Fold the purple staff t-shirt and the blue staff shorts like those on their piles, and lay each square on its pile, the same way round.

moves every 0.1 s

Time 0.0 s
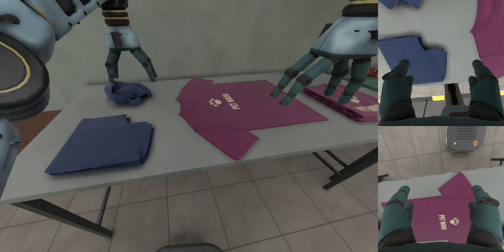C542 R566534315500600500400500496112t519434631i519566631m481566631r481434631e605509256 L452539357500600500600500505112t519566631i519434631m481434631r481566631e439515288 E497542

R500500499 L500500499
R500498499 L500498499e500499500
R500494499e500494500 L500494499e500494500
R499487499e500487500 L499487499e499487500
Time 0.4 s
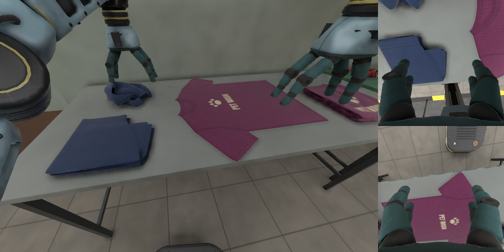C542 R566534315500600500400500496112t519434631i519566631m481566631r481434631e605510256 L452539357500600500600500505112t519566631i519434631m481434631r481566631e439516288 E497542

R499480499e500480500 L499480499e500480500
R499474499e499474500 L500474499e502476501
R500468499e498471500 L500468499e508478503
R500466499e498470501 L500466499e512481505
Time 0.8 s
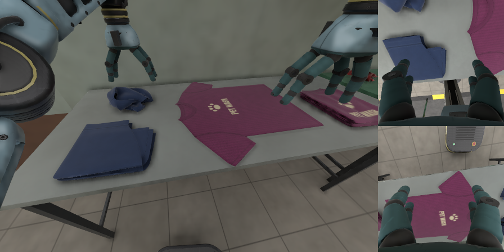C542 R566533315500600500400500496112t519434631i519566631m481566631r481434631e605510256 L452538357500600500600500505112t519566631i519434631m481434631r481566631e440517289 E497542

R500469499e499471501 L500469499e507477503
R500471499e499472500 L500471499e505476502
R500472499e500473500 L499472499e501474501
R499473498e500473500 L499473498e499472500
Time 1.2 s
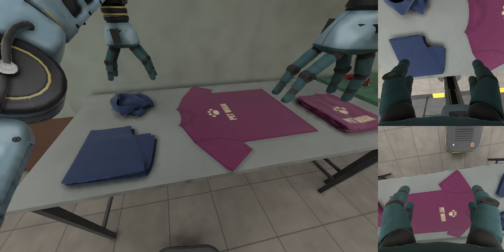C542 R566532315500600500400500496112t519434631i519566631m481566631r481434631e604509257 L452538357500600500600500505112t519566631i519434631m481434631r481566631e442518290 E497542

R499474499e500473500 L499474499e499473500
R499473499e500473500 L499473499e501474500
R500473499e500473500 L500473499e499472499
R500472499e500473500 L500473499e501473500
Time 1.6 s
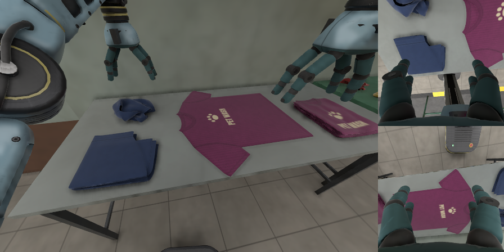C542 R566532315500600500400500496112t519434631i519566631m481566631r481434631e604510257 L452538357500600500600500505112t519566631i519434631m481434631r481566631e442519289 E497542

R500473498e500473500 L500473498e500473500
R499474499e500474500 L500474499e499473500
R500476499e501474500 L499475499e495469498
R500479499e502474499 L499479499e488464495
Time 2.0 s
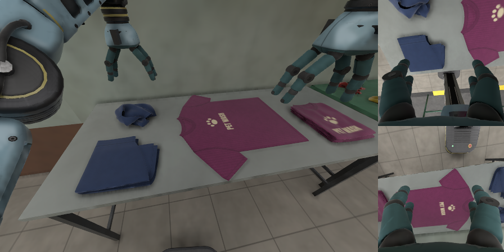C542 R566533315500600500400500496112t519434631i519566631m481566631r481434631e604510257 L452538357500600500600500505112t519566631i519434631m481434631r481566631e442518289 E497542

R500485499e502481499 L499485499e490472495
R499492498 L500492498
hold
hold
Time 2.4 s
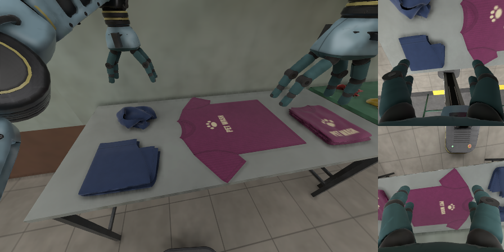C542 R566534315500600500400500496112t519434631i519566631m481566631r481434631e605510256 L452540357500600500600500505112t519566631i519434631m481434631r481566631e439515288 E497542

hold
hold
B501498500
B504493501
B508485503
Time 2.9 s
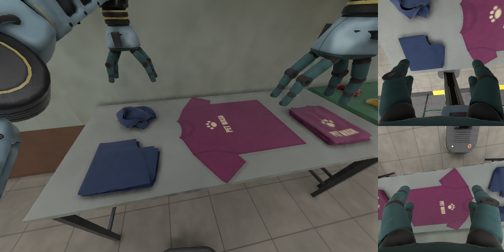C542 R566534315500600500400500496112t519434631i519566631m481566631r481434631e606510257 L453539357500600500600500505112t519566631i519434631m481434631r481566631e440515289 E497542

B513476504
B517468506
B521462507
B524456508
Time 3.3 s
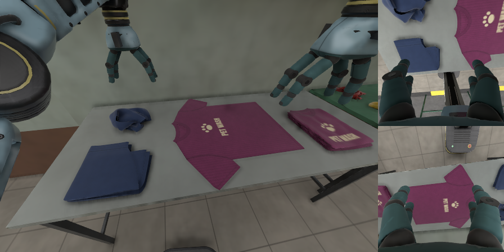C542 R566534315500600500400500496112t519434631i519566631m481566631r481434631e605509257 L452539357500600500600500505112t519566631i519434631m481434631r481566631e440515288 E497542

B527451508
B530447509
B532443510
B532441511
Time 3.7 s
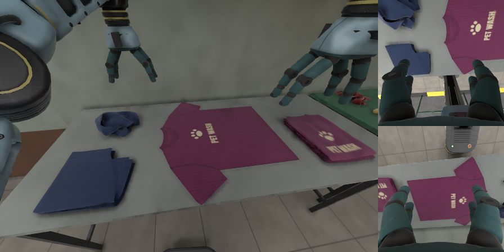C542 R566534315500600500400500496112t519434631i519566631m481566631r481434631e605509257 L452539357500600500600500505112t519566631i519434631m481434631r481566631e440515288 E497542

L500500499 B533440511
B533440510
B532441510
B531443510
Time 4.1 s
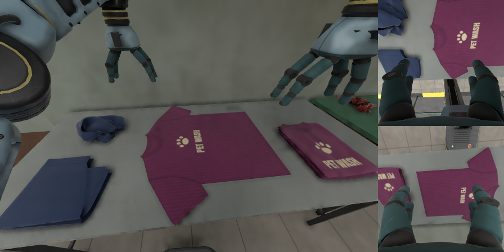C542 R566534315500600500400500496112t519434631i519566631m481566631r481434631e605509256 L452539357500600500600500505112t519566631i519434631m481434631r481566631e439515288 E497542

B530447510
B527451509
B524456507
R498499498 B520463506
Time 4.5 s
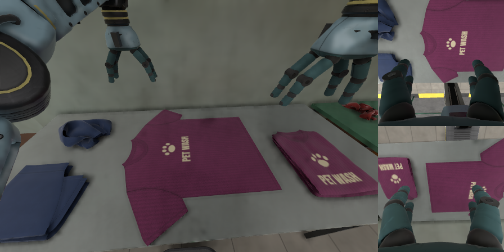C542 R566534315500600500400500496112t519434631i519566631m481566631r481434631e605509256 L452539357500600500600500505112t519566631i519434631m481434631r481566631e439515288 E497542

B517470505
B513477504
B508484503
B504492502
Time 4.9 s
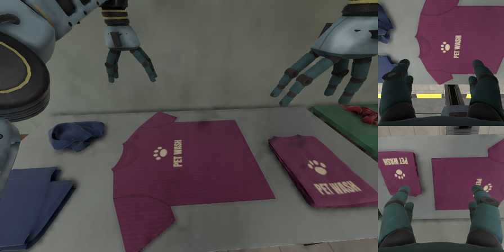C542 R566534315500600500400500496112t519434631i519566631m481566631r481434631e604509256 L452539357500600500600500505112t519566631i519434631m481434631r481566631e439515287 E497542

hold
hold
hold
hold
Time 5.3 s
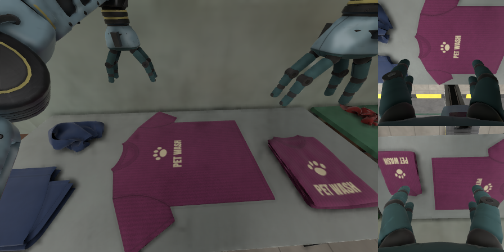C542 R566534315500600500400500496112t519434631i519566631m481566631r481434631e605509256 L452539357500600500600500505112t519566631i519434631m481434631r481566631e440515288 E497542

hold
hold
hold
E496502
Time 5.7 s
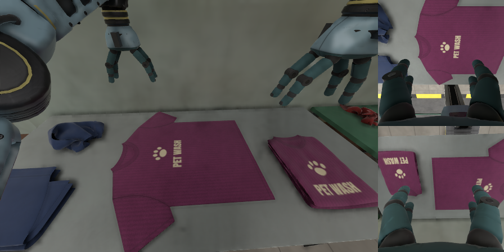C542 R566534315500600500400500496112t519434631i519566631m481566631r481434631e605509256 L452539357500600500600500505112t519566631i519434631m481434631r481566631e439515288 E497542

E476509
E446520
E419530
E407534
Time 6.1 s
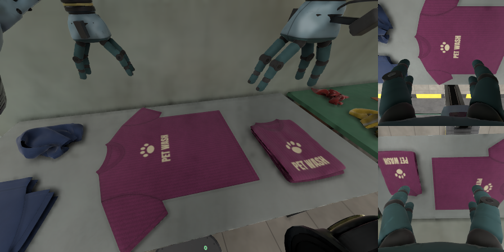C546 R550533326500600500403500478112t519434631i519566631m481566631r481434631e598508276 L430538347500600500597500523112t519566631i519434631m481434631r481566631e430514277 E487546

E418531
E446520
hold
hold
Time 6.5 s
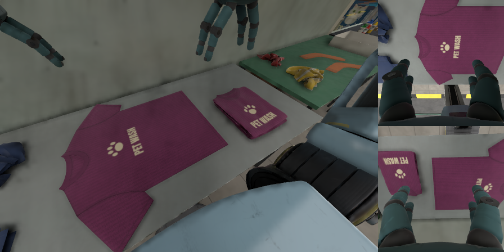C552 R521531338500600500413500451112t519434631i519566631m481566631r481434631e582506303 L400536325500600500587500549112t519566631i519434631m481434631r481566631e420512258 E471552

hold
hold
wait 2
B501500500
B508498500
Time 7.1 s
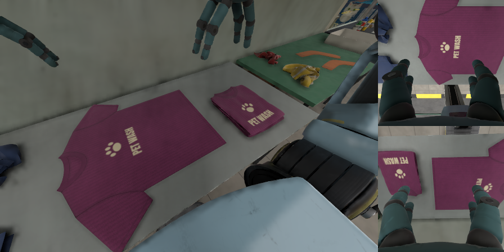C552 R520531338500600500413500450112t519434631i519566631m481566631r481434631e581506305 L399536324500600500587500550112t519566631i519434631m481434631r481566631e419512257 E470552

B520494501
B530492502
B533491502
B527493501
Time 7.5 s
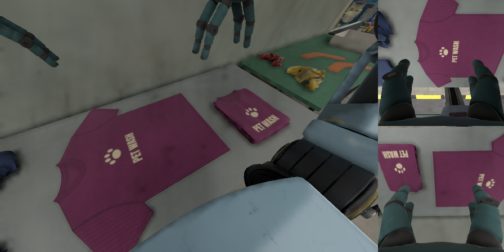C552 R520531338500600500413500450112t519434631i519566631m481566631r481434631e581506304 L399536324500600500587500550112t519566631i519434631m481434631r481566631e419512256 E470552

B514496501
hold
hold
hold
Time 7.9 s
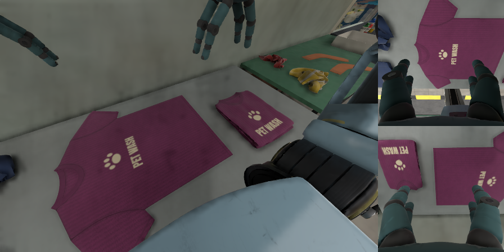C552 R520530338500600500413500450112t519434631i519566631m481566631r481434631e581506305 L399535323500600500587500550112t519566631i519434631m481434631r481566631e419512257 E470552

hold
hold
hold
hold
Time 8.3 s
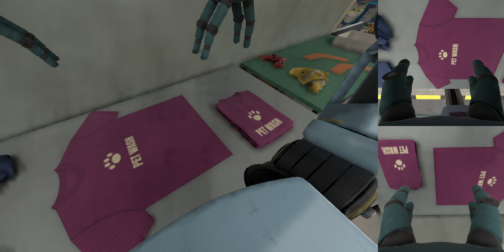C552 R520531338500600500413500450112t519434631i519566631m481566631r481434631e581506304 L399536324500600500587500550112t519566631i519434631m481434631r481566631e419512256 E470552

E505499
L500501499 E527494
E558487
E586480
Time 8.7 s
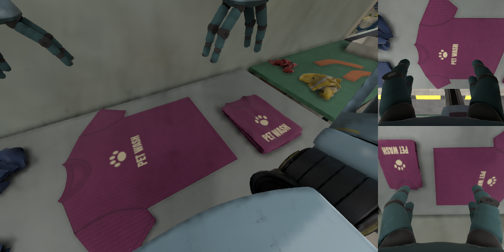C551 R530531336500600500409500459112t519434631i519566631m481566631r481434631e587506296 L409536332500600500591500541112t519566631i519434631m481434631r481566631e422512264 E476551

E598477
E589479
E561486
hold
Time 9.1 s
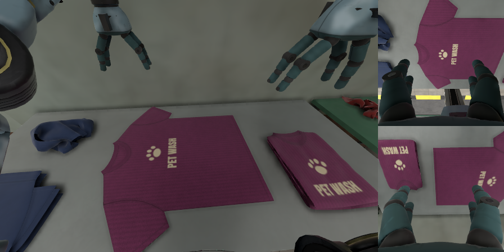C546 R566533315500600500400500496112t519434631i519566631m481566631r481434631e605508257 L452538357500600500600500505112t519566631i519434631m481434631r481566631e439514289 E497546

hold
hold
hold
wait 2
R500502505500502500500t500503500i500497500m500497500r500503500 L496502500500498500500t500497500i500504500m500504500r500496500
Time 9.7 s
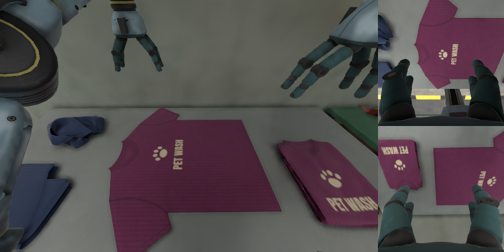C545 R570533312500600500400500500112t519434631i519566631m481566631r481434631e606508252 L458538359500600500600500500112t519566631i519434631m481434631r481566631e442514291 E500545

R501504511500505500500t500512500i500488500m500488500r500512500e498502509 L493503501500495500500t500488500i500512500m500512500r500488500
R501508519500509500500e497504516 L488506503500491500500t500488500i500512500m500512500r500488500
R501511526500512500500t500511500i500489500m500489500r500511500e496506521 L484509505500488500500t500489500i500511500m500511500r500489500
R502515533500515500500t500511499i500490499m500490499r500510499e494506525 L479513506500485500500t500489500i500511500m500511500r500489500e482505503
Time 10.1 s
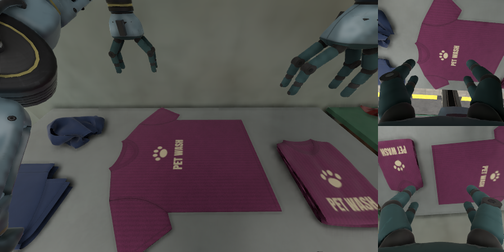C545 R570535318500600499400500509092t519446631i519555632m481555632r481446632e605509257 L455540360500600500600500509092t519554631i519446631m481446631r481554631e440515292 E500545

R502519538500518500500t500511500i500489500m500489500r500511500 L476516507500482500500t500489500i500511500m500511500r500489500e478507504
R503522541501520500500t500511500i500489500m500489500r500511500 L474518507500480500500t500489500i500511500m500511500r500489500e477507503
R503524542501521499500t500506500i500488500m500488500r500512500 L474520507500480500500t500490500i500511500m500511500r500489500e479507502
R503526540501521499500t500505500i500496500m500496500r500504500 L476522506500480500500t500497500i500505500m500505500r500495500e480506501
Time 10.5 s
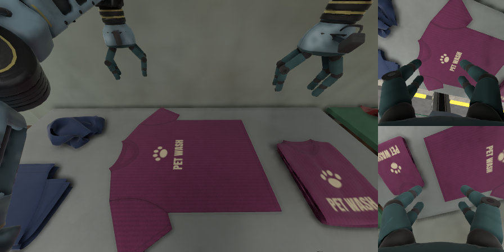C545 R571542332500600499405500531068t519458631i519543631m481543631r481457631e601510266 L447546363500600499595500531067t519541631i519457631m481457631r481543631e433517293 E500545

R503528538501521500500t500505500i500496500m500496500r500504500 L477524506501480500500t500487499i500519498m500519498r500481498e481505501
R503529536501520500500t500503500i500496500m500496500r500504500 L478525506501479500500t500497500i500504500m500504500r500496500e482506500
R503530535502520500500t500512499i500481498m500481498r500519498e490515526 L479527506500479500500t500485497i500521496m500521496r500479496e483509501
R503531533501521499500t500505499i500492499m500492499r500508499 L480528506500479500500t500504500i500495500m500495500r500505500e483512502
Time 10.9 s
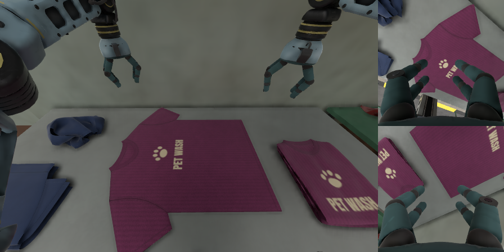C545 R572552345500600499415500553056t519464631i519536631m481536631r481464631e596513275 L439554366500600500584500554048t519533631i519469631m481469631r481531631e426519293 E500545

R502533531501521500500t500499500i500501500m500501500r500499500 L481530505500480500500
R502535529501521500500e491519523 L483532505500480500500t500508501
R502535527501521500500e492521522 L484533504500480500500e483514502
R502536525501521499500 L485534504501479500500e484514502
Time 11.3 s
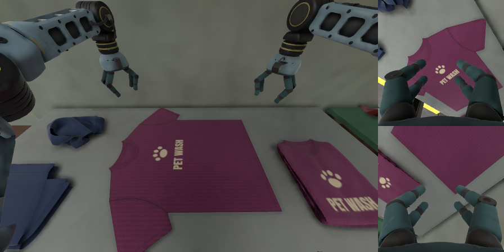C545 R573563356500600499431501572056t519463631i519536631m481536631r481464631e592519283 L433565368500600499569500573056t519537631i519464631m481464631r481536631e421523294 E500545

R502537524501521499500 L486535504501479500500
R501538521501520500500e493523517 L486536503501480500500
R502539519501520500500 L488537502500480500500e487517503
R502540516501521500500 L490537502500480500500
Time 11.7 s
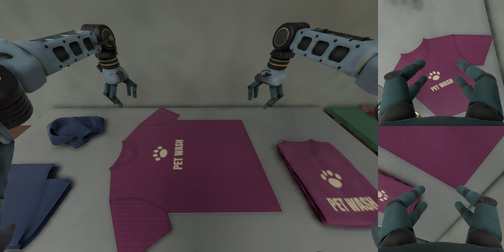C545 R574576364500600499451501587058t519463631i519537631m481537631r481464631e589527289 L428578370500600500549500587057t519537631i519463631m481463631r481537631e415528294 E500545

R502541515501521500500 L491538502500479500500
R501541513501521500500 L492539501500480500500
R501541510501520500500 L493540501500480500500
R500541508501520500500 L495540501501480500500
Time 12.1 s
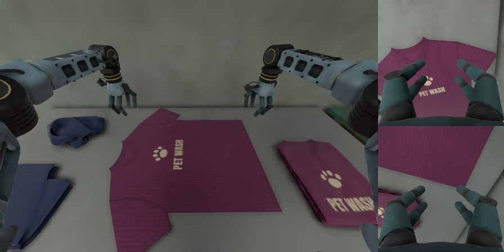C545 R575591369500600499474501597058t519463631i519537631m481537631r481463631e587534294 L425591371500600500526500597057t519537631i519463631m481463631r481537631e413534295 E500545

R500542506501520500500 L496541500501480500500e493521503
R500544503501518499500 L497542500501482500500e495521503
R500546501501515499500 L498545499500485500500
R501549500501509500500 L499548499500490500500
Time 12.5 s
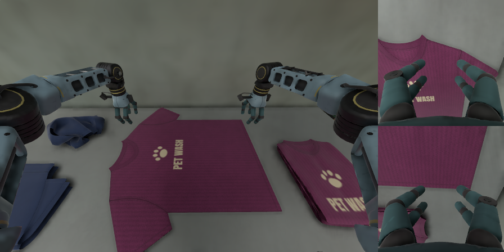C545 R574606371500600500496500600058t519463631i519537631m481537631r481463631e586540296 L424606371500600500504500600057t519537631i519463631m481463631r481537631e411540296 E500545

R501551499 L500550499
R501547499 L500546499
R500540499500501500500 L500540499
R500531499 L500531499
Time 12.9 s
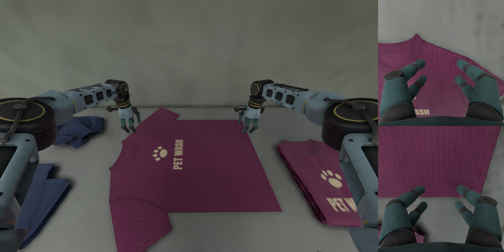C545 R575622371500600500500500600058t519463631i519537631m481537631r481463631e586548297 L424622371500600500500500600057t519537631i519463631m481463631r481537631e412548298 E500545

R499523499 L500524499
R500513499 L500514499
R500506499
hold
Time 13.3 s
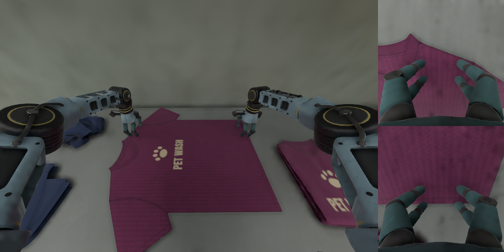C545 R575628371500600500500500600058t519463631i519537631m481537631r481463631e585552298 L424628371500600500500500600057t519537631i519463631m481463631r481537631e413552298 E500545

R500500498
hold
hold
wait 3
R500500498 L500500498
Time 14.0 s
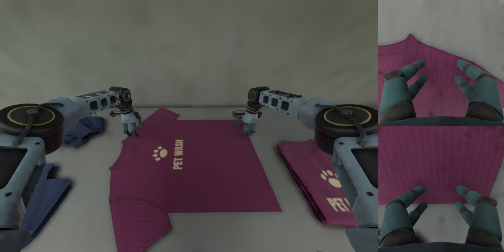C545 R575628371500600500500500600058t519463631i519537631m481537631r481463631e585552298 L424628371500600500500500600057t519537631i519463631m481463631r481537631e413551298 E500545

hold
hold
hold
R500502499 L500502499
R500504499 L500504499
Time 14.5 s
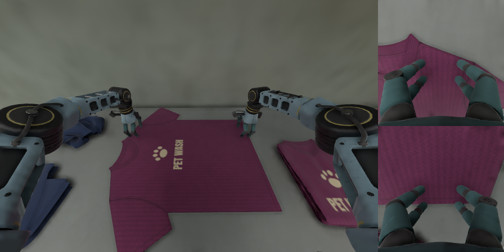C545 R575628371500600500500500600058t519463631i519537631m481537631r481463631e585552298 L424629371500600500500500600057t519537631i519463631m481463631r481537631e413551298 E500545

R499506500 L500506499
R499506500 L500506499
R500507500 L500507499
R500507500 L500507499
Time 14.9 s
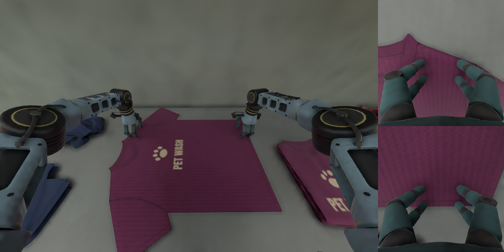C545 R575631371500600500500500600058t519463631i519537631m481537631r481463631e584553298 L424631371500600500500500600057t519537631i519463631m481463631r481537631e413553298 E500545

R500507499 L500507499
R500506499 L500506500
hold
hold
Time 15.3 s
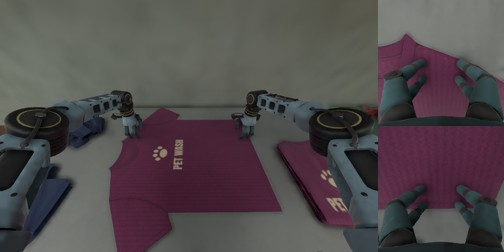C545 R575632371500600500500500600058t519463631i519537631m481537631r481463631e584555298 L424633371500600500500500600058t519537631i519463631m481463631r481537631e414554299 E500545

R500501499
L500501499
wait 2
Ri500501500r500499500
Rm500501500 L500502499
R500502500
L500503499
hold
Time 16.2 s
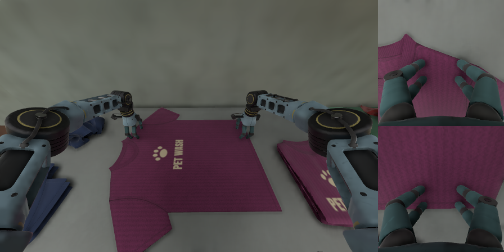C545 R575633371500600500500500600058t519463631i519537631m481537631r481463631e583555299 L424633371500600500500500600057t519537631i519463631m481463631r481537631e414554299 E500545

R500502499 Li500500501m500500501
Ri500501499m500501499r500499499 Lr500500501
hold
Rt500501500
Ri500501500m500501500r500499500
Rt500505500i500495501m500495501r500505501 Lt500495500i500505500m500505500r500495500
L500502499
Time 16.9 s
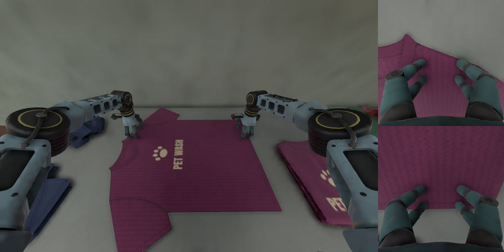C545 R575633371500600500500500600055t519464631i519536631m481536631r481464631e583555299 L424633371500600500500500600055t519535631i519464631m481464631r481536632e414554299 E500545

Rt500505500 Lt500495500
Rt500505500i500495500m500495500r500505500 L500502500t500495500i500505500m500505500r500495500
Rt500505500i500495500m500495500r500505500 Lt500495500i500505500m500505500r500495500
Rt500505500i500495500m500495500r500505500 Lt500495500i500505500m500505500r500495500
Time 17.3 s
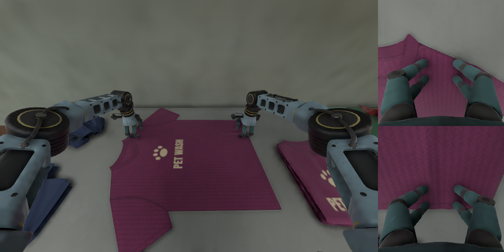C545 R574633371500600500500500600046t519469631i519532631m481531631r481469631e583555299 L424632371500600500500500600045t519529631i519468631m481468631r481532632e414554299 E500545

Rt500505500i500495500m500495500r500505500 Lt500495500i500505500m500505500r500494500
Rt500505500i500495500m500495500r500505500 Lt500495500i500506500m500506500r500494500
Rt500505500i500495500m500495500r500505500 Lt500495500r500494500
Rt500505500i500495500m500495500r500505500 Lt500495500i500506499m500506499r500494499
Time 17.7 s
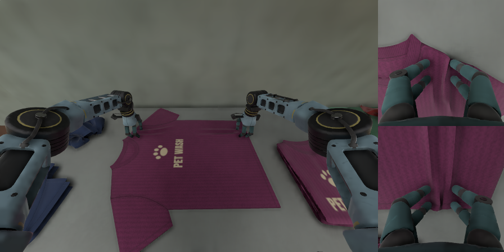C545 R574633371500600500500500600037t519474631i519527631m481527631r481473631e583555299 L424632371500600500500500600035t519523631i519472632m481472632r481527632e414554299 E500545

Rt500505500i500494500m500495500r500505500 Lt500495500i500506499m500506499r500494499
Rt500505500i500494500m500495500r500505500 Lt500495500i500506500m500506500r500494500
Rt500505500i500494500m500495500r500505500 Lt500495500r500495500
Rt500505500i500494500m500495500r500505500 Lt500495500i500505500m500505500r500495500
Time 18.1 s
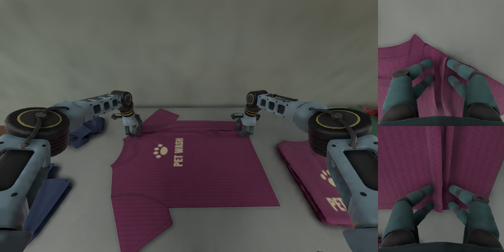C545 R574632371500600500500500600027t519479631i519522631m481522631r481478631e583555299 L424632371500600500500500600024t519517631i519477631m481477631r481522631e414554299 E500545

Rt500506500i500494500m500495500r500505500 Lt500495500i500505500m500505500r500494500
Rt500506500i500494500m500495500r500505500 Lt500495500i500506500m500506500
Rt500506500i500494500m500495500r500505500 Lt500495500r500495500
Rt500506500i500494500m500495500r500505500 Lt500495500i500506500m500505500r500494500
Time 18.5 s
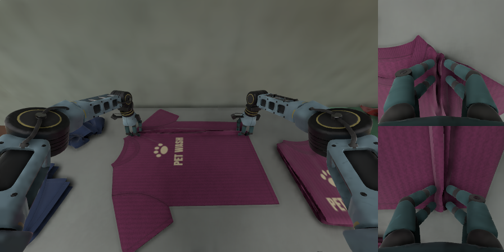C545 R574632371500600500500500600015t519485632i519516631m481517631r481483631e583555299 L424632371500600500500500600014t519512631i519481631m481481631r481517631e414554299 E500545

Rt500506500i500494500m500495500r500505500 Lt500495500i500506500m500506500
Rt500506500i500494500m500495500r500505500 Lt500495500i500506500m500506500r500494500
Rt500507500i500494500m500495500r500506500 Lt500494500i500506500m500506500r500494500
Rt500507499i500493499m500495500r500506500 L500503500t500494500i500506500m500506500r500494500
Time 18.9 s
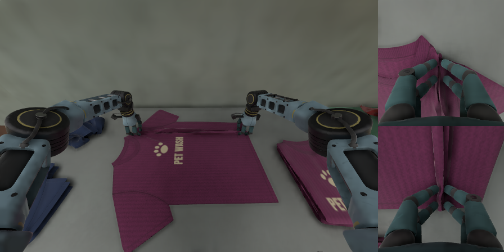C545 R574632371500600500500500600007t519490632i519513632m481512631r481487632e583555299 L424632371500600500500500600004t519507632i519486632m481486632r481511631e414554299 E500545

Rt500502499i500493499m500495500r500506500 Lt500494500i500506500m500506500r500494500
Ri500498499m500494500r500507500 Lt500494499i500507499m500507499r500494499
Rm500494500r500508499 Li500503499m500507499r500493499
Rm500493499r500503499 Lt500497499m500503499r500493499
Rt500512495i500482492m500483492r500518491 Lt500496498i500505498m500504498r500497498
Rt500521489i500468482m500470481r500532480 Lt500487493i500520491m500519491r500482491
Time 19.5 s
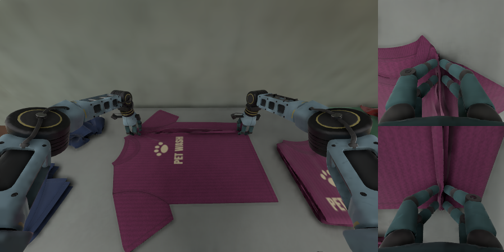C545 R575632371500600500500500600005t519491631i519511632m481509632r481489633e583555299 L424632372500600500500500600002t518504632i519486632m481487632r481508632e414554299 E500545

Rt500528483i500460471m500461470r500541469 Lt500478486i500534480m500533480r500469479
Rt500527483m500462471 Lt500472480i500542470m500541470r500462470
Lm500540471
Li500541471
L500502500t500473481r500463471
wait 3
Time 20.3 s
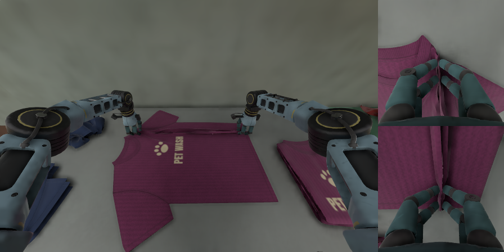C545 R575632371500600500500500600002t518492631i519510631m481509632r481490632e583555299 L424632371500600500500500600000t518503632i519487632m481489631r481507631e414554299 E500545

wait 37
R500498500 L499498499
R500493499 L499493499
R500486499 L500486499
R501479498 L500479498
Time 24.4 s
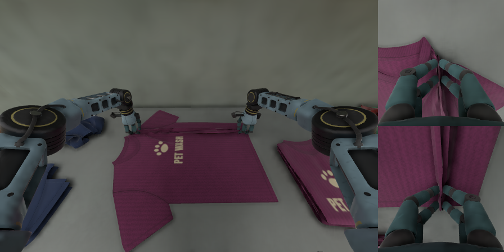C545 R574629371500600500500500600002t518492631i519510631m481509632r481490632e584553298 L424629371500600500500500600000t518503632i519487632m481489631r481507631e413553298 E500545

R501475498 L500475498
R500474498e502483498 L500474499
R500474499e501484498 L500474499
R500474499 L500474498
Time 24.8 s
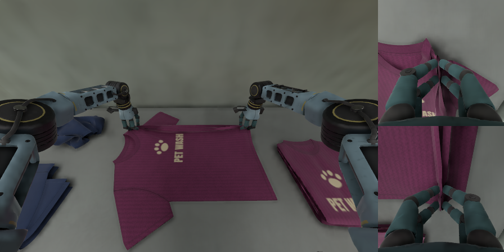C545 R575621371500600500500500600002t518492631i519510631m481509632r481490632e586548297 L424621371500600500500500600000t518503632i519487632m481489631r481507631e411548297 E500545

R500474498 L500474498
R500474498 L500474498
R500474498 L500474499
R500475499 L500475499
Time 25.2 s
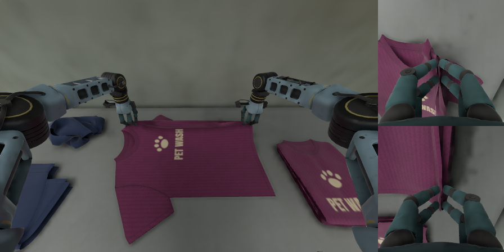C545 R574612371500600500500500600002t518492631i519510631m481509632r481490632e587544296 L424612371500600500500500600000t518503632i519487632m481489631r481507631e410544296 E500545

R500479499 L500479499
R500484499 L500484498
R500490498 L500490499
hold
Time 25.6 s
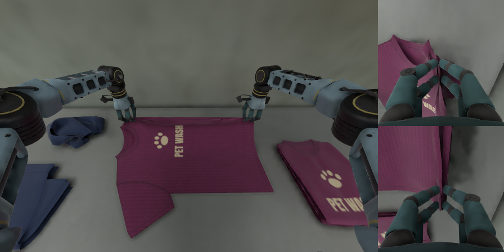C545 R575606371500600500500500600002t518492631i519510631m481509632r481490632e587542296 L424606371500600500500500600000t518503632i519487632m481489631r481507631e410541296 E500545

hold
hold
R500500499
hold
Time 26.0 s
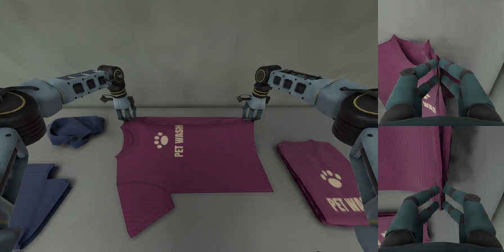C545 R575606371500600500500500600002t518492631i519510631m481509632r481490632e587541295 L424606371500600500500500600000t518503632i519487632m481489631r481507631e410541296 E500545

hold
hold
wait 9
R500494499501500500500 L500494498502500500500
R500487499503500500500 L500487498503500500500
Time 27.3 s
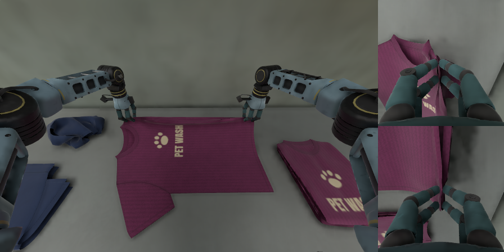C545 R574606371500600500500500600002t518492631i519510631m481509632r481490632e587541295 L424606371500600501500499600000t518503632i519487632m481489631r481507631e410541295 E500545

R500477498506500500500 L499477498506500500500
R501468498508500500500e513480487 L499469498508500500500
R500459498510500500500e515476484 L500459498510500500500e486476484
R500452498512500500500e515475482 L500452499512500500500e486474482
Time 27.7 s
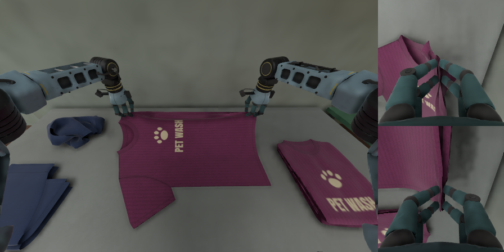C545 R575596371500600509500491600002t518492631i519510631m481509632r481490632e592535291 L424596371500600509500491600000t518503632i519487632m481489631r481507631e405535291 E500545

R500448499513500500500e515476480 L500448499513500500500e487474481
R500447499513500500500e513478481 L500447499513500500500
R500446500513500500500e511481482 L500446499513500500500
R500447500513500500500e509482482 L500446500513500499500
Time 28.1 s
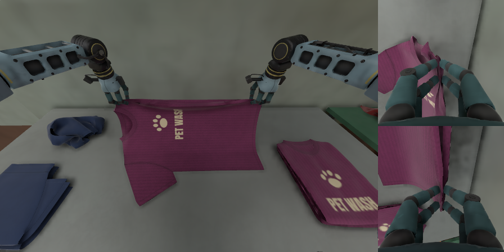C545 R574578371500597524500476597002t518492631i519510631m481509632r481490632e597527285 L424578371500597525500475597000t518503632i519487632m481489631r481507631e401526285 E500545

R500447500514500500500e508483483 L500446500514500500500
R500446500514500500500e506484484 L500446500514500500500
R500446501514500500500e505486486 L500447501514500500500
R500447502514500501500e503487487 L500447502514500500500
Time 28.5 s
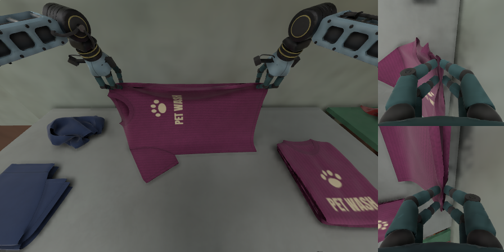C545 R574559372500592540500460592002t518492630i519510632m481510632r481491632e599521279 L424559372500592540500460592000t518503632i519488632m481490631r481507632e398521279 E500545

R500447505515500500500e501487489 L500447504515500500500
R500447506515500500500r500539471e499488491 L500447506515500500500
R500447508515500500500e496488494 L499448508515500500500
R500448510515500500500m500461470 L499448510515500500500
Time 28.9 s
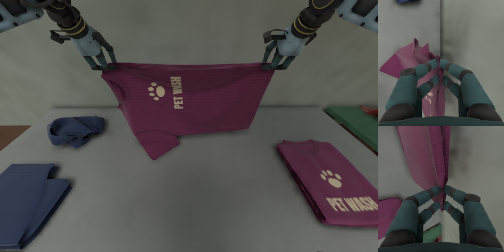C545 R574541375500583555500445583002t518493630i519511632m481510632r481491631e599517275 L424541375500583555500445583000t518503632i519488631m481490631r481508632e398516275 E500545

R500449513515500500500 L500449513515500500500
R500450515515500500500 L500450515515500500500
R500451518516500500500 L500451517516500500500t500472481
R500452520517501500500 L500452520517500500500m500538473
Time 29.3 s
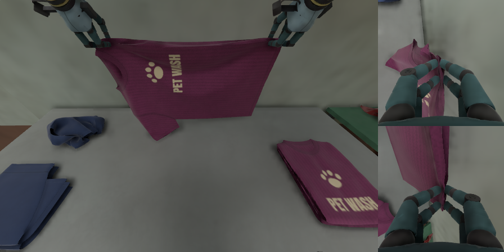C545 R574523381500573569500431573001t518493630i519511632m481511632r481492631e596514276 L424523380500572569500431572000t518503632i519488631m481490631r481508632e401513276 E500545

R500455525517501500500e482492507 L500455525517500500500
R501460529517500500500 L500459529517500500500r500461470
R500467531515500500500 L499467531515500500500
R500475530513500500500r500537472 L499474529513500501500
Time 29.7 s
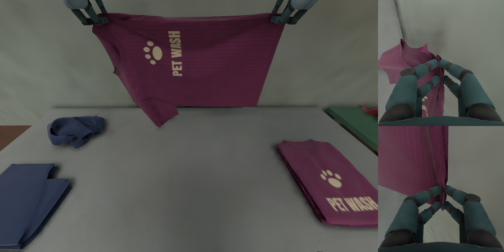C545 R574508391500559581500419559001t518494629i519511632m481511632r481493631e589512280 L424508390501558581500419558000t519503632i519488631m481491631r481508632e408512280 E500545

R500482524510500500500t500524486 L500481524510499501500
R501487518507500500500 L500487518508499500500
R501492510505501500500 L500493510
L499496504503500500500
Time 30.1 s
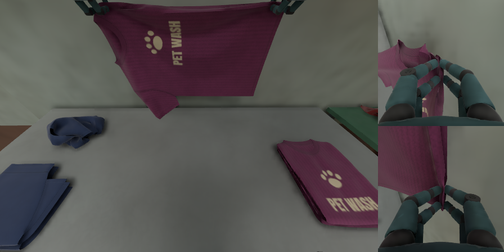C545 R575503398500551586500414551001t518494629i519511632m481511632r481493631e582513284 L424503398500551586500414551000t519503632i519488631m481491631r481509632e415513284 E500545

hold
hold
hold
hold
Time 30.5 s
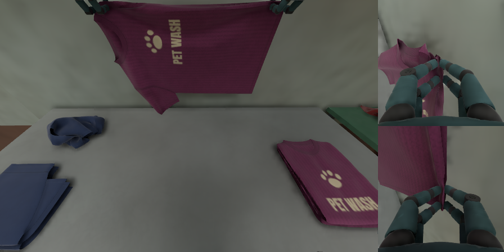C545 R575503399500550587500413550001t518494629i519511632m481511632r481493631e582513285 L424503398500550587500413550000t519503632i519488631m481491631r481509632e415513284 E500545

hold
L500500498
hold
hold
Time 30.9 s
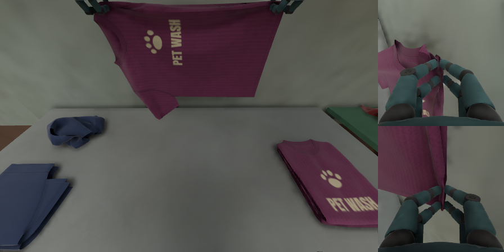C545 R575503399500550587500413550001t518494629i519511632m481511632r481493631e582513285 L424503398500550587500413550000t519503632i519488631m481491631r481509632e415513284 E500545

hold
hold
hold
hold
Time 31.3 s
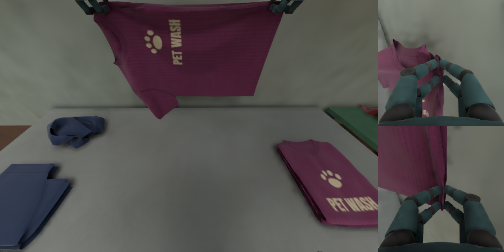C545 R575503399500550587500413550001t518494629i519511632m481511632r481493631e582513285 L424503398500550587500413550000t519503632i519488631m481491631r481509632e415513284 E500545

hold
hold
hold
hold
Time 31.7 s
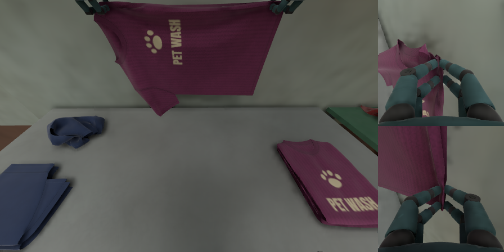C545 R575503399500550587500413550001t518494629i519511632m481511632r481493631e582513285 L424503398500550587500413550000t519503632i519488631m481491631r481509632e415513284 E500545

hold
hold
hold
hold
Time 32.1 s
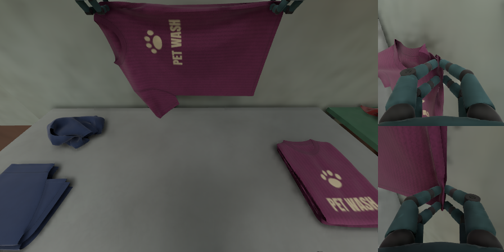C545 R575503399500550587500413550001t518494629i519511632m481511632r481493631e582513285 L424503398500550587500413550000t519503632i519488631m481491631r481509632e415513284 E500545

hold
hold
hold
hold
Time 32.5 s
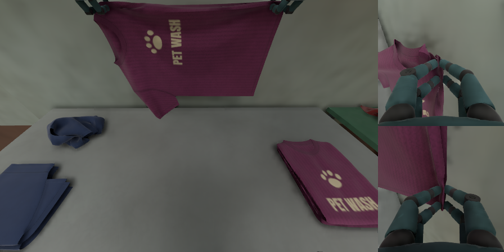C545 R575503399500550587500413550001t518494629i519511632m481511632r481493631e582513285 L424503398500550587500413550000t519503632i519488631m481491631r481509632e415513284 E500545

hold
hold
hold
hold
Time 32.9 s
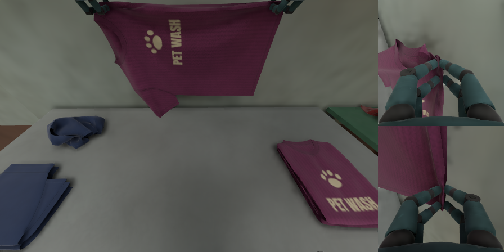C545 R575503399500550587500413550001t518494629i519511632m481511632r481493631e582513285 L424503398500550587500413550000t519503632i519488631m481491631r481509632e415513284 E500545

hold
R500503496499500500500 L500503496500500500500
R500507493 L500507493499500500500
R500511488497500500500 L500511488497500500500
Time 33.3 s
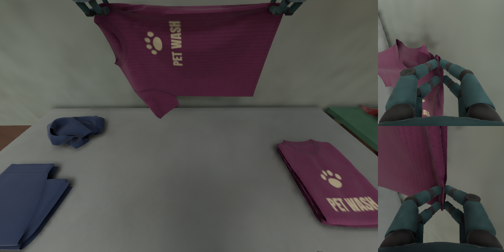C545 R574504397500551586500414551001t518494629i519511632m481511632r481493631e583513284 L424504397500551586500414551000t519503632i519488631m481491631r481509632e413513283 E500545

R500515484496500500500 L500515485496500500500
R500519480495499500500 L500519480495500500500
R500523477494499500500e524500483 L500524477494500500500
R500526475493500500500 L500525474493500500500
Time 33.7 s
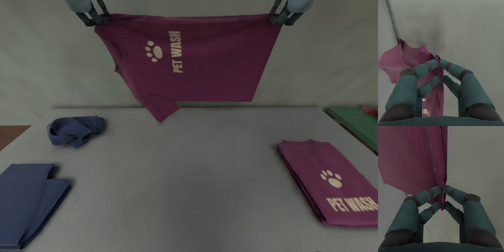C545 R574511391500556583500417556001t518494629i519511632m481511632r481493631e591513279 L424511391500555583500417555000t519503632i519488631m481491631r481509632e406513279 E500545

R500526473493500500500 L500526473493500500500
R500526472493500500500 L500525473493500500500
R500526472494500500500 L500526473493500500500e481503483
R500525472494500500500 L500525472494500499500e482503483
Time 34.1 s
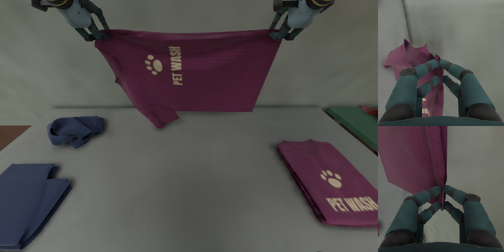C545 R574520382501562579500421562001t518494629i519511632m481511632r481493631e599514273 L424520382499562579500421562000t519503632i519488631m481491631r481509632e398514273 E500545

R500525472493500501500 L500525472494500499500
R501524472493500500500 L500524472493501500500
R501524472493500500500 L500524472493501500500
R501524472493500500500e515506485 L500525472493500500500
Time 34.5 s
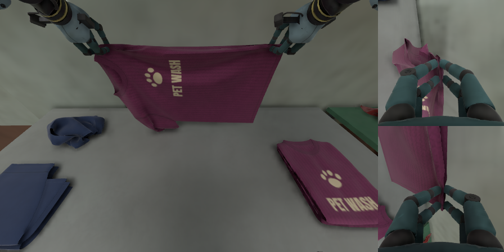C545 R575529373501567574500426567001t518494630i519511632m481511632r481493631e605517268 L424529373500567574500426567000t519503632i519488631m481491631r481508632e392516268 E500545

R500524472493500500500e514506485 L500525472493500500500
R500525472493500500500e513507486 L500525472493500500500
R500525473493500500500 L500525473493500500500
R500525473492500501500 L500525473492500500500
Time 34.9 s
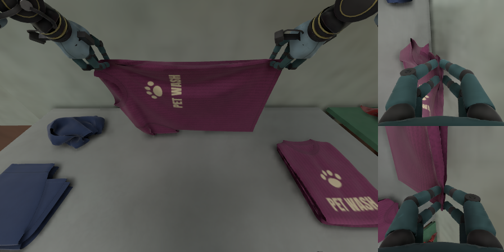C545 R575538364501573569500431573001t518493630i519511632m481511632r481493631e610520263 L424538363500572569500431572000t519503632i519488631m481491631r481508632e387519263 E500545

R500525473492500501500 L500525473492500500500e488514493
R500526473492500500500t501524485e512515492 L500526473492500500500
R500526473492500500500e512516493 L500526474492500500500
R500526474492500500500 L500526474492500500500
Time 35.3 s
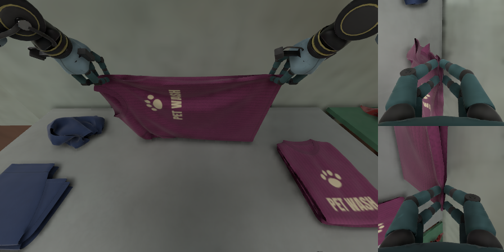C545 R574547354500579562500438579001t518493630i519511632m481511632r481492631e615525260 L424547354500578562500438578000t519503632i519488631m481490631r481508632e383524260 E500545

R501525474492500500500 L500525473492500500500
R500526473492500500500 L500526473492500500500
R500525473492500500500 L500525474493500499500
R500523476493500500500 L500523476493500500500m500538472
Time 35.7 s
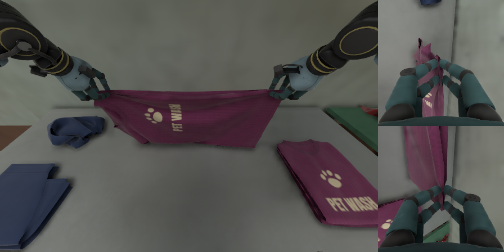C545 R574556346500584555500445584001t518493630i519511632m481511632r481492631e618530257 L424556346500583555500445583000t519503632i519488631m481490631r481508632e379528257 E500545

R500519480494500500500 L500520480494500500500
R500515484495500500500 L500515484495500500500
R500511488 L500511488
R500507492 L500506492498500500500
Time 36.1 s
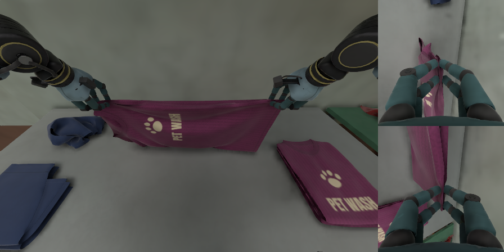C545 R574561340500586551500449586001t518493630i519511632m481511632r481492631e620533255 L424561340500586551500449586000t519503632i519488631m481490631r481508632e377532255 E500545

hold
R501501498499500500500 L500501498
hold
hold
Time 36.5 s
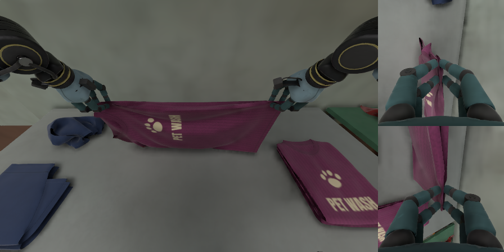C545 R575562340500586550500450586001t518493630i519511632m481511632r481492631e620533254 L424562340500586551500449586000t519503632i519488631m481490631r481508632e377532255 E500545

hold
hold
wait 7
R500500499
R500500500 L500500500 B499500500
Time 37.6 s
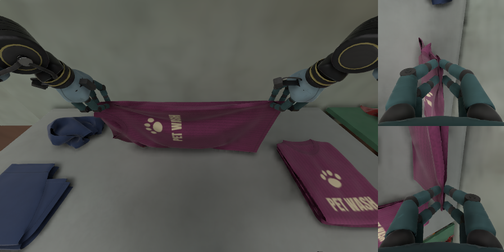C545 R575562340500587550500450587001t518493630i519511632m481511632r481492631e620533254 L424562340500586551500449586000t519503632i519488631m481490631r481508632e377532255 E500545

R500500501 L500500501 B498500500
R500500502 L500500503 B496500500
R500500504 L499500504 B495500500
R500499505 L499499505 B494500500
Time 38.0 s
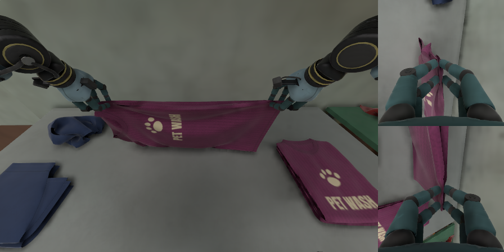C545 R575562341500587550500450587001t518493630i519511632m481511632r481492631e620533255 L424562341500586550500450586000t519503632i519488631m481490631r481508632e378531255 E500545

R500499507 L500500507 B493500500
R500500509 L500500509 B492500500
R500500510 L500500510 B490500500
R500500511 L500499511 B489500500
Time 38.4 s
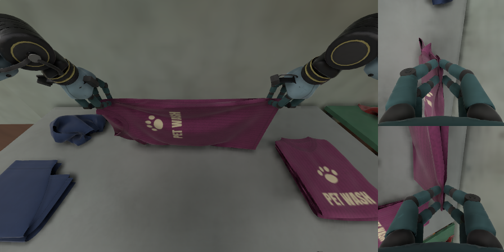C545 R574562344500587550500450587001t518493630i519511632m481511632r481492631e619531257 L424562344500586550500450586000t519503632i519488631m481490631r481508632e379530257 E500545

R500499512 L500499512 B489500500
R500499514e493491508 L500500514 B488500500
R500500516 L499500516 B487499500
R500500516 L499500516 B486499500
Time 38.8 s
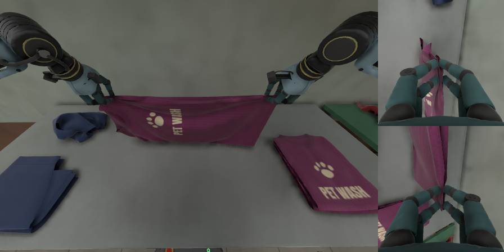C545 R574561350500587550500450587001t518493630i519511632m481511632r481492631e616529260 L424562350500586550500450586000t519503632i519488631m481490631r481508632e381528260 E500545

R500500516 L500499516 B485500500
R500500517 L500500518e509492511 B484500500
R499499518 L499500518e510492511 B484500500
R500500519 L499500519 B484500500
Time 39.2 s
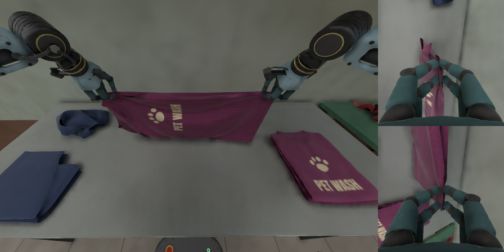C545 R574561356500587550500450587001t518493630i519511632m481511632r481492631e614527264 L424562356500587550500450587000t519503632i519488631m481490631r481508632e384526265 E500545

R500500520 L500500519 B484500500
R500500520 L500500520 B484499500
R499500519 L500500520 B483500500
R500500519 L500499520 B483500500
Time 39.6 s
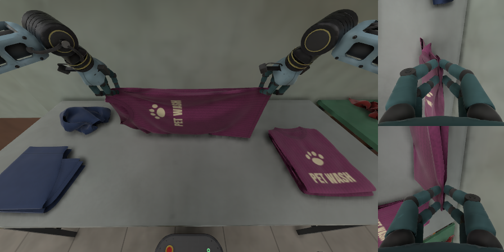C545 R574561363500587550500450587001t518493630i519511632m481511632r481492631e610525269 L424561363500587550500450587000t519503632i519488631m481490631r481508632e387524269 E500545

R499499519 L499499519 B483500500
R500499519e487495514 L499499519 B484499501
R500500520e487495513 L500500519 B484500500
R500500519 L500500519 B484500500
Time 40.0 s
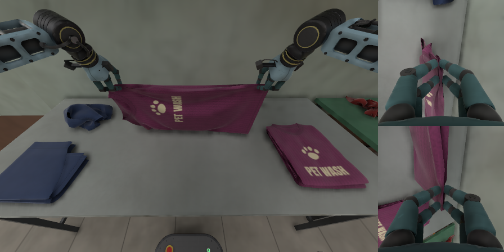C545 R574561370500587550500450587001t518493630i519511632m481511632r481492631e605524274 L424561371500587550500450587000t519503632i519488631m481490631r481508632e392524274 E500545

R500500518 L499500518 B485500500
R500499517 L499500517 B486499500
R500500516 L500500517 B486500500
R500500516 L501500516 B486500500
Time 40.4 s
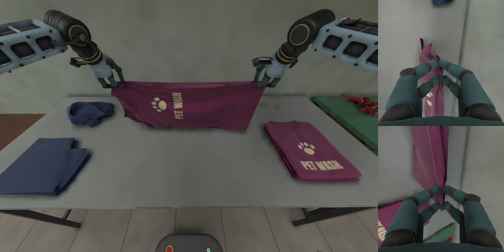C545 R574561377500587550500450587001t518493630i519511632m481511632r481492631e601524279 L424562377500587550500450587000t519503632i519488631m481490631r481508632e396524279 E500545

R499500514 L500499514 B488500500
R500499513 L499499513 B489500500
R500500513 L500500513 B490500500
R500500511 L500500511 B490499500
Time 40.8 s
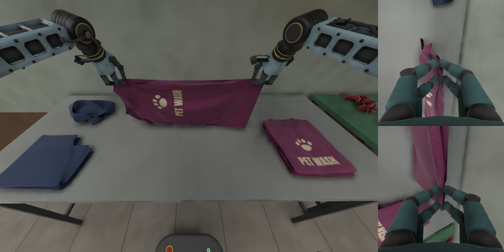C545 R574561382500587550500450587001t518493630i519511632m481511632r481492631e598525282 L424562382500587550500450587000t519503632i519488631m481490631r481508632e400524283 E500545

R500500509 L500500509 B492499500
R501500507 L500500507 B493500500
R500500507 L500500507 B494500500
R499500505 L499500505 B495500500
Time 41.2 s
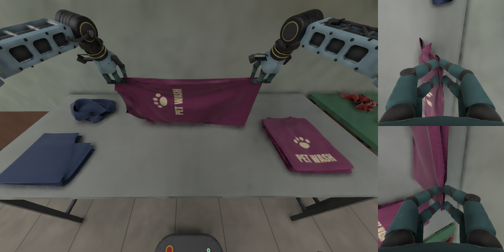C545 R574562385500587550500450587001t518493630i519511632m481511632r481492631e595525285 L424562386500586550500450586000t519503632i519488631m481490631r481508632e402525285 E500545

R500499503 L500499503 B497500500
hold
R500500501 L500500501
R500500500
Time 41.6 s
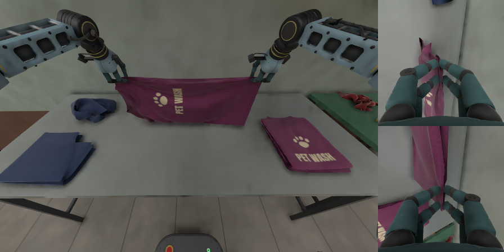C545 R574561387500587550500450587001t518493630i519511632m481511632r481492631e594526286 L424561387500586550500450586000t519503632i519488631m481490631r481508632e403525286 E500545

hold
hold
hold
R500500499
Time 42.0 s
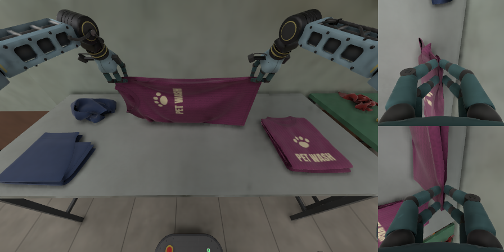C545 R574561387500587550500450587001t518493630i519511632m481511632r481492631e594526286 L424561387500586550500450586000t519503632i519488631m481490631r481508632e403525286 E500545

hold
hold
hold
hold
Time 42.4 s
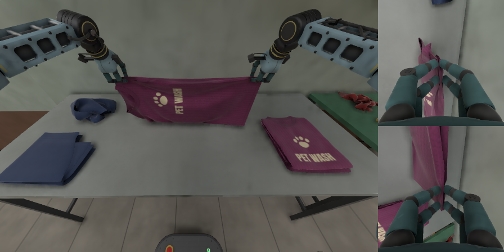C545 R574561387500587550500450587001t518493630i519511632m481511632r481492631e594526286 L424561387500586550500450586000t519503632i519488631m481490631r481508632e403525286 E500545

hold
hold
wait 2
R500502495 L500502495
R500505491 L500505491
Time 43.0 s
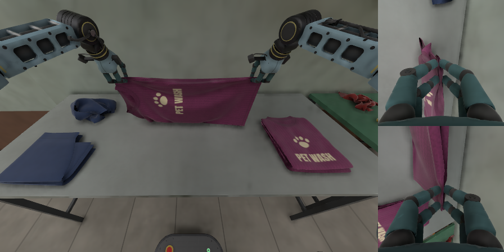C545 R574562386500587550500450587001t518493630i519511632m481511632r481492631e594526286 L424562386500586550500450586000t519503632i519488631m481490631r481508632e403525286 E500545

R500509486 L500509486
R500513481 L500513482
R500517477 L500517477
R501521473 L500520473
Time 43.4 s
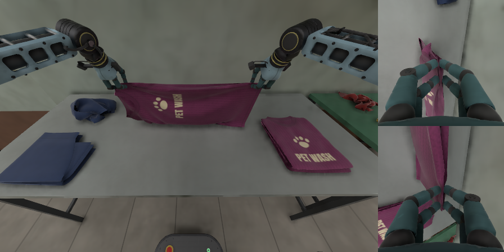C545 R574567380501586550500450586001t518493630i519511632m481511632r481492631e600526282 L424567380500586551500449586000t519503632i519488631m481490631r481508632e398526282 E500545

R501522471 L500523470
R500523469 L500524470
R500524470e519506481 L500524470
R500524470e518506481 L500524470
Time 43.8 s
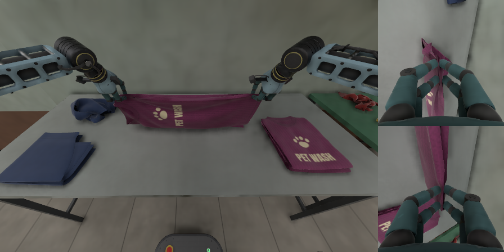C545 R574575370501586551500449586001t518493630i519511632m481511632r481492631e607529275 L424575371499586551500449586000t519503632i519488631m481490631r481508632e390528275 E500545

R500525471 L500524470
R500525471499500501500 L500525471
R500526471e517517484 L500525471e483517483
R500526471e516519484 L500525472
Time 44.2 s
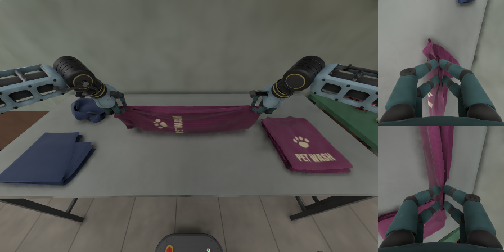C545 R574584361500586550500450586001t518493630i519511632m481511632r481492631e614533269 L424583361500586551500449586000t519503632i519488631m481490631r481508632e384532269 E500545

R500526472 L499526472
R500525472 L500526472499501500500
R500526472 L500526472e488519485
R500526473 L500527472e488521484
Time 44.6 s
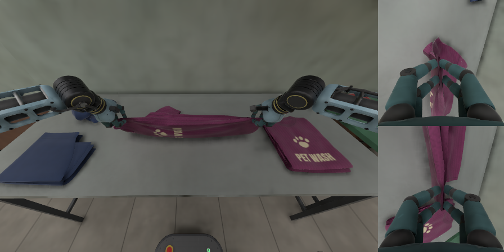C545 R574593351500586550500450586001t518493630i519511632m481511632r481492631e619539263 L424592351500586551500449586000t519503632i519488631m481490631r481508632e379538263 E500545

R500527473e511519483 L499527473499500500500
R500527473e510519483 L500527473
R501527473e509519483 L500527473
R500526473 L500527473
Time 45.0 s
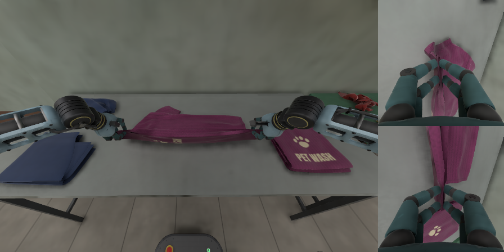C545 R574602342500586550500450586001t518493630i519511632m481511632r481492631e622545257 L423602343500586550500450586000t519503632i519488631m481490631r481508632e375545257 E500545

R500526473 L500527473
R500527473 L500527473
R500527473 L500527473
R500527473 L500527473
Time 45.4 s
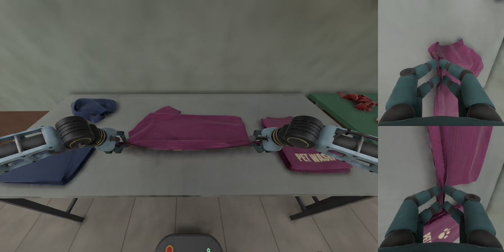C545 R574611333500586550500450586001t518493630i519511632m481511632r481492631e624550251 L423611334500586550500450586000t519503632i519488631m481490631r481508632e373550251 E500545

R500528473 L500527474
R500527474 L500527474
R500525477 L500525476
R500521480 L500521480
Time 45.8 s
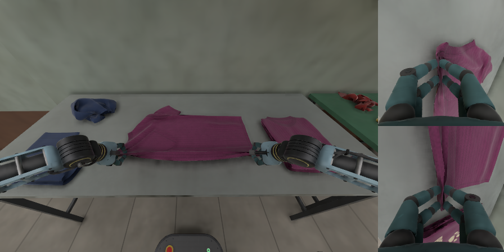C545 R574620325500586550500450586001t518493630i519511632m481511632r481492631e625555245 L424620325500586550500450586000t519503632i519488631m481490631r481508632e371554245 E500545

R500516484 L500517484
R500512488 L500512488
hold
R500504497 L500503497
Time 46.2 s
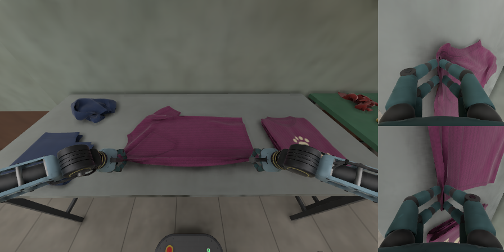C545 R574624322500586550500450586001t518493630i519511632m481511632r481492631e626556242 L423624322500586550500450586000t519503632i519488631m481490631r481508632e371556242 E500545

hold
L500501499
R500500499
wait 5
R501502497499500500500 L500502498499500500500
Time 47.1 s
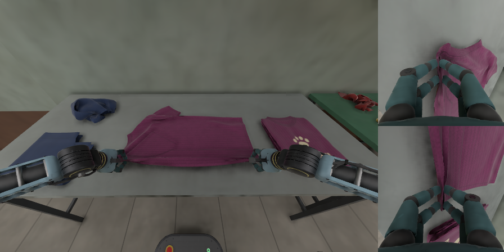C545 R574624322500587550500450587001t518493630i519511632m481511632r481492631e626556242 L423624322500587550500450587000t519503632i519488631m481490631r481508632e371556242 E500545

R501504495 L499504495
R501507492497500500500 L499507492497500500500
R501508489496500500500 L499508489496500500500
R501509487496500500500 L499509487496500500500
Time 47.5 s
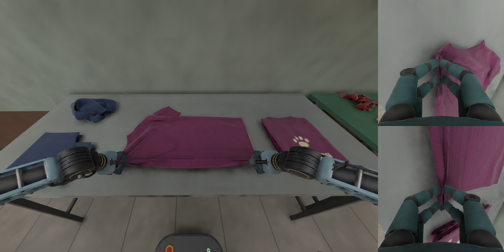C545 R574626319500588548500452588001t518493630i519511632m481510632r481492631e626557241 L423626319500588548500452588000t518503632i519488631m481490631r481508632e371557242 E500545

R501509487496500500500 L499509487496500500500
R501508486496500500500 L499508486496500500500
R500508486495500500500 L499508486495500500500
R500507486494500500500 L500507486494500500500
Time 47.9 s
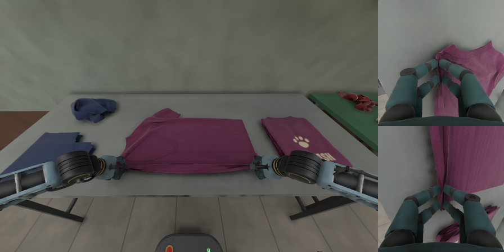C545 R574629315500590543500457590001t518493630i519511632m481510632r481492631e626558239 L423629315500590543500457590000t518503632i519488631m481490631r481508632e371557240 E500545

R500507486494500500500 L500507486494500500500
R500506488495501500500 L500505488
R500504490 L500504490497500500500
R500502494498500500500
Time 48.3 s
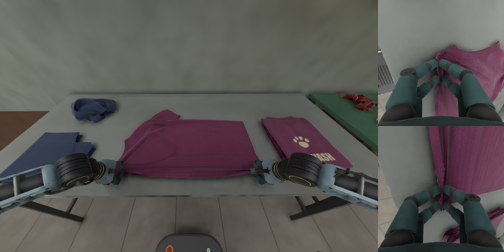C545 R574631310500592538500462592002t518493630i519511632m481510632r481492631e626558238 L423631311500592539500461592000t518503632i519488632m481490631r481508632e371558238 E500545

hold
L500501499499500500500
hold
R500501499
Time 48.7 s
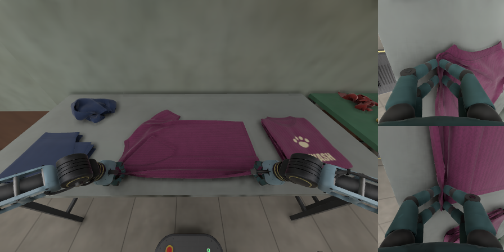C545 R574631310500593538500462593002t518493630i519511632m481510632r481492631e626558237 L423631310500593537500463593000t518503632i519488632m481490631r481508632e371558238 E500545

L500500499
Rt500521488i500464475m500464475r500534476 Lt500476484i500537475m500535476r500465474
Rt500506496i500482489m500482489r500516490 Lt500494494i500519490m500517490r500484489
Rt500488501i500505498m500506498r500492499 Lt500514499i500496498m500494498r500508498
Rt500482501i500515499m500515499r500483500 Lt500521500i500487500m500485500r500517500
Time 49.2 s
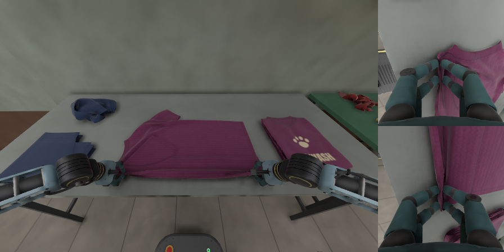C545 R574631310500593537500463593007t518488630i519511630m481512631r481490630e626558237 L423631310500593537500463593004t518509630i519489630m481489630r481511630e371558238 E500545

Rt500481501i500518500m500517500r500480500 Lt500522500i500483501m500482501r500519500
Rm500515500 Lt500514500i500486501
Rt500496500i500506500m500506500r500494500 Lt500505500i500494500m500494500r500506500
Ri500501500m500501500 Lt500499500
R500500499i500498500m500498500r500501500 L500501499m500498500r500499500
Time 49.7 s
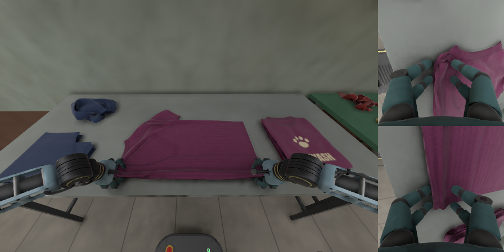C545 R574631310500593537500463593036t518474631i519527631m481527631r481475631e626558237 L423631310500593537500463593034t518526631i519475631m481475631r481526631e371558238 E500545

Rt500506499i500488498m500489498r500510498 L500500499t500499500
Rt500512496i500480494m500481494r500519494 Li500498501m500498501
Rt500513496i500481494m500481494r500519494 L500500499
R500500499t500507498i500490497m500490497r500510497 L500500499i500499501
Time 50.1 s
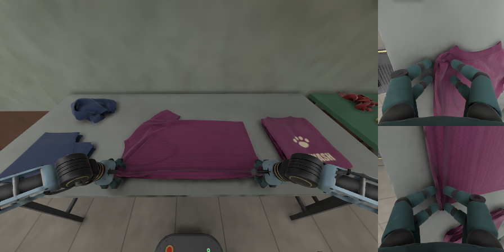C545 R574631310500593537500463593008t518485627i519509626m481510626r481490626e626558237 L423631310500593537500463593034t518525631i519475631m481475631r481526631e371558238 E500545

R500499499t500502501i500499501m500499501r500501501 L500500499
Rt500498503i500504503m500503503r500497503 L500500499
Ri500505503m500503502r500497502 L500500499
R500500499i500504502m500503502r500497502 L500500499
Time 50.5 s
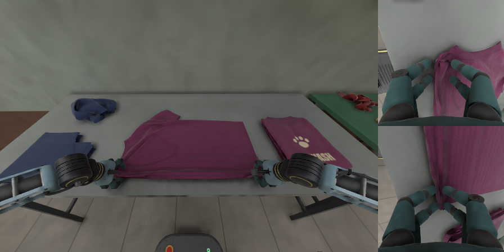C545 R574631310500593537500463593011t518484630i519512629m481513629r481488629e626558237 L423631310500593537500463593035t518525631i519474632m481474631r481526631e371558238 E500545

Ri500503502 Lm500501500
R500500499i500503501m500502501 L500499499
Ri500502501m500502501r500498501 Li500500499
Ri500502501
Rt500499501
hold
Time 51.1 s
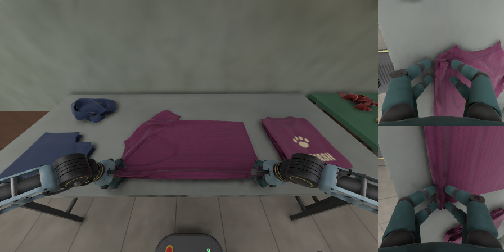C545 R574630309500593537500463593016t518483631i519516631m481515630r481485630e626558237 L423630309500593537500463593035t518525631i519474631m481475631r481526631e371558237 E500545

hold
hold
hold
Rt500501500 L500501500
R501501500
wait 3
R500499499 Lt500506500i500494500m500494499r500506500
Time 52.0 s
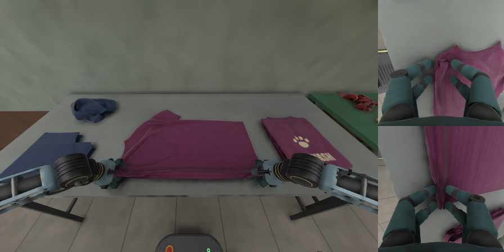C545 R575631310500593537500463593016t518484631i519516631m481515630r481485630e626558237 L423630310500593537500463593035t518526631i519474631m481475631r481526631e371558237 E500545

Rt500496500i500504500m500504501r500496501 L500499500t500507500i500493500m500493499
R500498500t500489500i500511500m500512501r500488501 Lm500494500r500506500
R500498500t500485500i500516500m500516501r500484501 L500498499
Rt500487500m500514500r500486500 L500499499
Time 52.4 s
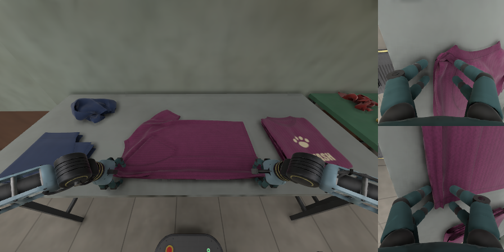C545 R575630309500593537500463593038t518473631i519526631m481526631r481474631e626558236 L423630310500593537500463593048t518532631i519468631m481468631r481532631e371558237 E500545

Lm500499500
hold
hold
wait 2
R500495500499500500500 L500495500499500500500
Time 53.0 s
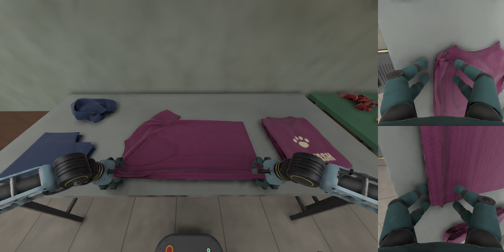C545 R575630310500593537500463593048t518468631i519532631m481532631r481468631e626558236 L423630310500593537500463593048t518532631i519468631m481468631r481532631e371558237 E500545

R500490500498500500500 L500489500498500500500
R500482500496500500500 L500482501496500500500
R500475501494500500500 L500475501494500500500
R500467502491500500500 L500468503491500500500
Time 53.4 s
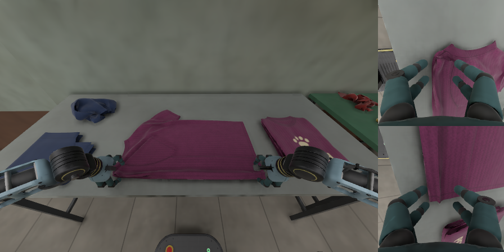C545 R575624310500594533500467594048t518467631i519532631m481532631r481468631e626558237 L423624310500594533500467594048t518532631i519468631m481468631r481532631e371558238 E500545

R500462505490500500500 L500462505490500500500
R500460510490500500500 L500460510490500500500
R499461516490500500500 L501460516491500500500
R499463522491500500500 L501463522491500500500
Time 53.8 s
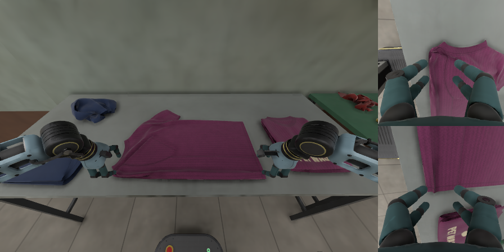C545 R575611313500598522500478598049t518467631i519532631m481532631r481468631e626554244 L423611313500597522500478597048t518532631i519468631m481468631r481532631e371553244 E500545

R499466527492500500500 L501466528492500500500
R500470532493500500500 L501469532493500500500e510483537
R500473535493500500500 L500472535493500500500
R499477537493500500500 L501478537493500500500
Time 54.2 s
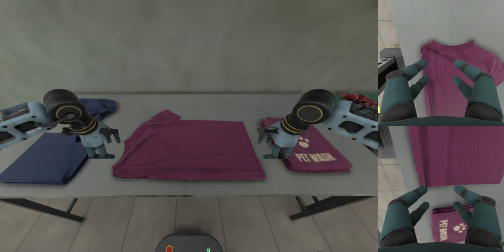C545 R575600323500599512500488599049t518467631i519532631m481532631r481468631e622546256 L423600323500599513500487599048t518532631i519468631m481468631r481532631e374547257 E500545

R499481539494500500500 L500482539494500500500
R500485541495500499500 L500485541495500500500
R500488542496500499500 L500488542496500500500
R500490542497500500500 L500491542497500500500
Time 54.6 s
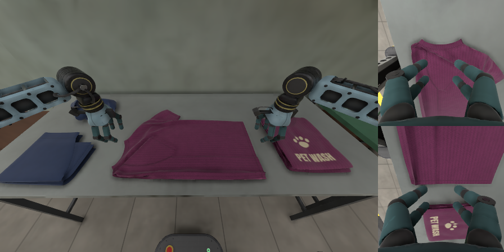C545 R575594337500600505500495600049t518467631i519532631m481532631r481468631e615541270 L423594337500600505500495600048t518532631i519468631m481468631r481532631e381542270 E500545

R500493542498500500500 L500493542498500500500
R500495538498500500500 L500495537498500500500e525492529
R500497532 L500497532
R500499525499500499500e480495520 L499498525499500501500
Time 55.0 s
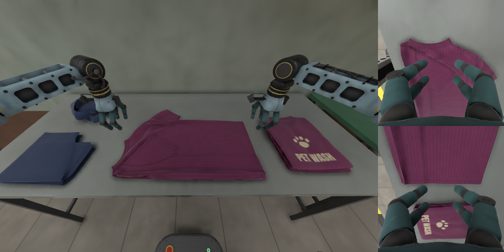C545 R574592350499600501500499600049t518467631i519532631m481532631r481468631e607539280 L423592350501600501500499600048t518532631i519468631m481468631r481532631e390539281 E500545

R500500518 L499499518
R500500510 L499500510
hold
hold
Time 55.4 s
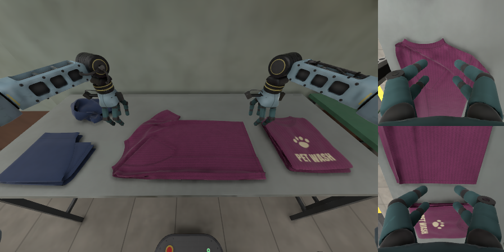C545 R574592355500600500500500600049t518467631i519532631m481532631r481468631e603538284 L423592355500600500500500600048t518532631i519468631m481468631r481532631e394539284 E500545

L500500499
hold
hold
B503499500
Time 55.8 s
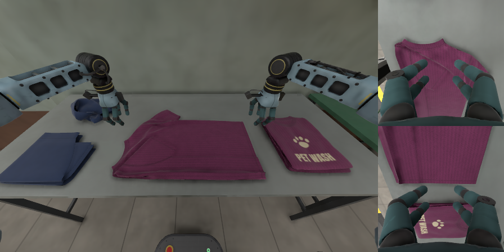C545 R574592355500600500500500600049t518467631i519532631m481532631r481468631e603538284 L423592355500600500500500600048t518532631i519468631m481468631r481532631e394539284 E500545

B510495500
B521490500
R502502502 B532486500
B541483500
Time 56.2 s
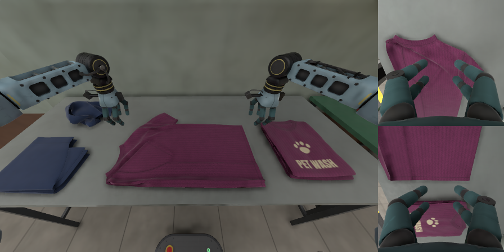C545 R575592356500600501500499600049t518467631i519532631m481532631r481468631e602538282 L423592356500600501500499600048t518532631i519468631m481468631r481532631e393539283 E500545

B546481500
B547480500
B545480500
B541482500
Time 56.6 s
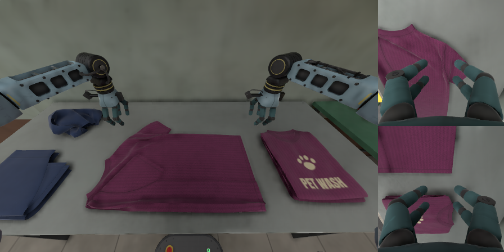C545 R574592355500600500500500600049t518467631i519532631m481532631r481468631e602538281 L423592355500600500500500600048t518532631i519468631m481468631r481532631e393539282 E500545

L500499498 B534485500
B525489500
B514494500
hold
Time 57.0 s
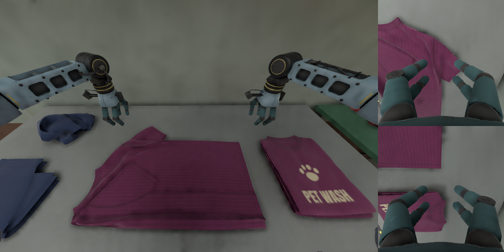C545 R574592355500600500500500600049t518467631i519532631m481532631r481468631e603538283 L423592355499600500500500600048t518532631i519468631m481468631r481532631e393539283 E500545

hold
hold
hold
hold
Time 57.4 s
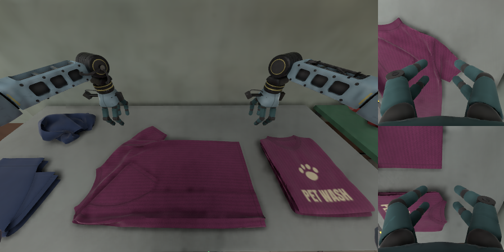C545 R575592355500600500500500600049t518467631i519532631m481532631r481468631e603538284 L423592355500600500500500600048t518532631i519468631m481468631r481532631e394539284 E500545

hold
hold
R497502497t500505500i500495500m500495500r500505500 L503502502t500497500i500504500m500503500r500497500
R494504497 L508504507t500493499i500510499m500510498r500490498
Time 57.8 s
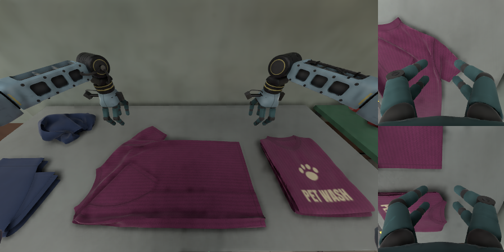C545 R574592355500600500500500600045t518469631i519531631m481531631r481469631e603538284 L424592356500600500500500600046t518531631i519469631m481468631r481531631e394539285 E500545

R489508495t500505500m500495500 L514508513t500497500i500503500m500503500r500497500
R485511493t500503499i500496499m500496499r500504499 L518510517t500491498i500513497m500514497r500486497
R480515491t500511497i500483496m500483496r500517496 L523515522t500501501i500498501m500498501r500502501
R478519490t500505499i500493499m500493499r500507499 L526520525r500503501
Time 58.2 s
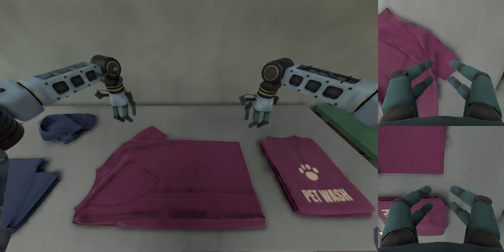C545 R569596353501600501500499600028t518477630i519521629m481521630r481479629e603539284 L430596363500600500500500600033t518525630i519476630m481476630r481523630e401540290 E500545

R477524490t500511498i500484496m500484496r500516496 L527525527
R478529490t500495502i500507502m500507502r500493502 L527529526
R480533491 L524533523t500501500
R482537491e496511506 L520537520
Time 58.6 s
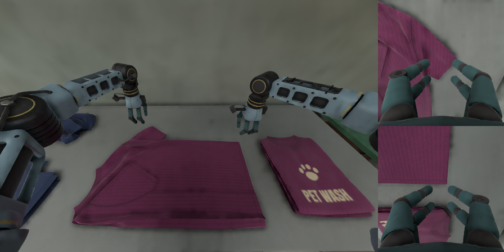C545 R561606350501600500500500600030t518476631i519522630m481522630r481478630e602542286 L439606371500600499500501600040t518529631i519472631m481472631r481528631e414546298 E500545

R487541493e496513506 L514542514
R492544496e496512505 L509544509
R496542497 L504542504
R499536498500500501500 L502537501
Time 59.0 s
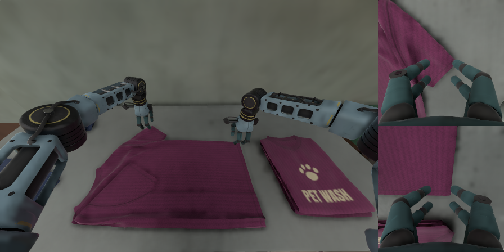C545 R558621349500600500500500600035t518474631i519525631m481526631r481475631e601546288 L442621375500600500500500600041t518529631i519472631m481472631r481529631e422554301 E500545

R500528499 L500529499
R500520499 L500521499
R500512499 L499512499
hold
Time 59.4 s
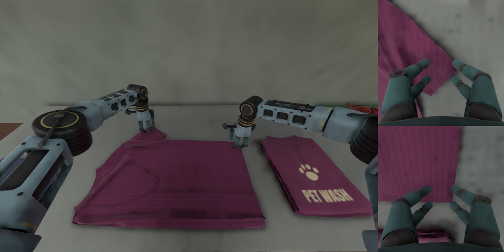C545 R558628349500600500500500600035t518474631i519525631m481526631r481475631e600550288 L442628375500600500500500600041t518529631i519472631m481472631r481529631e424558302 E500545

hold
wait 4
L500499498
hold
hold
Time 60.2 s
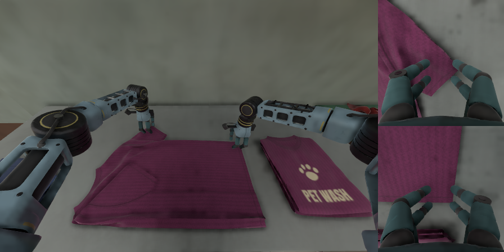C545 R558628349500600500500500600035t518474631i519525631m481526631r481475631e600550288 L442628375500600500500500600041t518529631i519472631m481472631r481529631e423558302 E500545

hold
R500502499 L503502498
R500503499 L506503497
R500505499 L507505496
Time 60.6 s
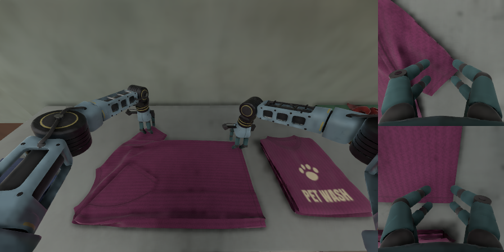C545 R558628349500600500500500600035t518474631i519525631m481526631r481475631e600550289 L443628374500600500500500600041t518529631i519472631m481472631r481529631e423558302 E500545

R500506499 L507506496
R500508498 L504508497
R500509498 L503509498
R500510499 L501510499
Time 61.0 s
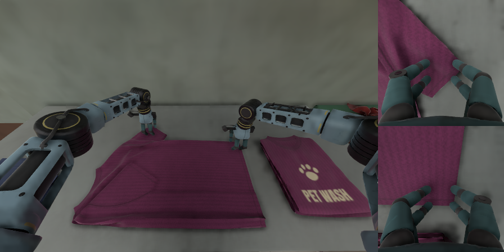C545 R558631348500600500500500600035t518474631i519525631m481526631r481475631e600551289 L445631374500600500500500600041t518529631i519472631m481472631r481529631e424559302 E500545

R500510499 L501509499
L500507499
hold
R499502499
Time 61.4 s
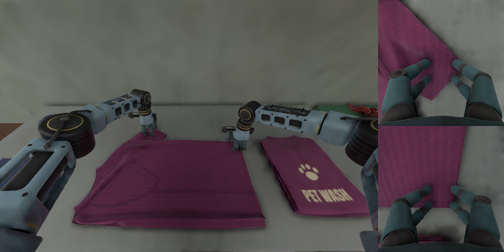C545 R558633349500600500500500600035t518474631i519525631m481526631r481475631e600553289 L445633374500600500500500600041t518529631i519472631m481472631r481529631e424560302 E500545

Rr500499500 Li500499500
hold
Lm500499500
Rt500505500i500495500m500495500r500504500 Lt500495500i500505500m500505500r500495500
hold
Rt500505500 Lt500495500r500495500
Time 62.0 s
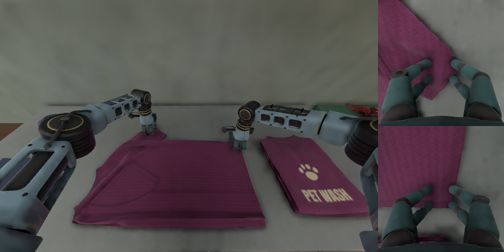C545 R558633349500600500500500600028t518478631i519522631m481522631r481477631e599553290 L445633374500600500500500600034t518525631i519475631m481474631r481525631e425560302 E500545

Rt500505500i500495500m500495500r500504500 Lt500495500i500505500m500505500r500495500
Rt500505500i500495500m500495500r500504500 Lt500495500i500505500m500505500r500495500
Rt500505500m500495500r500504500 Lt500495500i500505500m500505500r500495500
Rt500505500i500495500m500495500r500504500 Lt500495500i500505500m500505500r500495500
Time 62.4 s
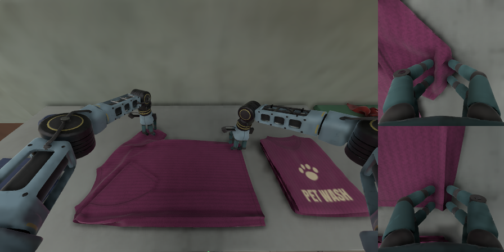C545 R558633349500600500500500600020t518482631i519518631m481518631r481480631e599553290 L445633374500600500500500600026t518521631i519478631m481478631r481520631e425560302 E500545

Rt500505500i500495500m500495500r500504500 Lt500495500i500505500m500505500r500495500
Rt500505500i500495500m500495500r500504500 Lt500495500i500505500m500505500r500495500
Rt500505500i500495500m500495500r500504500 Lt500495500i500505500m500505500r500495500
Rt500506500i500495500m500495500r500504501 Lt500495500i500505500m500505500r500495500
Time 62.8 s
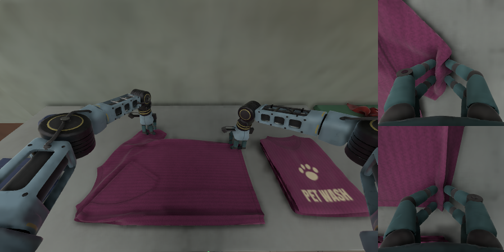C545 R558633349500600500500500600009t518487631i519512631m481512631r481485631e599553290 L445633374500600500500500600015t518515631i519483631m481483631r481514631e425560302 E500545

Rt500506500i500495500m500495500r500504501 Lt500495500i500505500m500505500r500495500
Rt500506500i500495500m500495500r500504500 Lt500495500i500505500m500505500r500495500
Rt500506500i500495500m500495500r500505500 Lt500495500i500506500m500506500r500495500
Rt500502500i500494500m500495500r500506500 Lt500495500i500506500m500506500r500495500
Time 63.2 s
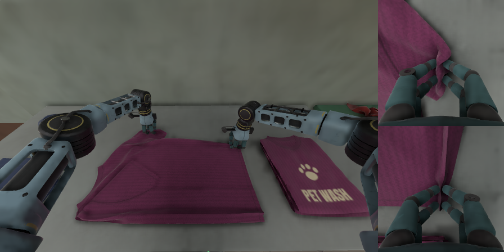C545 R558633349499600500500500600003t518491632i519510632m481508632r481488632e599553290 L445633374500600500500500600007t518510631i519487632m481488631r481509631e425560302 E500545

Rt500501499i500493499m500494500 Lt500494500i500506500m500506500r500495500
Ri500492498m500493499r500507499 Lt500494499i500505499m500506499r500494499
Rt500504498i500496498r500504498 Lt500498499i500502499m500507499r500493499
Rt500514494i500482491m500483491r500519491 Lt500499499m500506499r500493499
Rt500523488i500469480m500470479r500532480 Lt500497499i500504499m500504499r500494499
Rt500529482i500460469m500462468r500541470 Lt500487495i500519492m500518491r500482491
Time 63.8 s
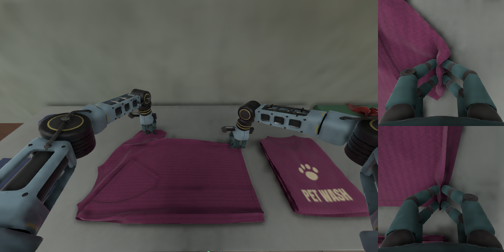C545 R558633349500600500500500600000t518491632i519508632m481506632r481489632e599553290 L445632374500600500500500600005t518508632i519487632m481489633r481507633e425560302 E500545

Rm500462469 Lt500478488i500533481m500532480r500469479
Lt500472482i500541470m500541469r500461468
Rr500539471
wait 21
R500501499 L500498499
R500500499 L499493498
R500497498 L498486497
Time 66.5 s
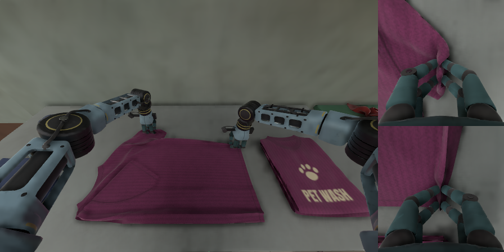C545 R558633349500600500500500600000t518492631i519508632m481506632r481490632e600552289 L445632373500600500500500600002t519507631i519488632m481490632r481506632e424560302 E500545

R501494497 L498479495
R500491495 L497472492
R500489495 L497468489
R500489494 L496466486
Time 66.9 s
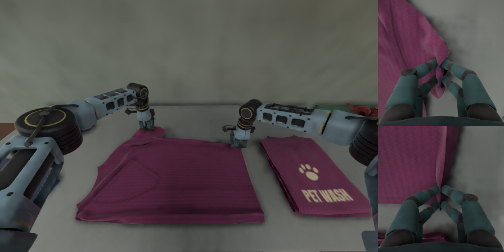C545 R558630347500600500500500600000t518492631i519508632m481506632r481490632e601551288 L444623371500600501500499600002t519507631i519488632m481490632r481506632e418554300 E500545

R500489493 L496466483
R500490492 L497467480
R500490491 L497469477
R500491490 L497471474
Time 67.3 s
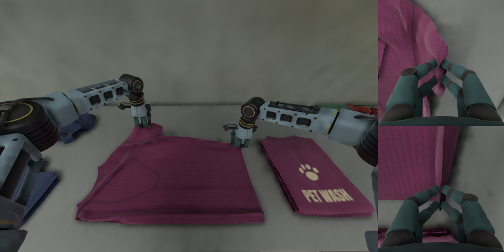C545 R558626345500600500500500600000t518492631i519508632m481506632r481490632e603550286 L443612365500600501500499600002t519507631i519488632m481490632r481506632e409548296 E500545

R500492489 L497474472e476483484
R500493488 L496476469e476484483
R500493488 L496478467e477485482
R500494488 L496481466
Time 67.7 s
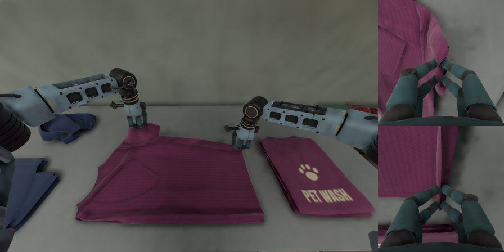C545 R558624342500600500500500600000t518492631i519508632m481506632r481490632e605549284 L441603355499600501500499600002t519507631i519488632m481490632r481506632e400542290 E500545

R500495488e505493494 L497483465
R500496488e505493494 L497485464
R500496488e505495494 L496487463
R500497487e505500495 L496490462
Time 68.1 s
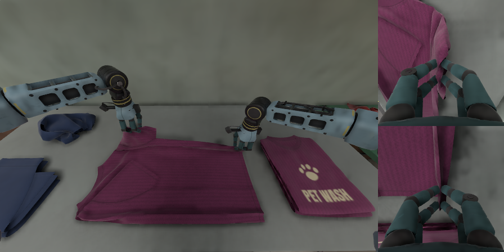C545 R558622338500600500500500600000t518492631i519508632m481506632r481490632e607547282 L440598343500600501500499600002t519507631i519488632m481490632r481506632e393539283 E500545

R500498487e505501495 L496494462
R500500488 L497500462
R500502488 L497506462
R500503489 L498510462
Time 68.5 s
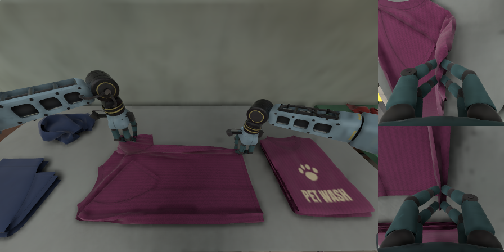C545 R558622334500600500500500600000t518492631i519508632m481506632r481490632e609547280 L439597332500600501500499600002t519507631i519488632m481490632r481506632e386540276 E500545

R500504489 L498514463
R501504490 L498517465
R500505490 L498520466
R500505490 L498522467
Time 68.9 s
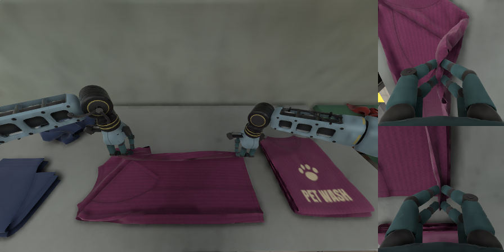C545 R558623331500600500500500600000t518492631i519508632m481506632r481490632e611548278 L438603319500600501500499600002t519507631i519488632m481490632r481506632e380543269 E500545

R500506490 L499523468
R500506490 L499523469
R500506490 L499524469
R500507490 L499525470
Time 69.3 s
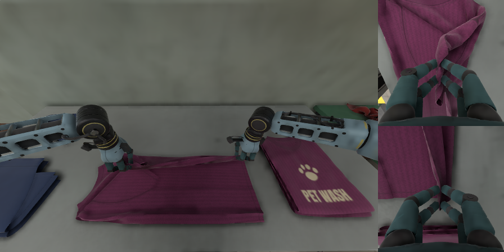C545 R558625327500600500500500600000t518492631i519508632m481506632r481490632e612549277 L438611308500600501500499600002t519507631i519488632m481490632r481506632e377547263 E500545

R500508491 L499526471
R501508491 L499528473
R501509491 L500529475
R500508492 L500527478
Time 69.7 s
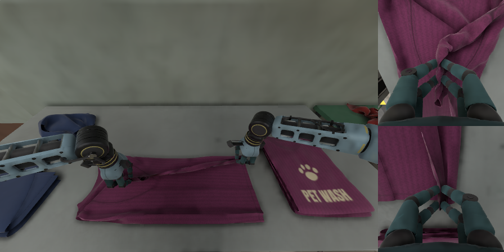C545 R558628325500600500500500600000t518492631i519508632m481506632r481490632e613550276 L438620299500600501500499600002t519507631i519488632m481490632r481506632e375551258 E500545

R500508493 L500523482
R500506495 L499518486
R501505496 L500514490
L500509493
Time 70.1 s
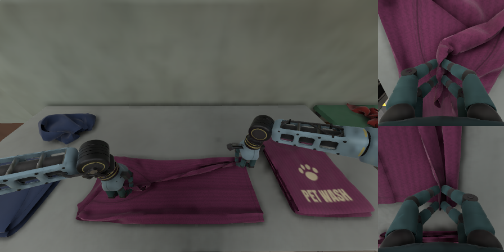C545 R558630323500600500500500600000t518492631i519508632m481505632r481490632e613551275 L438627294500600501500499600002t519507631i519488632m481490632r481506632e374554256 E500545

hold
R500501499
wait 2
R500500499
R500499500 L500498501
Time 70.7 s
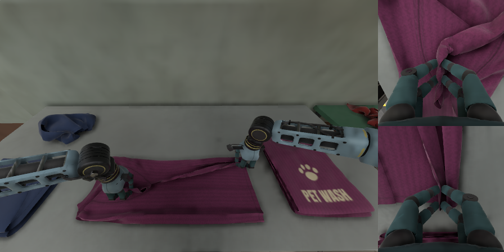C545 R558631323500600500500500600000t518492631i519508632m481505632r481490632e613551275 L438628293500600500500500600002t519507631i519488632m481490632r481506632e374554256 E500545

R500498501 L501495504
R500497502 L502491508
R501496503 L503488511
R501494505 L504484516
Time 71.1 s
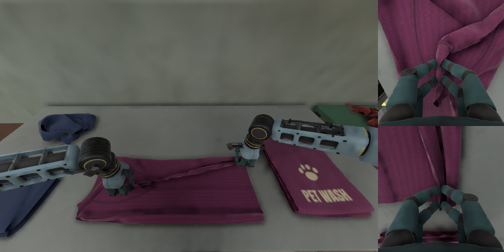C545 R558629324500600500500500600000t518492631i519508632m481506632r481490632e613550275 L439625296500600500500500600002t519507631i519488632m481490632r481506632e374553258 E500545

R500493507 L506480521e506488516
R500492508 L507478525
R500493509 L507478527
R500493510 L507479528
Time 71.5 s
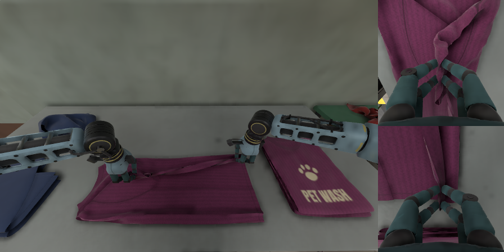C545 R558627327500600500500500600000t518492631i519508632m481506632r481490632e612550276 L441618305500600500500500600002t519507631i519488632m481490632r481506632e377549264 E500545

R500494510 L506481530
R500496510 L506483532
R500498510 L505485532
R500499511 L505487533e514489519
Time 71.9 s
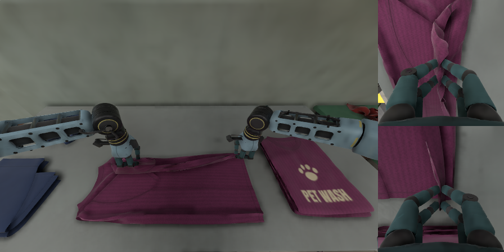C545 R558626330500600500500500600000t518492631i519508632m481506632r481490632e611549278 L443612316500600500500500600002t519507631i519488632m481490632r481506632e381546271 E500545

R500499512e493496507 L505488533
R500499512 L505489534
R499499512 L505489535
R499500512 L504491535
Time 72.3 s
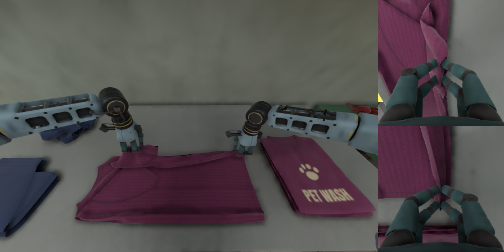C545 R558624335500600500500500600000t518492631i519508632m481506632r481490632e608547281 L444607328500600500500500600002t519507631i519488632m481490632r481506632e387542278 E500545

R499500512 L505493535
R499500511 L504494533
R500500510 L504496529
R500500508 L503497523
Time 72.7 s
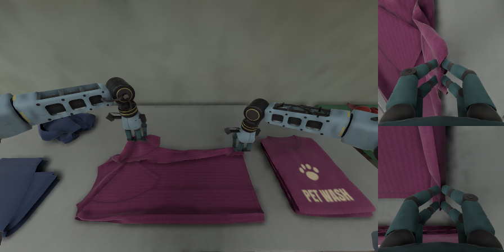C545 R558624339500600500500500600000t518492631i519508632m481506632r481490632e606547283 L446605340500600500500500600002t519507631i519488632m481490632r481506632e393541284 E500545

R500500506 L502499517
R499500504 L502499511
L501500506
R500500500
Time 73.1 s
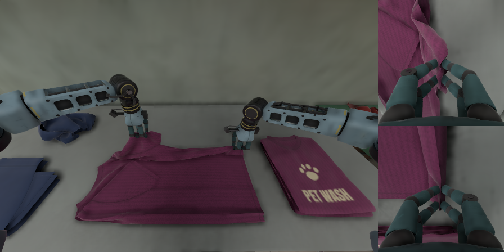C545 R558624341500600500500500600000t518492631i519508632m481506632r481490632e605548284 L446605344500600500500500600002t519507631i519488632m481490632r481506632e396542287 E500545

hold
hold
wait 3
R500500500 L499500502
R500500501 L498500506
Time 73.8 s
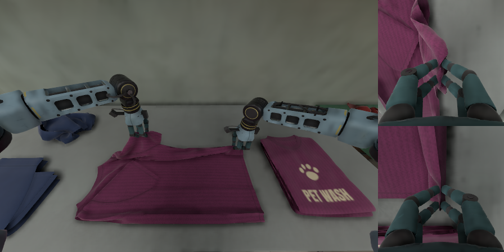C545 R558624341500600500500500600000t518492631i519508632m481506632r481490632e605548284 L446605345500600500500500600002t519507631i519488632m481490632r481506632e396542287 E500545

R500500502 L497501512
R500501504 L496503516
R500501505 L496505521
R500502506 L495506525
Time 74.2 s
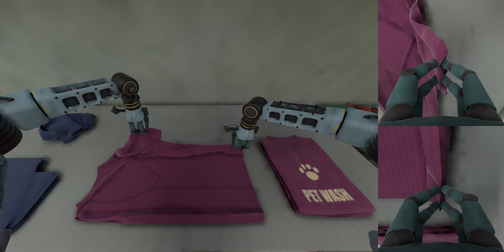C545 R558624342500600500500500600000t518492631i519508632m481506632r481490632e604548285 L445606351500600500500500600002t519507631i519488632m481490632r481506632e399543289 E500545

R500502506 L494507528
R501503507 L494509528
R501503507 L494510527
R501504507 L494512527
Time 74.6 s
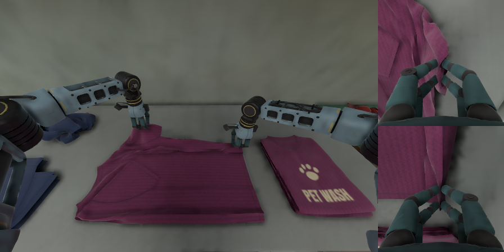C545 R558625345500600500500500600000t518492631i519508632m481506632r481490632e603549286 L443609361500600500500500600002t519507631i519488632m481490632r481506632e405545294 E500545

R500504507 L494513526
R500505507 L494515525
R500505506 L494517524
R500506506 L494518523
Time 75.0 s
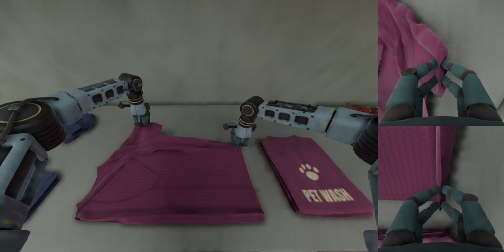C545 R558627348500600500500500600000t518492631i519508632m481506632r481490632e601550288 L441614370500600499500501600002t519507631i519488632m481490632r481506632e413549298 E500545

R500506505 L495517520
R500505504 L496515516
R501504503 L497513512
R500503502 L497509508
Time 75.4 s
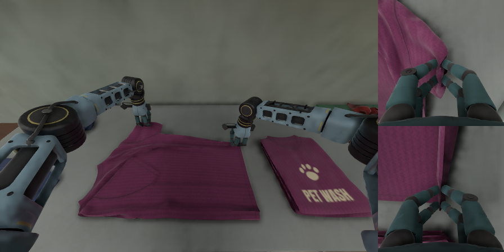C545 R558629349500600500500500600000t518492631i519508632m481506632r481490632e600551289 L440619375500600500500500600002t519507631i519488632m481490632r481506632e421554301 E500545

L498505504
hold
R500500499 L500501500
hold
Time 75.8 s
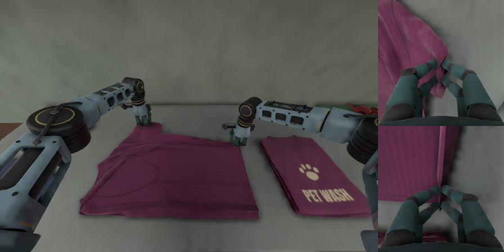C545 R558629350500600500500500600000t518492631i519508632m481506632r481490632e600551289 L440620376500600500500500600002t519507631i519488632m481490632r481506632e424555302 E500545

hold
hold
R500499498 L500497496
R500498497 L501493493
R500496496 L502489488
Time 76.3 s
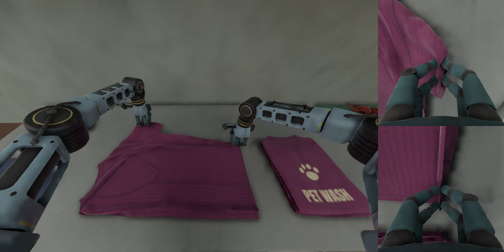C545 R558629349500600500500500600000t518492631i519508632m481506632r481490632e600551289 L440620375500600500500500600002t519507631i519488632m481490632r481506632e422554301 E500545

R500495495 L504485484
R500494493 L505482478
R500493492 L506480473e471480487
R500493491 L507480469
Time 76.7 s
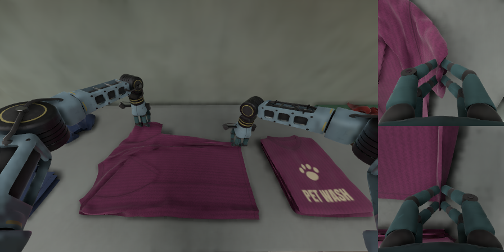C545 R558627347500600500500500600000t518492631i519508632m481506632r481490632e601550288 L441614369499600501500499600002t519507631i519488632m481490632r481506632e413549298 E500545

R500493489 L506480467
R500494488 L505483466
R500494488 L505484465
R500494488 L504486464
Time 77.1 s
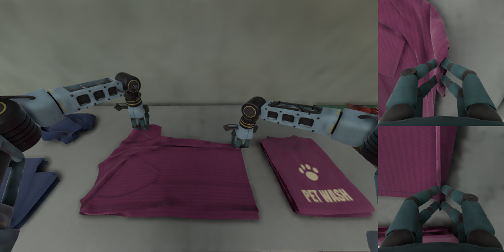C545 R558625344500600500500500600000t518492631i519508632m481506632r481490632e604549286 L443608358499600501500499600002t519507631i519488632m481490632r481506632e403544293 E500545

R501494488 L504487463
R500495487 L503489463
R500496487 L503491462
R500498487 L502494462
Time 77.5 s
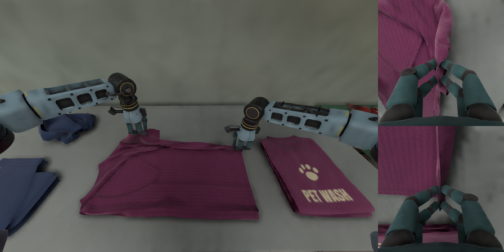C545 R558623340500600500500500600000t518492631i519508632m481506632r481490632e606548283 L444604346499600501500499600002t519507631i519488632m481490632r481506632e396542287 E500545

R500499487 L501499462
R500501488e504495495 L501504462
R500502489e503497496 L501509463e483502483
R500503489 L500513464e485502484
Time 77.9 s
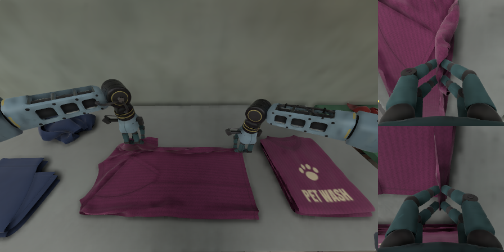C545 R558623336500600500500500600000t518492631i519508632m481506632r481490632e608547281 L444605333500600501500499600002t519507631i519488632m481490632r481506632e389542281 E500545

R500504489 L500516465
R500505489 L500518466
R500506490 L499520467
R500506490 L499521468
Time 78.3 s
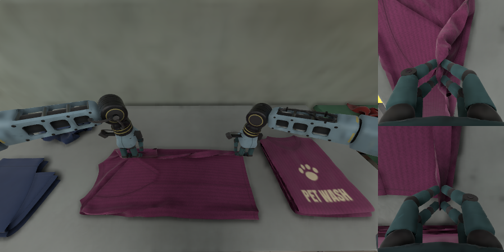C545 R558625333500600500500500600000t518492631i519508632m481506632r481490632e609548280 L444611322500600501500499600002t519507631i519488632m481490632r481506632e384544275 E500545

R500507490 L499523469
R500507491 L499524471
R501508492 L498525472
R500508493 L499524476
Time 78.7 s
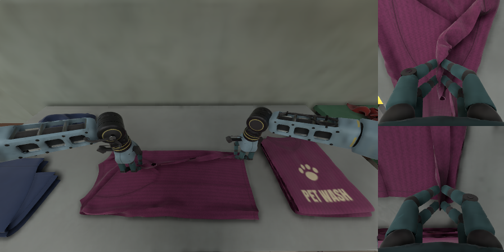C545 R558628330500600500500500600000t518492631i519508632m481506632r481490632e610549279 L444619312500600501500499600002t519507631i519488632m481490632r481506632e381548271 E500545

R500507493 L499521481
R500505495 L499518486
R500504496 L499513490
L500508493
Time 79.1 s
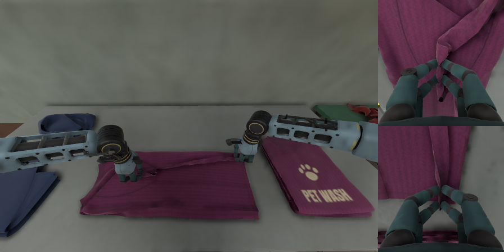C545 R558630328500600500500500600000t518492631i519508632m481505632r481490632e611550278 L443626306500600501500499600002t519507631i519488632m481490632r481506632e380550269 E500545

hold
L500501498
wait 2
Rt500524485i500465474m500467474r500535475 L500501498t500477485i500536475m500536474r500466473
Rt500508494i500485489m500487489r500517489 Lt500494494i500518490m500517489r500486489
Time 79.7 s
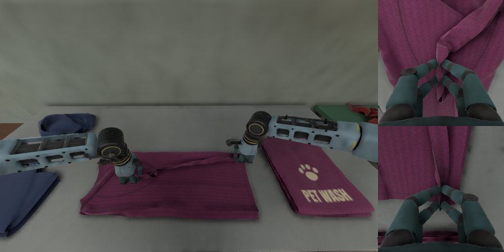C545 R558630328500600500500500600000t518492631i519508632m481506632r481490632e611550278 L443627306500600500500500600002t519507631i519488632m481490632r481506632e380551269 E500545

R500501498t500487499i500511498m500513498r500492498 L500502498t500514499i500493498m500492498r500512498
Rt500480500i500521500m500522500r500482500 L499502497t500521500i500483499m500481499r500521499
Rt500478501i500524501m500524501r500478501 L499502497t500522501i500479500m500478500r500524500
Rt500487501i500517501m500517501r500484501 L500502497t500514501i500484501m500484501r500517501
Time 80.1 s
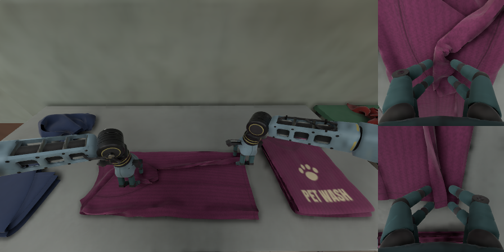C545 R558630328500600500500500600037t518472631i519525631m481525631r481475631e611550278 L443628305500600501500499600037t519528631i519475631m481474631r481525631e380551269 E500545

R500501498t500496500i500507500m500507500r500493500 L500502497t500504500i500493500m500494500r500507500
Ri500501500m500501500r500499500 L500502497t500499500i500499500
Rt500501500
Rt500503499i500495499m500495499r500505499 L499502497
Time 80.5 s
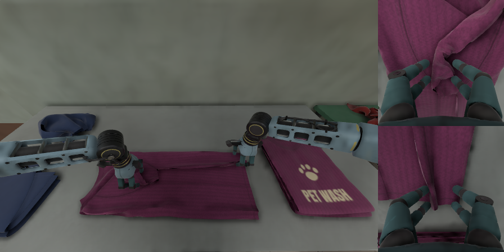C545 R558630327500600500500500600042t518471631i519529631m481529631r481471631e611550278 L443628304500600501500499600041t519529631i519471631m481471631r481529631e379551269 E500545

R500501498t500507499i500488498m500488498r500512498
Rt500510498i500484496m500485496r500515496 L500502497
Rt500507499i500490498m500490498r500510498 L500502497
L500502497
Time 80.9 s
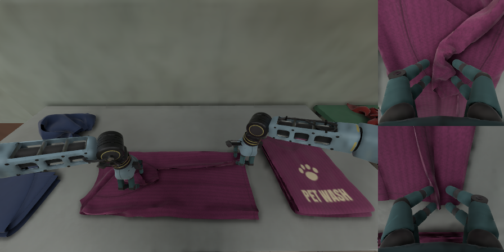C545 R558631327500600500500500600020t518480629i519516628m481516628r481484628e611550278 L443629304500600501500499600041t519529631i519471631m481471631r481529631e379552268 E500545

R500500498t500501501i500500501m500500501r500500501 L499502497
Ri500502502m500502502r500498502
Rt500500501m500503502r500497502 L500501498
Rm500502501
hold
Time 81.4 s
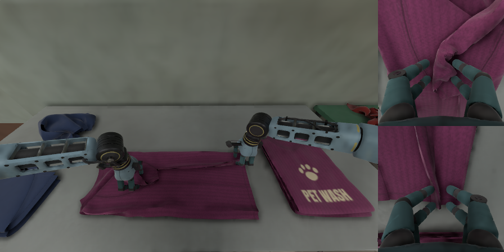C545 R558631327500600500500500600022t518480630i519518630m481518630r481482630e611550278 L443629303500600500500500600041t519529631i519471631m481471631r481529631e379552268 E500545

Ri500501500
hold
R500501499
R500501497m500501501 L499502497
R500502493i500501501 L499504494
R500502488r500499501 L498505489499500500500
R500503482 L496504484498500500500
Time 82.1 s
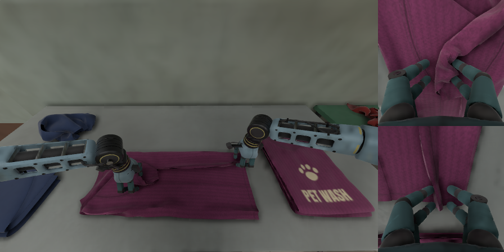C545 R558631324500600500500500600023t518480630i519519631m481519631r481481631e612550277 L443630301500600500500500600041t519529631i519471631m481471631r481529631e379552267 E500545

R500502479 L494502480497500500500
R500501478t500495501i500506500m500506500r500494500 L491501478496500500500
R500501478t500491501i500509500m500509500r500491500 L490500478496500500500
R500501477 L489500478495500500500
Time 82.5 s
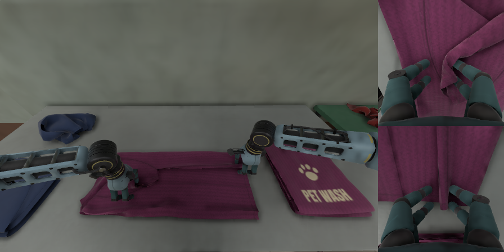C545 R558632317500600500500500600034t518475631i519525631m481525631r481475631e615551273 L440631294500600496500504600041t519529631i519471631m481471631r481529631e376554262 E500545

R500500477t500495500 L488499479495500500500
R500498476 L488497480494500500500
R500496477 L487493482493500500500
R500494479e506497488 L486490485491500500500
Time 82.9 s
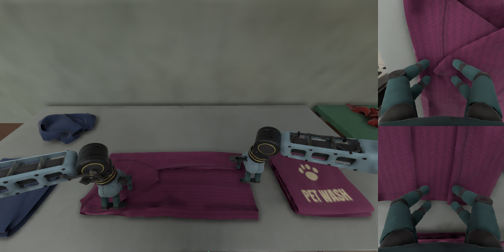C545 R558631310500600500500500600041t518471631i519528631m481528631r481472631e618552268 L435629287500599488500512599041t519529631i519471631m481471631r481529631e373554255 E500545

R500492483 L486487489492500500500
R500488489 L486484495
R500485494 L486482499
R501483496 L486481501
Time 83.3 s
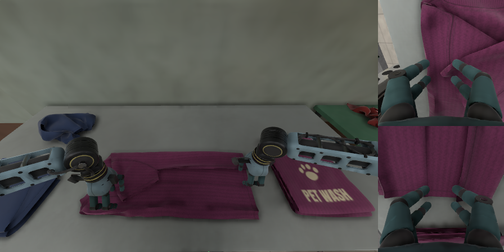C545 R558626306500600500500500600041t518471631i519528631m481528631r481472631e619550265 L430623286500599483500517599041t519529631i519471631m481471631r481529631e372554249 E500545

R501481498 L487480501
R500479498 L488480501
R500477498 L490480501
R500476498 L490480501
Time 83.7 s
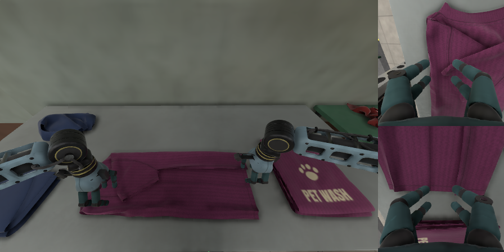C545 R558619305500600500500500600041t518471631i519528631m481528631r481472631e620549263 L426616286500599483500517599041t519529631i519471631m481471631r481529631e371554244 E500545

R500477498 L491480502
R500477499 L491480502
R500477499 L492481502
R500476499 L493481502
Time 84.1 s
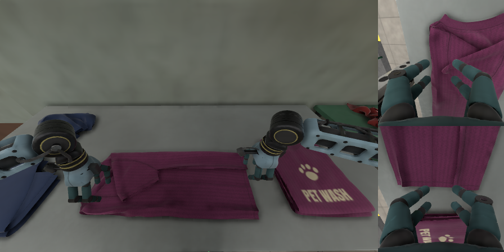C545 R558610305500600500500500600041t518471631i519528631m481528631r481472631e621547261 L423609287500599483500517599041t519529631i519471631m481471631r481529631e371554241 E500545

R500478499 L494483501
R500483499 L495486501
R500488500 L497491501
hold
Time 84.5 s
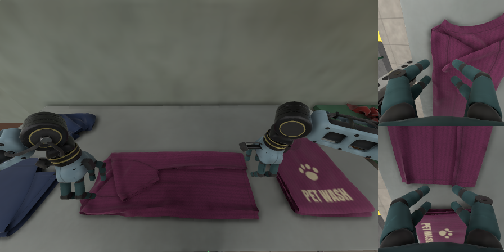C545 R558604305500600500500500600041t518471631i519528631m481528631r481472631e621546261 L422604288500599483500517599041t519529631i519471631m481471631r481529631e371554240 E500545

hold
L500500499
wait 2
B499502499
B497507495
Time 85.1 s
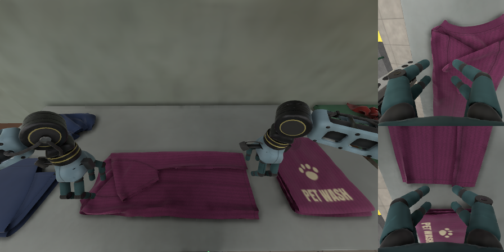C545 R558604305500600500500500600041t518471631i519528631m481528631r481472631e621546261 L421604288500598483500517598041t519529631i519471631m481471631r481529631e371554240 E500545

B495515490
B492524485
B489531481
B487538476
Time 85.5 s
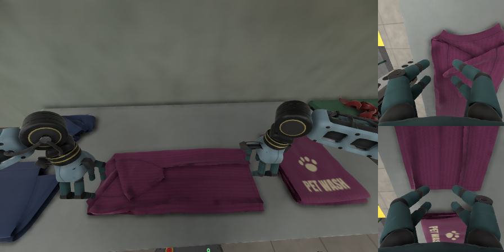C545 R558604305500600500500500600041t518471631i519528631m481528631r481472631e622546263 L421604288500598483500517598041t519529631i519471631m481471631r481529631e372554240 E500545

B485544472
B484550468
B482555465
B481560462
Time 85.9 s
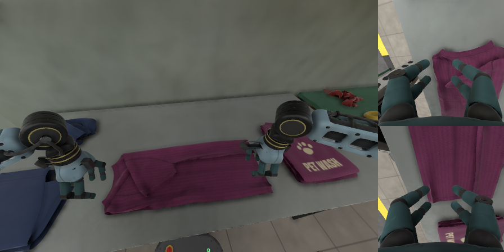C545 R558604305500600500500500600041t518471631i519528631m481528631r481472631e623546264 L421604288500598483500517598041t519529631i519471631m481471631r481529631e373554240 E500545

B480563460
B479565459
B479566459
B479566458
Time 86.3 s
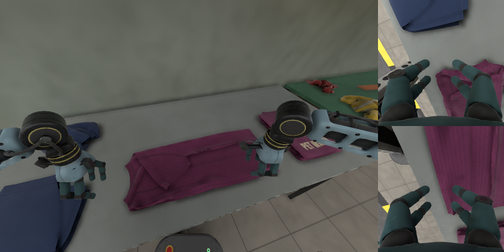C545 R558604305500600500500500600041t518471631i519528631m481528631r481472631e623546264 L421604288500598483500517598041t519529631i519471631m481471631r481529631e374554240 E500545

B479565458
B480564459
B481562461
B481558464
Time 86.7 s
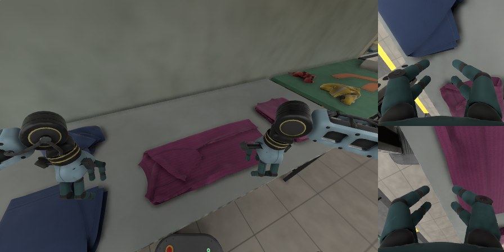C545 R558604305500600500500500600041t518471631i519528631m481528631r481472631e623546264 L422604288500598483500517598041t519529631i519471631m481471631r481529631e374554240 E500545

B482553467
B484547470
B486541473
B489535477
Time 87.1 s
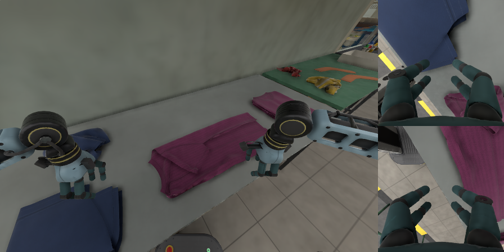C545 R559604305500600500500500600041t518471631i519528631m481528631r481472631e623546263 L422604288500598483500517598041t519529631i519471631m481471631r481529631e373554240 E500545

B491528482
B493520488
B495512493
hold
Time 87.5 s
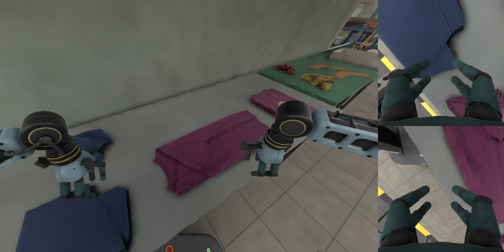C545 R559604305500600500500500600041t518471631i519528631m481528631r481472631e621546261 L422604288500598483500517598041t519529631i519471631m481471631r481529631e372554241 E500545

hold
hold
hold
hold
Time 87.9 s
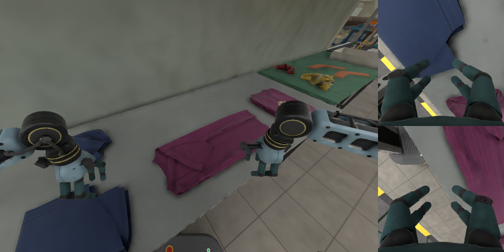C545 R558604305500600500500500600041t518471631i519528631m481528631r481472631e621546261 L421604288500598483500517598041t519529631i519471631m481471631r481529631e371554240 E500545

R494500498500497500500t500499500i500502500m500502500r500498500 L503500503500501500500t500502500i500499500m500499500r500501500
R488501498500494500500 L508500509501503500500
R479501497500490500500 L514501516501505500500
R472501496500487500500t500499500 L518501522501507499500
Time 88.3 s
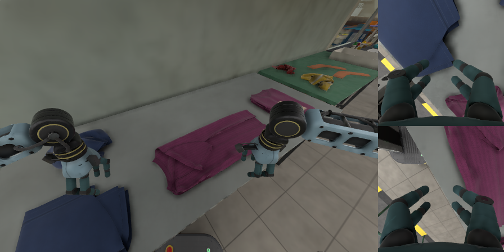C545 R554604305500600500492500600043t518471631i519530631m481530631r481470631e619545264 L424604291499599483504517598043t519530631i519471631m481471631r481529631e371553245 E500545

R464500495500483500500 L523501528501509499500
R458501494500479500500 L526500532502510499500
R455501494500477501500e472488536 L528500534502511499500
R455501493500476501500e469489535 L528501534503511498500
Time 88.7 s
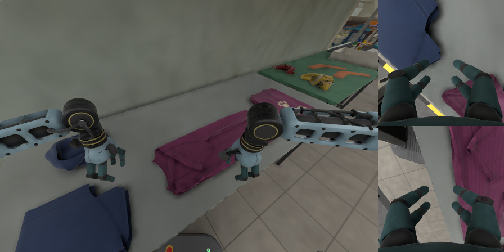C545 R539604303500600500468500595044t518470631i519530631m481530631r481470631e612541275 L433604302498599484516516597044t519530631i519470631m481471631r481530631e375548260 E500545

R457501493500476501500e469490532 L528501533503512498500
R458501493500476501500 L527501532503512498500
R460502494500477501500 L526501530503512498500
R461502494500477501500 L524502529503512498500
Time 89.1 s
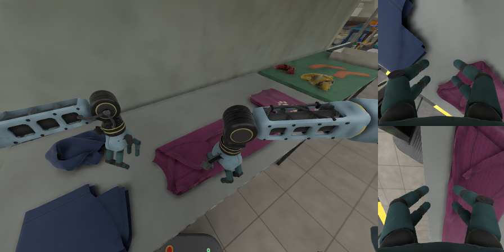C545 R525605301500600500443500582044t518470631i519530631m481530631r481470631e600538286 L442605314498599487530513594044t519530631i519470631m481471631r481530631e383546273 E500545

R463502494500476501500 L523502527503512499500
R465502494500476501500 L522502526503512499500
R467503494500476500500 L521502525503511499500e521494522
R469503495500477500500e470499515 L520503524503511498500e520496520
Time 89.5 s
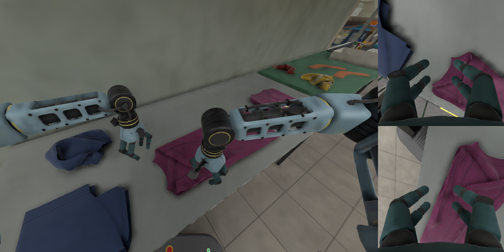C545 R513606300501600500422501563044t518470631i519530631m481530631r481470631e589538294 L450605323497599490543511590044t519530631i519470631m481471631r481530631e390545282 E500545

R470503495500477501500e470500513 L518503522503512498500
R472503495500477501500e473500511 L517503521502512498500
R474504495500476501500 L516503519502512499500
R476505496501476501500 L516504518503511499500
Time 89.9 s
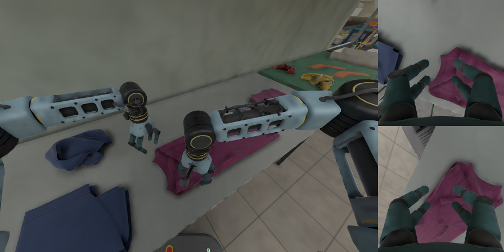C545 R503607298500600500408501538044t518470631i519530631m481530631r481470631e579538298 L456606331498600492556508583044t519530631i519470631m481471631r481530631e397544288 E500545

R478505497501476501500 L515505517503511499500
R479505496500476500500 L513505515503512499500
R481505497500477500500 L512505514502512499500
R483506497500477500500 L511506512502512499500
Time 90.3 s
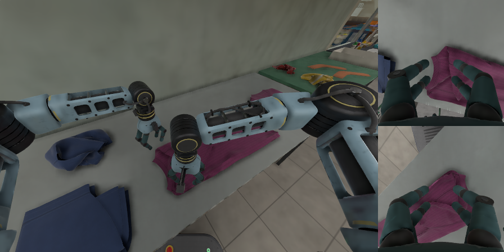C545 R496609297501600500401501511044t518470631i519530631m481530631r481470631e571540301 L460608336498600494567506574044t519530631i519470631m481471631r481530631e402545292 E500545

R485506497500477501500 L510506511502512499500
R487506497500476501500 L509507509503511499500
R489507497500476500500e487502502 L507507508503511498500
R491508498501476500500 L506507507503512498500
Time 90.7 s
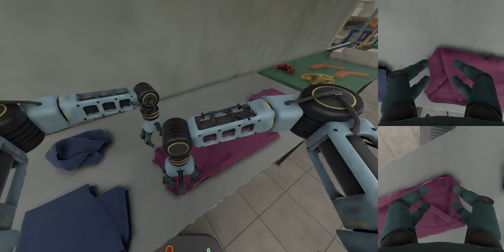C545 R491611297500600500402500482044t518470631i519530631m481530631r481470631e566542302 L463611340499600497577503564044t519530631i519470631m481471631r481530631e405546294 E500545

R492508499501477500500 L505507505502512499500
R494509498500477501500 L504509503502512499500
R497513498500479500500 L503514502502510499500
R498519499500482500500 L501519501502509499500
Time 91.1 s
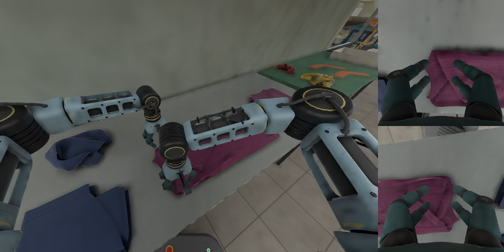C545 R489614297500600500410500457044t518470631i519530631m481530631r481470631e564544303 L465614341500600499585501553044t519530631i519470631m481471631r481530631e406548295 E500545

R499526499500488500500 L500526500
R500531499 L500531499
R500529499 L500530499
R501524499 L500524499
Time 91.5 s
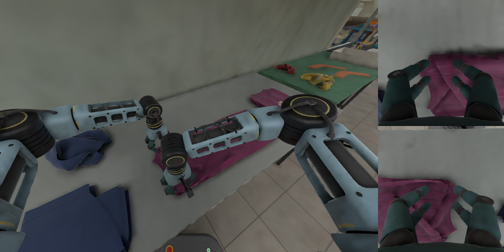C545 R489624297500600500414500450044t518470631i519530631m481530631r481470631e562549303 L464624342500600500586500550044t519530631i519470631m481471631r481530631e406552295 E500545

R501514499 L501514499
R501507499
hold
L500500499
R500500499
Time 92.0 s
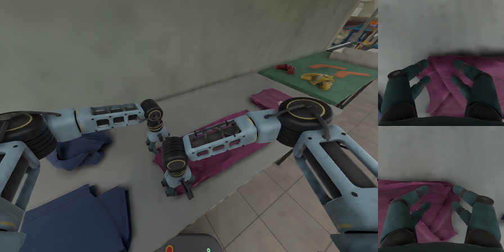C545 R489627297500600500413500450044t518470631i519530631m481530631r481470631e562551303 L465627342500600500586500550044t519530631i519470631m481471631r481530631e406554295 E500545

hold
R501501500 L502501499
R503504501 L504504498
R504506502 L506506497
R504508501 L506508497
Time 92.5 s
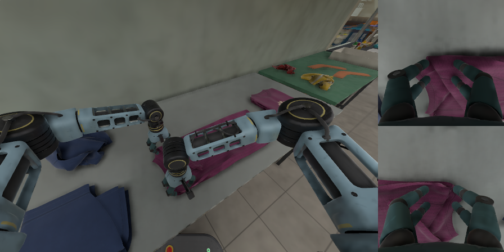C545 R490628297500600500413500450044t518470631i519530631m481530631r481470631e563551303 L466628341500600500586500550044t519530631i519470631m481471631r481530631e407554296 E500545

R503509501 L505509497
R502510500 L503510498
R501511500e498502501 L501511499
R501511499 L500511499
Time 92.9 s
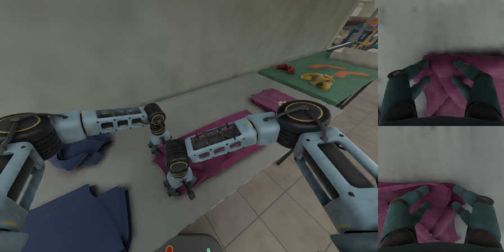C545 R491631297500600500413500450044t518470631i519530631m481530631r481470631e563553303 L467631341500600500586500550044t519530631i519470631m481471631r481530631e408556296 E500545

R501509499 L500509499
hold
R500504499
hold
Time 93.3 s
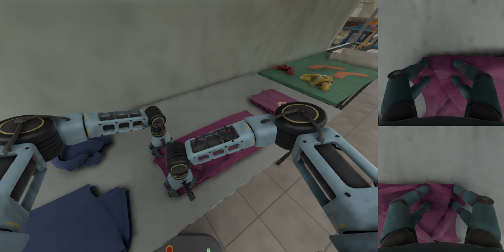C545 R491634298500600500413500450044t518470631i519530631m481530631r481470631e562554304 L467634341501600501586499550043t519530631i519470631m481471631r481530631e408557297 E500545

Rt501500500
hold
Rt501505500i500495500m500495500r500505500 Lt500495500i500504500m500505500r500496500
hold
Rt500505500i500495500
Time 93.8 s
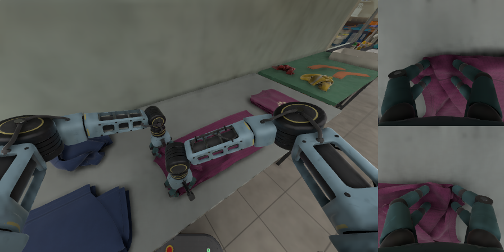C545 R491634298501600500413501450040t519472631i519527631m481528631r481472631e562554304 L467634341501600501586499550039t519528631i519472631m481473631r481528631e408557296 E500545

Rt500504500i500495500m500495500r500505500 Lt500495500i500504500m500505500r500496500
Rt500504500i500495500m500495500r500505500 Li500504500m500505500r500496500
Rt500504500i500495500m500495500 Lt500495500i500504500r500496500
Rt500504500i500495500m500495500r500505500 Lt500495500i500504500m500504500r500501500
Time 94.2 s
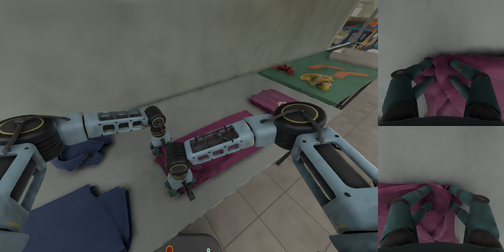C545 R491634298501600501413501450032t519475631i519522631m481523631r481475631e562554304 L467634341501600501586499550032t519525631i519476631m481478631r481526631e408557296 E500545

Rt500504500i500495500m500495500r500505500 Li500504500m500504500
Rt500504500i500495500m500495500 Lt500495500i500504500m500504500
Rt500499500i500494500m500495500r500501500 Lt500499500i500504500m500505500
Ri500494500m500494500r500499500 Li500504500m500505500
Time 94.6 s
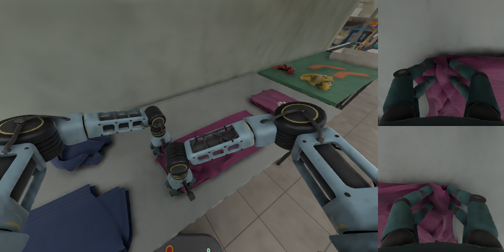C545 R491634298501600501413501450024t519477631i519517631m481519631r481476631e562554304 L467634341501600501586499550027t519523631i519480631m481482631r481527630e408557296 E500545

Ri500494500m500494500 Lt500501500i500504500m500505500
Ri500494500m500494500 Li500499500m500505500
Ri500494500m500494500 Li500499500m500505500
Rt500499501i500494500m500494500 Lm500505500
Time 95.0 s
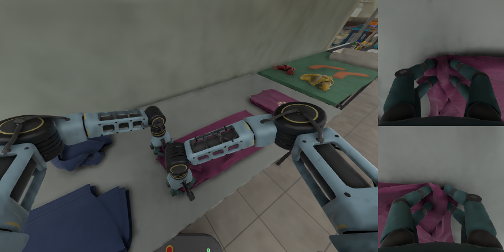C545 R491634298501600501413501450020t519475630i519511632m481514632r481475631e562554304 L467634341501600501586499550028t519524631i519480631m481486631r481527630e408557297 E500545

Ri500494499m500494499 Lm500505500
Ri500493499m500493499 Lm500505500
Ri500493499m500493499 Lm500505500
Lm500505500
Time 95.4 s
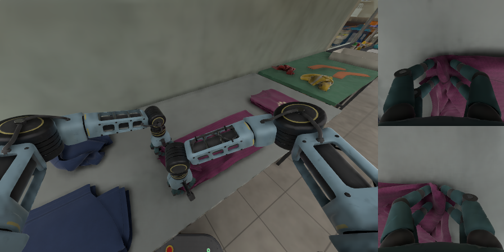C545 R491634298501600500413501450015t519475631i519506631m481508631r481475631e562554304 L467634341501600501586499550028t519524631i519480631m481491631r481527630e408557297 E500545

Ri500494500m500495500 Lm500506500
Rm500495500 Lm500506500
Rm500495500 Lm500506500
Rt500505499i500491495m500493496r500508498 Lt500495499i500508498m500507496r500493499
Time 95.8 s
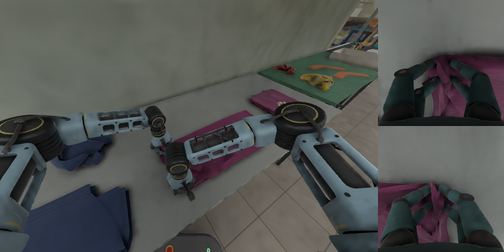C545 R491634298501600500413501450011t519475631i519503632m481504632r481474631e562554304 L467634341501600501586499550028t519524631i519480631m481496632r481528630e408557297 E500545

Rt500516495i500477485m500479487r500524492 Lt500484495i500523491m500521487r500477493
Rt500525490i500466473m500469475r500537482 Lt500474489i500536480m500531475r500463484
Rt500526488i500467471m500469474r500537480 Lt500474488i500535478m500531474r500463481
Lt500480490i500526482m500531474r500465481
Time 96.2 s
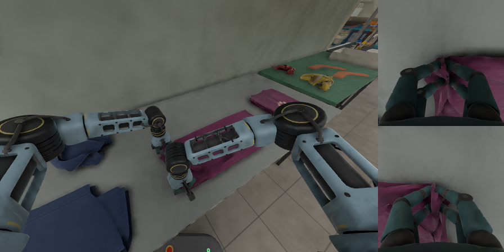C545 R491634298501600500413501450002t519480629i519498629m481498628r481481629e562554304 L467634341500600501586499550002t519513627i519495626m481502628r481520629e408557296 E500545

Rm500471476 Lt500481491i500525483
hold
Lr500465481
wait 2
R500498499 L500498499
R501493499 L501494500
R502487500 L502487501m500532474
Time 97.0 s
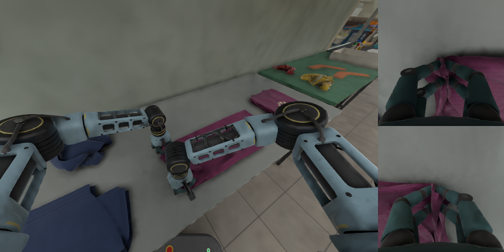C545 R491632298500600500413500450002t519480629i519498629m481498628r481481629e563554303 L467633341500600500586500550001t519513627i519495626m481502628r481520629e408557296 E500545

R504480500 L503480501i500526483
R506474501 L505472502
R507468502 L506468503r500464480
R508466503 L508466504t500481491i500526482m500532473
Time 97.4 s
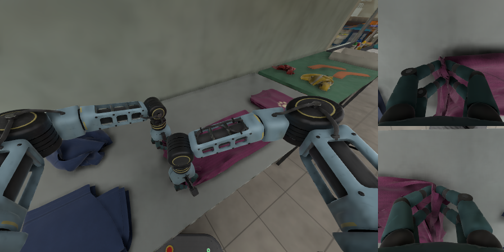C545 R493623298500600500413500450002t519480629i519498629m481498628r481481629e566550303 L469623342500600500586500550001t519513628i519495627m481503629r481520630e409553296 E500545

R509465504 L509465505
R511466505 L511465506
R513467506e515483495 L512465507
R514467507e516482494 L514467507
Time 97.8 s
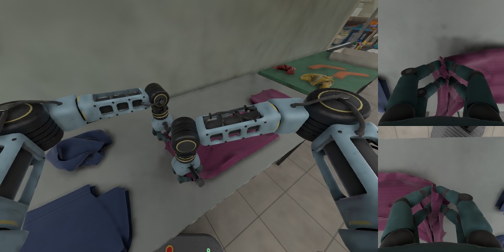C545 R497611301500600500413500450002t519480629i519498629m481498628r481481629e571544302 L472611344500600500586500550001t519513628i519495627m481503629r481520630e411549298 E500545

R515468508 L516468508
R517469508 L517469508
R518470509 L518469509
R520471510 L519471510
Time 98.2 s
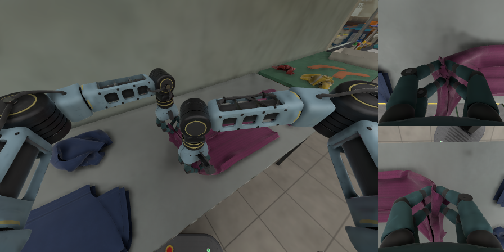C545 R502600304500600500413500450002t519480629i519498629m481498628r481481629e577539299 L478600348500600500586500550001t519513628i519495627m481503629r481520630e417545299 E500545

R521472511 L521472511
R522474512 L523474512
R523476512 L524476512
R522480512 L522479512
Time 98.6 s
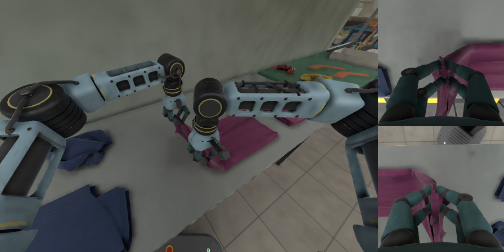C545 R510591308500600500413500450002t519480629i519498629m481498628r481481629e584537296 L486591352500600500586500550001t519513628i519495627m481503629r481520630e427541301 E500545

R519484510 L519483510
R515488508 L515488508
R511492506e508495494 L511491505
R507495503 L507495503
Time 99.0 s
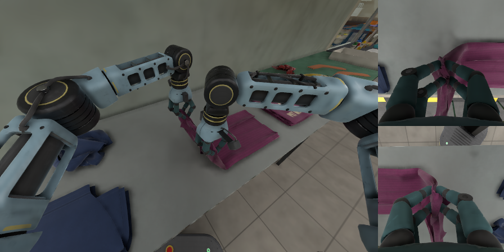C545 R515587311500600500413500450002t519480629i519498629m481498628r481481629e589535293 L491587355500600500586500550001t519513628i519495627m481503629r481520630e436539302 E500545

hold
hold
hold
hold
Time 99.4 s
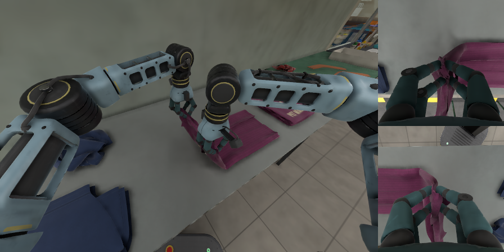C545 R516586312500600500413500450002t519480629i519498629m481498628r481481629e590535293 L492586355500600500586500550001t519513628i519495627m481503629r481520630e437539302 E500545

hold
hold
hold
hold
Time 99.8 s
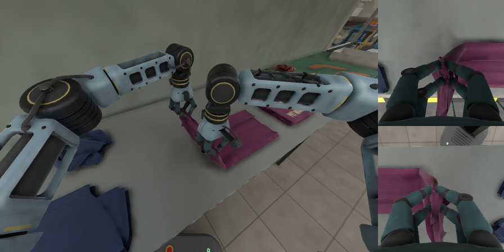C545 R516586312500600500413500450002t519480629i519498629m481498628r481481629e589535293 L492586355500600500586500550001t519513628i519495627m481503629r481520630e437539302 E500545

hold
hold
B501499500
B504493500
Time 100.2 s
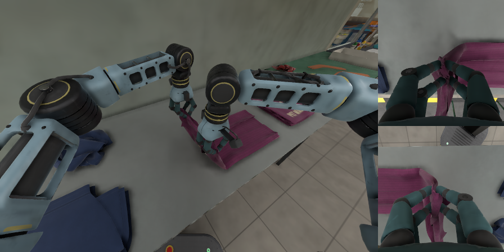C545 R516586312500600500413500450002t519480629i519498629m481498628r481481629e589535293 L492586355500600500586500550001t519513628i519495627m481503629r481520630e437539302 E500545

B510483500
B516472500
B521463500
B525456500
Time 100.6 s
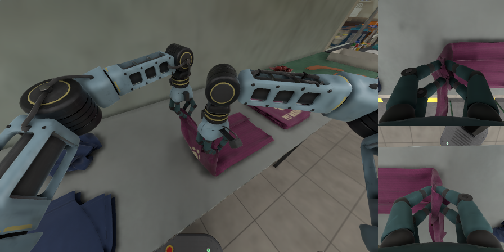C545 R516586312500600500413500450002t519480629i519498629m481498628r481481629e587535291 L492586355500600500586500550001t519513628i519495627m481503629r481520630e435539301 E500545

B529450500
B531447500
B532445500
B532445500
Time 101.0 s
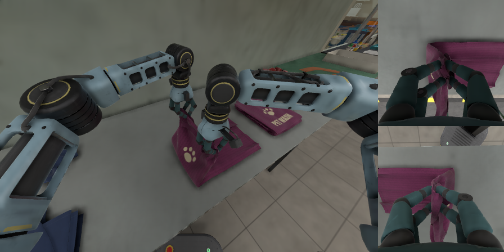C545 R516586312500600500413500450002t519480629i519498629m481498628r481481629e586535291 L492586355500600500586500550001t519513628i519495627m481503629r481520630e434539300 E500545

B530448500
B527453500
B523460500
B519468500
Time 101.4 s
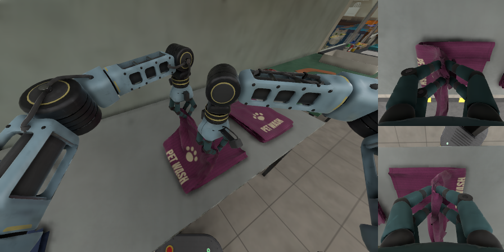C545 R515586311500600500413500450002t519480629i519498629m481498628r481481629e587534291 L491586355500600500586500550001t519513628i519495627m481503629r481520630e434539301 E500545

B514477500
B508487500
hold
hold
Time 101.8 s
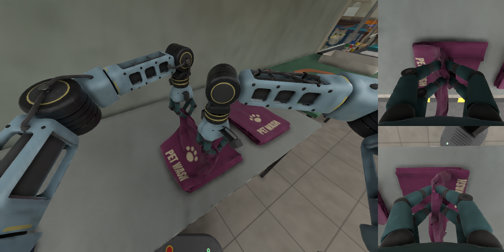C545 R516586311500600500413500450002t519480629i519498629m481498628r481481629e589534292 L491586355500600500586500550001t519513628i519495627m481503629r481520630e436539302 E500545

hold
hold
R501501500
hold
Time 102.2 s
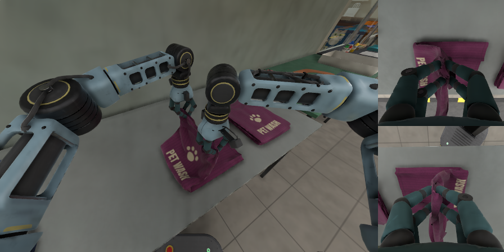C545 R516586312500600500413500450002t519480629i519498629m481498628r481481629e589535292 L491586355500600500586500550001t519513628i519495627m481503629r481520630e437539302 E500545

hold
hold
hold
hold
R499500498 L499500498 B500499500
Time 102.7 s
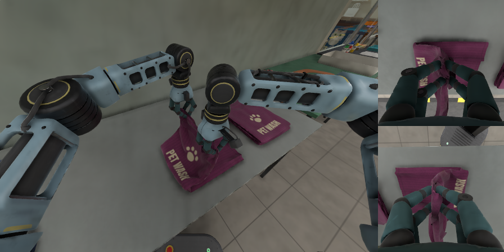C545 R516586312500600500413500450002t519480629i519498629m481498628r481481629e589535293 L491586355500600500586500550001t519513628i519495627m481503629r481520630e437539302 E500545

R497500498 L497500497 B501498500
R496500497 L496500497 B502497500
R495500496 L495500496 B503495500
R494500495 L493500496 B503494500
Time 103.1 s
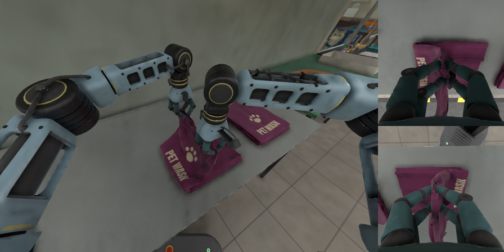C545 R515586311500600500413500450002t519480629i519498629m481498628r481481629e589534293 L490586355500600500586500550001t519513628i519495627m481503629r481520630e435539302 E500545

R493500494 L492500494 B504493500
R491500493 L491500493 B505493500
R489500493 L490500493 B505492500
R488500493 L488500493 B505490500
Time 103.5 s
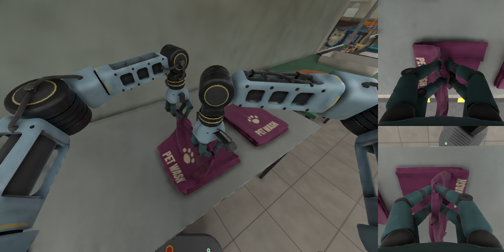C545 R512586309500600500413500450002t519480629i519498629m481498628r481481629e586534294 L487586353500600500586500550001t519513628i519495627m481503629r481520630e431539301 E500545

R487500491 L487500491 B506489500
R487500490 L487500491 B507489500
R485501491 L485500491 B507488500
R483500491 L484500491 B507487501
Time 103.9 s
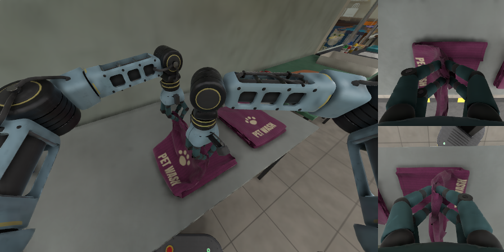C545 R507586306500600500413500450002t519480629i519498629m481498628r481481629e582533296 L483587350500600500586500550001t519513628i519495627m481503629r481520630e425539300 E500545

R484500489 L484499489 B507487501
R484500489 L483500489 B508487500
R483500488 L482500489 B508486500
R482500489 L482500489 B508486500
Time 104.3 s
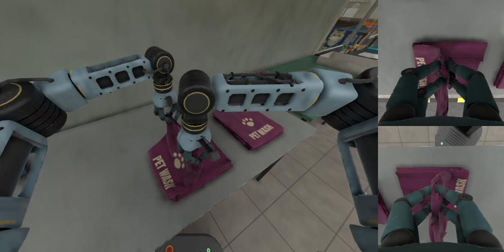C545 R501586303500600500413500450002t519480629i519498629m481498628r481481629e577533297 L477586347500600501586500550001t519513628i519495627m481503629r481520630e418539299 E500545

R482500488e483495503 L483500488 B508486500
R482500488e483494502 L482499488 B508486500
R482501489 L482500488 B508485500
R482501489 L482500489 B508485500
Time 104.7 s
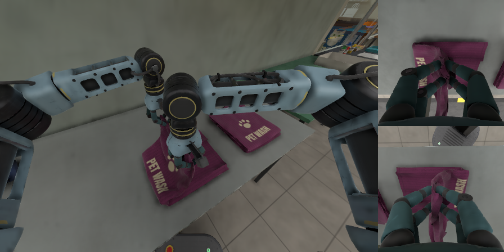C545 R495586300500600500413500450002t519480629i519498629m481498628r481481629e571531298 L471586343500600501586500550001t519513628i519495627m481503629r481520630e411539296 E500545

R483500488 L483500489 B508486500
R483500488 L483500489 B508486500
R483500489 L482500489 B508486500
R484500489 L483500489 B508487501
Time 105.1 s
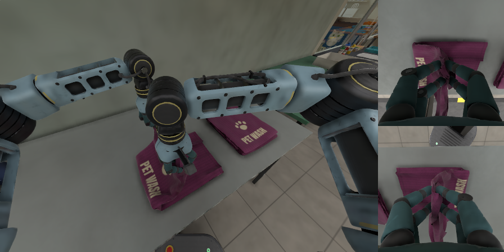C545 R489586296500600500413500450002t519480629i519498629m481498628r481481629e565530299 L464586340500600501586500550001t519513628i519495627m481503629r481520630e405539292 E500545

R485500490 L485500490 B507488501
R485500490 L485500490 B507488500
R486500490 L486500491 B507489500
R487500491 L487500492 B506490500
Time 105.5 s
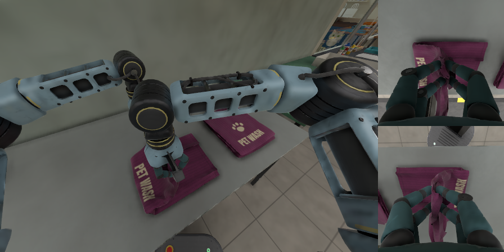C545 R483586293500600500413500450002t519480629i519498629m481498628r481481629e559530299 L459586337500600501586500550001t519513628i519495627m481503629r481520630e399540289 E500545

R488501492 L488500492 B505491500
R489500492 L489499492 B505491500
R491500493 L491499493 B504492500
R492500495 L492500495 B504494500
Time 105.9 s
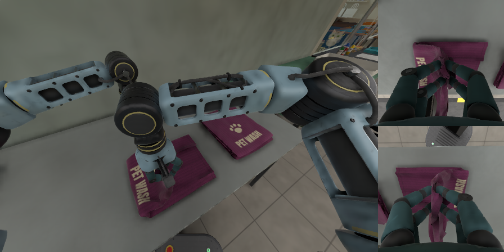C545 R479586291500600500413500450002t519480629i519498629m481498628r481481629e555530299 L455586334500600500586500550001t519513628i519495627m481503629r481520630e396540287 E500545

R493501495 L493500495 B503495500
R494501495 L494500496 B502496500
R496500496 L496500496 B502497500
L498500496 B501498500
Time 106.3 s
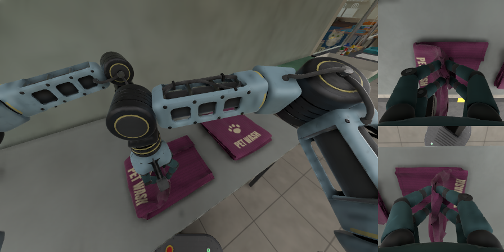C545 R477586289500600500413500450002t519480629i519498629m481498628r481481629e553530299 L453586333500600500586500550001t519513628i519495627m481503629r481520630e394541285 E500545

R499500498
hold
hold
hold
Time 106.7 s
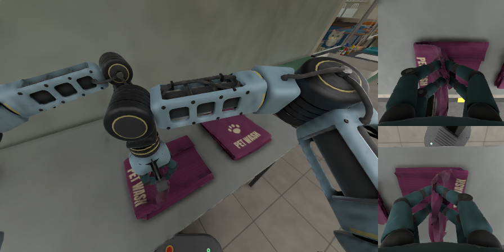C545 R477586289500600500413500450002t519480629i519498629m481498628r481481629e552530299 L453586333500600500586500550001t519513628i519495627m481503629r481520630e394541285 E500545

hold
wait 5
R503502500 L503502500
R506504502 L506504502
R511508504 L510507505
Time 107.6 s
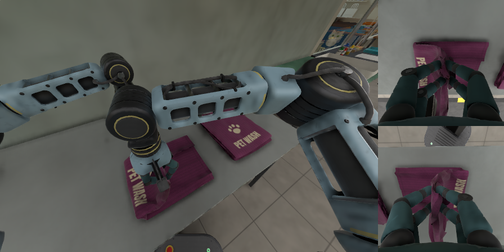C545 R477587289500600500413500450002t519480629i519498629m481498628r481481629e553530299 L453587333500600500586500550001t519513628i519495627m481503629r481520630e394541285 E500545

R514511506 L514510507
R518514508 L517514509
R520516509 L520516511
R522519510 L521519511
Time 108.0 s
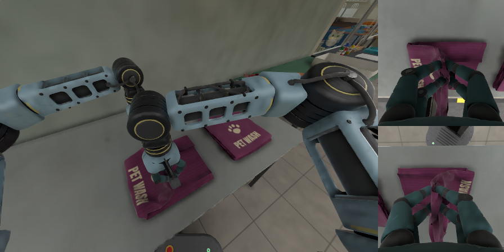C545 R483591292500600500413500450002t519480629i519498629m481498628r481481629e559532300 L458591336500600500586500550001t519513628i519495627m481503629r481520630e399542289 E500545

R522520510 L521520511
R522521510 L521521511
R521521509 L521521511
R521522509 L520522511501501500500
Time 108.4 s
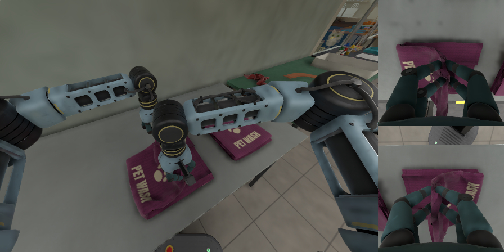C545 R490598296500600500413500450002t519480629i519498629m481498628r481481629e566536301 L466598340500600500586500550001t519513628i519495627m481503629r481520630e405545294 E500545

R520523509e518508499 L520522510
R519524509 L519523510
R518524509 L518524510
R517524509 L517525509
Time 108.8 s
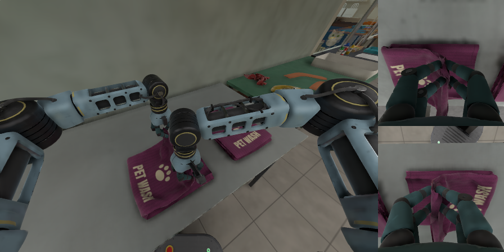C545 R497606300500600500413500450002t519480629i519498629m481498628r481481629e572539301 L472606344500600500587500550001t519513628i519495627m481503629r481520630e412548298 E500545

R517525509 L516525509
R516526508 L516525508
R516526507 L516526508
R515526507 L515526507
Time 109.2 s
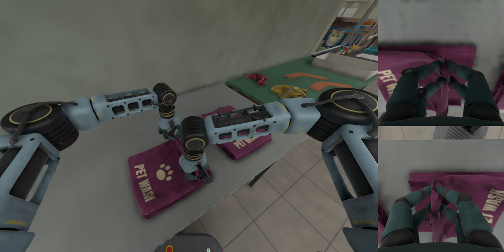C545 R502615303500600500413500450002t519480629i519498629m481498628r481481629e577544300 L478615348500600500587500550001t519513628i519495627m481503629r481520630e418552300 E500545

R514527507 L513527507
R512525506e507509499 L511524506
R510521505e505507499 L510521505
R508516503e504505499 L508516503
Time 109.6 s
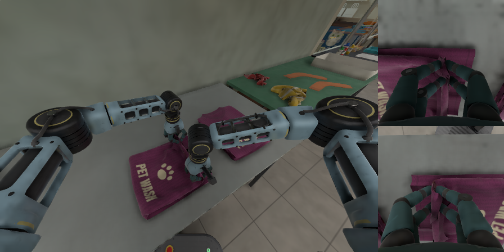C545 R506624305500600500413500450002t519480629i519498629m481498628r481481629e580548300 L482624350500600500587500549001t519513628i519495627m481503629r481520630e424556302 E500545

R505512502e504504499 L505513502
R503508501 Lt500480490e504501501
hold
hold
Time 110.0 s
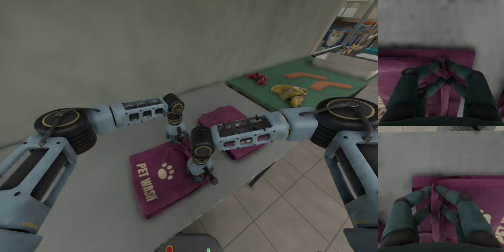C545 R508626306500600500413500450002t519480629i519498629m481498628r481481629e580548299 L483626351500600500587500550001t519513628i519495627m481503629r481520630e426557302 E500545

hold
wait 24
R501501499t500523490i500469473m500472477r500534481 L500501500t500481491i500526483m500531474r500464481
Rt500514495i500484487m500486489r500523490 L501502500t500491496i500513492m500515487r500475489
R501502499t500498500i500514500m500515501r500501499 Lt500509502i500489502m500485500r500497499
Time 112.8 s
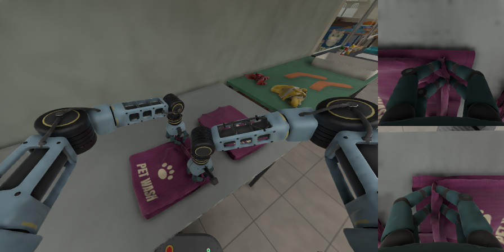C545 R508627306500600500413500450002t519480629i519498629m481498628r481481629e580548300 L484627351500600500587500550002t519513628i519495627m481502629r481520630e426557302 E500545

Rt500487502i500535502m500535504r500486502 L501502500t500520503i500472504m500466502r500512501
R500502499t500484502i500538502m500538503r500482502 L500502499t500523503i500469504m500462502r500517502
R500502499i500531501m500536501r500482502 L500502499t500518501i500473502m500463500r500518502
R500502500t500495500i500514499m500520499r500492500 L500502499t500507500i500488501m500483500r500509501
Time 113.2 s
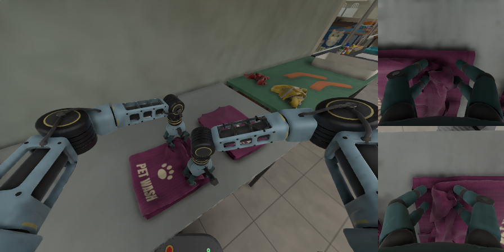C545 R508627306500600500413500450052t519465631i519534631m481535631r481466631e580548299 L484627351500600500587500550054t519536631i519466631m481465631r481534631e426557302 E500545

R501502500i500503500m500505500 L501502500t500501500i500497500m500496500r500503500
R501502500i500499500m500497500 L501502500t500498500m500503501
R501502499 Li500502500m500504500r500499500
R500502499m500496500 L500502499
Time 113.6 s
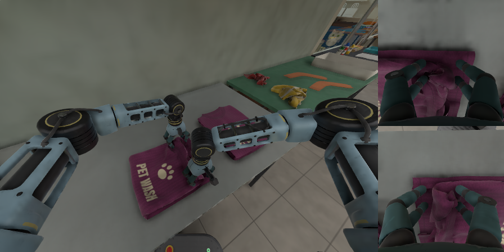C545 R508628306500600500413500450053t519465631i519535631m481536631r481466631e580549299 L484628351500600500587500550053t519535631i519465631m481465631r481535631e427558302 E500545

R500502499 L500502499
R500502500
R501502500 L501502500
R501502500
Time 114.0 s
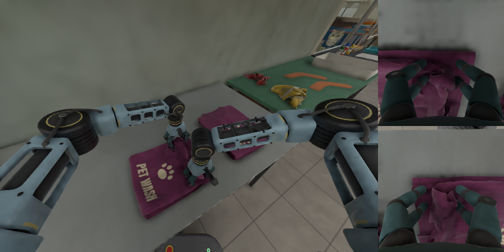C545 R508628306500600500413500450053t519465631i519535631m481535631r481466631e580549300 L484628351500600500587500550053t519534631i519466631m481466631r481534631e427558302 E500545

R501502499 L501502499
R501502499 L500502499
R500502499 L500502499
hold
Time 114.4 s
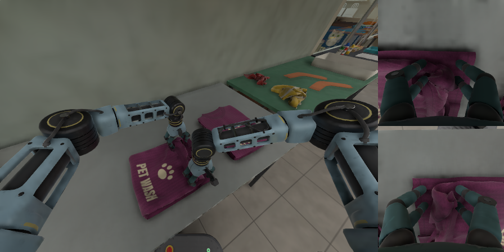C545 R509629306500600500413500450053t519465631i519535631m481535631r481466631e581549299 L484629351500600500587500550053t519534631i519466631m481466631r481534631e427558303 E500545

hold
hold
hold
Rm500499501
hold
hold
hold
Rm500499500
hold
hold
hold
hold
hold
Rm500500499
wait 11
Rm500499501
hold
hold
hold
hold
hold
hold
Rm500500499
hold
hold
hold
hold
hold
hold
hold
Rm500500501
hold
hold
hold
hold
hold
hold
hold
hold
hold
Rm500500499
hold
hold
hold
R503501502501500498500 L504500500501500498500
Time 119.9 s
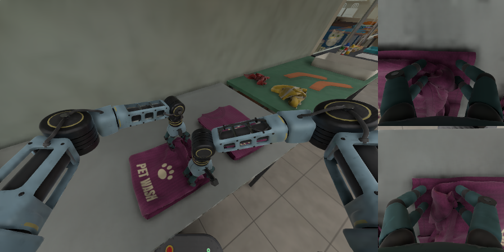C545 R509629306500600500413500450053t519465631i519535631m481534631r481466631e580549300 L484629351500600500587500550053t519534631i519466631m481466631r481534631e427558303 E500545

R506500505503500496500 L507500502502500496500
R510500508505500493500 L512500504504500493500
R513499511506500491500 L516499505505500491500
R515499512506501490500 L518499506506500490500
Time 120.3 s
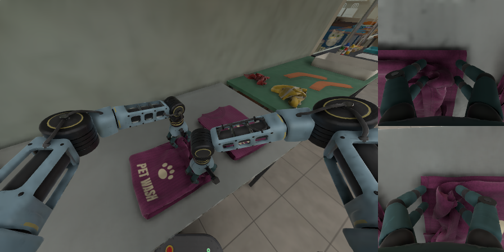C545 R512629310508600505414510450053t519465631i519535631m481535631r481466631e579548300 L489629353508600505587491549053t519534631i519465631m481466631r481534631e427559302 E500545

R517499511505500490500m500499501 L519499508506500490500
R518499510505500491500 L519498509505500491500
R518499510505500492500 L519498510505500491500m500500501
R519499510505500492500 L519498510505500492500
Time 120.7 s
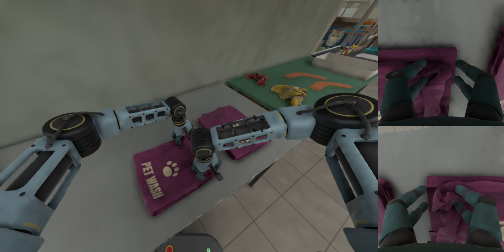C545 R519628314518598511415521451053t519465631i519535631m481535631r481466631e579546300 L495628356519598510585479548053t519534631i519466631m481465631r481534631e427560302 E500545

R519499510504500492500m500498500 L518499510505500492500
R519499510504500493500 L518499510504500493500m500501500
R519499510504500494500m500498500 L518499511504500494500m500502500
R519500510503500494500m500498500 L519499510503500495500
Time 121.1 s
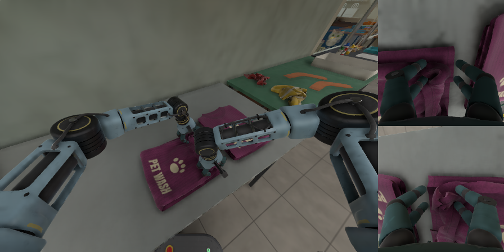C545 R525628318526595515417530452053t519465631i519535631m481535631r481466631e580545299 L502628360526595515583470547053t519534631i519466631m481465631r481534631e430562303 E500545

R519500510503500494500m500498500 L519499510503499495500
R518500510503500495500e504493498 L519499510503499495500
R519499510503500495500e503494498 L518498510504500495500
R518495509503501495500 L517495509503500495500
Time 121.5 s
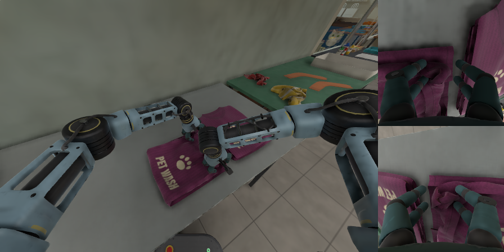C545 R532628321531593518419536453053t519465631i519534631m481534631r481466631e582543298 L508628364532593518581464546053t519534631i519466631m481466632r481534631e435564303 E500545

R516491508 L516490508503500496500m500501499
R512486506 L512485506
R508482504501500499500 L509482504m500501499
R503480501499500501500 L503480501499500502500
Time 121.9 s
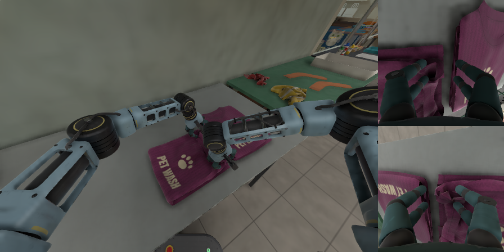C545 R536623324533592519420539454053t519465631i519534631m481533631r481466631e585541297 L513623366534592519580461546053t519534631i519466631m481467631r481534631e439563303 E500545

R498480498497500504500m500501500 L498480498497500505500m500499500
R493481496497500506500 L493481495496500506500
R490482493496500507500 L490482493497500506500
R487484492497500506500 L487484492497500506500
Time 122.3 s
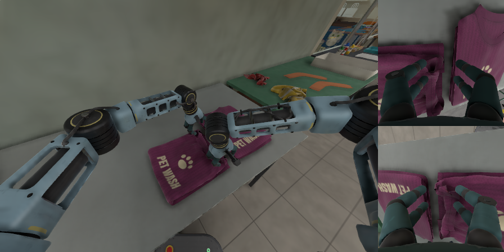C545 R533616322527595516417531453053t519465631i519534631m481534631r481466631e588539295 L510616365528595516582468547052t519534631i519466631m481466631r481534631e440558304 E500545

R486487491497500505500 L486486491497500505500
R487490492498500504500 L487490492497500504500
R490493493498500503500 L489493493498500503500
R493496496
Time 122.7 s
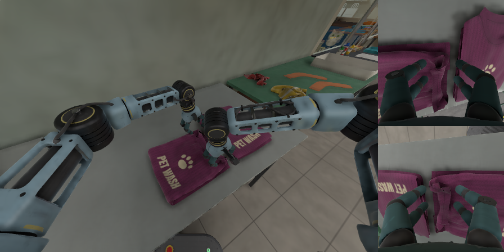C545 R529613320523596513416526452053t519465631i519534631m481534631r481466631e588538294 L506613362523596513584473548052t519534631i519466631m481466631r481534631e437555304 E500545

L497498497
hold
R500500499
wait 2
R496500496500500501500t500499500i500501500m500502500r500498500 L495500497500500501500t500501500i500499500m500498500r500502500
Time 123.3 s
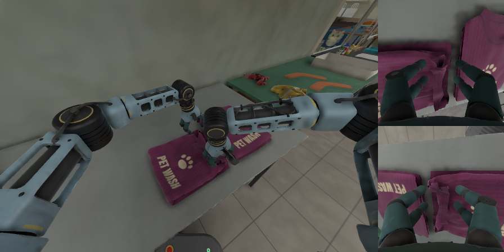C545 R529613319522597513416526452053t519465631i519534631m481534631r481466631e587538295 L506612362523597513584474548052t519534631i519466631m481466631r481534631e436555304 E500545

R491500493499500502500 L490500494499500502500
R484500489498500503500 L483500490498500503500
R478500487498500504500i500501500e488499505 L477500486497500504500t500501500i500499500
R471501483497500505500e484500507 L470500483497500506500
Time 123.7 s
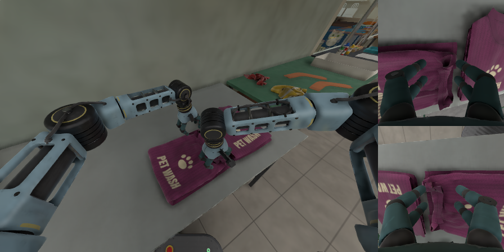C545 R524612317519597511415522452054t519465631i519535631m481535631r481464631e585538296 L501612360520597511584477549054t519535631i519465631m481464631r481536631e432554303 E500545

R466501479496500506500e482501508 L464501480496500507500
R463501477495500508500e482504508 L460501478496500508500
R462501476495500508500 L459502478495500508500
R462502476495500509500 L460502477495500508500
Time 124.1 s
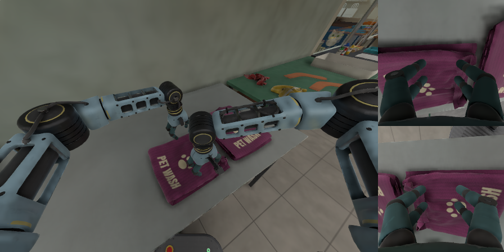C545 R512613309512599506414513451055t519465631i519535631m481535631r481464631e579538298 L488613353511599508586486549055t519536631i519465631m481464631r481536631e422552301 E500545

R462502476496500509500 L460502477494500508500
R462503476496500508500 L459503478495500508500
R461505477496500507500 L459505478495500507500
R463511477497500505500 L461511479496500505500
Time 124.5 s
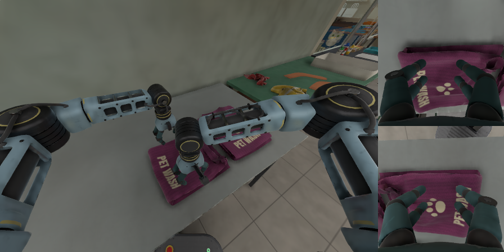C545 R498614302503600502413503451055t519465631i519535631m481535631r481464631e571541301 L473614345503600502587497550055t519536631i519465631m481464631r481536631e412551298 E500545

R465517479e468509506 L464517480
R471521482e470510505 L469521483
R476521485e472508503 L475521486
R482518489e479509502 L482518490
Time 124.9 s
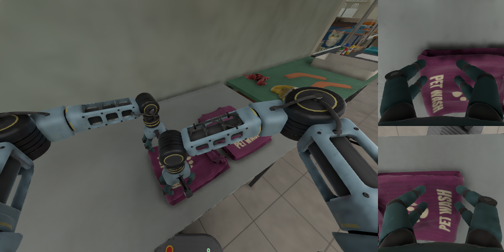C545 R488620295500600500413501451055t519465631i519535631m481535631r481464631e561545303 L462620340501600500587499550055t519536631i519465631m481464631r481536631e403554293 E500545

R488514491 L487514492
R493508495 L493508495
L497504497
hold
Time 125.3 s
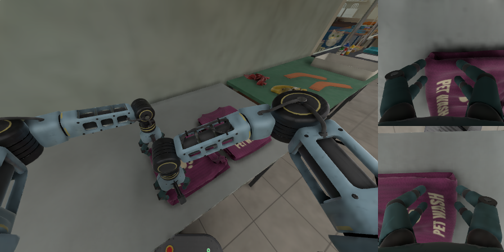C545 R484624293500600500413500451055t519465631i519535631m481535631r481464631e556547303 L459624338501600500587500550055t519536631i519465631m481464631r481536631e400555291 E500545

hold
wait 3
L501500500
hold
hold
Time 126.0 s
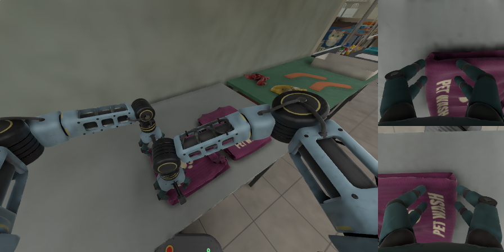C545 R484624293500600500413500451055t519465631i519535631m481535631r481464631e556547303 L459624338500600500587500550055t519536631i519465631m481464631r481536631e400555291 E500545

hold
R498501497501500499500t500505500i500495500m500495500r500505500 L499501496501500499500t500495500i500505500m500505500r500495500
R495501495501500498500 L497501493502500498500
R493501493502500497500t500505500i500495500m500495500 L495501491502500497500t500495500i500505500r500495500
R492502493502500497500i500496500m500496499r500504500 L494501490502500497500i500505499m500504500r500495499
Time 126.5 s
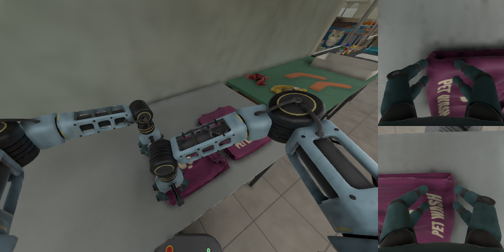C545 R483624292502600501413502451046t519469631i519532631m481531631r481468631e554547303 L458624336502600501587497550046t519531631i519469631m481468631r481532631e397555289 E500545

R493503493502500496500t500510498i500484497m500484496r500516497 L495502490502500496500t500489498i500517496m500517497r500483496
R494504493502500496500t500504499i500494499m500494499r500506499 L495504491502500496500t500495499i500507499m500507499r500493499
R495505494502500496500t500499500i500501500m500502500r500499500 L496506493502500496500t500501501i500498501m500499501r500502501
R496507496503500497500 L497507495502500497500t500505501
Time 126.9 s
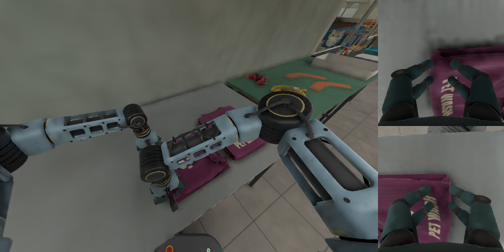C545 R481625290507600504413508451033t519474630i519524630m481524630r481476630e548547303 L456625334507600504586492550032t519525630i519477630m481477630r481523630e393556286 E500545

R498509497502500498500i500506501m500506501 L499509497502500498500m500494501
R500510498 L500510498r500503500
R501510499 L500510499
R501510500 L500510499
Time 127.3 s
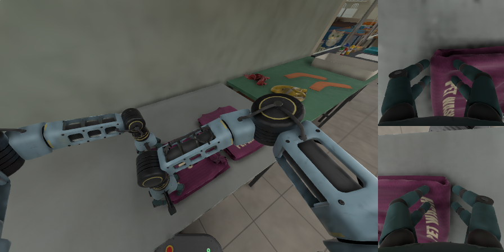C545 R480628290509599505413510451042t519471631i519529631m481529631r481471631e546548302 L456628333509599505586490550042t519529631i519471631m481471631r481529631e392557285 E500545

R501511500 L501510499
R500511499 L501511499
R500511499 L501511499
R500510499 L500510499
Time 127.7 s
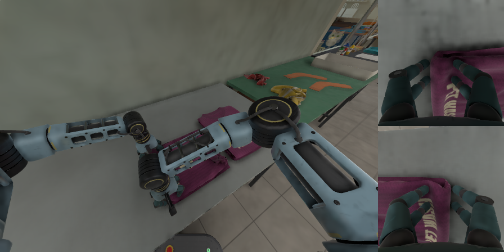C545 R480632290509599505413510451043t519470631i519529631m481529631r481471631e545550302 L456632333509599505586490550042t519530631i519471631m481471631r481529631e392559285 E500545

L500507499
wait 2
Rr500500501
hold
Rt499500501
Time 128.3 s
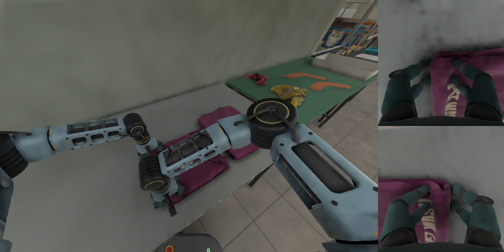C545 R480633290509599506413510451043t518470631i519529631m481529631r481471631e544551303 L456633333509599506586489549042t519530631i519471631m481471631r481529631e392559285 E500545

Rr500500501
Lt500499501
hold
Lr500501501
R501502500
Rt500504500i500497500m500497500r500504500 Lt500495500i500504500m500503500r500497501
Rt501506499i500495500m500496500r500505500 Lt500494500i500505500m500505500r500495500
Rm500496500r500505500 Li500505500r500495500
Rt500506500i500495500m500496500r500505500 Lt500499500i500505500m500505501r500494500
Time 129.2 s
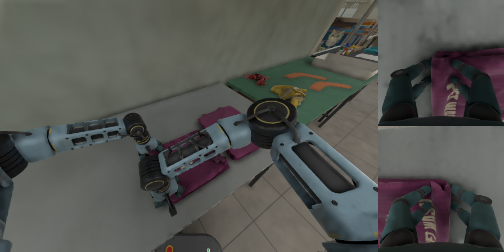C545 R480633290509599506413511451035t519474631i519526631m481526631r481473631e544551303 L456633333509599506586489549036t519527632i519475631m481474631r481527631e392559285 E500545

Rt500505500i500495500m500496500r500505500 Li500505500m500505501r500494500
Rt500505500m500496500r500505500 Li500506500m500505500r500494500
Rt500506500i500496500m500496500r500505500 Li500506500m500506500r500494500
Ri500495500m500496500r500505500 Li500506499m500506499r500493499
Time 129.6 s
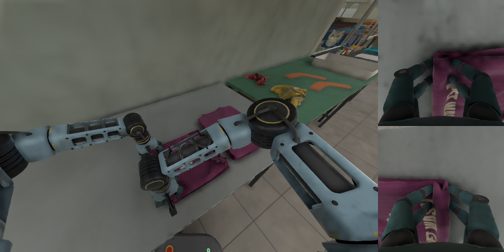C545 R480633290509599506413511451026t519479631i519521631m481522631r481475631e544551303 L456633333509599506586489549031t519528632i519480631m481479631r481525632e392559285 E500545

Rt500506500m500496500r500506500 Li500506500m500506500r500493499
Rt500506499i500495500m500496500 Li500506500m500506500r500498499
Rt500507499i500495500m500496500r500506499 Lm500505500
Rt500506499i500495500m500496500 Li500506499m500506499
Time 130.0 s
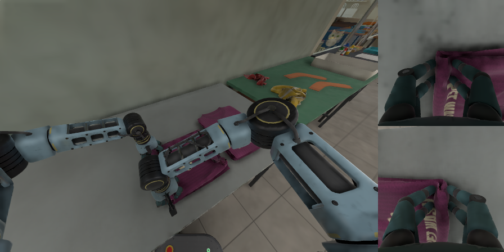C545 R480633290509599506413511451017t519484631i519517631m481519631r481477631e544551303 L456633333509599506586489550027t519528632i519485632m481485632r481525632e392559285 E500545

Rt500506500i500495500m500495500r500506500 Li500506499m500507499
Rt500505500i500495500m500501500 Li500506500r500499500
Rt500504500i500494500r500501500 Li500506500m500506500
Rt500501499i500494499r500500499 Li500506500m500506500
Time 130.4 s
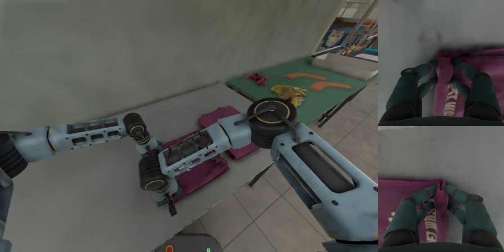C545 R480633290509599506413511451012t519486632i519514632m481519631r481478632e544551303 L456633333509599506586489550023t519528632i519489632m481489631r481526632e392559285 E500545

Ri500493499 Li500507499
Ri500492499 Li500507499m500507499
Li500507499m500508499
Rt500503499i500496498m500498499 Li500507499
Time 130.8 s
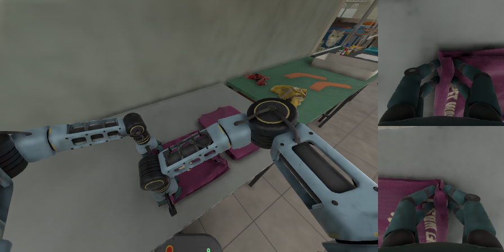C545 R480633290509599506413511451010t519485632i519511632m481519631r481476631e545551303 L456633333509599506586489549020t519529632i519493632m481492632r481527632e392559285 E500545

Rt500509497i500488494m500489497r500511498 Li500505499
Rt500514494i500480489m500481493r500519494 Lt500492498i500510495m500510495r500489497
Rt500517493i500476487m500478491r500523492 Lt500486496i500518490m500518490r500480494
Rr500520492 Lt500482494i500524485m500524485r500473490
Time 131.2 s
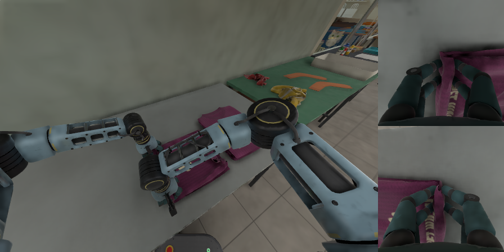C545 R480633290509599506413510451003t519488631i519507630m481507627r481485629e545551303 L456633333509599506586489549012t519526631i519498631m481498631r481524631e392559285 E500545

Rr500515494 Li500521487m500520487
Lt500486496m500517489r500478492
Ri500479489
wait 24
R501497499 L500499499499500500500
R502491500500499499500 L502493500
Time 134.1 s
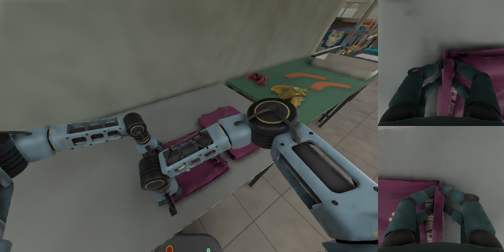C545 R480633290509599506413510451003t519488631i519507630m481507627r481486629e545551303 L456633333509599506586489549006t519523629i519501629m481501629r481522630e392559285 E500545

R504484502 L504485501500500500500
R507476503e508484500 L506477503
R510468504501500499500t500516494 L509468504501500499500
R512462505 L512462505
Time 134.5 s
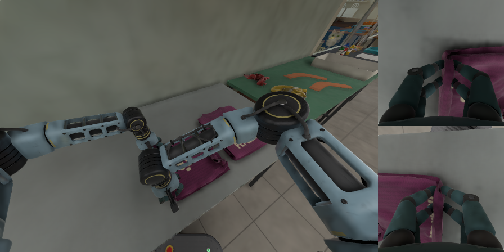C545 R482625291510599506414511450003t519488631i519507630m481507627r481486629e548546302 L458626334510599506586488550005t519523629i519501629m481501629r481521630e393557285 E500545

R513459506501500498500t500516493e511486499 L514458507501500498500e505483505
R514459507501500498500i500478488m500488494r500515494e516478497 L515458507501500498500e506482507
R516460508501500497500 L516458508501500498500
R517460509 L517459509501500498500
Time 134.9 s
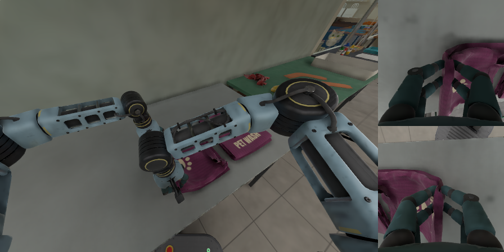C545 R487611294512599507414514451003t518488631i519507630m481507627r481487629e554538302 L463611337512599507586486549005t519523629i519501629m481501629r481521630e395551287 E500545

R518460509501500498500t500516493 L518460510501500498500
R519461509501501498500 L520461510501500498500
R519462510501500497500r500515493 L521462510501500498500
R519462510502500497500 L521462511502500498500
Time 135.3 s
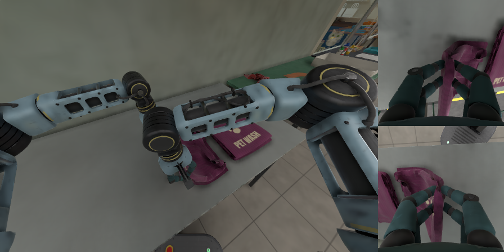C545 R493597297514599508414516451003t518488631i519507630m481507627r481487629e561532300 L469597341514599508585484549005t519523629i519501629m481501629r481521630e400546291 E500545

R519462511502500497500e517481492 L520461511502500497500
R519462510e516481491 L518461510
R518461510501500497500 L515460509502500497500
R517460510501499497500 L513460509502499498500
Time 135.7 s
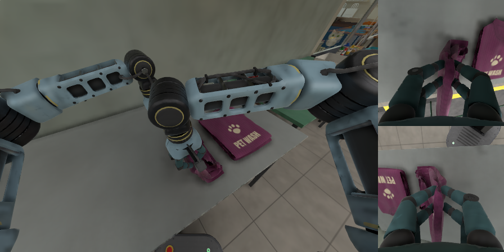C545 R500584301516598510415519451003t518488631i519507630m481507627r481487629e567526297 L476584345517598510585480549005t519523630i519501629m481501629r481521630e406541294 E500545

R516459510501498497500 L511459508502498498500
R514459510502496497500 L510459508501497498500
R513459511502496497500e507476485 L508458508502496497500
R512460511502495497500e506469480 L507459507502495497500
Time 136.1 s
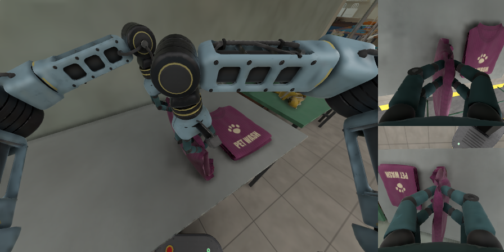C545 R505569305519597512418523448003t518488631i519507630m481507627r481487629e570521294 L479570348519597512583477551005t519523630i519501629m481501629r481521630e411536295 E500545

R512461512502494497500e505468478 L504460506502494497500
R512463513502492498500e504473479 L501463506502492498500
R511468515503489498500e504479482 L499468505502489498500
R509473516503486498500e503486487 L495473503503486498500
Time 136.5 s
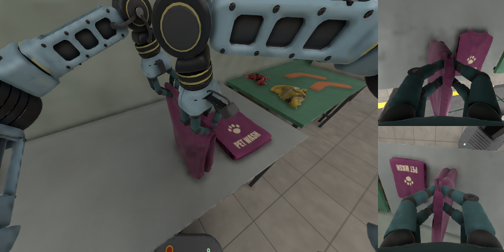C545 R509556310520597516423526441003t519488631i519507630m481507627r481487629e572511287 L480556351521597516577474558005t519523630i519501629m481501629r481521630e415530295 E500545

R507477516503484497500e502492493 L492477501503484497500
R505479517503484497500e501492493 L488479499503483497500
R504482519503484497500e500491492 L485482498503483497500
R503484520503484498500e500493494 L483484497503483498500
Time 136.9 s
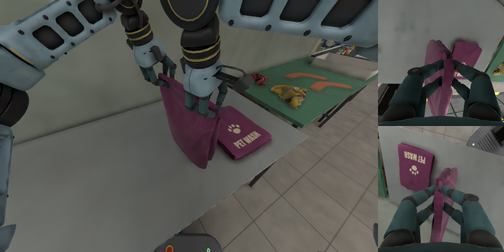C545 R511549317520595522436530429003t519488631i519507630m481507627r481487629e573508284 L476549351520595523563469571005t519523630i519501629m481501629r481521630e412527292 E500545

R502488518503485498500 L483488496502485498500
R501492516503487498500 L483492496502487499500
R501495513502490498500 L486496496501490499500
R500497510502492499500 L489497497501493499500
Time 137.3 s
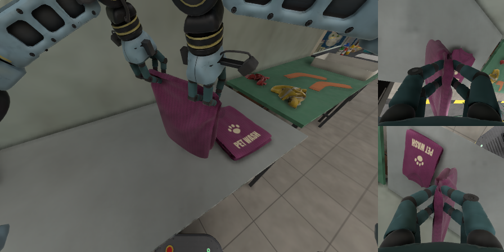C545 R511546323518594528449533420002t519488631i519506630m481507627r481487629e573508284 L470546350518594529550466580005t519523630i519501629m481501629r481521630e408526289 E500545

Rm500487494
L497499498500498500500
hold
hold
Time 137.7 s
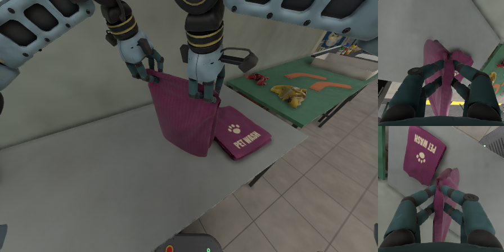C545 R511545325517594530453534419002t519488631i519506630m481507627r481487629e573508284 L469545350517594529547466581005t519523630i519501629m481501629r481521630e407526289 E500545

hold
hold
hold
hold
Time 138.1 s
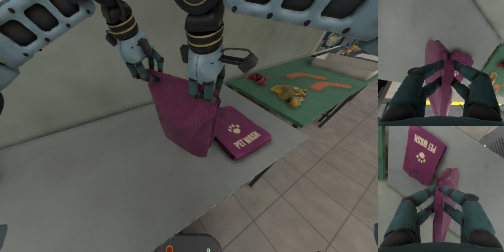C545 R511545325517594530453534419002t519488631i519506630m481507627r481487629e573508284 L469545350517594529547466581005t519523630i519501629m481501629r481521630e407526289 E500545

R501500498
hold
hold
hold
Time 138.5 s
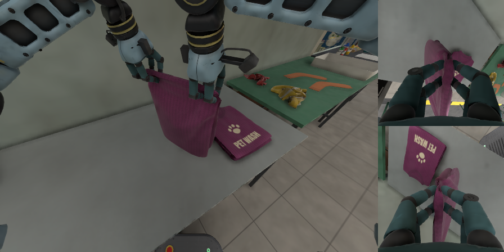C545 R511545325517594530453534419002t519488631i519506630m481507627r481487629e573508284 L469545350517594529547466581005t519523630i519501629m481501629r481521630e407526289 E500545

hold
hold
hold
B500497502
B501491505
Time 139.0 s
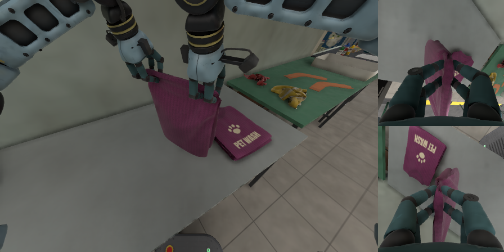C545 R512545325517594530453534419002t519488631i519506630m481507627r481487629e573508284 L469545350517594529547466581005t519523630i519501629m481501629r481521630e407526289 E500545

B502483509
B503475514
B504468519
B506461523
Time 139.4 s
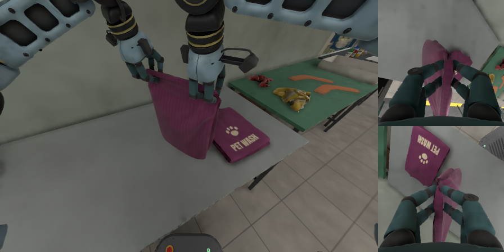C545 R512545325517594530453534419002t519488631i519506630m481507628r481487629e572508283 L469545350517594529547466581005t519523630i519501629m481501629r481521630e406526289 E500545

B507454526
B507448530
B508444533
B509440535
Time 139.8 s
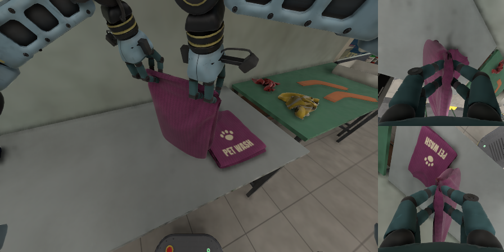C545 R512545325517594530453534419002t519488631i519506630m481507628r481487629e571508283 L469545350517594529547466581005t519523630i519501629m481501629r481521630e405526290 E500545

B509436537
B510433538
B510432539
B510432540
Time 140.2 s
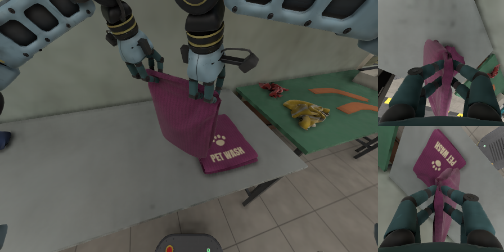C545 R511545325517594530453534419002t519488631i519506630m481507628r481487629e570508282 L469545350517594529547466581005t519523630i519501629m481501629r481521630e404526290 E500545

B510432540
B511433539
B510435538
B509438536
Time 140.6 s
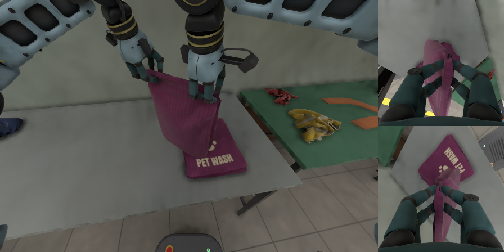C545 R511545325517594530453534419002t519488631i519506630m481507628r481487629e573508284 L469545350517594529547466581005t519522630i519501629m481501629r481521630e407526289 E500545

B508442534
B508447531
B507452527
B506458524
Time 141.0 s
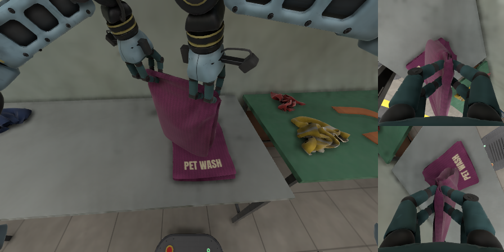C545 R511545325517594530453534419002t519488631i519506630m481507628r481487629e571508283 L469545350517594529547466581005t519522630i519501629m481501629r481521630e405526289 E500545

B504465520
B503473516
B502480512
B502488507
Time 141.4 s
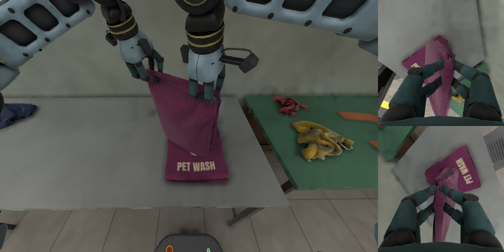C545 R511545325517594530453534419002t519488631i519506630m481507628r481487629e572508284 L469545350517594529547466581005t519522630i519501629m481501629r481521630e406526289 E500545

hold
hold
hold
hold
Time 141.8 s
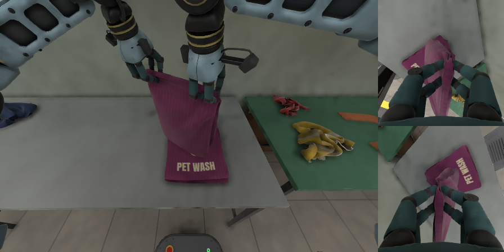C545 R512545325517594530453534419002t519488631i519506630m481507628r481487629e573508284 L469545350517594529547466581005t519522630i519501629m481501629r481521630e407526289 E500545

hold
hold
hold
hold
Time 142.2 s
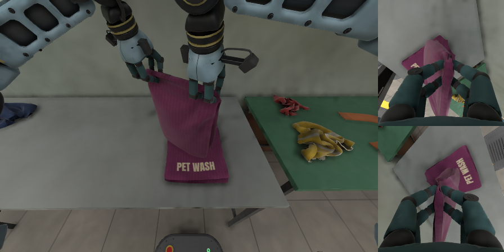C545 R512545325517594530453534419002t519488631i519506630m481507628r481487629e573508284 L469545350517594529547466581005t519522630i519501629m481501629r481521630e407526289 E500545

hold
hold
hold
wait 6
R502500503501499500500 L501500500501499500500
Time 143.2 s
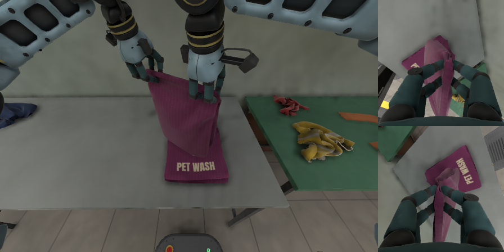C545 R512545325517594530453534419002t519488631i519506630m481507628r481487629e573508284 L469545350517594529547466581005t519522630i519501629m481501629r481521630e407526289 E500545

R504500508502497499500 L502500502502497499500
R508500514503495499500 L504500505503495499500
R510500520503493499500 L505500508504493498500
R513500526505491498500 L506499512505491498500
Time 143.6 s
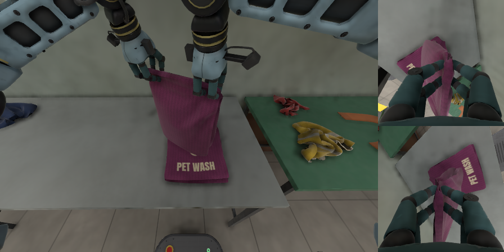C545 R514545331516593533458537417002t519488631i519506630m481507628r481487629e575509284 L470545352516593533542463583005t519522630i519501629m481501629r481521630e407526289 E500545

R514500532506489498500 L506499514505489498500
R515500535507488497500e509506502 L507500516506488498500
R515500537507488497500e508506502 L508500517507488498500
R515500537507488497500e508507502 L508500518507488497500r500479492
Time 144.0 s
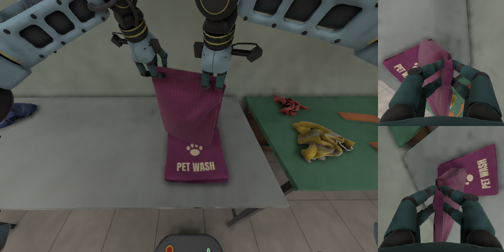C545 R519545343514590542471544415002t519488631i519506630m481507628r481487629e577512285 L472545359513590542529456585005t519522630i519501629m481501629r481521630e410525290 E500545

R514500537507488498500e507508504 L507500519507488497500
R512500538507488498500 L507500520507489498500
R511501538507489498500 L507501521506489499500
R511501538506490499500 L508502521506490499500
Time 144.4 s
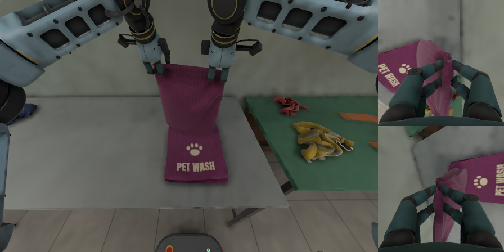C545 R523545357510586549484550415002t519488631i519506630m481507628r481487629e579515287 L475545366509586549517450585005t519522630i519501629m481501629r481521630e414524292 E500545

R511503538506491499500 L507503522506491499500
R510504539506492500500 L507504523506492499500
R509506539506492500500 L507505523506492499500
R508507539506492500500e497510507 L507507524506492499500
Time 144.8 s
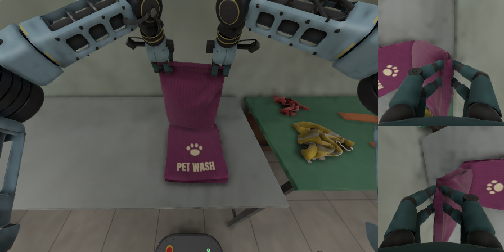C545 R526547371505583555492555417002t519488631i519506630m481507628r481487629e579519290 L477547375505583556508444583005t519522630i519501629m481501629r481521630e420525294 E500545

R508507537506492499500 L507508524506492500500
R507507534506492499500 L506508522505492500500
R505506529505493500500 L505506519505493500500
R504505522504495500500 L504505515504495499500
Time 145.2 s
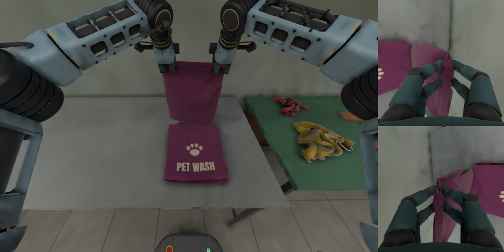C545 R529549383500580560500560420002t519488631i519506630m481507628r481487629e577522293 L479550383500580560501440580005t518522630i519501629m481501629r481521630e427526296 E500545

R502503516504497500500 L503503511503497499500
R501502508503498500500 L501502505502498500500
R500500503
hold
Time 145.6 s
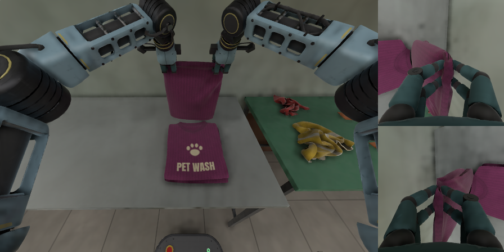C545 R529550386499579562502562421002t519488631i519506630m481507628r481487629e576524294 L480550385499579562499438579005t518522630i519501629m481501629r481521630e430527297 E500545

hold
hold
hold
hold
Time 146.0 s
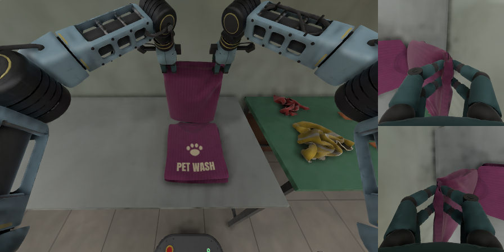C545 R529550386499579562502562421002t519488631i519506630m481507628r481487629e576524294 L480550385499579562499438579005t518522630i519501629m481501629r481521630e430527297 E500545

hold
hold
hold
hold
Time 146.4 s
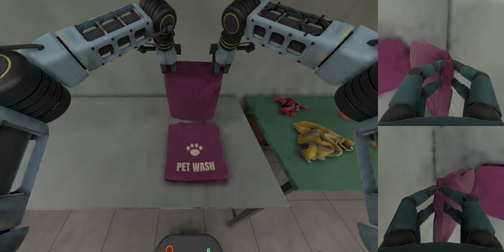C545 R529550386499579562501562421002t519488631i519506630m481507628r481487629e576524294 L480550385499579562499438579005t518522630i519501629m481501629r481521630e430527297 E500545

hold
hold
hold
hold
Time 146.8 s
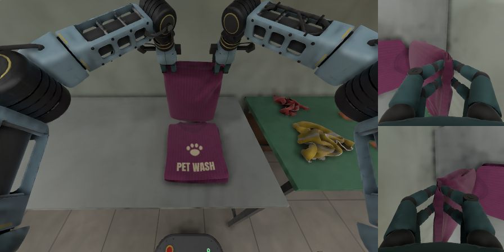C545 R529550386499579562501562421002t519488631i519506630m481507628r481487629e576524294 L480550385499579562499438579005t518522630i519501629m481501629r481521630e430527297 E500545

hold
hold
hold
R500503498 L500503498
R500507497 L500507497
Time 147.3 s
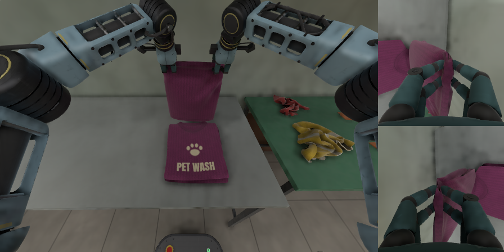C545 R529550386499579562501562421002t519488631i519506630m481507628r481487629e577524294 L480550385499579562499438579005t518522630i519501629m481501629r481521630e429527297 E500545

R500512496 L500512495
R500516493 L500516493
R500520489 L499519488
R500522484e514503496 L499522484
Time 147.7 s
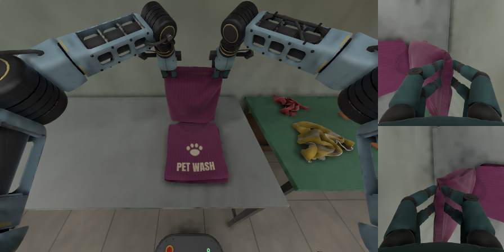C545 R529555384499578562502562422002t519488631i519506630m481507628r481487629e579526293 L480556383499579562499438579005t518522630i519501629m481501629r481521630e426528297 E500545

R500522479e516501494 L500521480
R500520476 L501520477
R501518474 L501518475
R501517474 L500518474
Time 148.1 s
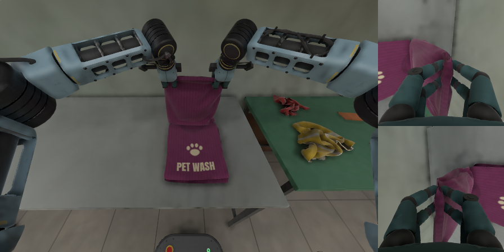C545 R529563377499578562501562422002t519488631i519506630m481507628r481487629e586526291 L480562376499578562499438578005t518522630i519501629m481501629r481521630e420530296 E500545

R501517474499500500500 L500518474
R500518475 L500518474
R500519475 L500519475499500499500
R501520476 L500519475
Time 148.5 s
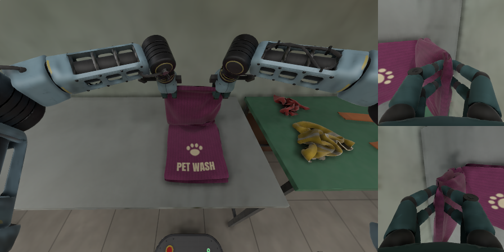C545 R529569369499578562501562422002t519488631i519506630m481507628r481487629e591527289 L480569368499578562499438578005t518522630i519501629m481501629r481521630e415531295 E500545

R501520475499500500500 L500519475498500500500e490501496
R500519475 L500519476
R500519475498499500500 L500519476
R500519476e508502495 L500520476
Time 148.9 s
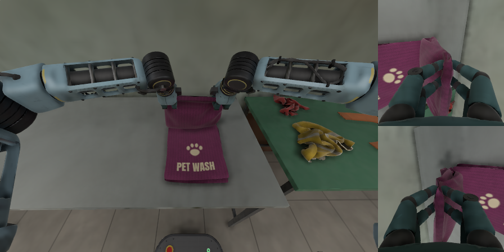C545 R529575360499579561501561421002t519488631i519506630m481507628r481487629e595529287 L480576360499579561499439579005t518522630i519501629m481501629r481521630e411532294 E500545

R500520476 L500520476
R500520476499500500500 L500520476499500500500
R501520476 L501520476
R501520477 L501520476
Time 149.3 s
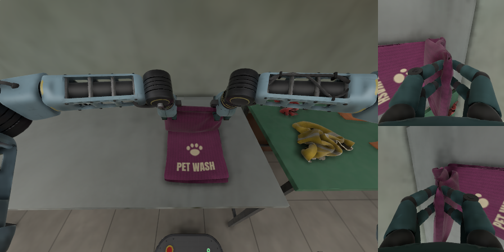C545 R530582353499580561502561420002t519488631i519506630m481507628r481487629e598530285 L480582352499579561499439579005t518522630i519501629m481501629r481521630e409534293 E500545

R501521477499500500500 L501521476499500500500
R500521477 L500521477
R500521477 L500521477
R500521477499500500500 L500521478499499500500
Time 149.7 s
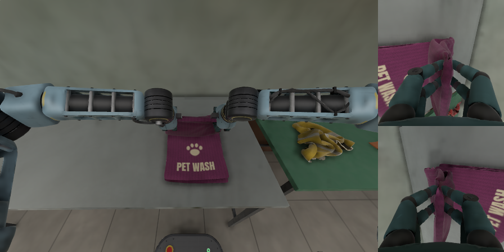C545 R530590345499580560501560420002t519488631i519506630m481507628r481487629e600533284 L480590344499580560499440580005t518522630i519501629m481501629r481521630e407536293 E500545

R500519480 L500519480
R500516483 L500517483499500500500
R500513486499500499500 L500513486
R500509489 L500510490499500500500e499500500
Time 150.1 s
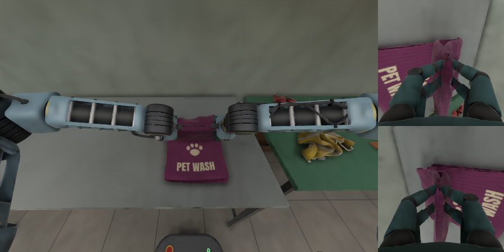C545 R530596339499580559501559420002t519488631i519506630m481507628r481487629e602535284 L480596338499580560499440580005t518522630i519501629m481501629r481521630e407538293 E500545

R500506493499500500500 L500505493
hold
L500501498
hold
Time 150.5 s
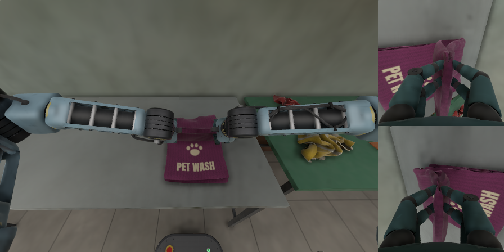C545 R530597337499581559501559419002t519488631i519506630m481507628r481487629e602535284 L480597336499581559499441581005t518522630i519501629m481501629r481521630e407538293 E500545

hold
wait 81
R500503496 L500502496
R500506492e499499500 L500506492
R501510487499500500500 L500510487499500499500
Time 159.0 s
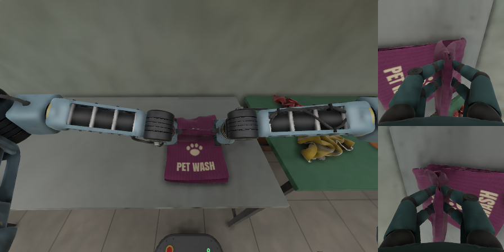C545 R530598336499581559501559419002t519488631i519506630m481507628r481487629e602535284 L480598335499581559499441581005t518522630i519501629m481501629r481521630e407538294 E500545

R500513484 L501513484
R501515482 L501515482498500500500
R500516481499499500500 L501516481
R500516481498499500500 L500517481
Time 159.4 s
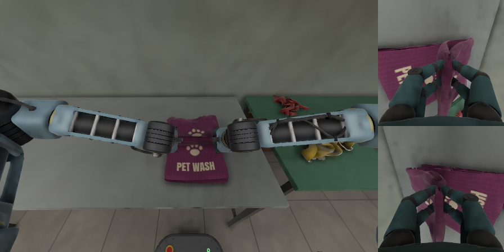C545 R530603330499582558501558418002t519488631i519506630m481507628r481487629e602537284 L481603329499582557499443582005t518522630i519501629m481501629r481521630e407540294 E500545

R500516481 L500517481499500500500
R500517481498500499500 L500517481498500500500
R500517481 L500517481
R501517481498500500500 L500517481498500500500
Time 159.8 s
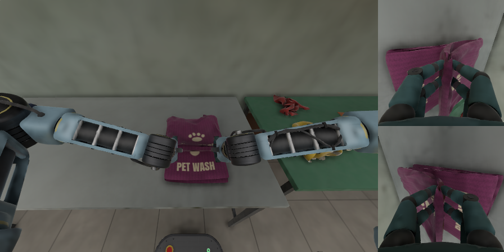C545 R530609324499583556502556417002t519488631i519506630m481507628r481487629e602539285 L481609323499583556499444583005t518522630i519501629m481501629r481521630e408543295 E500545

R501517481497500500500 L500517482498500500500
R501517482 L501517482497500500500
R500517482497500500500 L501518482e505505504
R500518482 L500518482497500500500
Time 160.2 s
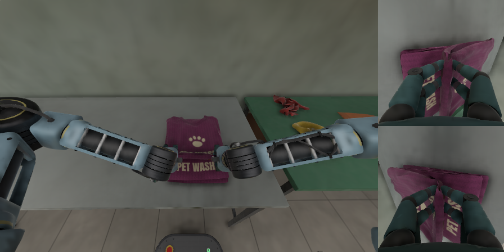C545 R530616318499585553502553415002t519488631i519506630m481507628r481487629e602542286 L481616317499584554499446584005t518522629i519501629m481501629r481521630e409546296 E500545

R500517482498500500500 L500517483
R500515485498500500500 L500515485498499499500
R500511488 L500511488498500499500
R500507492 L500507492
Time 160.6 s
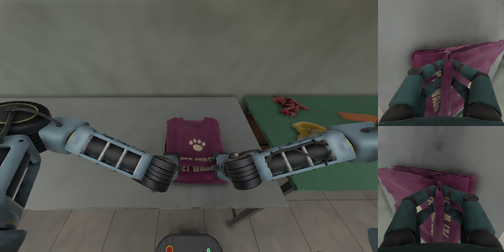C545 R530621313499586552501552414002t519488631i519506630m481507628r481487629e601545287 L481621312499586552498448586005t518522629i519501629m481501629r481521630e410549297 E500545

R500503496
hold
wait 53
R500501497499500500500 L500501497
R500501496497500500500 L500501496498500500500
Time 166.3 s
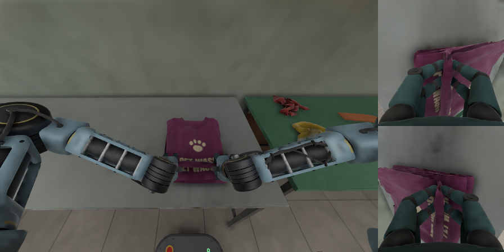C545 R530621313499586551501551414002t519488631i519506630m481507628r481487629e601545287 L481621312500586551499449586005t518522629i519501629m481501629r481521630e410549297 E500545

R500502495496500500500 L500502495497500500500
R500501495 L499502495496500500500
R499502494497500500500 L499502494496499500500
R499502494496499500500 L499502494496499500500
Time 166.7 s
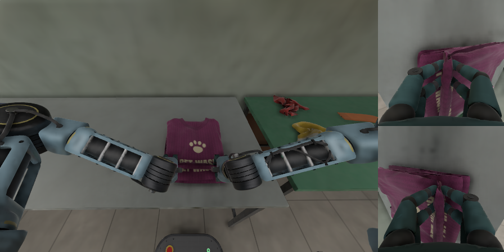C545 R530622311499588548501548412002t519488631i519506630m481507628r481487629e602545287 L481622310499588548499452588005t518522629i519501629m481501629r481521630e410550297 E500545

R499502494496499500500 L500502494496500500500
R500501494496500500500 L500502494497500500500
L500501496498500500500m500517489
hold
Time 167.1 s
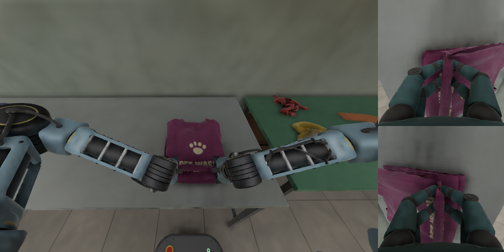C545 R530622310499590544501544410002t519488631i519506630m481507628r481487629e602545287 L481622309499590544498456590005t518522629i519501629m481501629r481521630e410550297 E500545

Lr500479492
R500501499
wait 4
L500500498
Rt500509496i500488494m500495498r500508497 Lt500493498i500507495m500507495r500486495
R500500498499500500500t500492499i500510500m500512502r500492501 L500500498499500500500t500504501i500484502m500484502r500501500
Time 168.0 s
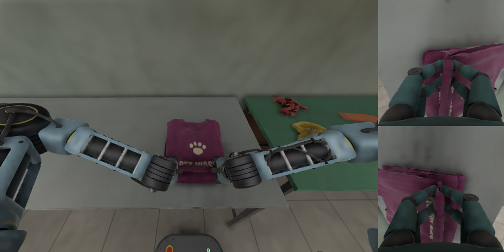C545 R530623310499590544501544410002t519488631i519506630m481508628r481487629e602545287 L481622309499590544498456590005t518522629i519501629m481501629r481521630e410550297 E500545

R500499498t500479500i500527501m500526503r500479502 Lt500512502i500466503m500466503r500513501
R500499498t500476500i500531501m500528503r500477502 L500500498499500500500t500514501i500464501m500464501r500516501
Rm500522501r500481501 Lt500512501i500471500m500471500r500516501
R500500498499500500500t500492500i500512500m500510500r500491500 L500500498499500500500t500505500i500485499m500485499r500508500
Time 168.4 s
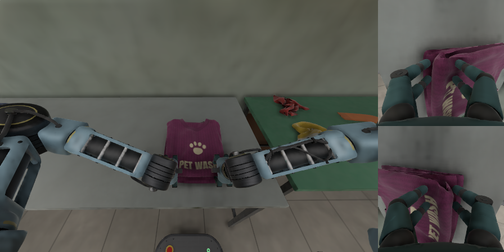C545 R530622309499590543501543410050t519466631i519532631m481533631r481467631e602545287 L481622308499590543498457590050t518535631i519469631m481468631r481533631e410550297 E500545

Rr500497500 Li500495499m500495499r500503500
L499499498499500500500
R500499499499500500500t500501500 Li500501500m500501500
L500500498499500500500
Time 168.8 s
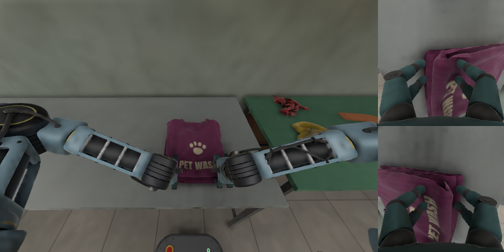C545 R530622309499591542501542409056t519463631i519536631m481536631r481464631e602545287 L480622308499591542498458591056t518536631i519464631m481463631r481536631e409550297 E500545

R500499498 L500500499
L500500499499500500500
R500500498499500500500 L500499498
hold
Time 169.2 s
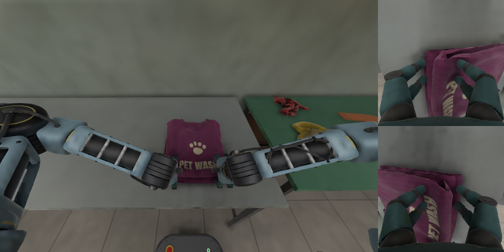C545 R530622309499591541501541409056t519464631i519536631m481536631r481464631e602545286 L481622308499591541498459591056t518536631i519464631m481464631r481536631e409550297 E500545

R500500498 L500500498499500500500
R500499498499500499500
L500500498
R499500499499500500500 L500499498499500500500
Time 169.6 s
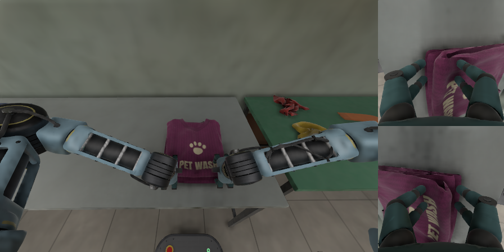C545 R530622308500592540502540408056t519464631i519536631m481536631r481464631e602545287 L481622307499592540498460592056t518536631i519464631m481464631r481536631e409550297 E500545

R499500498
hold
hold
R500500499
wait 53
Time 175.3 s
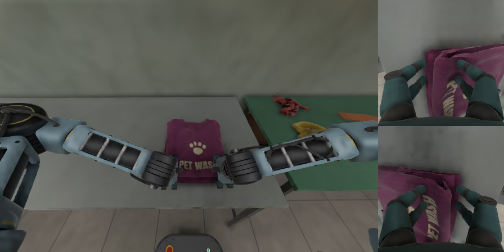C545 R530622308499592539501539408056t519464631i519536631m481536631r481464631e602545286 L481622307499592539498461592056t518536631i519464631m481464631r481536631e409550297 E500545

R500495499499500500500 L500495498499500499500
R500489498497500500500 L500490498497500499500
R500482498496500499500 L499482498496500499500
R500476498494500499500 L499475498494500500500
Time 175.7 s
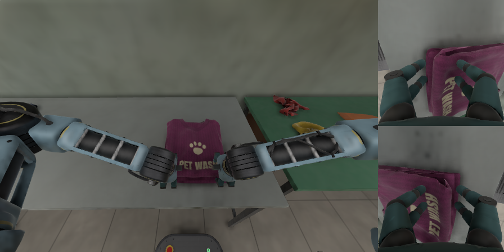C545 R530618308500593536501536407056t519464631i519536631m481536631r481464631e603543286 L481618307500593536498464593056t518536631i519464631m481464631r481536631e408548296 E500545

R501468499492501500500 L499467499492501500500
R502462500490503500500 L498462501490501500500
R506459504491506501500 L494460505491502500500
R510460508492509502500 L489461509492503500500
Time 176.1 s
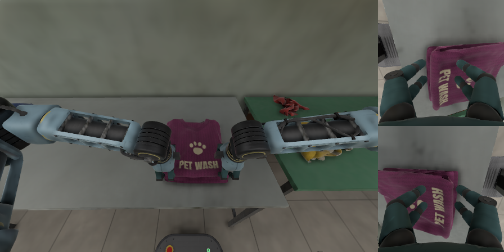C545 R532605309500597526497526403056t519464631i519536631m481536631r481464631e605538282 L479605308500597526500474597056t518536631i519464631m481464631r481536631e404543293 E500545

R515464514493511502500 L483464514493504501500
R519468517494511502500 L479467519494505501500
R521472520494511502500 L476471522495505501500
R522474522495511502500 L474473523495504501500
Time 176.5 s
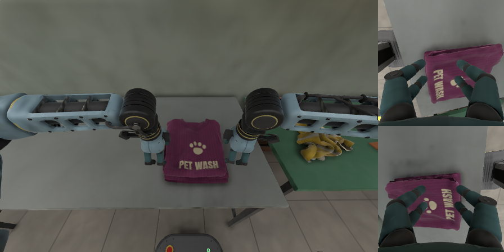C545 R538594315500598518483518403056t519464631i519536631m481536631r481464631e609536277 L472594314501598519505481598056t518536631i519464631m481464631r481536631e398540288 E500545

R524476523494513502500 L472476523495504501500
R524478523495514502500 L471478524494504501500
R525480524495515502500 L470480525494504501500
R525481524495516501500 L470481525495503501500
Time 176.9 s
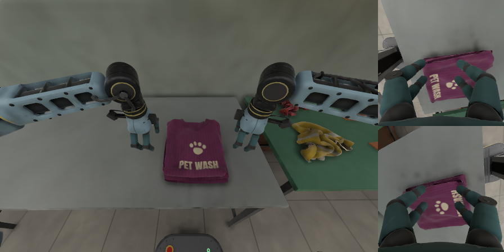C545 R547586323500599511467511406056t519464631i519536631m481536631r481464631e610536275 L462586323501599511510489599056t518536631i519464631m481464631r481536631e394540284 E500545

R526482525495517501500 L469483525495503501500
R525484525495517500500 L468485525496503501500
R525487525495516500500 L467487525496503501500
R525489525496516500500 L467489524496503500500
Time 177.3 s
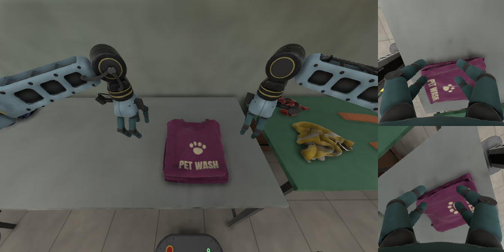C545 R555581332500600504449504414056t519464631i519536631m481536631r481464631e609535276 L451581332500600505514495599056t518536631i519464631m481464631r481536631e392540283 E500545

R524492523496514500500 L470492522496503500500
R521494520497512500500e493497504 L474494519497503501500
R516496515498509500500 L480496515498502501500e503500501
R511497511499507500500 L485497511498501501500
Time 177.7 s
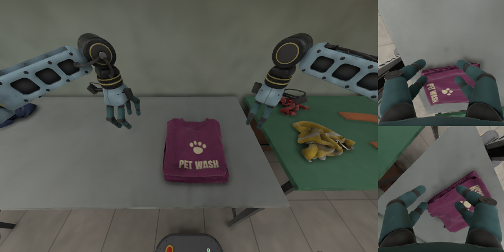C545 R562577339500600500438500422056t519464631i519536631m481536631r481464631e607533277 L442577338500600501517499599056t518536631i519464631m481464631r481536631e392539283 E500545

R507498506 L491498506
R503500502
hold
hold
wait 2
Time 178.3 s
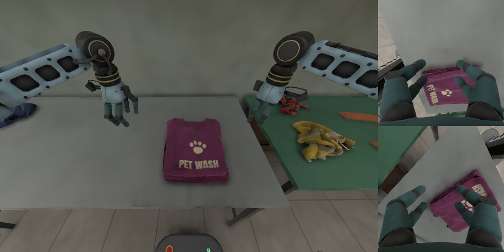C545 R564577340500600500436500423056t519464631i519536631m481536631r481464631e607533278 L441577340500600500517500599056t518536631i519464631m481464631r481536631e393538283 E500545

B500501500
B501504500
B501508500
L498501499 B502513500
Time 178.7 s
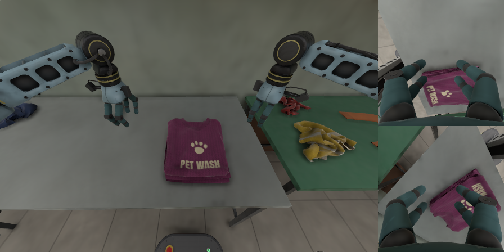C545 R563577340500600500436500423056t519464631i519536631m481536631r481464631e607533278 L441577340500600500517500599056t518536631i519464631m481464631r481536631e393538283 E500545

B502518500
B503522500
B503525500
B504529500
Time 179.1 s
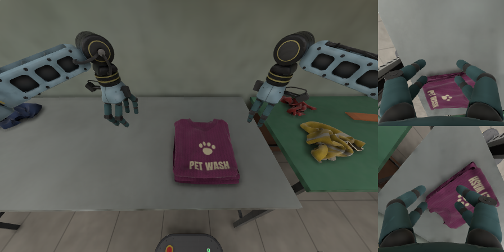C545 R563577340500600500436500423056t519464631i519536631m481536631r481464631e608533278 L441577340500600500517500599056t518536631i519464631m481464631r481536631e394538283 E500545

B505533500
B505538500
B506541500
B506545500
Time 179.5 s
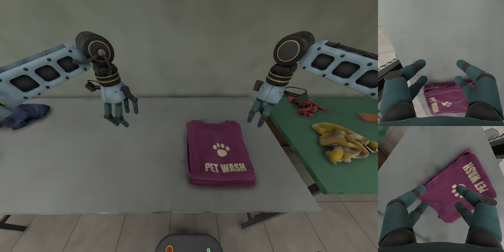C545 R564577340500600500436500423056t519464631i519536631m481536631r481464631e609533277 L441577340500600500517500599056t518536631i519464631m481464631r481536631e395538283 E500545

B507548500
B507551500
B507554500
B508557500
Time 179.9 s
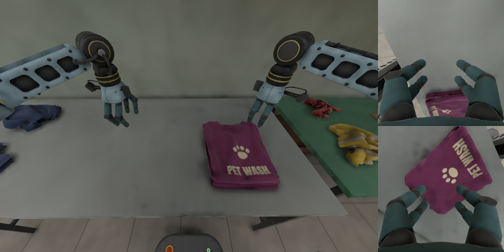C545 R563577340500600500436500423056t519464631i519536631m481536631r481464631e610533277 L441577340500600500517500599056t518536631i519464631m481464631r481536631e395538282 E500545

B508560500
B509562500
B509564500
B509566500
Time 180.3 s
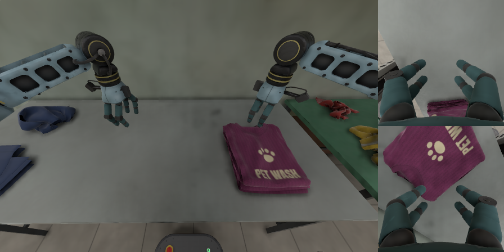C545 R563577340500600500436500423056t519464631i519536631m481536631r481464631e610533277 L441577340500600500517500599056t518536631i519464631m481464631r481536631e396538282 E500545

B509568500
B510569500
B510570500
B510572500
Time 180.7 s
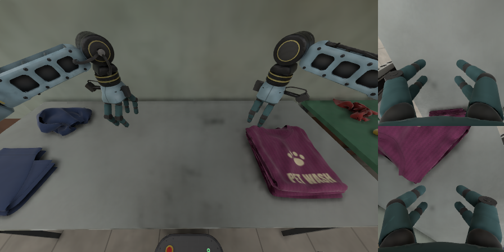C545 R563577340500600500436500423056t519464631i519536631m481536631r481464631e611533277 L441577340500600500517500599056t518536631i519464631m481464631r481536631e396538282 E500545

B510573500
B510573500
B510572500
B510572500
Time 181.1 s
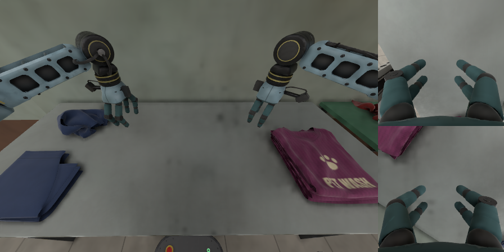C545 R564577340500600500436500423056t519464631i519536631m481536631r481464631e611533277 L441577340500600500517500599056t518536631i519464631m481464631r481536631e396538282 E500545

L501500499 B510572500
B510572500
B509571500
B509570500
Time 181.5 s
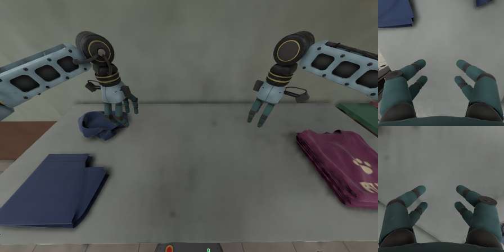C545 R564577340500600500436500423056t519464631i519536631m481536631r481464631e611533277 L441577340500600500517500599056t518536631i519464631m481464631r481536631e396538282 E500545

B509568500
B509566500
B509564500
B509563500
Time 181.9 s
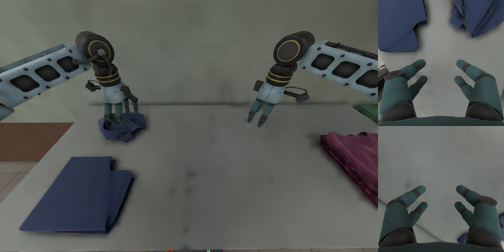C545 R564577340500600500436500423056t519464631i519536631m481536631r481464631e610533277 L441577340500600500517500599056t518536631i519464631m481464631r481536631e396538282 E500545

B509560500
B508558500
B507555500
B507552500
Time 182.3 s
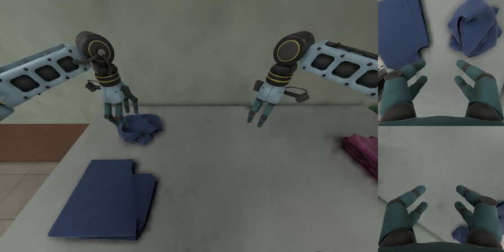C545 R564577340500600500436500423056t519464631i519536631m481536631r481464631e610533277 L441577340500600500517500599056t518536631i519464631m481464631r481536631e395538282 E500545

B507548500
B506545500
B506542500
B505538500
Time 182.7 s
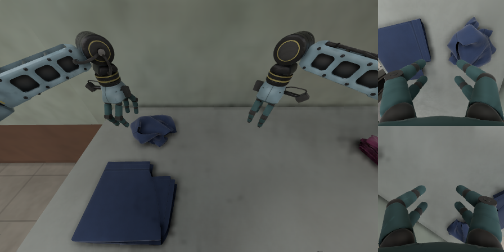C545 R564577340500600500436500423056t519464631i519536631m481536631r481464631e609533277 L441577340500600500517500599056t518536631i519464631m481464631r481536631e395538282 E500545

B505534500
B504530500
B504526500
B503522500
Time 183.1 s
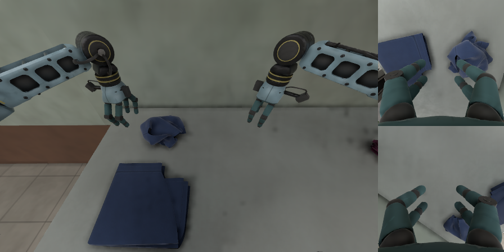C545 R564577340500600500436500423056t519464631i519536631m481536631r481464631e608533277 L441577340500600500517500599056t518536631i519464631m481464631r481536631e394538283 E500545

B502518500
B502514500
B501509500
B501504500
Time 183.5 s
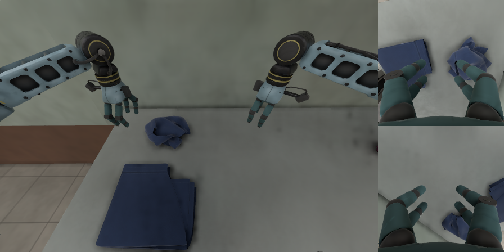C545 R564577340501600500436500423056t519464631i519536631m481536631r481464631e608533278 L441577340500600500517500599056t518536631i519464631m481464631r481536631e393538283 E500545

hold
hold
hold
hold
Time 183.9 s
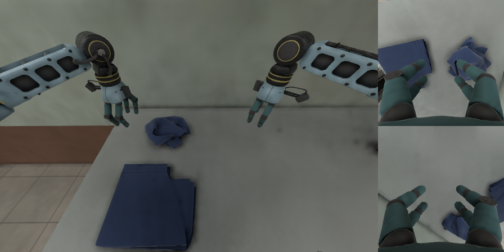C545 R563577340500600500436500423056t519464631i519536631m481536631r481464631e607533278 L441577340500600500517500599056t518536631i519464631m481464631r481536631e392538283 E500545

B501500500
B508500500
B520499501
B531499501
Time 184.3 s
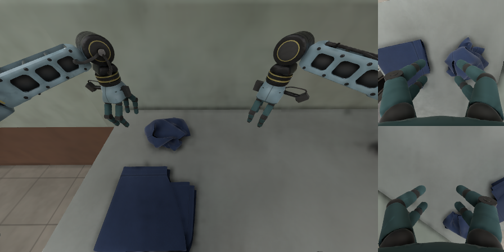C545 R564576340500600501436501423056t519464631i519536631m481536631r481464631e607533277 L441576340500600500517500599056t518536631i519464631m481464631r481536631e392538283 E500545

B535499502
B532499501
B521499501
hold
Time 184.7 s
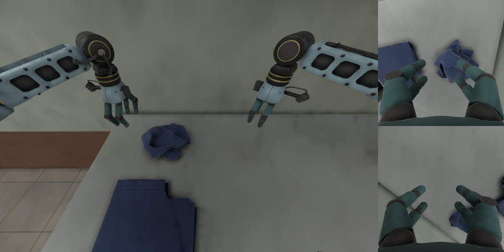C545 R564577339500600500436500423056t519464631i519536631m481536631r481464631e607532276 L441577339500600499517501599056t518536631i519464631m481464631r481536631e392538281 E500545

hold
hold
hold
hold
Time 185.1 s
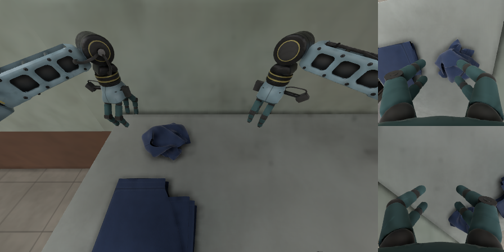C545 R564577340500600500436500423056t519464631i519536631m481536631r481464631e607533278 L441577340500600500517500599056t518536631i519464631m481464631r481536631e392538283 E500545

hold
hold
L500501502t500498500i500502500m500502500r500498500
L500503508501501500500i500503500m500503500r500497500
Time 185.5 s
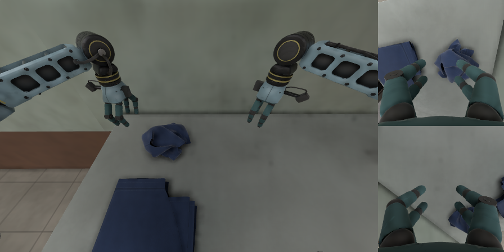C545 R564577340500600500436500423056t519464631i519536631m481536631r481464631e607533278 L441577340500600500517500598055t518536631i519465631m481464631r481536631e393538283 E500545

L499506515501502500500t500493499i500511499m500511499r500489499
L499507520502502500500t500498500i500504500m500504500r500496500
L499510525503502500500t500491499i500512498m500512498r500488498
L500513529503503500500t500500501i500498500m500498500r500502500
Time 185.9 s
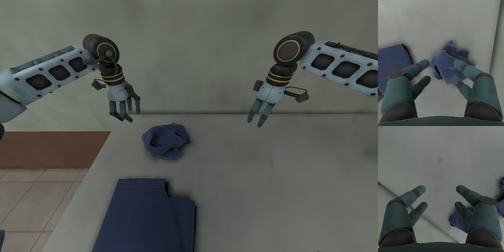C545 R564577340500600500436500423056t519464631i519536631m481536631r481464631e607533278 L441580348500600502520498598040t518529631i519473630m481473630r481527630e395539286 E500545

L501517532503504500500
L502519533504504500500i500495501m500495501r500505501
L503520532504504500500t500501500
L503521530504504501500
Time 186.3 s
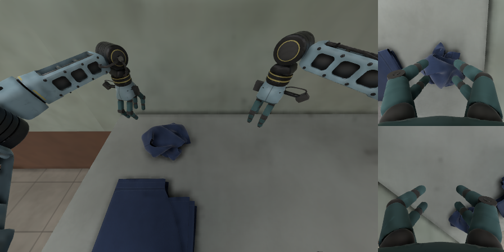C545 R564577340500600500436500423056t519464631i519536631m481536631r481464631e607533278 L441586359500600505524496597046t518531631i519469631m481469631r481531631e401541291 E500545

L504523529504504501500
L505525528504505501500
L506528525504505500500
L506528523503505500500
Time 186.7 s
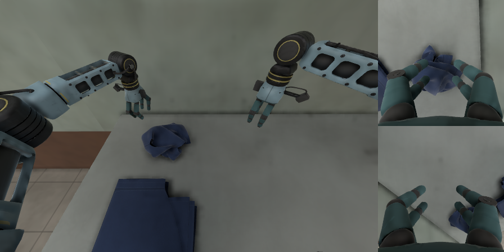C545 R563577340500600500436500423056t519464631i519536631m481536631r481464631e607533278 L443595369500600508530493595046t518531631i519469631m481469631r481531631e408545296 E500545

L506527519503504500500
L506524516503504501500
L505519511
L504514507
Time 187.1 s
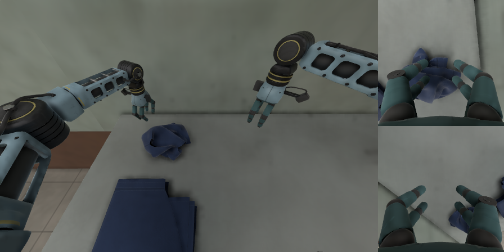C545 R563577340500600500436500423056t519464631i519536631m481536631r481464631e607533278 L445603374500600510534491594046t518531631i519469631m481469631r481531631e414549299 E500545

L502508504501501500500
hold
hold
hold
L501503499t500496500i500504500m500504500r500496500
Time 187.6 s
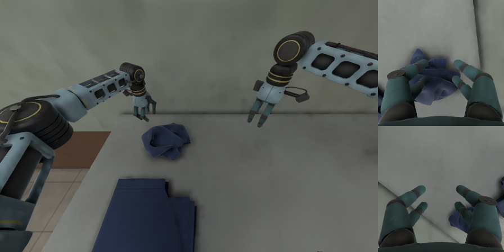C545 R564577340500600500436500423056t519464631i519536631m481536631r481464631e607533278 L446604375500599510535490593046t518531631i519469631m481469631r481531631e415550299 E500545

L502507499499501500500t500496499i500506499m500506499r500493499
L504513499498502500500t500497500i500504500m500504500r500496500
L505517499498502500500t500495499i500508499m500508499r500492499
L505520499498502500500t500499500i500500501m500500501r500501500
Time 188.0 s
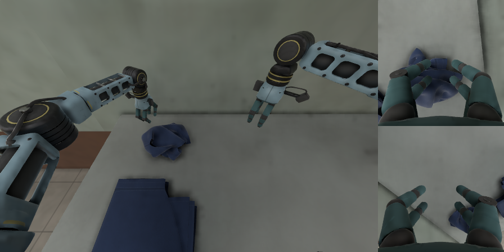C545 R564577340500600500436500423056t519464631i519536631m481536631r481464631e607533278 L447608375500600508536492593034t518526631i519475630m481475630r481525631e417551300 E500545

L505520498498503500500r500501500
L504521498498503500500
L504521499498503500500i500498500
L503521499498502500500m500499500
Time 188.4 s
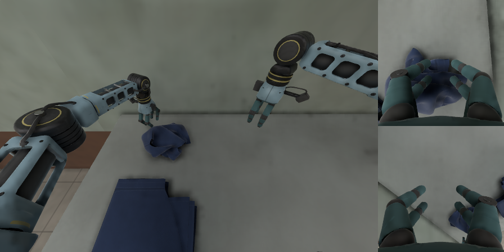C545 R563577340500600500436500423056t519464631i519536631m481536631r481464631e607533278 L448616375500600505539495592037t518526631i519473631m481473631r481527631e420555301 E500545

L502521499497502500500
L502521499497503500500
L501521499t500501500
L501521499499502501500
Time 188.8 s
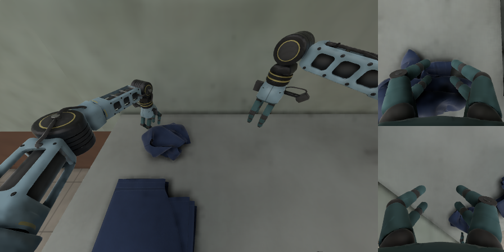C545 R563577340500600500436500423056t519464631i519536631m481536631r481464631e607533278 L449623375500600502542498591038t518527631i519473631m481473631r481527631e424558302 E500545

L500521499499501501500
L500521499
L500521499499500500500
L500518499
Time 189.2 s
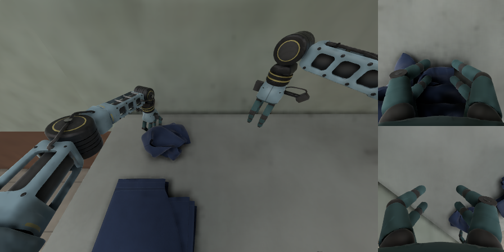C545 R564577340500600500436500423056t519464631i519536631m481536631r481464631e607533278 L449630375500600501543500590038t518527631i519473631m481473631r481527631e428562302 E500545

L500514499
hold
L500504499500500500500
hold
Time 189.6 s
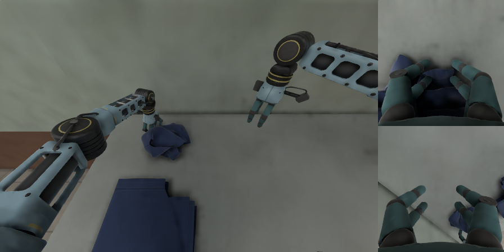C545 R563577340500600500436500423056t519464631i519536631m481536631r481464631e607533278 L449633375500600500543500590038t518527631i519473631m481474631r481527631e430564303 E500545

hold
hold
Lt500496500i500505500m500504500r500496500
hold
Lt500496500i500505500r500496500
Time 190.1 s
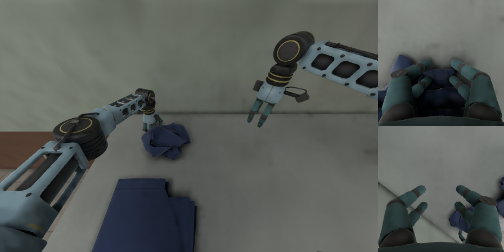C545 R563577340500600500436500423056t519464631i519536631m481536631r481464631e607533278 L449633375500600500543500590033t518525631i519476631m481475630r481525631e430564303 E500545

Lt500496500i500505500r500496500
Lt500496500i500505500m500504500r500496500
Lt500496500i500505500r500496500
Lt500496500i500505500m500499500r500496500
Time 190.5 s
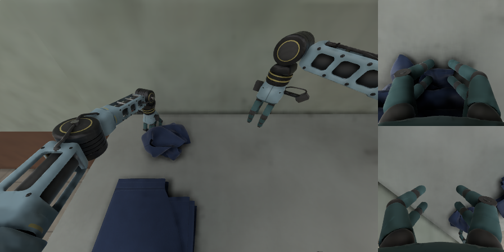C545 R563577340500600500436500423056t519464631i519536631m481536631r481464631e607533278 L449633375500600500543500590023t518520631i519481631m481476630r481521631e430564303 E500545

Lt500496500i500505500r500496500
Lt500496500i500505500m500498501r500496500
Lt500496500i500505500r500501500
Lt500496500i500505500m500498501r500501500
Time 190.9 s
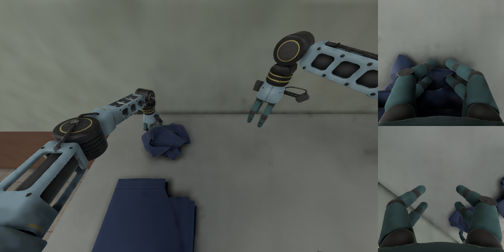C545 R563577340500600500436500423056t519464631i519536631m481536631r481464631e607533278 L449633375500600500543500590013t518515631i519486631m481475630r481518631e430564303 E500545

Lt500496500i500505500
Lt500496500i500505500
Lt500496500i500505500
Lt500496500i500505500
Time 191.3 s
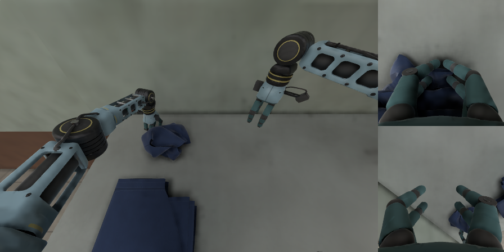C545 R563577340500600500436500423056t519464631i519536631m481536631r481464631e607533278 L449633375500600500543500590003t518511631i519492631m481475630r481519631e430564303 E500545

Lt500496500i500505500
Lt500496500i500505500
Lt500496500i500505500
Lt500495500i500506499
Lt500494500i500505499
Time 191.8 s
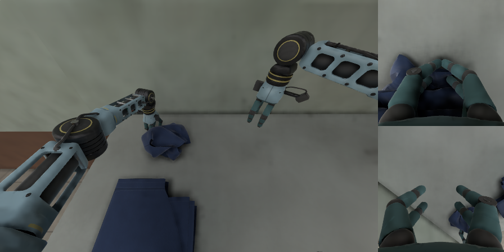C545 R563577340500600500436500423056t519464631i519536631m481536631r481464631e607533278 L449633375500600500543500590000t518507632i519495633m481475630r481519631e430564303 E500545

Lt500493499
Lt500495498i500508497m500503500r500496499
Lt500487494i500520490m500515497r500484495
Lt500494498i500506498m500503501r500496500
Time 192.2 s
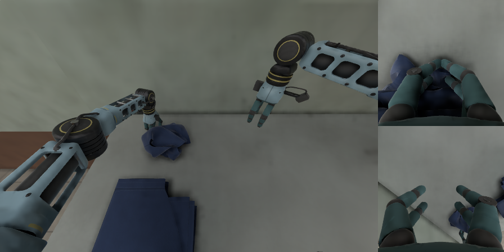C545 R563577340500600500436500423056t519464631i519536631m481536631r481464631e607533278 L449633375500600500543500590000t518506632i519495633m481479630r481513629e430564303 E500545

Li500505498m500503501r500497501
Lm500502501r500500502
Lm500503501r500498501
Lr500496501
Lm500503501r500496500
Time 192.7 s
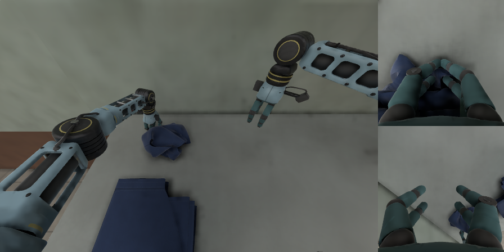C545 R563577340500600500436500423056t519464631i519536631m481536631r481464631e607533278 L449632375500600500543500590000t518506633i519494633m481481631r481511631e430564303 E500545

Lm500504500r500495500
Lm500504500r500494500
Lm500499500
Lm500499500r500494500
Lr500494499
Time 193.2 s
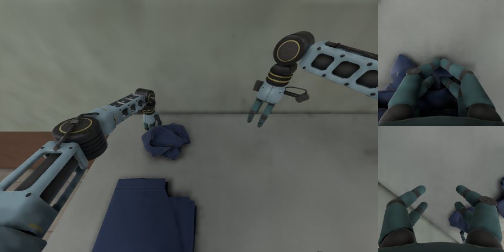C545 R563577340500600500436500423056t519464631i519536631m481536631r481464631e607533278 L449632375500600500543500590000t518505633i519493633m481481631r481506632e430564303 E500545

Lt500492496i500513494m500507498r500492496
Lt500483491i500525485m500520492r500480488
Lt500476485i500536475m500532484r500471479
Lt500475484i500538472m500532483r500471478
Lt500475484r500472479
L499501500
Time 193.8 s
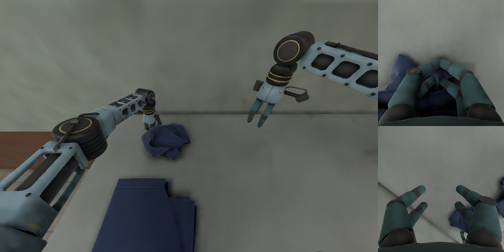C545 R563577340500600500436500423056t519464631i519536631m481536631r481464631e607533278 L449633375500600500543500590000t518503632i519494633m481484630r481501629e430564303 E500545

L499497500
L499492500
L500484499501500500500
L500477499502500500500
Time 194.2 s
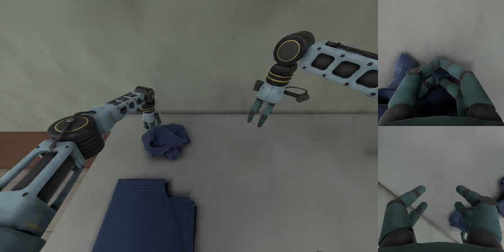C545 R564577340500600500436500423056t519464631i519536631m481536631r481464631e607533278 L449629375500600500543500590000t518503632i519494633m481484630r481501629e429562302 E500545

L501469498
L501465498502500500500
L501462497
L502461497502500500500
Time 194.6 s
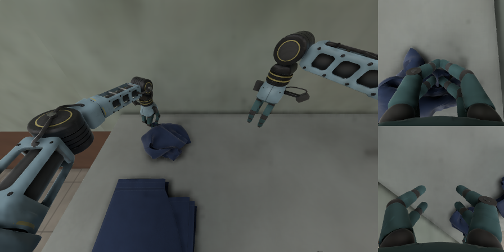C545 R564577340500600500436500423056t519464631i519536631m481536631r481464631e607533278 L450617375500600503543498590000t518503632i519494633m481484630r481501629e424557302 E500545

L502461497503499500500
L503462496504499499500
L503462496505499499500
L504461495506499499500
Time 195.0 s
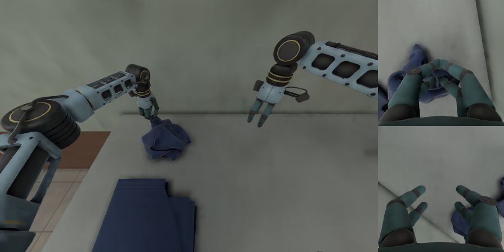C545 R564577340500600500436500423056t519464631i519536631m481536631r481464631e607533278 L451604374500600508542492591000t518503632i519494633m481484630r481501629e419551300 E500545

L505462495506499500500
L505462494506498500500
L507462493506498500500e492479494
L507462493507498499500
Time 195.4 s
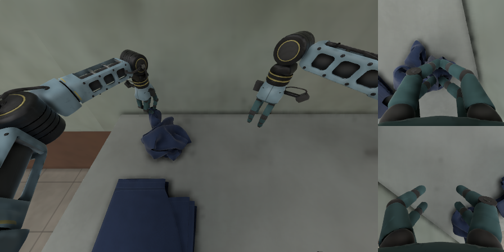C545 R564577340500600500436500423056t519464631i519536631m481536631r481464631e607533278 L453591373500599516540485591000t518503632i519494633m481484630r481501629e414544298 E500545

L508463492506499499500
L508464492506499499500
L508468493505499500500
L507474493505499500500
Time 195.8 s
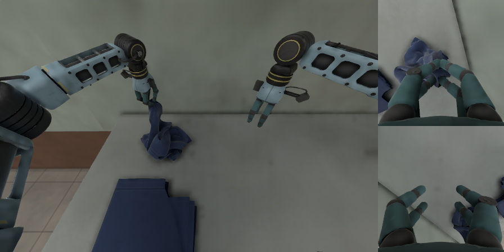C545 R564577340500600500436500423056t519464631i519536631m481536631r481464631e607533278 L456579371500597523539478590000t518503632i519494633m481484630r481501629e412538296 E500545

L506480494
L504485496502499500500
hold
hold
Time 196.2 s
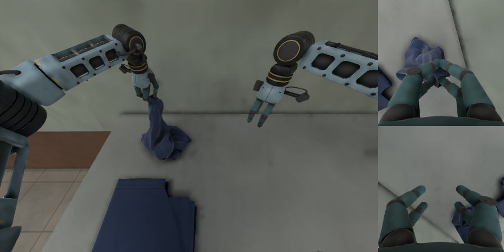C545 R563577340500600500436500423056t519464631i519536631m481536631r481464631e607533278 L457574370500597526538476590000t518503632i519494633m481484630r481501629e412536295 E500545

hold
hold
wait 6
L501493498502500499500
L503486498504500499500
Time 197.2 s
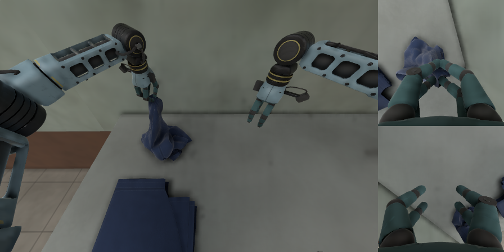C545 R564577340500600500436500423056t519464631i519536631m481536631r481464631e607533278 L457573369500596527538475589000t518503632i519494633m481484630r481501629e412536295 E500545

L504477497506499499500
L506470497508498499500
L508461496510497499500
L510453495511497498500
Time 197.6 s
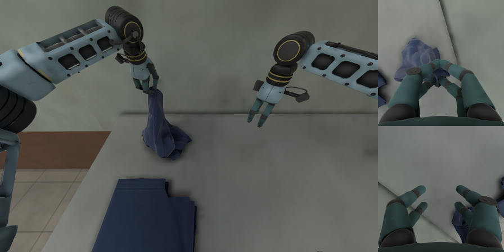C545 R564577340500600500436500423056t519464631i519536631m481536631r481464631e607533278 L459562369500593536535466587000t518503632i519494633m481485630r481501629e411532294 E500545

L512448494512497498500
L513447493513497498500
L514447493514497498500
L514448493514497498500
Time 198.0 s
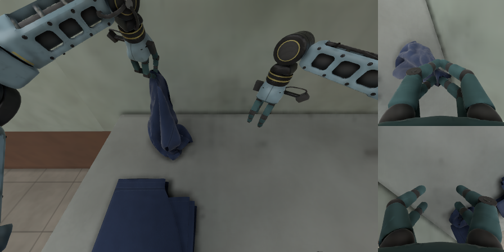C545 R563577340500600500436500423056t519464631i519536631m481536631r481464631e607533278 L464544368501587550531452582000t518503632i519494633m481485630r481501630e412525291 E500545

L514448493513496498500
L514448493513496498500
L515448492513497498500
L515448492514497498500
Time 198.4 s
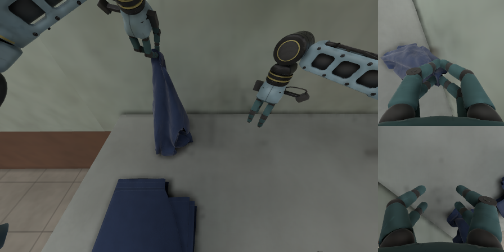C545 R563577340500600500436500423056t519464631i519536631m481536631r481464631e607533278 L469526366500578563527439575000t518503632i519494633m481485629r481501630e415518289 E500545

L517448491514498498500
L517449490514498497500
L518450489514498497500
L519450488514498497500
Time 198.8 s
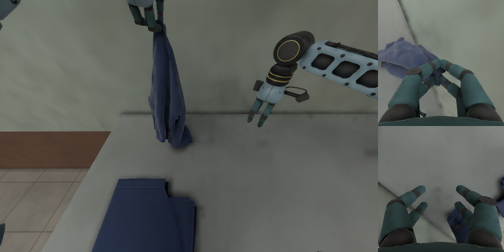C545 R563577340500600500436500423056t519464631i519536631m481536631r481464631e607533278 L475508363501567575523427565000t518503632i519494633m481485629r481501630e420512286 E500545

L519450488513498498500
L519450488513498498500
L518450488514498498500
L517450487514499497500
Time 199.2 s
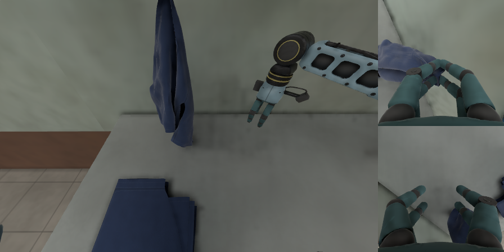C545 R563577340500600500436500423056t519464631i519536631m481536631r481464631e607533278 L481490360500554584520418553000t518503632i519494633m481485629r481502630e427506283 E500545

L515449487514499498500
L513449487514499498500
L512448487515499499500
L511449487515500499500
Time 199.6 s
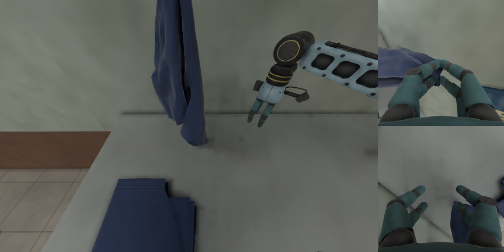C545 R563577340500600500436500423056t519464631i519536631m481536631r481464631e607533278 L486472356500540592518410539000t518503632i519494633m481485629r481502630e434500278 E500545

L509454488513500500500
L507461490511500500500
L505469492509500500500
L503477494507500500500
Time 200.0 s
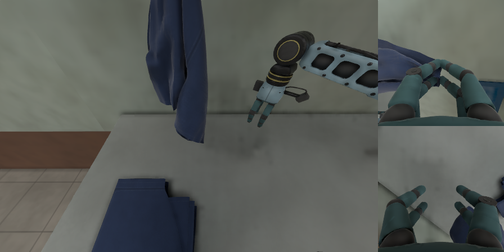C545 R563577340500600500436500423056t519464631i519536631m481536631r481464631e607533278 L489459353500529596518406528000t518503632i519494633m481485629r481502630e441497274 E500545

L501486496505500500500
hold
hold
hold
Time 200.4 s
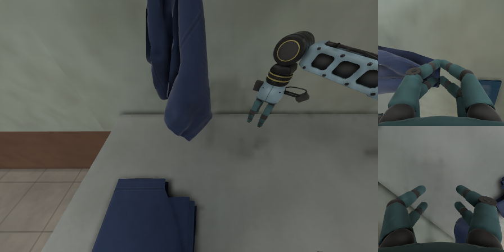C545 R563577340500600500436500423056t519464631i519536631m481536631r481464631e607533278 L489457353500526597518405525000t518503632i519494633m481485629r481502630e442496273 E500545

L499500498
hold
hold
E500497
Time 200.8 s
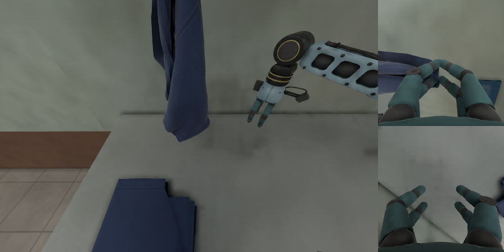C545 R563577340500600500436500423056t519464631i519536631m481536631r481464631e607533278 L489457353500526597518405525000t518503632i519494633m481485629r481502630e442496273 E500545

E500481
E500455
E500431
E500426
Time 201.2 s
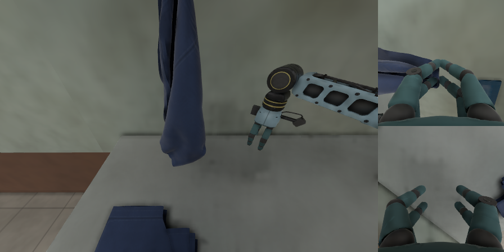C534 R563581338500600500436500423056t519464631i519536631m481536631r481464631e607537276 L489461351500526597518405525000t518503632i519494633m481485629r481502630e442500271 E500534

E500443
hold
hold
hold
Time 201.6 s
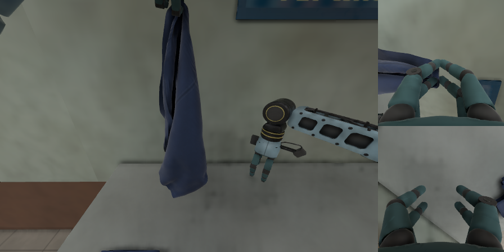C525 R563584337500600500436500423056t519464631i519536631m481536631r481464631e607540275 L489464350500526597518405525000t518503632i519494633m481485629r481502630e442504270 E500525

hold
hold
hold
hold
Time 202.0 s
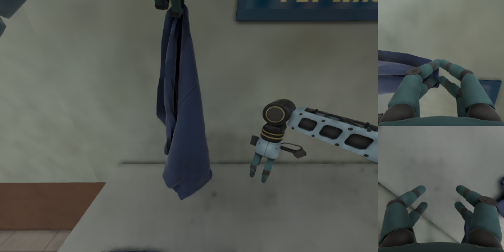C525 R563584337500600500436500423056t519464631i519536631m481536631r481464631e607540275 L489464350500526597518405525000t518503632i519494633m481485629r481502630e442504270 E500525

hold
hold
hold
hold
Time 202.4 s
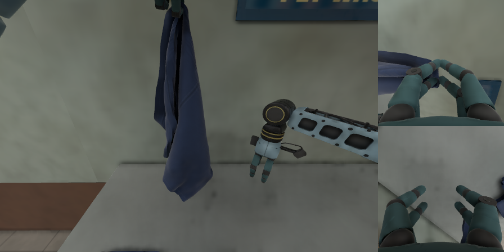C525 R563584337500600500436500423056t519464631i519536631m481536631r481464631e607540275 L489464350500526597518405525000t518503632i519494633m481485629r481502630e442504270 E500525

hold
hold
hold
hold
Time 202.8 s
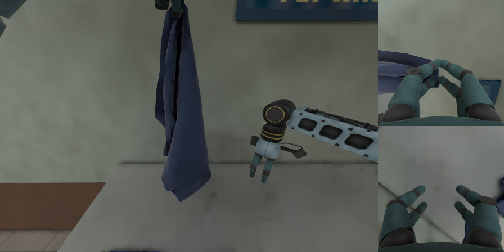C525 R563584337500600500436500423056t519464631i519536631m481536631r481464631e607540275 L489464350500526597518405525000t518503632i519494633m481485629r481502630e442504270 E500525

hold
hold
hold
hold
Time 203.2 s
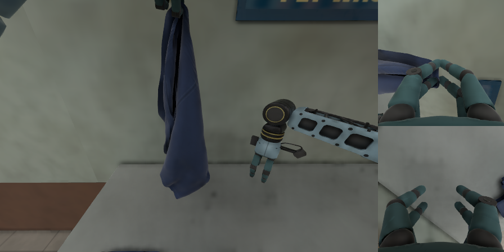C525 R563584337500600500436500423056t519464631i519536631m481536631r481464631e607540275 L489464350500526597518405525000t518503632i519494633m481485629r481502630e442504270 E500525

hold
hold
hold
hold
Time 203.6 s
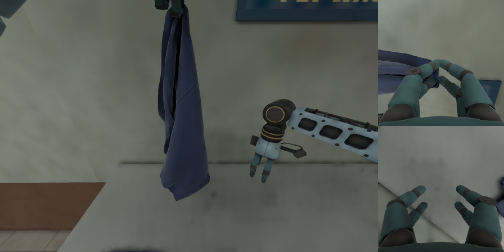C525 R563584337500600500436500423056t519464631i519536631m481536631r481464631e607540275 L489464350500526597518405525000t518503632i519494633m481485629r481502630e442504270 E500525

hold
hold
hold
hold
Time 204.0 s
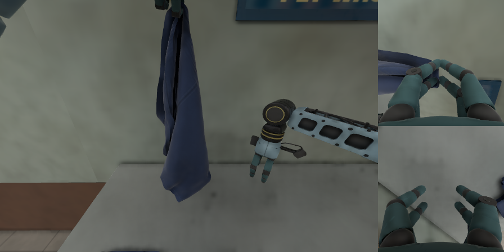C525 R563584337500600500436500423056t519464631i519536631m481536631r481464631e607540275 L489464350500526597518405525000t518503632i519494633m481485629r481502630e442504270 E500525

hold
hold
hold
hold
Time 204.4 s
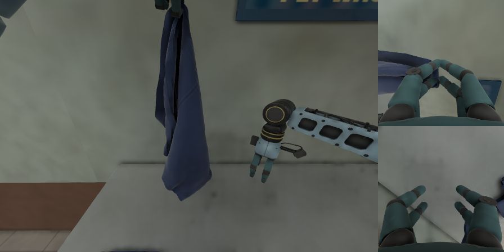C525 R563584337500600500436500423056t519464631i519536631m481536631r481464631e607540275 L489464350500526597518405525000t518503632i519494633m481485629r481502630e442504270 E500525

hold
hold
hold
B499499500
B496497500
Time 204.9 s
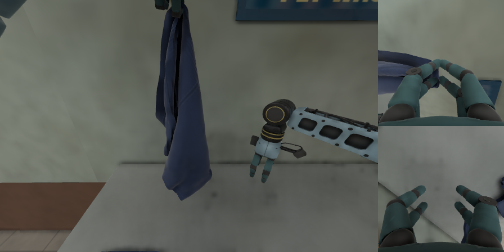C525 R563584337500600500436500423056t519464631i519536631m481536631r481464631e607540275 L489464350500526597518405525000t518503632i519494633m481485629r481502630e442504270 E500525

B491493500
B485488500
B480483500
B476479500
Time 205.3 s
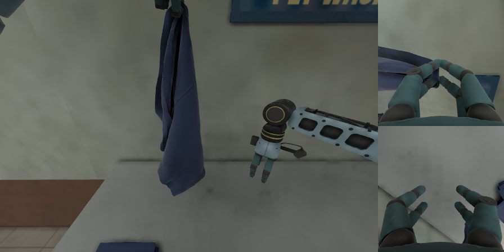C525 R563584337500600500436500423056t519464631i519536631m481536631r481464631e606540276 L489464350500526597518405525000t518503632i519494633m481485629r481502630e441504271 E500525

B472476501
B467473501
B463469500
B460466500
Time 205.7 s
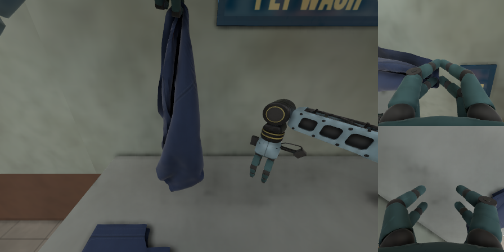C525 R564584337501600500436500423056t519464631i519536631m481536631r481464631e605540277 L489464350500526597518405525000t518503632i519494633m481485629r481502630e440504272 E500525

R501500498 B457463501
B453461501
B451459500
B449457500
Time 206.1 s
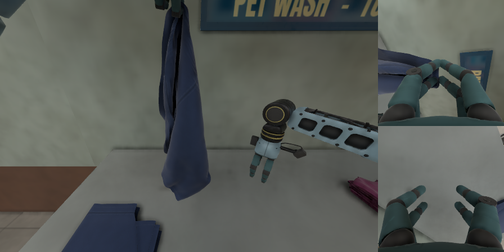C525 R563584337500600500436500423056t519464631i519536631m481536631r481464631e604540278 L489464350500526597518405525000t518503632i519494633m481485629r481502630e440504273 E500525

B447455501
B445454501
B445454500
B445454500
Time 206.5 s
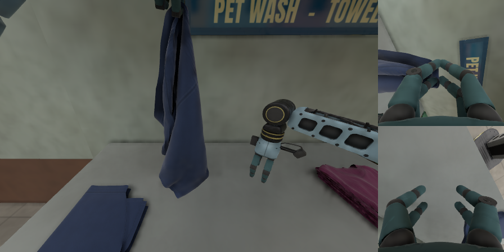C525 R563584337500600500436500423056t519464631i519536631m481536631r481464631e604540278 L489464350500526597518405525000t518503632i519494633m481485629r481502630e439504273 E500525

B445454501
B446454501
B447455501
B448457500
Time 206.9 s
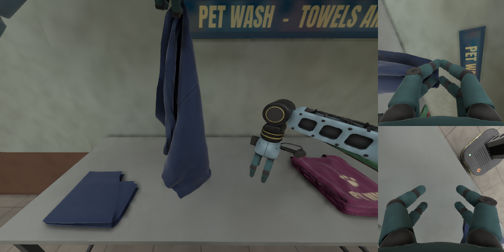C525 R563584337500600500436500423056t519464631i519536631m481536631r481464631e604540278 L489464350500526597518405525000t518503632i519494633m481485629r481502630e439504273 E500525

B450459500
B453460501
B456462501
B459465500
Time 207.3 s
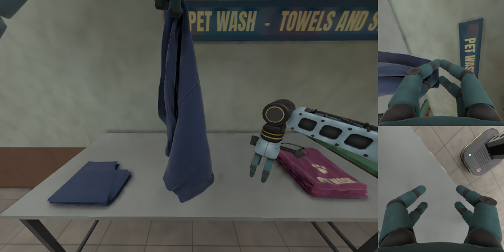C525 R563584337500600500436500423056t519464631i519536631m481536631r481464631e604540278 L489464350500526597518405525000t518503632i519494633m481485629r481502630e440504272 E500525

B463469500
B467472501
B471476501
B475479500
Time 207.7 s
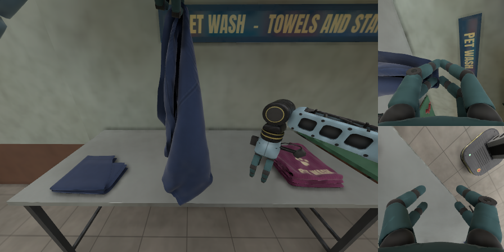C525 R563584337500600500436500423056t519464631i519536631m481536631r481464631e605540277 L489464350500526597518405525000t518503632i519494633m481485629r481502630e441504272 E500525

B480483500
B485487500
B490492500
B495496500
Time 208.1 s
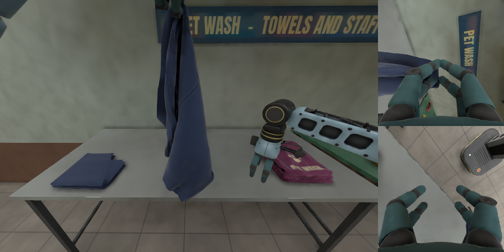C525 R563584337500600500436500423056t519464631i519536631m481536631r481464631e606540276 L489464350500526597518405525000t518503632i519494633m481485629r481502630e441504271 E500525

hold
hold
hold
hold
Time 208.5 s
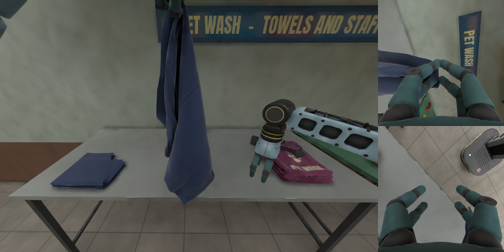C525 R563584337500600500436500423056t519464631i519536631m481536631r481464631e607540275 L489464350500526597518405525000t518503632i519494633m481485629r481502630e442504270 E500525

hold
L499500498
hold
hold
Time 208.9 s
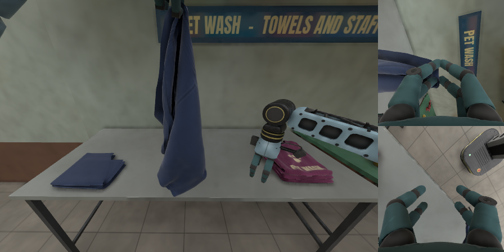C525 R563584337500600500436500423056t519464631i519536631m481536631r481464631e607540275 L489464350500526597518405525000t518503632i519494633m481485629r481502630e442504270 E500525

L499501494500500500500
L499502489499500501500
L498504481498501502500
L497506474497502503500
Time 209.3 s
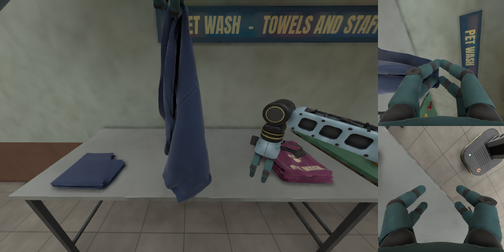C525 R563584337500600500436500423056t519464631i519536631m481536631r481464631e607540275 L489465346500527596520406527000t518503632i519494633m481485629r481502630e440503269 E500525

L495509465496502504500
L494512458495502505500
L494516454493503507500
L494519454492503508500
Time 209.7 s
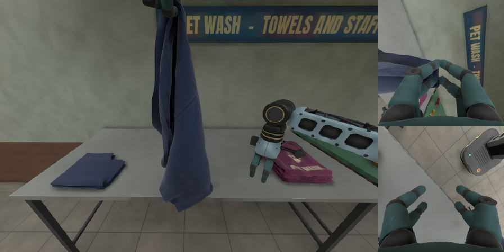C525 R563584337500600500436500423056t519464631i519536631m481536631r481464631e607540275 L487470333501533594527409531000t518503632i519494633m481485629r481502630e432502267 E500525

L494523459491505508500
L494527466489507509500
L494530475488510509500
L493532482487513508500
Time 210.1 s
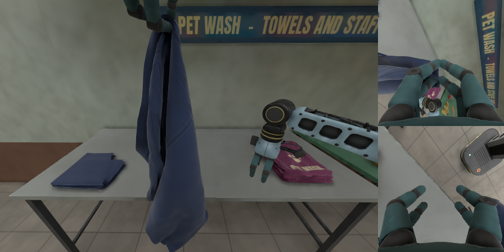C525 R563584337500600500436500423056t519464631i519536631m481536631r481464631e607540275 L486480322505544590539416538000t518503632i519494633m481485629r481502630e424503266 E500525

L492534487486515507500
L491536490486515507500
L490538491486515508500
L489538492486515508500
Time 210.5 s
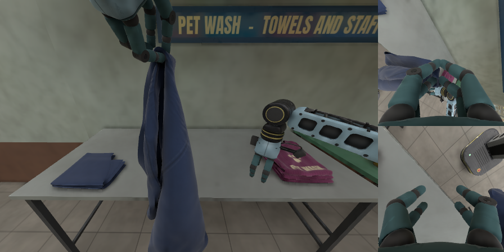C525 R563584337500600500436500423056t519464631i519536631m481536631r481464631e607540275 L483493319516558580554427543000t518503632i519494633m481485629r481502630e416508269 E500525

L489538494486516507500
L489537495487516507500
L490535496487516507500
L491531497487515507500
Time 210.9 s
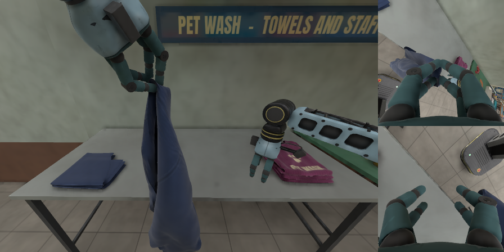C525 R563584337500600500436500423056t519464631i519536631m481536631r481464631e607540275 L480506317524571566567439541000t518503632i519494633m481485629r481501630e409515273 E500525

L493527498488516508500
L495524499490516508500
L496522500492517509500
L496520500494518509500
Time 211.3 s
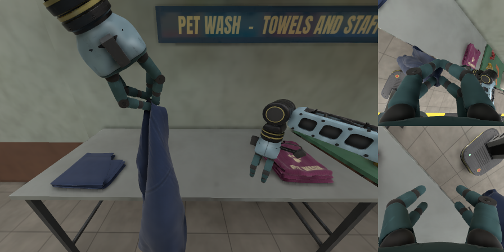C525 R563584337500600500436500423056t519464631i519536631m481536631r481464631e607540275 L478515317528581552580451533000t518503632i519494633m481485630r481501630e407520276 E500525

L496519501495519509500
L497518501495519509500
L497517501495519509500
L497516501495519509500e499504503
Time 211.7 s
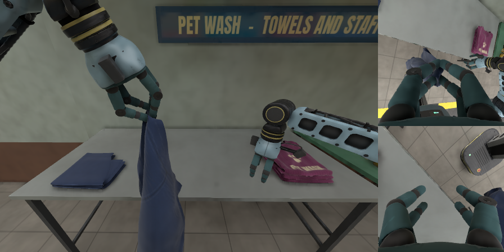C525 R563584337500600500436500423056t519464631i519536631m481536631r481464631e607540275 L477521318530587540591462516000t518503632i519494633m481485630r481501630e406524279 E500525

L497515501496519509500e499500499
L498514500496518509500e501499499
L498512500496518509500e503499501
L498511500495519509500e505497501
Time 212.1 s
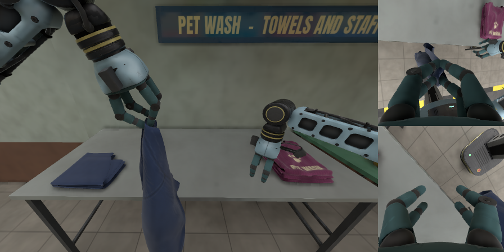C525 R563584337500600500436500423056t519464631i519536631m481536631r481464631e607540275 L476526318528592529596472497000t518503632i519494633m481485630r481501630e406524279 E500525

L499510500496519508500e506496502
L499509500496519508500e507496501
L500507500498519508500e506495500
L500506499500519507500e504496500
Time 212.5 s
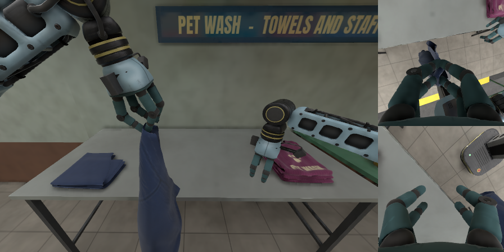C525 R563584337500600500436500423056t519464631i519536631m481536631r481464631e607540275 L476529319524595519595481475000t518503632i519494633m481485630r481501630e408523280 E500525

L500506499502520506500e502499501
L500506498503520506500e501500500
L499506499503520506500e501498498
L500505499503520506500e502497498
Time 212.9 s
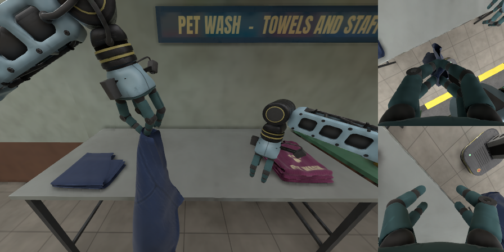C525 R563584337500600500436500423056t519464631i519536631m481536631r481464631e607540275 L476532319522596517587489453000t518503632i519494633m481485630r481501630e408522280 E500525

L500505499502520505500e502499501
L500504498502521505500e502499501
L500504499502521506500e502496498
L500503499503520506500e503495498
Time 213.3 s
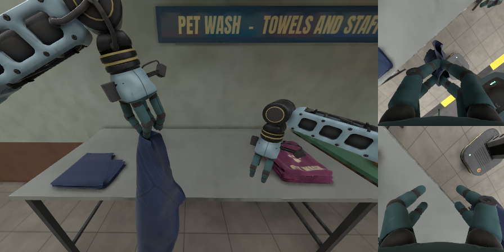C525 R563584337500600500436500423056t519464631i519536631m481536631r481464631e607540275 L476534319519597514573495432000t518503632i519494633m481485629r481501630e409522279 E500525

L500502499503518505500
L500501498502516504500
L499501498502513504500
L499500499501510503500e503497499
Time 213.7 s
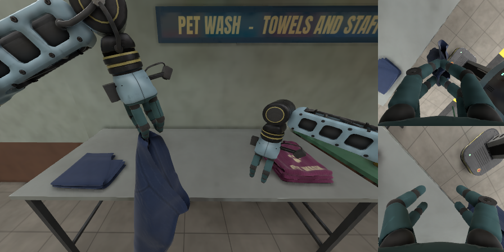C525 R563584337500600500436500423056t519464631i519536631m481536631r481464631e607540275 L476534318517598513560501420000t518503632i519494633m481485629r481501630e410521280 E500525

L500499499501507502500
L500499498
hold
hold
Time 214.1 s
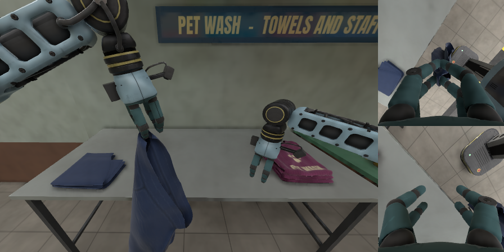C525 R563584337500600500436500423056t519464631i519536631m481536631r481464631e607540275 L476534318516598513556502417000t518503632i519494633m481485629r481501630e410520279 E500525

hold
hold
E502507
E508529
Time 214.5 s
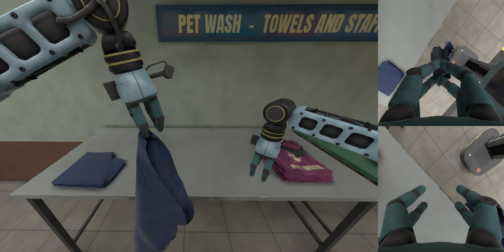C526 R564584337500600500436500424056t519464631i519536631m481536631r481464631e607540275 L476534319516598513556502417000t518503632i519494633m481485629r481501630e410520280 E500526

E514556
E519574
E517570
E512547
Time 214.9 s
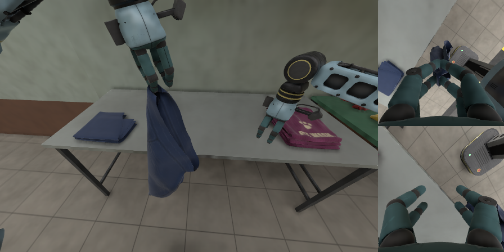C542 R572578334500600500430500428056t519464631i519536631m481536631r481464631e610534269 L483528322517598512550502413000t518503632i519494633m481485629r481501630e414514288 E504542

hold
hold
hold
hold
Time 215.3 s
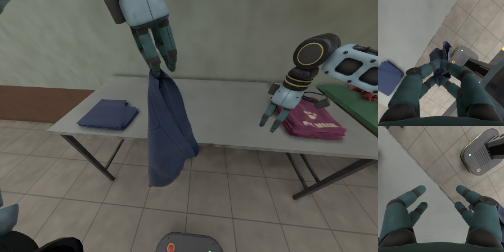C545 R573577334500600500429500429056t519464631i519536631m481536631r481464631e611533268 L484527323517598512548502413000t518503632i519494633m481485629r481501630e415513290 E505545

hold
hold
hold
hold
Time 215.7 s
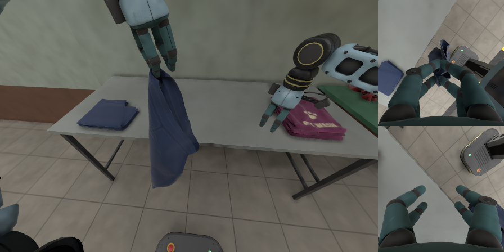C545 R573577334500600500429500429056t519464631i519536631m481536631r481464631e611533268 L484527323517598512548502413000t518503632i519494633m481485629r481501630e415513290 E505545

hold
hold
hold
hold
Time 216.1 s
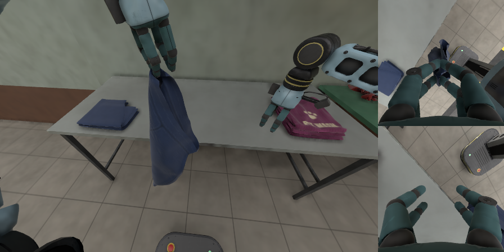C545 R573577334500600500429500429056t519464631i519536631m481536631r481464631e611533268 L484527323517598512548502413000t518503632i519494633m481485629r481501630e415513290 E505545

hold
hold
hold
hold
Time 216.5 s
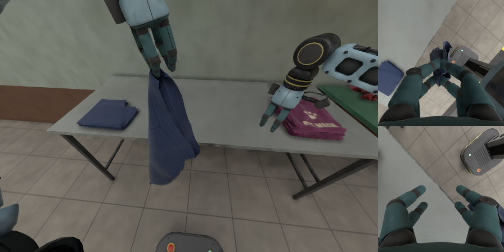C545 R573577334500600500429500429056t519464631i519536631m481536631r481464631e611533268 L484527323517598512548502413000t518503632i519494633m481485629r481501630e415513290 E505545

hold
hold
hold
hold
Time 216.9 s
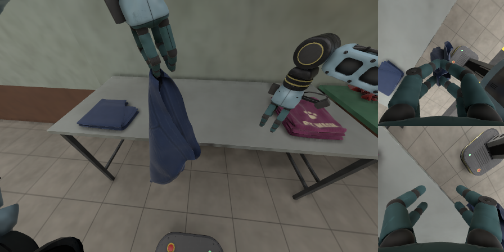C545 R573577334500600500429500429056t519464631i519536631m481536631r481464631e611533268 L484527323517598512548502413000t518503632i519494633m481485629r481501630e415513290 E505545

hold
hold
hold
hold
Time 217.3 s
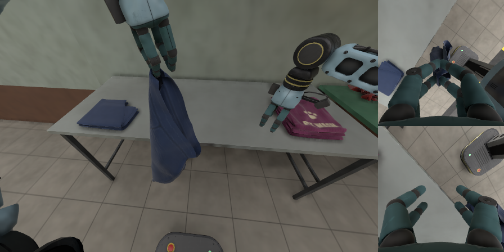C545 R573577334500600500429500429056t519464631i519536631m481536631r481464631e611533268 L484527323517598512548502413000t518503632i519494633m481485629r481501630e415513290 E505545

hold
hold
hold
hold
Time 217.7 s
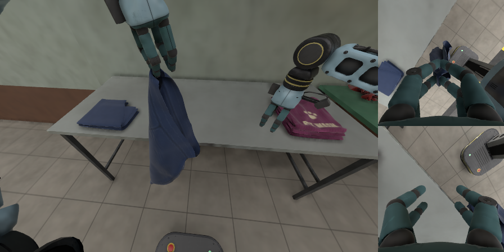C545 R573577334500600500429500429056t519464631i519536631m481536631r481464631e611533268 L484527323517598512548502413000t518503632i519494633m481485629r481501630e415513290 E505545

hold
hold
hold
hold
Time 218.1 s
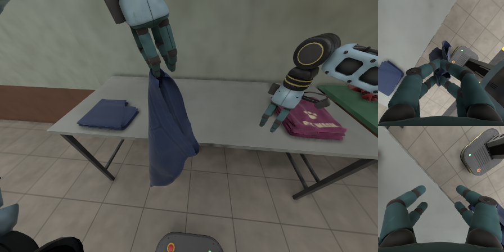C545 R573577334500600500429500429056t519464631i519536631m481536631r481464631e611533268 L484527323517598512548502413000t518503632i519494633m481485629r481501630e415513290 E505545

hold
hold
hold
hold
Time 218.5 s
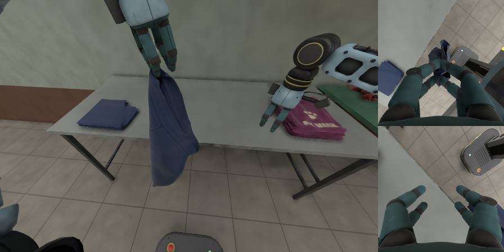C545 R573577334500600500429500429056t519464631i519536631m481536631r481464631e611533268 L484527323517598512548502413000t518503632i519494633m481485629r481501630e415513290 E505545

hold
hold
hold
hold
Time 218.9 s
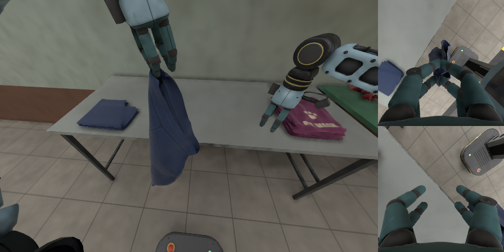C545 R573577334500600500429500429056t519464631i519536631m481536631r481464631e611533268 L484527323517598512548502413000t518503632i519494633m481485629r481501630e415513290 E505545

hold
hold
hold
hold
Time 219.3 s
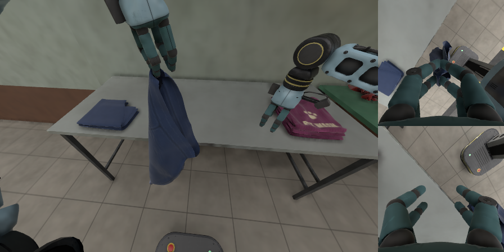C545 R573577334500600500429500429056t519464631i519536631m481536631r481464631e611533268 L484527323517598512548502413000t518503632i519494633m481485629r481501630e415513290 E505545

hold
hold
hold
hold
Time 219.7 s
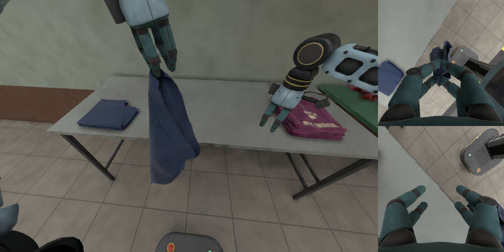C545 R573577334500600500429500429056t519464631i519536631m481536631r481464631e611533268 L484527323517598512548502413000t518503632i519494633m481485629r481501630e415513290 E505545

hold
hold
hold
hold
R499500498500502501500t500497500i500502500m500502500r500498500
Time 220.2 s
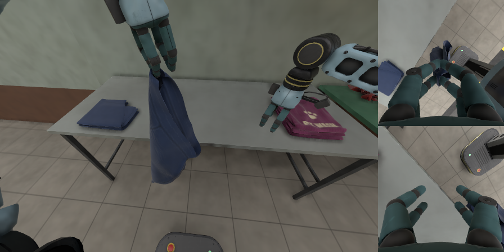C545 R573577334500600500429500429056t519464631i519536631m481536631r481464631e611533268 L484527323517598512548502413000t518503632i519494633m481485629r481501630e415513290 E505545

R498500498499505501500t500486500i500514500m500514500r500486500
R498500497499509502500t500476500i500524500m500524500r500476500
R497500496498512503500
R496501494498516504500
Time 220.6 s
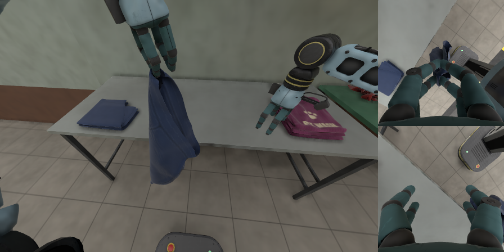C545 R572577333497600499422497438098t519442631i519556632m481556632r481443632e611533268 L484527323517598512548502413000t518503632i519494633m481485629r481501630e415513290 E505545

R495501493497519505500
R494502493497520505500
R494502493497521505500
R494502493497521505500
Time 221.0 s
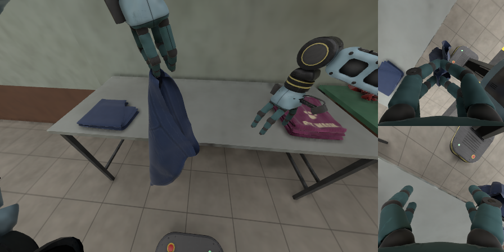C545 R570577331491600497409491459103t519440631i519560631m481560631r481440631e612534267 L484527323517598512548502413000t518503632i519494633m481485629r481501630e415513290 E505545

R493502492497521505500
R493502492497521506500e504500494
R493503492497521506500
R493503493496521506500
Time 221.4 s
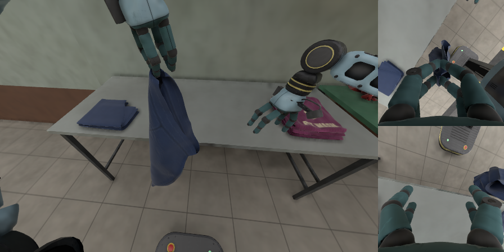C545 R568578328484599496403483483103t519440631i519560631m481560631r481440631e613534265 L484527323517598512548502413000t518503632i519494633m481485629r481501630e415513290 E505545

R492503493496521505500
R492503493497521505500
R492503492497521505500
R492503492497521506500
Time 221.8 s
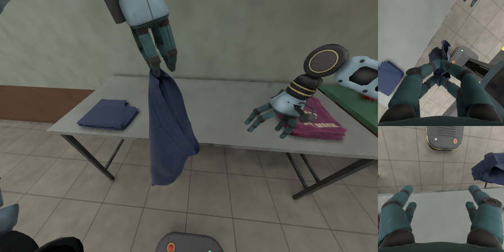C545 R565579326477597497403477509103t519440631i519560631m481560631r481440631e615536262 L484527323517598512548502413000t518503632i519494633m481485629r481501630e415513290 E505545

R492504492497521506500
R492504493497522505500
R492504493497522505500e505500490
R491504492497521505500e505501490
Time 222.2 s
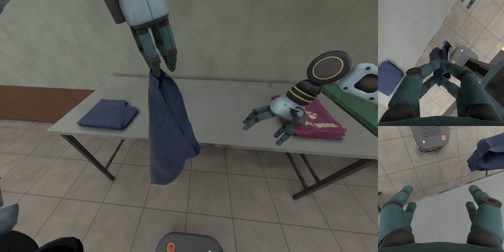C545 R562581324471596501410472535103t519440631i519560631m481560631r481440631e617537259 L484527323517598512548502413000t518503632i519494633m481485629r481501630e415513290 E505545

R491503492496521506500
R492504492495520507500
R492504493494518509500
R492505493492517510500
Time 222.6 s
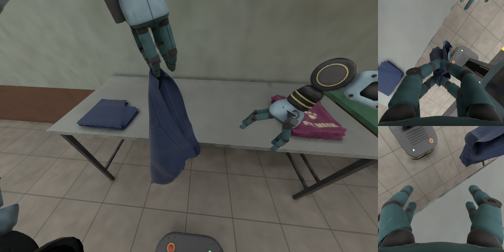C545 R559582322463593503424468556103t519440631i519560631m481560631r481440631e619538256 L484527323517598512548502413000t518503632i519494633m481485629r481501630e415513290 E505545

R491506492491517511500
R491506492491517512500
R491506492491517512500
R491507493492516512500
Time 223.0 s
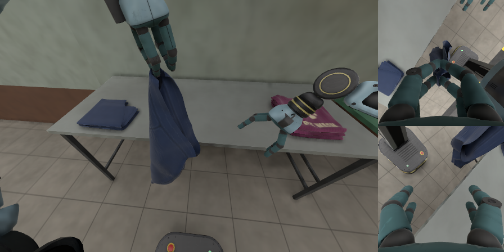C545 R556584320451587502442466574103t519440631i519560631m481560631r481440631e621541253 L484527323517598512548502413000t518503632i519494633m481485629r481501630e415513290 E505545

R491507492492516512500
R491508492491516512500
R490508492491516512500
R490509493491517512500
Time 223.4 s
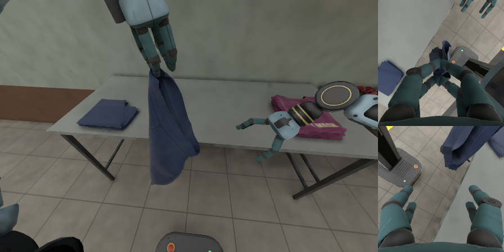C545 R552586317439579504463467587104t519440631i519560631m481560631r481440631e623545249 L484527323517598512548502413000t518503632i519494633m481485629r481501630e415513290 E505545

R489509492491517512500
R488509492491517511500
R487509493491516511500
R486509493491516512500
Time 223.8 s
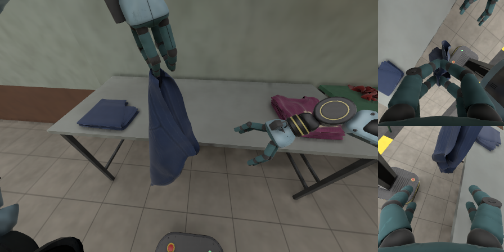C545 R548589316430571509486474595104t519440631i519560631m481560631r481440631e624548245 L484527323517598512548502413000t518503632i519494633m481485629r481501630e415513290 E505545

R485509494492516512500
R484510494492515514500
R481510494492513516500
R478511495493511518500
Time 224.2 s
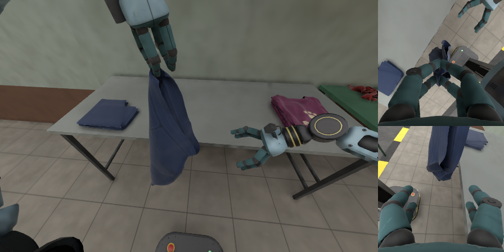C545 R542592314421560515506483598104t519440631i519560631m481560631r481440631e625551241 L484527323517598512548502413000t518503632i519494633m481485629r481501630e415513290 E505545

R475511497494509518500
R475511497494508516500e499504505
R476510498495507514500e499503508
R481508498496506511500e500503508
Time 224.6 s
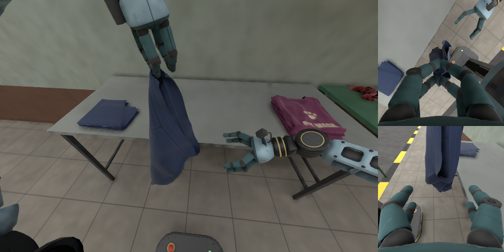C545 R533596314413545520518492598104t519440631i519560631m481560631r481440631e625553243 L484527323517598512548502413000t518503632i519494633m481485629r481501630e415513290 E505545

R485506498497504509500e500503506
hold
R496501499
hold
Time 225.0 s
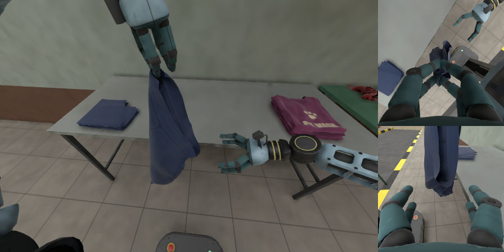C545 R530597314411540521521495598104t519440631i519560631m481560631r481440631e625554244 L484527323517598512548502413000t518503632i519494633m481485629r481501630e415513290 E505545

hold
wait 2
R499500498497502500500t500497500i500503500m500503500r500497500
R498500498493503501500
R496500497488505501500m500503500
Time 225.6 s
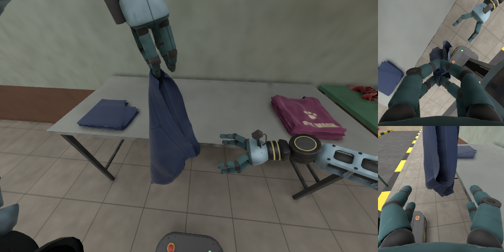C545 R530597314411541521523500597109t519437631i519562631m481562631r481438631e625554244 L484527323517598512548502413000t518503632i519494633m481485629r481501630e415513290 E505545

R495501497484506502500
R493501498482507502500
R492501498481508502500
R491501498481508502500
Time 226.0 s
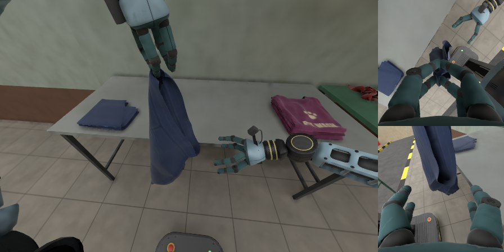C545 R527597313412543520531522593110t519437631i519563631m481563631r481437631e624553246 L484527323517598512548502413000t518503632i519494633m481485629r481501630e415513290 E505545

R490502498481508502500e498500509
R489502498481507502500e497502511
R489502499481507502500
R488502499481508502500
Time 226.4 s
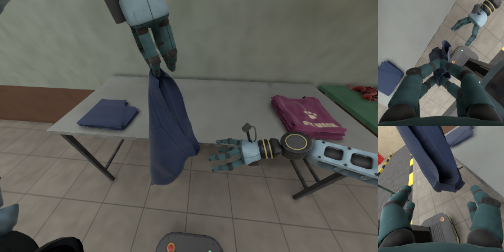C545 R524598313412545517538543582110t519437631i519563631m481563631r481437631e623553250 L484527323517598512548502413000t518503632i519494633m481485629r481501630e415513290 E505545

R487503499480508502500
R486503499481508502500e495499514
R486503500481508502500e495500514
R486504500481508502500e495501514
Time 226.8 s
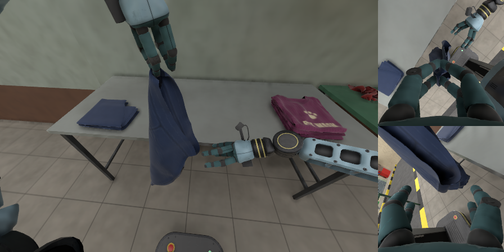C545 R519599313413547515544562565110t519437631i519563631m481563631r481437631e621552255 L484527323517598512548502413000t518503632i519494633m481485629r481501630e415513290 E505545

R486504500481508502500e493501515
R485504499481507502500
R484505500482507502500
R482506501487505502500e492504517
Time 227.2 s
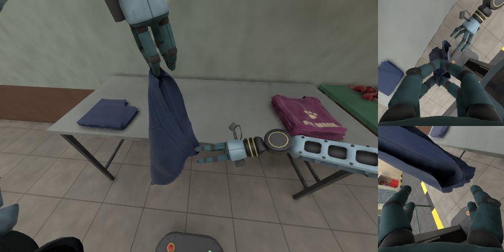C545 R514600313413547512547575546110t519437631i519563631m481563631r481437631e619551260 L484526323517598512548502413000t518503632i519494633m481485629r481501630e415513290 E505545

R480508501e491506518
R479510501
R478511501
R478512501
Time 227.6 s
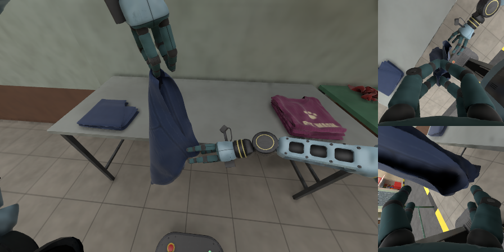C545 R507604314412547511547577542110t519437631i519563631m481563631r481437631e615554267 L484527323517598512548502413000t518503632i519494633m481485629r481501630e415513290 E505545

R479512501
R483510501
R487508501
R492505500
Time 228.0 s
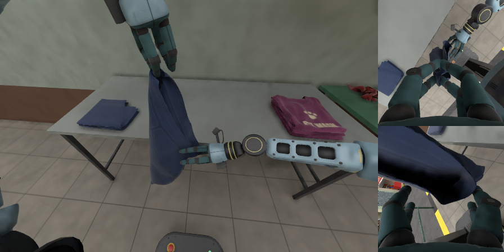C545 R501607315412547511547577543110t519437631i519563631m481563631r481437631e611555272 L484527323517598512548502413000t518503632i519494633m481485629r481501630e415513290 E505545

hold
hold
hold
Rt499506500i500495500m500494500r500506500
Rt499512500i500489500m500488500r500512500
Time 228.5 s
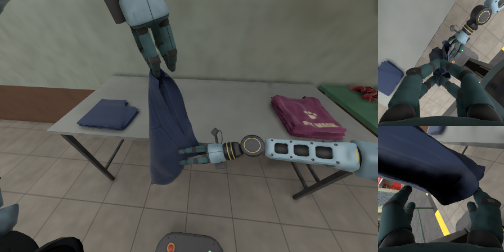C545 R500608315412547511547577543105t519440631i519561632m481561631r481439631e611555273 L484527323517598512548502413000t518503632i519494633m481485629r481501630e415513290 E505545

Ri500489500m500488500r500512500
Rt500511500i500489500m500489500r500511500
Rt500511500i500490500m500489500r500511500
Rt500511500i500489500m500489500r500512500
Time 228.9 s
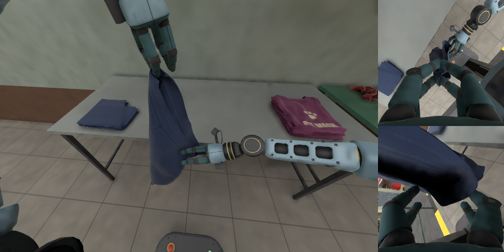C545 R500608315412547511547577543077t518455631i519548632m481547631r481453631e611555273 L484527323517598512548502413000t518503632i519494633m481485629r481501630e415513290 E505545

Rt500511500i500490500m500489500r500511500
Rt500511500i500490500m500489500r500511500
Rt500512500i500489500m500489500r500511500
Rt500512500i500489500m500488500r500512500
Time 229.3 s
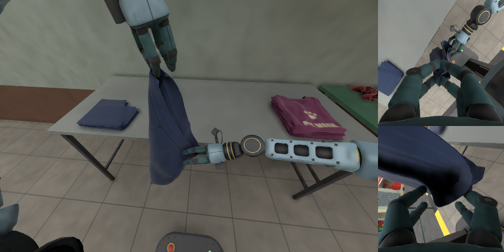C545 R500608315412547511547577543052t518468631i519536632m481535631r481466631e611555273 L484527323517598512548502413000t518503632i519494633m481485629r481501630e415513290 E505545

Rt500505500i500489500m500489500r500511500
Rt500505500i500495500m500495500r500505500
Ri500494500m500495500r500504500
Rt500507498i500491498m500492498r500508498
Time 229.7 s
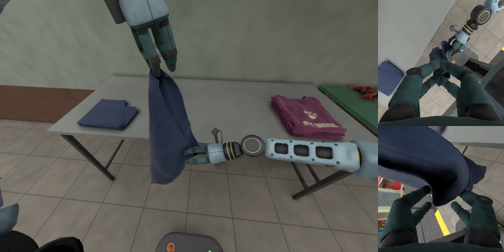C545 R500608315412547511547577543038t518474631i519529632m481527631r481473631e611555273 L484527323517598512548502413000t518503632i519494633m481485629r481501630e415513290 E505545

Rt500515495i500477493m500478493r500523493
Rt500518494i500473490m500473490r500527490
Rt500511497i500484495m500484495r500516495
Rt500504501i500496500m500496500r500504500
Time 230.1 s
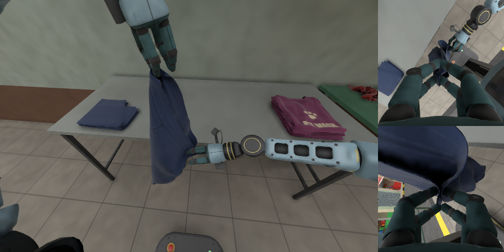C545 R500608315412547511547577543003t518489627i519508626m481507625r481494625e611555273 L484527323517598512548502413000t518503632i519494633m481485629r481501630e415513290 E505545

Rt500499502i500504503m500503503r500497503
Rt500499502i500505503m500504503r500496503
Rm500504503r500496503
Rt500499501i500504502m500504502r500496502
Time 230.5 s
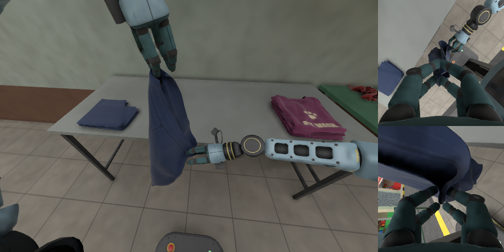C545 R500608315412547511547577543009t518487629i519512629m481511629r481490629e611555273 L484527323517598512548502413000t518503632i519494633m481485629r481501630e415513290 E505545

Rt500499501
Ri500503501m500503501r500497501
Ri500502501
Ri500502501m500502501r500498501
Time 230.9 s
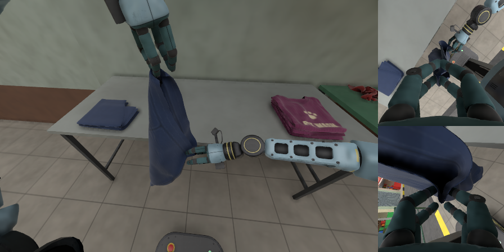C545 R500608315412547511547577543013t518486630i519515630m481513630r481487630e611555273 L484527323517598512548502413000t518503632i519494633m481485629r481501630e415513290 E505545

Rm500502501r500498501
Rt500500501
hold
hold
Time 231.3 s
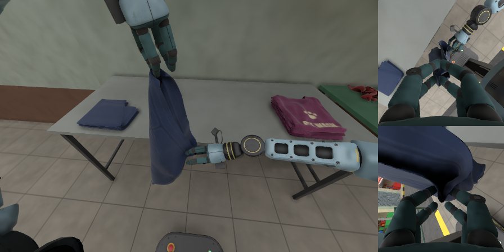C545 R500608315412547511547577543014t518486631i519516631m481515631r481486631e611555273 L484527323517598512548502413000t518503632i519494633m481485629r481501630e415513290 E505545

hold
hold
Rr500501500
hold
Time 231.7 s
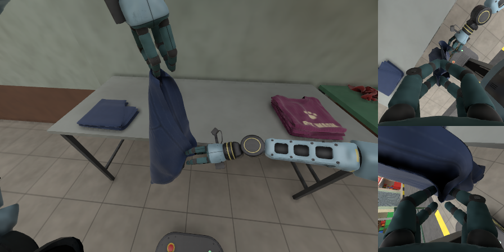C545 R500608315412547511547577543014t518486631i519516631m481515631r481486631e611555273 L484527323517598512548502413000t518503632i519494633m481485629r481501630e415513290 E505545

hold
hold
Rm500499500
hold
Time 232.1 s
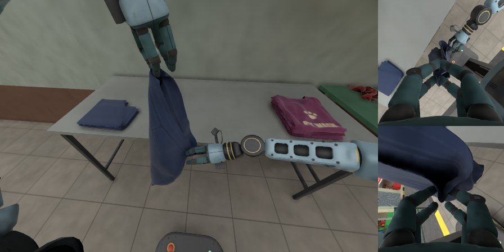C545 R500608315412547511547577543014t518486631i519516631m481515631r481487631e611555273 L484527323517598512548502413000t518503632i519494633m481485629r481501630e415513290 E505545

hold
Ri500499500
Rt500501499
hold
Rt500501500
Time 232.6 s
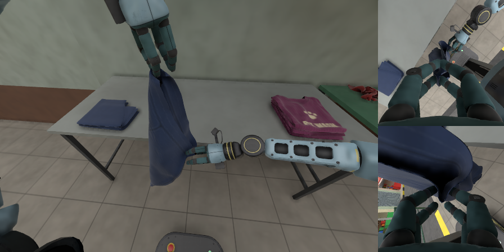C545 R500608315412547511547577543013t518487631i519516631m481514631r481487631e611555273 L484527323517598512548502413000t518503632i519494633m481485629r481501630e415513290 E505545

hold
hold
hold
hold
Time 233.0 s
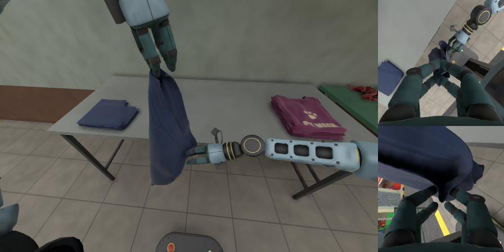C545 R500608315412547511547577543013t518487631i519516631m481514631r481487631e611555273 L484527323517598512548502413000t518503632i519494633m481485629r481501630e415513290 E505545

hold
hold
hold
hold
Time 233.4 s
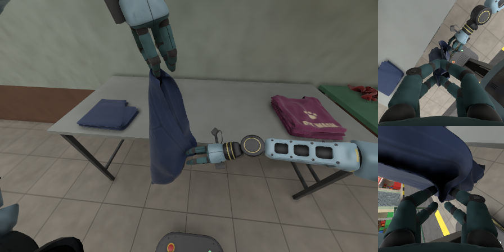C545 R500608315412547511547577543013t518487631i519516631m481514631r481487631e611555273 L484527323517598512548502413000t518503632i519494633m481485629r481501630e415513290 E505545

hold
hold
hold
hold
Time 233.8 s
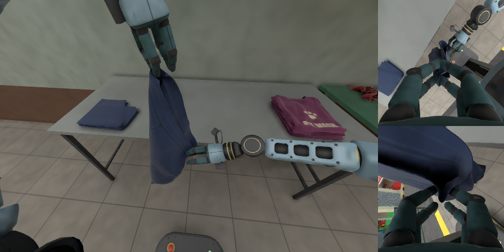C545 R500608315412547511547577543013t518487631i519516631m481514631r481487631e611555273 L484527323517598512548502413000t518503632i519494633m481485629r481501630e415513290 E505545

hold
hold
hold
hold
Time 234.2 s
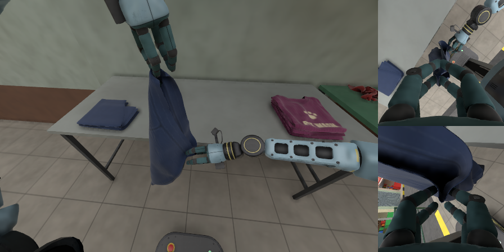C545 R500608315412547511547577543013t518487631i519516631m481514631r481487631e611555273 L484527323517598512548502413000t518503632i519494633m481485629r481501630e415513290 E505545

hold
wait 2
R499501500
R497501500t500506497i500491497m500491497r500509497
R496502501t500515493i500477490m500478490r500522490
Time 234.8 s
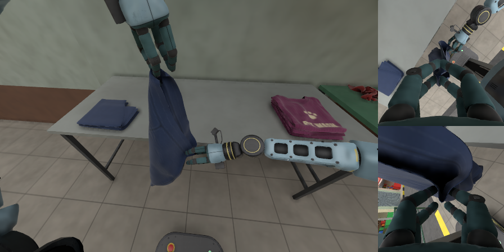C545 R500608315412547511547577543011t518488631i519515630m481513630r481488630e610555274 L484527323517598512548502413000t518503632i519494633m481485629r481501630e415513290 E505545

R496502501t500523487i500466480m500467479r500533479
Rt500522487i500468478m500470478r500530478
Rm500471479
Rm500472480
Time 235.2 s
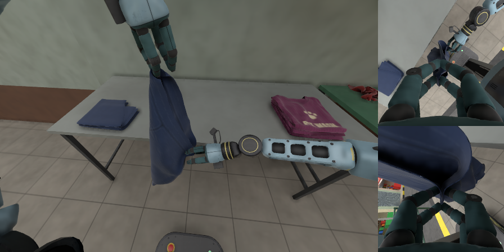C545 R499608316412547511547577543000t519492629i519509629m481505627r481495628e610555274 L484527323518598512548502413000t518503632i519494633m481485629r481502630e415513290 E505545

Rr500528480
hold
hold
hold
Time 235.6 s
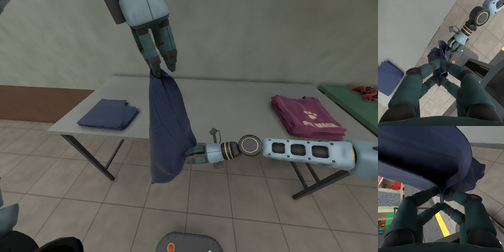C545 R499608316412547511547577543000t519492629i519509629m481505627r481495628e610555275 L484527323518598512548502413000t518503632i519494633m481485629r481502630e415513290 E505545

hold
hold
hold
hold
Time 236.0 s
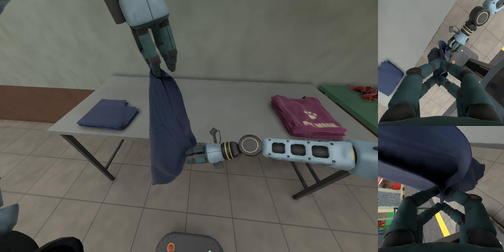C545 R499608316412547511547577543000t519492629i519509629m481505627r481495628e610555274 L484527323518598512548502413000t518503632i519494633m481485629r481502630e415513290 E505545

hold
hold
hold
hold
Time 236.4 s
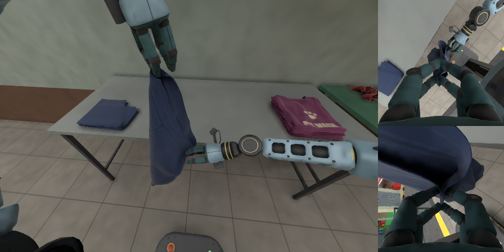C545 R499608316412547511547577543000t519492629i519509629m481505627r481495628e610555274 L484527323518598512548502413000t518503632i519494633m481485629r481502630e415513290 E505545

hold
hold
hold
hold
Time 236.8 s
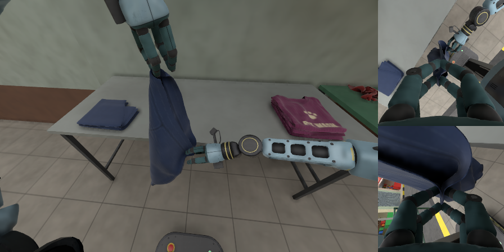C545 R499608316412547511547577543000t519492629i519509629m481505627r481495628e610555274 L484527323518598512548502413000t518503632i519494633m481485629r481502630e415513290 E505545

hold
hold
hold
hold
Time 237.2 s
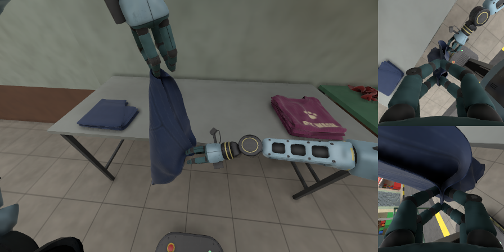C545 R499608316412547511547577543000t519492629i519509629m481505627r481495628e610555274 L484527323518598512548502413000t518503632i519494633m481485629r481502630e415513290 E505545

hold
hold
hold
hold
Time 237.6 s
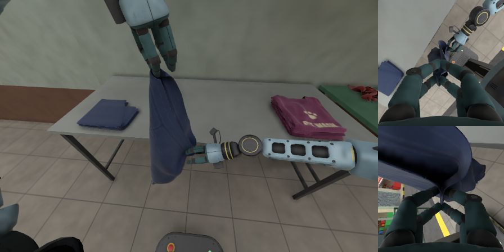C545 R499608316412547511547577543000t519492629i519509629m481505627r481495628e610555274 L484527323518598512548502413000t518503632i519494633m481485629r481502630e415513290 E505545

hold
R504498499500500498500 L499500499
R508496499501499496500 L497501499
R515492498502498494500 L495503498500501501500
R520490498502496492500 L493504498500502501500
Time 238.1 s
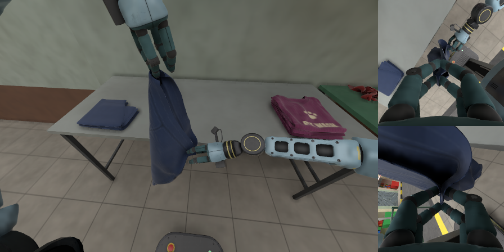C545 R502607315414550511549575544000t519492629i519509629m481505627r481495628e611552273 L484527323517598512548502412000t518503632i519494633m481485629r481501630e414513290 E505545

R526486498503495490500 L491506498500503501500
R531484498504494488500 L489507498499503501500
R534482498505494486500 L488508498499503501500
R534480497505493485500e509477481 L488509499499503501500
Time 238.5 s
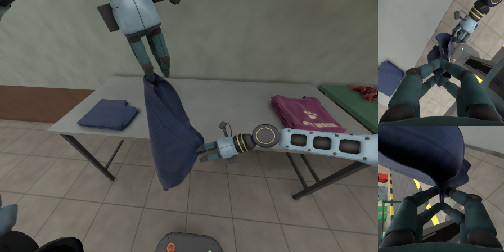C545 R512602315421560508556566550000t519492629i519509629m481505627r481495628e614545268 L480530323517598510545502411000t518503632i519494633m481485629r481501630e411515290 E505545

R533479497505493485500e507478482 L489509499499504501500
R532479498505493484500e505480484 L489510499499504501500
R530479498505493484500e503482486 L490510498499504501500
R528479499504493484500e502482488 L491510498500504501500
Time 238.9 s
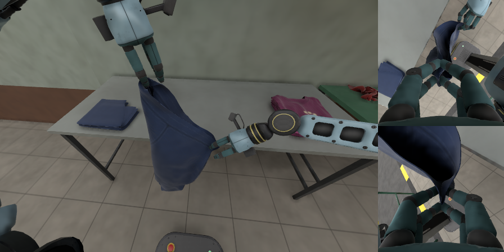C545 R523595314432573506562552558000t519492629i519509629m481505627r481495628e617539261 L476533323517598508541501409000t518503632i519494633m481485629r481502630e408518290 E505545

R525479499504493485500 L492510499500504501500
R522478499504492485500 L493510499499504501500
R520478499504490486500 L494511499499503501500
R518478499504488487500 L496511499499503500500
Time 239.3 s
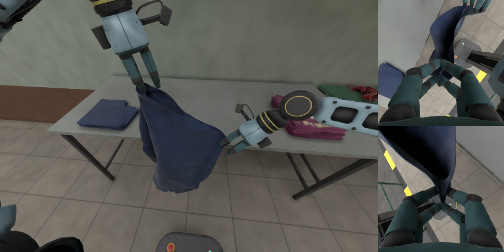C545 R532588314445584505564538566000t519492629i519509629m481505627r481495628e616533259 L474537323516598507537500407000t518503632i519494633m481485629r481502630e405520290 E505545

R517478499504487489500 L496511499500503500500
R516478500503486489500 L496511499500503500500
R515479499503486489500 L496511499500503500500
R515478499503486489500 L496511499499503500500
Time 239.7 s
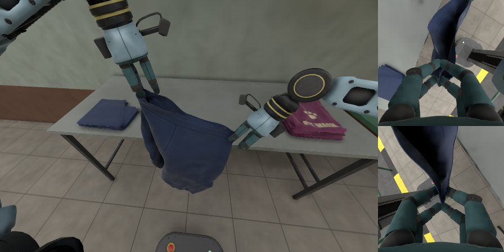C545 R538581314457590500557527578000t519492629i519509629m481505627r481495628e615530259 L473541323517598506534500406000t518503632i519494633m481485629r481502630e403523290 E505545

R515478499503487489500 L496511499499504500500
R514478499503486489500 L497512499
R513478500503486490500 L497512499500503500500
R512478500503486490500e491485503 L497512499500503500500e495503498
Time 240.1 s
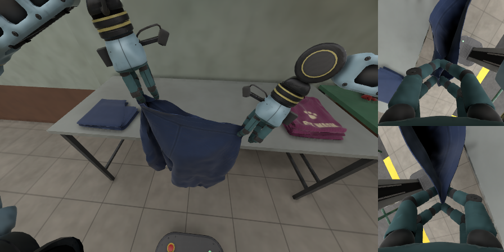C545 R543573314468595498546517587000t519492629i519509629m481505627r481495628e613526260 L472545323517598505530499405000t518503632i519494633m481485629r481502630e401525290 E505545

R511478499503487489500 L497512499500504500500
R510478499503487489500 L497512499500504500500
R509478499503487489500 L497513499499504500500
R508477500503486489500 L498513500499503500500
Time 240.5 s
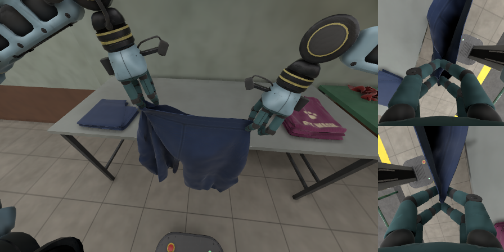C545 R547566314481598497533509594000t519492629i519509629m481505627r481495628e610521261 L471550323517598503526499403000t518503632i519494633m481485629r481502630e400527289 E505545

R507477500503486489500 L498513500499503500500
R505477499503487490500 L498512499500503500500
R504480499503488491500 L498511498500503501500
R502482499502490492500 L498509499
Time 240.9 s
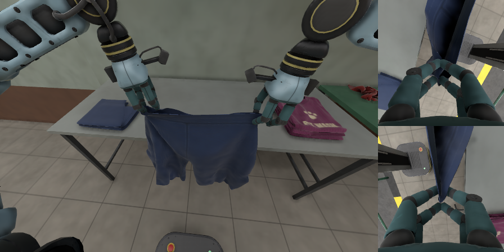C545 R549558315493600499519503598000t519492629i519509629m481505627r481495628e606517262 L471554323518598502523498403000t518503632i519494633m481485629r481502630e398529289 E505545

R502487499502492493500 L499508499500502500500
R502490499501494495500 L499506499500502500500
R501494499
hold
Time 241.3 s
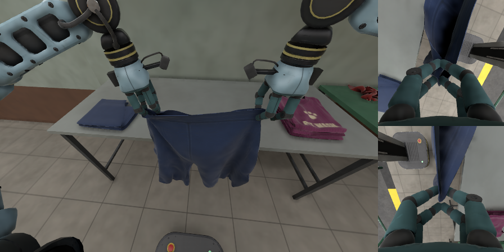C545 R550554315500600500510500599000t519492629i519509629m481505627r481495628e604515263 L471557323518598501521498402000t518503632i519494633m481486629r481502630e398530289 E505545

hold
hold
hold
hold
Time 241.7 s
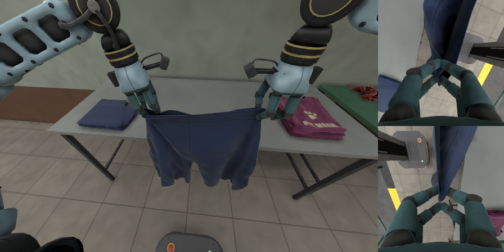C545 R550554315500600500510500599000t519492629i519509629m481505627r481495628e603515263 L471557323518598501520498402000t518503632i519494633m481486629r481502630e398530289 E505545

hold
hold
hold
hold
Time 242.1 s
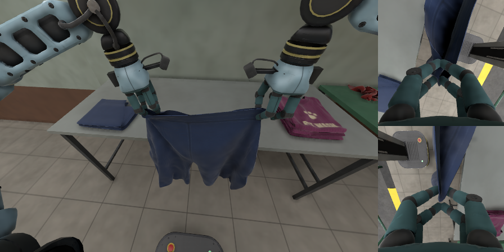C545 R550554315500600500510500599000t519492629i519509629m481505627r481495628e603515263 L471557323518598501520498402000t518503632i519494633m481486629r481502630e398530289 E505545

hold
hold
hold
hold
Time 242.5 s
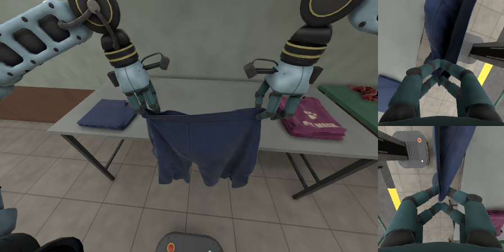C545 R550554315500600500510500599000t519492629i519509629m481505627r481495628e603515263 L471557323518598501520498402000t518503632i519494633m481486629r481502630e398530289 E505545

hold
hold
hold
hold
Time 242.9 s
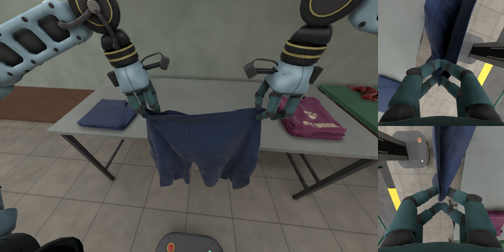C545 R550554315500600500510500599000t519492629i519509629m481505627r481495628e603515263 L471557323518598501520498402000t518503632i519494633m481486629r481502630e398530289 E505545

hold
hold
hold
hold
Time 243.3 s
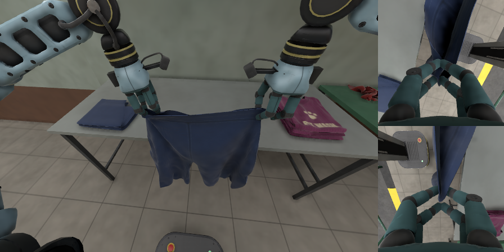C545 R550554315500600500510500599000t519492629i519509629m481505627r481495628e603515263 L471557323518598501520498402000t518503632i519494633m481486629r481502630e398530289 E505545

hold
hold
hold
hold
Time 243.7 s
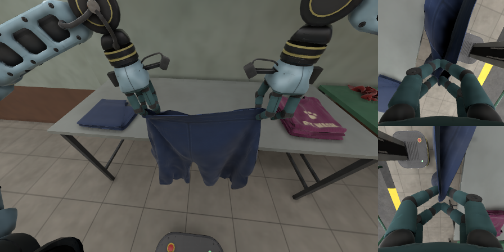C545 R550554315500600500510500599000t519492629i519509629m481505627r481495628e603515263 L471557323518598501520498402000t518503632i519494633m481486629r481502630e398530289 E505545

hold
hold
hold
hold
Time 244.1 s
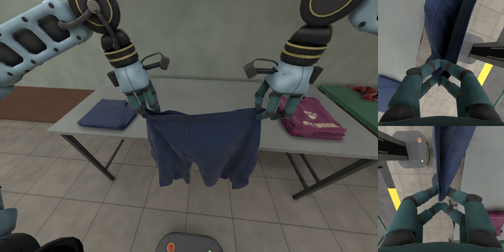C545 R550554315500600500510500599000t519492629i519509629m481505627r481495628e603515263 L471557323518598501520498402000t518503632i519494633m481486629r481502630e398530289 E505545

hold
hold
hold
hold
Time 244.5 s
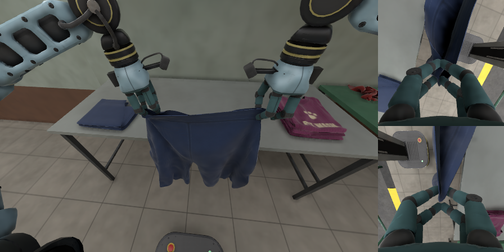C545 R550554315500600500510500599000t519492629i519509629m481505627r481495628e603515263 L471557323518598501520498402000t518503632i519494633m481486629r481502630e398530289 E505545

hold
hold
hold
hold
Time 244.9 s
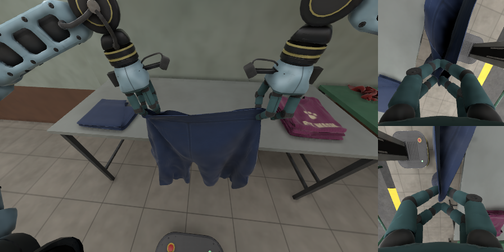C545 R550554315500600500510500599000t519492629i519509629m481505627r481495628e603515263 L471557323518598501520498402000t518503632i519494633m481486629r481502630e398530289 E505545

hold
hold
hold
hold
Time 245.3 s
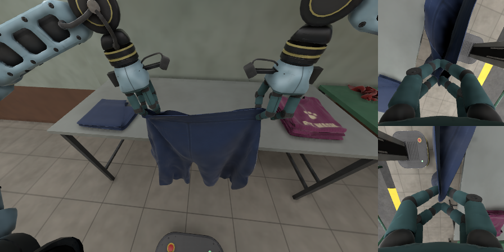C545 R550554315500600500510500599000t519492629i519509629m481505627r481495628e603515263 L471557323518598501520498402000t518503632i519494633m481486629r481502630e398530289 E505545

hold
hold
hold
hold
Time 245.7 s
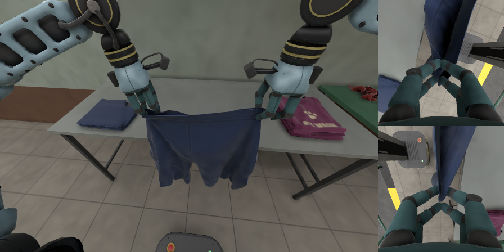C545 R550554315500600500510500599000t519492629i519509629m481505627r481495628e603515263 L471557323518598501520498402000t518503632i519494633m481486629r481502630e398530289 E505545

hold
hold
hold
hold
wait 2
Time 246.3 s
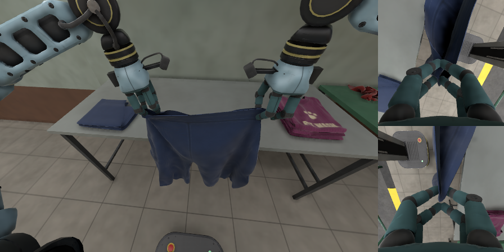C545 R550554315500600500510500599000t519492629i519509629m481505627r481495628e603515263 L471557323518598501520498402000t518503632i519494633m481486629r481502630e398530289 E505545

hold
hold
hold
hold
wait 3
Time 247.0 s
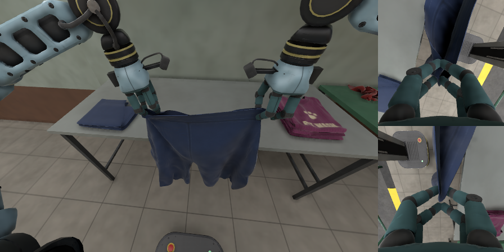C545 R550554315500600500510500599000t519492629i519509629m481505627r481495628e603515263 L471557323518598501520498402000t518503632i519494633m481486629r481502630e398530289 E505545

R501497499500500499500e498496498 L499504499500500500500
R500494499500500498500 L500508499500501498500
R499490499500501497500 L501515499500502496500
R497486499500501496500 L502520498501503494500
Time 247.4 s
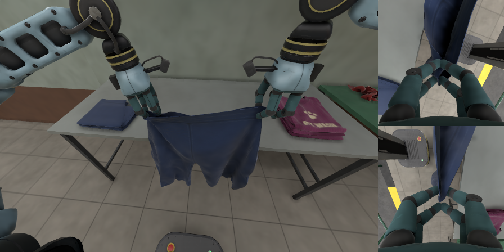C545 R549552315502600500510500599000t519492629i519509629m481505627r481495628e602513263 L471559323520598501520497402000t518503632i519494633m481486629r481502630e397532289 E505545

R496482500500501495500 L504526498501503493500
R495479500500500494500 L507530497501504491500
R493478500499500493500 L510533497501504490500
R492478500499500493500 L512534496501505489500e488519494
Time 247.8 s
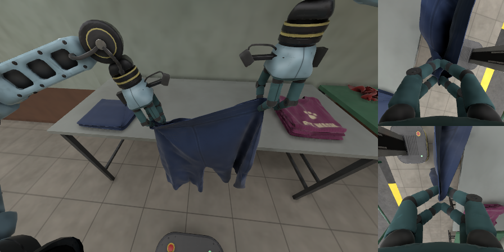C545 R548546315509600499510500599000t519492629i519509629m481505627r481495628e597509265 L474569323530595501515496401000t518503632i519494633m481486629r481502630e393538288 E505545

R490479501499500493500 L514533496501505488500e490516494
R489480501500500493500 L516532496501505487500
R488481501500500493500 L518531495500505487500
R488482501500500493500e475487503 L520530495500504487500
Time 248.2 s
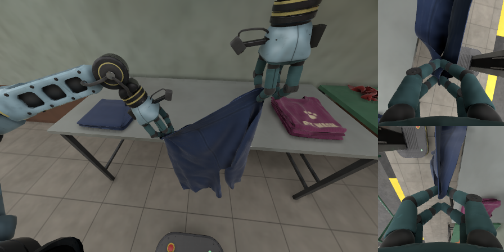C545 R545539316518598498510500599000t519492629i519509629m481505627r481495628e589505267 L480580322543590499509495401000t518503632i519494633m481486629r481502630e390544286 E505545

R487484501500500494500e473485500 L523528495500504488500
R486485501500501494500e471485498 L525527496500504488500
R485487501500501494500e472487499 L527525496500504488500
R484488501500500495500e473491502 L528523496501504488500
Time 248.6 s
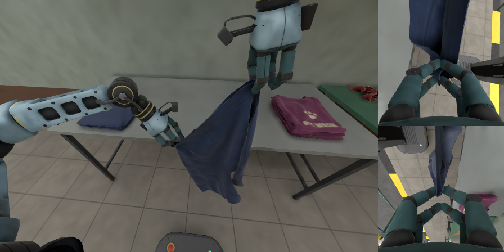C545 R540533317526597497511500599000t519492629i519509629m481505627r481495628e579500267 L489589320556583496503493400000t518503631i519494633m481486629r481502630e390549288 E505545

R484489501500500495500e473492502 L529521495501503488500
R484490501500500495500e472492500 L530519495501503489500
R485492501500500496500e473492498 L528516495500503490500
R487494501500500496500e476493497 L525513496500503492500
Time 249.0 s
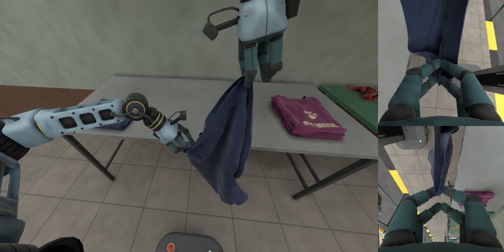C545 R535530317532595497511500599000t519492629i519509629m481505627r481495628e570497267 L499595319566575494498494400000t518503631i519494633m481486629r481502630e393554291 E505545

R490496500e481495497 L520510497500502494500
R493497500500500498500e486496497 L515507498500501495500
L509504498
R498498499
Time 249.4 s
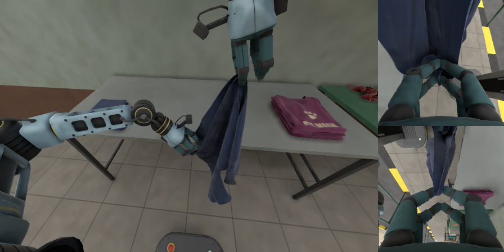C545 R532529318534594496511500599000t519492629i519509629m481505627r481495628e564496266 L505597318570571492496493400000t518503631i519494633m481486629r481502630e396557293 E505545

hold
hold
hold
hold
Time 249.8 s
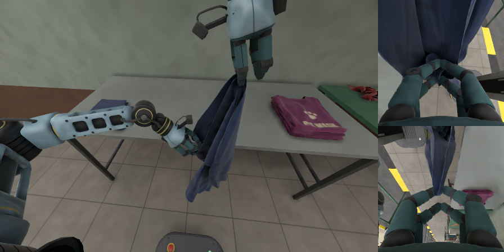C545 R531529318535594496511500599000t519492629i519509629m481505627r481495628e564496266 L505598318570571493496493400000t518503631i519494633m481486629r481502630e396557293 E505545

Lt500477486i500536474m500528485r500473480
Lt500496497i500516491m500511497r500491495
Lt500532504i500475503m500478505r500531505
Lt500554500i500448499m500456502r500556502
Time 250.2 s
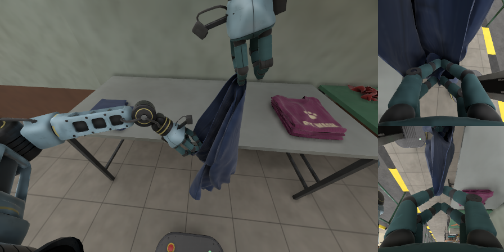C545 R531529318535594496511500599000t519492629i519509629m481505627r481495628e564496266 L505598318570571493496493400000t518508632i519494632m481485630r481505631e396557293 E505545

Lt500555498m500450499r500559499
Lt500535495i500460496m500465497r500545495
Lt500513497m500485498r500519496
Lt500502499m500496499r500505498
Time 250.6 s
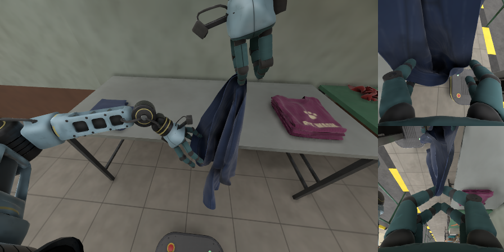C545 R531529318534594496511500599000t519492629i519509629m481505627r481495628e564496266 L505598318570571493496494400102t518561631i519443632m481440631r481561631e396557293 E505545

Lr500499500
Lm500501500
hold
hold
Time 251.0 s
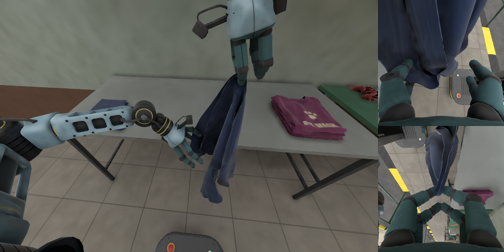C545 R531529318534594496511500599000t519492629i519509629m481505627r481495628e564496266 L505598318570571493496494400104t518560631i519440631m481439631r481561631e396557293 E505545

hold
hold
hold
hold
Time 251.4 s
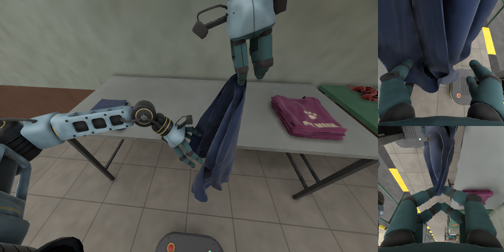C545 R531529318534594496511500599000t519492629i519509629m481505627r481495628e564496266 L505598318570571493496494400104t518560631i519440631m481440631r481561631e396557293 E505545

hold
hold
hold
L498500499501501499500
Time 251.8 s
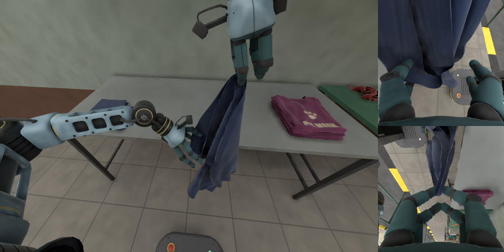C545 R531529318534594496511500599000t519492629i519509629m481505627r481495628e564496266 L505598318570571493496494400104t518560631i519440631m481440631r481561631e396557293 E505545

L494499500501501498500
L490497500501501497500
L486496500501501496500
L481495500501501495500
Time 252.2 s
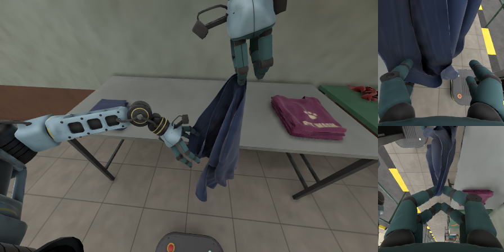C545 R531529318534594496511500599000t519492629i519509629m481505627r481495628e564496266 L502597319572568493495495400104t518560631i519440631m481440631r481561631e393558290 E505545

L478495501501501494500
L475494502501501493500
L475494502500501493500
L478494502501501493500
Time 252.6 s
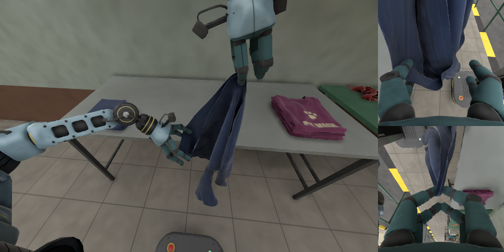C545 R531529318534594496511500599000t519492629i519509629m481505627r481495628e564496266 L494595320578563492493496400104t518560631i519440631m481440631r481561631e387559283 E505545

L481495501501501494500
L485496500501501496500
L489497500500501497500
hold
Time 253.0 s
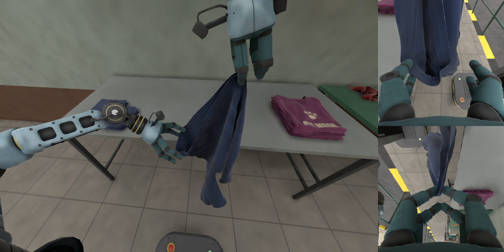C545 R531529318534594496511500599000t519492629i519509629m481505627r481495628e564496267 L488593320581558492492497400104t518560631i519440631m481440631r481561631e383560278 E505545

hold
hold
hold
hold
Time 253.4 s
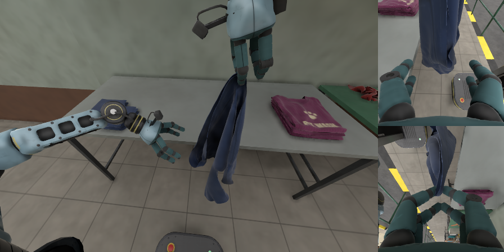C545 R531529318534594496511500599000t519492629i519509629m481505627r481495628e564496266 L488593320581557492492497400104t518560631i519440631m481440631r481561631e383560278 E505545

hold
hold
hold
hold
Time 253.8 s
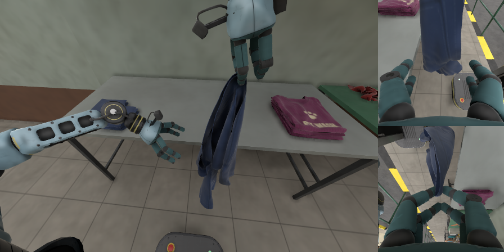C545 R531529318534594496511500599000t519492629i519509629m481505627r481495628e564496266 L488593320581557492492497400104t518560631i519440631m481440631r481561631e383560278 E505545

hold
hold
hold
hold
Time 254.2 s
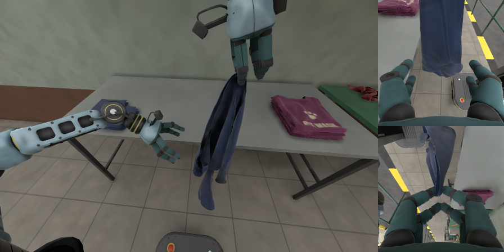C545 R531529318534594496511500599000t519492629i519509629m481505627r481495628e564496266 L488593320581557492492497400104t518560631i519440631m481440631r481561631e383560278 E505545

hold
hold
hold
hold
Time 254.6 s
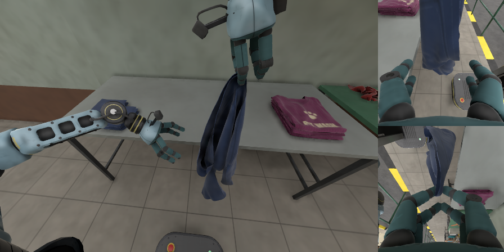C545 R531529318534594496511500599000t519492629i519509629m481505627r481495628e564496266 L488593320581557492492497400104t518560631i519440631m481440631r481561631e383560278 E505545

hold
hold
hold
hold
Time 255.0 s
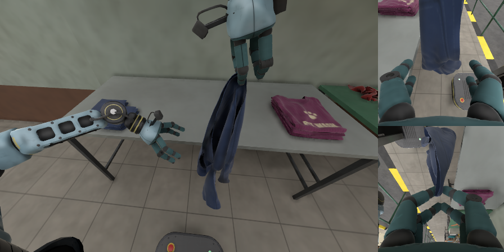C545 R531529318534594496511500599000t519492629i519509629m481505627r481495628e564496266 L488593320581557492492497400104t518560631i519440631m481440631r481561631e383560278 E505545

hold
hold
hold
hold
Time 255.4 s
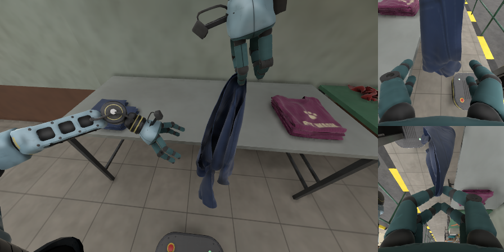C545 R531529318534594496511500599000t519492629i519509629m481505627r481495628e564496266 L488593320581557492492497400104t518560631i519440631m481440631r481561631e383560278 E505545

hold
hold
hold
hold
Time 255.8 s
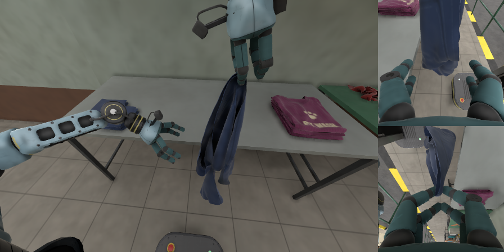C545 R531529318534594496511500599000t519492629i519509629m481505627r481495628e564496266 L488593320581557492492497400104t518560631i519440631m481440631r481561631e383560278 E505545

hold
hold
hold
hold
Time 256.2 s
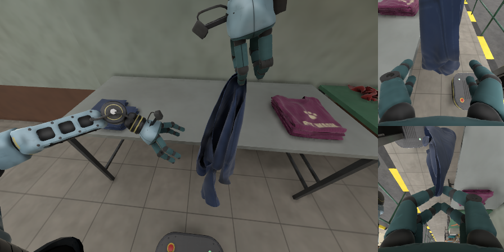C545 R531529318534594496511500599000t519492629i519509629m481505627r481495628e564496266 L488593320581557492492497400104t518560631i519440631m481440631r481561631e383560278 E505545

hold
hold
hold
hold
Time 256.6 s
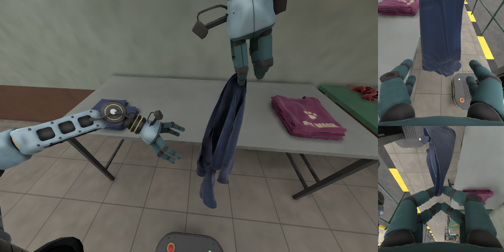C545 R531529318534594496511500599000t519492629i519509629m481505627r481495628e564496266 L488593320581557492492497400104t518560631i519440631m481440631r481561631e383560278 E505545

hold
hold
hold
hold
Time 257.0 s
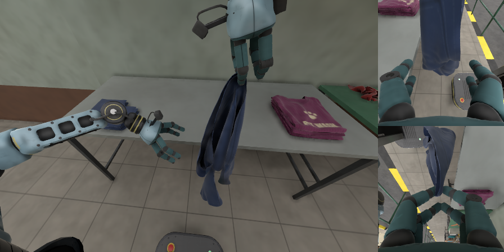C545 R531529318534594496511500599000t519492629i519509629m481505627r481495628e564496266 L488593320581557492492497400104t518560631i519440631m481440631r481561631e383560278 E505545

hold
hold
hold
hold
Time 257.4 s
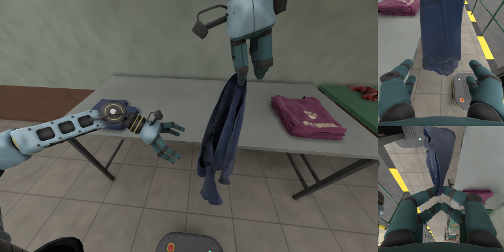C545 R531529318534594496511500599000t519492629i519509629m481505627r481495628e564496266 L488593320581557492492497400104t518560631i519440631m481440631r481561631e383560278 E505545

hold
hold
hold
hold
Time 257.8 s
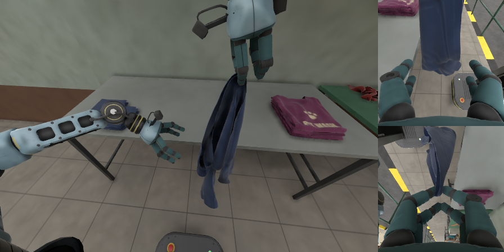C545 R531529318534594496511500599000t519492629i519509629m481505627r481495628e564496266 L488593320581557492492497400104t518560631i519440631m481440631r481561631e383560278 E505545

hold
hold
hold
hold
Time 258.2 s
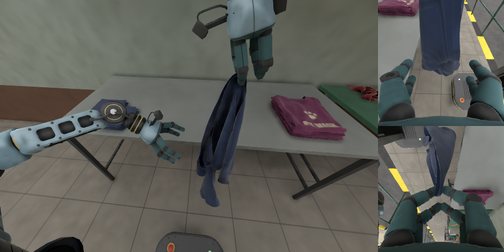C545 R531529318534594496511500599000t519492629i519509629m481505627r481495628e564496266 L488593320581557492492497400104t518560631i519440631m481440631r481561631e383560278 E505545

hold
hold
hold
hold
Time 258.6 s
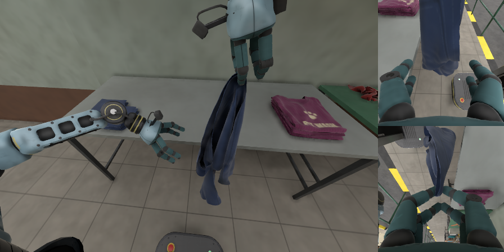C545 R531529318534594496511500599000t519492629i519509629m481505627r481495628e564496266 L488593320581557492492497400104t518560631i519440631m481440631r481561631e383560278 E505545

hold
hold
hold
hold
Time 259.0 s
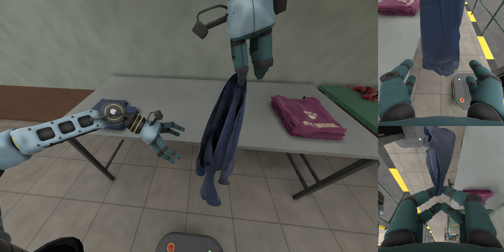C545 R531529318534594496511500599000t519492629i519509629m481505627r481495628e564496266 L488593320581557492492497400104t518560631i519440631m481440631r481561631e383560278 E505545

hold
hold
hold
hold
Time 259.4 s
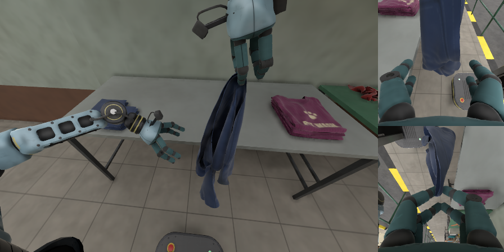C545 R531529318534594496511500599000t519492629i519509629m481505627r481495628e564496266 L488593320581557492492497400104t518560631i519440631m481440631r481561631e383560278 E505545

hold
hold
hold
hold
hold
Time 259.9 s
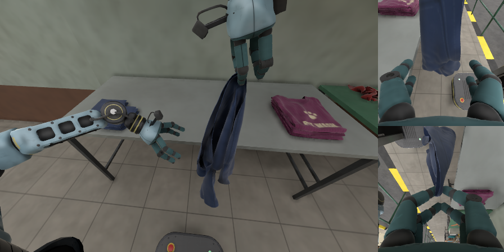C545 R531529318534594496511500599000t519492629i519509629m481505627r481495628e564496266 L488593320581557492492497400104t518560631i519440631m481440631r481561631e383560278 E505545

hold
hold
hold
hold
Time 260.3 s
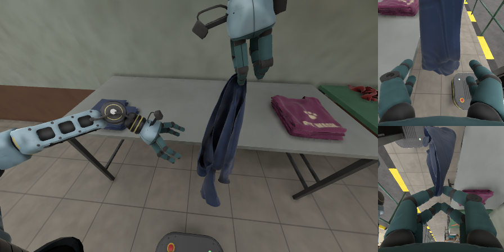C545 R531529318534594496511500599000t519492629i519509629m481505627r481495628e564496266 L488593320581557492492497400104t518560631i519440631m481440631r481561631e383560278 E505545

hold
hold
hold
hold
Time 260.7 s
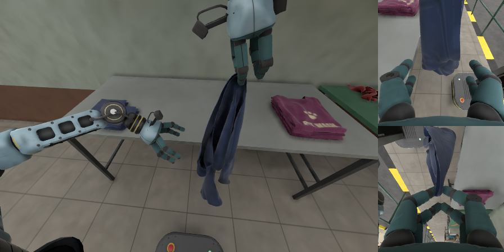C545 R531529318534594496511500599000t519492629i519509629m481505627r481495628e564496266 L488593320581557492492497400104t518560631i519440631m481440631r481561631e383560278 E505545

hold
hold
hold
hold
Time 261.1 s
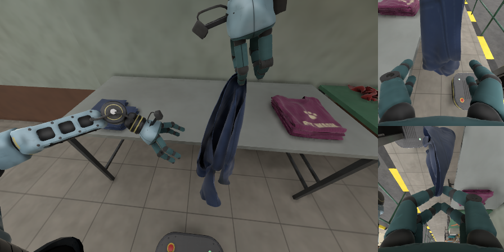C545 R531529318534594496511500599000t519492629i519509629m481505627r481495628e564496266 L488593320581557492492497400104t518560631i519440631m481440631r481561631e383560278 E505545

hold
hold
hold
hold
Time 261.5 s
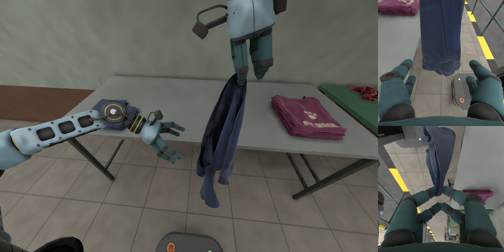C545 R531529318534594496511500599000t519492629i519509629m481505627r481495628e564496266 L488593320581557492492497400104t518560631i519440631m481440631r481561631e383560278 E505545

hold
hold
hold
hold
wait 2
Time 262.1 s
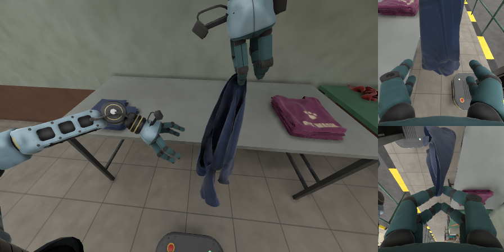C545 R531529318534594496511500599000t519492629i519509629m481505627r481495628e564496266 L488593320581557492492497400104t518560631i519440631m481440631r481561631e383560278 E505545

hold
hold
hold
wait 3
R500500498500501500500
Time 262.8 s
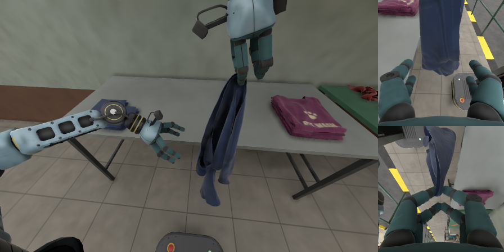C545 R531529318534594496511500599000t519492629i519509629m481505627r481495628e564496266 L488593320581557492492497400104t518560631i519440631m481440631r481561631e383560278 E505545

R500500498500502501500
R501500498501504501500
R501499499501506501500
R501499498501508501500
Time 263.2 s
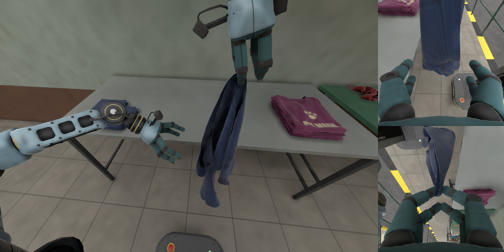C545 R532529318534594495515500599000t519492629i519509629m481505627r481495628e564496266 L488593320581557492492497400104t518560631i519440631m481440631r481561631e383560278 E505545

R500499498501510502500e497499499
R500499498501512502500
R501499498501513503500
R501499497501514502500
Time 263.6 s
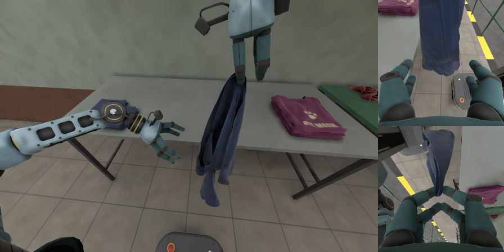C545 R531529318531595492528499596000t519492629i519509629m481505627r481495628e564496266 L488593320581557492492497400104t518560631i519440631m481440631r481561631e383560278 E505545

R501500497501514503500
R501500497501514502500
R501499497501514503500
R501499497501515503500
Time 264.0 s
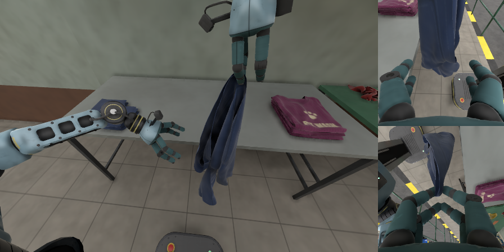C545 R532529317526596488544499590000t518492629i519509629m481505627r481495628e564496266 L488593320581557492492497400104t518560631i519440631m481440631r481561631e383560278 E505545

R501499497501515503500
R500500497501514502500
R500499497502514502500
R500499497502514502500
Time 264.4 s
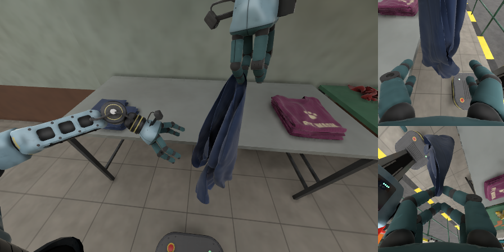C545 R531529316521597485559500581000t518492629i519509629m481505627r481495628e565496266 L488593320581557492492497400104t518560631i519440631m481440631r481561631e383560278 E505545

R501499497501515502500
R501499497501514502500e506502502
R500499497501514501500
R500499497501514501500
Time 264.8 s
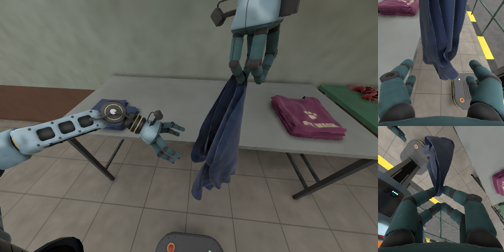C545 R531529316517597483572500570000t518492629i519509629m481505627r481495628e567496266 L488593320581557492492497400104t518560631i519440631m481440631r481561631e383560278 E505545

R501500496501515501500e506502502
R501500496501515501500e507503502
R501500496501515500500e506503502
R500499497501514500500e506503503 L500500499
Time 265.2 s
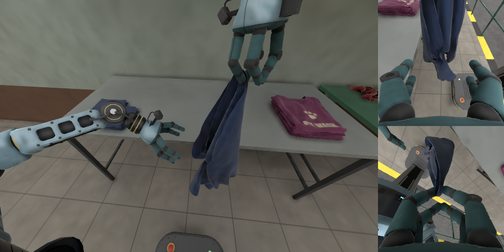C545 R531529315513597481583500556000t518492629i519509629m481505627r481495628e569497267 L488593320581557492492497400104t518560631i519440631m481440631r481561631e383560278 E505545

R500499496501514501500
R500499496501514501500
R500500496501515501500
R500499496501514501500e505501501
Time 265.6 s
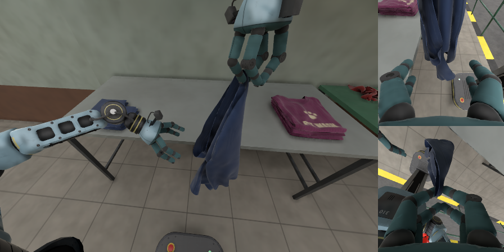C545 R531529314509598480591500541000t518492629i519508629m481505627r481495628e571497267 L488593320581557492492497400104t518560631i519440631m481440631r481561631e383560278 E505545

R500499497500512500500e506503502
R500500497500510500500
R500500497500508500500
R500500497501506501500e505502501
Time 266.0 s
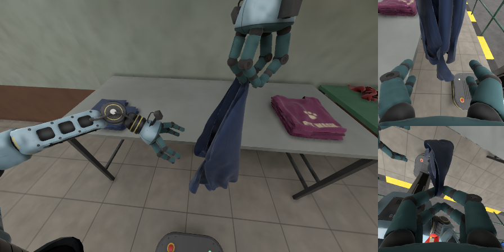C545 R531529313506598479596500528000t518492629i519508629m481505627r481495628e573498267 L488593320581557492492497400104t518560631i519440631m481440631r481561631e383560278 E505545

R500499498501505501500
hold
hold
hold
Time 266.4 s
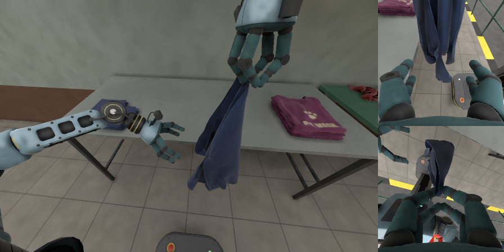C545 R531529313505598480597500524000t518492629i519508629m481505627r481495628e574498267 L488593320581557492492497400104t518560631i519440631m481440631r481561631e383560278 E505545

hold
hold
hold
hold
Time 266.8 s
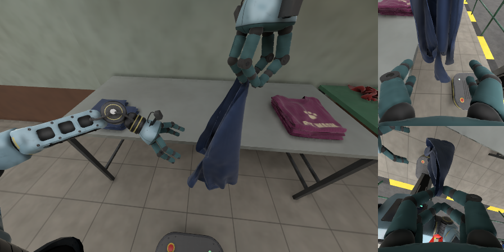C545 R531529313505598480597500524000t518492629i519508629m481505627r481495628e574498267 L488593320581557492492497400104t518560631i519440631m481440631r481561631e383560278 E505545

hold
hold
hold
hold
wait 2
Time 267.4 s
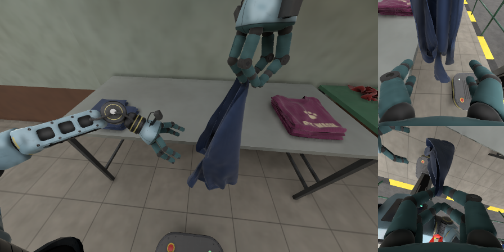C545 R531529313505598480597500524000t518492629i519508629m481505627r481495628e574498267 L488593320581557492492497400104t518560631i519440631m481440631r481561631e383560278 E505545

hold
hold
hold
hold
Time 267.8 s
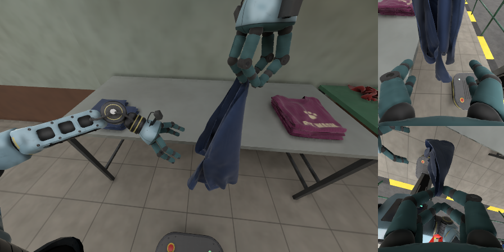C545 R531529313505598480597500524000t518492629i519508629m481505627r481495628e574498267 L488593320581557492492497400104t518560631i519440631m481440631r481561631e383560278 E505545

hold
hold
hold
hold
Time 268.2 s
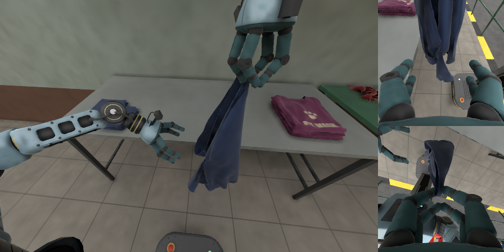C545 R531529313505598480597500524000t518492629i519508629m481505627r481495628e574498267 L488593320581557492492497400104t518560631i519440631m481440631r481561631e383560278 E505545

hold
hold
hold
hold
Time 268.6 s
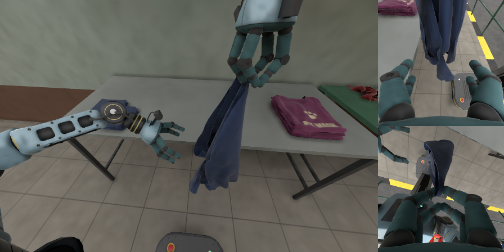C545 R531529313505598480597500524000t518492629i519508629m481505627r481495628e574498267 L488593320581557492492497400104t518560631i519440631m481440631r481561631e383560278 E505545

hold
hold
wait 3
L501501499499499500500t500487500i500511500m500512500r500488500
L502503499497498500500
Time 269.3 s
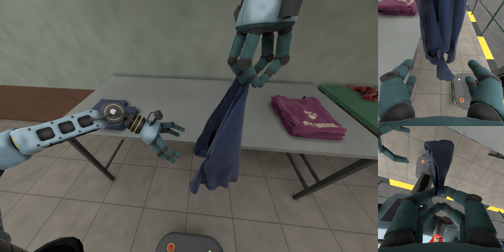C545 R531529313505598480597500524000t518492629i519508629m481505627r481495628e574498267 L488593320581557492492497400094t518554631i519444632m481444631r481556631e383560278 E505545

L503505499495496501500t500488500i500511500m500512500r500488500
L504506499494494502500i500510500m500509500r500491500
L506507498492492502500t500496500i500504500m500505500r500495500
L507508498490491502500i500504500m500504500r500496500
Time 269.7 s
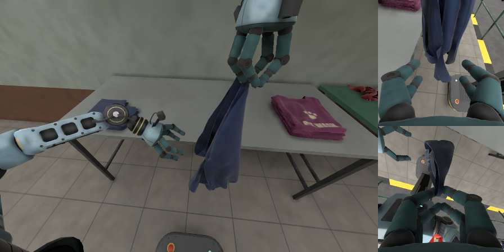C545 R531529313505598480597500524000t518492629i519508629m481505627r481495628e574498267 L489595320581558493500488401076t518546631i519454631m481454631r481546631e383560278 E505545

L508509498489490502500t500496500i500503500m500504500r500496500
L507510499488490502500t500490500i500515500m500515500r500485500
L507510499488490503500t500499500i500502500m500501500r500499500
L507510499488489503500t500502500
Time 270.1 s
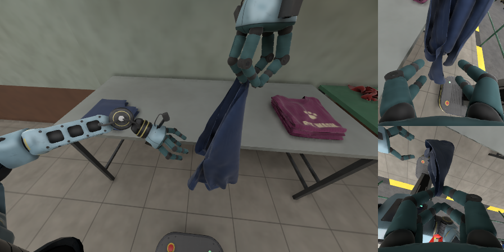C545 R531529313505598480597500524000t518492629i519508629m481505627r481495628e574498267 L492599320580560494512474404063t518540631i519461632m481462631r481539631e385561280 E505545

L508509499489489503500e505496507
L508509498489490502500
L507509499489490502500
L507510498488490502500m500499500
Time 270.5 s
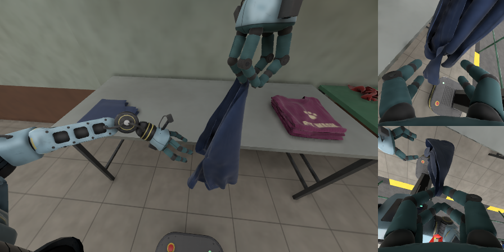C545 R531529313505598480597500524000t518492629i519508629m481505627r481495628e574498267 L494602320579561496525462411070t518544631i519457631m481457631r481543631e386560282 E505545

L507510499488489503500
L507510499488489503500
L507510499489490503500
L507509499489490502500
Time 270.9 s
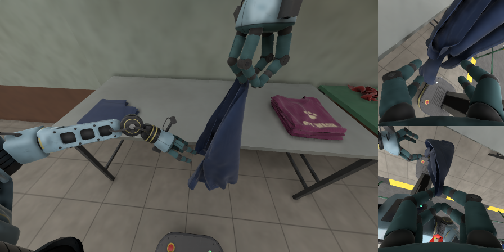C545 R531529313505598480597500524000t518492629i519508629m481505627r481495628e574498267 L497605320577563496537451421071t518544631i519457631m481457631r481544631e388560285 E505545

L507508499490491502500
L506507498491492502500
L505505499493494502500
L503504499495495501500
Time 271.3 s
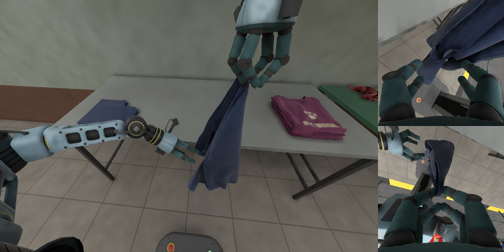C545 R531529313505598480597500524000t518492629i519508629m481505627r481495628e574498267 L498608320576565497545444431071t518544631i519457631m481457631r481544631e390560287 E505545

hold
hold
hold
hold
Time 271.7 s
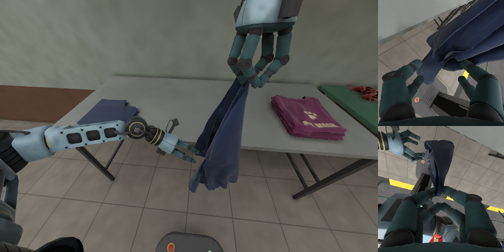C545 R531529313505598480597500524000t518492629i519508629m481505627r481495628e574498267 L499608320576565497546443432071t518544631i519457631m481457631r481544631e390560287 E505545

hold
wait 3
L501502499t500495500i500504500m500504500r500495500
L503503499
L505505499t500495500m500505500
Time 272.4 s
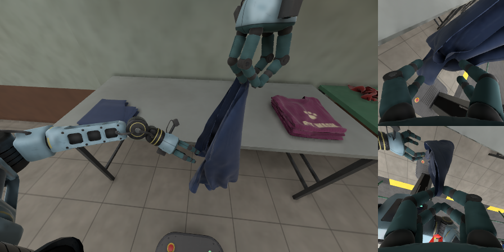C545 R531529313505598480597500524000t518492629i519508629m481505627r481495628e574498267 L499609320576565497546443432064t518540631i519459631m481459631r481540631e390560287 E505545

L506506498t500495500i500504500m500505500r500495500
L508507498i500504500m500505500r500496500
L509509498t500499500i500501500m500501500r500498500
L510510499t500493500i500511499m500511499r500489499
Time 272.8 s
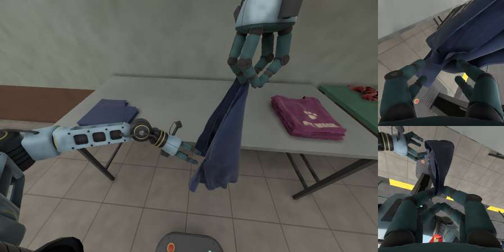C545 R531529313505598480597500524000t518492629i519508629m481505627r481495628e574498267 L502611320576565497546443432058t518536631i519462631m481463631r481537631e392561289 E505545

L511511499t500499500i500501500m500501500r500499500
L511511499t500493499i500511498m500511498r500490498
L511510498t500502500i500498500m500497500r500503500
L510510498
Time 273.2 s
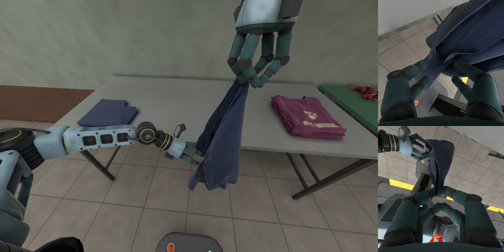C545 R531529313505598480597500524000t518492629i519508629m481505627r481495628e574498267 L506615320576565497546443432047t518532631i519469631m481469631r481531630e395563291 E505545

L510510498
L509509499
L508508498e509499507
L506506499e506499505
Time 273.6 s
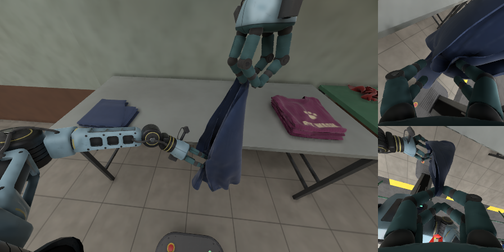C545 R531529313505598480597500524000t518492629i519508629m481505627r481495628e574498267 L509618320576565497546443432053t518535631i519465631m481465631r481535631e398564294 E505545

L505504499
hold
hold
L500501499
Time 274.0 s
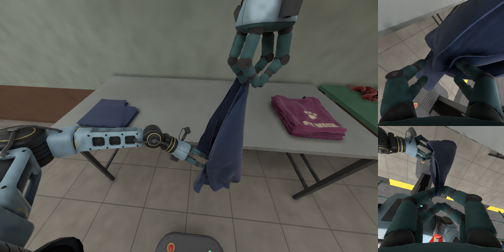C545 R531529313505598480597500524000t518492629i519508629m481505627r481495628e574498267 L510619320576565497546443432053t518535631i519465631m481465631r481535631e399563295 E505545

hold
hold
hold
hold
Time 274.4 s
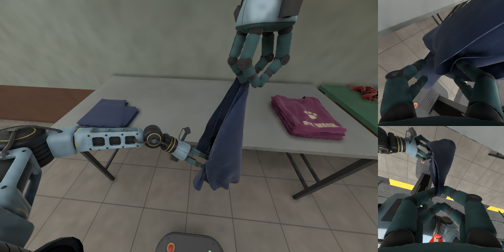C545 R531529313505598480597500524000t518492629i519508629m481505627r481495628e574498267 L510619320576565497546443432053t518535631i519465631m481465631r481535631e399564295 E505545

hold
hold
hold
hold
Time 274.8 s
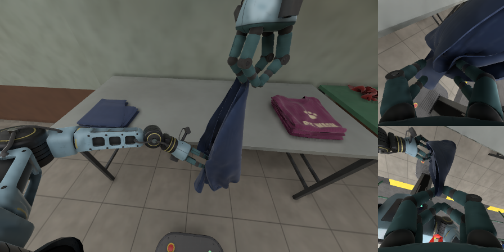C545 R531529313505598480597500524000t518492629i519508629m481505627r481495628e574498267 L510619320576565497546443432053t518535631i519465631m481465631r481535631e399564295 E505545

hold
hold
hold
hold
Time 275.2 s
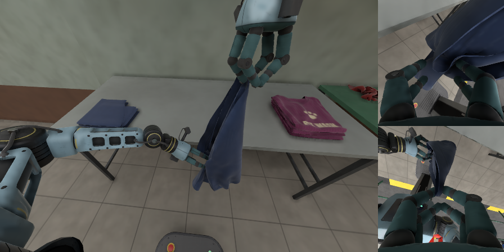C545 R531529313505598480597500524000t518492629i519508629m481505627r481495628e574498267 L510619320576565497546443432053t518535631i519465631m481465631r481535631e399564295 E505545

hold
hold
hold
hold
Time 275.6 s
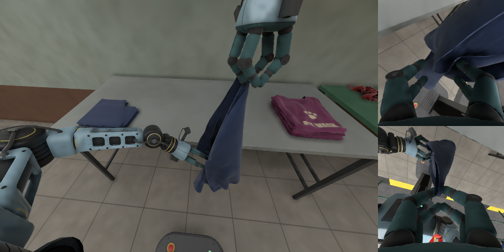C545 R531529313505598480597500524000t518492629i519508629m481505627r481495628e574498267 L510619320576565497546443432053t518535631i519465631m481465631r481535631e399564295 E505545

hold
hold
hold
hold
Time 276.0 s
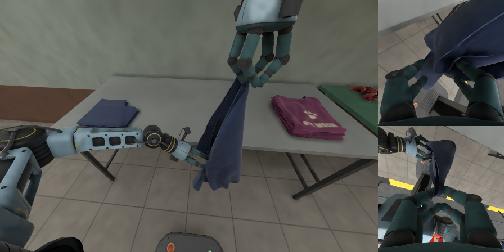C545 R531529313505598480597500524000t518492629i519508629m481505627r481495628e574498267 L510619320576565497546443432053t518535631i519465631m481465631r481535631e399564295 E505545

hold
hold
hold
hold
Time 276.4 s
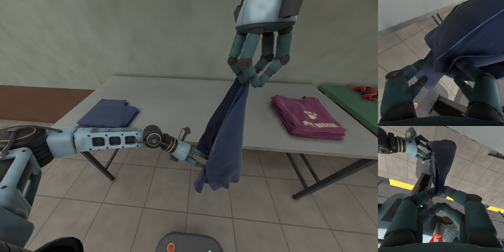C545 R531529313505598480597500524000t518492629i519508629m481505627r481495628e574498267 L510619320576565497546443432053t518535631i519465631m481465631r481535631e399564295 E505545

hold
hold
hold
hold
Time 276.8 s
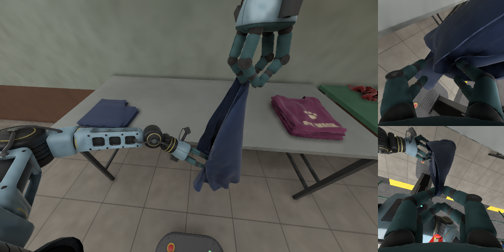C545 R531529313505598480597500524000t518492629i519508629m481505627r481495628e574498267 L510619320576565497546443432053t518535631i519465631m481465631r481535631e399564295 E505545

hold
hold
hold
hold
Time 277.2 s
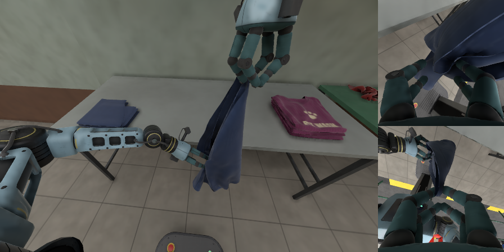C545 R531529313505598480597500524000t518492629i519508629m481505627r481495628e574498267 L510619320576565497546443432053t518535631i519465631m481465631r481535631e399564295 E505545

hold
hold
hold
hold
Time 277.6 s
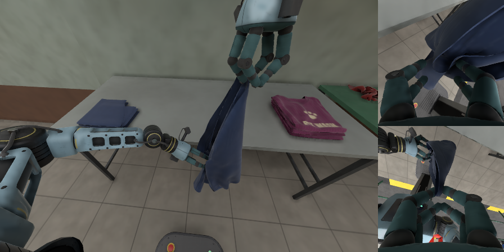C545 R531529313505598480597500524000t518492629i519508629m481505627r481495628e574498267 L510619320576565497546443432053t518535631i519465631m481465631r481535631e399564295 E505545

hold
hold
hold
hold
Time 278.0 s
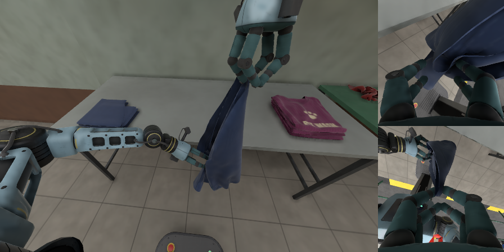C545 R531529313505598480597500524000t518492629i519508629m481505627r481495628e574498267 L510619320576565497546443432053t518535631i519465631m481465631r481535631e399564295 E505545

hold
hold
hold
hold
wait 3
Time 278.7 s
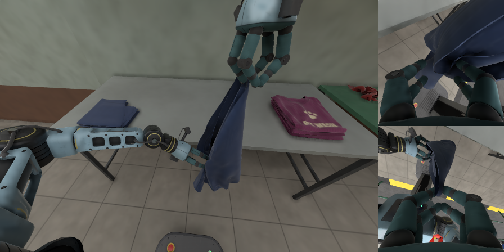C545 R531529313505598480597500524000t518492629i519508629m481505627r481495628e574498267 L510619320576565497546443432053t518535631i519465631m481465631r481535631e399564295 E505545

hold
Lt500495500i500505500m500505500r500495500
hold
Lt500495500i500505500m500505500
Lt500495500i500505500m500505500r500495500
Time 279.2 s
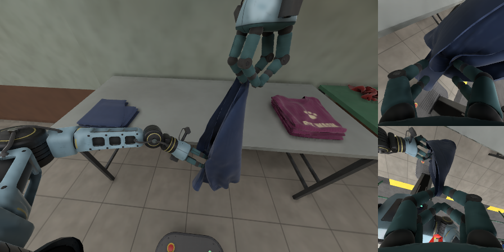C545 R531529313505598480597500524000t518492629i519508629m481505627r481495628e574498267 L510619320576565497546443432044t518530631i519470631m481469631r481530631e399564295 E505545

Lt500495500i500505500m500505500r500495500
Lt500495500i500505500m500505500r500495500
Lt500495500i500505500m500505500r500495500
Lt500495500i500505500m500505500r500495500
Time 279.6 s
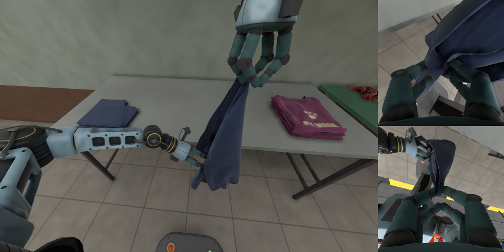C545 R531529313505598480597500524000t518492629i519508629m481505627r481495628e574498267 L510619320576565497546443432033t518524631i519475631m481475631r481525631e399564295 E505545

Lt500495500i500505500m500505500r500495500
Lt500495500i500505500m500505500r500495500
Lt500495500i500505500m500505500r500495500
Lt500495500i500505500m500505500r500495500
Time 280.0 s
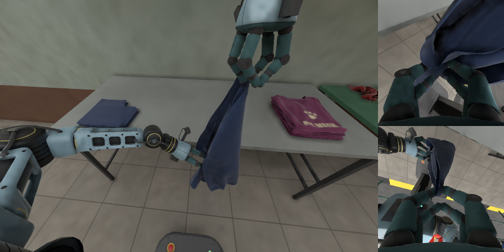C545 R531529313505598480597500524000t518492629i519508629m481505627r481495628e574498267 L510619320576565497546443432021t518518631i519480631m481480631r481520631e399564295 E505545

Lt500495500i500505500m500505500r500495500
Lt500495500i500505500m500505500r500495500
Lt500495500i500505500m500505500r500495500
Lt500495500i500505500m500505500r500495500
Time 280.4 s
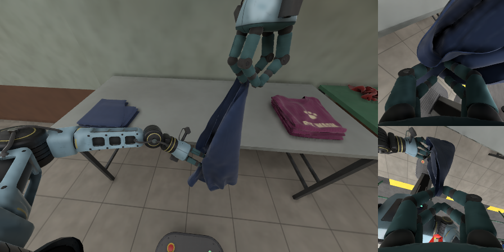C545 R531529313505598480597500524000t518492629i519508629m481505627r481495628e574498267 L510619320576565497546443432010t518512631i519486631m481486631r481514631e399564295 E505545

Lt500495500i500505500m500505500r500495500
Lt500495500i500505500m500505500r500495500
Lt500495500i500505500m500505500r500495500
Lt500495500i500505500m500505500r500495500
Lt500495500i500505500m500505500r500495500
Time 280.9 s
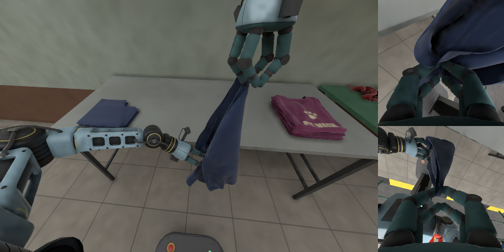C545 R531529313505598480597500524000t518492629i519508629m481505627r481495628e574498267 L510619320576565497546443432000t518506631i519492632m481492631r481507631e399564295 E505545

L501500499t500494500i500506500m500505500r500495500
L501501499i500507499m500506500r500495500
L502501499i500508499m500506500r500494500
L502502499t500492496i500512495m500509496r500491496
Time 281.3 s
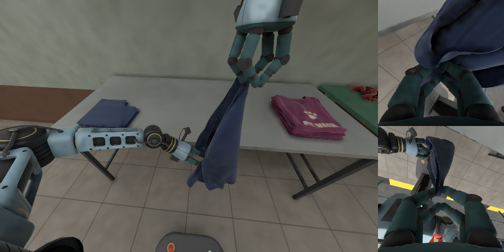C545 R531529313505598480597500524000t518492629i519508629m481505627r481495628e574498267 L510619320576565497546443432000t518504633i519492634m481494633r481506633e399564295 E505545

L502502499t500482489i500527484m500525485r500475485
L502502499t500473482i500539471m500537472r500463472
L502501499t500471480i500542466m500539468r500461468
L502501499
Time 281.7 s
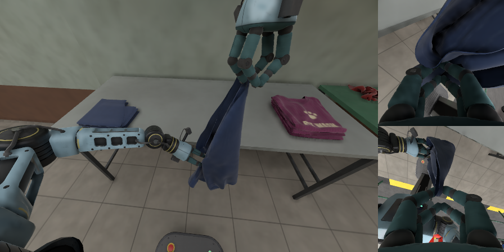C545 R531529313505598480597500524000t518492629i519508629m481505627r481495628e574498267 L511620320576565497546443432000t518502631i519493633m481495632r481505632e400564295 E505545

hold
hold
L501500499
hold
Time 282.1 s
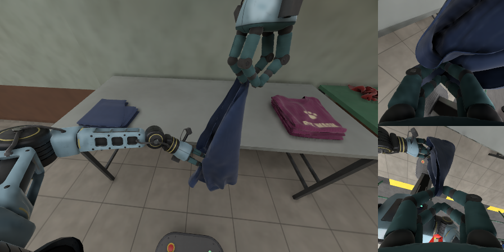C545 R531529313505598480597500524000t518492629i519508629m481505627r481495628e574498267 L511620320576565497546443432000t518502631i519493633m481495632r481505632e400564295 E505545

hold
hold
hold
hold
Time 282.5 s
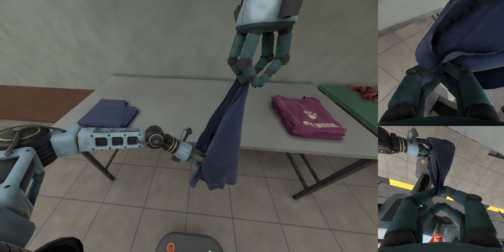C545 R531529313505598480597500524000t518492629i519508629m481505627r481495628e574498267 L511620320576565497546443432000t518502631i519493633m481495632r481505632e400564295 E505545

hold
hold
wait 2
Lr500462469
Lt500481486i500534475m500530477r500470477
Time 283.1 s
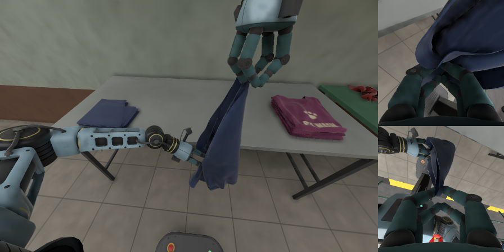C545 R531529313505598480597500524000t518492629i519508629m481505627r481495628e574498267 L511620320576565497546443432000t518502631i519493633m481495632r481505632e400564295 E505545

Lt500506498i500505494m500503495r500498495
Lt500530501i500475499m500472500r500528500
Lt500534500i500469499m500468500r500533500
Lt500530501i500467501m500468501r500532501
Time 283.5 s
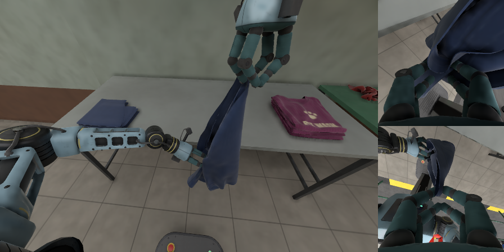C545 R531529313505598480597500524000t518492629i519508629m481505627r481495628e574498267 L511620320576565497546443432040t518530632i519474632m481474632r481527632e400564295 E505545

Lt500516499i500480499m500481499
hold
hold
hold
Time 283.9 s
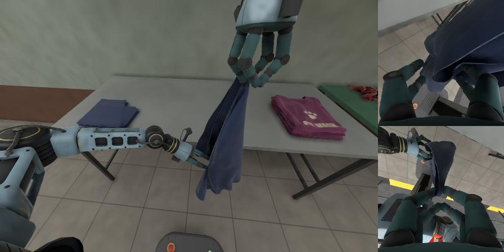C545 R531529313505598480597500524000t518492629i519508629m481505627r481495628e574498267 L511620320576565497546443432064t518540631i519460631m481461631r481539631e400564295 E505545

hold
hold
hold
hold
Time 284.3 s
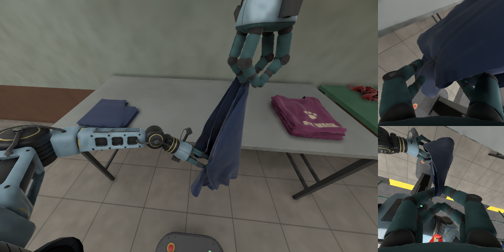C545 R531529313505598480597500524000t518492629i519508629m481505627r481495628e574498267 L511620320576565497546443432064t518540631i519460631m481460631r481540631e400564295 E505545

hold
hold
hold
L498499499
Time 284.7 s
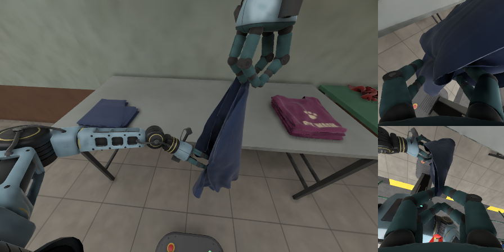C545 R531529313505598480597500524000t518492629i519508629m481505627r481495628e574498267 L511620320576565497546443432064t518540631i519460631m481460631r481540631e400564295 E505545

L496497499
L493494499
L491492499
L488490499
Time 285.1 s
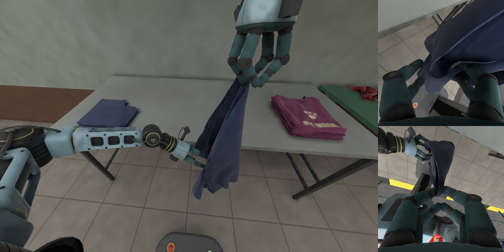C545 R531529313505598480597500524000t518492629i519508629m481505627r481495628e574498267 L509618320576565497546443432064t518540631i519460631m481460631r481540631e398563294 E505545

L486489499
L485488499
L484487500501501499500
L485489501503503496500
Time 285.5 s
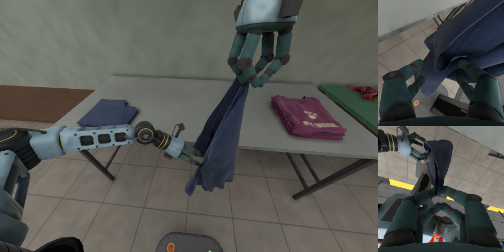C545 R531529313505598480597500524000t518492629i519508629m481505627r481495628e574498267 L503613320577564497545443431064t518540631i519460631m481460631r481540631e394562291 E505545

L487491501504505493500
L489492502505506490500
L490493502505506490500
L492494501505505490500
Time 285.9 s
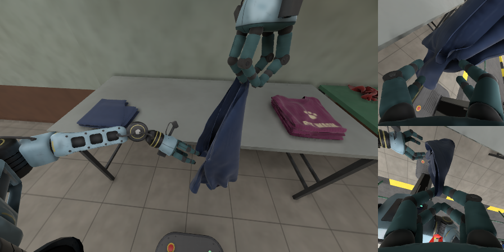C545 R531529313505598480597500524000t518492629i519508629m481505627r481495628e574498267 L500610321583556495534443426064t518540631i519460631m481460631r481540631e390564286 E505545

L494496501505504492500
L496498500504503494500
L497499500502503495500
L499499499501502497500
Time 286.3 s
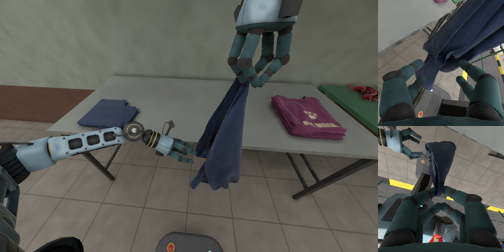C545 R531529313505598480597500524000t518492629i519508629m481505627r481495628e574498267 L498609321587550494527443422064t518540631i519460631m481460631r481540631e388567283 E505545

hold
hold
L500500499
hold
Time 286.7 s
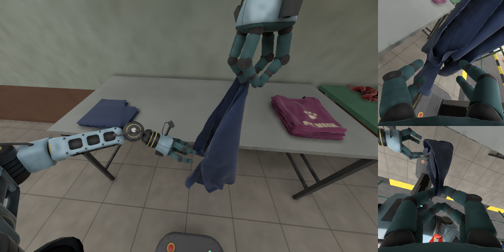C545 R531529313505598480597500524000t518492629i519508629m481505627r481495628e574498267 L498609321587549494526443422064t518540631i519460631m481460631r481540631e388568283 E505545

hold
hold
hold
hold
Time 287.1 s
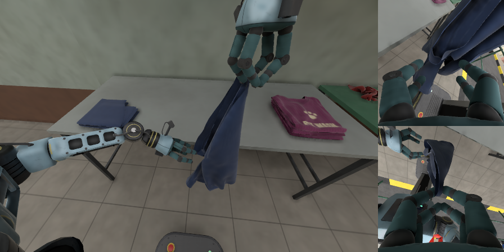C545 R531529313505598480597500524000t518492629i519508629m481505627r481495628e574498267 L498609321587549494526443422064t518540631i519460631m481460631r481540631e388568283 E505545

hold
hold
hold
hold
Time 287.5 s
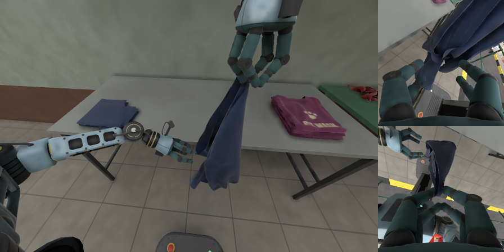C545 R531529313505598480597500524000t518492629i519508629m481505627r481495628e574498267 L498609321587549494526443422064t518540631i519460631m481460631r481540631e388568283 E505545

hold
hold
hold
hold
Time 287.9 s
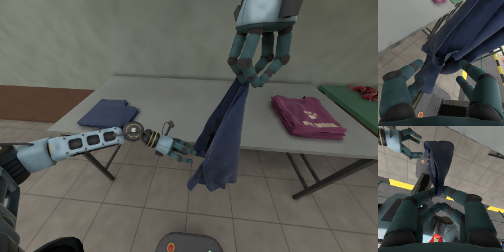C545 R531529313505598480597500524000t518492629i519508629m481505627r481495628e574498267 L498609321587549494526443422064t518540631i519460631m481460631r481540631e388568283 E505545

hold
hold
hold
hold
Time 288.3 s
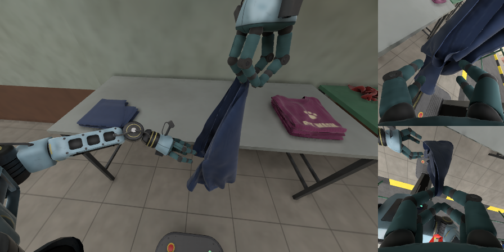C545 R531529313505598480597500524000t518492629i519508629m481505627r481495628e574498267 L498609321587549494526443422064t518540631i519460631m481460631r481540631e388568283 E505545

hold
hold
hold
hold
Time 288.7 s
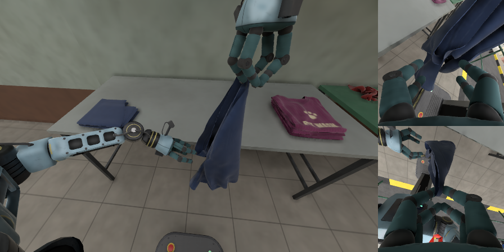C545 R531529313505598480597500524000t518492629i519508629m481505627r481495628e574498267 L498609321587549494526443422064t518540631i519460631m481460631r481540631e388568283 E505545

hold
hold
hold
hold
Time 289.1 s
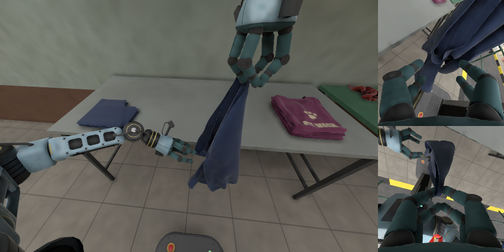C545 R531529313505598480597500524000t518492629i519508629m481505627r481495628e574498267 L498609321587549494526443422064t518540631i519460631m481460631r481540631e388568283 E505545

hold
hold
hold
hold
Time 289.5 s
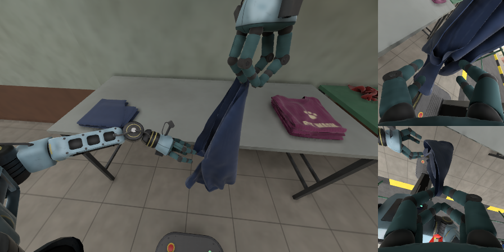C545 R531529313505598480597500524000t518492629i519508629m481505627r481495628e574498267 L498609321587549494526443422064t518540631i519460631m481460631r481540631e388568283 E505545

hold
hold
hold
hold
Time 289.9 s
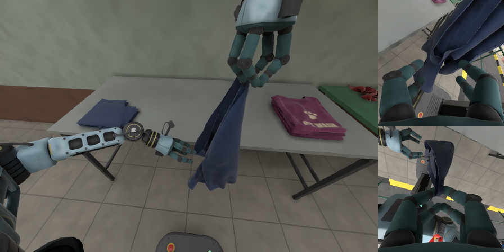C545 R531529313505598480597500524000t518492629i519508629m481505627r481495628e574498267 L498609321587549494526443422064t518540631i519460631m481460631r481540631e388568283 E505545

hold
hold
hold
hold
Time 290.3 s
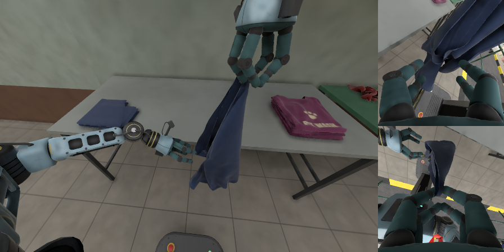C545 R531529313505598480597500524000t518492629i519508629m481505627r481495628e574498267 L498609321587549494526443422064t518540631i519460631m481460631r481540631e388568283 E505545

hold
hold
hold
hold
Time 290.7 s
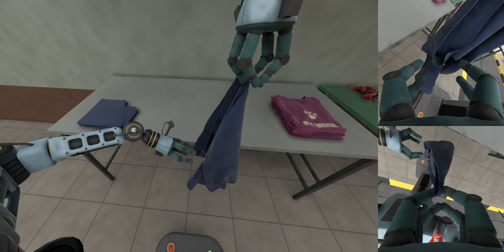C545 R531529313505598480597500524000t518492629i519508629m481505627r481495628e574498267 L498609321587549494526443422064t518540631i519460631m481460631r481540631e388568283 E505545

hold
hold
hold
hold
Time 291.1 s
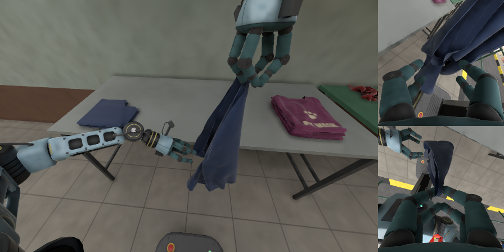C545 R531529313505598480597500524000t518492629i519508629m481505627r481495628e574498267 L498609321587549494526443422064t518540631i519460631m481460631r481540631e388568283 E505545

hold
hold
hold
hold
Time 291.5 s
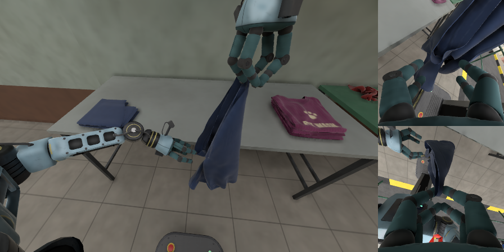C545 R531529313505598480597500524000t518492629i519508629m481505627r481495628e574498267 L498609321587549494526443422064t518540631i519460631m481460631r481540631e388568283 E505545

hold
hold
hold
hold
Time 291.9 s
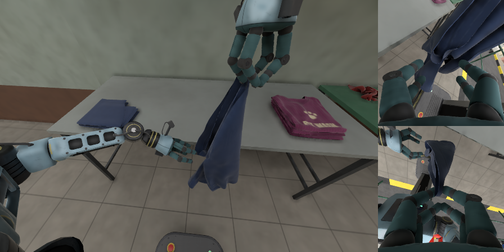C545 R531529313505598480597500524000t518492629i519508629m481505627r481495628e574498267 L498609321587549494526443422064t518540631i519460631m481460631r481540631e388568283 E505545

hold
hold
hold
hold
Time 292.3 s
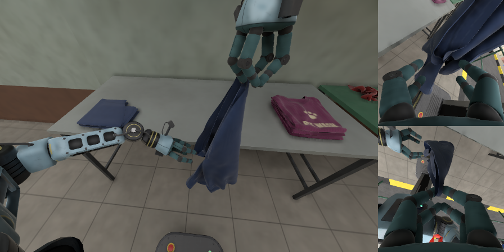C545 R531529313505598480597500524000t518492629i519508629m481505627r481495628e574498267 L498609321587549494526443422064t518540631i519460631m481460631r481540631e388568283 E505545

hold
hold
hold
hold
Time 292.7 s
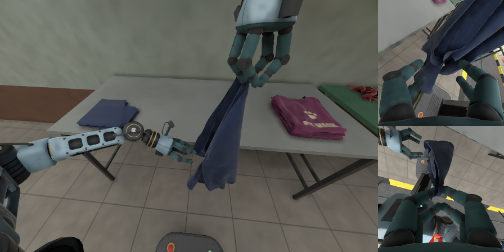C545 R531529313505598480597500524000t518492629i519508629m481505627r481495628e574498267 L498609321587549494526443422064t518540631i519460631m481460631r481540631e388568283 E505545

hold
hold
hold
hold
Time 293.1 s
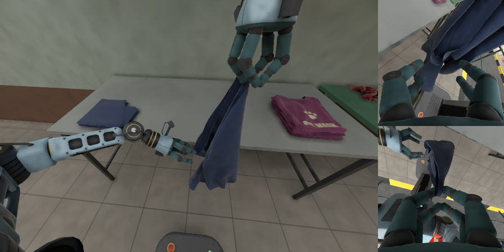C545 R531529313505598480597500524000t518492629i519508629m481505627r481495628e574498267 L498609321587549494526443422064t518540631i519460631m481460631r481540631e388568283 E505545

hold
hold
hold
hold
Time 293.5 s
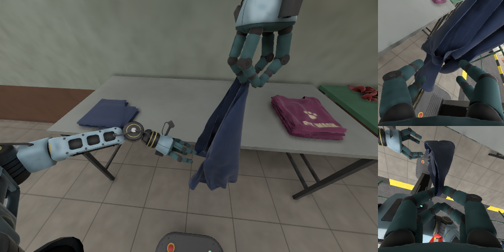C545 R531529313505598480597500524000t518492629i519508629m481505627r481495628e574498267 L498609321587549494526443422064t518540631i519460631m481460631r481540631e388568283 E505545

hold
hold
hold
hold
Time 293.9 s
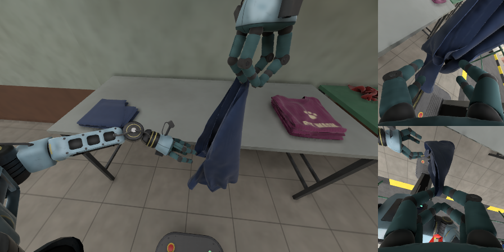C545 R531529313505598480597500524000t518492629i519508629m481505627r481495628e574498267 L498609321587549494526443422064t518540631i519460631m481460631r481540631e388568283 E505545

hold
hold
hold
hold
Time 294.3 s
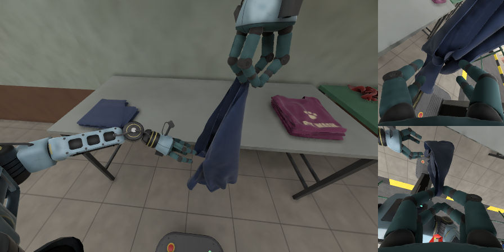C545 R531529313505598480597500524000t518492629i519508629m481505627r481495628e574498267 L498609321587549494526443422064t518540631i519460631m481460631r481540631e388568283 E505545

hold
hold
hold
hold
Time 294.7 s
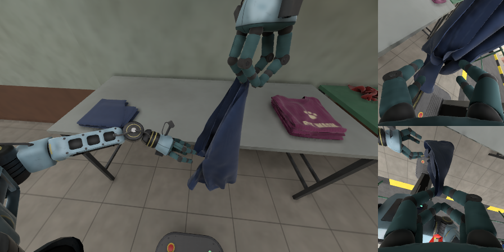C545 R531529313505598480597500524000t518492629i519508629m481505627r481495628e574498267 L498609321587549494526443422064t518540631i519460631m481460631r481540631e388568283 E505545

hold
hold
hold
hold
hold
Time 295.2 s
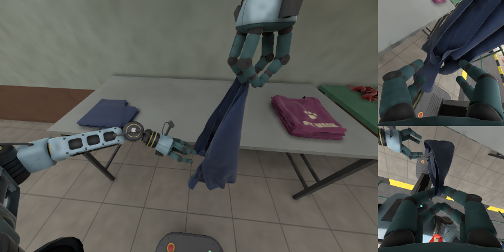C545 R531529313505598480597500524000t518492629i519508629m481505627r481495628e574498267 L498609321587549494526443422064t518540631i519460631m481460631r481540631e388568283 E505545

hold
hold
hold
hold
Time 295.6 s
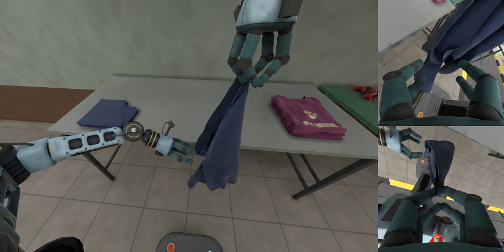C545 R531529313505598480597500524000t518492629i519508629m481505627r481495628e574498267 L498609321587549494526443422064t518540631i519460631m481460631r481540631e388568283 E505545

hold
hold
hold
hold
hold
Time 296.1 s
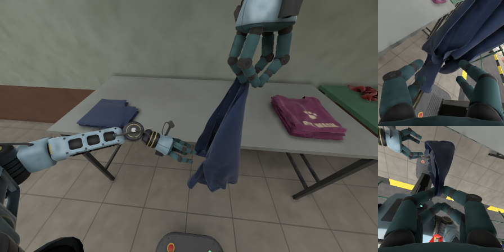C545 R531529313505598480597500524000t518492629i519508629m481505627r481495628e574498267 L498609321587549494526443422064t518540631i519460631m481460631r481540631e388568283 E505545

hold
hold
hold
hold
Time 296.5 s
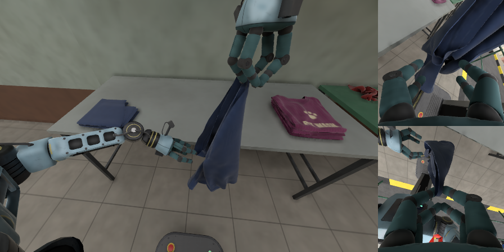C545 R531529313505598480597500524000t518492629i519508629m481505627r481495628e574498267 L498609321587549494526443422064t518540631i519460631m481460631r481540631e388568283 E505545

hold
hold
hold
hold
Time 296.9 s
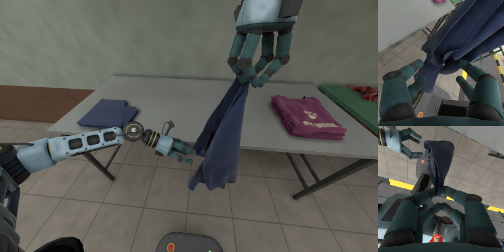C545 R531529313505598480597500524000t518492629i519508629m481505627r481495628e574498267 L498609321587549494526443422064t518540631i519460631m481460631r481540631e388568283 E505545

hold
hold
hold
hold
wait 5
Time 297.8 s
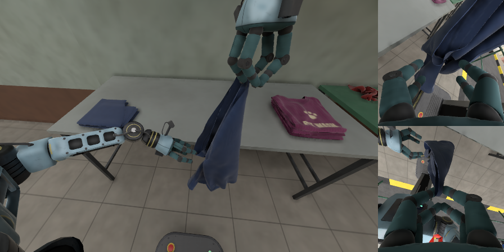C545 R531529313505598480597500524000t518492629i519508629m481505627r481495628e574498267 L498609321587549494526443422064t518540631i519460631m481460631r481540631e388568283 E505545

hold
hold
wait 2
L500500500500500499500t500497500i500504500m500504500r500496500
L500501501501501498500t500488499i500518498m500518498r500482498
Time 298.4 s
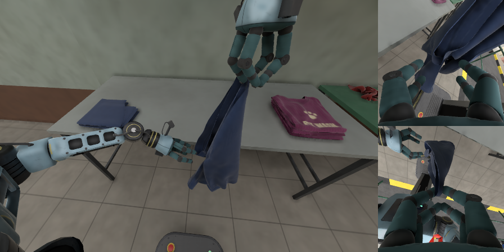C545 R531529313505598480597500524000t518492629i519508629m481505627r481495628e574498267 L498609321587549494526443422063t518540631i519460631m481461631r481539631e388568283 E505545

L501502502501503496500t500495500i500507500m500507500r500493500
L501503503501504495500t500484497i500523495m500522495r500478495
L501504504502505493500t500504501i500494501m500493501r500507501
L501505504502506492500i500492501r500508501
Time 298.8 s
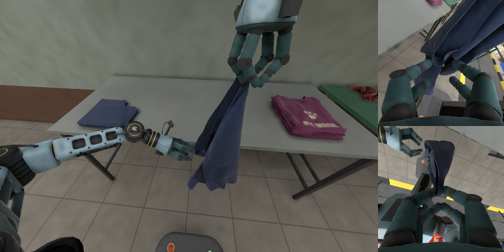C545 R531529313505598480597500524000t518492629i519508629m481505627r481495628e574498267 L498610322589544490519443420035t518527630i519477629m481477629r481523629e389571283 E505545

L501505504502507491500t500509501m500487502
L502505504502507491500
L502505504502507491500r500503500
L501505503502507491500
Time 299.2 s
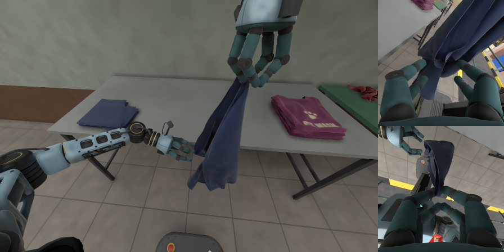C545 R531529313505598480597500524000t518492629i519508629m481505627r481495628e574498267 L499611324592535484506444418056t518536631i519464631m481464631r481536631e392576284 E505545

L501505502502507491500
L502505501502507491500
L504506500502505493500
L508507498501504495500
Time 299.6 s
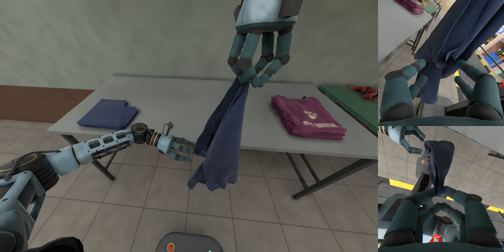C545 R531529313505598480597500524000t518492629i519508629m481505627r481495628e574498267 L500613325594525477494445417056t518536631i519464631m481464631r481536631e396581285 E505545

L512506496
L515505495
L517504494e508502506
L518503495
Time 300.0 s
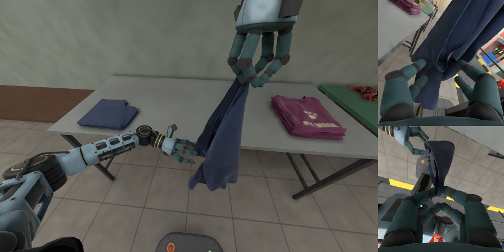C545 R531529313505598480597500524000t518492629i519508629m481505627r481495628e574498267 L504615324594523475491446417056t518536631i519464631m481464631r481536631e399584286 E505545

L516503495
L514503496
L510502496
L508501496
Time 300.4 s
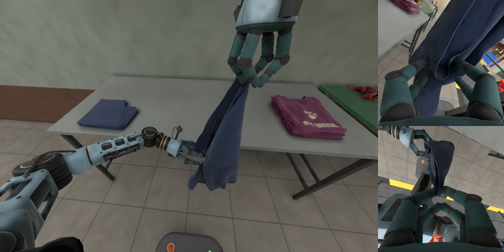C545 R531529313505598480597500524000t518492629i519508629m481505627r481495628e574498267 L509616322594523475491446417056t518536631i519464631m481464631r481536631e401584288 E505545

hold
hold
hold
hold
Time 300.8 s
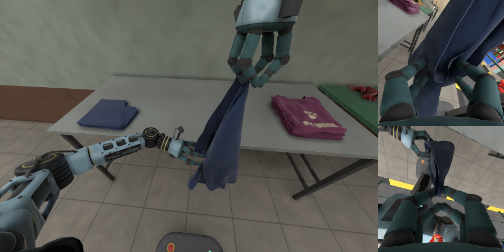C545 R531529313505598480597500524000t518492629i519508629m481505627r481495628e574498267 L510616322594523475491446417056t518536631i519464631m481464631r481536631e402585288 E505545

hold
hold
hold
hold
hold
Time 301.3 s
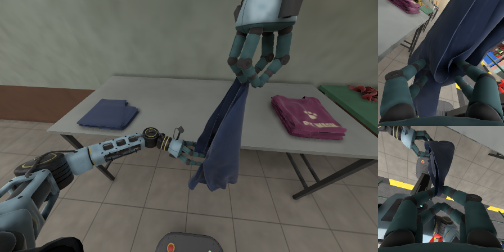C545 R531529313505598480597500524000t518492629i519508629m481505627r481495628e574498267 L510616322594523475491446417056t518536631i519464631m481464631r481536631e402585288 E505545

hold
hold
hold
hold
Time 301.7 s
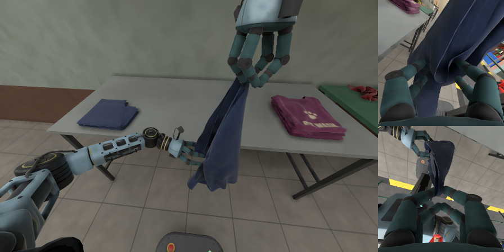C545 R531529313505598480597500524000t518492629i519508629m481505627r481495628e574498267 L510616322594523475491446417056t518536631i519464631m481464631r481536631e402585288 E505545

hold
hold
hold
hold
hold
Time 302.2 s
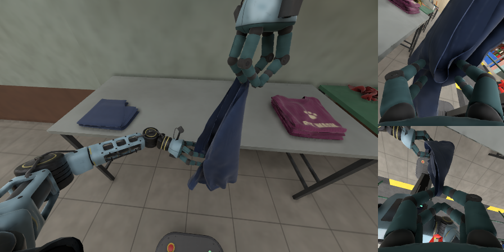C545 R531529313505598480597500524000t518492629i519508629m481505627r481495628e574498267 L510616322594523475491446417056t518536631i519464631m481464631r481536631e402585288 E505545

hold
hold
hold
hold
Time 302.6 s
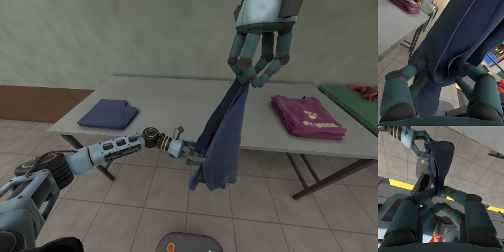C545 R531529313505598480597500524000t518492629i519508629m481505627r481495628e574498267 L510616322594523475491446417056t518536631i519464631m481464631r481536631e402585288 E505545

hold
Lt500495500i500505500m500505500r500495500
hold
Lt500495500i500505500m500505500r500495500
Lt500495500i500505500m500505500r500495500
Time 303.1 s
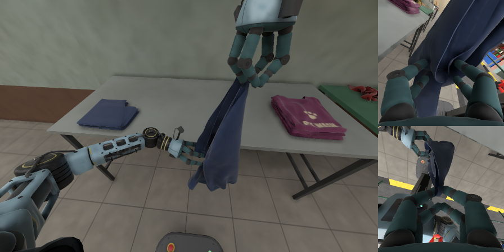C545 R531529313505598480597500524000t518492629i519508629m481505627r481495628e574498267 L510616322594523475491446417048t518532631i519468631m481468631r481532631e402585288 E505545

Lt500495500i500505500m500505500r500495500
Lt500495500i500505500m500505500r500495500
Lt500495500i500506500m500505500r500494500
Lt500495500i500506500m500505500r500494500
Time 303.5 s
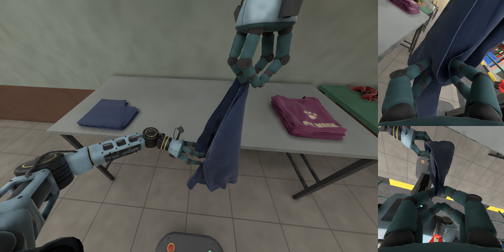C545 R531529313505598480597500524000t518492629i519508629m481505627r481495628e574498267 L510616322594523475491446417037t518526631i519473631m481473631r481527631e402585288 E505545

Lt500495500i500506500m500505500r500494500
Lt500495500i500506500m500505500r500494500
Lt500495500i500506500m500505500r500494500
Lt500495500i500506500m500505500r500494500
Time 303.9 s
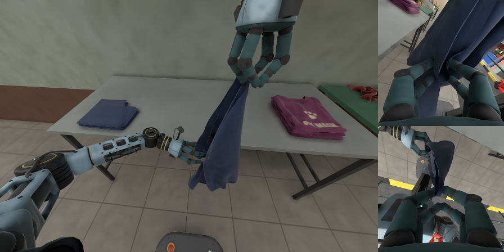C545 R531529313505598480597500524000t518492629i519508629m481505627r481495628e574498267 L510616322594523475491446417025t518520631i519479631m481478631r481520631e402585288 E505545

Lt500495500i500506500m500505500r500494500
Lt500495500i500506500m500505500r500494500
Lt500495500i500506500m500505500r500494500
Lt500495500i500506500m500505500r500494500
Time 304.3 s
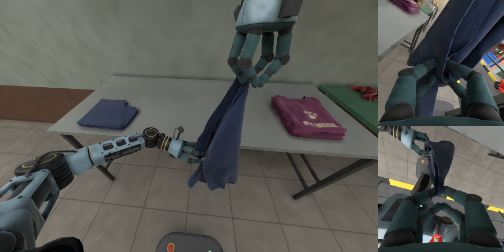C545 R531529313505598480597500524000t518492629i519508629m481505627r481495628e574498267 L510616322594523475491446417013t518515631i519486632m481484631r481514631e402585288 E505545

Lt500495500i500506500m500505500r500494500
Lt500495500i500506500m500505500r500494500
Lt500495500i500506500m500505500r500494500
Lt500495500i500506500m500505500r500494500
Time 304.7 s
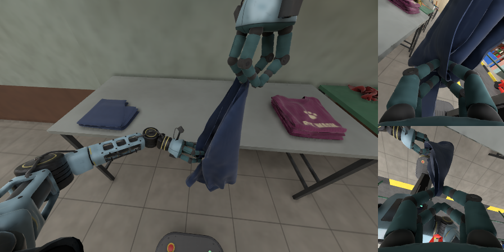C545 R531529313505598480597500524000t518492629i519508629m481505627r481495628e574498267 L510616322594523475491446417002t518510631i519491632m481489631r481507631e402585288 E505545

Lt500494500i500507499m500505500r500494500
Lt500493499i500508499m500505500r500494500
Lt500497498i500505498m500506499r500495499
Lt500498498m500507499
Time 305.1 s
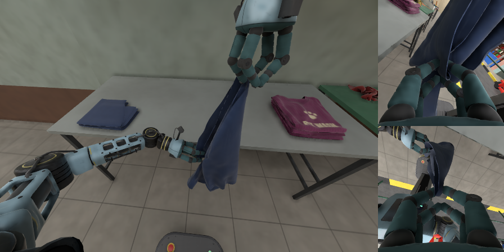C545 R531529313505598480597500524000t518492629i519508629m481505627r481495628e574498267 L510616322594523475491446417001t518509633i519491634m481491632r481504633e402585288 E505545

Lm500508498
Lt500492497i500512495m500510496r500490495
Lt500482491i500526485m500524486r500475485
Lt500473485i500538473m500535474r500463472
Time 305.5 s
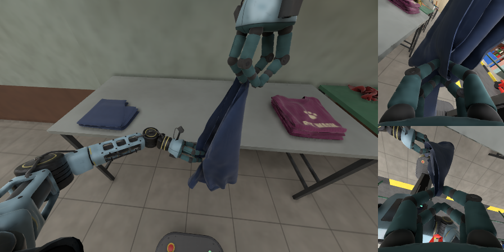C545 R531529313505598480597500524000t518492629i519508629m481505627r481495628e574498267 L510616322594523475491446417000t518509632i519492633m481493632r481504633e402585288 E505545

Lt500471481i500542467m500539468r500460466
L501501499m500538469r500460467
L502501499
L503501498m500537470r500461467
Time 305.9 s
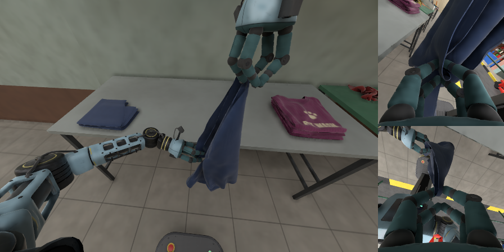C545 R531529313505598480597500524000t518492629i519508629m481505627r481495628e574498267 L511616322594523475491446416000t518508632i519493633m481494632r481503632e402585288 E505545

L504501498
L505501498
L505501498
L506501498
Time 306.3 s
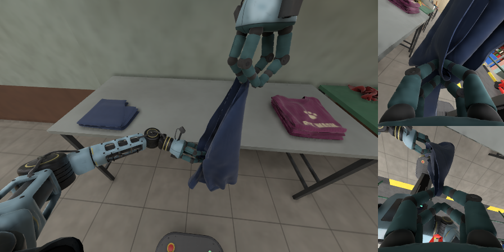C545 R531529313505598480597500524000t518492629i519508629m481505627r481495628e574498267 L512616322594523475491446417000t518508632i519493633m481494632r481503632e403585289 E505545

L505501497
L504501498
L503501498
hold
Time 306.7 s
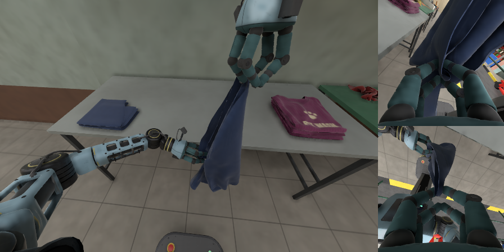C545 R531529313505598480597500524000t518492629i519508629m481505627r481495628e574498267 L513616321594523475491446416000t518508632i519493633m481494632r481503632e403586289 E505545

hold
hold
hold
hold
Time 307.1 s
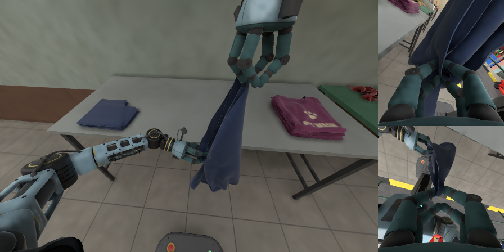C545 R531529313505598480597500524000t518492629i519508629m481505627r481495628e574498267 L514616321594523475491446417000t518508632i519493633m481494632r481503632e404586289 E505545

hold
hold
hold
hold
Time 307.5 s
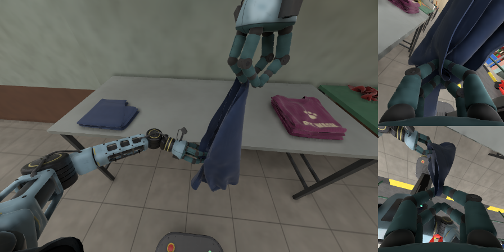C545 R531529313505598480597500524000t518492629i519508629m481505627r481495628e574498267 L514616321594523475491446417000t518508632i519493633m481494632r481503632e404586289 E505545

hold
hold
hold
hold
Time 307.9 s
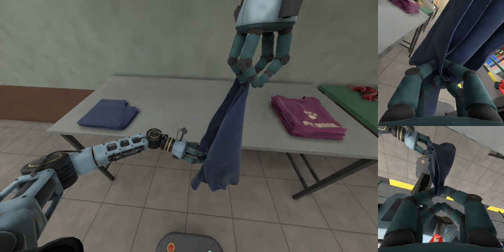C545 R531529313505598480597500524000t518492629i519508629m481505627r481495628e574498267 L514616321594523475491446416000t518508632i519493633m481494632r481503632e404586289 E505545

hold
hold
hold
hold
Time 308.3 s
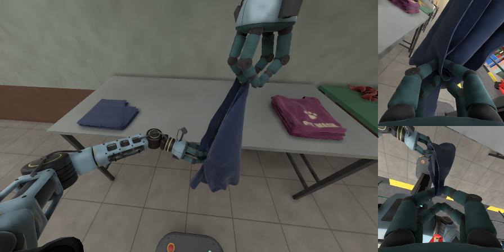C545 R531529313505598480597500524000t518492629i519508629m481505627r481495628e574498267 L514616321594523475491446416000t518508632i519493633m481494632r481503632e404586289 E505545

hold
hold
hold
hold
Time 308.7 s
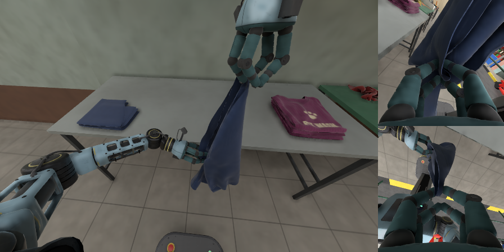C545 R531529313505598480597500524000t518492629i519508629m481505627r481495628e574498267 L514616321594523475491446417000t518508632i519493633m481494632r481503632e404586289 E505545

hold
hold
hold
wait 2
R501499498501498499500 L497498499501500501500
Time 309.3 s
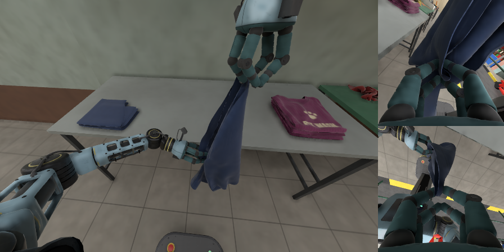C545 R531529313505598480597500524000t518492629i519508629m481505627r481495628e574498267 L514616321594523475491446416000t518508632i519493633m481494632r481503632e404586289 E505545

R502500498501496499500 L493495500503500503500
R503500499501493499500 L488491500505501505500
R505500499501491500500 L483487501507501507500
R507501500502488500500 L478482501508501510500
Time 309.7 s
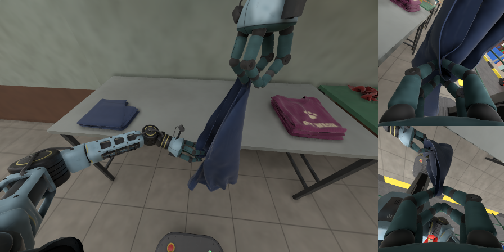C545 R532529313507598481595499533000t518492629i519508629m481505627r481495628e574498267 L509613322592531476494451413000t518508632i519493633m481494632r481503632e400582289 E505545

R508501500502486500500 L474479501509502512500
R509502499503484499500 L473477501510502512500
R510503499502484499500 L472476501511502512500
R510503499502484499500 L473476501511502513500t500472482i500541467e483469494
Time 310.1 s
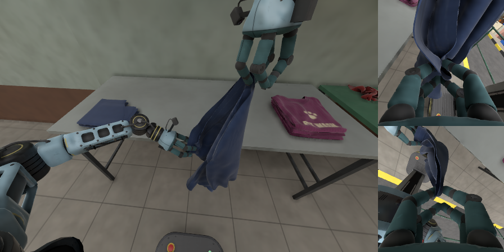C545 R535530314511598486587497550000t518492629i519509629m481505627r481495628e577499267 L500606322586547480499461408000t518508631i519493633m481494632r481503632e393572287 E505545

R511504500502484499500 L473476501511502513500e486471494
R511504500502484500500 L474476501510502513500e487472493
R512505499502483501500 L474475500510503514500
R513505499502483502500 L475475500509503514500
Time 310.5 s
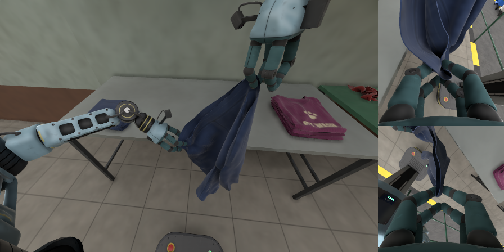C545 R539532314513599490575496566000t518492629i519509629m481505627r481495628e581500266 L490598323577562484502473404000t519508631i519493633m481494632r481503632e388562285 E505545

R514507499501483502500e516505495 L475475499508504514500
R515508499501484502500 L474475499508504515500
R516510498501484503500 L474475499508504515500
R516511498501484503500 L474474499508504515500
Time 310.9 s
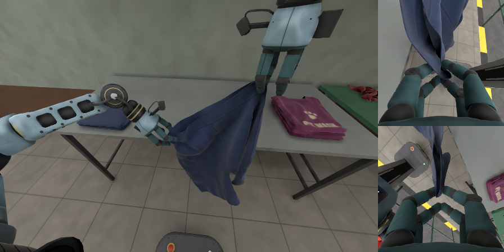C545 R545535314512599494561497579000t518492629i519509629m481505627r481495628e587502264 L481590323564576488502483401000t519508631i519492633m481494632r481503632e386555282 E505545

R516511498500483503500 L476474499507504515500
R515512499500483503500 L478473499507504515500
R514512499501483503500 L481473499507505515500
R512513499501484503500 L484473499507505515500
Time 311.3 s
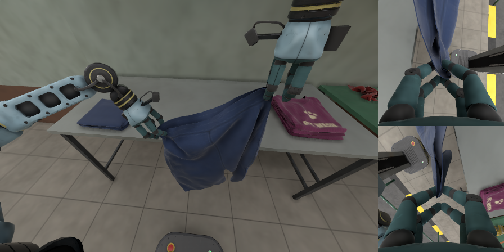C545 R550539314510599497544499590000t518492629i519509629m481505627r481495628e594506263 L473581324549587493499492400000t519508631i519492633m481494632r481503632e386550282 E505545

R511513498501485503500 L488472498506504515500
R509513499500487503500 L490472499505504516500
R508514499500489503500e512508495 L492471499504504517500
R507515499500490503500 L493470499503504517500
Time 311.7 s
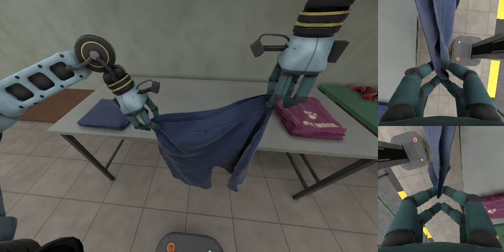C545 R553544314506600498530500596000t519492629i519509629m481505627r481495628e599510262 L468571324532595497495498400000t519508631i519492633m481494632r481503632e389544286 E505545

R506516498501490503500 L494470499503503517500e520475514
R506516498501490503500 L495470499502503516500e521475513
R505516499501490504500 L496470499502503516500e522475512
R504515499500491503500 L497473499502503515500e521477510
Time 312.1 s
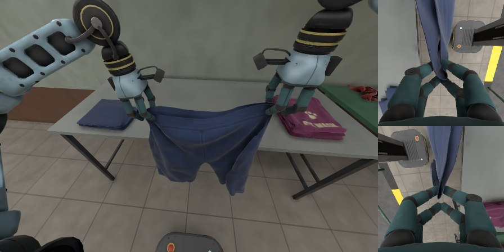C545 R554550314503600500518500598000t519492629i519509629m481505627r481495628e604513261 L466561324513599498492499400000t519508631i519492633m481494632r481503632e396536290 E505545

R503513499500492503500 L498476499502503513500e519477506
R502511499500494502500 L499481499502502510500e515478502
R501508499501496502500 L500486499501502507500e511482500
L500491499501501505500
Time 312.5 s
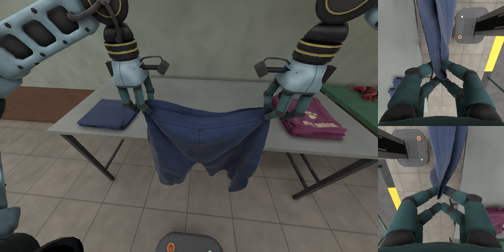C545 R555554314500600500511500599000t519492629i519509629m481505627r481495628e606516261 L466554324501600500489500401000t519508631i519492633m481494632r481503632e402529292 E505545

hold
hold
hold
hold
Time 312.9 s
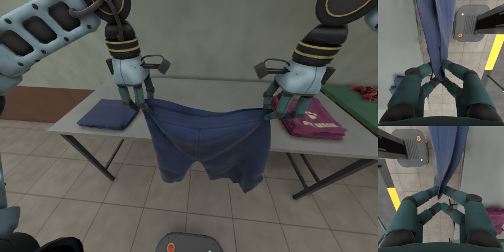C545 R555554314500600500511500599000t519492629i519509629m481505627r481495628e606516260 L466554324499600500489500401000t519508631i519492633m481494632r481503632e403527292 E505545

hold
hold
hold
hold
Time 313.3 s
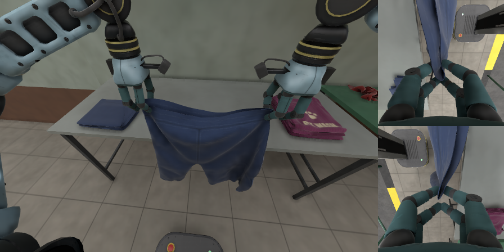C545 R555554314500600500511500599000t519492629i519509629m481505627r481495628e606516260 L466554324499600500489500401000t519508631i519492633m481494632r481503632e403527292 E505545

hold
hold
hold
hold
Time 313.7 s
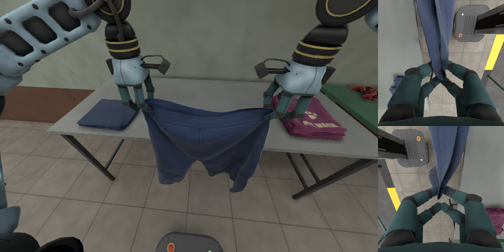C545 R555554314500600500511500599000t519492629i519509629m481505627r481495628e606516260 L466554324499600500489500401000t519508631i519492633m481494632r481503632e403527292 E505545

hold
hold
hold
hold
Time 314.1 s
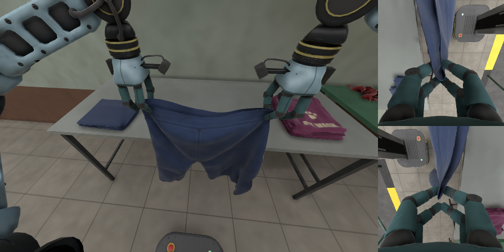C545 R555554314500600500511500599000t519492629i519509629m481505627r481495628e606516260 L466554324499600500489500401000t519508631i519492633m481494632r481503632e403527292 E505545

hold
hold
hold
hold
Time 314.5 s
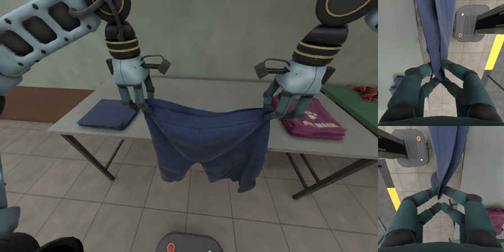C545 R555554314500600500511500599000t519492629i519509629m481505627r481495628e606516260 L466554324499600500489500401000t519508631i519492633m481494632r481503632e403527292 E505545

hold
hold
hold
hold
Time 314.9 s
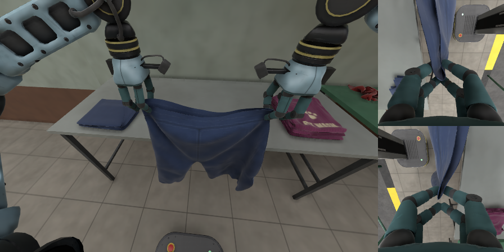C545 R555554314500600500511500599000t519492629i519509629m481505627r481495628e606516260 L466554324499600500489500401000t519508631i519492633m481494632r481503632e403527292 E505545

hold
hold
hold
hold
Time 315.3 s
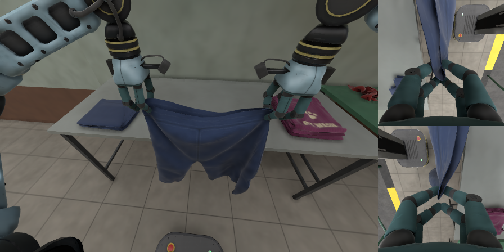C545 R555554314500600500511500599000t519492629i519509629m481505627r481495628e606516260 L466554324499600500489500401000t519508631i519492633m481494632r481503632e403527292 E505545

hold
hold
hold
hold
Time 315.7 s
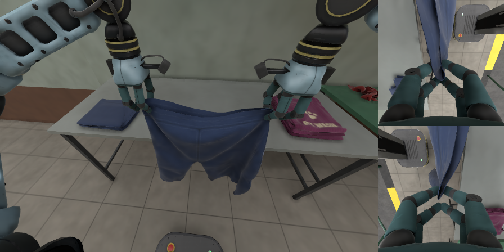C545 R555554314500600500511500599000t519492629i519509629m481505627r481495628e606516260 L466554324499600500489500401000t519508631i519492633m481494632r481503632e403527292 E505545

hold
hold
hold
hold
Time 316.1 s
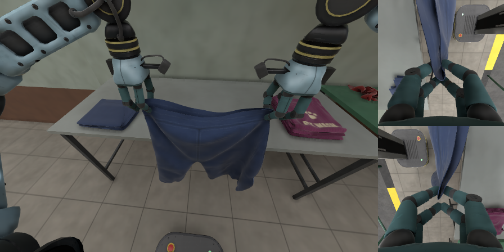C545 R555554314500600500511500599000t519492629i519509629m481505627r481495628e606516260 L466554324499600500489500401000t519508631i519492633m481494632r481503632e403527292 E505545

hold
hold
hold
hold
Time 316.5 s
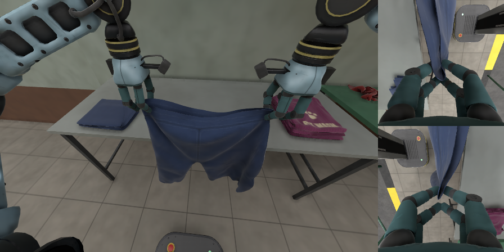C545 R555554314500600500511500599000t519492629i519509629m481505627r481495628e606516260 L466554324499600500489500401000t519508631i519492633m481494632r481503632e403527292 E505545

hold
hold
hold
hold
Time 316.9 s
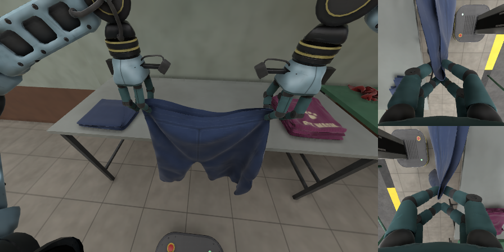C545 R555554314500600500511500599000t519492629i519509629m481505627r481495628e606516260 L466554324499600500489500401000t519508631i519492633m481494632r481503632e403527292 E505545

hold
hold
hold
hold
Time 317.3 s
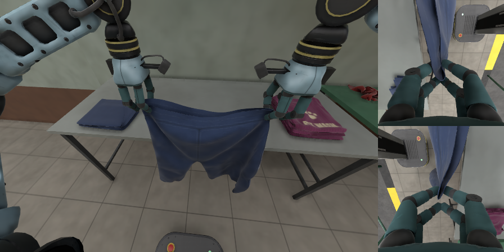C545 R555554314500600500511500599000t519492629i519509629m481505627r481495628e606516260 L466554324499600500489500401000t519508631i519492633m481494632r481503632e403527292 E505545

hold
hold
hold
hold
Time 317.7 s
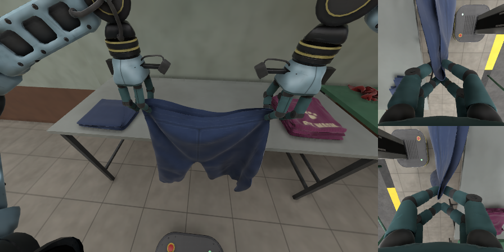C545 R555554314500600500511500599000t519492629i519509629m481505627r481495628e606516260 L466554324499600500489500401000t519508631i519492633m481494632r481503632e403527292 E505545

hold
hold
hold
hold
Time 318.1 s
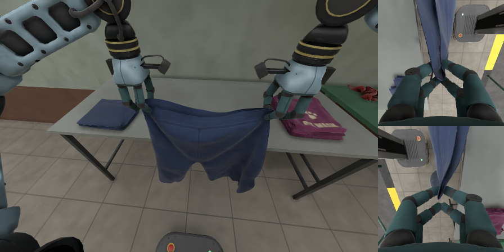C545 R555554314500600500511500599000t519492629i519509629m481505627r481495628e606516260 L466554324499600500489500401000t519508631i519492633m481494632r481503632e403527292 E505545

R500504500 L499505500
R500510502499500500500 L499510502e497500498
R501518505 L498518505499500500500e497500498
R501524508498500500500 L498523508498500500500e497503499
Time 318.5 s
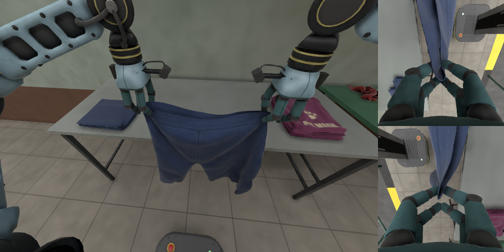C545 R555558316500600499511501599000t519492629i519509629m481505627r481495628e607517261 L465558325499600499489499401000t519508631i519492633m481494632r481503632e402528291 E505545

R502530511498500500500 L497530511498500500500e497509502
R502535513497499500500 L497536514497500500500e498512504
R502539515 L497539516e499515506
R502541516497500501500 L498540517497500500500e501515507
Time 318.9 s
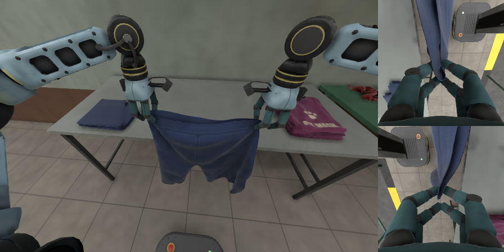C545 R556570321500600496510504599000t519492629i519509629m481505627r481495628e606521265 L464570330499600496489496401000t519508631i519492633m481494632r481503632e402531293 E505545

R502541516 L499540517497500500500
R502540517497500501500 L500540517497500500500
R502540517497500500500 L500540518497500500500
R502540518497500500500 L500540518497500500500
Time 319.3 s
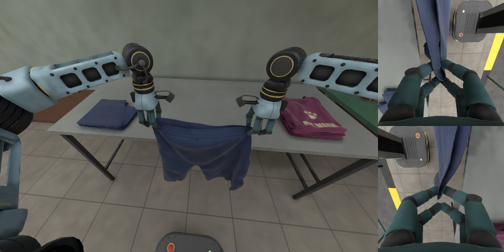C545 R557584327499600491510509599000t519492629i519509629m481505627r481495628e605525271 L464584337499600491489491401000t519508631i519492633m481494632r481503632e403537296 E505545

R502540518497500500500 L501540519497500500500
R502539519497500501500e489514519 L501539519497500500500
R502538520497500501500e486514520 L502539519497500500500
R502538521496500501500e484516521 L502539520497500501500
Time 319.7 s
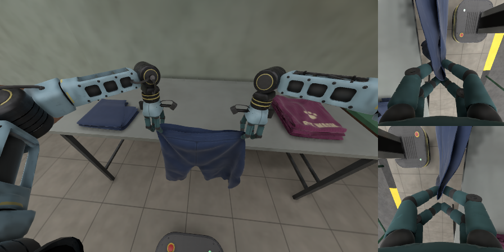C545 R557598334499599486511514599000t519492629i519509629m481505627r481495628e601531278 L465598344499599486489486402000t519508631i519492633m481494632r481503632e408542300 E505545

R502537522496500501500e483519521 L503538522497500501500
R503537523496500500500e481522522 L503537523496500501500
R503536524496500500500e477523523 L503536524496500500500
R503535525495500500500e473525523 L503534525495500500500
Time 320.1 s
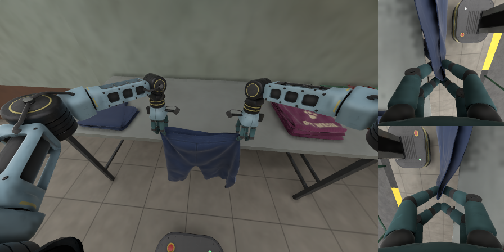C545 R558611342498598480511520597000t519492629i519508629m481505627r481495628e594538285 L466611352498598481490481402000t519508631i519492633m481494632r481503632e416548304 E505545

R502530524495500501500 L502530525495500500500
R502525522496500501500 L502525522496500500500
R502518517497500500500 L502518517497500500500
R501513512498500500500 L502513512
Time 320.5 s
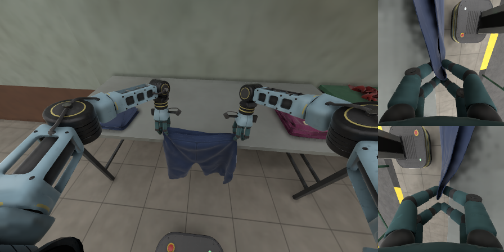C545 R559619349497597475510526596000t519492629i519508629m481505627r481495628e585546292 L467620359498597475490475404000t519508631i519492633m481494632r481503632e428555308 E505545

R500507507 L501507507499500500500
hold
L500500500
hold
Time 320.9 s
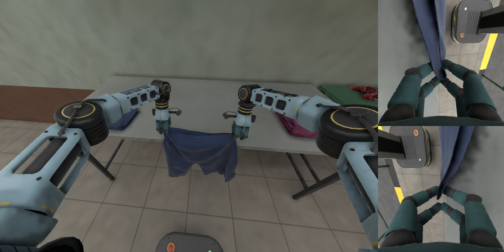C545 R559621351497597474510526596000t519492629i519508629m481505627r481495628e582549294 L467621361498597474490474404000t519508631i519492633m481494632r481503632e432556308 E505545

hold
hold
hold
hold
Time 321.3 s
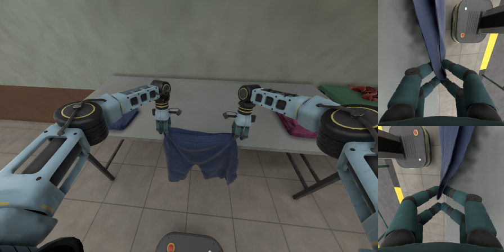C545 R559621351497597474510526596000t519492629i519508629m481505627r481495628e582549294 L467621361498597474490474404000t519508631i519492633m481494632r481503632e432556308 E505545

B502500500
B506500500
B511500500
B517500500
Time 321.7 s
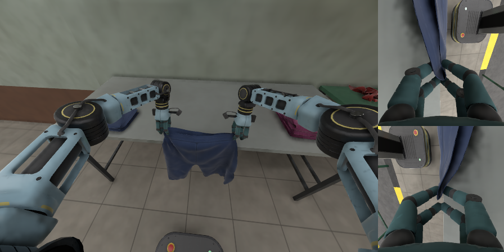C545 R559621351497597474510526596000t519492629i519508629m481505627r481495628e582549293 L467621361498597474490474404000t519508631i519492633m481494632r481503632e432556308 E505545

B523500500
B527499501
B531499501
B536500500
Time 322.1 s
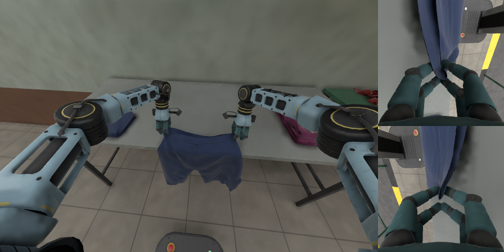C545 R559621351497597474510526596000t519492629i519508629m481505627r481495628e581549292 L467621361498597474490474404000t519508631i519492633m481494632r481503632e432556307 E505545

B540500500
B544499501
B547499501
B549499500
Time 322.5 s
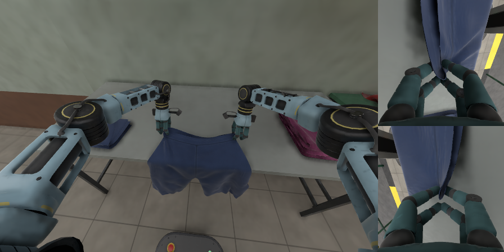C545 R559621351497597474510526596000t519492629i519508629m481505627r481495628e581549291 L467621361498597474490474404000t519508631i519492633m481494632r481503632e432556306 E505545

B551499500
B553500501
B554500501
B555499501
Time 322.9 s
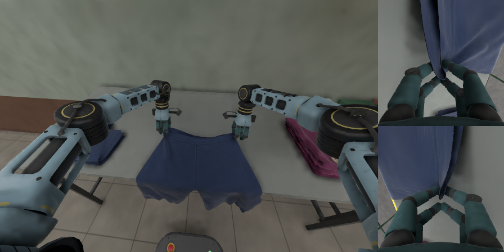C545 R559621351497597474510526596000t519492629i519508629m481505627r481495628e582549291 L467621361498597474490474404000t519508631i519492633m481494632r481503632e432556305 E505545

B555499501
B554499501
B552499500
B551500500
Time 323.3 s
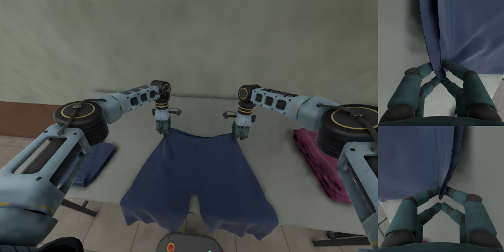C545 R559621351497597474510526596000t519492629i519508629m481505627r481495628e581549291 L467621361498597474490474404000t519508631i519492633m481494632r481503632e432556305 E505545

B549500501
B546499501
B543499501
B539500500
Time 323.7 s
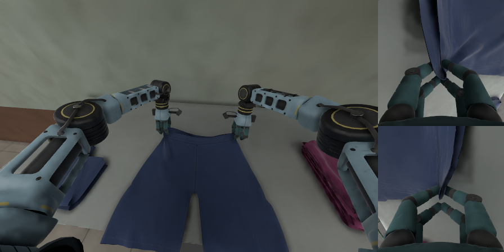C545 R559621351497597474510526596000t519492629i519508629m481505627r481495628e581549291 L467621361498597474490474404000t519508631i519492633m481494632r481503632e431556306 E505545

B535500500
B531499501
B527499501
B522500500
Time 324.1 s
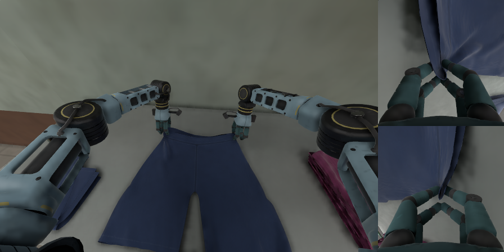C545 R559621351497597474510526596000t519492629i519508629m481505627r481495628e582549292 L467621361498597474490474404000t519508631i519492633m481494632r481503632e432556307 E505545

B516500500
B510500500
B505500500
hold
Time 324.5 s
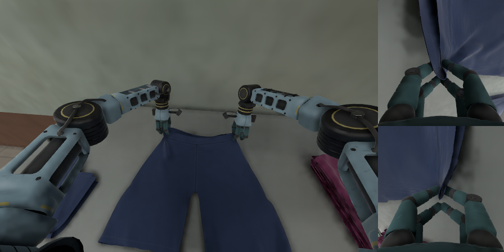C545 R559621351497597474510526596000t519492629i519508629m481505627r481495628e582549293 L467621361498597474490474404000t519508631i519492633m481494632r481503632e432556308 E505545

hold
hold
R500501500 L500502500
R501503502 L500504501501500500500
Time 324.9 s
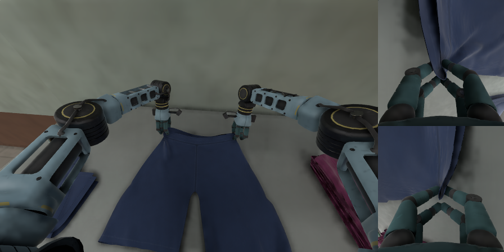C545 R559621351497597474510526596000t519492629i519508629m481505627r481495628e582549294 L467621361498597474490474404000t519508631i519492633m481494632r481503632e432556308 E505545

R501506503 L499507502502500500500
R501509504 L499509503503499500500
R500513504500499501500 L499512503504499500500
R501516503 L500514503504499500500
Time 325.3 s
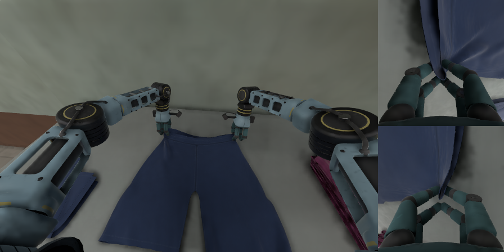C545 R560624353497596474510526596000t519492629i519508629m481505627r481495628e579552295 L467625362498597478490477403000t519508631i519492633m481494632r481503632e432557308 E505545

R501516503 L500513502504500500500
R500514502 L500512501504500500500
R500511501 L500509500504500500500
R500508499 L500507500
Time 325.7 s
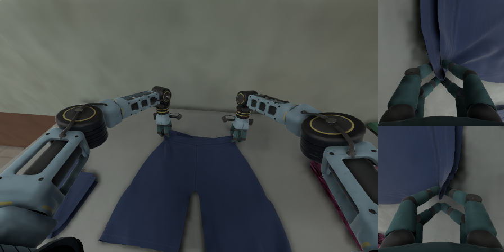C545 R560629353497596474509526596000t519492629i519508629m481505627r481495628e577555295 L467629363498598482490482402000t519508631i519492633m481494632r481503632e431559308 E505545

R500505499 L500504500
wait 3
Rt500521488i500470479
Rt500511494i500481489m500483490r500516490
Rt500490501i500505500m500508501r500492501
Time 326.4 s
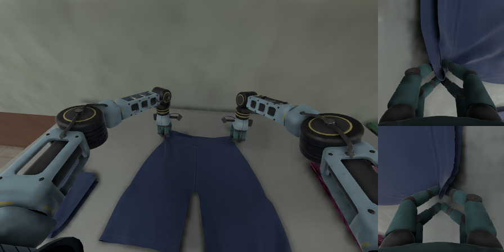C545 R560630353497597474509526596000t519492629i519509629m481505628r481495628e577556295 L467629363498598483490482402000t519508631i519492633m481494632r481503632e431559308 E505545

Rt500476502i500523502m500527503r500473503
Rt500472502i500528502m500528503r500472503
Ri500524502
Rt500492501i500512501m500512501r500488501
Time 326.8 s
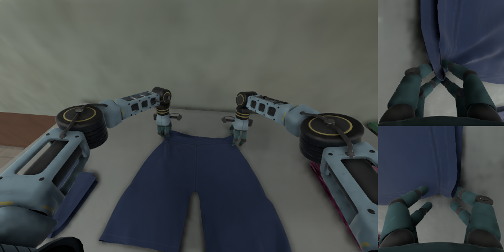C545 R560630353497597474509526596048t519467631i519531631m481529631r481471631e577556295 L467629363498598482490482402000t519508631i519492633m481494632r481503632e431559308 E505545

hold
Rt500501500
Rt500501500
Ri500499500
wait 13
R503500499
R507500498
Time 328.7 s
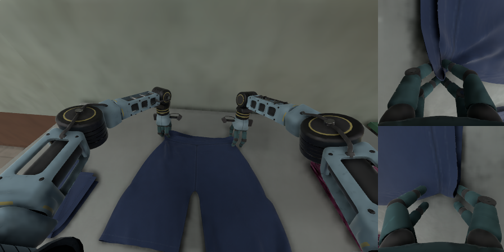C545 R560630353497597474509526596052t519466631i519534631m481534631r481466631e577556295 L467629363498598482490482402000t519508631i519492633m481494632r481503632e431559308 E505545

R512500497501500500500
R516500497
R521499496
R524497495502500499500
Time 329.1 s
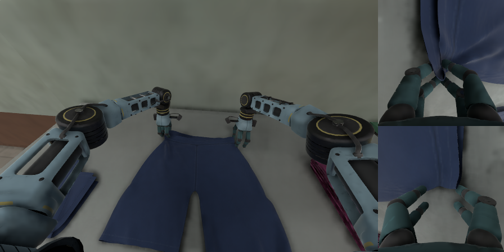C545 R565630353497597475509525596052t519466631i519534631m481534631r481466631e581556294 L467629363498598482490482402000t519508631i519492633m481494632r481503632e431559308 E505545

R523491494503498500500
R521485494504497500500e522482490
R516480494504496500500e521480488
R511476494504496500500
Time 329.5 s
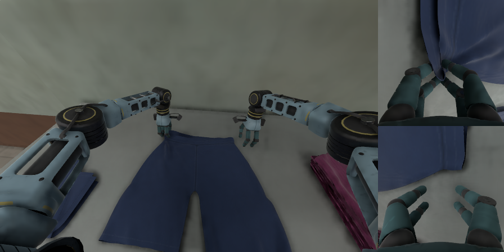C545 R572626351497598479507521598052t519466631i519534631m481534631r481466631e588550291 L467629363498598482490482402000t519508631i519492633m481494632r481503632e430559308 E505545

R507477495503497500500
R504479496502498500500
R502484497502498500500
R500488498
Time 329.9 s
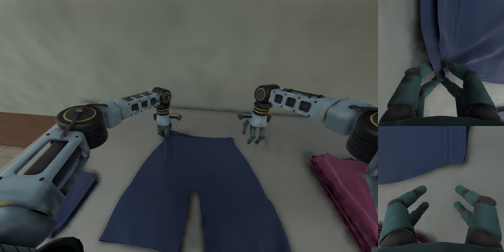C545 R574619350498598482503518598052t519466631i519534631m481534631r481466631e593546288 L467629363498598482490482402000t519508631i519492633m481494632r481503632e431559308 E505545

R500493498
hold
R500499499
hold
hold
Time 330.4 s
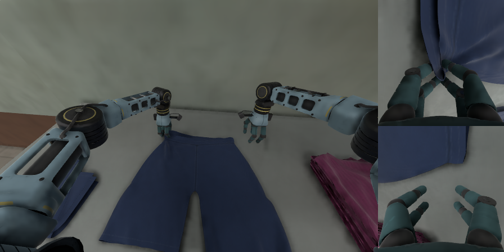C545 R574617350498598483503517598052t519466631i519534631m481534631r481466631e594545287 L467629363498598482490482402000t519508631i519492633m481494632r481503632e431559308 E505545

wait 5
E497508
E491529
E484553
E481566
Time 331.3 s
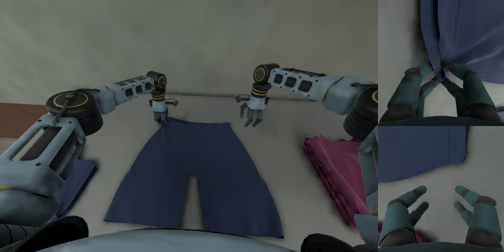C553 R569614355499598483499517598052t519466631i519534631m481534631r481466631e591542293 L461627364498598482495482402000t519508631i519492633m481494632r481503632e427557307 E503553

E484556
hold
hold
hold
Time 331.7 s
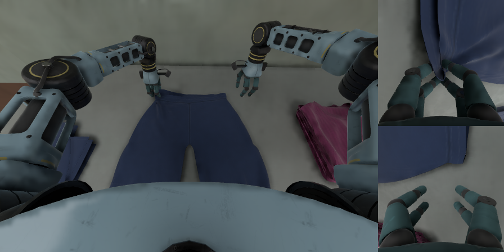C562 R564612360500598483494517598052t519466631i519534631m481534631r481466631e589540299 L456624364499598482499482402000t519508631i519492633m481494632r481503632e424554306 E500562

hold
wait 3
R499498497500497501500t500503499i500495499m500495499r500505499
R498495493501494501500t500512497i500482496m500482496r500518496 L500500499501500500500
R497492489502490501500t500505499i500493499m500493499r500507499
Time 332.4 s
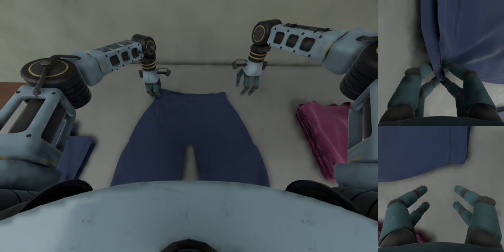C562 R564611360500599483491517598044t519469630i519530630m481530630r481471631e589539299 L456624364499598483499483402000t519508631i519492633m481494632r481503632e424554306 E500562

R496489485503487501500t500515498i500479495m500479495r500521495
R494486481503483501500t500496502i500506502m500507502r500493502 L500499499502500499500
R493484478503480502500m500508502e516486487
R490483476503478502500 L500499499502500500500
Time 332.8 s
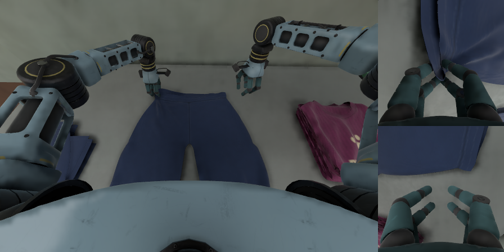C562 R562607354501599487473513595034t519473631i519523630m481524630r481477630e595535295 L456624364500599484499484401000t519508631i519492633m481494632r481503632e423554306 E500562

R489483475503477502500i500507501 L499500498502500500500
R488485475503477502500 L499500498502500500500
R487486475503477502500 L499500499502500500500
R485487475504477502500 L500499499502500500500
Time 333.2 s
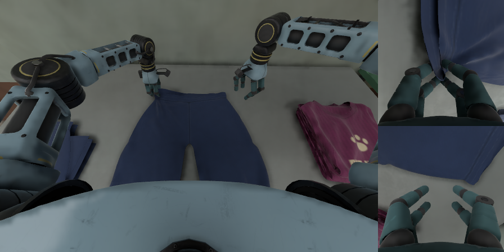C562 R558601346502600492448508585044t519470631i519530631m481530631r481470631e601532290 L455624364500599486499486401000t519508631i519492633m481494632r481503632e421553305 E500562

R484488474504477502500
R484490474503477502500e509493489 L500499499502500500500
R483492474503477502500
R483494475503477502500 L500500499502500500500
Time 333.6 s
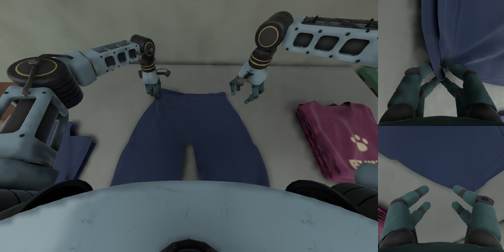C562 R552597338501600497426503567044t519470631i519530631m481530631r481470631e604530285 L456624364499599488499488401000t519508631i519492633m481494632r481503632e420553305 E500562

R483497475503476502500
R482498475501476501500 L500499499502500500500
R480500474500476501500
R478500474500477500500
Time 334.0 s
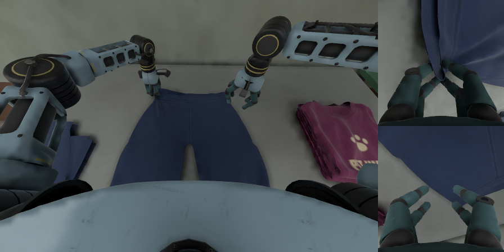C562 R546596329500600500410500544044t519470631i519530631m481530631r481470631e606530284 L456624364499599490499490401000t519508631i519492633m481494632r481503632e419553305 E500562

R476500475500477500500 L499500500501500500500
R475500475500477500500e492494506 L500500500502500500500
R473501475499476500500e490494508
R471501475499476501500e487494510
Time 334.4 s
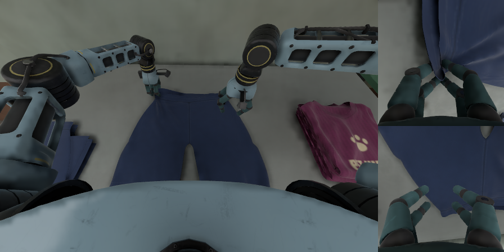C562 R537597321501600501401500517044t519470631i519530631m481530631r481470631e604528286 L456624364499600492499492400000t519508631i519492633m481494632r481503632e418552305 E500562

R469501475499476501500 L499500499501500499500
R467501475500476500500
R465501474500477500500 L499499499501500500500
R463501475500477500500 L500499499502500500500
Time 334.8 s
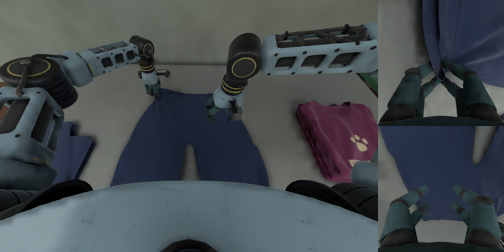C562 R526597312501600501401501488044t519470631i519530631m481530631r481470631e597526290 L455624364500600492499492400000t519508631i519492633m481494632r481503632e417552304 E500562

R462502475499477501500
R461502475499476501500e468495517
R460502475500476501500 L500500499501500500500
R458502475500476500500
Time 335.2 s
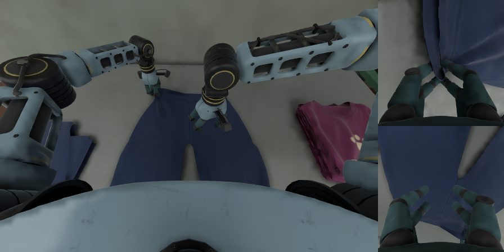C562 R513597304500600500408500461044t519470631i519530631m481530631r481470631e586525297 L456623364500600494498494400000t519508631i519492633m481494632r481503632e416552304 E500562

R457502475500476500500 L500500499501500500500
R456503475500477501500 L500500499502500500500
R456503475500477501500e454500511
R459503478500479501500 L500499499
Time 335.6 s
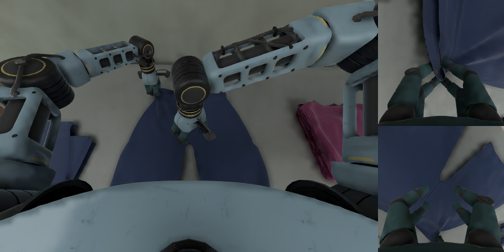C562 R498598296501600500423501437044t519470631i519530631m481530631r481470631e571525302 L456623364500600496498496400000t519508631i519492633m481494632r481503632e416552304 E500562

R464503480500482501500
R472503485500486501500
R480502489500490501500 L500500499501500500500
R488501493500494501500
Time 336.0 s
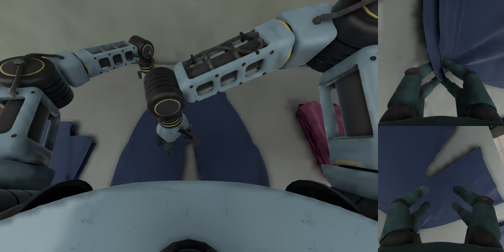C562 R487599290500600500436500423044t519470631i519530631m481530631r481470631e559525304 L456623364500600496498496400000t519508631i519492633m481494632r481503632e415551304 E500562

hold
hold
hold
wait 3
L501500500
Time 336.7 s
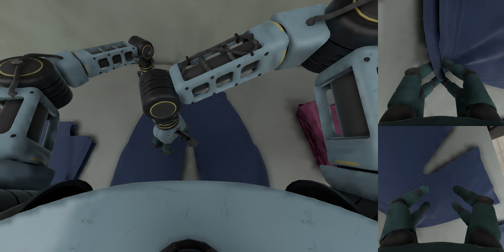C562 R485599290500600500438500422044t519470631i519530631m481530631r481470631e558526304 L456623364500600497498497400000t519508631i519492633m481494632r481503632e415551304 E500562

hold
L501500500
hold
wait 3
L500500499500499500500 B500501498
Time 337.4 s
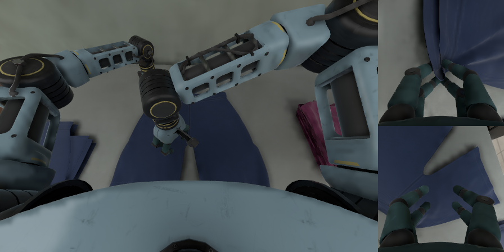C562 R485599290500600500438500422044t519470631i519530631m481530631r481470631e558526304 L456623365500600497498497400000t519508631i519492633m481494632r481503632e415551304 E500562

L499500500 B499502497
B498503497
L498500499500499500500 B498503497
B498503495
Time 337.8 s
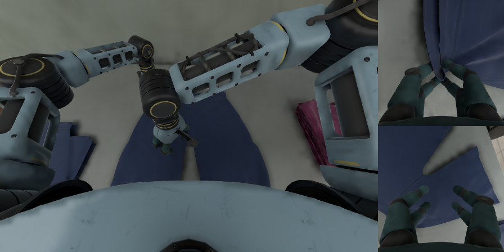C562 R485599290500600500438500422044t519470631i519530631m481530631r481470631e558526304 L455623365500600496499496400000t519508631i519492633m481494632r481503632e415552304 E500562

L498500500500498500500 B498503494
B498504494
L498500500500498500500 B498505493
L497500500 B497506492
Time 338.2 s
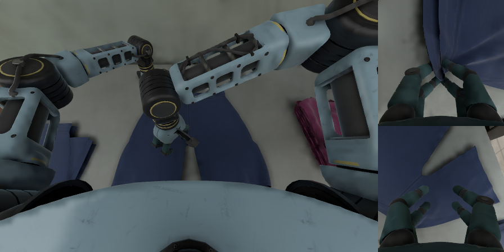C562 R485599290500600500438500422044t519470631i519530631m481530631r481470631e558526304 L455623365500600496501496400000t519508631i519492633m481494632r481503632e415552304 E500562

L496500500501498500500 B496506492
L497499500501498500500 B496506491
L497499500500497500500 B496507490
L497500501500497500500 B496508489
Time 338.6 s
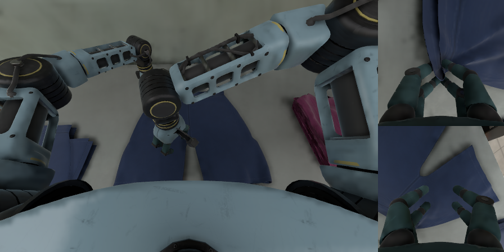C562 R485599290500600500438500422044t519470631i519530631m481530631r481470631e558526304 L454623365500600497504497400000t519508631i519492633m481494632r481503632e414552303 E500562

L496500501500497500500 B496508489
L495500501500497500500 B495508488
L495500500500497500500 B495509488
L495500500500497500500 B495509487
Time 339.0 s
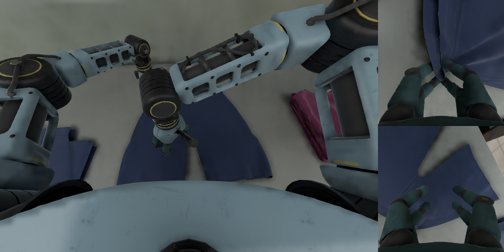C562 R485599290500600500438500422044t519470631i519530631m481530631r481470631e558526304 L452623366500600496508496400000t519508631i519492633m481494632r481503632e414552303 E500562

L495500500500497500500 B495509486
L495500501500496500500 B494510485
L495500500501496500500 B494511485
L494500500501496500500 B494511485
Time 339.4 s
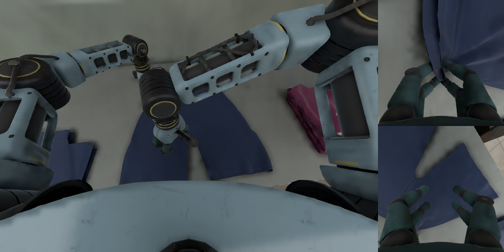C562 R485599290500600500438500422044t519470631i519530631m481530631r481470631e558526304 L450623366501600496512496401000t519508631i519492633m481494632r481503632e413552303 E500562

L493500500500496500500 B494511484
L494500501500496500500 B494512483
L494500500500496500500 B493512483
L493500500500495500500 B493512483
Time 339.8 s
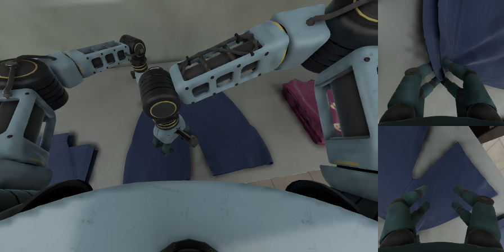C562 R485599290500600500438500422044t519470631i519530631m481530631r481470631e558526304 L448623366501600496516496401000t519508631i519492633m481494632r481503632e412552302 E500562

L493499500500495501500 B493513482
L493500500500495501500 B493513481
L493500500500495500500 B492513481
L493500500500495500500 B492514481
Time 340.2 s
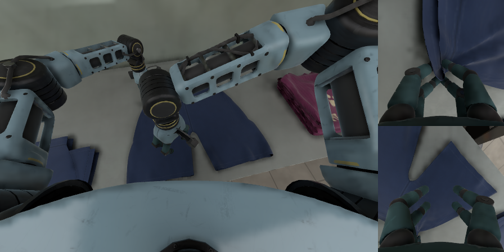C562 R485599290500600500438500422044t519470631i519530631m481530631r481470631e558526304 L445623367501600496522496403000t519508631i519492633m481494632r481503632e411552302 E500562

L493499500501495500500 B493514480
L492500500501495500500 B493514480
L492500500500495500500 B492514480
L492500499500495500500 B492514480
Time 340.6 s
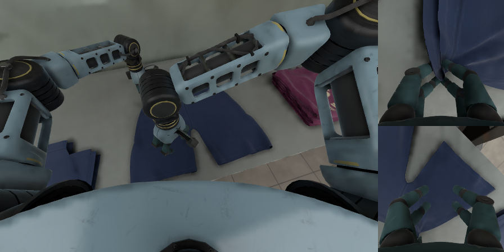C562 R485599290500600500438500422044t519470631i519530631m481530631r481470631e558526303 L443623367501600497528497404000t519508631i519492633m481494632r481503632e410552301 E500562

L492499498500495500500 B492515479
L492500499500495500500 B492515479
L492500499500495500500 B491515479
L492500499500494500500 B491515479
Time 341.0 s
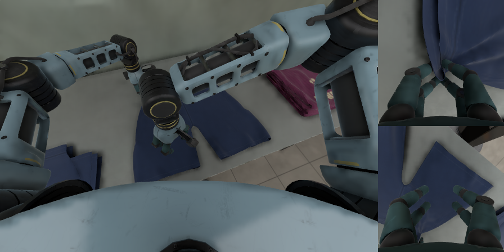C562 R485599290500600500438500422044t519470631i519530631m481530631r481470631e558526304 L440623367501600497534496406000t519508631i519492633m481494632r481503632e408552301 E500562

L492500499500494500500 B492515478
L491500499500494500500 B492515478
L492500499500495500500 B492515478
L492500498500495501500 B492516478
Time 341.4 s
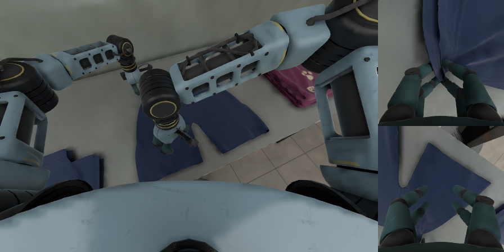C562 R485599290500600500438500422044t519470631i519530631m481530631r481470631e558526304 L437623367502600496540496409000t519508631i519492633m481494632r481503632e407552300 E500562

L492499498500494501500 B491516478
L491500498500494500500 B491515478
L492500498501494500500 B492515479
L492500498501495500500 B492515479
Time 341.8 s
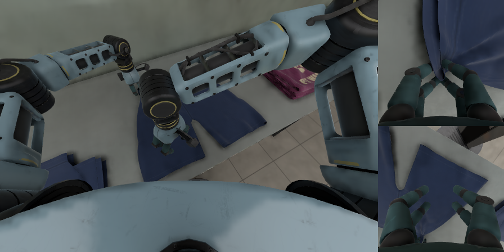C562 R485599290500600500438500422044t519470631i519530631m481530631r481470631e558526304 L434623367502600497547496412000t519508631i519492633m481494632r481503632e405552299 E500562

L492500498500495500500 B491515478
L492500497500495500500 B491515478
L492499496500494500500 B492515479
L492500497500494500500 B492515479
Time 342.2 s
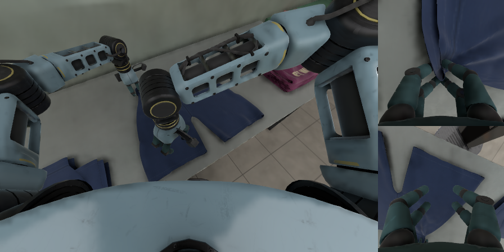C562 R485599290500600500438500422044t519470631i519530631m481530631r481470631e558526304 L431623366502600497552497415000t519508631i519492633m481494632r481503632e403551298 E500562

L492500498500494500500 B492515479
L493500497500495500500 B492515479
L493500496500495500500 B492515479
L493500497500495500500 B492514480
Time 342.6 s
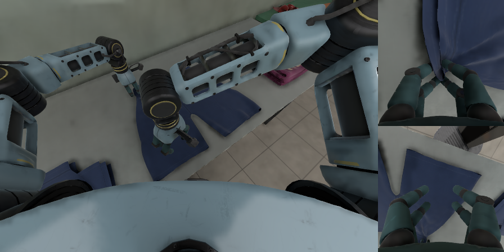C562 R485599290500600500438500422044t519470631i519530631m481530631r481470631e558526304 L428623365502600497558496418000t519508631i519492633m481494632r481503632e401551297 E500562

L493500497500495500500 B492514480
L493500497500495500500 B493514481
L493500496500495501500 B493513481
L493500497500495501500 B493513481
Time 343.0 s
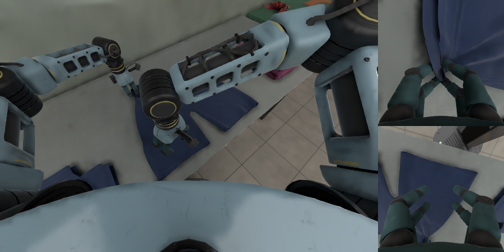C562 R485599290500600500438500422044t519470631i519530631m481530631r481470631e558526304 L426623364502600497563496422000t519508631i519492633m481494632r481503632e400551295 E500562

L494499497500495500500 B492513481
L494499496500496500500 B493513482
L493500496500496500500 B493512483
L494500497500496500500 B493512483
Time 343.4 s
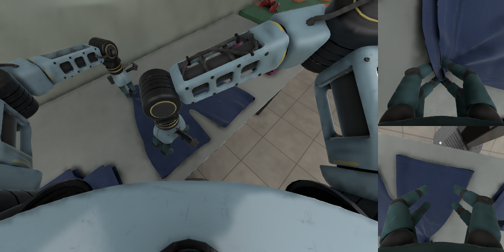C562 R485599290500600500438500422044t519470631i519530631m481530631r481470631e558526304 L423623363502600497567496425000t519508631i519492633m481494632r481503632e398551294 E500562

L494500497500495500500 B494512483
L495499496500496500500 B494511484
L495500496500496500500 B494511485
L495500496500496500500 B494510485
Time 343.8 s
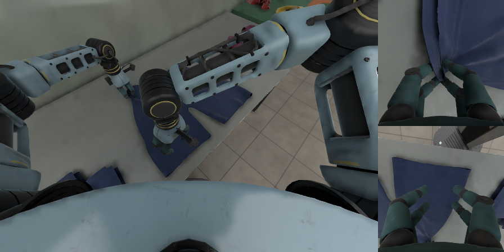C562 R485599290500600500438500422044t519470631i519530631m481530631r481470631e558526304 L421623362503600497570496429000t519508631i519492633m481494632r481503632e397551293 E500562

L495500496500496500500 B494510485
L496500497500496500500 B495510486
L496500497 B495510487
L496500497500497500500 B495509488
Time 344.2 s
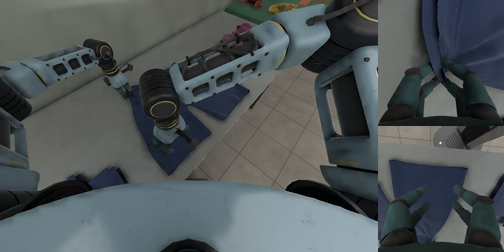C562 R485599290500600500438500422044t519470631i519530631m481530631r481470631e558526304 L420623361503600497573496432000t519508631i519492633m481494632r481503632e395551292 E500562

L496499497500497500500 B495508488
L497499497501497501500 B496507489
L497500497501497501500 B496507490
L497500497500497500500 B496507490
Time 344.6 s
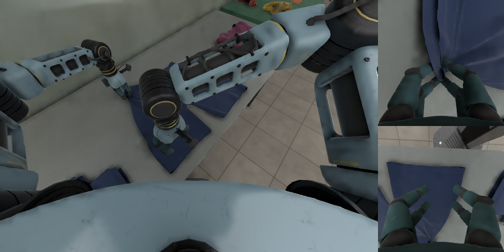C562 R485599290500600500438500422044t519470631i519530631m481530631r481470631e558526304 L418623361502600498576497435000t519508631i519492633m481494632r481503632e394551291 E500562

L497500497 B496507491
L497499497500498500500 B497506492
L498500498500498500500 B497505492
L499500498 B497504493
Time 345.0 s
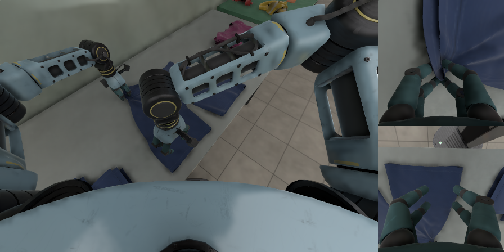C562 R485599290500600500438500422044t519470631i519530631m481530631r481470631e558526304 L417623360503600498577496437000t519508631i519492633m481494632r481503632e393551290 E500562

L499500498500498500500 B498504494
B498504495
L499500499 B498504495
L499500498500499500500 B498503496
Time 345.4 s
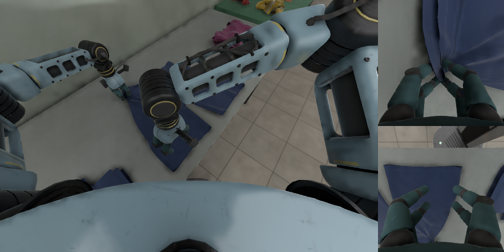C562 R485599290500600500438500422044t519470631i519530631m481530631r481470631e558526304 L417623360503600498579496438000t519508631i519492633m481494632r481503632e393551290 E500562

L499499498 B499502497
hold
B500501499
hold
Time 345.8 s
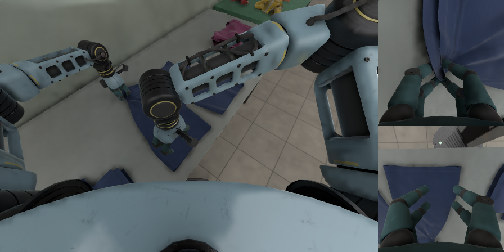C562 R485599290500600500438500422044t519470631i519530631m481530631r481470631e558526304 L416623359503600497579496439000t519508631i519492633m481494632r481503632e393551290 E500562

hold
hold
hold
R500502498t500502499i500497499m500497499r500504499
R499504496t500508498i500488497m500488497r500512497
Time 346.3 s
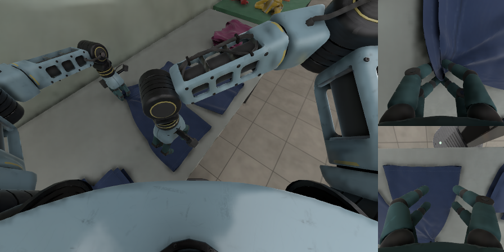C562 R485599289500600500438500422042t519471631i519529631m481529631r481471631e558526304 L416623359503600497579496439000t519508631i519492633m481494632r481503632e393551290 E500562

R498506493t500504499i500494499m500494499r500506499
R497508490t500510498i500486497m500486497r500514497
R496511488t500497501i500505501m500505501r500495501
R496513487
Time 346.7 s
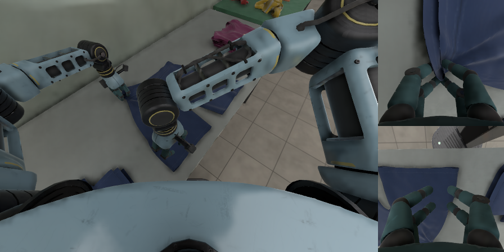C562 R484602286500600500438500422028t519476630i519521629m481521629r481479630e556527304 L416623359503600497579496439000t519508631i519492633m481494632r481503632e393551290 E500562

R495516486i500508502r500491502
R495519485
R495522485i500502501m500502501
R496524486
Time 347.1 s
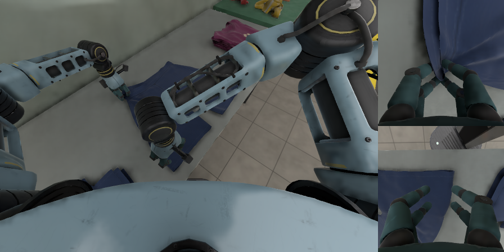C562 R482609282500600500438500422039t519472631i519527631m481528631r481473631e551529305 L416623359503600497579496439000t519508631i519492633m481494632r481503632e393551290 E500562

R497525489
R497525491e486509500
R498526493e487510500
R499526495e489510500
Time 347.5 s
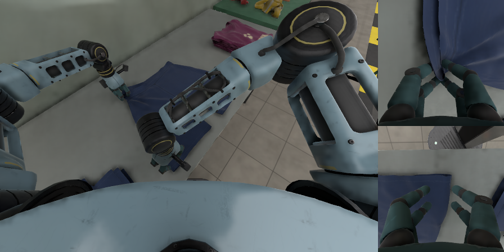C562 R481618279500600500438500422040t519472631i519528631m481528631r481473631e547532305 L416623359503600497579496439000t519508631i519492633m481494632r481503632e393551290 E500562

R500525496
R500522498
R500519498
R501516499
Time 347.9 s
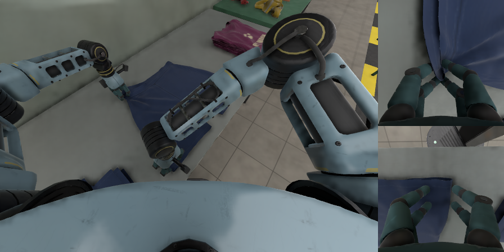C562 R481625278500600500438500422040t519472631i519528631m481528631r481473631e544536305 L416623359503600497579496439000t519508631i519492633m481494632r481503632e393551290 E500562

R501512499
R501509499
R500505499500500500500
hold
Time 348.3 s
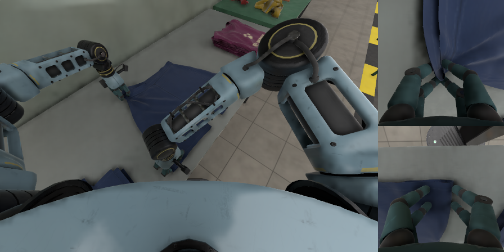C562 R481628278500600500438500422040t519472631i519528631m481528631r481472631e543538305 L416623359503600498579496439000t519508631i519492633m481494632r481503632e393551290 E500562

hold
hold
R501502500t500505500i500495500m500495500r500505500
R502502500
R502502501i500495500m500495500
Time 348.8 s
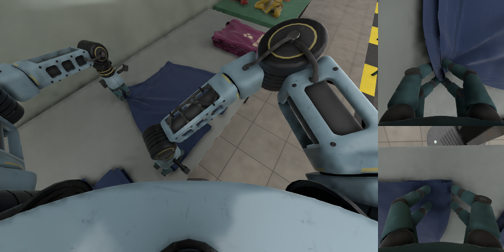C562 R481628279500600501438501422034t519475631i519525631m481525631r481474631e543538305 L416623359503600497579496439000t519508631i519492633m481494632r481503632e393551290 E500562

R502502501t500504500i500495500m500495500r500505500
Rt500504500i500495500m500495500
R502502500t500504500i500495500m500495500r500505500
R502502501t500504500i500494500m500494500
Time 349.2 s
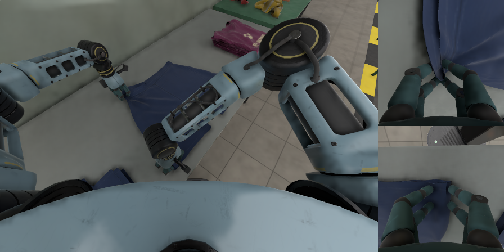C562 R481627279500600501438501422026t519478631i519520631m481520631r481478631e544538305 L416623359503600497579496439000t519508631i519492633m481494632r481503632e393551290 E500562

R502502501t500504500i500495500m500494500r500504500
R502502501t500504500i500494500m500494500r500504500
R502502501t500499500i500494500m500494500r500499500
Rt500499500i500494499m500494499
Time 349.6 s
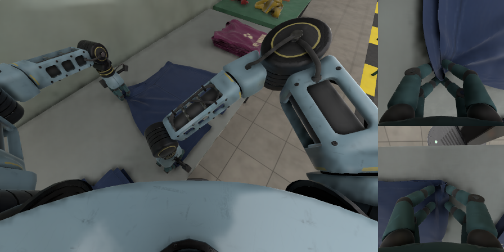C562 R482627280500600500438500422018t519482631i519515631m481514631r481481631e544538306 L416623359503600497579496439000t519508631i519492633m481494632r481503632e393551290 E500562

R502502501i500494499m500494499
R503502501i500494500m500494500
R503502501
Ri500495500m500496500
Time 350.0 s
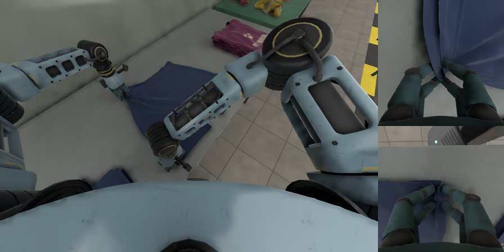C562 R482628280500600500438500422012t519481630i519509631m481508631r481481630e545538306 L416623359503600497579496439000t519508631i519492633m481494632r481503632e393551290 E500562

R502502500i500495500m500495500
Ri500494500m500494500
Ri500494500
Ri500494500m500495500
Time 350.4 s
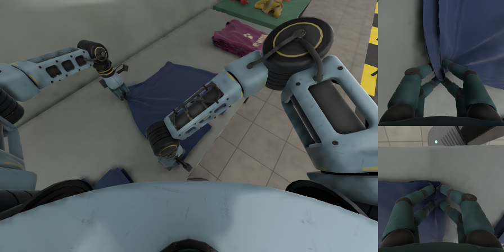C562 R482628280500600500438500422008t519481631i519505632m481504632r481480630e545538306 L416623359503600497579496439000t519508631i519492633m481494632r481503632e393551290 E500562

Rt500508498i500487493m500487493r500512497
Rt500517494i500476484m500476484r500525490
Rt500524489i500468475m500469475r500534482
Rm500471477
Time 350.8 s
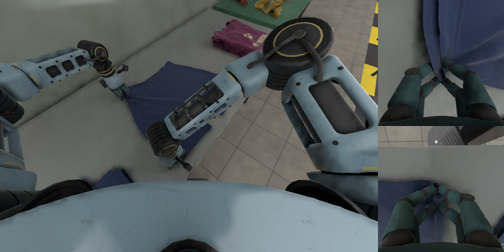C562 R482628280500600500438500422002t519484629i519502631m481500630r481483630e545538306 L416623359503600497579496439000t519508631i519492633m481494632r481503632e393551290 E500562

Rr500531483
Rt500520491
hold
R502499500 L501499499
R502495501 L501498499501499501500
R503489502 L502497499501498501500
R503483504 L502495499501497502500
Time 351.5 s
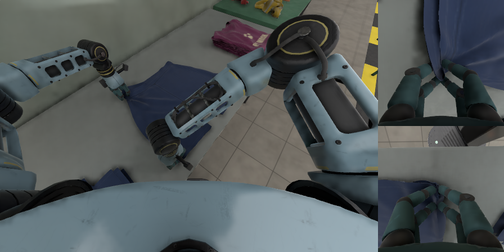C562 R483625281500600500438500422001t519484629i519502631m481500630r481484630e546537306 L417622359502600498580497440000t519508631i519492633m481494632r481503632e392550289 E500562

R505478506 L503494500502495502500
R506475508e514485499 L503493500502494502500
R509473510e517484498 L504492500501493502500
R510473512e519485498 L504492500501493501500
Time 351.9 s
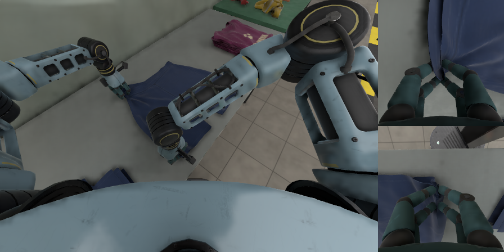C562 R485617284500600500438500422001t519484629i519502631m481500630r481484630e551532305 L417620360500600500584500446000t519508631i519492633m481494632r481503632e392549289 E500562

R512474514e522488498 L504492500500492500500
R513476516e523490498 L504491501500492500500
R514478518e523490497 L504491501500492500500
R515480519 L504491502500491500500
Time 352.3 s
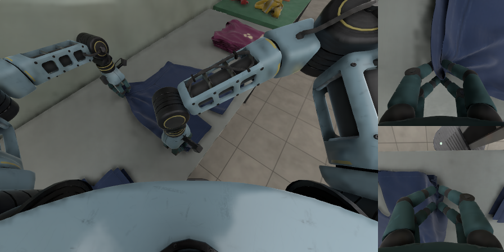C562 R489608290500600500438500422001t519484629i519502631m481500630r481484630e559528305 L419617360500600500589500454000t519508631i519492633m481494632r481503632e392548290 E500562

R516482520 L505491502500490500500
R517483521 L506491502500488500500
R517485522 L506491502500487500500
R518486522 L507491503500486500500
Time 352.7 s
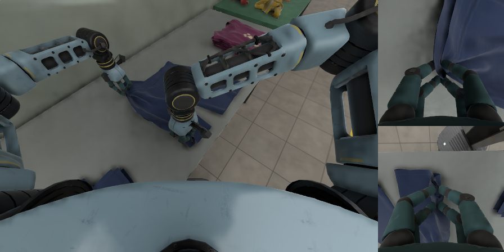C562 R495602298500600500438500422001t519484629i519502631m481500630r481484630e567526303 L420614361500600500594500467000t518508631i519492633m481494632r481503632e393547290 E500562

R518488523 L507490504500486500500
R519489523 L507491504500487500500
R517491521 L507492504500488500500
R515493518 L506493503501490500500
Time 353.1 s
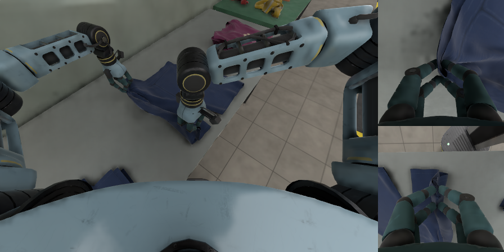C562 R501599306500600500438499422001t519484629i519502631m481500630r481484630e575526302 L423611363500600500598500482000t518508631i519492633m481494632r481503632e395546292 E500562

R512496514 L505494503501492500500
R509498510e507498497 L504496502500494500500
R506499506
hold
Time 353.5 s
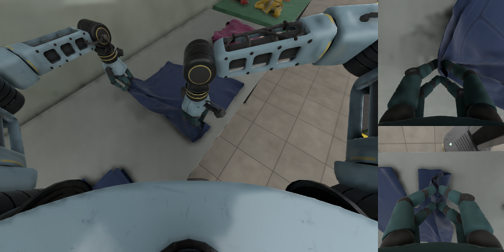C562 R504598309500600500438500422001t519484629i519502631m481500630r481484630e578526301 L424610364500600500599500488000t518508631i519492633m481494632r481503632e396546293 E500562

hold
hold
hold
hold
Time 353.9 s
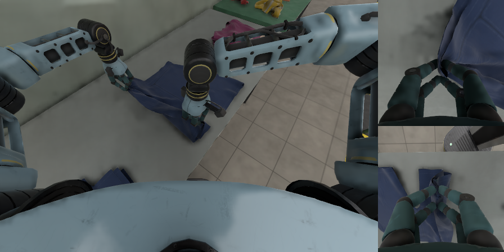C562 R504598309500600500438500422001t519484629i519502631m481500630r481484630e578526300 L424610364500600500599500488000t518508631i519492633m481494632r481503632e396546293 E500562

hold
hold
hold
hold
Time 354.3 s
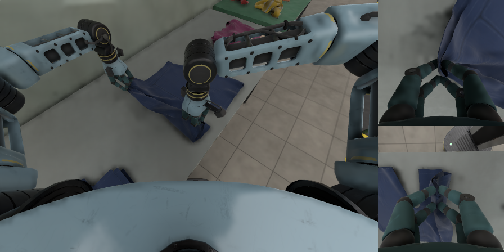C562 R504598309500600500438500422001t519484629i519502631m481500630r481484630e578526300 L424610364500600500599500488000t518508631i519492633m481494632r481503632e396546293 E500562

hold
hold
B506496500
B516487500
L502500501 B528476500
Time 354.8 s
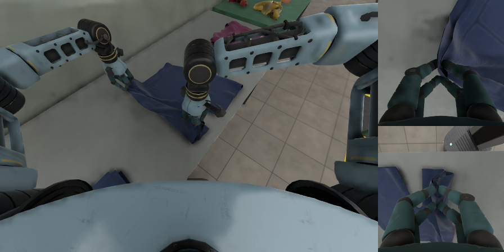C562 R504597310500600500438501422001t519484629i519502631m481500630r481484630e578526300 L424610364501600500599499488000t518508631i519492633m481494632r481503632e396546293 E500562

L504500502500500501500 B536470500
B538469500
B534473500
B524481500
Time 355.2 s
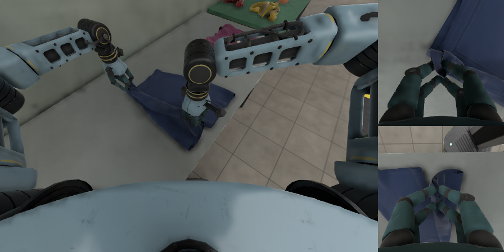C562 R504598309500600500438500422001t519484629i519502631m481500630r481484630e576526298 L424610363500600500599500488000t518508631i519492633m481494632r481503632e395546291 E500562

B510491500
hold
hold
hold
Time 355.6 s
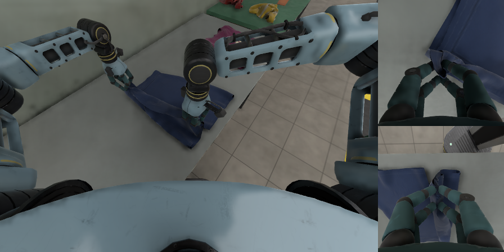C562 R504597310500600500438500422001t519484629i519502631m481500630r481484630e579526301 L424609364500600500599500488000t518508631i519492633m481494632r481503632e397546293 E500562

hold
hold
hold
hold
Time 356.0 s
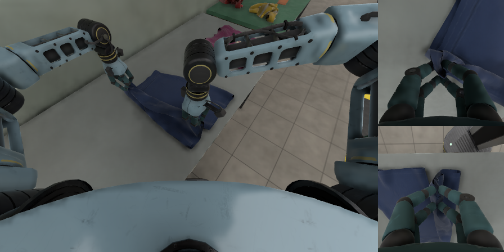C562 R504598309500600500438500422001t519484629i519502631m481500630r481484630e578526301 L424610364500600500599500488000t518508631i519492633m481494632r481503632e396546293 E500562

R500500499
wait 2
L500500499
hold
L501499499500499500500
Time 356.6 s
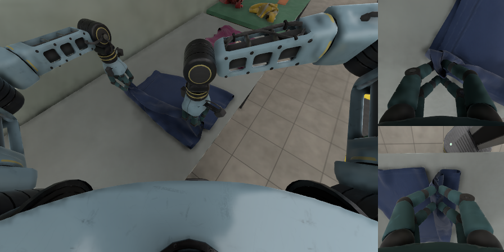C562 R504598309500600500438500422001t519484629i519502631m481500630r481484630e578526301 L424610364500600500599500488000t518508631i519492633m481494632r481503632e396546293 E500562

R501498500 L501497499500497500500
R501496501 L502495499500493500500
R501494501 L502493500500490500500
R501492502 L502490500500486500500
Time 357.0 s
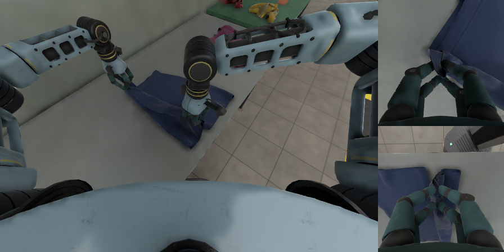C562 R504596310500600500438500422001t519484629i519502631m481500630r481484630e578526300 L424608364500600500600500497000t518508631i519492633m481494632r481503632e396545293 E500562

R502490502 L503488501500482500500
R503489503 L503487501500480500500
R503490503 L504488501500479500500
R503491504 L503489501500478500500
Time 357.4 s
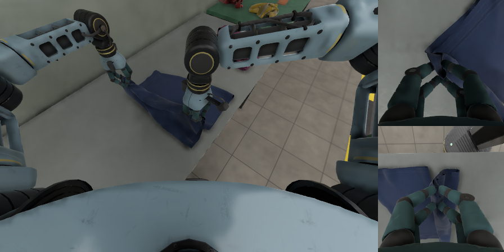C562 R505593311500600500438500422001t519484629i519502631m481500630r481484630e579525300 L425604364500600500598500520000t518508631i519492633m481494632r481503632e397544293 E500562

R502492504 L503491501500478500500
R503492504 L503492501500478500500
R503493504 L503494501500478501500
R503495503 L504496501500478501500
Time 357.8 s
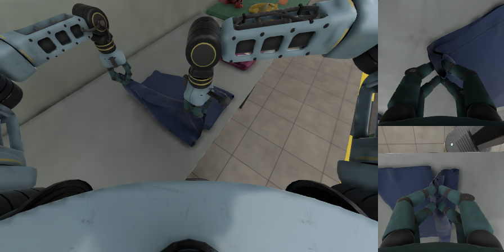C562 R506590313500600500438500422001t519484629i519502631m481500630r481484630e580524299 L426601365500600500589500545000t518507631i519492633m481494632r481503632e398543294 E500562

R503496503 L504497502500478500500
R503496503 L503498502501478500500
R503496503 L503498502501478500500
R504497503 L503498502500478500500
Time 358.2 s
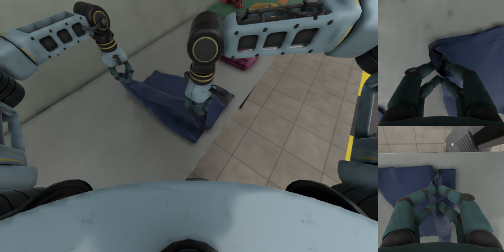C562 R507589314500600500438500422001t519484629i519502631m481500630r481484630e581524299 L427601366500600500574500567000t518507631i519492633m481494632r481503632e399542295 E500562

R504497504 L503498502500479500500
R504498504 L503499502500479500500
R503498504 L503499502500478500500
R503499503 L503499502500478500500
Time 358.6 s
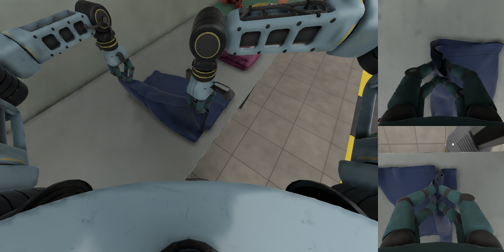C562 R508588316500600500438500422001t519484629i519502631m481500630r481484630e582524298 L428600367500600500554500584000t518507631i519492633m481494632r481503632e401542296 E500562

R504499503 L503499502500478500500
R504500503 L502500502501478500500
R504500503 L502501502501478501500
R504501503 L502502502500479501500e506497504
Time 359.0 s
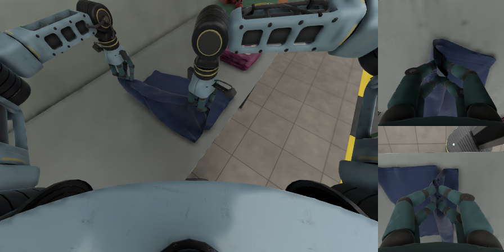C562 R509588318500600500438500422001t519484629i519502631m481500630r481484630e582524298 L429600368500600500530500595000t518507631i519492633m481494632r481503632e402542296 E500562

R504501503 L502503503500479500500
R504502504 L501504503500478500500
R503502504 L501504503500478500500
R503502503 L500505503500478500500
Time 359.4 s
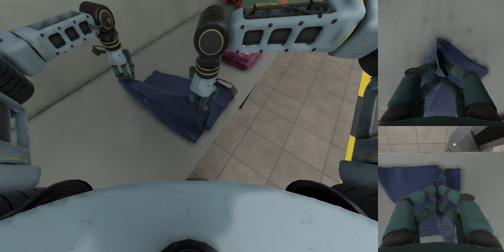C562 R510588319500600500438500422001t519484629i519502631m481500630r481484630e583525298 L429602369500600500505500600000t518507631i519492633m481494632r481503632e403542297 E500562

R504503503 L500506503500478500500
R504503503 L500507503501480500500
R503504503 L500507503501482500500
R503503502 L500506502500485500500
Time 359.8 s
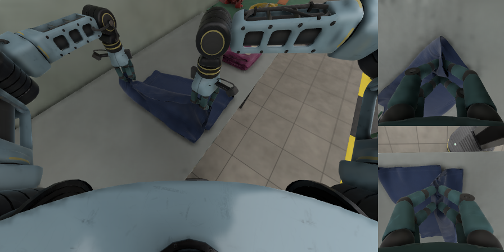C562 R511589321500600500438500422001t519484629i519502631m481500630r481484630e584526298 L429604371500600500481500598000t517507631i519492633m481494632r481503632e405543298 E500562

R502503501e500498499 L500504501500488500500
L500502500500492500500
L500501500
hold
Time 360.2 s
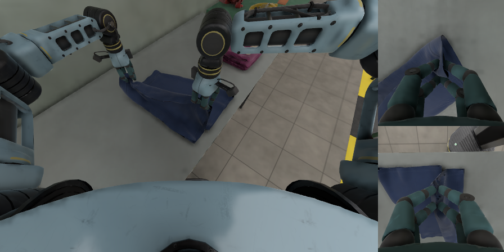C562 R512590321500600500438500422001t519484629i519502631m481500630r481484630e584525298 L429605371500600500472500596000t517507631i519492633m481494632r481503632e405543299 E500562

hold
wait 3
B501499500
B507495500
B519486500
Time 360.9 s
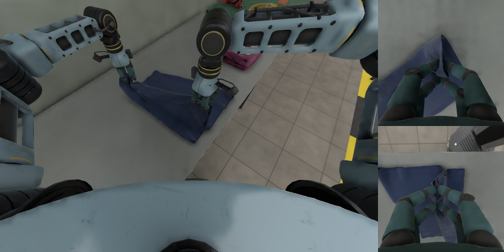C562 R512590321500600500438500422001t519484629i519502631m481500630r481484630e584525299 L429605372500600500472500596000t517507631i519492633m481494632r481503632e406543300 E500562

B531477500
R504502503 B538472500
B540471500
B536474500
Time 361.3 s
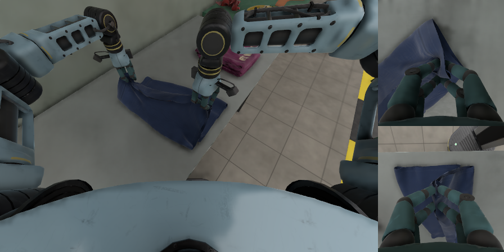C562 R511590321500600500438500422001t519484629i519502631m481500630r481484630e583525297 L429605371500600500472500596000t517507631i519492633m481494632r481503632e405543298 E500562

B527480501
B514490500
hold
hold
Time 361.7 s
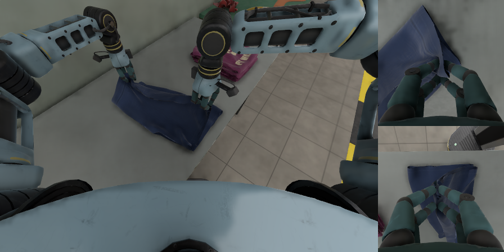C562 R511590320500600500438500422001t519484629i519502631m481500630r481484630e583525297 L429605371500600500472500596000t517507631i519492633m481494632r481503632e404543298 E500562

hold
hold
hold
hold
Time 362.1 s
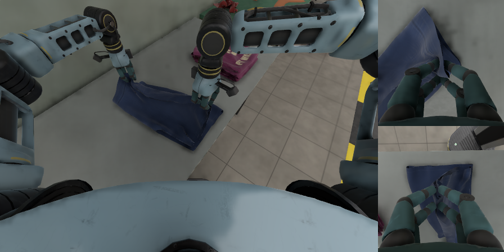C562 R512590321500600500438500422001t519484629i519502631m481500630r481484630e584525298 L429605371500600500472500596000t517507631i519492633m481494632r481503632e405543299 E500562

hold
hold
hold
hold
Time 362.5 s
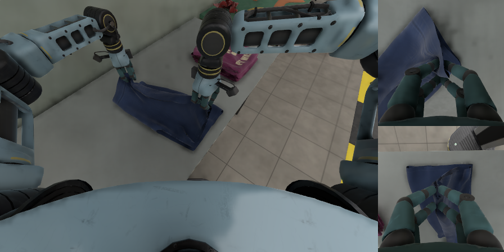C562 R512590321500600500438500422001t519484629i519502631m481500630r481484630e584525298 L429605371500600500472500596000t517507631i519492633m481494632r481503632e405543299 E500562

hold
hold
R502503500 L501501500500498500500
R504506502499500501500 L502502501500496500500
R507510504497500502500 L503504502500493500500
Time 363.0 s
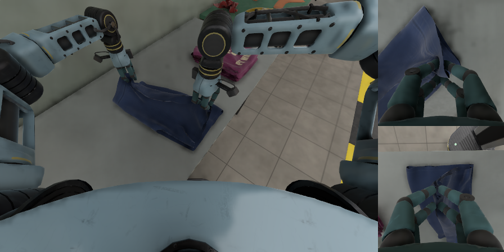C562 R512591321499600499438499422001t519484629i519502631m481500630r481484630e584526298 L430605372500600500470500595000t517507631i519492633m481494632r481503632e406544299 E500562

R510513506496500503500 L503506503500491500500
R512517508496500504500 L504509504500488500500
R514521510495500504500 L505511505500486500500
R514524511495500504500 L505512506500484500500
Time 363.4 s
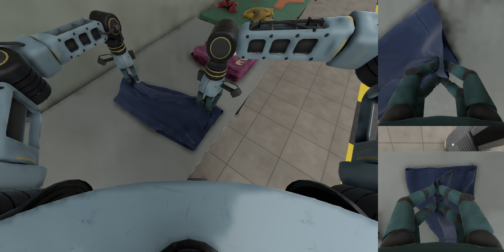C562 R516597325495600493438492422001t519484629i519502631m481500630r481484630e588530298 L431609374500600500456501590000t517507631i519492633m481494632r481503632e408545301 E500562

R514525512494500505500 L504512506501483501500
R514525512494500505500 L504513506501484501500
R513525511494501506500 L503513506501484500500
R512526510493501506500e504517501 L504514506500484500500
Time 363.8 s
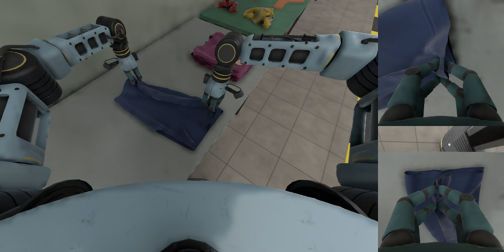C562 R520606329488598486439481423001t519485629i519502631m481500630r481484630e591537298 L432613376500600500439500580000t517507631i519492633m481494632r481503632e412547302 E500562

R511526510493500506500e503517501 L502515506500484500500
R510524509494500505500e502516501 L502514505500486500500
R508521507495500505500e501514501 L501512505501488500500
R506516505496500503500 L501509503501491500500
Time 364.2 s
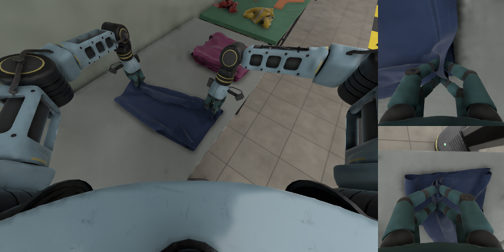C562 R523613331483596479440473425001t519485629i519502631m481500630r481484630e592543298 L433617378500600500428500570000t517507631i519492633m481494632r481503632e416550304 E500562

R505512503497500502500 L500507502500494500500
L500504501500496500500
R501503500
hold
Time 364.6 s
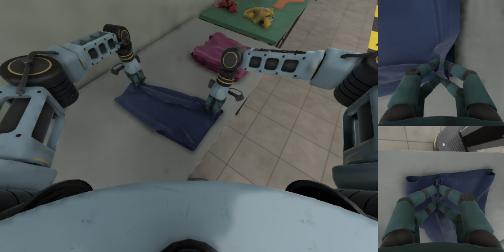C562 R524616332481595476441469426001t519485629i519502631m481500630r481484630e592545298 L433619379500600500424500565000t517507631i519492633m481494632r481503632e418552305 E500562

hold
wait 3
R501502499501500500500 L500500499
R501504500502500499500 L501501499500499500500
R501506500503500498500 L501503500
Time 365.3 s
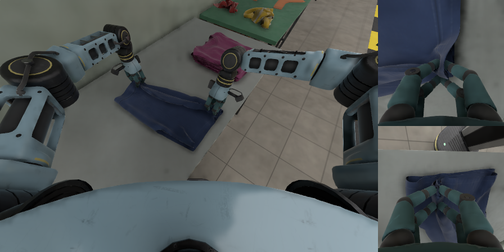C562 R525617333482596477440471425001t519485629i519502631m481500630r481484630e592545298 L433620379500600500424500565000t517507631i519492633m481494632r481503632e418552305 E500562

R501508500504500497500 L501504500500498500500
R501510500506500496500 L501505501500497500500
R501512500507500495500 L501505501500496500500
R501512501507500495500 L500504501
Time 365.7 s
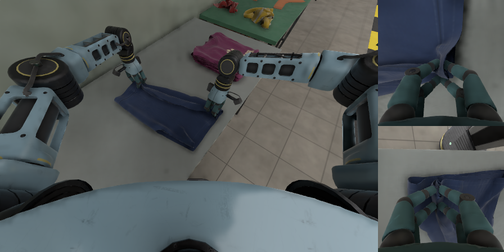C562 R525621333487598484439479423001t519485629i519502631m481500630r481484630e591545299 L433621380500600500421500562000t517507631i519492633m481494632r481503632e420553305 E500562

R501511501506500495500 L500504501500497500500
R501508500504500496500
R501506500503500497500 L501503500500498500500
hold
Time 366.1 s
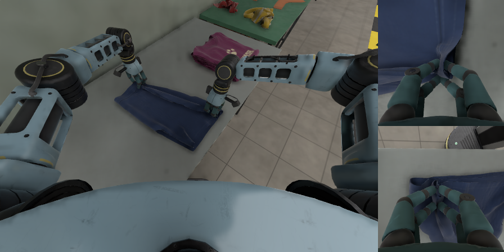C562 R525623334491599488439485423001t519485629i519502631m481500630r481484630e590545299 L433622380500600500420500560000t517507631i519492633m481494632r481503632e422554306 E500562

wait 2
Ri500470477m500472478r500530484
Rt500511496i500482487m500484488r500521491
Rt500496500i500508498m500511499r500501499
Rt500484502i500528500m500530501r500486501
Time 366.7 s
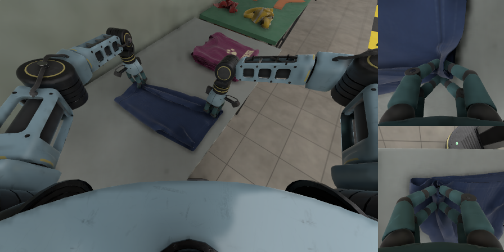C562 R525624334491599489438486422005t519484629i519505630m481504629r481485629e590545299 L433623380500600500420500560000t517507631i519492633m481494632r481503632e422554306 E500562

Rt500482502i500531500m500533501r500481502
Rt500485502i500527501m500528501
Rt500494500i500513500m500513500r500491501
Rt500499500i500504500m500503500
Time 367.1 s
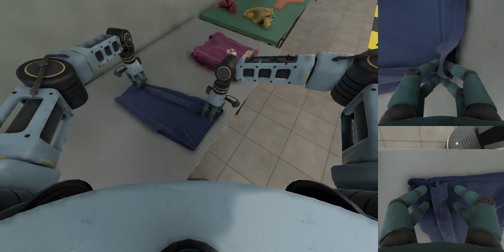C562 R525624334491599489438486422049t519467631i519533631m481532631r481468631e590545299 L433622380500600500420500560000t517507631i519492633m481494632r481503632e422554306 E500562

hold
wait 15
R500501499502500499500
R500502500503500498500
R499502501505500497500
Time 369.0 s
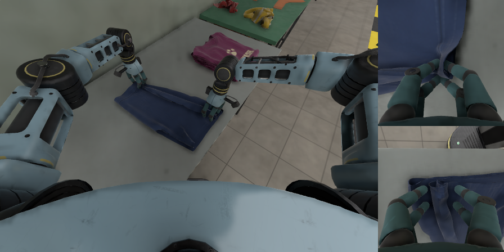C562 R525624334493599491438488422049t519467631i519533631m481532631r481468631e590545299 L433622380500600500420500560000t517507631i519492633m481494632r481503632e422554306 E500562

R499502502506500496500
R500502505507500495500
R501502508507500494500
R503502511
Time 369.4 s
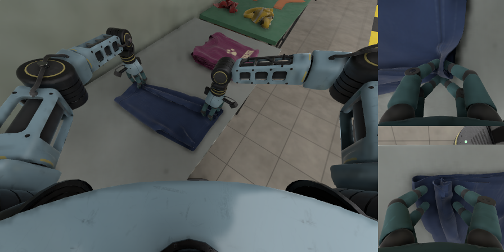C562 R525625336499600498438498422049t519468631i519533631m481532631r481468631e588544300 L433622380500600500420500560000t517507631i519492633m481494632r481503632e422554306 E500562

R506501513
R508501515e496499502
R509500515501500500500
R509500515
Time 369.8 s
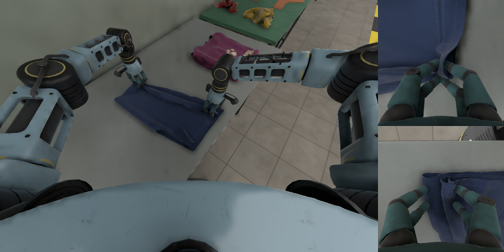C562 R528625342500600500438499422049t519468631i519533631m481532631r481468631e587544301 L433623380500600500420500560000t517507631i519492633m481494632r481503632e422554306 E500562

R509500515
R509500516
R508500516
R508500516
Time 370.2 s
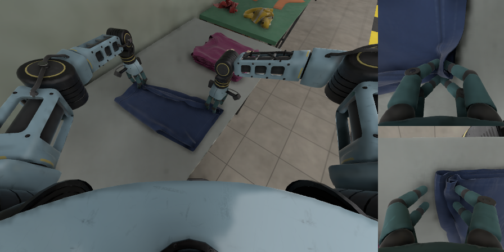C562 R531625348499600500438499422050t519468631i519533631m481532631r481468631e587544301 L433623380500600500420500560000t517507631i519492633m481494632r481503632e422554306 E500562

R508500516i500499500
R509500516
R508500515
R507500514
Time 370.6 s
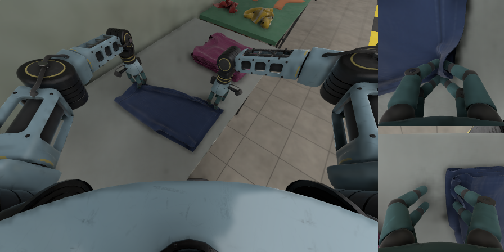C562 R534625353500600500438499422049t519468631i519533631m481532631r481468631e585546302 L433623380500600500420500560000t517507631i519492633m481494632r481503632e422554306 E500562

R506500512
R505500509
R504500506
R502500503i500499500
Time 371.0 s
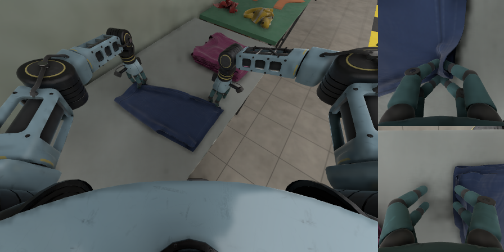C562 R536625357499600500438500422049t519468631i519533631m481532631r481468631e584547302 L433623380500600500420500560000t517507631i519492633m481494632r481503632e422554306 E500562

R501500501
Ri500499500
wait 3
Lt501477486i500537473m500533475r500466473
Lt501497496i500514490m500510491r500489491
Lt502521500i500483498m500480499r500521499
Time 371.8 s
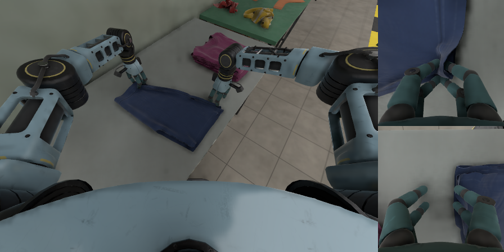C562 R536625357500600500438500422048t519468631i519532631m481532631r481468631e584547302 L433623380500600500420500560000t517509630i519492632m481493631r481504631e422554306 E500562

Lt502529501i500471499m500469500r500533500
Lt501531501i500465499m500471501r500532501
Lt500517500i500478500
Lt500505499i500491499r500510499
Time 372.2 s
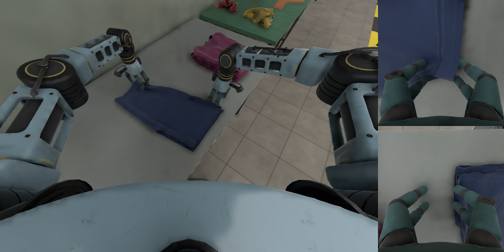C562 R536625357500600500438500422048t519468631i519532631m481532631r481468631e584547302 L433623380500600500420500560060t519539631i519463631m481465631r481535632e422554306 E500562

Lt500499500i500499500
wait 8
Ri500501500
hold
hold
hold
hold
hold
Ri500500501
hold
hold
Ri500499500
hold
hold
R501500500 L501500501501500500500
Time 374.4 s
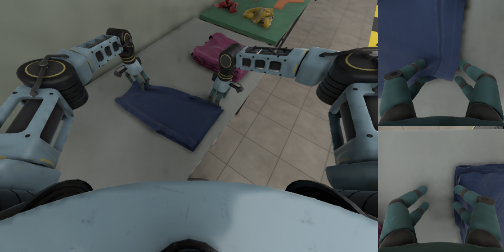C562 R536625357500600500438500422049t519468631i519532631m481532631r481468631e584547302 L433623380500600500420500560058t519537631i519463631m481463631r481537631e422554306 E500562

R502499501 L503500503503500500500
R503499502 L505500506504500499500
R504498503 L507499509506500498500
R504496505i500499499 L509498512508500497500
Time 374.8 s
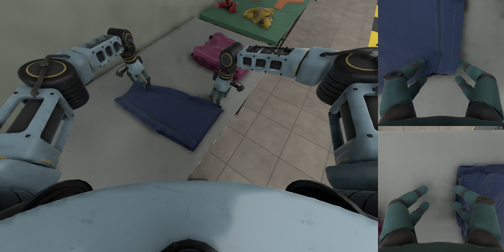C562 R537625358500600500438500422049t519468631i519532631m481532631r481468631e584547302 L435623383502600505420499560058t519537631i519463631m481463631r481537631e423554306 E500562

R504494506i500500499 L510497514510500497500
R502491506500501500500 L510496513510500497500
R501488504500502500500i500501500 L508495510510501497500
R499484504500505500500 L507491507507502498500
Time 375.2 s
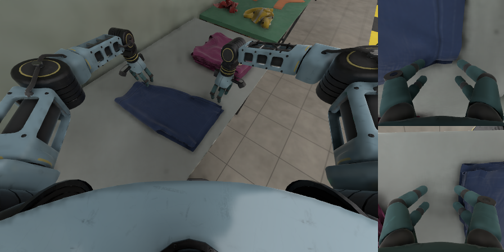C562 R537621360500600500437499423049t519468631i519532631m481532631r481468631e584546302 L438621388505599516420494560058t519537631i519463631m481463631r481537631e421554305 E500562

R497481503500507500500e495488501 L507486505504503499500
R496480502500508500500e495488501 L506481503
R495480502500507500500 L505479501501503500500
R495479501500507500500 L504478499
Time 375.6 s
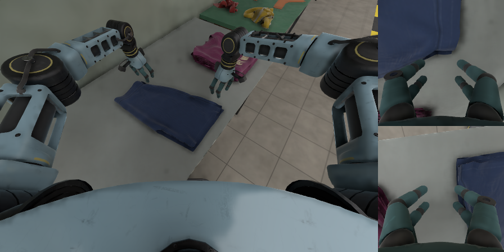C562 R536614361500600500430499428049t519468631i519533631m481532631r481468631e582542302 L440615389506598518422493562058t519537631i519463631m481463631r481537631e420551305 E500562

R495480501500506500500 L504478498500503500500
R495482500500505500500 L504480498
R496485500500504500500 L503483498
R496488500 L502487498500501501500
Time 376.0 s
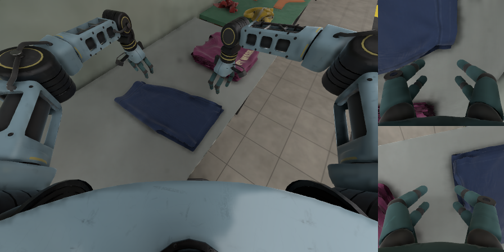C562 R534608362499600500426499433049t519468631i519533631m481532631r481468631e582539302 L441608389506598518423493564058t519537631i519463631m481463631r481537631e419548305 E500562

R497491499500502500500 L502491497
R498495499 L501495498500501500500
hold
L500499499
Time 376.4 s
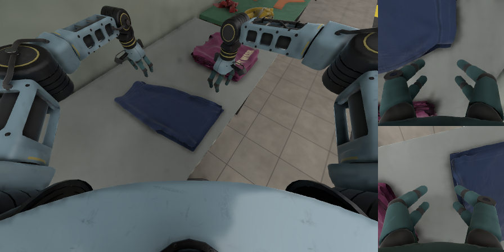C562 R534606362500600500425499434049t519468631i519533631m481532631r481468631e581539303 L442606389506598518424493565058t519537631i519463631m481463631r481537631e419546305 E500562

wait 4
L500500498
hold
hold
hold
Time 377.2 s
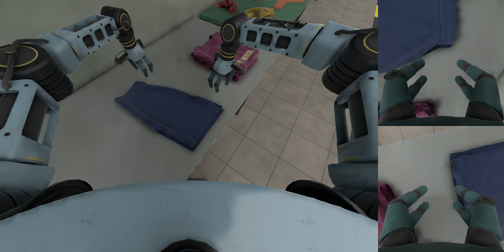C562 R534606362500600500425499434049t519468631i519533631m481532631r481468631e581539303 L442606388506598518424493565058t519537631i519463631m481463631r481537631e418546305 E500562

B500498502
B499493509
B499485520
B498476530
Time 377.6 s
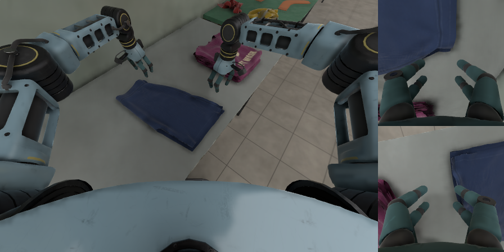C562 R534606362500600500425500434049t519468631i519533631m481532631r481468631e581539302 L442606388506598518424493565058t519537631i519463631m481463631r481537631e419546306 E500562

B498468540
B498461548
L501499499 B499455556
B498449563
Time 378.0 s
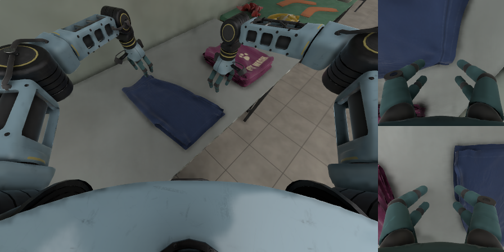C562 R534606362500600500425499434049t519468631i519533631m481532631r481468631e580539301 L442606389506598518424493565058t519537631i519463631m481463631r481537631e418546307 E500562

B498445569
B499442574
B499439577
B499437578
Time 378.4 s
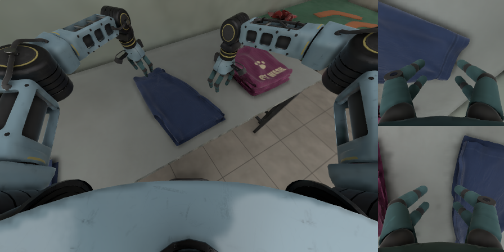C562 R534606362500600500425499434049t519468631i519533631m481532631r481468631e580539301 L442606389506598518424493565058t519537631i519463631m481463631r481537631e418546308 E500562

B499437579
B499438578
B499440575
B499443571
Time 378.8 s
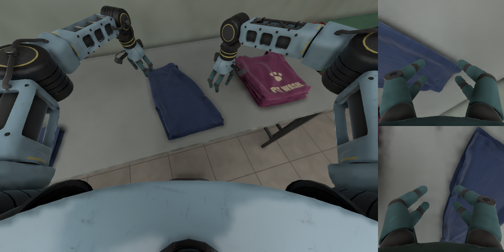C562 R534606362500600500425499434049t519468631i519533631m481532631r481468631e580539301 L442606389506598518424493565058t519537631i519463631m481463631r481537631e418546307 E500562

B498447567
B498452561
B498458553
B499465545
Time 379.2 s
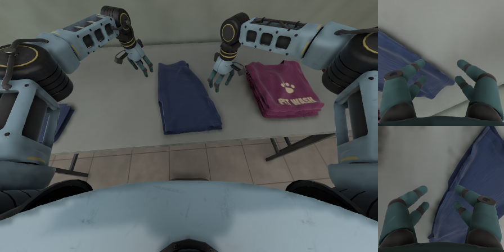C562 R534606362499600500425499434049t519468631i519533631m481532631r481468631e580539302 L442606389506598518424493565058t519537631i519463631m481463631r481537631e418546306 E500562

B499472536
B499479526
B499488515
hold
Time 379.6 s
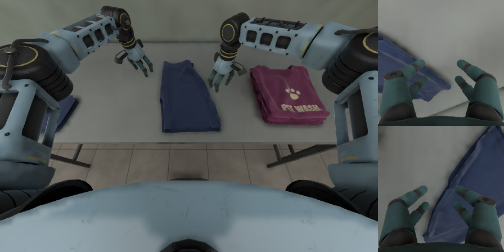C562 R534606362499600500425499434049t519468631i519533631m481532631r481468631e580539303 L442606389506598518424493565058t519537631i519463631m481463631r481537631e418546305 E500562

hold
hold
hold
hold
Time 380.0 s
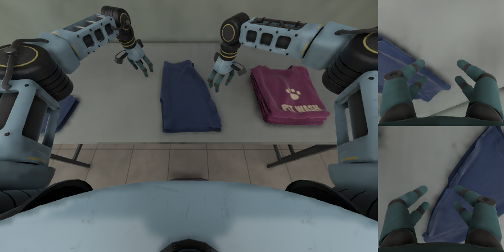C562 R534606362500600500425499434049t519468631i519533631m481532631r481468631e581539303 L442606389506598518424493565058t519537631i519463631m481463631r481537631e418546305 E500562

R499500499500499500500t500495500i500504500m500505500r500495500 L502500497500501500500
R497500499500498500500 L504500495500502500500
R495500499500496500500t500496500i500504500r500496500 L508500492499504501500
R494500499500494500500 L511500489499506501500
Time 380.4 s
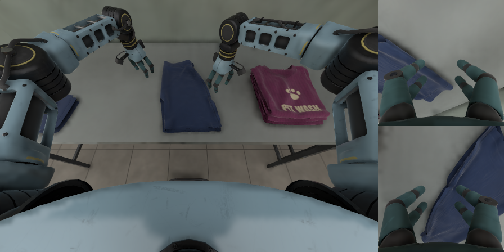C562 R533606362500600499427499431057t519463631i519536631m481536631r481464631e580539303 L444606387506598517426493567058t519537631i519463631m481463631r481537631e418546304 E500562

R493500499500492500500 L514500486498508501500
R491501499500491500500 L517501484498510502500
R490501499501489500500 L520501481498512502500
R488502499501487500500 L523502479498514502500
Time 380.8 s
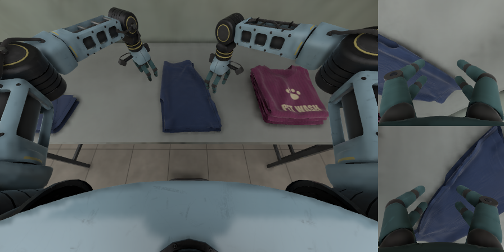C562 R530606362500600500436499423057t519463631i519537631m481537631r481463631e578539304 L450606382506599514435493576058t519537631i519463631m481463631r481537631e416545304 E500562

R487503499501485500500 L525502477497515502500
R487503499500484500500 L525503477496516503500
R487504499500483500500 L525504477496518503500
R487505498500483500500 L525506477496519503500
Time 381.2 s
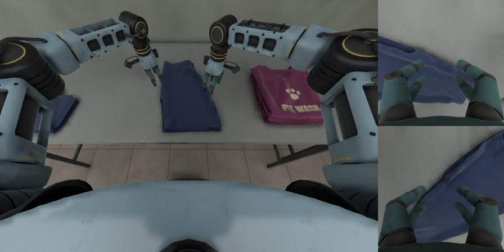C562 R525608362500600499452499412057t519463631i519537631m481537631r481463631e575541305 L458607374505599510452494587058t519537631i519463631m481463631r481537631e416544304 E500562

R488507498500482500500 L524507478496519503500
R488507498501481500500e490502503 L523507479496519503500
R489508499501481500500 L521508481496520503500
R490509499501481500500 L520509483496520503500
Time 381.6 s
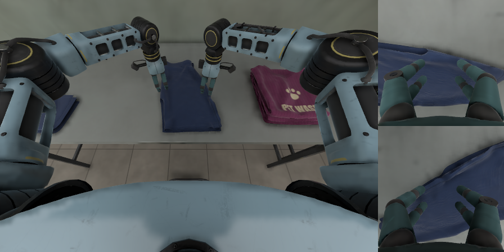C562 R521610362500600500473500404057t519463631i519537631m481537631r481463631e572542306 L466610367503600504474497596058t519537631i519463631m481463631r481537631e418545304 E500562

R491511499500482500500 L518510485496519503500
R492513499500482500500 L516513486497518503500
R493518499500485500500 L514519487498514502500
R494523498500487500500 L512524489499510501500
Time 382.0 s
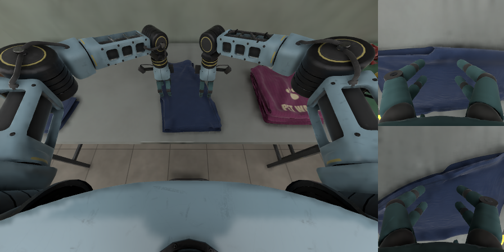C562 R518615361500600500493500400057t519463631i519537631m481537631r481463631e569544306 L471615362500600500493500600058t519537631i519463631m481463631r481537631e421546306 E500562

R496526498500491500500 L509526491500506500500
R497526499501493500500 L506526494500504500500
R498523499501495500500 L503523496
R499519499e495507501 L501519498500501500500
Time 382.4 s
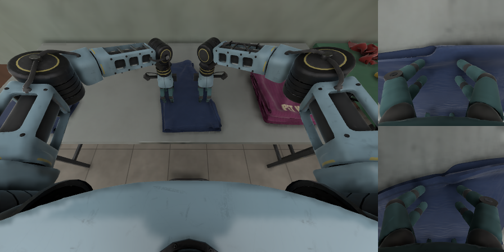C562 R517624361500600500501500400057t519463631i519537631m481537631r481463631e567549307 L473624361500600500498500600058t519537631i519463631m481463631r481537631e423550306 E500562

R500515499 L501515499
R500511499 L500511499
hold
R500503499
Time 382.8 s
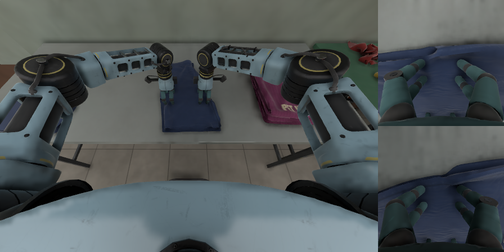C562 R517627362500600500502500400058t519463631i519537631m481537631r481463631e566551307 L473627361500600500498500600058t519537631i519463631m481463631r481537631e423552306 E500562

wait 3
Rt500505500i500495500m500495500r500505500 Lt500495500i500505500m500505500r500495500
hold
hold
Rt500505500i500495500m500495500r500505500 Lt500495500i500505500m500505500r500495500
Rt500505500i500495500m500495500r500505500 Lt500495500i500505500m500505500r500495500
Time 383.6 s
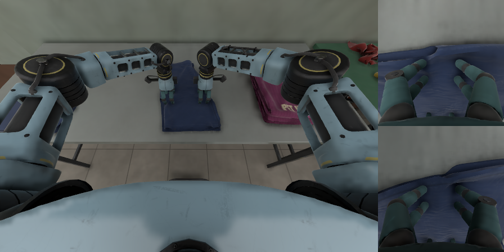C562 R517627362500600500502500400051t519467631i519534631m481534631r481466631e566551307 L473627361500600500498500600052t519534631i519466631m481466631r481534631e423552307 E500562

Rt500505500m500495500r500505500 Lt500495500i500505500r500495500
Rt500505500i500495500m500495500r500505500 Lt500495500i500505500m500505500r500495500
Rt500505500i500495500m500495500r500505500 Lt500495500i500505500m500505500r500495500
Rt500505500m500495500r500505500 Lt500495500i500505500m500505500r500495500
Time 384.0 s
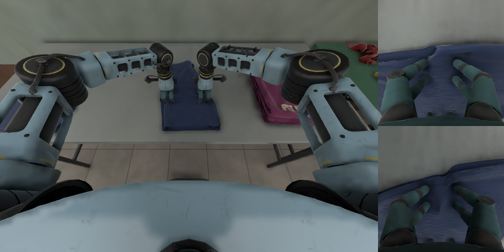C562 R517627362500600500502500400043t519471631i519531631m481531631r481470631e566551307 L473626361500600500498500600045t519529631i519469631m481469631r481531631e423552307 E500562

Rt500505500i500500501m500499500r500506500 Lt500495500i500501500m500501500r500499500
Rt500505500i500501500m500501500 Lt500494500i500499500m500499500r500501500
Rt500505500r500506500
Rt500506500r500506500 Lt500494500
Rt500506500r500506500 Lt500494500
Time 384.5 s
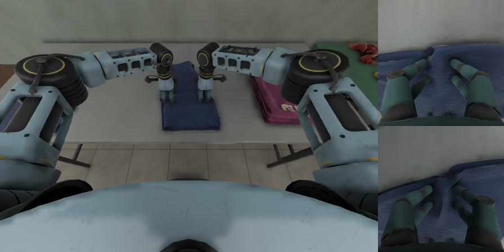C562 R517627362500600500502500400037t519477631i519531631m481531631r481475632e566551307 L473626361500600500498500600040t519525632i519468631m481469631r481530631e423552306 E500562

Rt500506500r500506500 Lt500494499
Rt500506500r500506500 Lt500493499
Rt500506500r500506500 Lt500493499
Rt500506499r500507499
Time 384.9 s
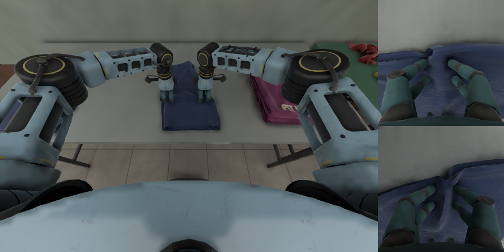C562 R517626362500600501502501400032t519483632i519531631m481531631r481480632e566551307 L473626361500600500498500600035t519519631i519468631m481469631r481530631e423552306 E500562

Rt500506499r500507499 Lt500495500
Rt500506499r500507499 Lt500495500
Rt500505500 Lt500495500
Rt500505500r500505500 Lt500494500
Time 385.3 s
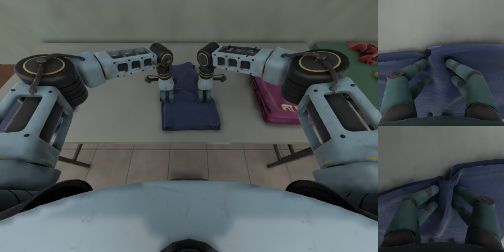C562 R517627362500600500502500400026t519489631i519531631m481531631r481485631e566551307 L473626361500600500498500600031t519515632i519468631m481469631r481530631e423552306 E500562

Rt500505500r500505500 Lt500494499
Rt500505500r500505500 Lt500494498i500507499m500507499r500493499
Rt500505500r500505500 Lt500486493i500523494m500523494r500477494
Rt500505500r500506500 Lt500478488i500537486m500536486r500465486
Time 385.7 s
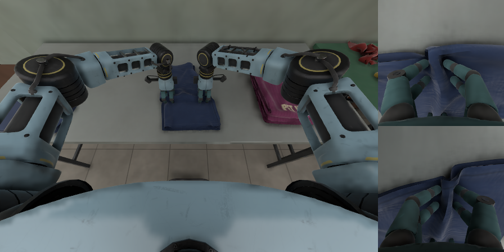C562 R517626362500600500502500400021t519494631i519531631m481531631r481489631e566551307 L473627361500600500498500600020t518509630i519473630m481474630r481524630e423552306 E500562

Rt500506500r500506500 Lt500478487i500537483m500537483r500465483
Rr500506500 Lt500482490i500528486m500528486r500475486
Rr500506499 Lm500524488r500480489
Rr500506499 Li500528486
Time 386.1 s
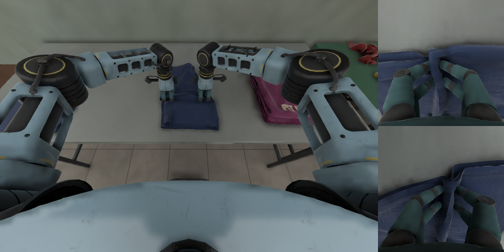C562 R517626362500600500502500400017t519498632i519532631m481531631r481494632e566551307 L473627361500600500498500600003t518503627i519483628m481488627r481508625e423553306 E500562

Rt500506497i500493499m500493499r500507497 Lt500482491
Rt500515491i500477494m500477494r500520488 Lt500482490m500524487r500479489
Rt500522486i500464487m500464487r500530478 Lt500481490i500529485m500525487
Rt500520486i500463484m500463484r500531476 Lt500481489i500530484m500525486r500479488
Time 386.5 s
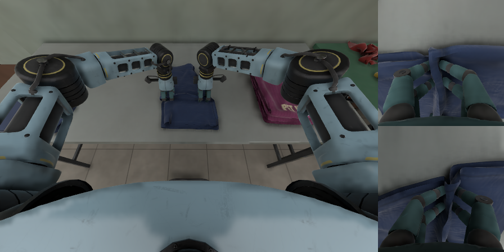C562 R517627362500600500502500400005t519504628i519525630m481524630r481501628e566551307 L473627361500600500498500600003t518502628i519483629m481488627r481508626e423552306 E500562

hold
Lt500481489m500526486r500478487
hold
hold
Li500531483m500526485
Lt500481488
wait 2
R501501499 L500500500
R501499499 L500498500
R501495499 L500495500
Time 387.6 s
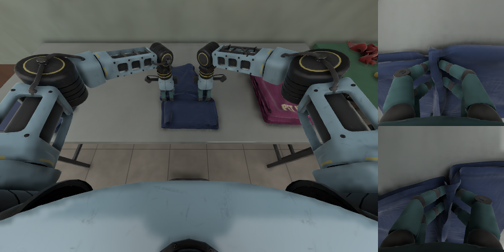C562 R517626361500600500502500400004t519504628i519524630m481523630r481502628e566550307 L473626361500600500498500600003t518501628i519482629m481488628r481508626e424552306 E500562

R501492499 L500491499
R500487499 L500487499
R500484499 L499484499
R500482499 L500483499
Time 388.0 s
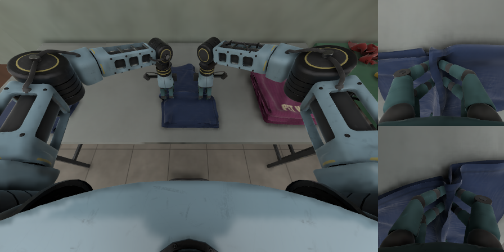C562 R517622361500600500502500400004t519504628i519524630m481523630r481502628e567549307 L473622361500600500498500600003t518501628i519482629m481488628r481508626e423550306 E500562

R501482499 L500482499
R501483499 L500482499
R500482499 L500482499
R500482499 L500482499
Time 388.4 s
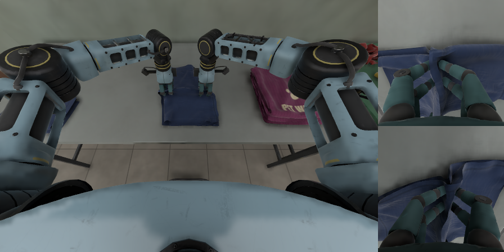C562 R517616361500600500501500400004t519504628i519524630m481523630r481502628e568546307 L473616361500600500498500600003t518501628i519482629m481488628r481508626e422548306 E500562

R500482499 L499483499
R501483499 L499483499
R501483499e501490499 L500483499
R501484499e500489499 L500484499
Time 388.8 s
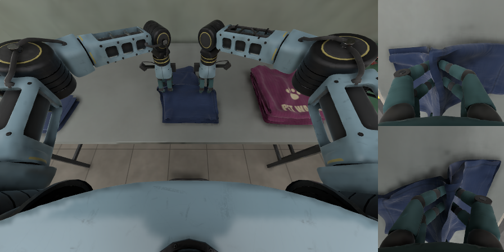C562 R517610361500600500501500400004t519504628i519524630m481523630r481502628e569543306 L473610361500600500498500600003t518501628i519482629m481488628r481508626e421545305 E500562

R500486499 L500486499
R500489499 L500489499
R500493499 L500492499
hold
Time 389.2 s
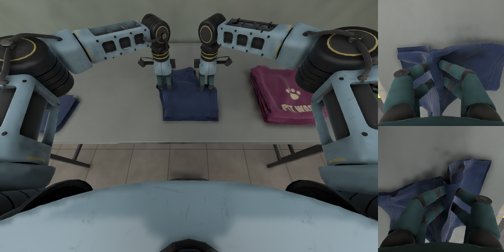C562 R517606361500600500501500400004t519504628i519524630m481523630r481502628e569541306 L473606361500600500498500600003t518501628i519482629m481488628r481508626e421543305 E500562

R501498499
hold
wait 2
R500497499 L500497499
R500494499 L500494499
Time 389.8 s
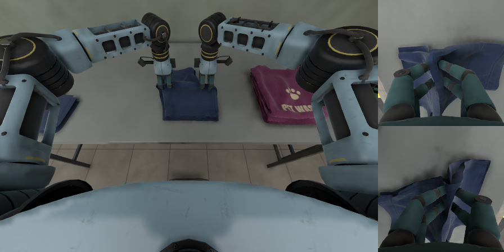C562 R517606361500600500501500400004t519504628i519524630m481523630r481502628e569540306 L473605361500600500498500600003t518501628i519482629m481488628r481508626e421543305 E500562

R500489499 L500489499
R500486499 L499486498
R500482499 L499481499
R501478498 L500478499
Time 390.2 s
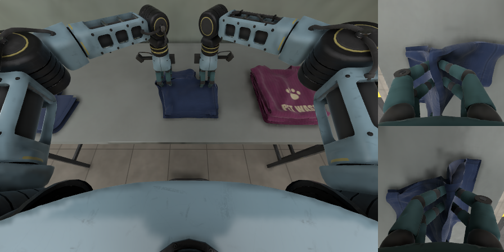C562 R517600361500600500501500400004t519504628i519524630m481523630r481502628e569539306 L473600361500600500498500600003t518501628i519482629m481488628r481508626e421541305 E500562

R501473499 L500474499
R501470499 L500470498
R500468499 L500468498
R500468498 L500467499e504484498
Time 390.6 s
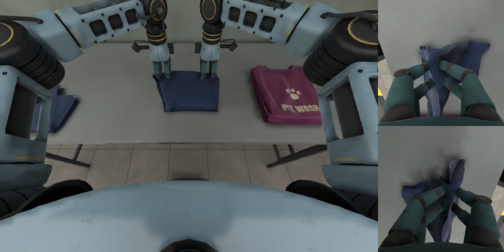C562 R517590361500600500501500400004t519504628i519524630m481523630r481502628e569535305 L473590361500600500498500600003t518501628i519482629m481488628r481508626e421537305 E500562

R500468498 L500467499e505483498
R500468499 L500467499
R500467499e494484496 L500468499
R500467499 L500467499
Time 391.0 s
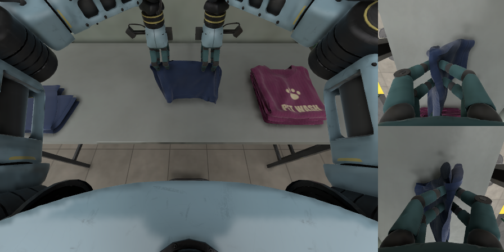C562 R517579361500600500501500400004t519504628i519524630m481523630r481502628e568530304 L473579361500600500498500600003t518501628i519482629m481488628r481508626e422531304 E500562

R500467498 L500467498
R501467497 L500467497
R501467496 L500468496
R500468496 L500468496
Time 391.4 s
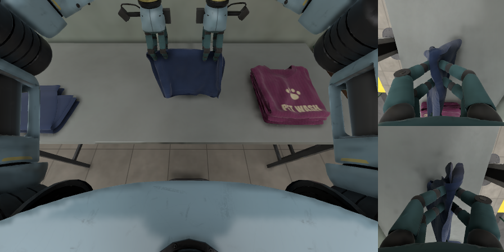C562 R517568361500600500501500400004t519504628i519524630m481523630r481502628e566525303 L473568360500600500498500600003t518501628i519482629m481488628r481508626e424527303 E500562

R500468495 L500468495
R500468495 L500468495
R500470495 L500470494
R500473495e492487495 L500473495
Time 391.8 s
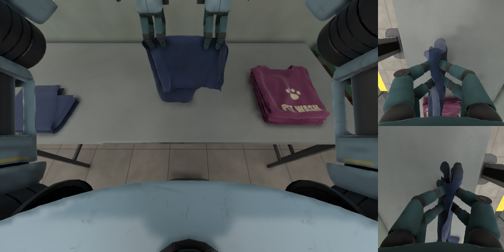C562 R517557360500600500501500400004t519504628i519524630m481523630r481502628e564522302 L473557359500600500498500600003t518501628i519482629m481488628r481508626e427523302 E500562

R500478495 L499477495
R500482495 L500482495
R501486496 L500486496
R501489497 L500489497
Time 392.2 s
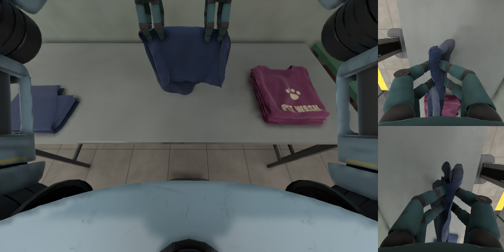C562 R517551359500600500501500400004t519504628i519524630m481523630r481502628e562518300 L473551358500600500498500600003t518501628i519482629m481488628r481508626e428520301 E500562

hold
R500497498
hold
hold
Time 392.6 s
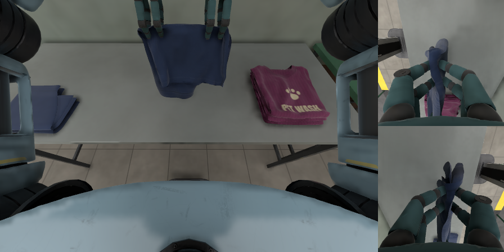C562 R517550358500600500501500400004t519504628i519524630m481523630r481502628e561518300 L473550358500600500498500600003t518501628i519482629m481488628r481508626e429519300 E500562

hold
hold
hold
hold
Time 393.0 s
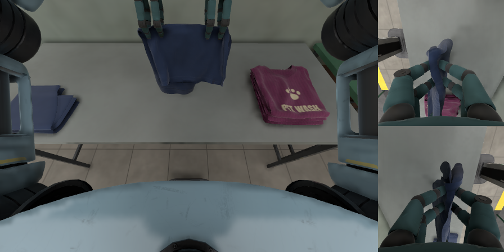C562 R517550358500600500501500400004t519504628i519524630m481523630r481502628e561518300 L473550358500600500498500600003t518501628i519482629m481488628r481508626e429519300 E500562

hold
hold
hold
hold
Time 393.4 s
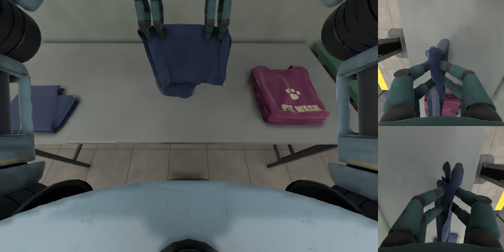C562 R517550358500600500501500400004t519504628i519524630m481523630r481502628e561518300 L473550358500600500498500600003t518501628i519482629m481488628r481508626e429519300 E500562

hold
hold
hold
hold
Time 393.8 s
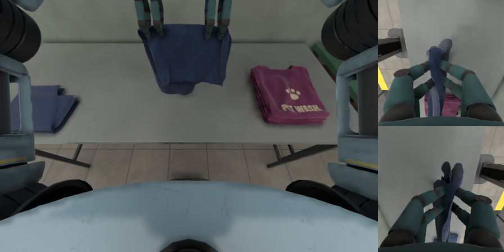C562 R517550358500600500501500400004t519504628i519524630m481523630r481502628e561518300 L473550358500600500498500600003t518501628i519482629m481488628r481508626e429519301 E500562

hold
hold
hold
hold
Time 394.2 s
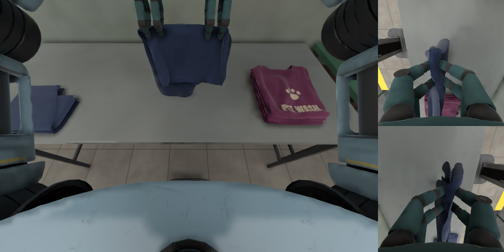C562 R517550358500600500501500400004t519504628i519524630m481523630r481502628e561518300 L473550358500600500498500600003t518501628i519482629m481488628r481508626e429519300 E500562

hold
hold
hold
hold
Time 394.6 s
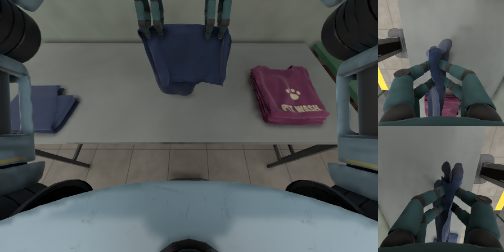C562 R517550358500600500501500400004t519504628i519524630m481523630r481502628e561518300 L473550358500600500498500600003t518501628i519482629m481488628r481508626e429519300 E500562

hold
hold
hold
hold
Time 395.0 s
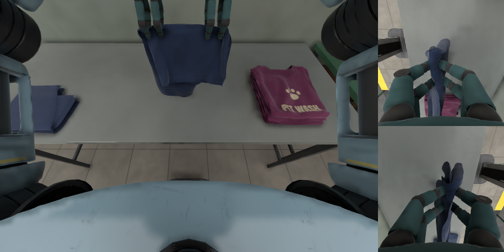C562 R517550358500600500501500400004t519504628i519524630m481523630r481502628e561518300 L473550358500600500498500600003t518501628i519482629m481488628r481508626e429519300 E500562

hold
hold
B500502500
B500506500
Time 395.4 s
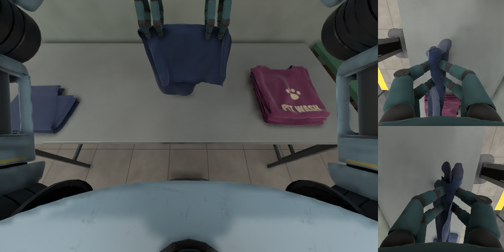C562 R517550358500600500501500400004t519504628i519524630m481523630r481502628e561518300 L473550358499600500498500600003t518501628i519482629m481488628r481508626e428519300 E500562

B500512500
B500518500
B500523500
B499528500
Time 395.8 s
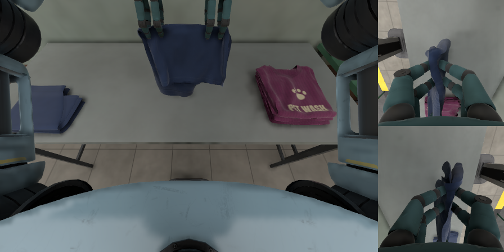C562 R517550358500600500501500400004t519504628i519524630m481523630r481502628e563518300 L473550358499600500498500600003t518501628i519482629m481488628r481508626e430519301 E500562

B499534500
B500539500
B500544500
B499548500
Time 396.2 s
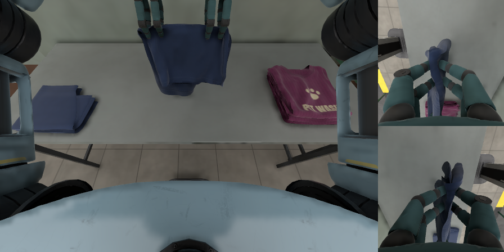C562 R517550358500600500501500400004t519504628i519524630m481523630r481502628e564518300 L473550358499600500498500600003t518501628i519482629m481488628r481508626e431519300 E500562

B499552500
B500556500
B500559500
B499562500
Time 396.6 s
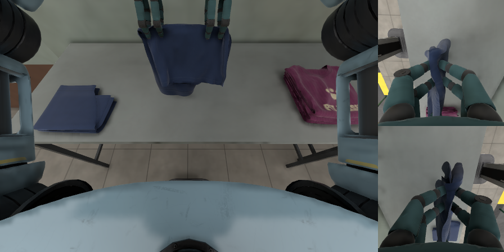C562 R517550358500600500501500400004t519504628i519524630m481523630r481502628e564518300 L473550358499600500498500600003t518501628i519482629m481488628r481508626e432519300 E500562

B499564500
B499566500
B499568500
B499569499
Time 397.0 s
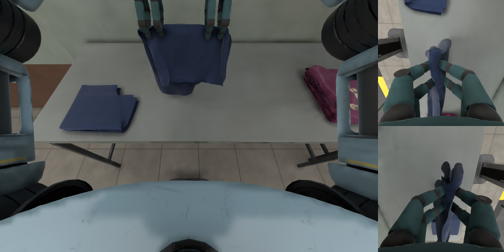C562 R517550358500600500501500400004t519504628i519524630m481523630r481502628e561518300 L473550358499600500498500600003t518501628i519482629m481488628r481508626e428519301 E500562

B500569499
B499569500
B499569500
B499568500
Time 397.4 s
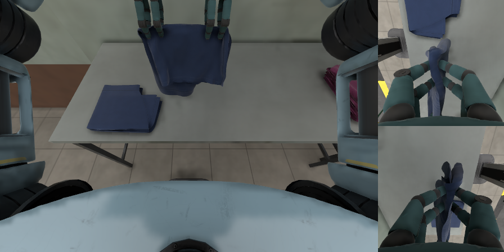C562 R517550358500600500501500400004t519504628i519524630m481523630r481502628e565518300 L473550358500600500498500600003t518501628i519482629m481488628r481508626e432519301 E500562

B499567500
B499565500
B500563500
B500560500
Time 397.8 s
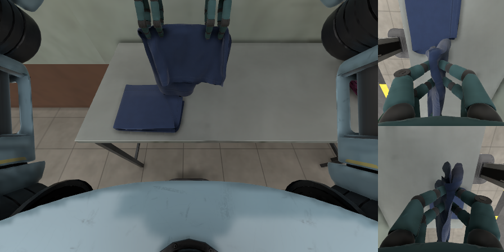C562 R517550358500600500501500400004t519504628i519524630m481523630r481502628e565518300 L473550358500600500498500600003t518501628i519482629m481488628r481508626e432519301 E500562

B499556500
B499552500
B499549500
B500545500
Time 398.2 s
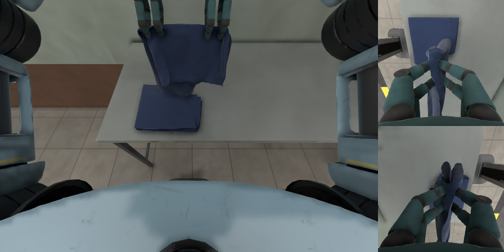C562 R517550358500600500501500400004t519504628i519524630m481523630r481502628e564518300 L473550358500600500498500600003t518501628i519482629m481488628r481508626e431519301 E500562

B500540500
B500534500
B499529500
B499524500
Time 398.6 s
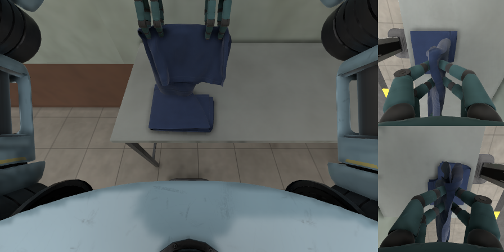C562 R517550358500600500501500400004t519504628i519524630m481523630r481502628e563518300 L473550358500600500498500600003t518501628i519482629m481488628r481508626e430519301 E500562

B500519500
B500513500
B500507500
hold
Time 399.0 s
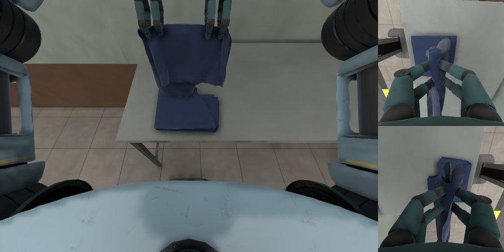C562 R517550358500600500501500400004t519504628i519524630m481523630r481502628e562518300 L473550358500600500498500600003t518501628i519482629m481488628r481508626e429519300 E500562

hold
hold
hold
hold
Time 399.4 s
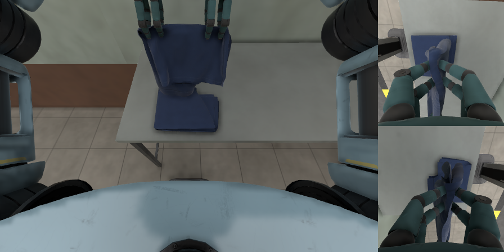C562 R517550358500600500501500400004t519504628i519524630m481523630r481502628e561518300 L473550358500600500498500600003t518501628i519482629m481488628r481508626e429519300 E500562

hold
hold
hold
hold
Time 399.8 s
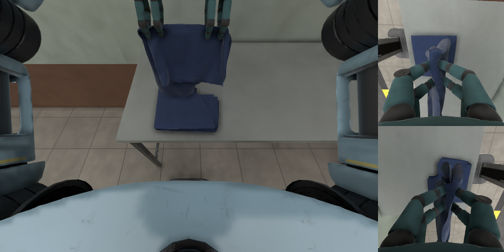C562 R517550358500600500501500400004t519504628i519524630m481523630r481502628e561518300 L473550358500600500498500600003t518501628i519482629m481488628r481508626e428519301 E500562

hold
hold
hold
hold
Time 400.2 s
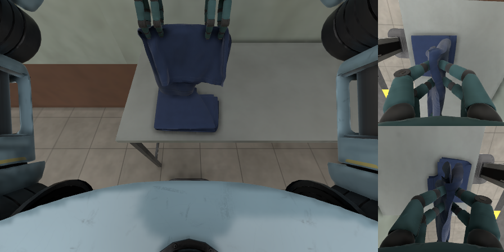C562 R517550358500600500501500400004t519504628i519524630m481523630r481502628e561518300 L473550358500600500498500600003t518501628i519482629m481488628r481508626e429519300 E500562

hold
hold
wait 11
R500500500 L500500500
R500499502501500500500 L500499502501500500500
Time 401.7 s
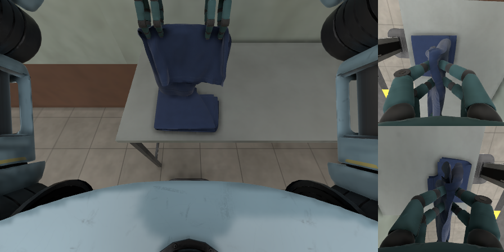C562 R517550359500600500501500400004t519504628i519524630m481523630r481502628e561518300 L473550358500600500498500600003t518501628i519482629m481488628r481508626e429519301 E500562

R500499505 L499499505
R500498507502500500500 L499498507502500500500
R499498509503500500500 L499498509503500500500
R499498512504500500500 L499498511504500500500
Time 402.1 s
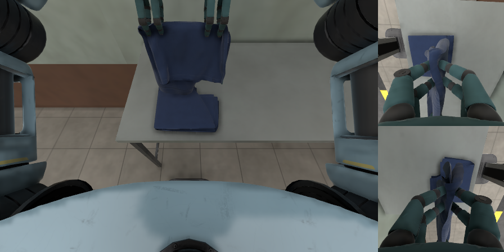C562 R517549362500600502501502400004t519504628i519524630m481523630r481502628e558518300 L473549361500600503498497600003t518501628i519482629m481488628r481508626e430519301 E500562

R499498515504500500500 L498498514504500500500
R498498517504500500500 L498498516504501500500
R498498518505500500500 L498498518505501500500
R498498518505500500500 L498498518505500500500
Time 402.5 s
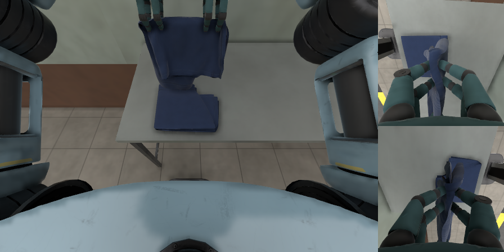C562 R516549368500600507501507400004t519504628i519524630m481523630r481502628e551519301 L473549367500600507499493600003t518501628i519482629m481488628r481508626e434519301 E500562

R498499518505500500500 L498499518505500500500
R499500515505500500500e449513493 L498499517505500500500
Re459511493 L498500512
L499499505
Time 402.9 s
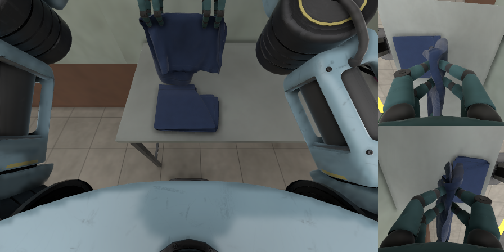C562 R516549373500599511501511401004t519504628i519524630m481523630r481502629e537523299 L472549373500599511499489599003t518502628i519483629m481488628r481508626e440520302 E500562

hold
hold
hold
hold
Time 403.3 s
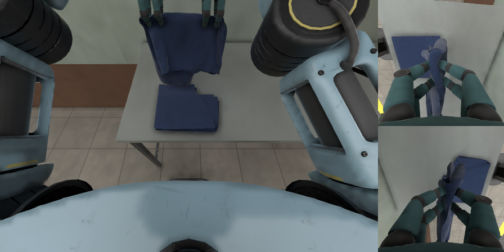C562 R516549373500599512501512401004t519504628i519524630m481523630r481502629e535523299 L472549373500599512499488599003t518502628i519483629m481488628r481508626e440520302 E500562

hold
hold
hold
hold
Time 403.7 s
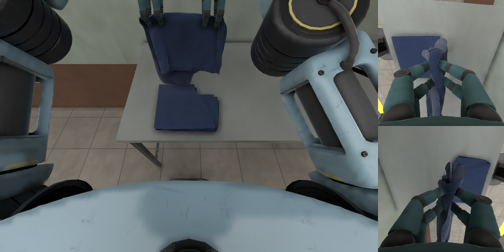C562 R516549373500599512501512401004t519504628i519524630m481523630r481502629e535523299 L472549373500599512499488599003t518502628i519483629m481488628r481508626e440520302 E500562

hold
hold
hold
hold
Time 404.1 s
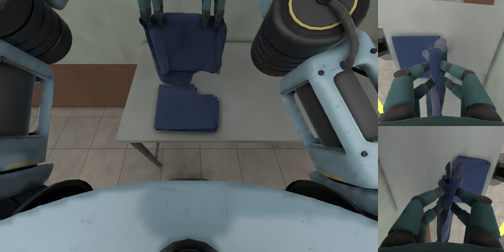C562 R516549373500599512501512401004t519504628i519524630m481523630r481502629e535523299 L472549373500599512499488599003t518502628i519483629m481488628r481508626e440520302 E500562

hold
hold
hold
hold
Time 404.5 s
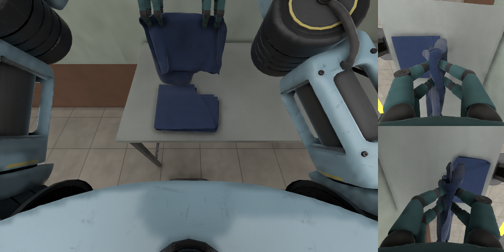C562 R516549373500599512501512401004t519504628i519524630m481523630r481502629e535523299 L472549373500599512499488599003t518502628i519483629m481488628r481508626e440520302 E500562

hold
hold
hold
hold
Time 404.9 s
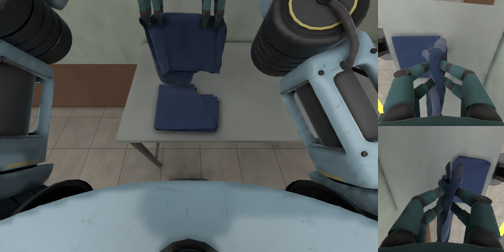C562 R516549373500599512501512401004t519504628i519524630m481523630r481502629e535523299 L472549373500599512499488599003t518502628i519483629m481488628r481508626e440520302 E500562

hold
hold
hold
hold
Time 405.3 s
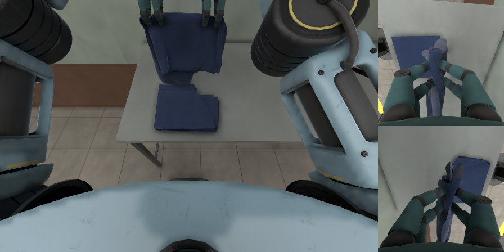C562 R516549373500599512501512401004t519504628i519524630m481523630r481502629e535523299 L472549373500599512499488599003t518502628i519483629m481488628r481508626e440520302 E500562

hold
hold
hold
hold
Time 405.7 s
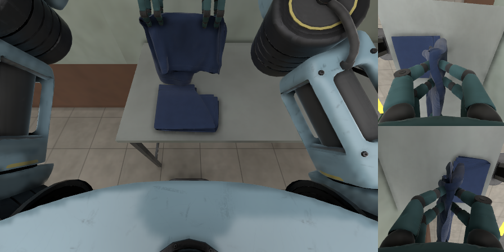C562 R516549373500599512501512401004t519504628i519524630m481523630r481502629e535523299 L472549373500599512499488599003t518502628i519483629m481488628r481508626e440520302 E500562

hold
hold
R501500500501500500500e513497503 L500500500502500500500
R500500502503500500500e526492506 L500500502503500500500
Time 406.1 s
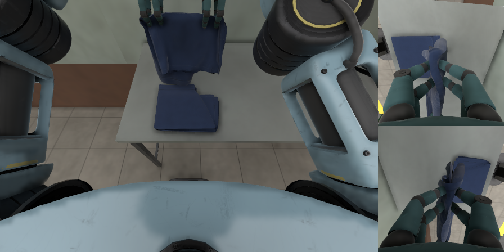C562 R516549374500599512501512401004t519504629i519524630m481523630r481502629e536523299 L472549373500599513499487599003t518502628i519483629m481488628r481508626e440520302 E500562

R500500504504500500500e529494505 L500500504504500500500
R500502506506500500500e525495504 L499501506506500500500
R500503507508501500500e525496505 L499503507507500500500
R499504508509501500500e527496503 L498505507509500500500
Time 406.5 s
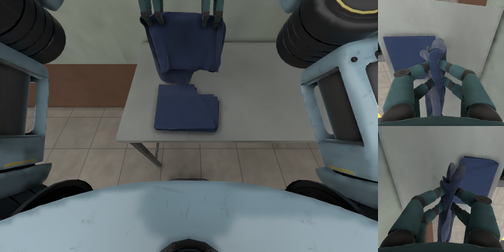C562 R515549377501598519501519402004t519504629i519524630m481522630r481502629e545521300 L472549376500598519499481598003t518502628i519483629m481488628r481508627e437520302 E500562

R500505506510500500500e531495503 L498506505509500500500
R500508504509500500500e531497500 L499508503509500500500m500526485
R500511501508500500500e528498501 L499511500508500500500i500531483
R500515498506500501500e525501502 L500514498506500500500t500480488
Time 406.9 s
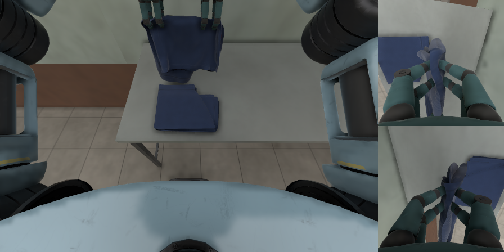C562 R515553379501596529501529404004t519504629i519524630m481522630r481502629e555520301 L471553378500596529499471596003t518502628i519483629m481488628r481508627e430521301 E500562

R500517496e521502501 L500517497504500499500
R501518495502500500500 L500518496
R501518495502500500500 L500518495502501499500i500532483r500477486
R501518494502500500500 L500518494502500500500m500527485
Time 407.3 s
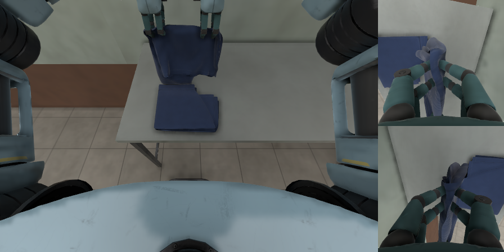C562 R515559378501595532500532405003t519504629i519524630m481522630r481501629e562521301 L472559377501595532499468595002t518502629i519483629m481488628r481508627e424523301 E500562

R500518493502500500500 L500517493502500500500
R501518492502500500500 L500517492502500500500
R501517491 L500517491502500500500t500479487
R500516491502499500500 L500517490m500527484
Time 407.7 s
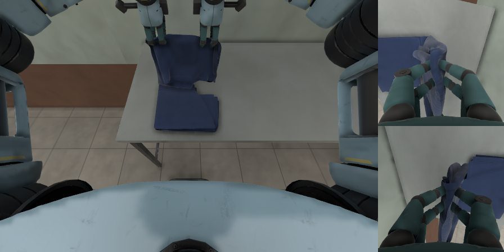C562 R515565375501594534500534406003t519504629i519524630m481522630r481501629e567522301 L472565375500594535499465594002t518502629i519483629m481488628r481508627e420525301 E500562

R501516490 L500516490502500500500
R501516489502500500500 L500515489i500532482
R501515487 L500514488
R501514487502500500500 L500514487501500500500
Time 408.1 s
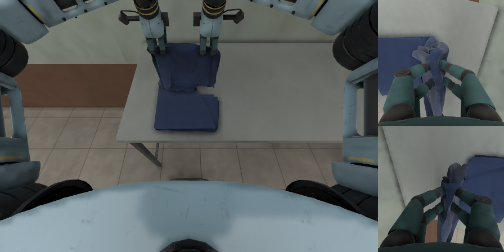C562 R515571372501593536501536407003t519504629i519524630m481522630r481501629e571523301 L472570371500593536499464593002t518502629i519483629m481488628r481508627e416526300 E500562

R501514486e511499497 L500514486502500500500
R501513486 L500514486
R501512485501500500500 L500513485
R501512485501500500500 L500512485501500500500
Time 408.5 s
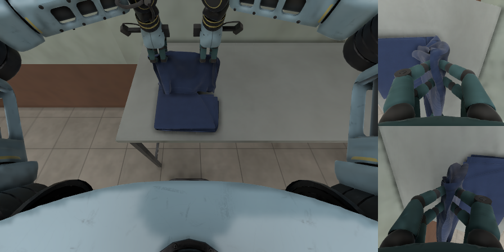C562 R516575368501593538501538407003t519504629i519524630m481522630r481501629e575523300 L472575367500592538499462592002t518502629i519483629m481488628r481508627e412527299 E500562

R501511486502500500500 L500510486
R500509488 L501509488501500500500
R500506490 L500507490
R500504492 L500505493
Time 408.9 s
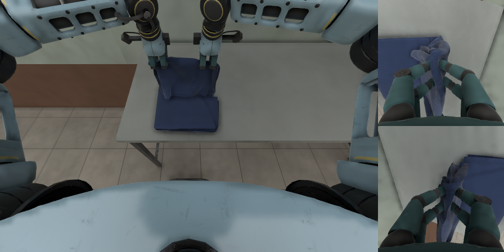C562 R516578364501592539501539408003t519504629i519524630m481522630r481501629e578523299 L472578363500592539499461592002t518502629i519483629m481488628r481508627e409528298 E500562

L500503495
R501501497
hold
hold
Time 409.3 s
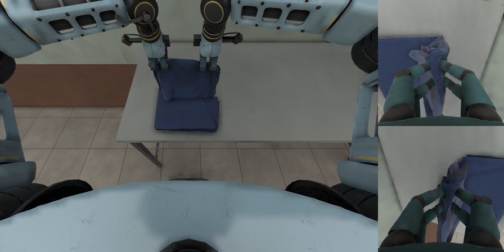C562 R516579363501592539501539408003t519504629i519524630m481522630r481501629e579523299 L472579362500592539499461592002t518502629i519483629m481488628r481508627e409528298 E500562

R500500499
hold
hold
hold
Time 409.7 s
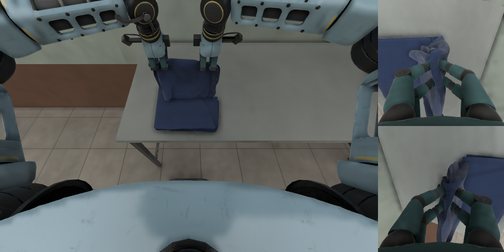C562 R516579363501592539501539408003t519504629i519524630m481522630r481501629e579523299 L472579362500592539499461592002t518502629i519483629m481488628r481508627e409528298 E500562

hold
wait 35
R501497500 L500497500501500500500
R501495501501500500500 L500495501
R500491503 L500491503
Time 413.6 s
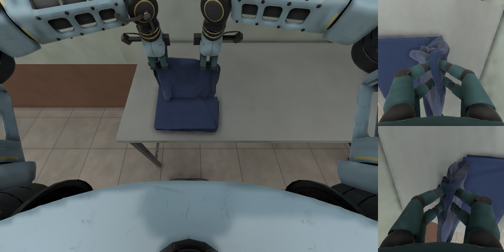C562 R516578364501592539501539408003t519504629i519524630m481522630r481501629e579523299 L472578363500592540499460592002t518502629i519483629m481488628r481508627e409528297 E500562

R500488504 L500488504501500500500
R500485506502500500500 L500484506
R500482507 L500482507502500500500
R500481509 L500480509
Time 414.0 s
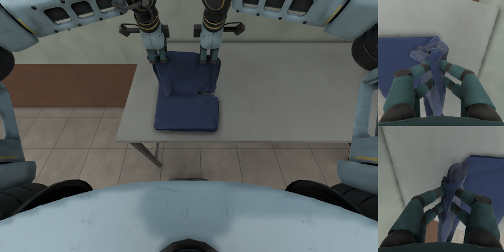C562 R516572366501591541501541409003t519504629i519524630m481522630r481501629e577522299 L472573365500591541499459591002t518502629i519483629m481488628r481508627e410527298 E500562

R501481510502500500500 L500480510502500500500
R501481510e493493499 L500481511502500500500
R500481511502500500500 L500482511
R500481512502500500500 L499481511502500500500
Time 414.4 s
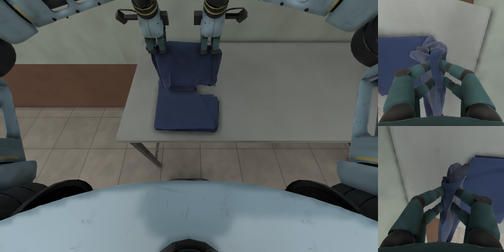C562 R516566370501591542501542409003t519504629i519524630m481522630r481501629e575520299 L472566369500591542499458591002t518502629i519483629m481488628r481508627e413525298 E500562

R500482512502500500500 L500481512503500500500
R500482513503500500500 L500482513
R501483513503500500500 L500483513503500500500
R501483513503500500500 L500483513503500500500
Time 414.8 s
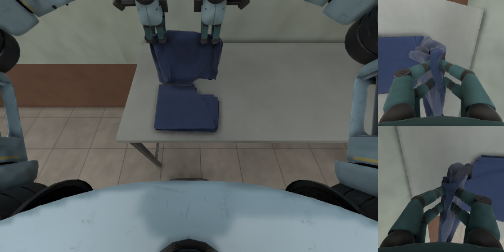C562 R516560375501590544501544410003t519504629i519524630m481522630r481501629e572519299 L472560374500590544500456590002t518502629i519483629m481488628r481508627e416523299 E500562

R501484514503500500500 L500484514503500499500
R500484515503500500500 L500484514503500500500
R500485515504500500500 L500485515503500500500
R500486516504500500500 L500485516504500500500r500476485
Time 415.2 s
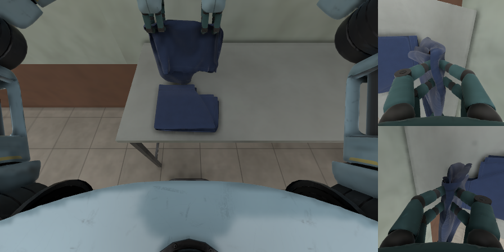C562 R516555381501588547501547411003t519504629i519524630m481522630r481501629e568519300 L472555380500589546499454589002t518502629i519483629m481488628r481508627e420522300 E500562

R501488516504500500500 L500487516504500500500
R501495514503500500500 L500494514504500500500
R501503511503500500500 L500503511
R500511507 L500512507
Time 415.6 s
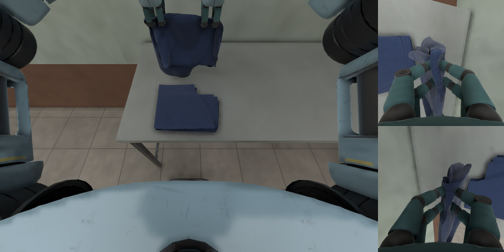C562 R516554386501587549501549413003t519504629i519524630m481522630r481501629e564520301 L472554385501587549500451587002t518502629i519483629m481488628r481508627e423522301 E500562

R500517504e502505501 L500517504502500500500
R500520501e504505501 L500520501
R501521499e505506502 L500521499
R501522497e507506502 L500522497e495505500
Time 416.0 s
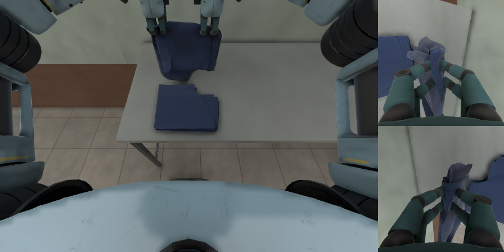C562 R516560387501587550501550413003t519504629i519524630m481522630r481501629e565522302 L472560386500586551500449586002t518502629i519483629m481488628r481508627e422525301 E500562

R501522496 L500522496
R500521493 L500520493
R500520490 L500520490
R500519488 L499519488
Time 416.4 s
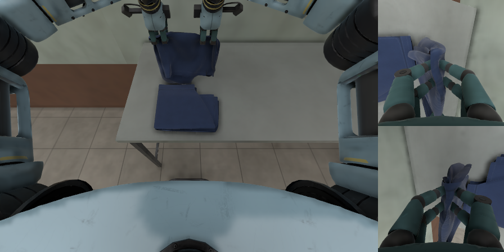C562 R516568385501587550500550413003t519504629i519524630m481522630r481501629e568523302 L472568384501586551500449586002t518502629i519483629m481488628r481508627e420526301 E500562

R500518487 L499518487
R500518485 L500517485
R501516484 L500516484
R501515483 L500515483
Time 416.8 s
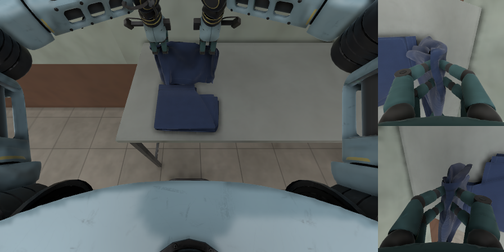C562 R516574380501587550500550413003t519504629i519524630m481522630r481501629e572524301 L472574379501586551500449586002t518502629i519483629m481488628r481508627e415528300 E500562

R501514482 L500515482
R500512483 L500513483
R500510485 L499510485
R500507488e504497498 L500507488
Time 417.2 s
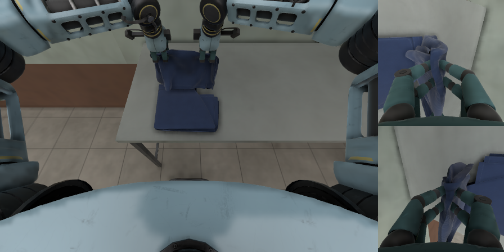C562 R516578375501586550501550414003t519504629i519524630m481522630r481501629e575525301 L472578374501586551500449586002t518502629i519483629m481488628r481508627e412529299 E500562

R500505491 L500505491
hold
hold
hold
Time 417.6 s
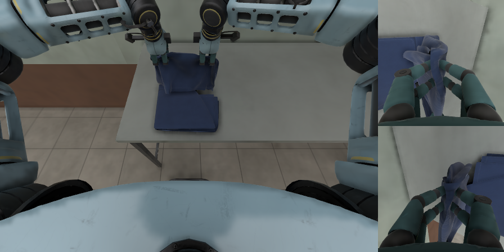C562 R516579373501587550500550413003t519504629i519524630m481522630r481501629e576524300 L472579373501586551500449586002t518502629i519483629m481488628r481508627e411529299 E500562

hold
hold
hold
hold
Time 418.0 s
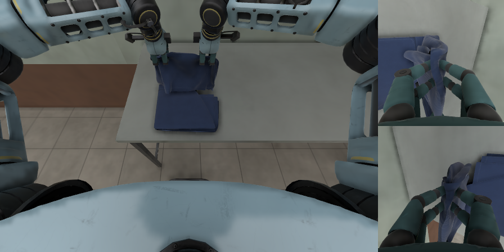C562 R516579374501587550500550413003t519504629i519524630m481522630r481501629e576524300 L472579373501586551500449586002t518502629i519483629m481488628r481508627e411529299 E500562

hold
hold
hold
R501500498
hold
hold
R500500499
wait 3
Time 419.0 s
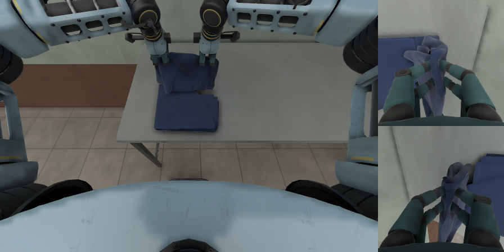C562 R516579373501587550500550413003t519504629i519524630m481522630r481501629e576524300 L472579373501586551500449586002t518502629i519483629m481488628r481508627e411529299 E500562

R500502497 L500502497
R500504496 L500504495
R501507493 L500507493
R501509491 L500510491
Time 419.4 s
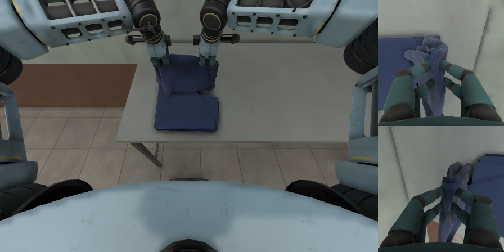C562 R516581372501587550500550413003t519504629i519524630m481522630r481501629e577524300 L472581371501586551500449586002t518502629i519483629m481488628r481508627e410529299 E500562

R500512487 L500512488
R500514485 L499514485
R500513482 L499513482
R501512480501500500500 L500512480
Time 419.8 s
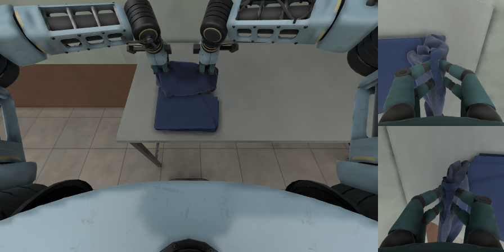C562 R516585367501587550501550413003t519504629i519524630m481522630r481501629e579525300 L472585366501586551500449586002t518502629i519483629m481488628r481508627e408531298 E500562

R501510479 L500510479
R501509478 L500510478
R500508478 L500509478501499500500
R500508478e506496496 L500508478
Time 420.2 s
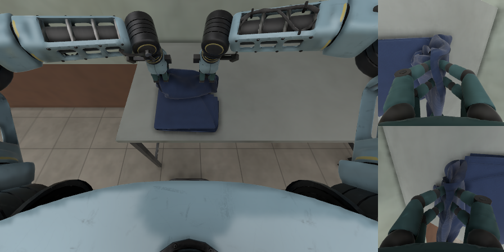C562 R516589360501586551501551414003t519504629i519524630m481522630r481501629e582525299 L472589359500586552499448586002t518502629i519483629m481488628r481508627e405531296 E500562

R501508478501500500500 L500508478e495498496
R501508478 L500508478
R500508478 L500508478
R500509479 L500509478
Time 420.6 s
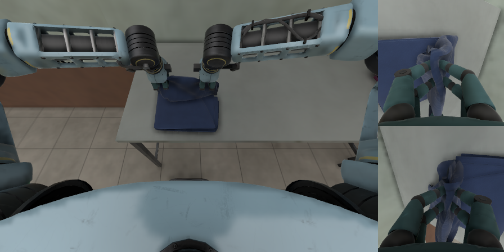C562 R516591353501585552500552415003t519504629i519524630m481522630r481501629e584524297 L472591352500585552499448585002t518502629i519483629m481488628r481508627e403531295 E500562

R500510479 L500510479500500500500
R501511479 L500511479501500500500
R501511479501500500500 L500511480
R500512479 L500512480
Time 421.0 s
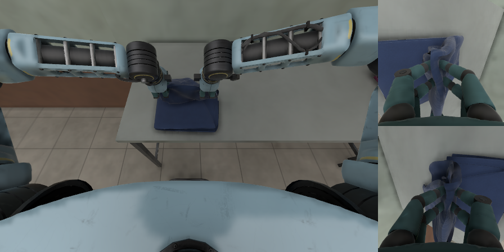C562 R516595346501585552500552415003t519504629i519524630m481522630r481501629e585525297 L472595345500585553499447585002t518502629i519483629m481488628r481508627e401532294 E500562

R500512480 L500512480
R500512480 L500512480
R501512480 L500513480500500500500
R501513480 L500513481
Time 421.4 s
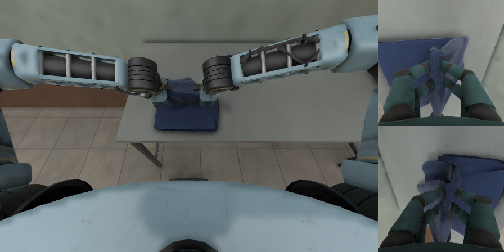C562 R516599339501585553500553415003t519504629i519524630m481522630r481501629e586526297 L472599339501585553499447585002t518502629i519483629m481488628r481508627e400534294 E500562

R501514481501500500500 L500514481501500500500e499502500
R501514482 L501514481
R500515482e498501502 L501515482
R500515482 L501515482
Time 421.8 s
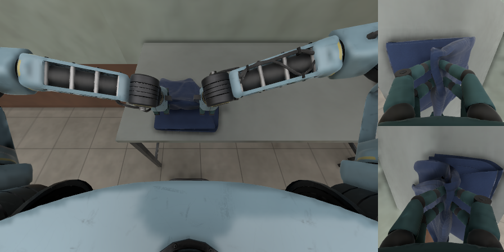C562 R516604334501584554500554416003t519504629i519524630m481522630r481501629e585527298 L472604333501584554499446584002t518502629i519483629m481488628r481508627e400535294 E500562

R500516483 L500516483
R501516484 L500517484
R501517484 L500517485
R501518485 L500518485
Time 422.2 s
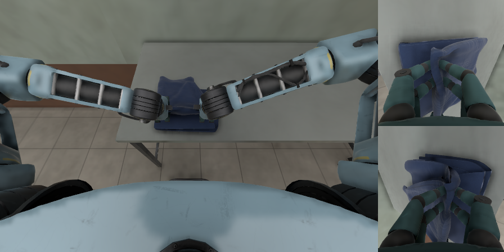C562 R516610328501585553500553415003t519504629i519524630m481522630r481501629e584529299 L472610328501584554499446584002t518502629i519483629m481488628r481508627e400538295 E500562

R500516487 L500516487
R500514489 L500514489
R500511492 L500511492
R500509494 L500509494
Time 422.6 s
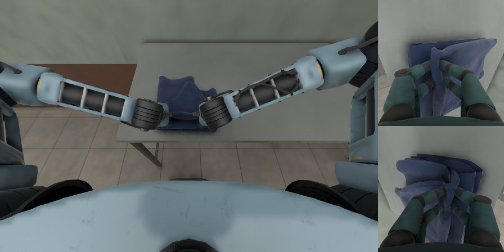C562 R516615325501584554500554416003t519504629i519524630m481522630r481501629e582532301 L472615324501584554499446584002t518502629i519483629m481488628r481508627e401541296 E500562

L500506496
hold
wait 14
R501501498 L500501498
R501501496 L500501496499500500500
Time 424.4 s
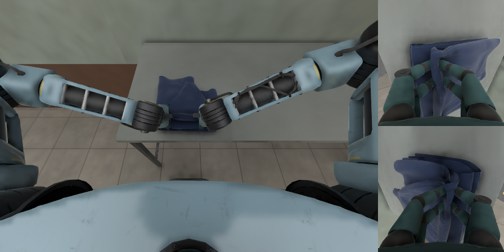C562 R516616325501585553500553415003t519504629i519524630m481522630r481501629e582532301 L472616324501584554499446584002t518502629i519483629m481488628r481508627e401542296 E500562

R501502494499500500500 L500502494
R500503492 L500503493499500500500
R500503491498500500500 L500503492498500500500
R500503491498499499500 L500503491e503498501
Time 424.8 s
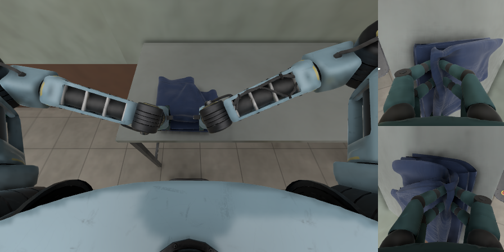C562 R516616323501585552500552415003t519504628i519524630m481522630r481501629e582533301 L472616322501585552499448585002t518502629i519483629m481488628r481508627e401542296 E500562

R500502493 L500503492498500500500
R500502494498500500500 L500502494
L500502496
hold
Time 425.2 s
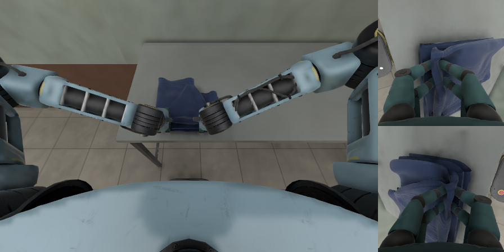C562 R516617321501586551501551414003t519504628i519524630m481522630r481501629e582533301 L472617320501586551499449586003t518502629i519483629m481488628r481508627e401542296 E500562

hold
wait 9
Rt500509493i500474490m500475490r500519486 Lt500488492i500525488m500519490r500484491
Rt500484502i500493498m500494498r500492499 Lt500511501i500503498m500498500r500506501
Rt500466503i500511501m500512501r500466502 Lt500528502i500483501m500478503r500526504
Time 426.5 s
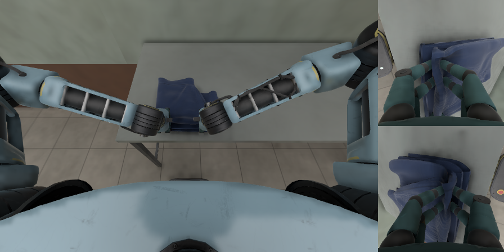C562 R516617321501586550501550414007t519497629i519521629m481521630r481497629e582533301 L472617320501586551499449586006t518507629i519484629m481487628r481511627e401542296 E500562

Rt500462502i500517501m500517501r500461502 Lt500534502i500477502m500473503r500531504
Rt500466500i500520502m500521501r500460500 Lt500533500i500476502m500473502r500529503
Rt500484500i500511501m500511501r500481500 Lt500516500i500481502m500482501r500514501
Rt500495500m500508501r500494500 Lt500504500i500483501m500485500
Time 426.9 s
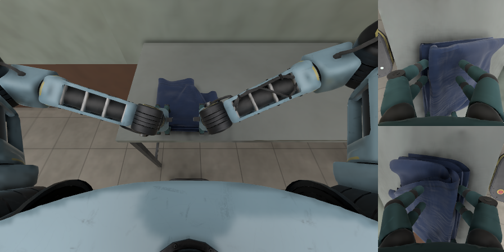C562 R516617321501586550500550413059t519461631i519536631m481535631r481460631e582533302 L472617320501586551499449586054t518540631i519470630m481465631r481539631e401542297 E500562

Ri500503500m500506500 Li500483500m500493500
Ri500503500m500506500 L499502500500500500500i500482500m500501500r500499500
Ri500501500m500507500 Li500481500
Rr500501500 L500501500i500491500
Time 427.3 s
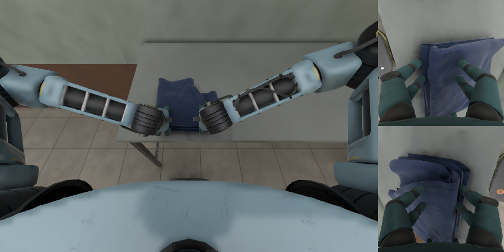C562 R516617321501587550500550413061t519461631i519539631m481536631r481461631e582533301 L472617320501586550499450586068t518538631i519454631m481460631r481539631e401542296 E500562

Ri500499500 Li500504500
Rm500508501 Li500508501m500502500
Lm500503500
Rm500509501
R500502499 Li500503500m500503500
Li500503500m500503500
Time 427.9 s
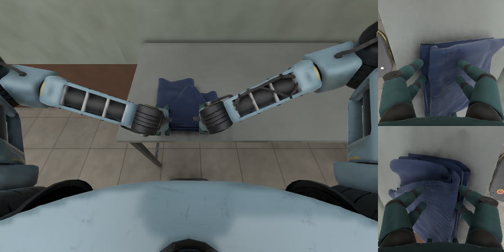C562 R516617321500587550500550413061t519461631i519538631m481536631r481462631e582533301 L472617320501586550499450586062t518538631i519460631m481462631r481538631e401542297 E500562

Rm500510500 Li500504500
hold
Rm500511500
Li500504500
Rm500502500 Li500504499
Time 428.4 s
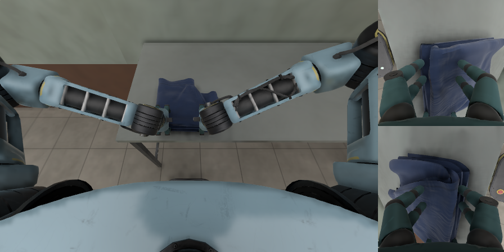C562 R516617321501587550500550413061t519461631i519538631m481545631r481462631e582533301 L472617320501586550499450586061t518538631i519461631m481463631r481538631e401542296 E500562

Rm500495500 Lm500501500
Rm500493500
Lm500500501
Li500501500m500500501
Rm500497500
Rm500497500 Li500500501m500499500
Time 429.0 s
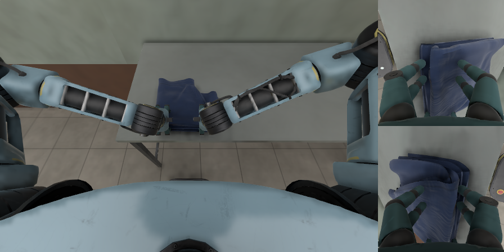C562 R516617321501587550501550413060t519461631i519538631m481539631r481462631e582533301 L472617320501586550499450586059t518538631i519463631m481462632r481538631e401542296 E500562

Rm500497500 Li500499501
Rm500497500 Li500498501
Rm500497500 Li500498500m500499499
Rm500497500 Li500498500
R500497498500500500500 L500498498499500500500
R500493497499500500500m500497500 L500494496498500500500i500498500
R500487495497500500500 L500487494497500500500
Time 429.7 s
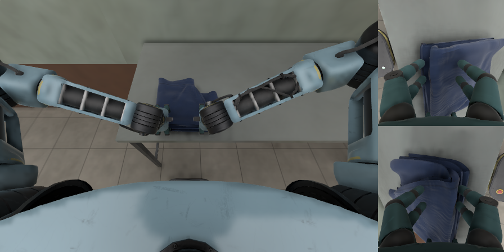C562 R516616320501587549501549413060t519461631i519538631m481537631r481462631e582533301 L472616319501587549499451587060t518538631i519462631m481462631r481538631e401541296 E500562

R500482494495500500500m500501500 L500481493496500500500
R500475495493500500500 L500475495494500500500i500500499
R500469497492500500500 L500469498492500500500i500501500
R500465500491500500500 L500466500490500500500
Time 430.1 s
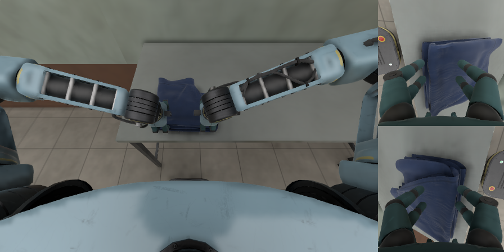C562 R516607319501591542501542409060t519462631i519538631m481538631r481462631e585528298 L472607318501591543499458591060t518538631i519462631m481461631r481538631e399537294 E500562

R501464501490500500500 L500464501490500500500
R504464503491500500500 L497464503491500500500
R508466503492500500500 L493465503492500500500e492484488
R515469504493500500500 L487469504493500500500
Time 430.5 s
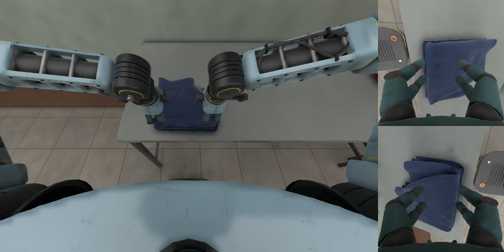C562 R518595320500595532501532405060t519462631i519538631m481538631r481462631e590524294 L471595319501595532499468595060t518538631i519462631m481461631r481538631e396532290 E500562

R521473505494500500500e522493482 L481472504494500500500i500499500
R527477505495500500500 L476477505495500500500
R530480506496500500500 L473480506496500500500
R532484505496500500500 L471484506496500501500
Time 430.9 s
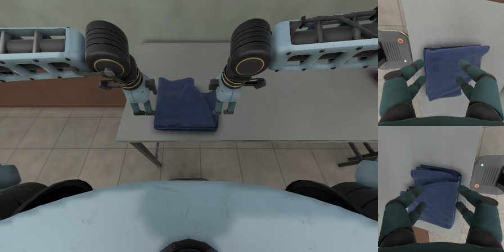C562 R527586322500596526501526404060t519462631i519538631m481538631r481462631e599523288 L462587321501596526499474596060t518538631i519462631m481461631r481538631e390530284 E500562

R533486505496500500500 L470486506496500501500
R534489505496500499500 L469489506496500501500
R535491505496500499500 L468491506497500500500
R535493505 L467493506497500500500
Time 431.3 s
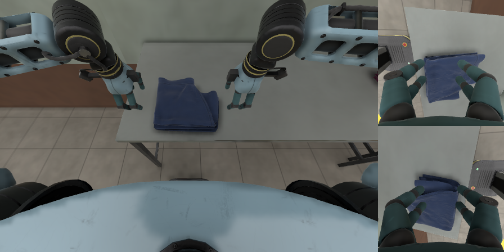C562 R539582324500598522501522402060t519462631i519538631m481538631r481462631e607525281 L452583323501598522500478598060t518538631i519462631m481461631r481538631e384532277 E500562

R535494506497500500500e519506479 L467495506497499500500
R533496505e515507482 L470496505497499501500
R529498504498501499500e512506485 L474498504498500501500
R523500503498501499500 L479499504
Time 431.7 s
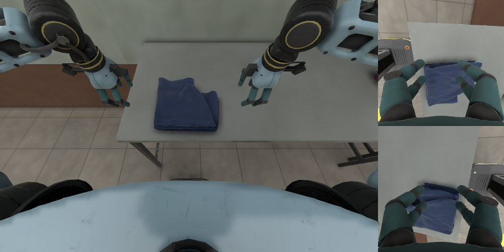C562 R550581326500598519501519402060t519462631i519538631m481538631r481462631e613528274 L441581325501598519499481598060t518538631i519462631m481461631r481538631e380535271 E500562

R517500502 L484500503499500501500
R510499501 L490500501
hold
hold
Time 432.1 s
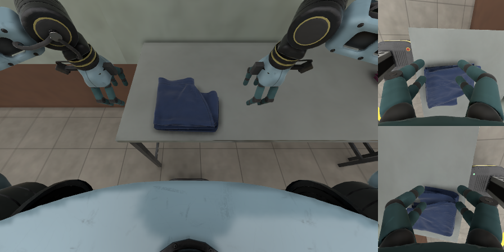C562 R553581326500598518500518402060t519462631i519538631m481538631r481462631e615530272 L438581326500598518499482598060t518538631i519462631m481461631r481538631e379536269 E500562

hold
hold
hold
hold
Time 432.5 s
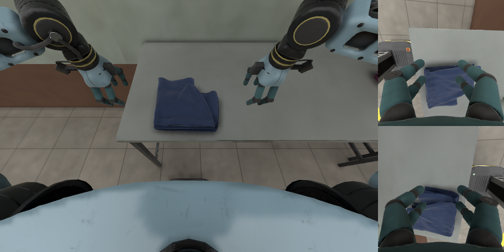C562 R553581326500598518500518402060t519462631i519538631m481538631r481462631e615530272 L438581326500598518499482598060t518538631i519462631m481461631r481538631e379536269 E500562

hold
hold
hold
hold
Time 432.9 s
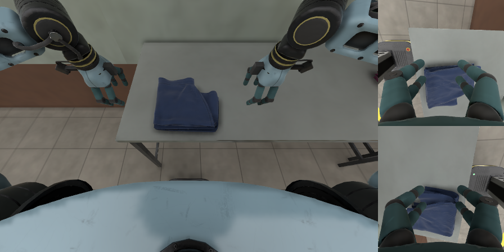C562 R553581326500598518500518402060t519462631i519538631m481538631r481462631e615530272 L438581326500598518499482598060t518538631i519462631m481461631r481538631e379536269 E500562

done
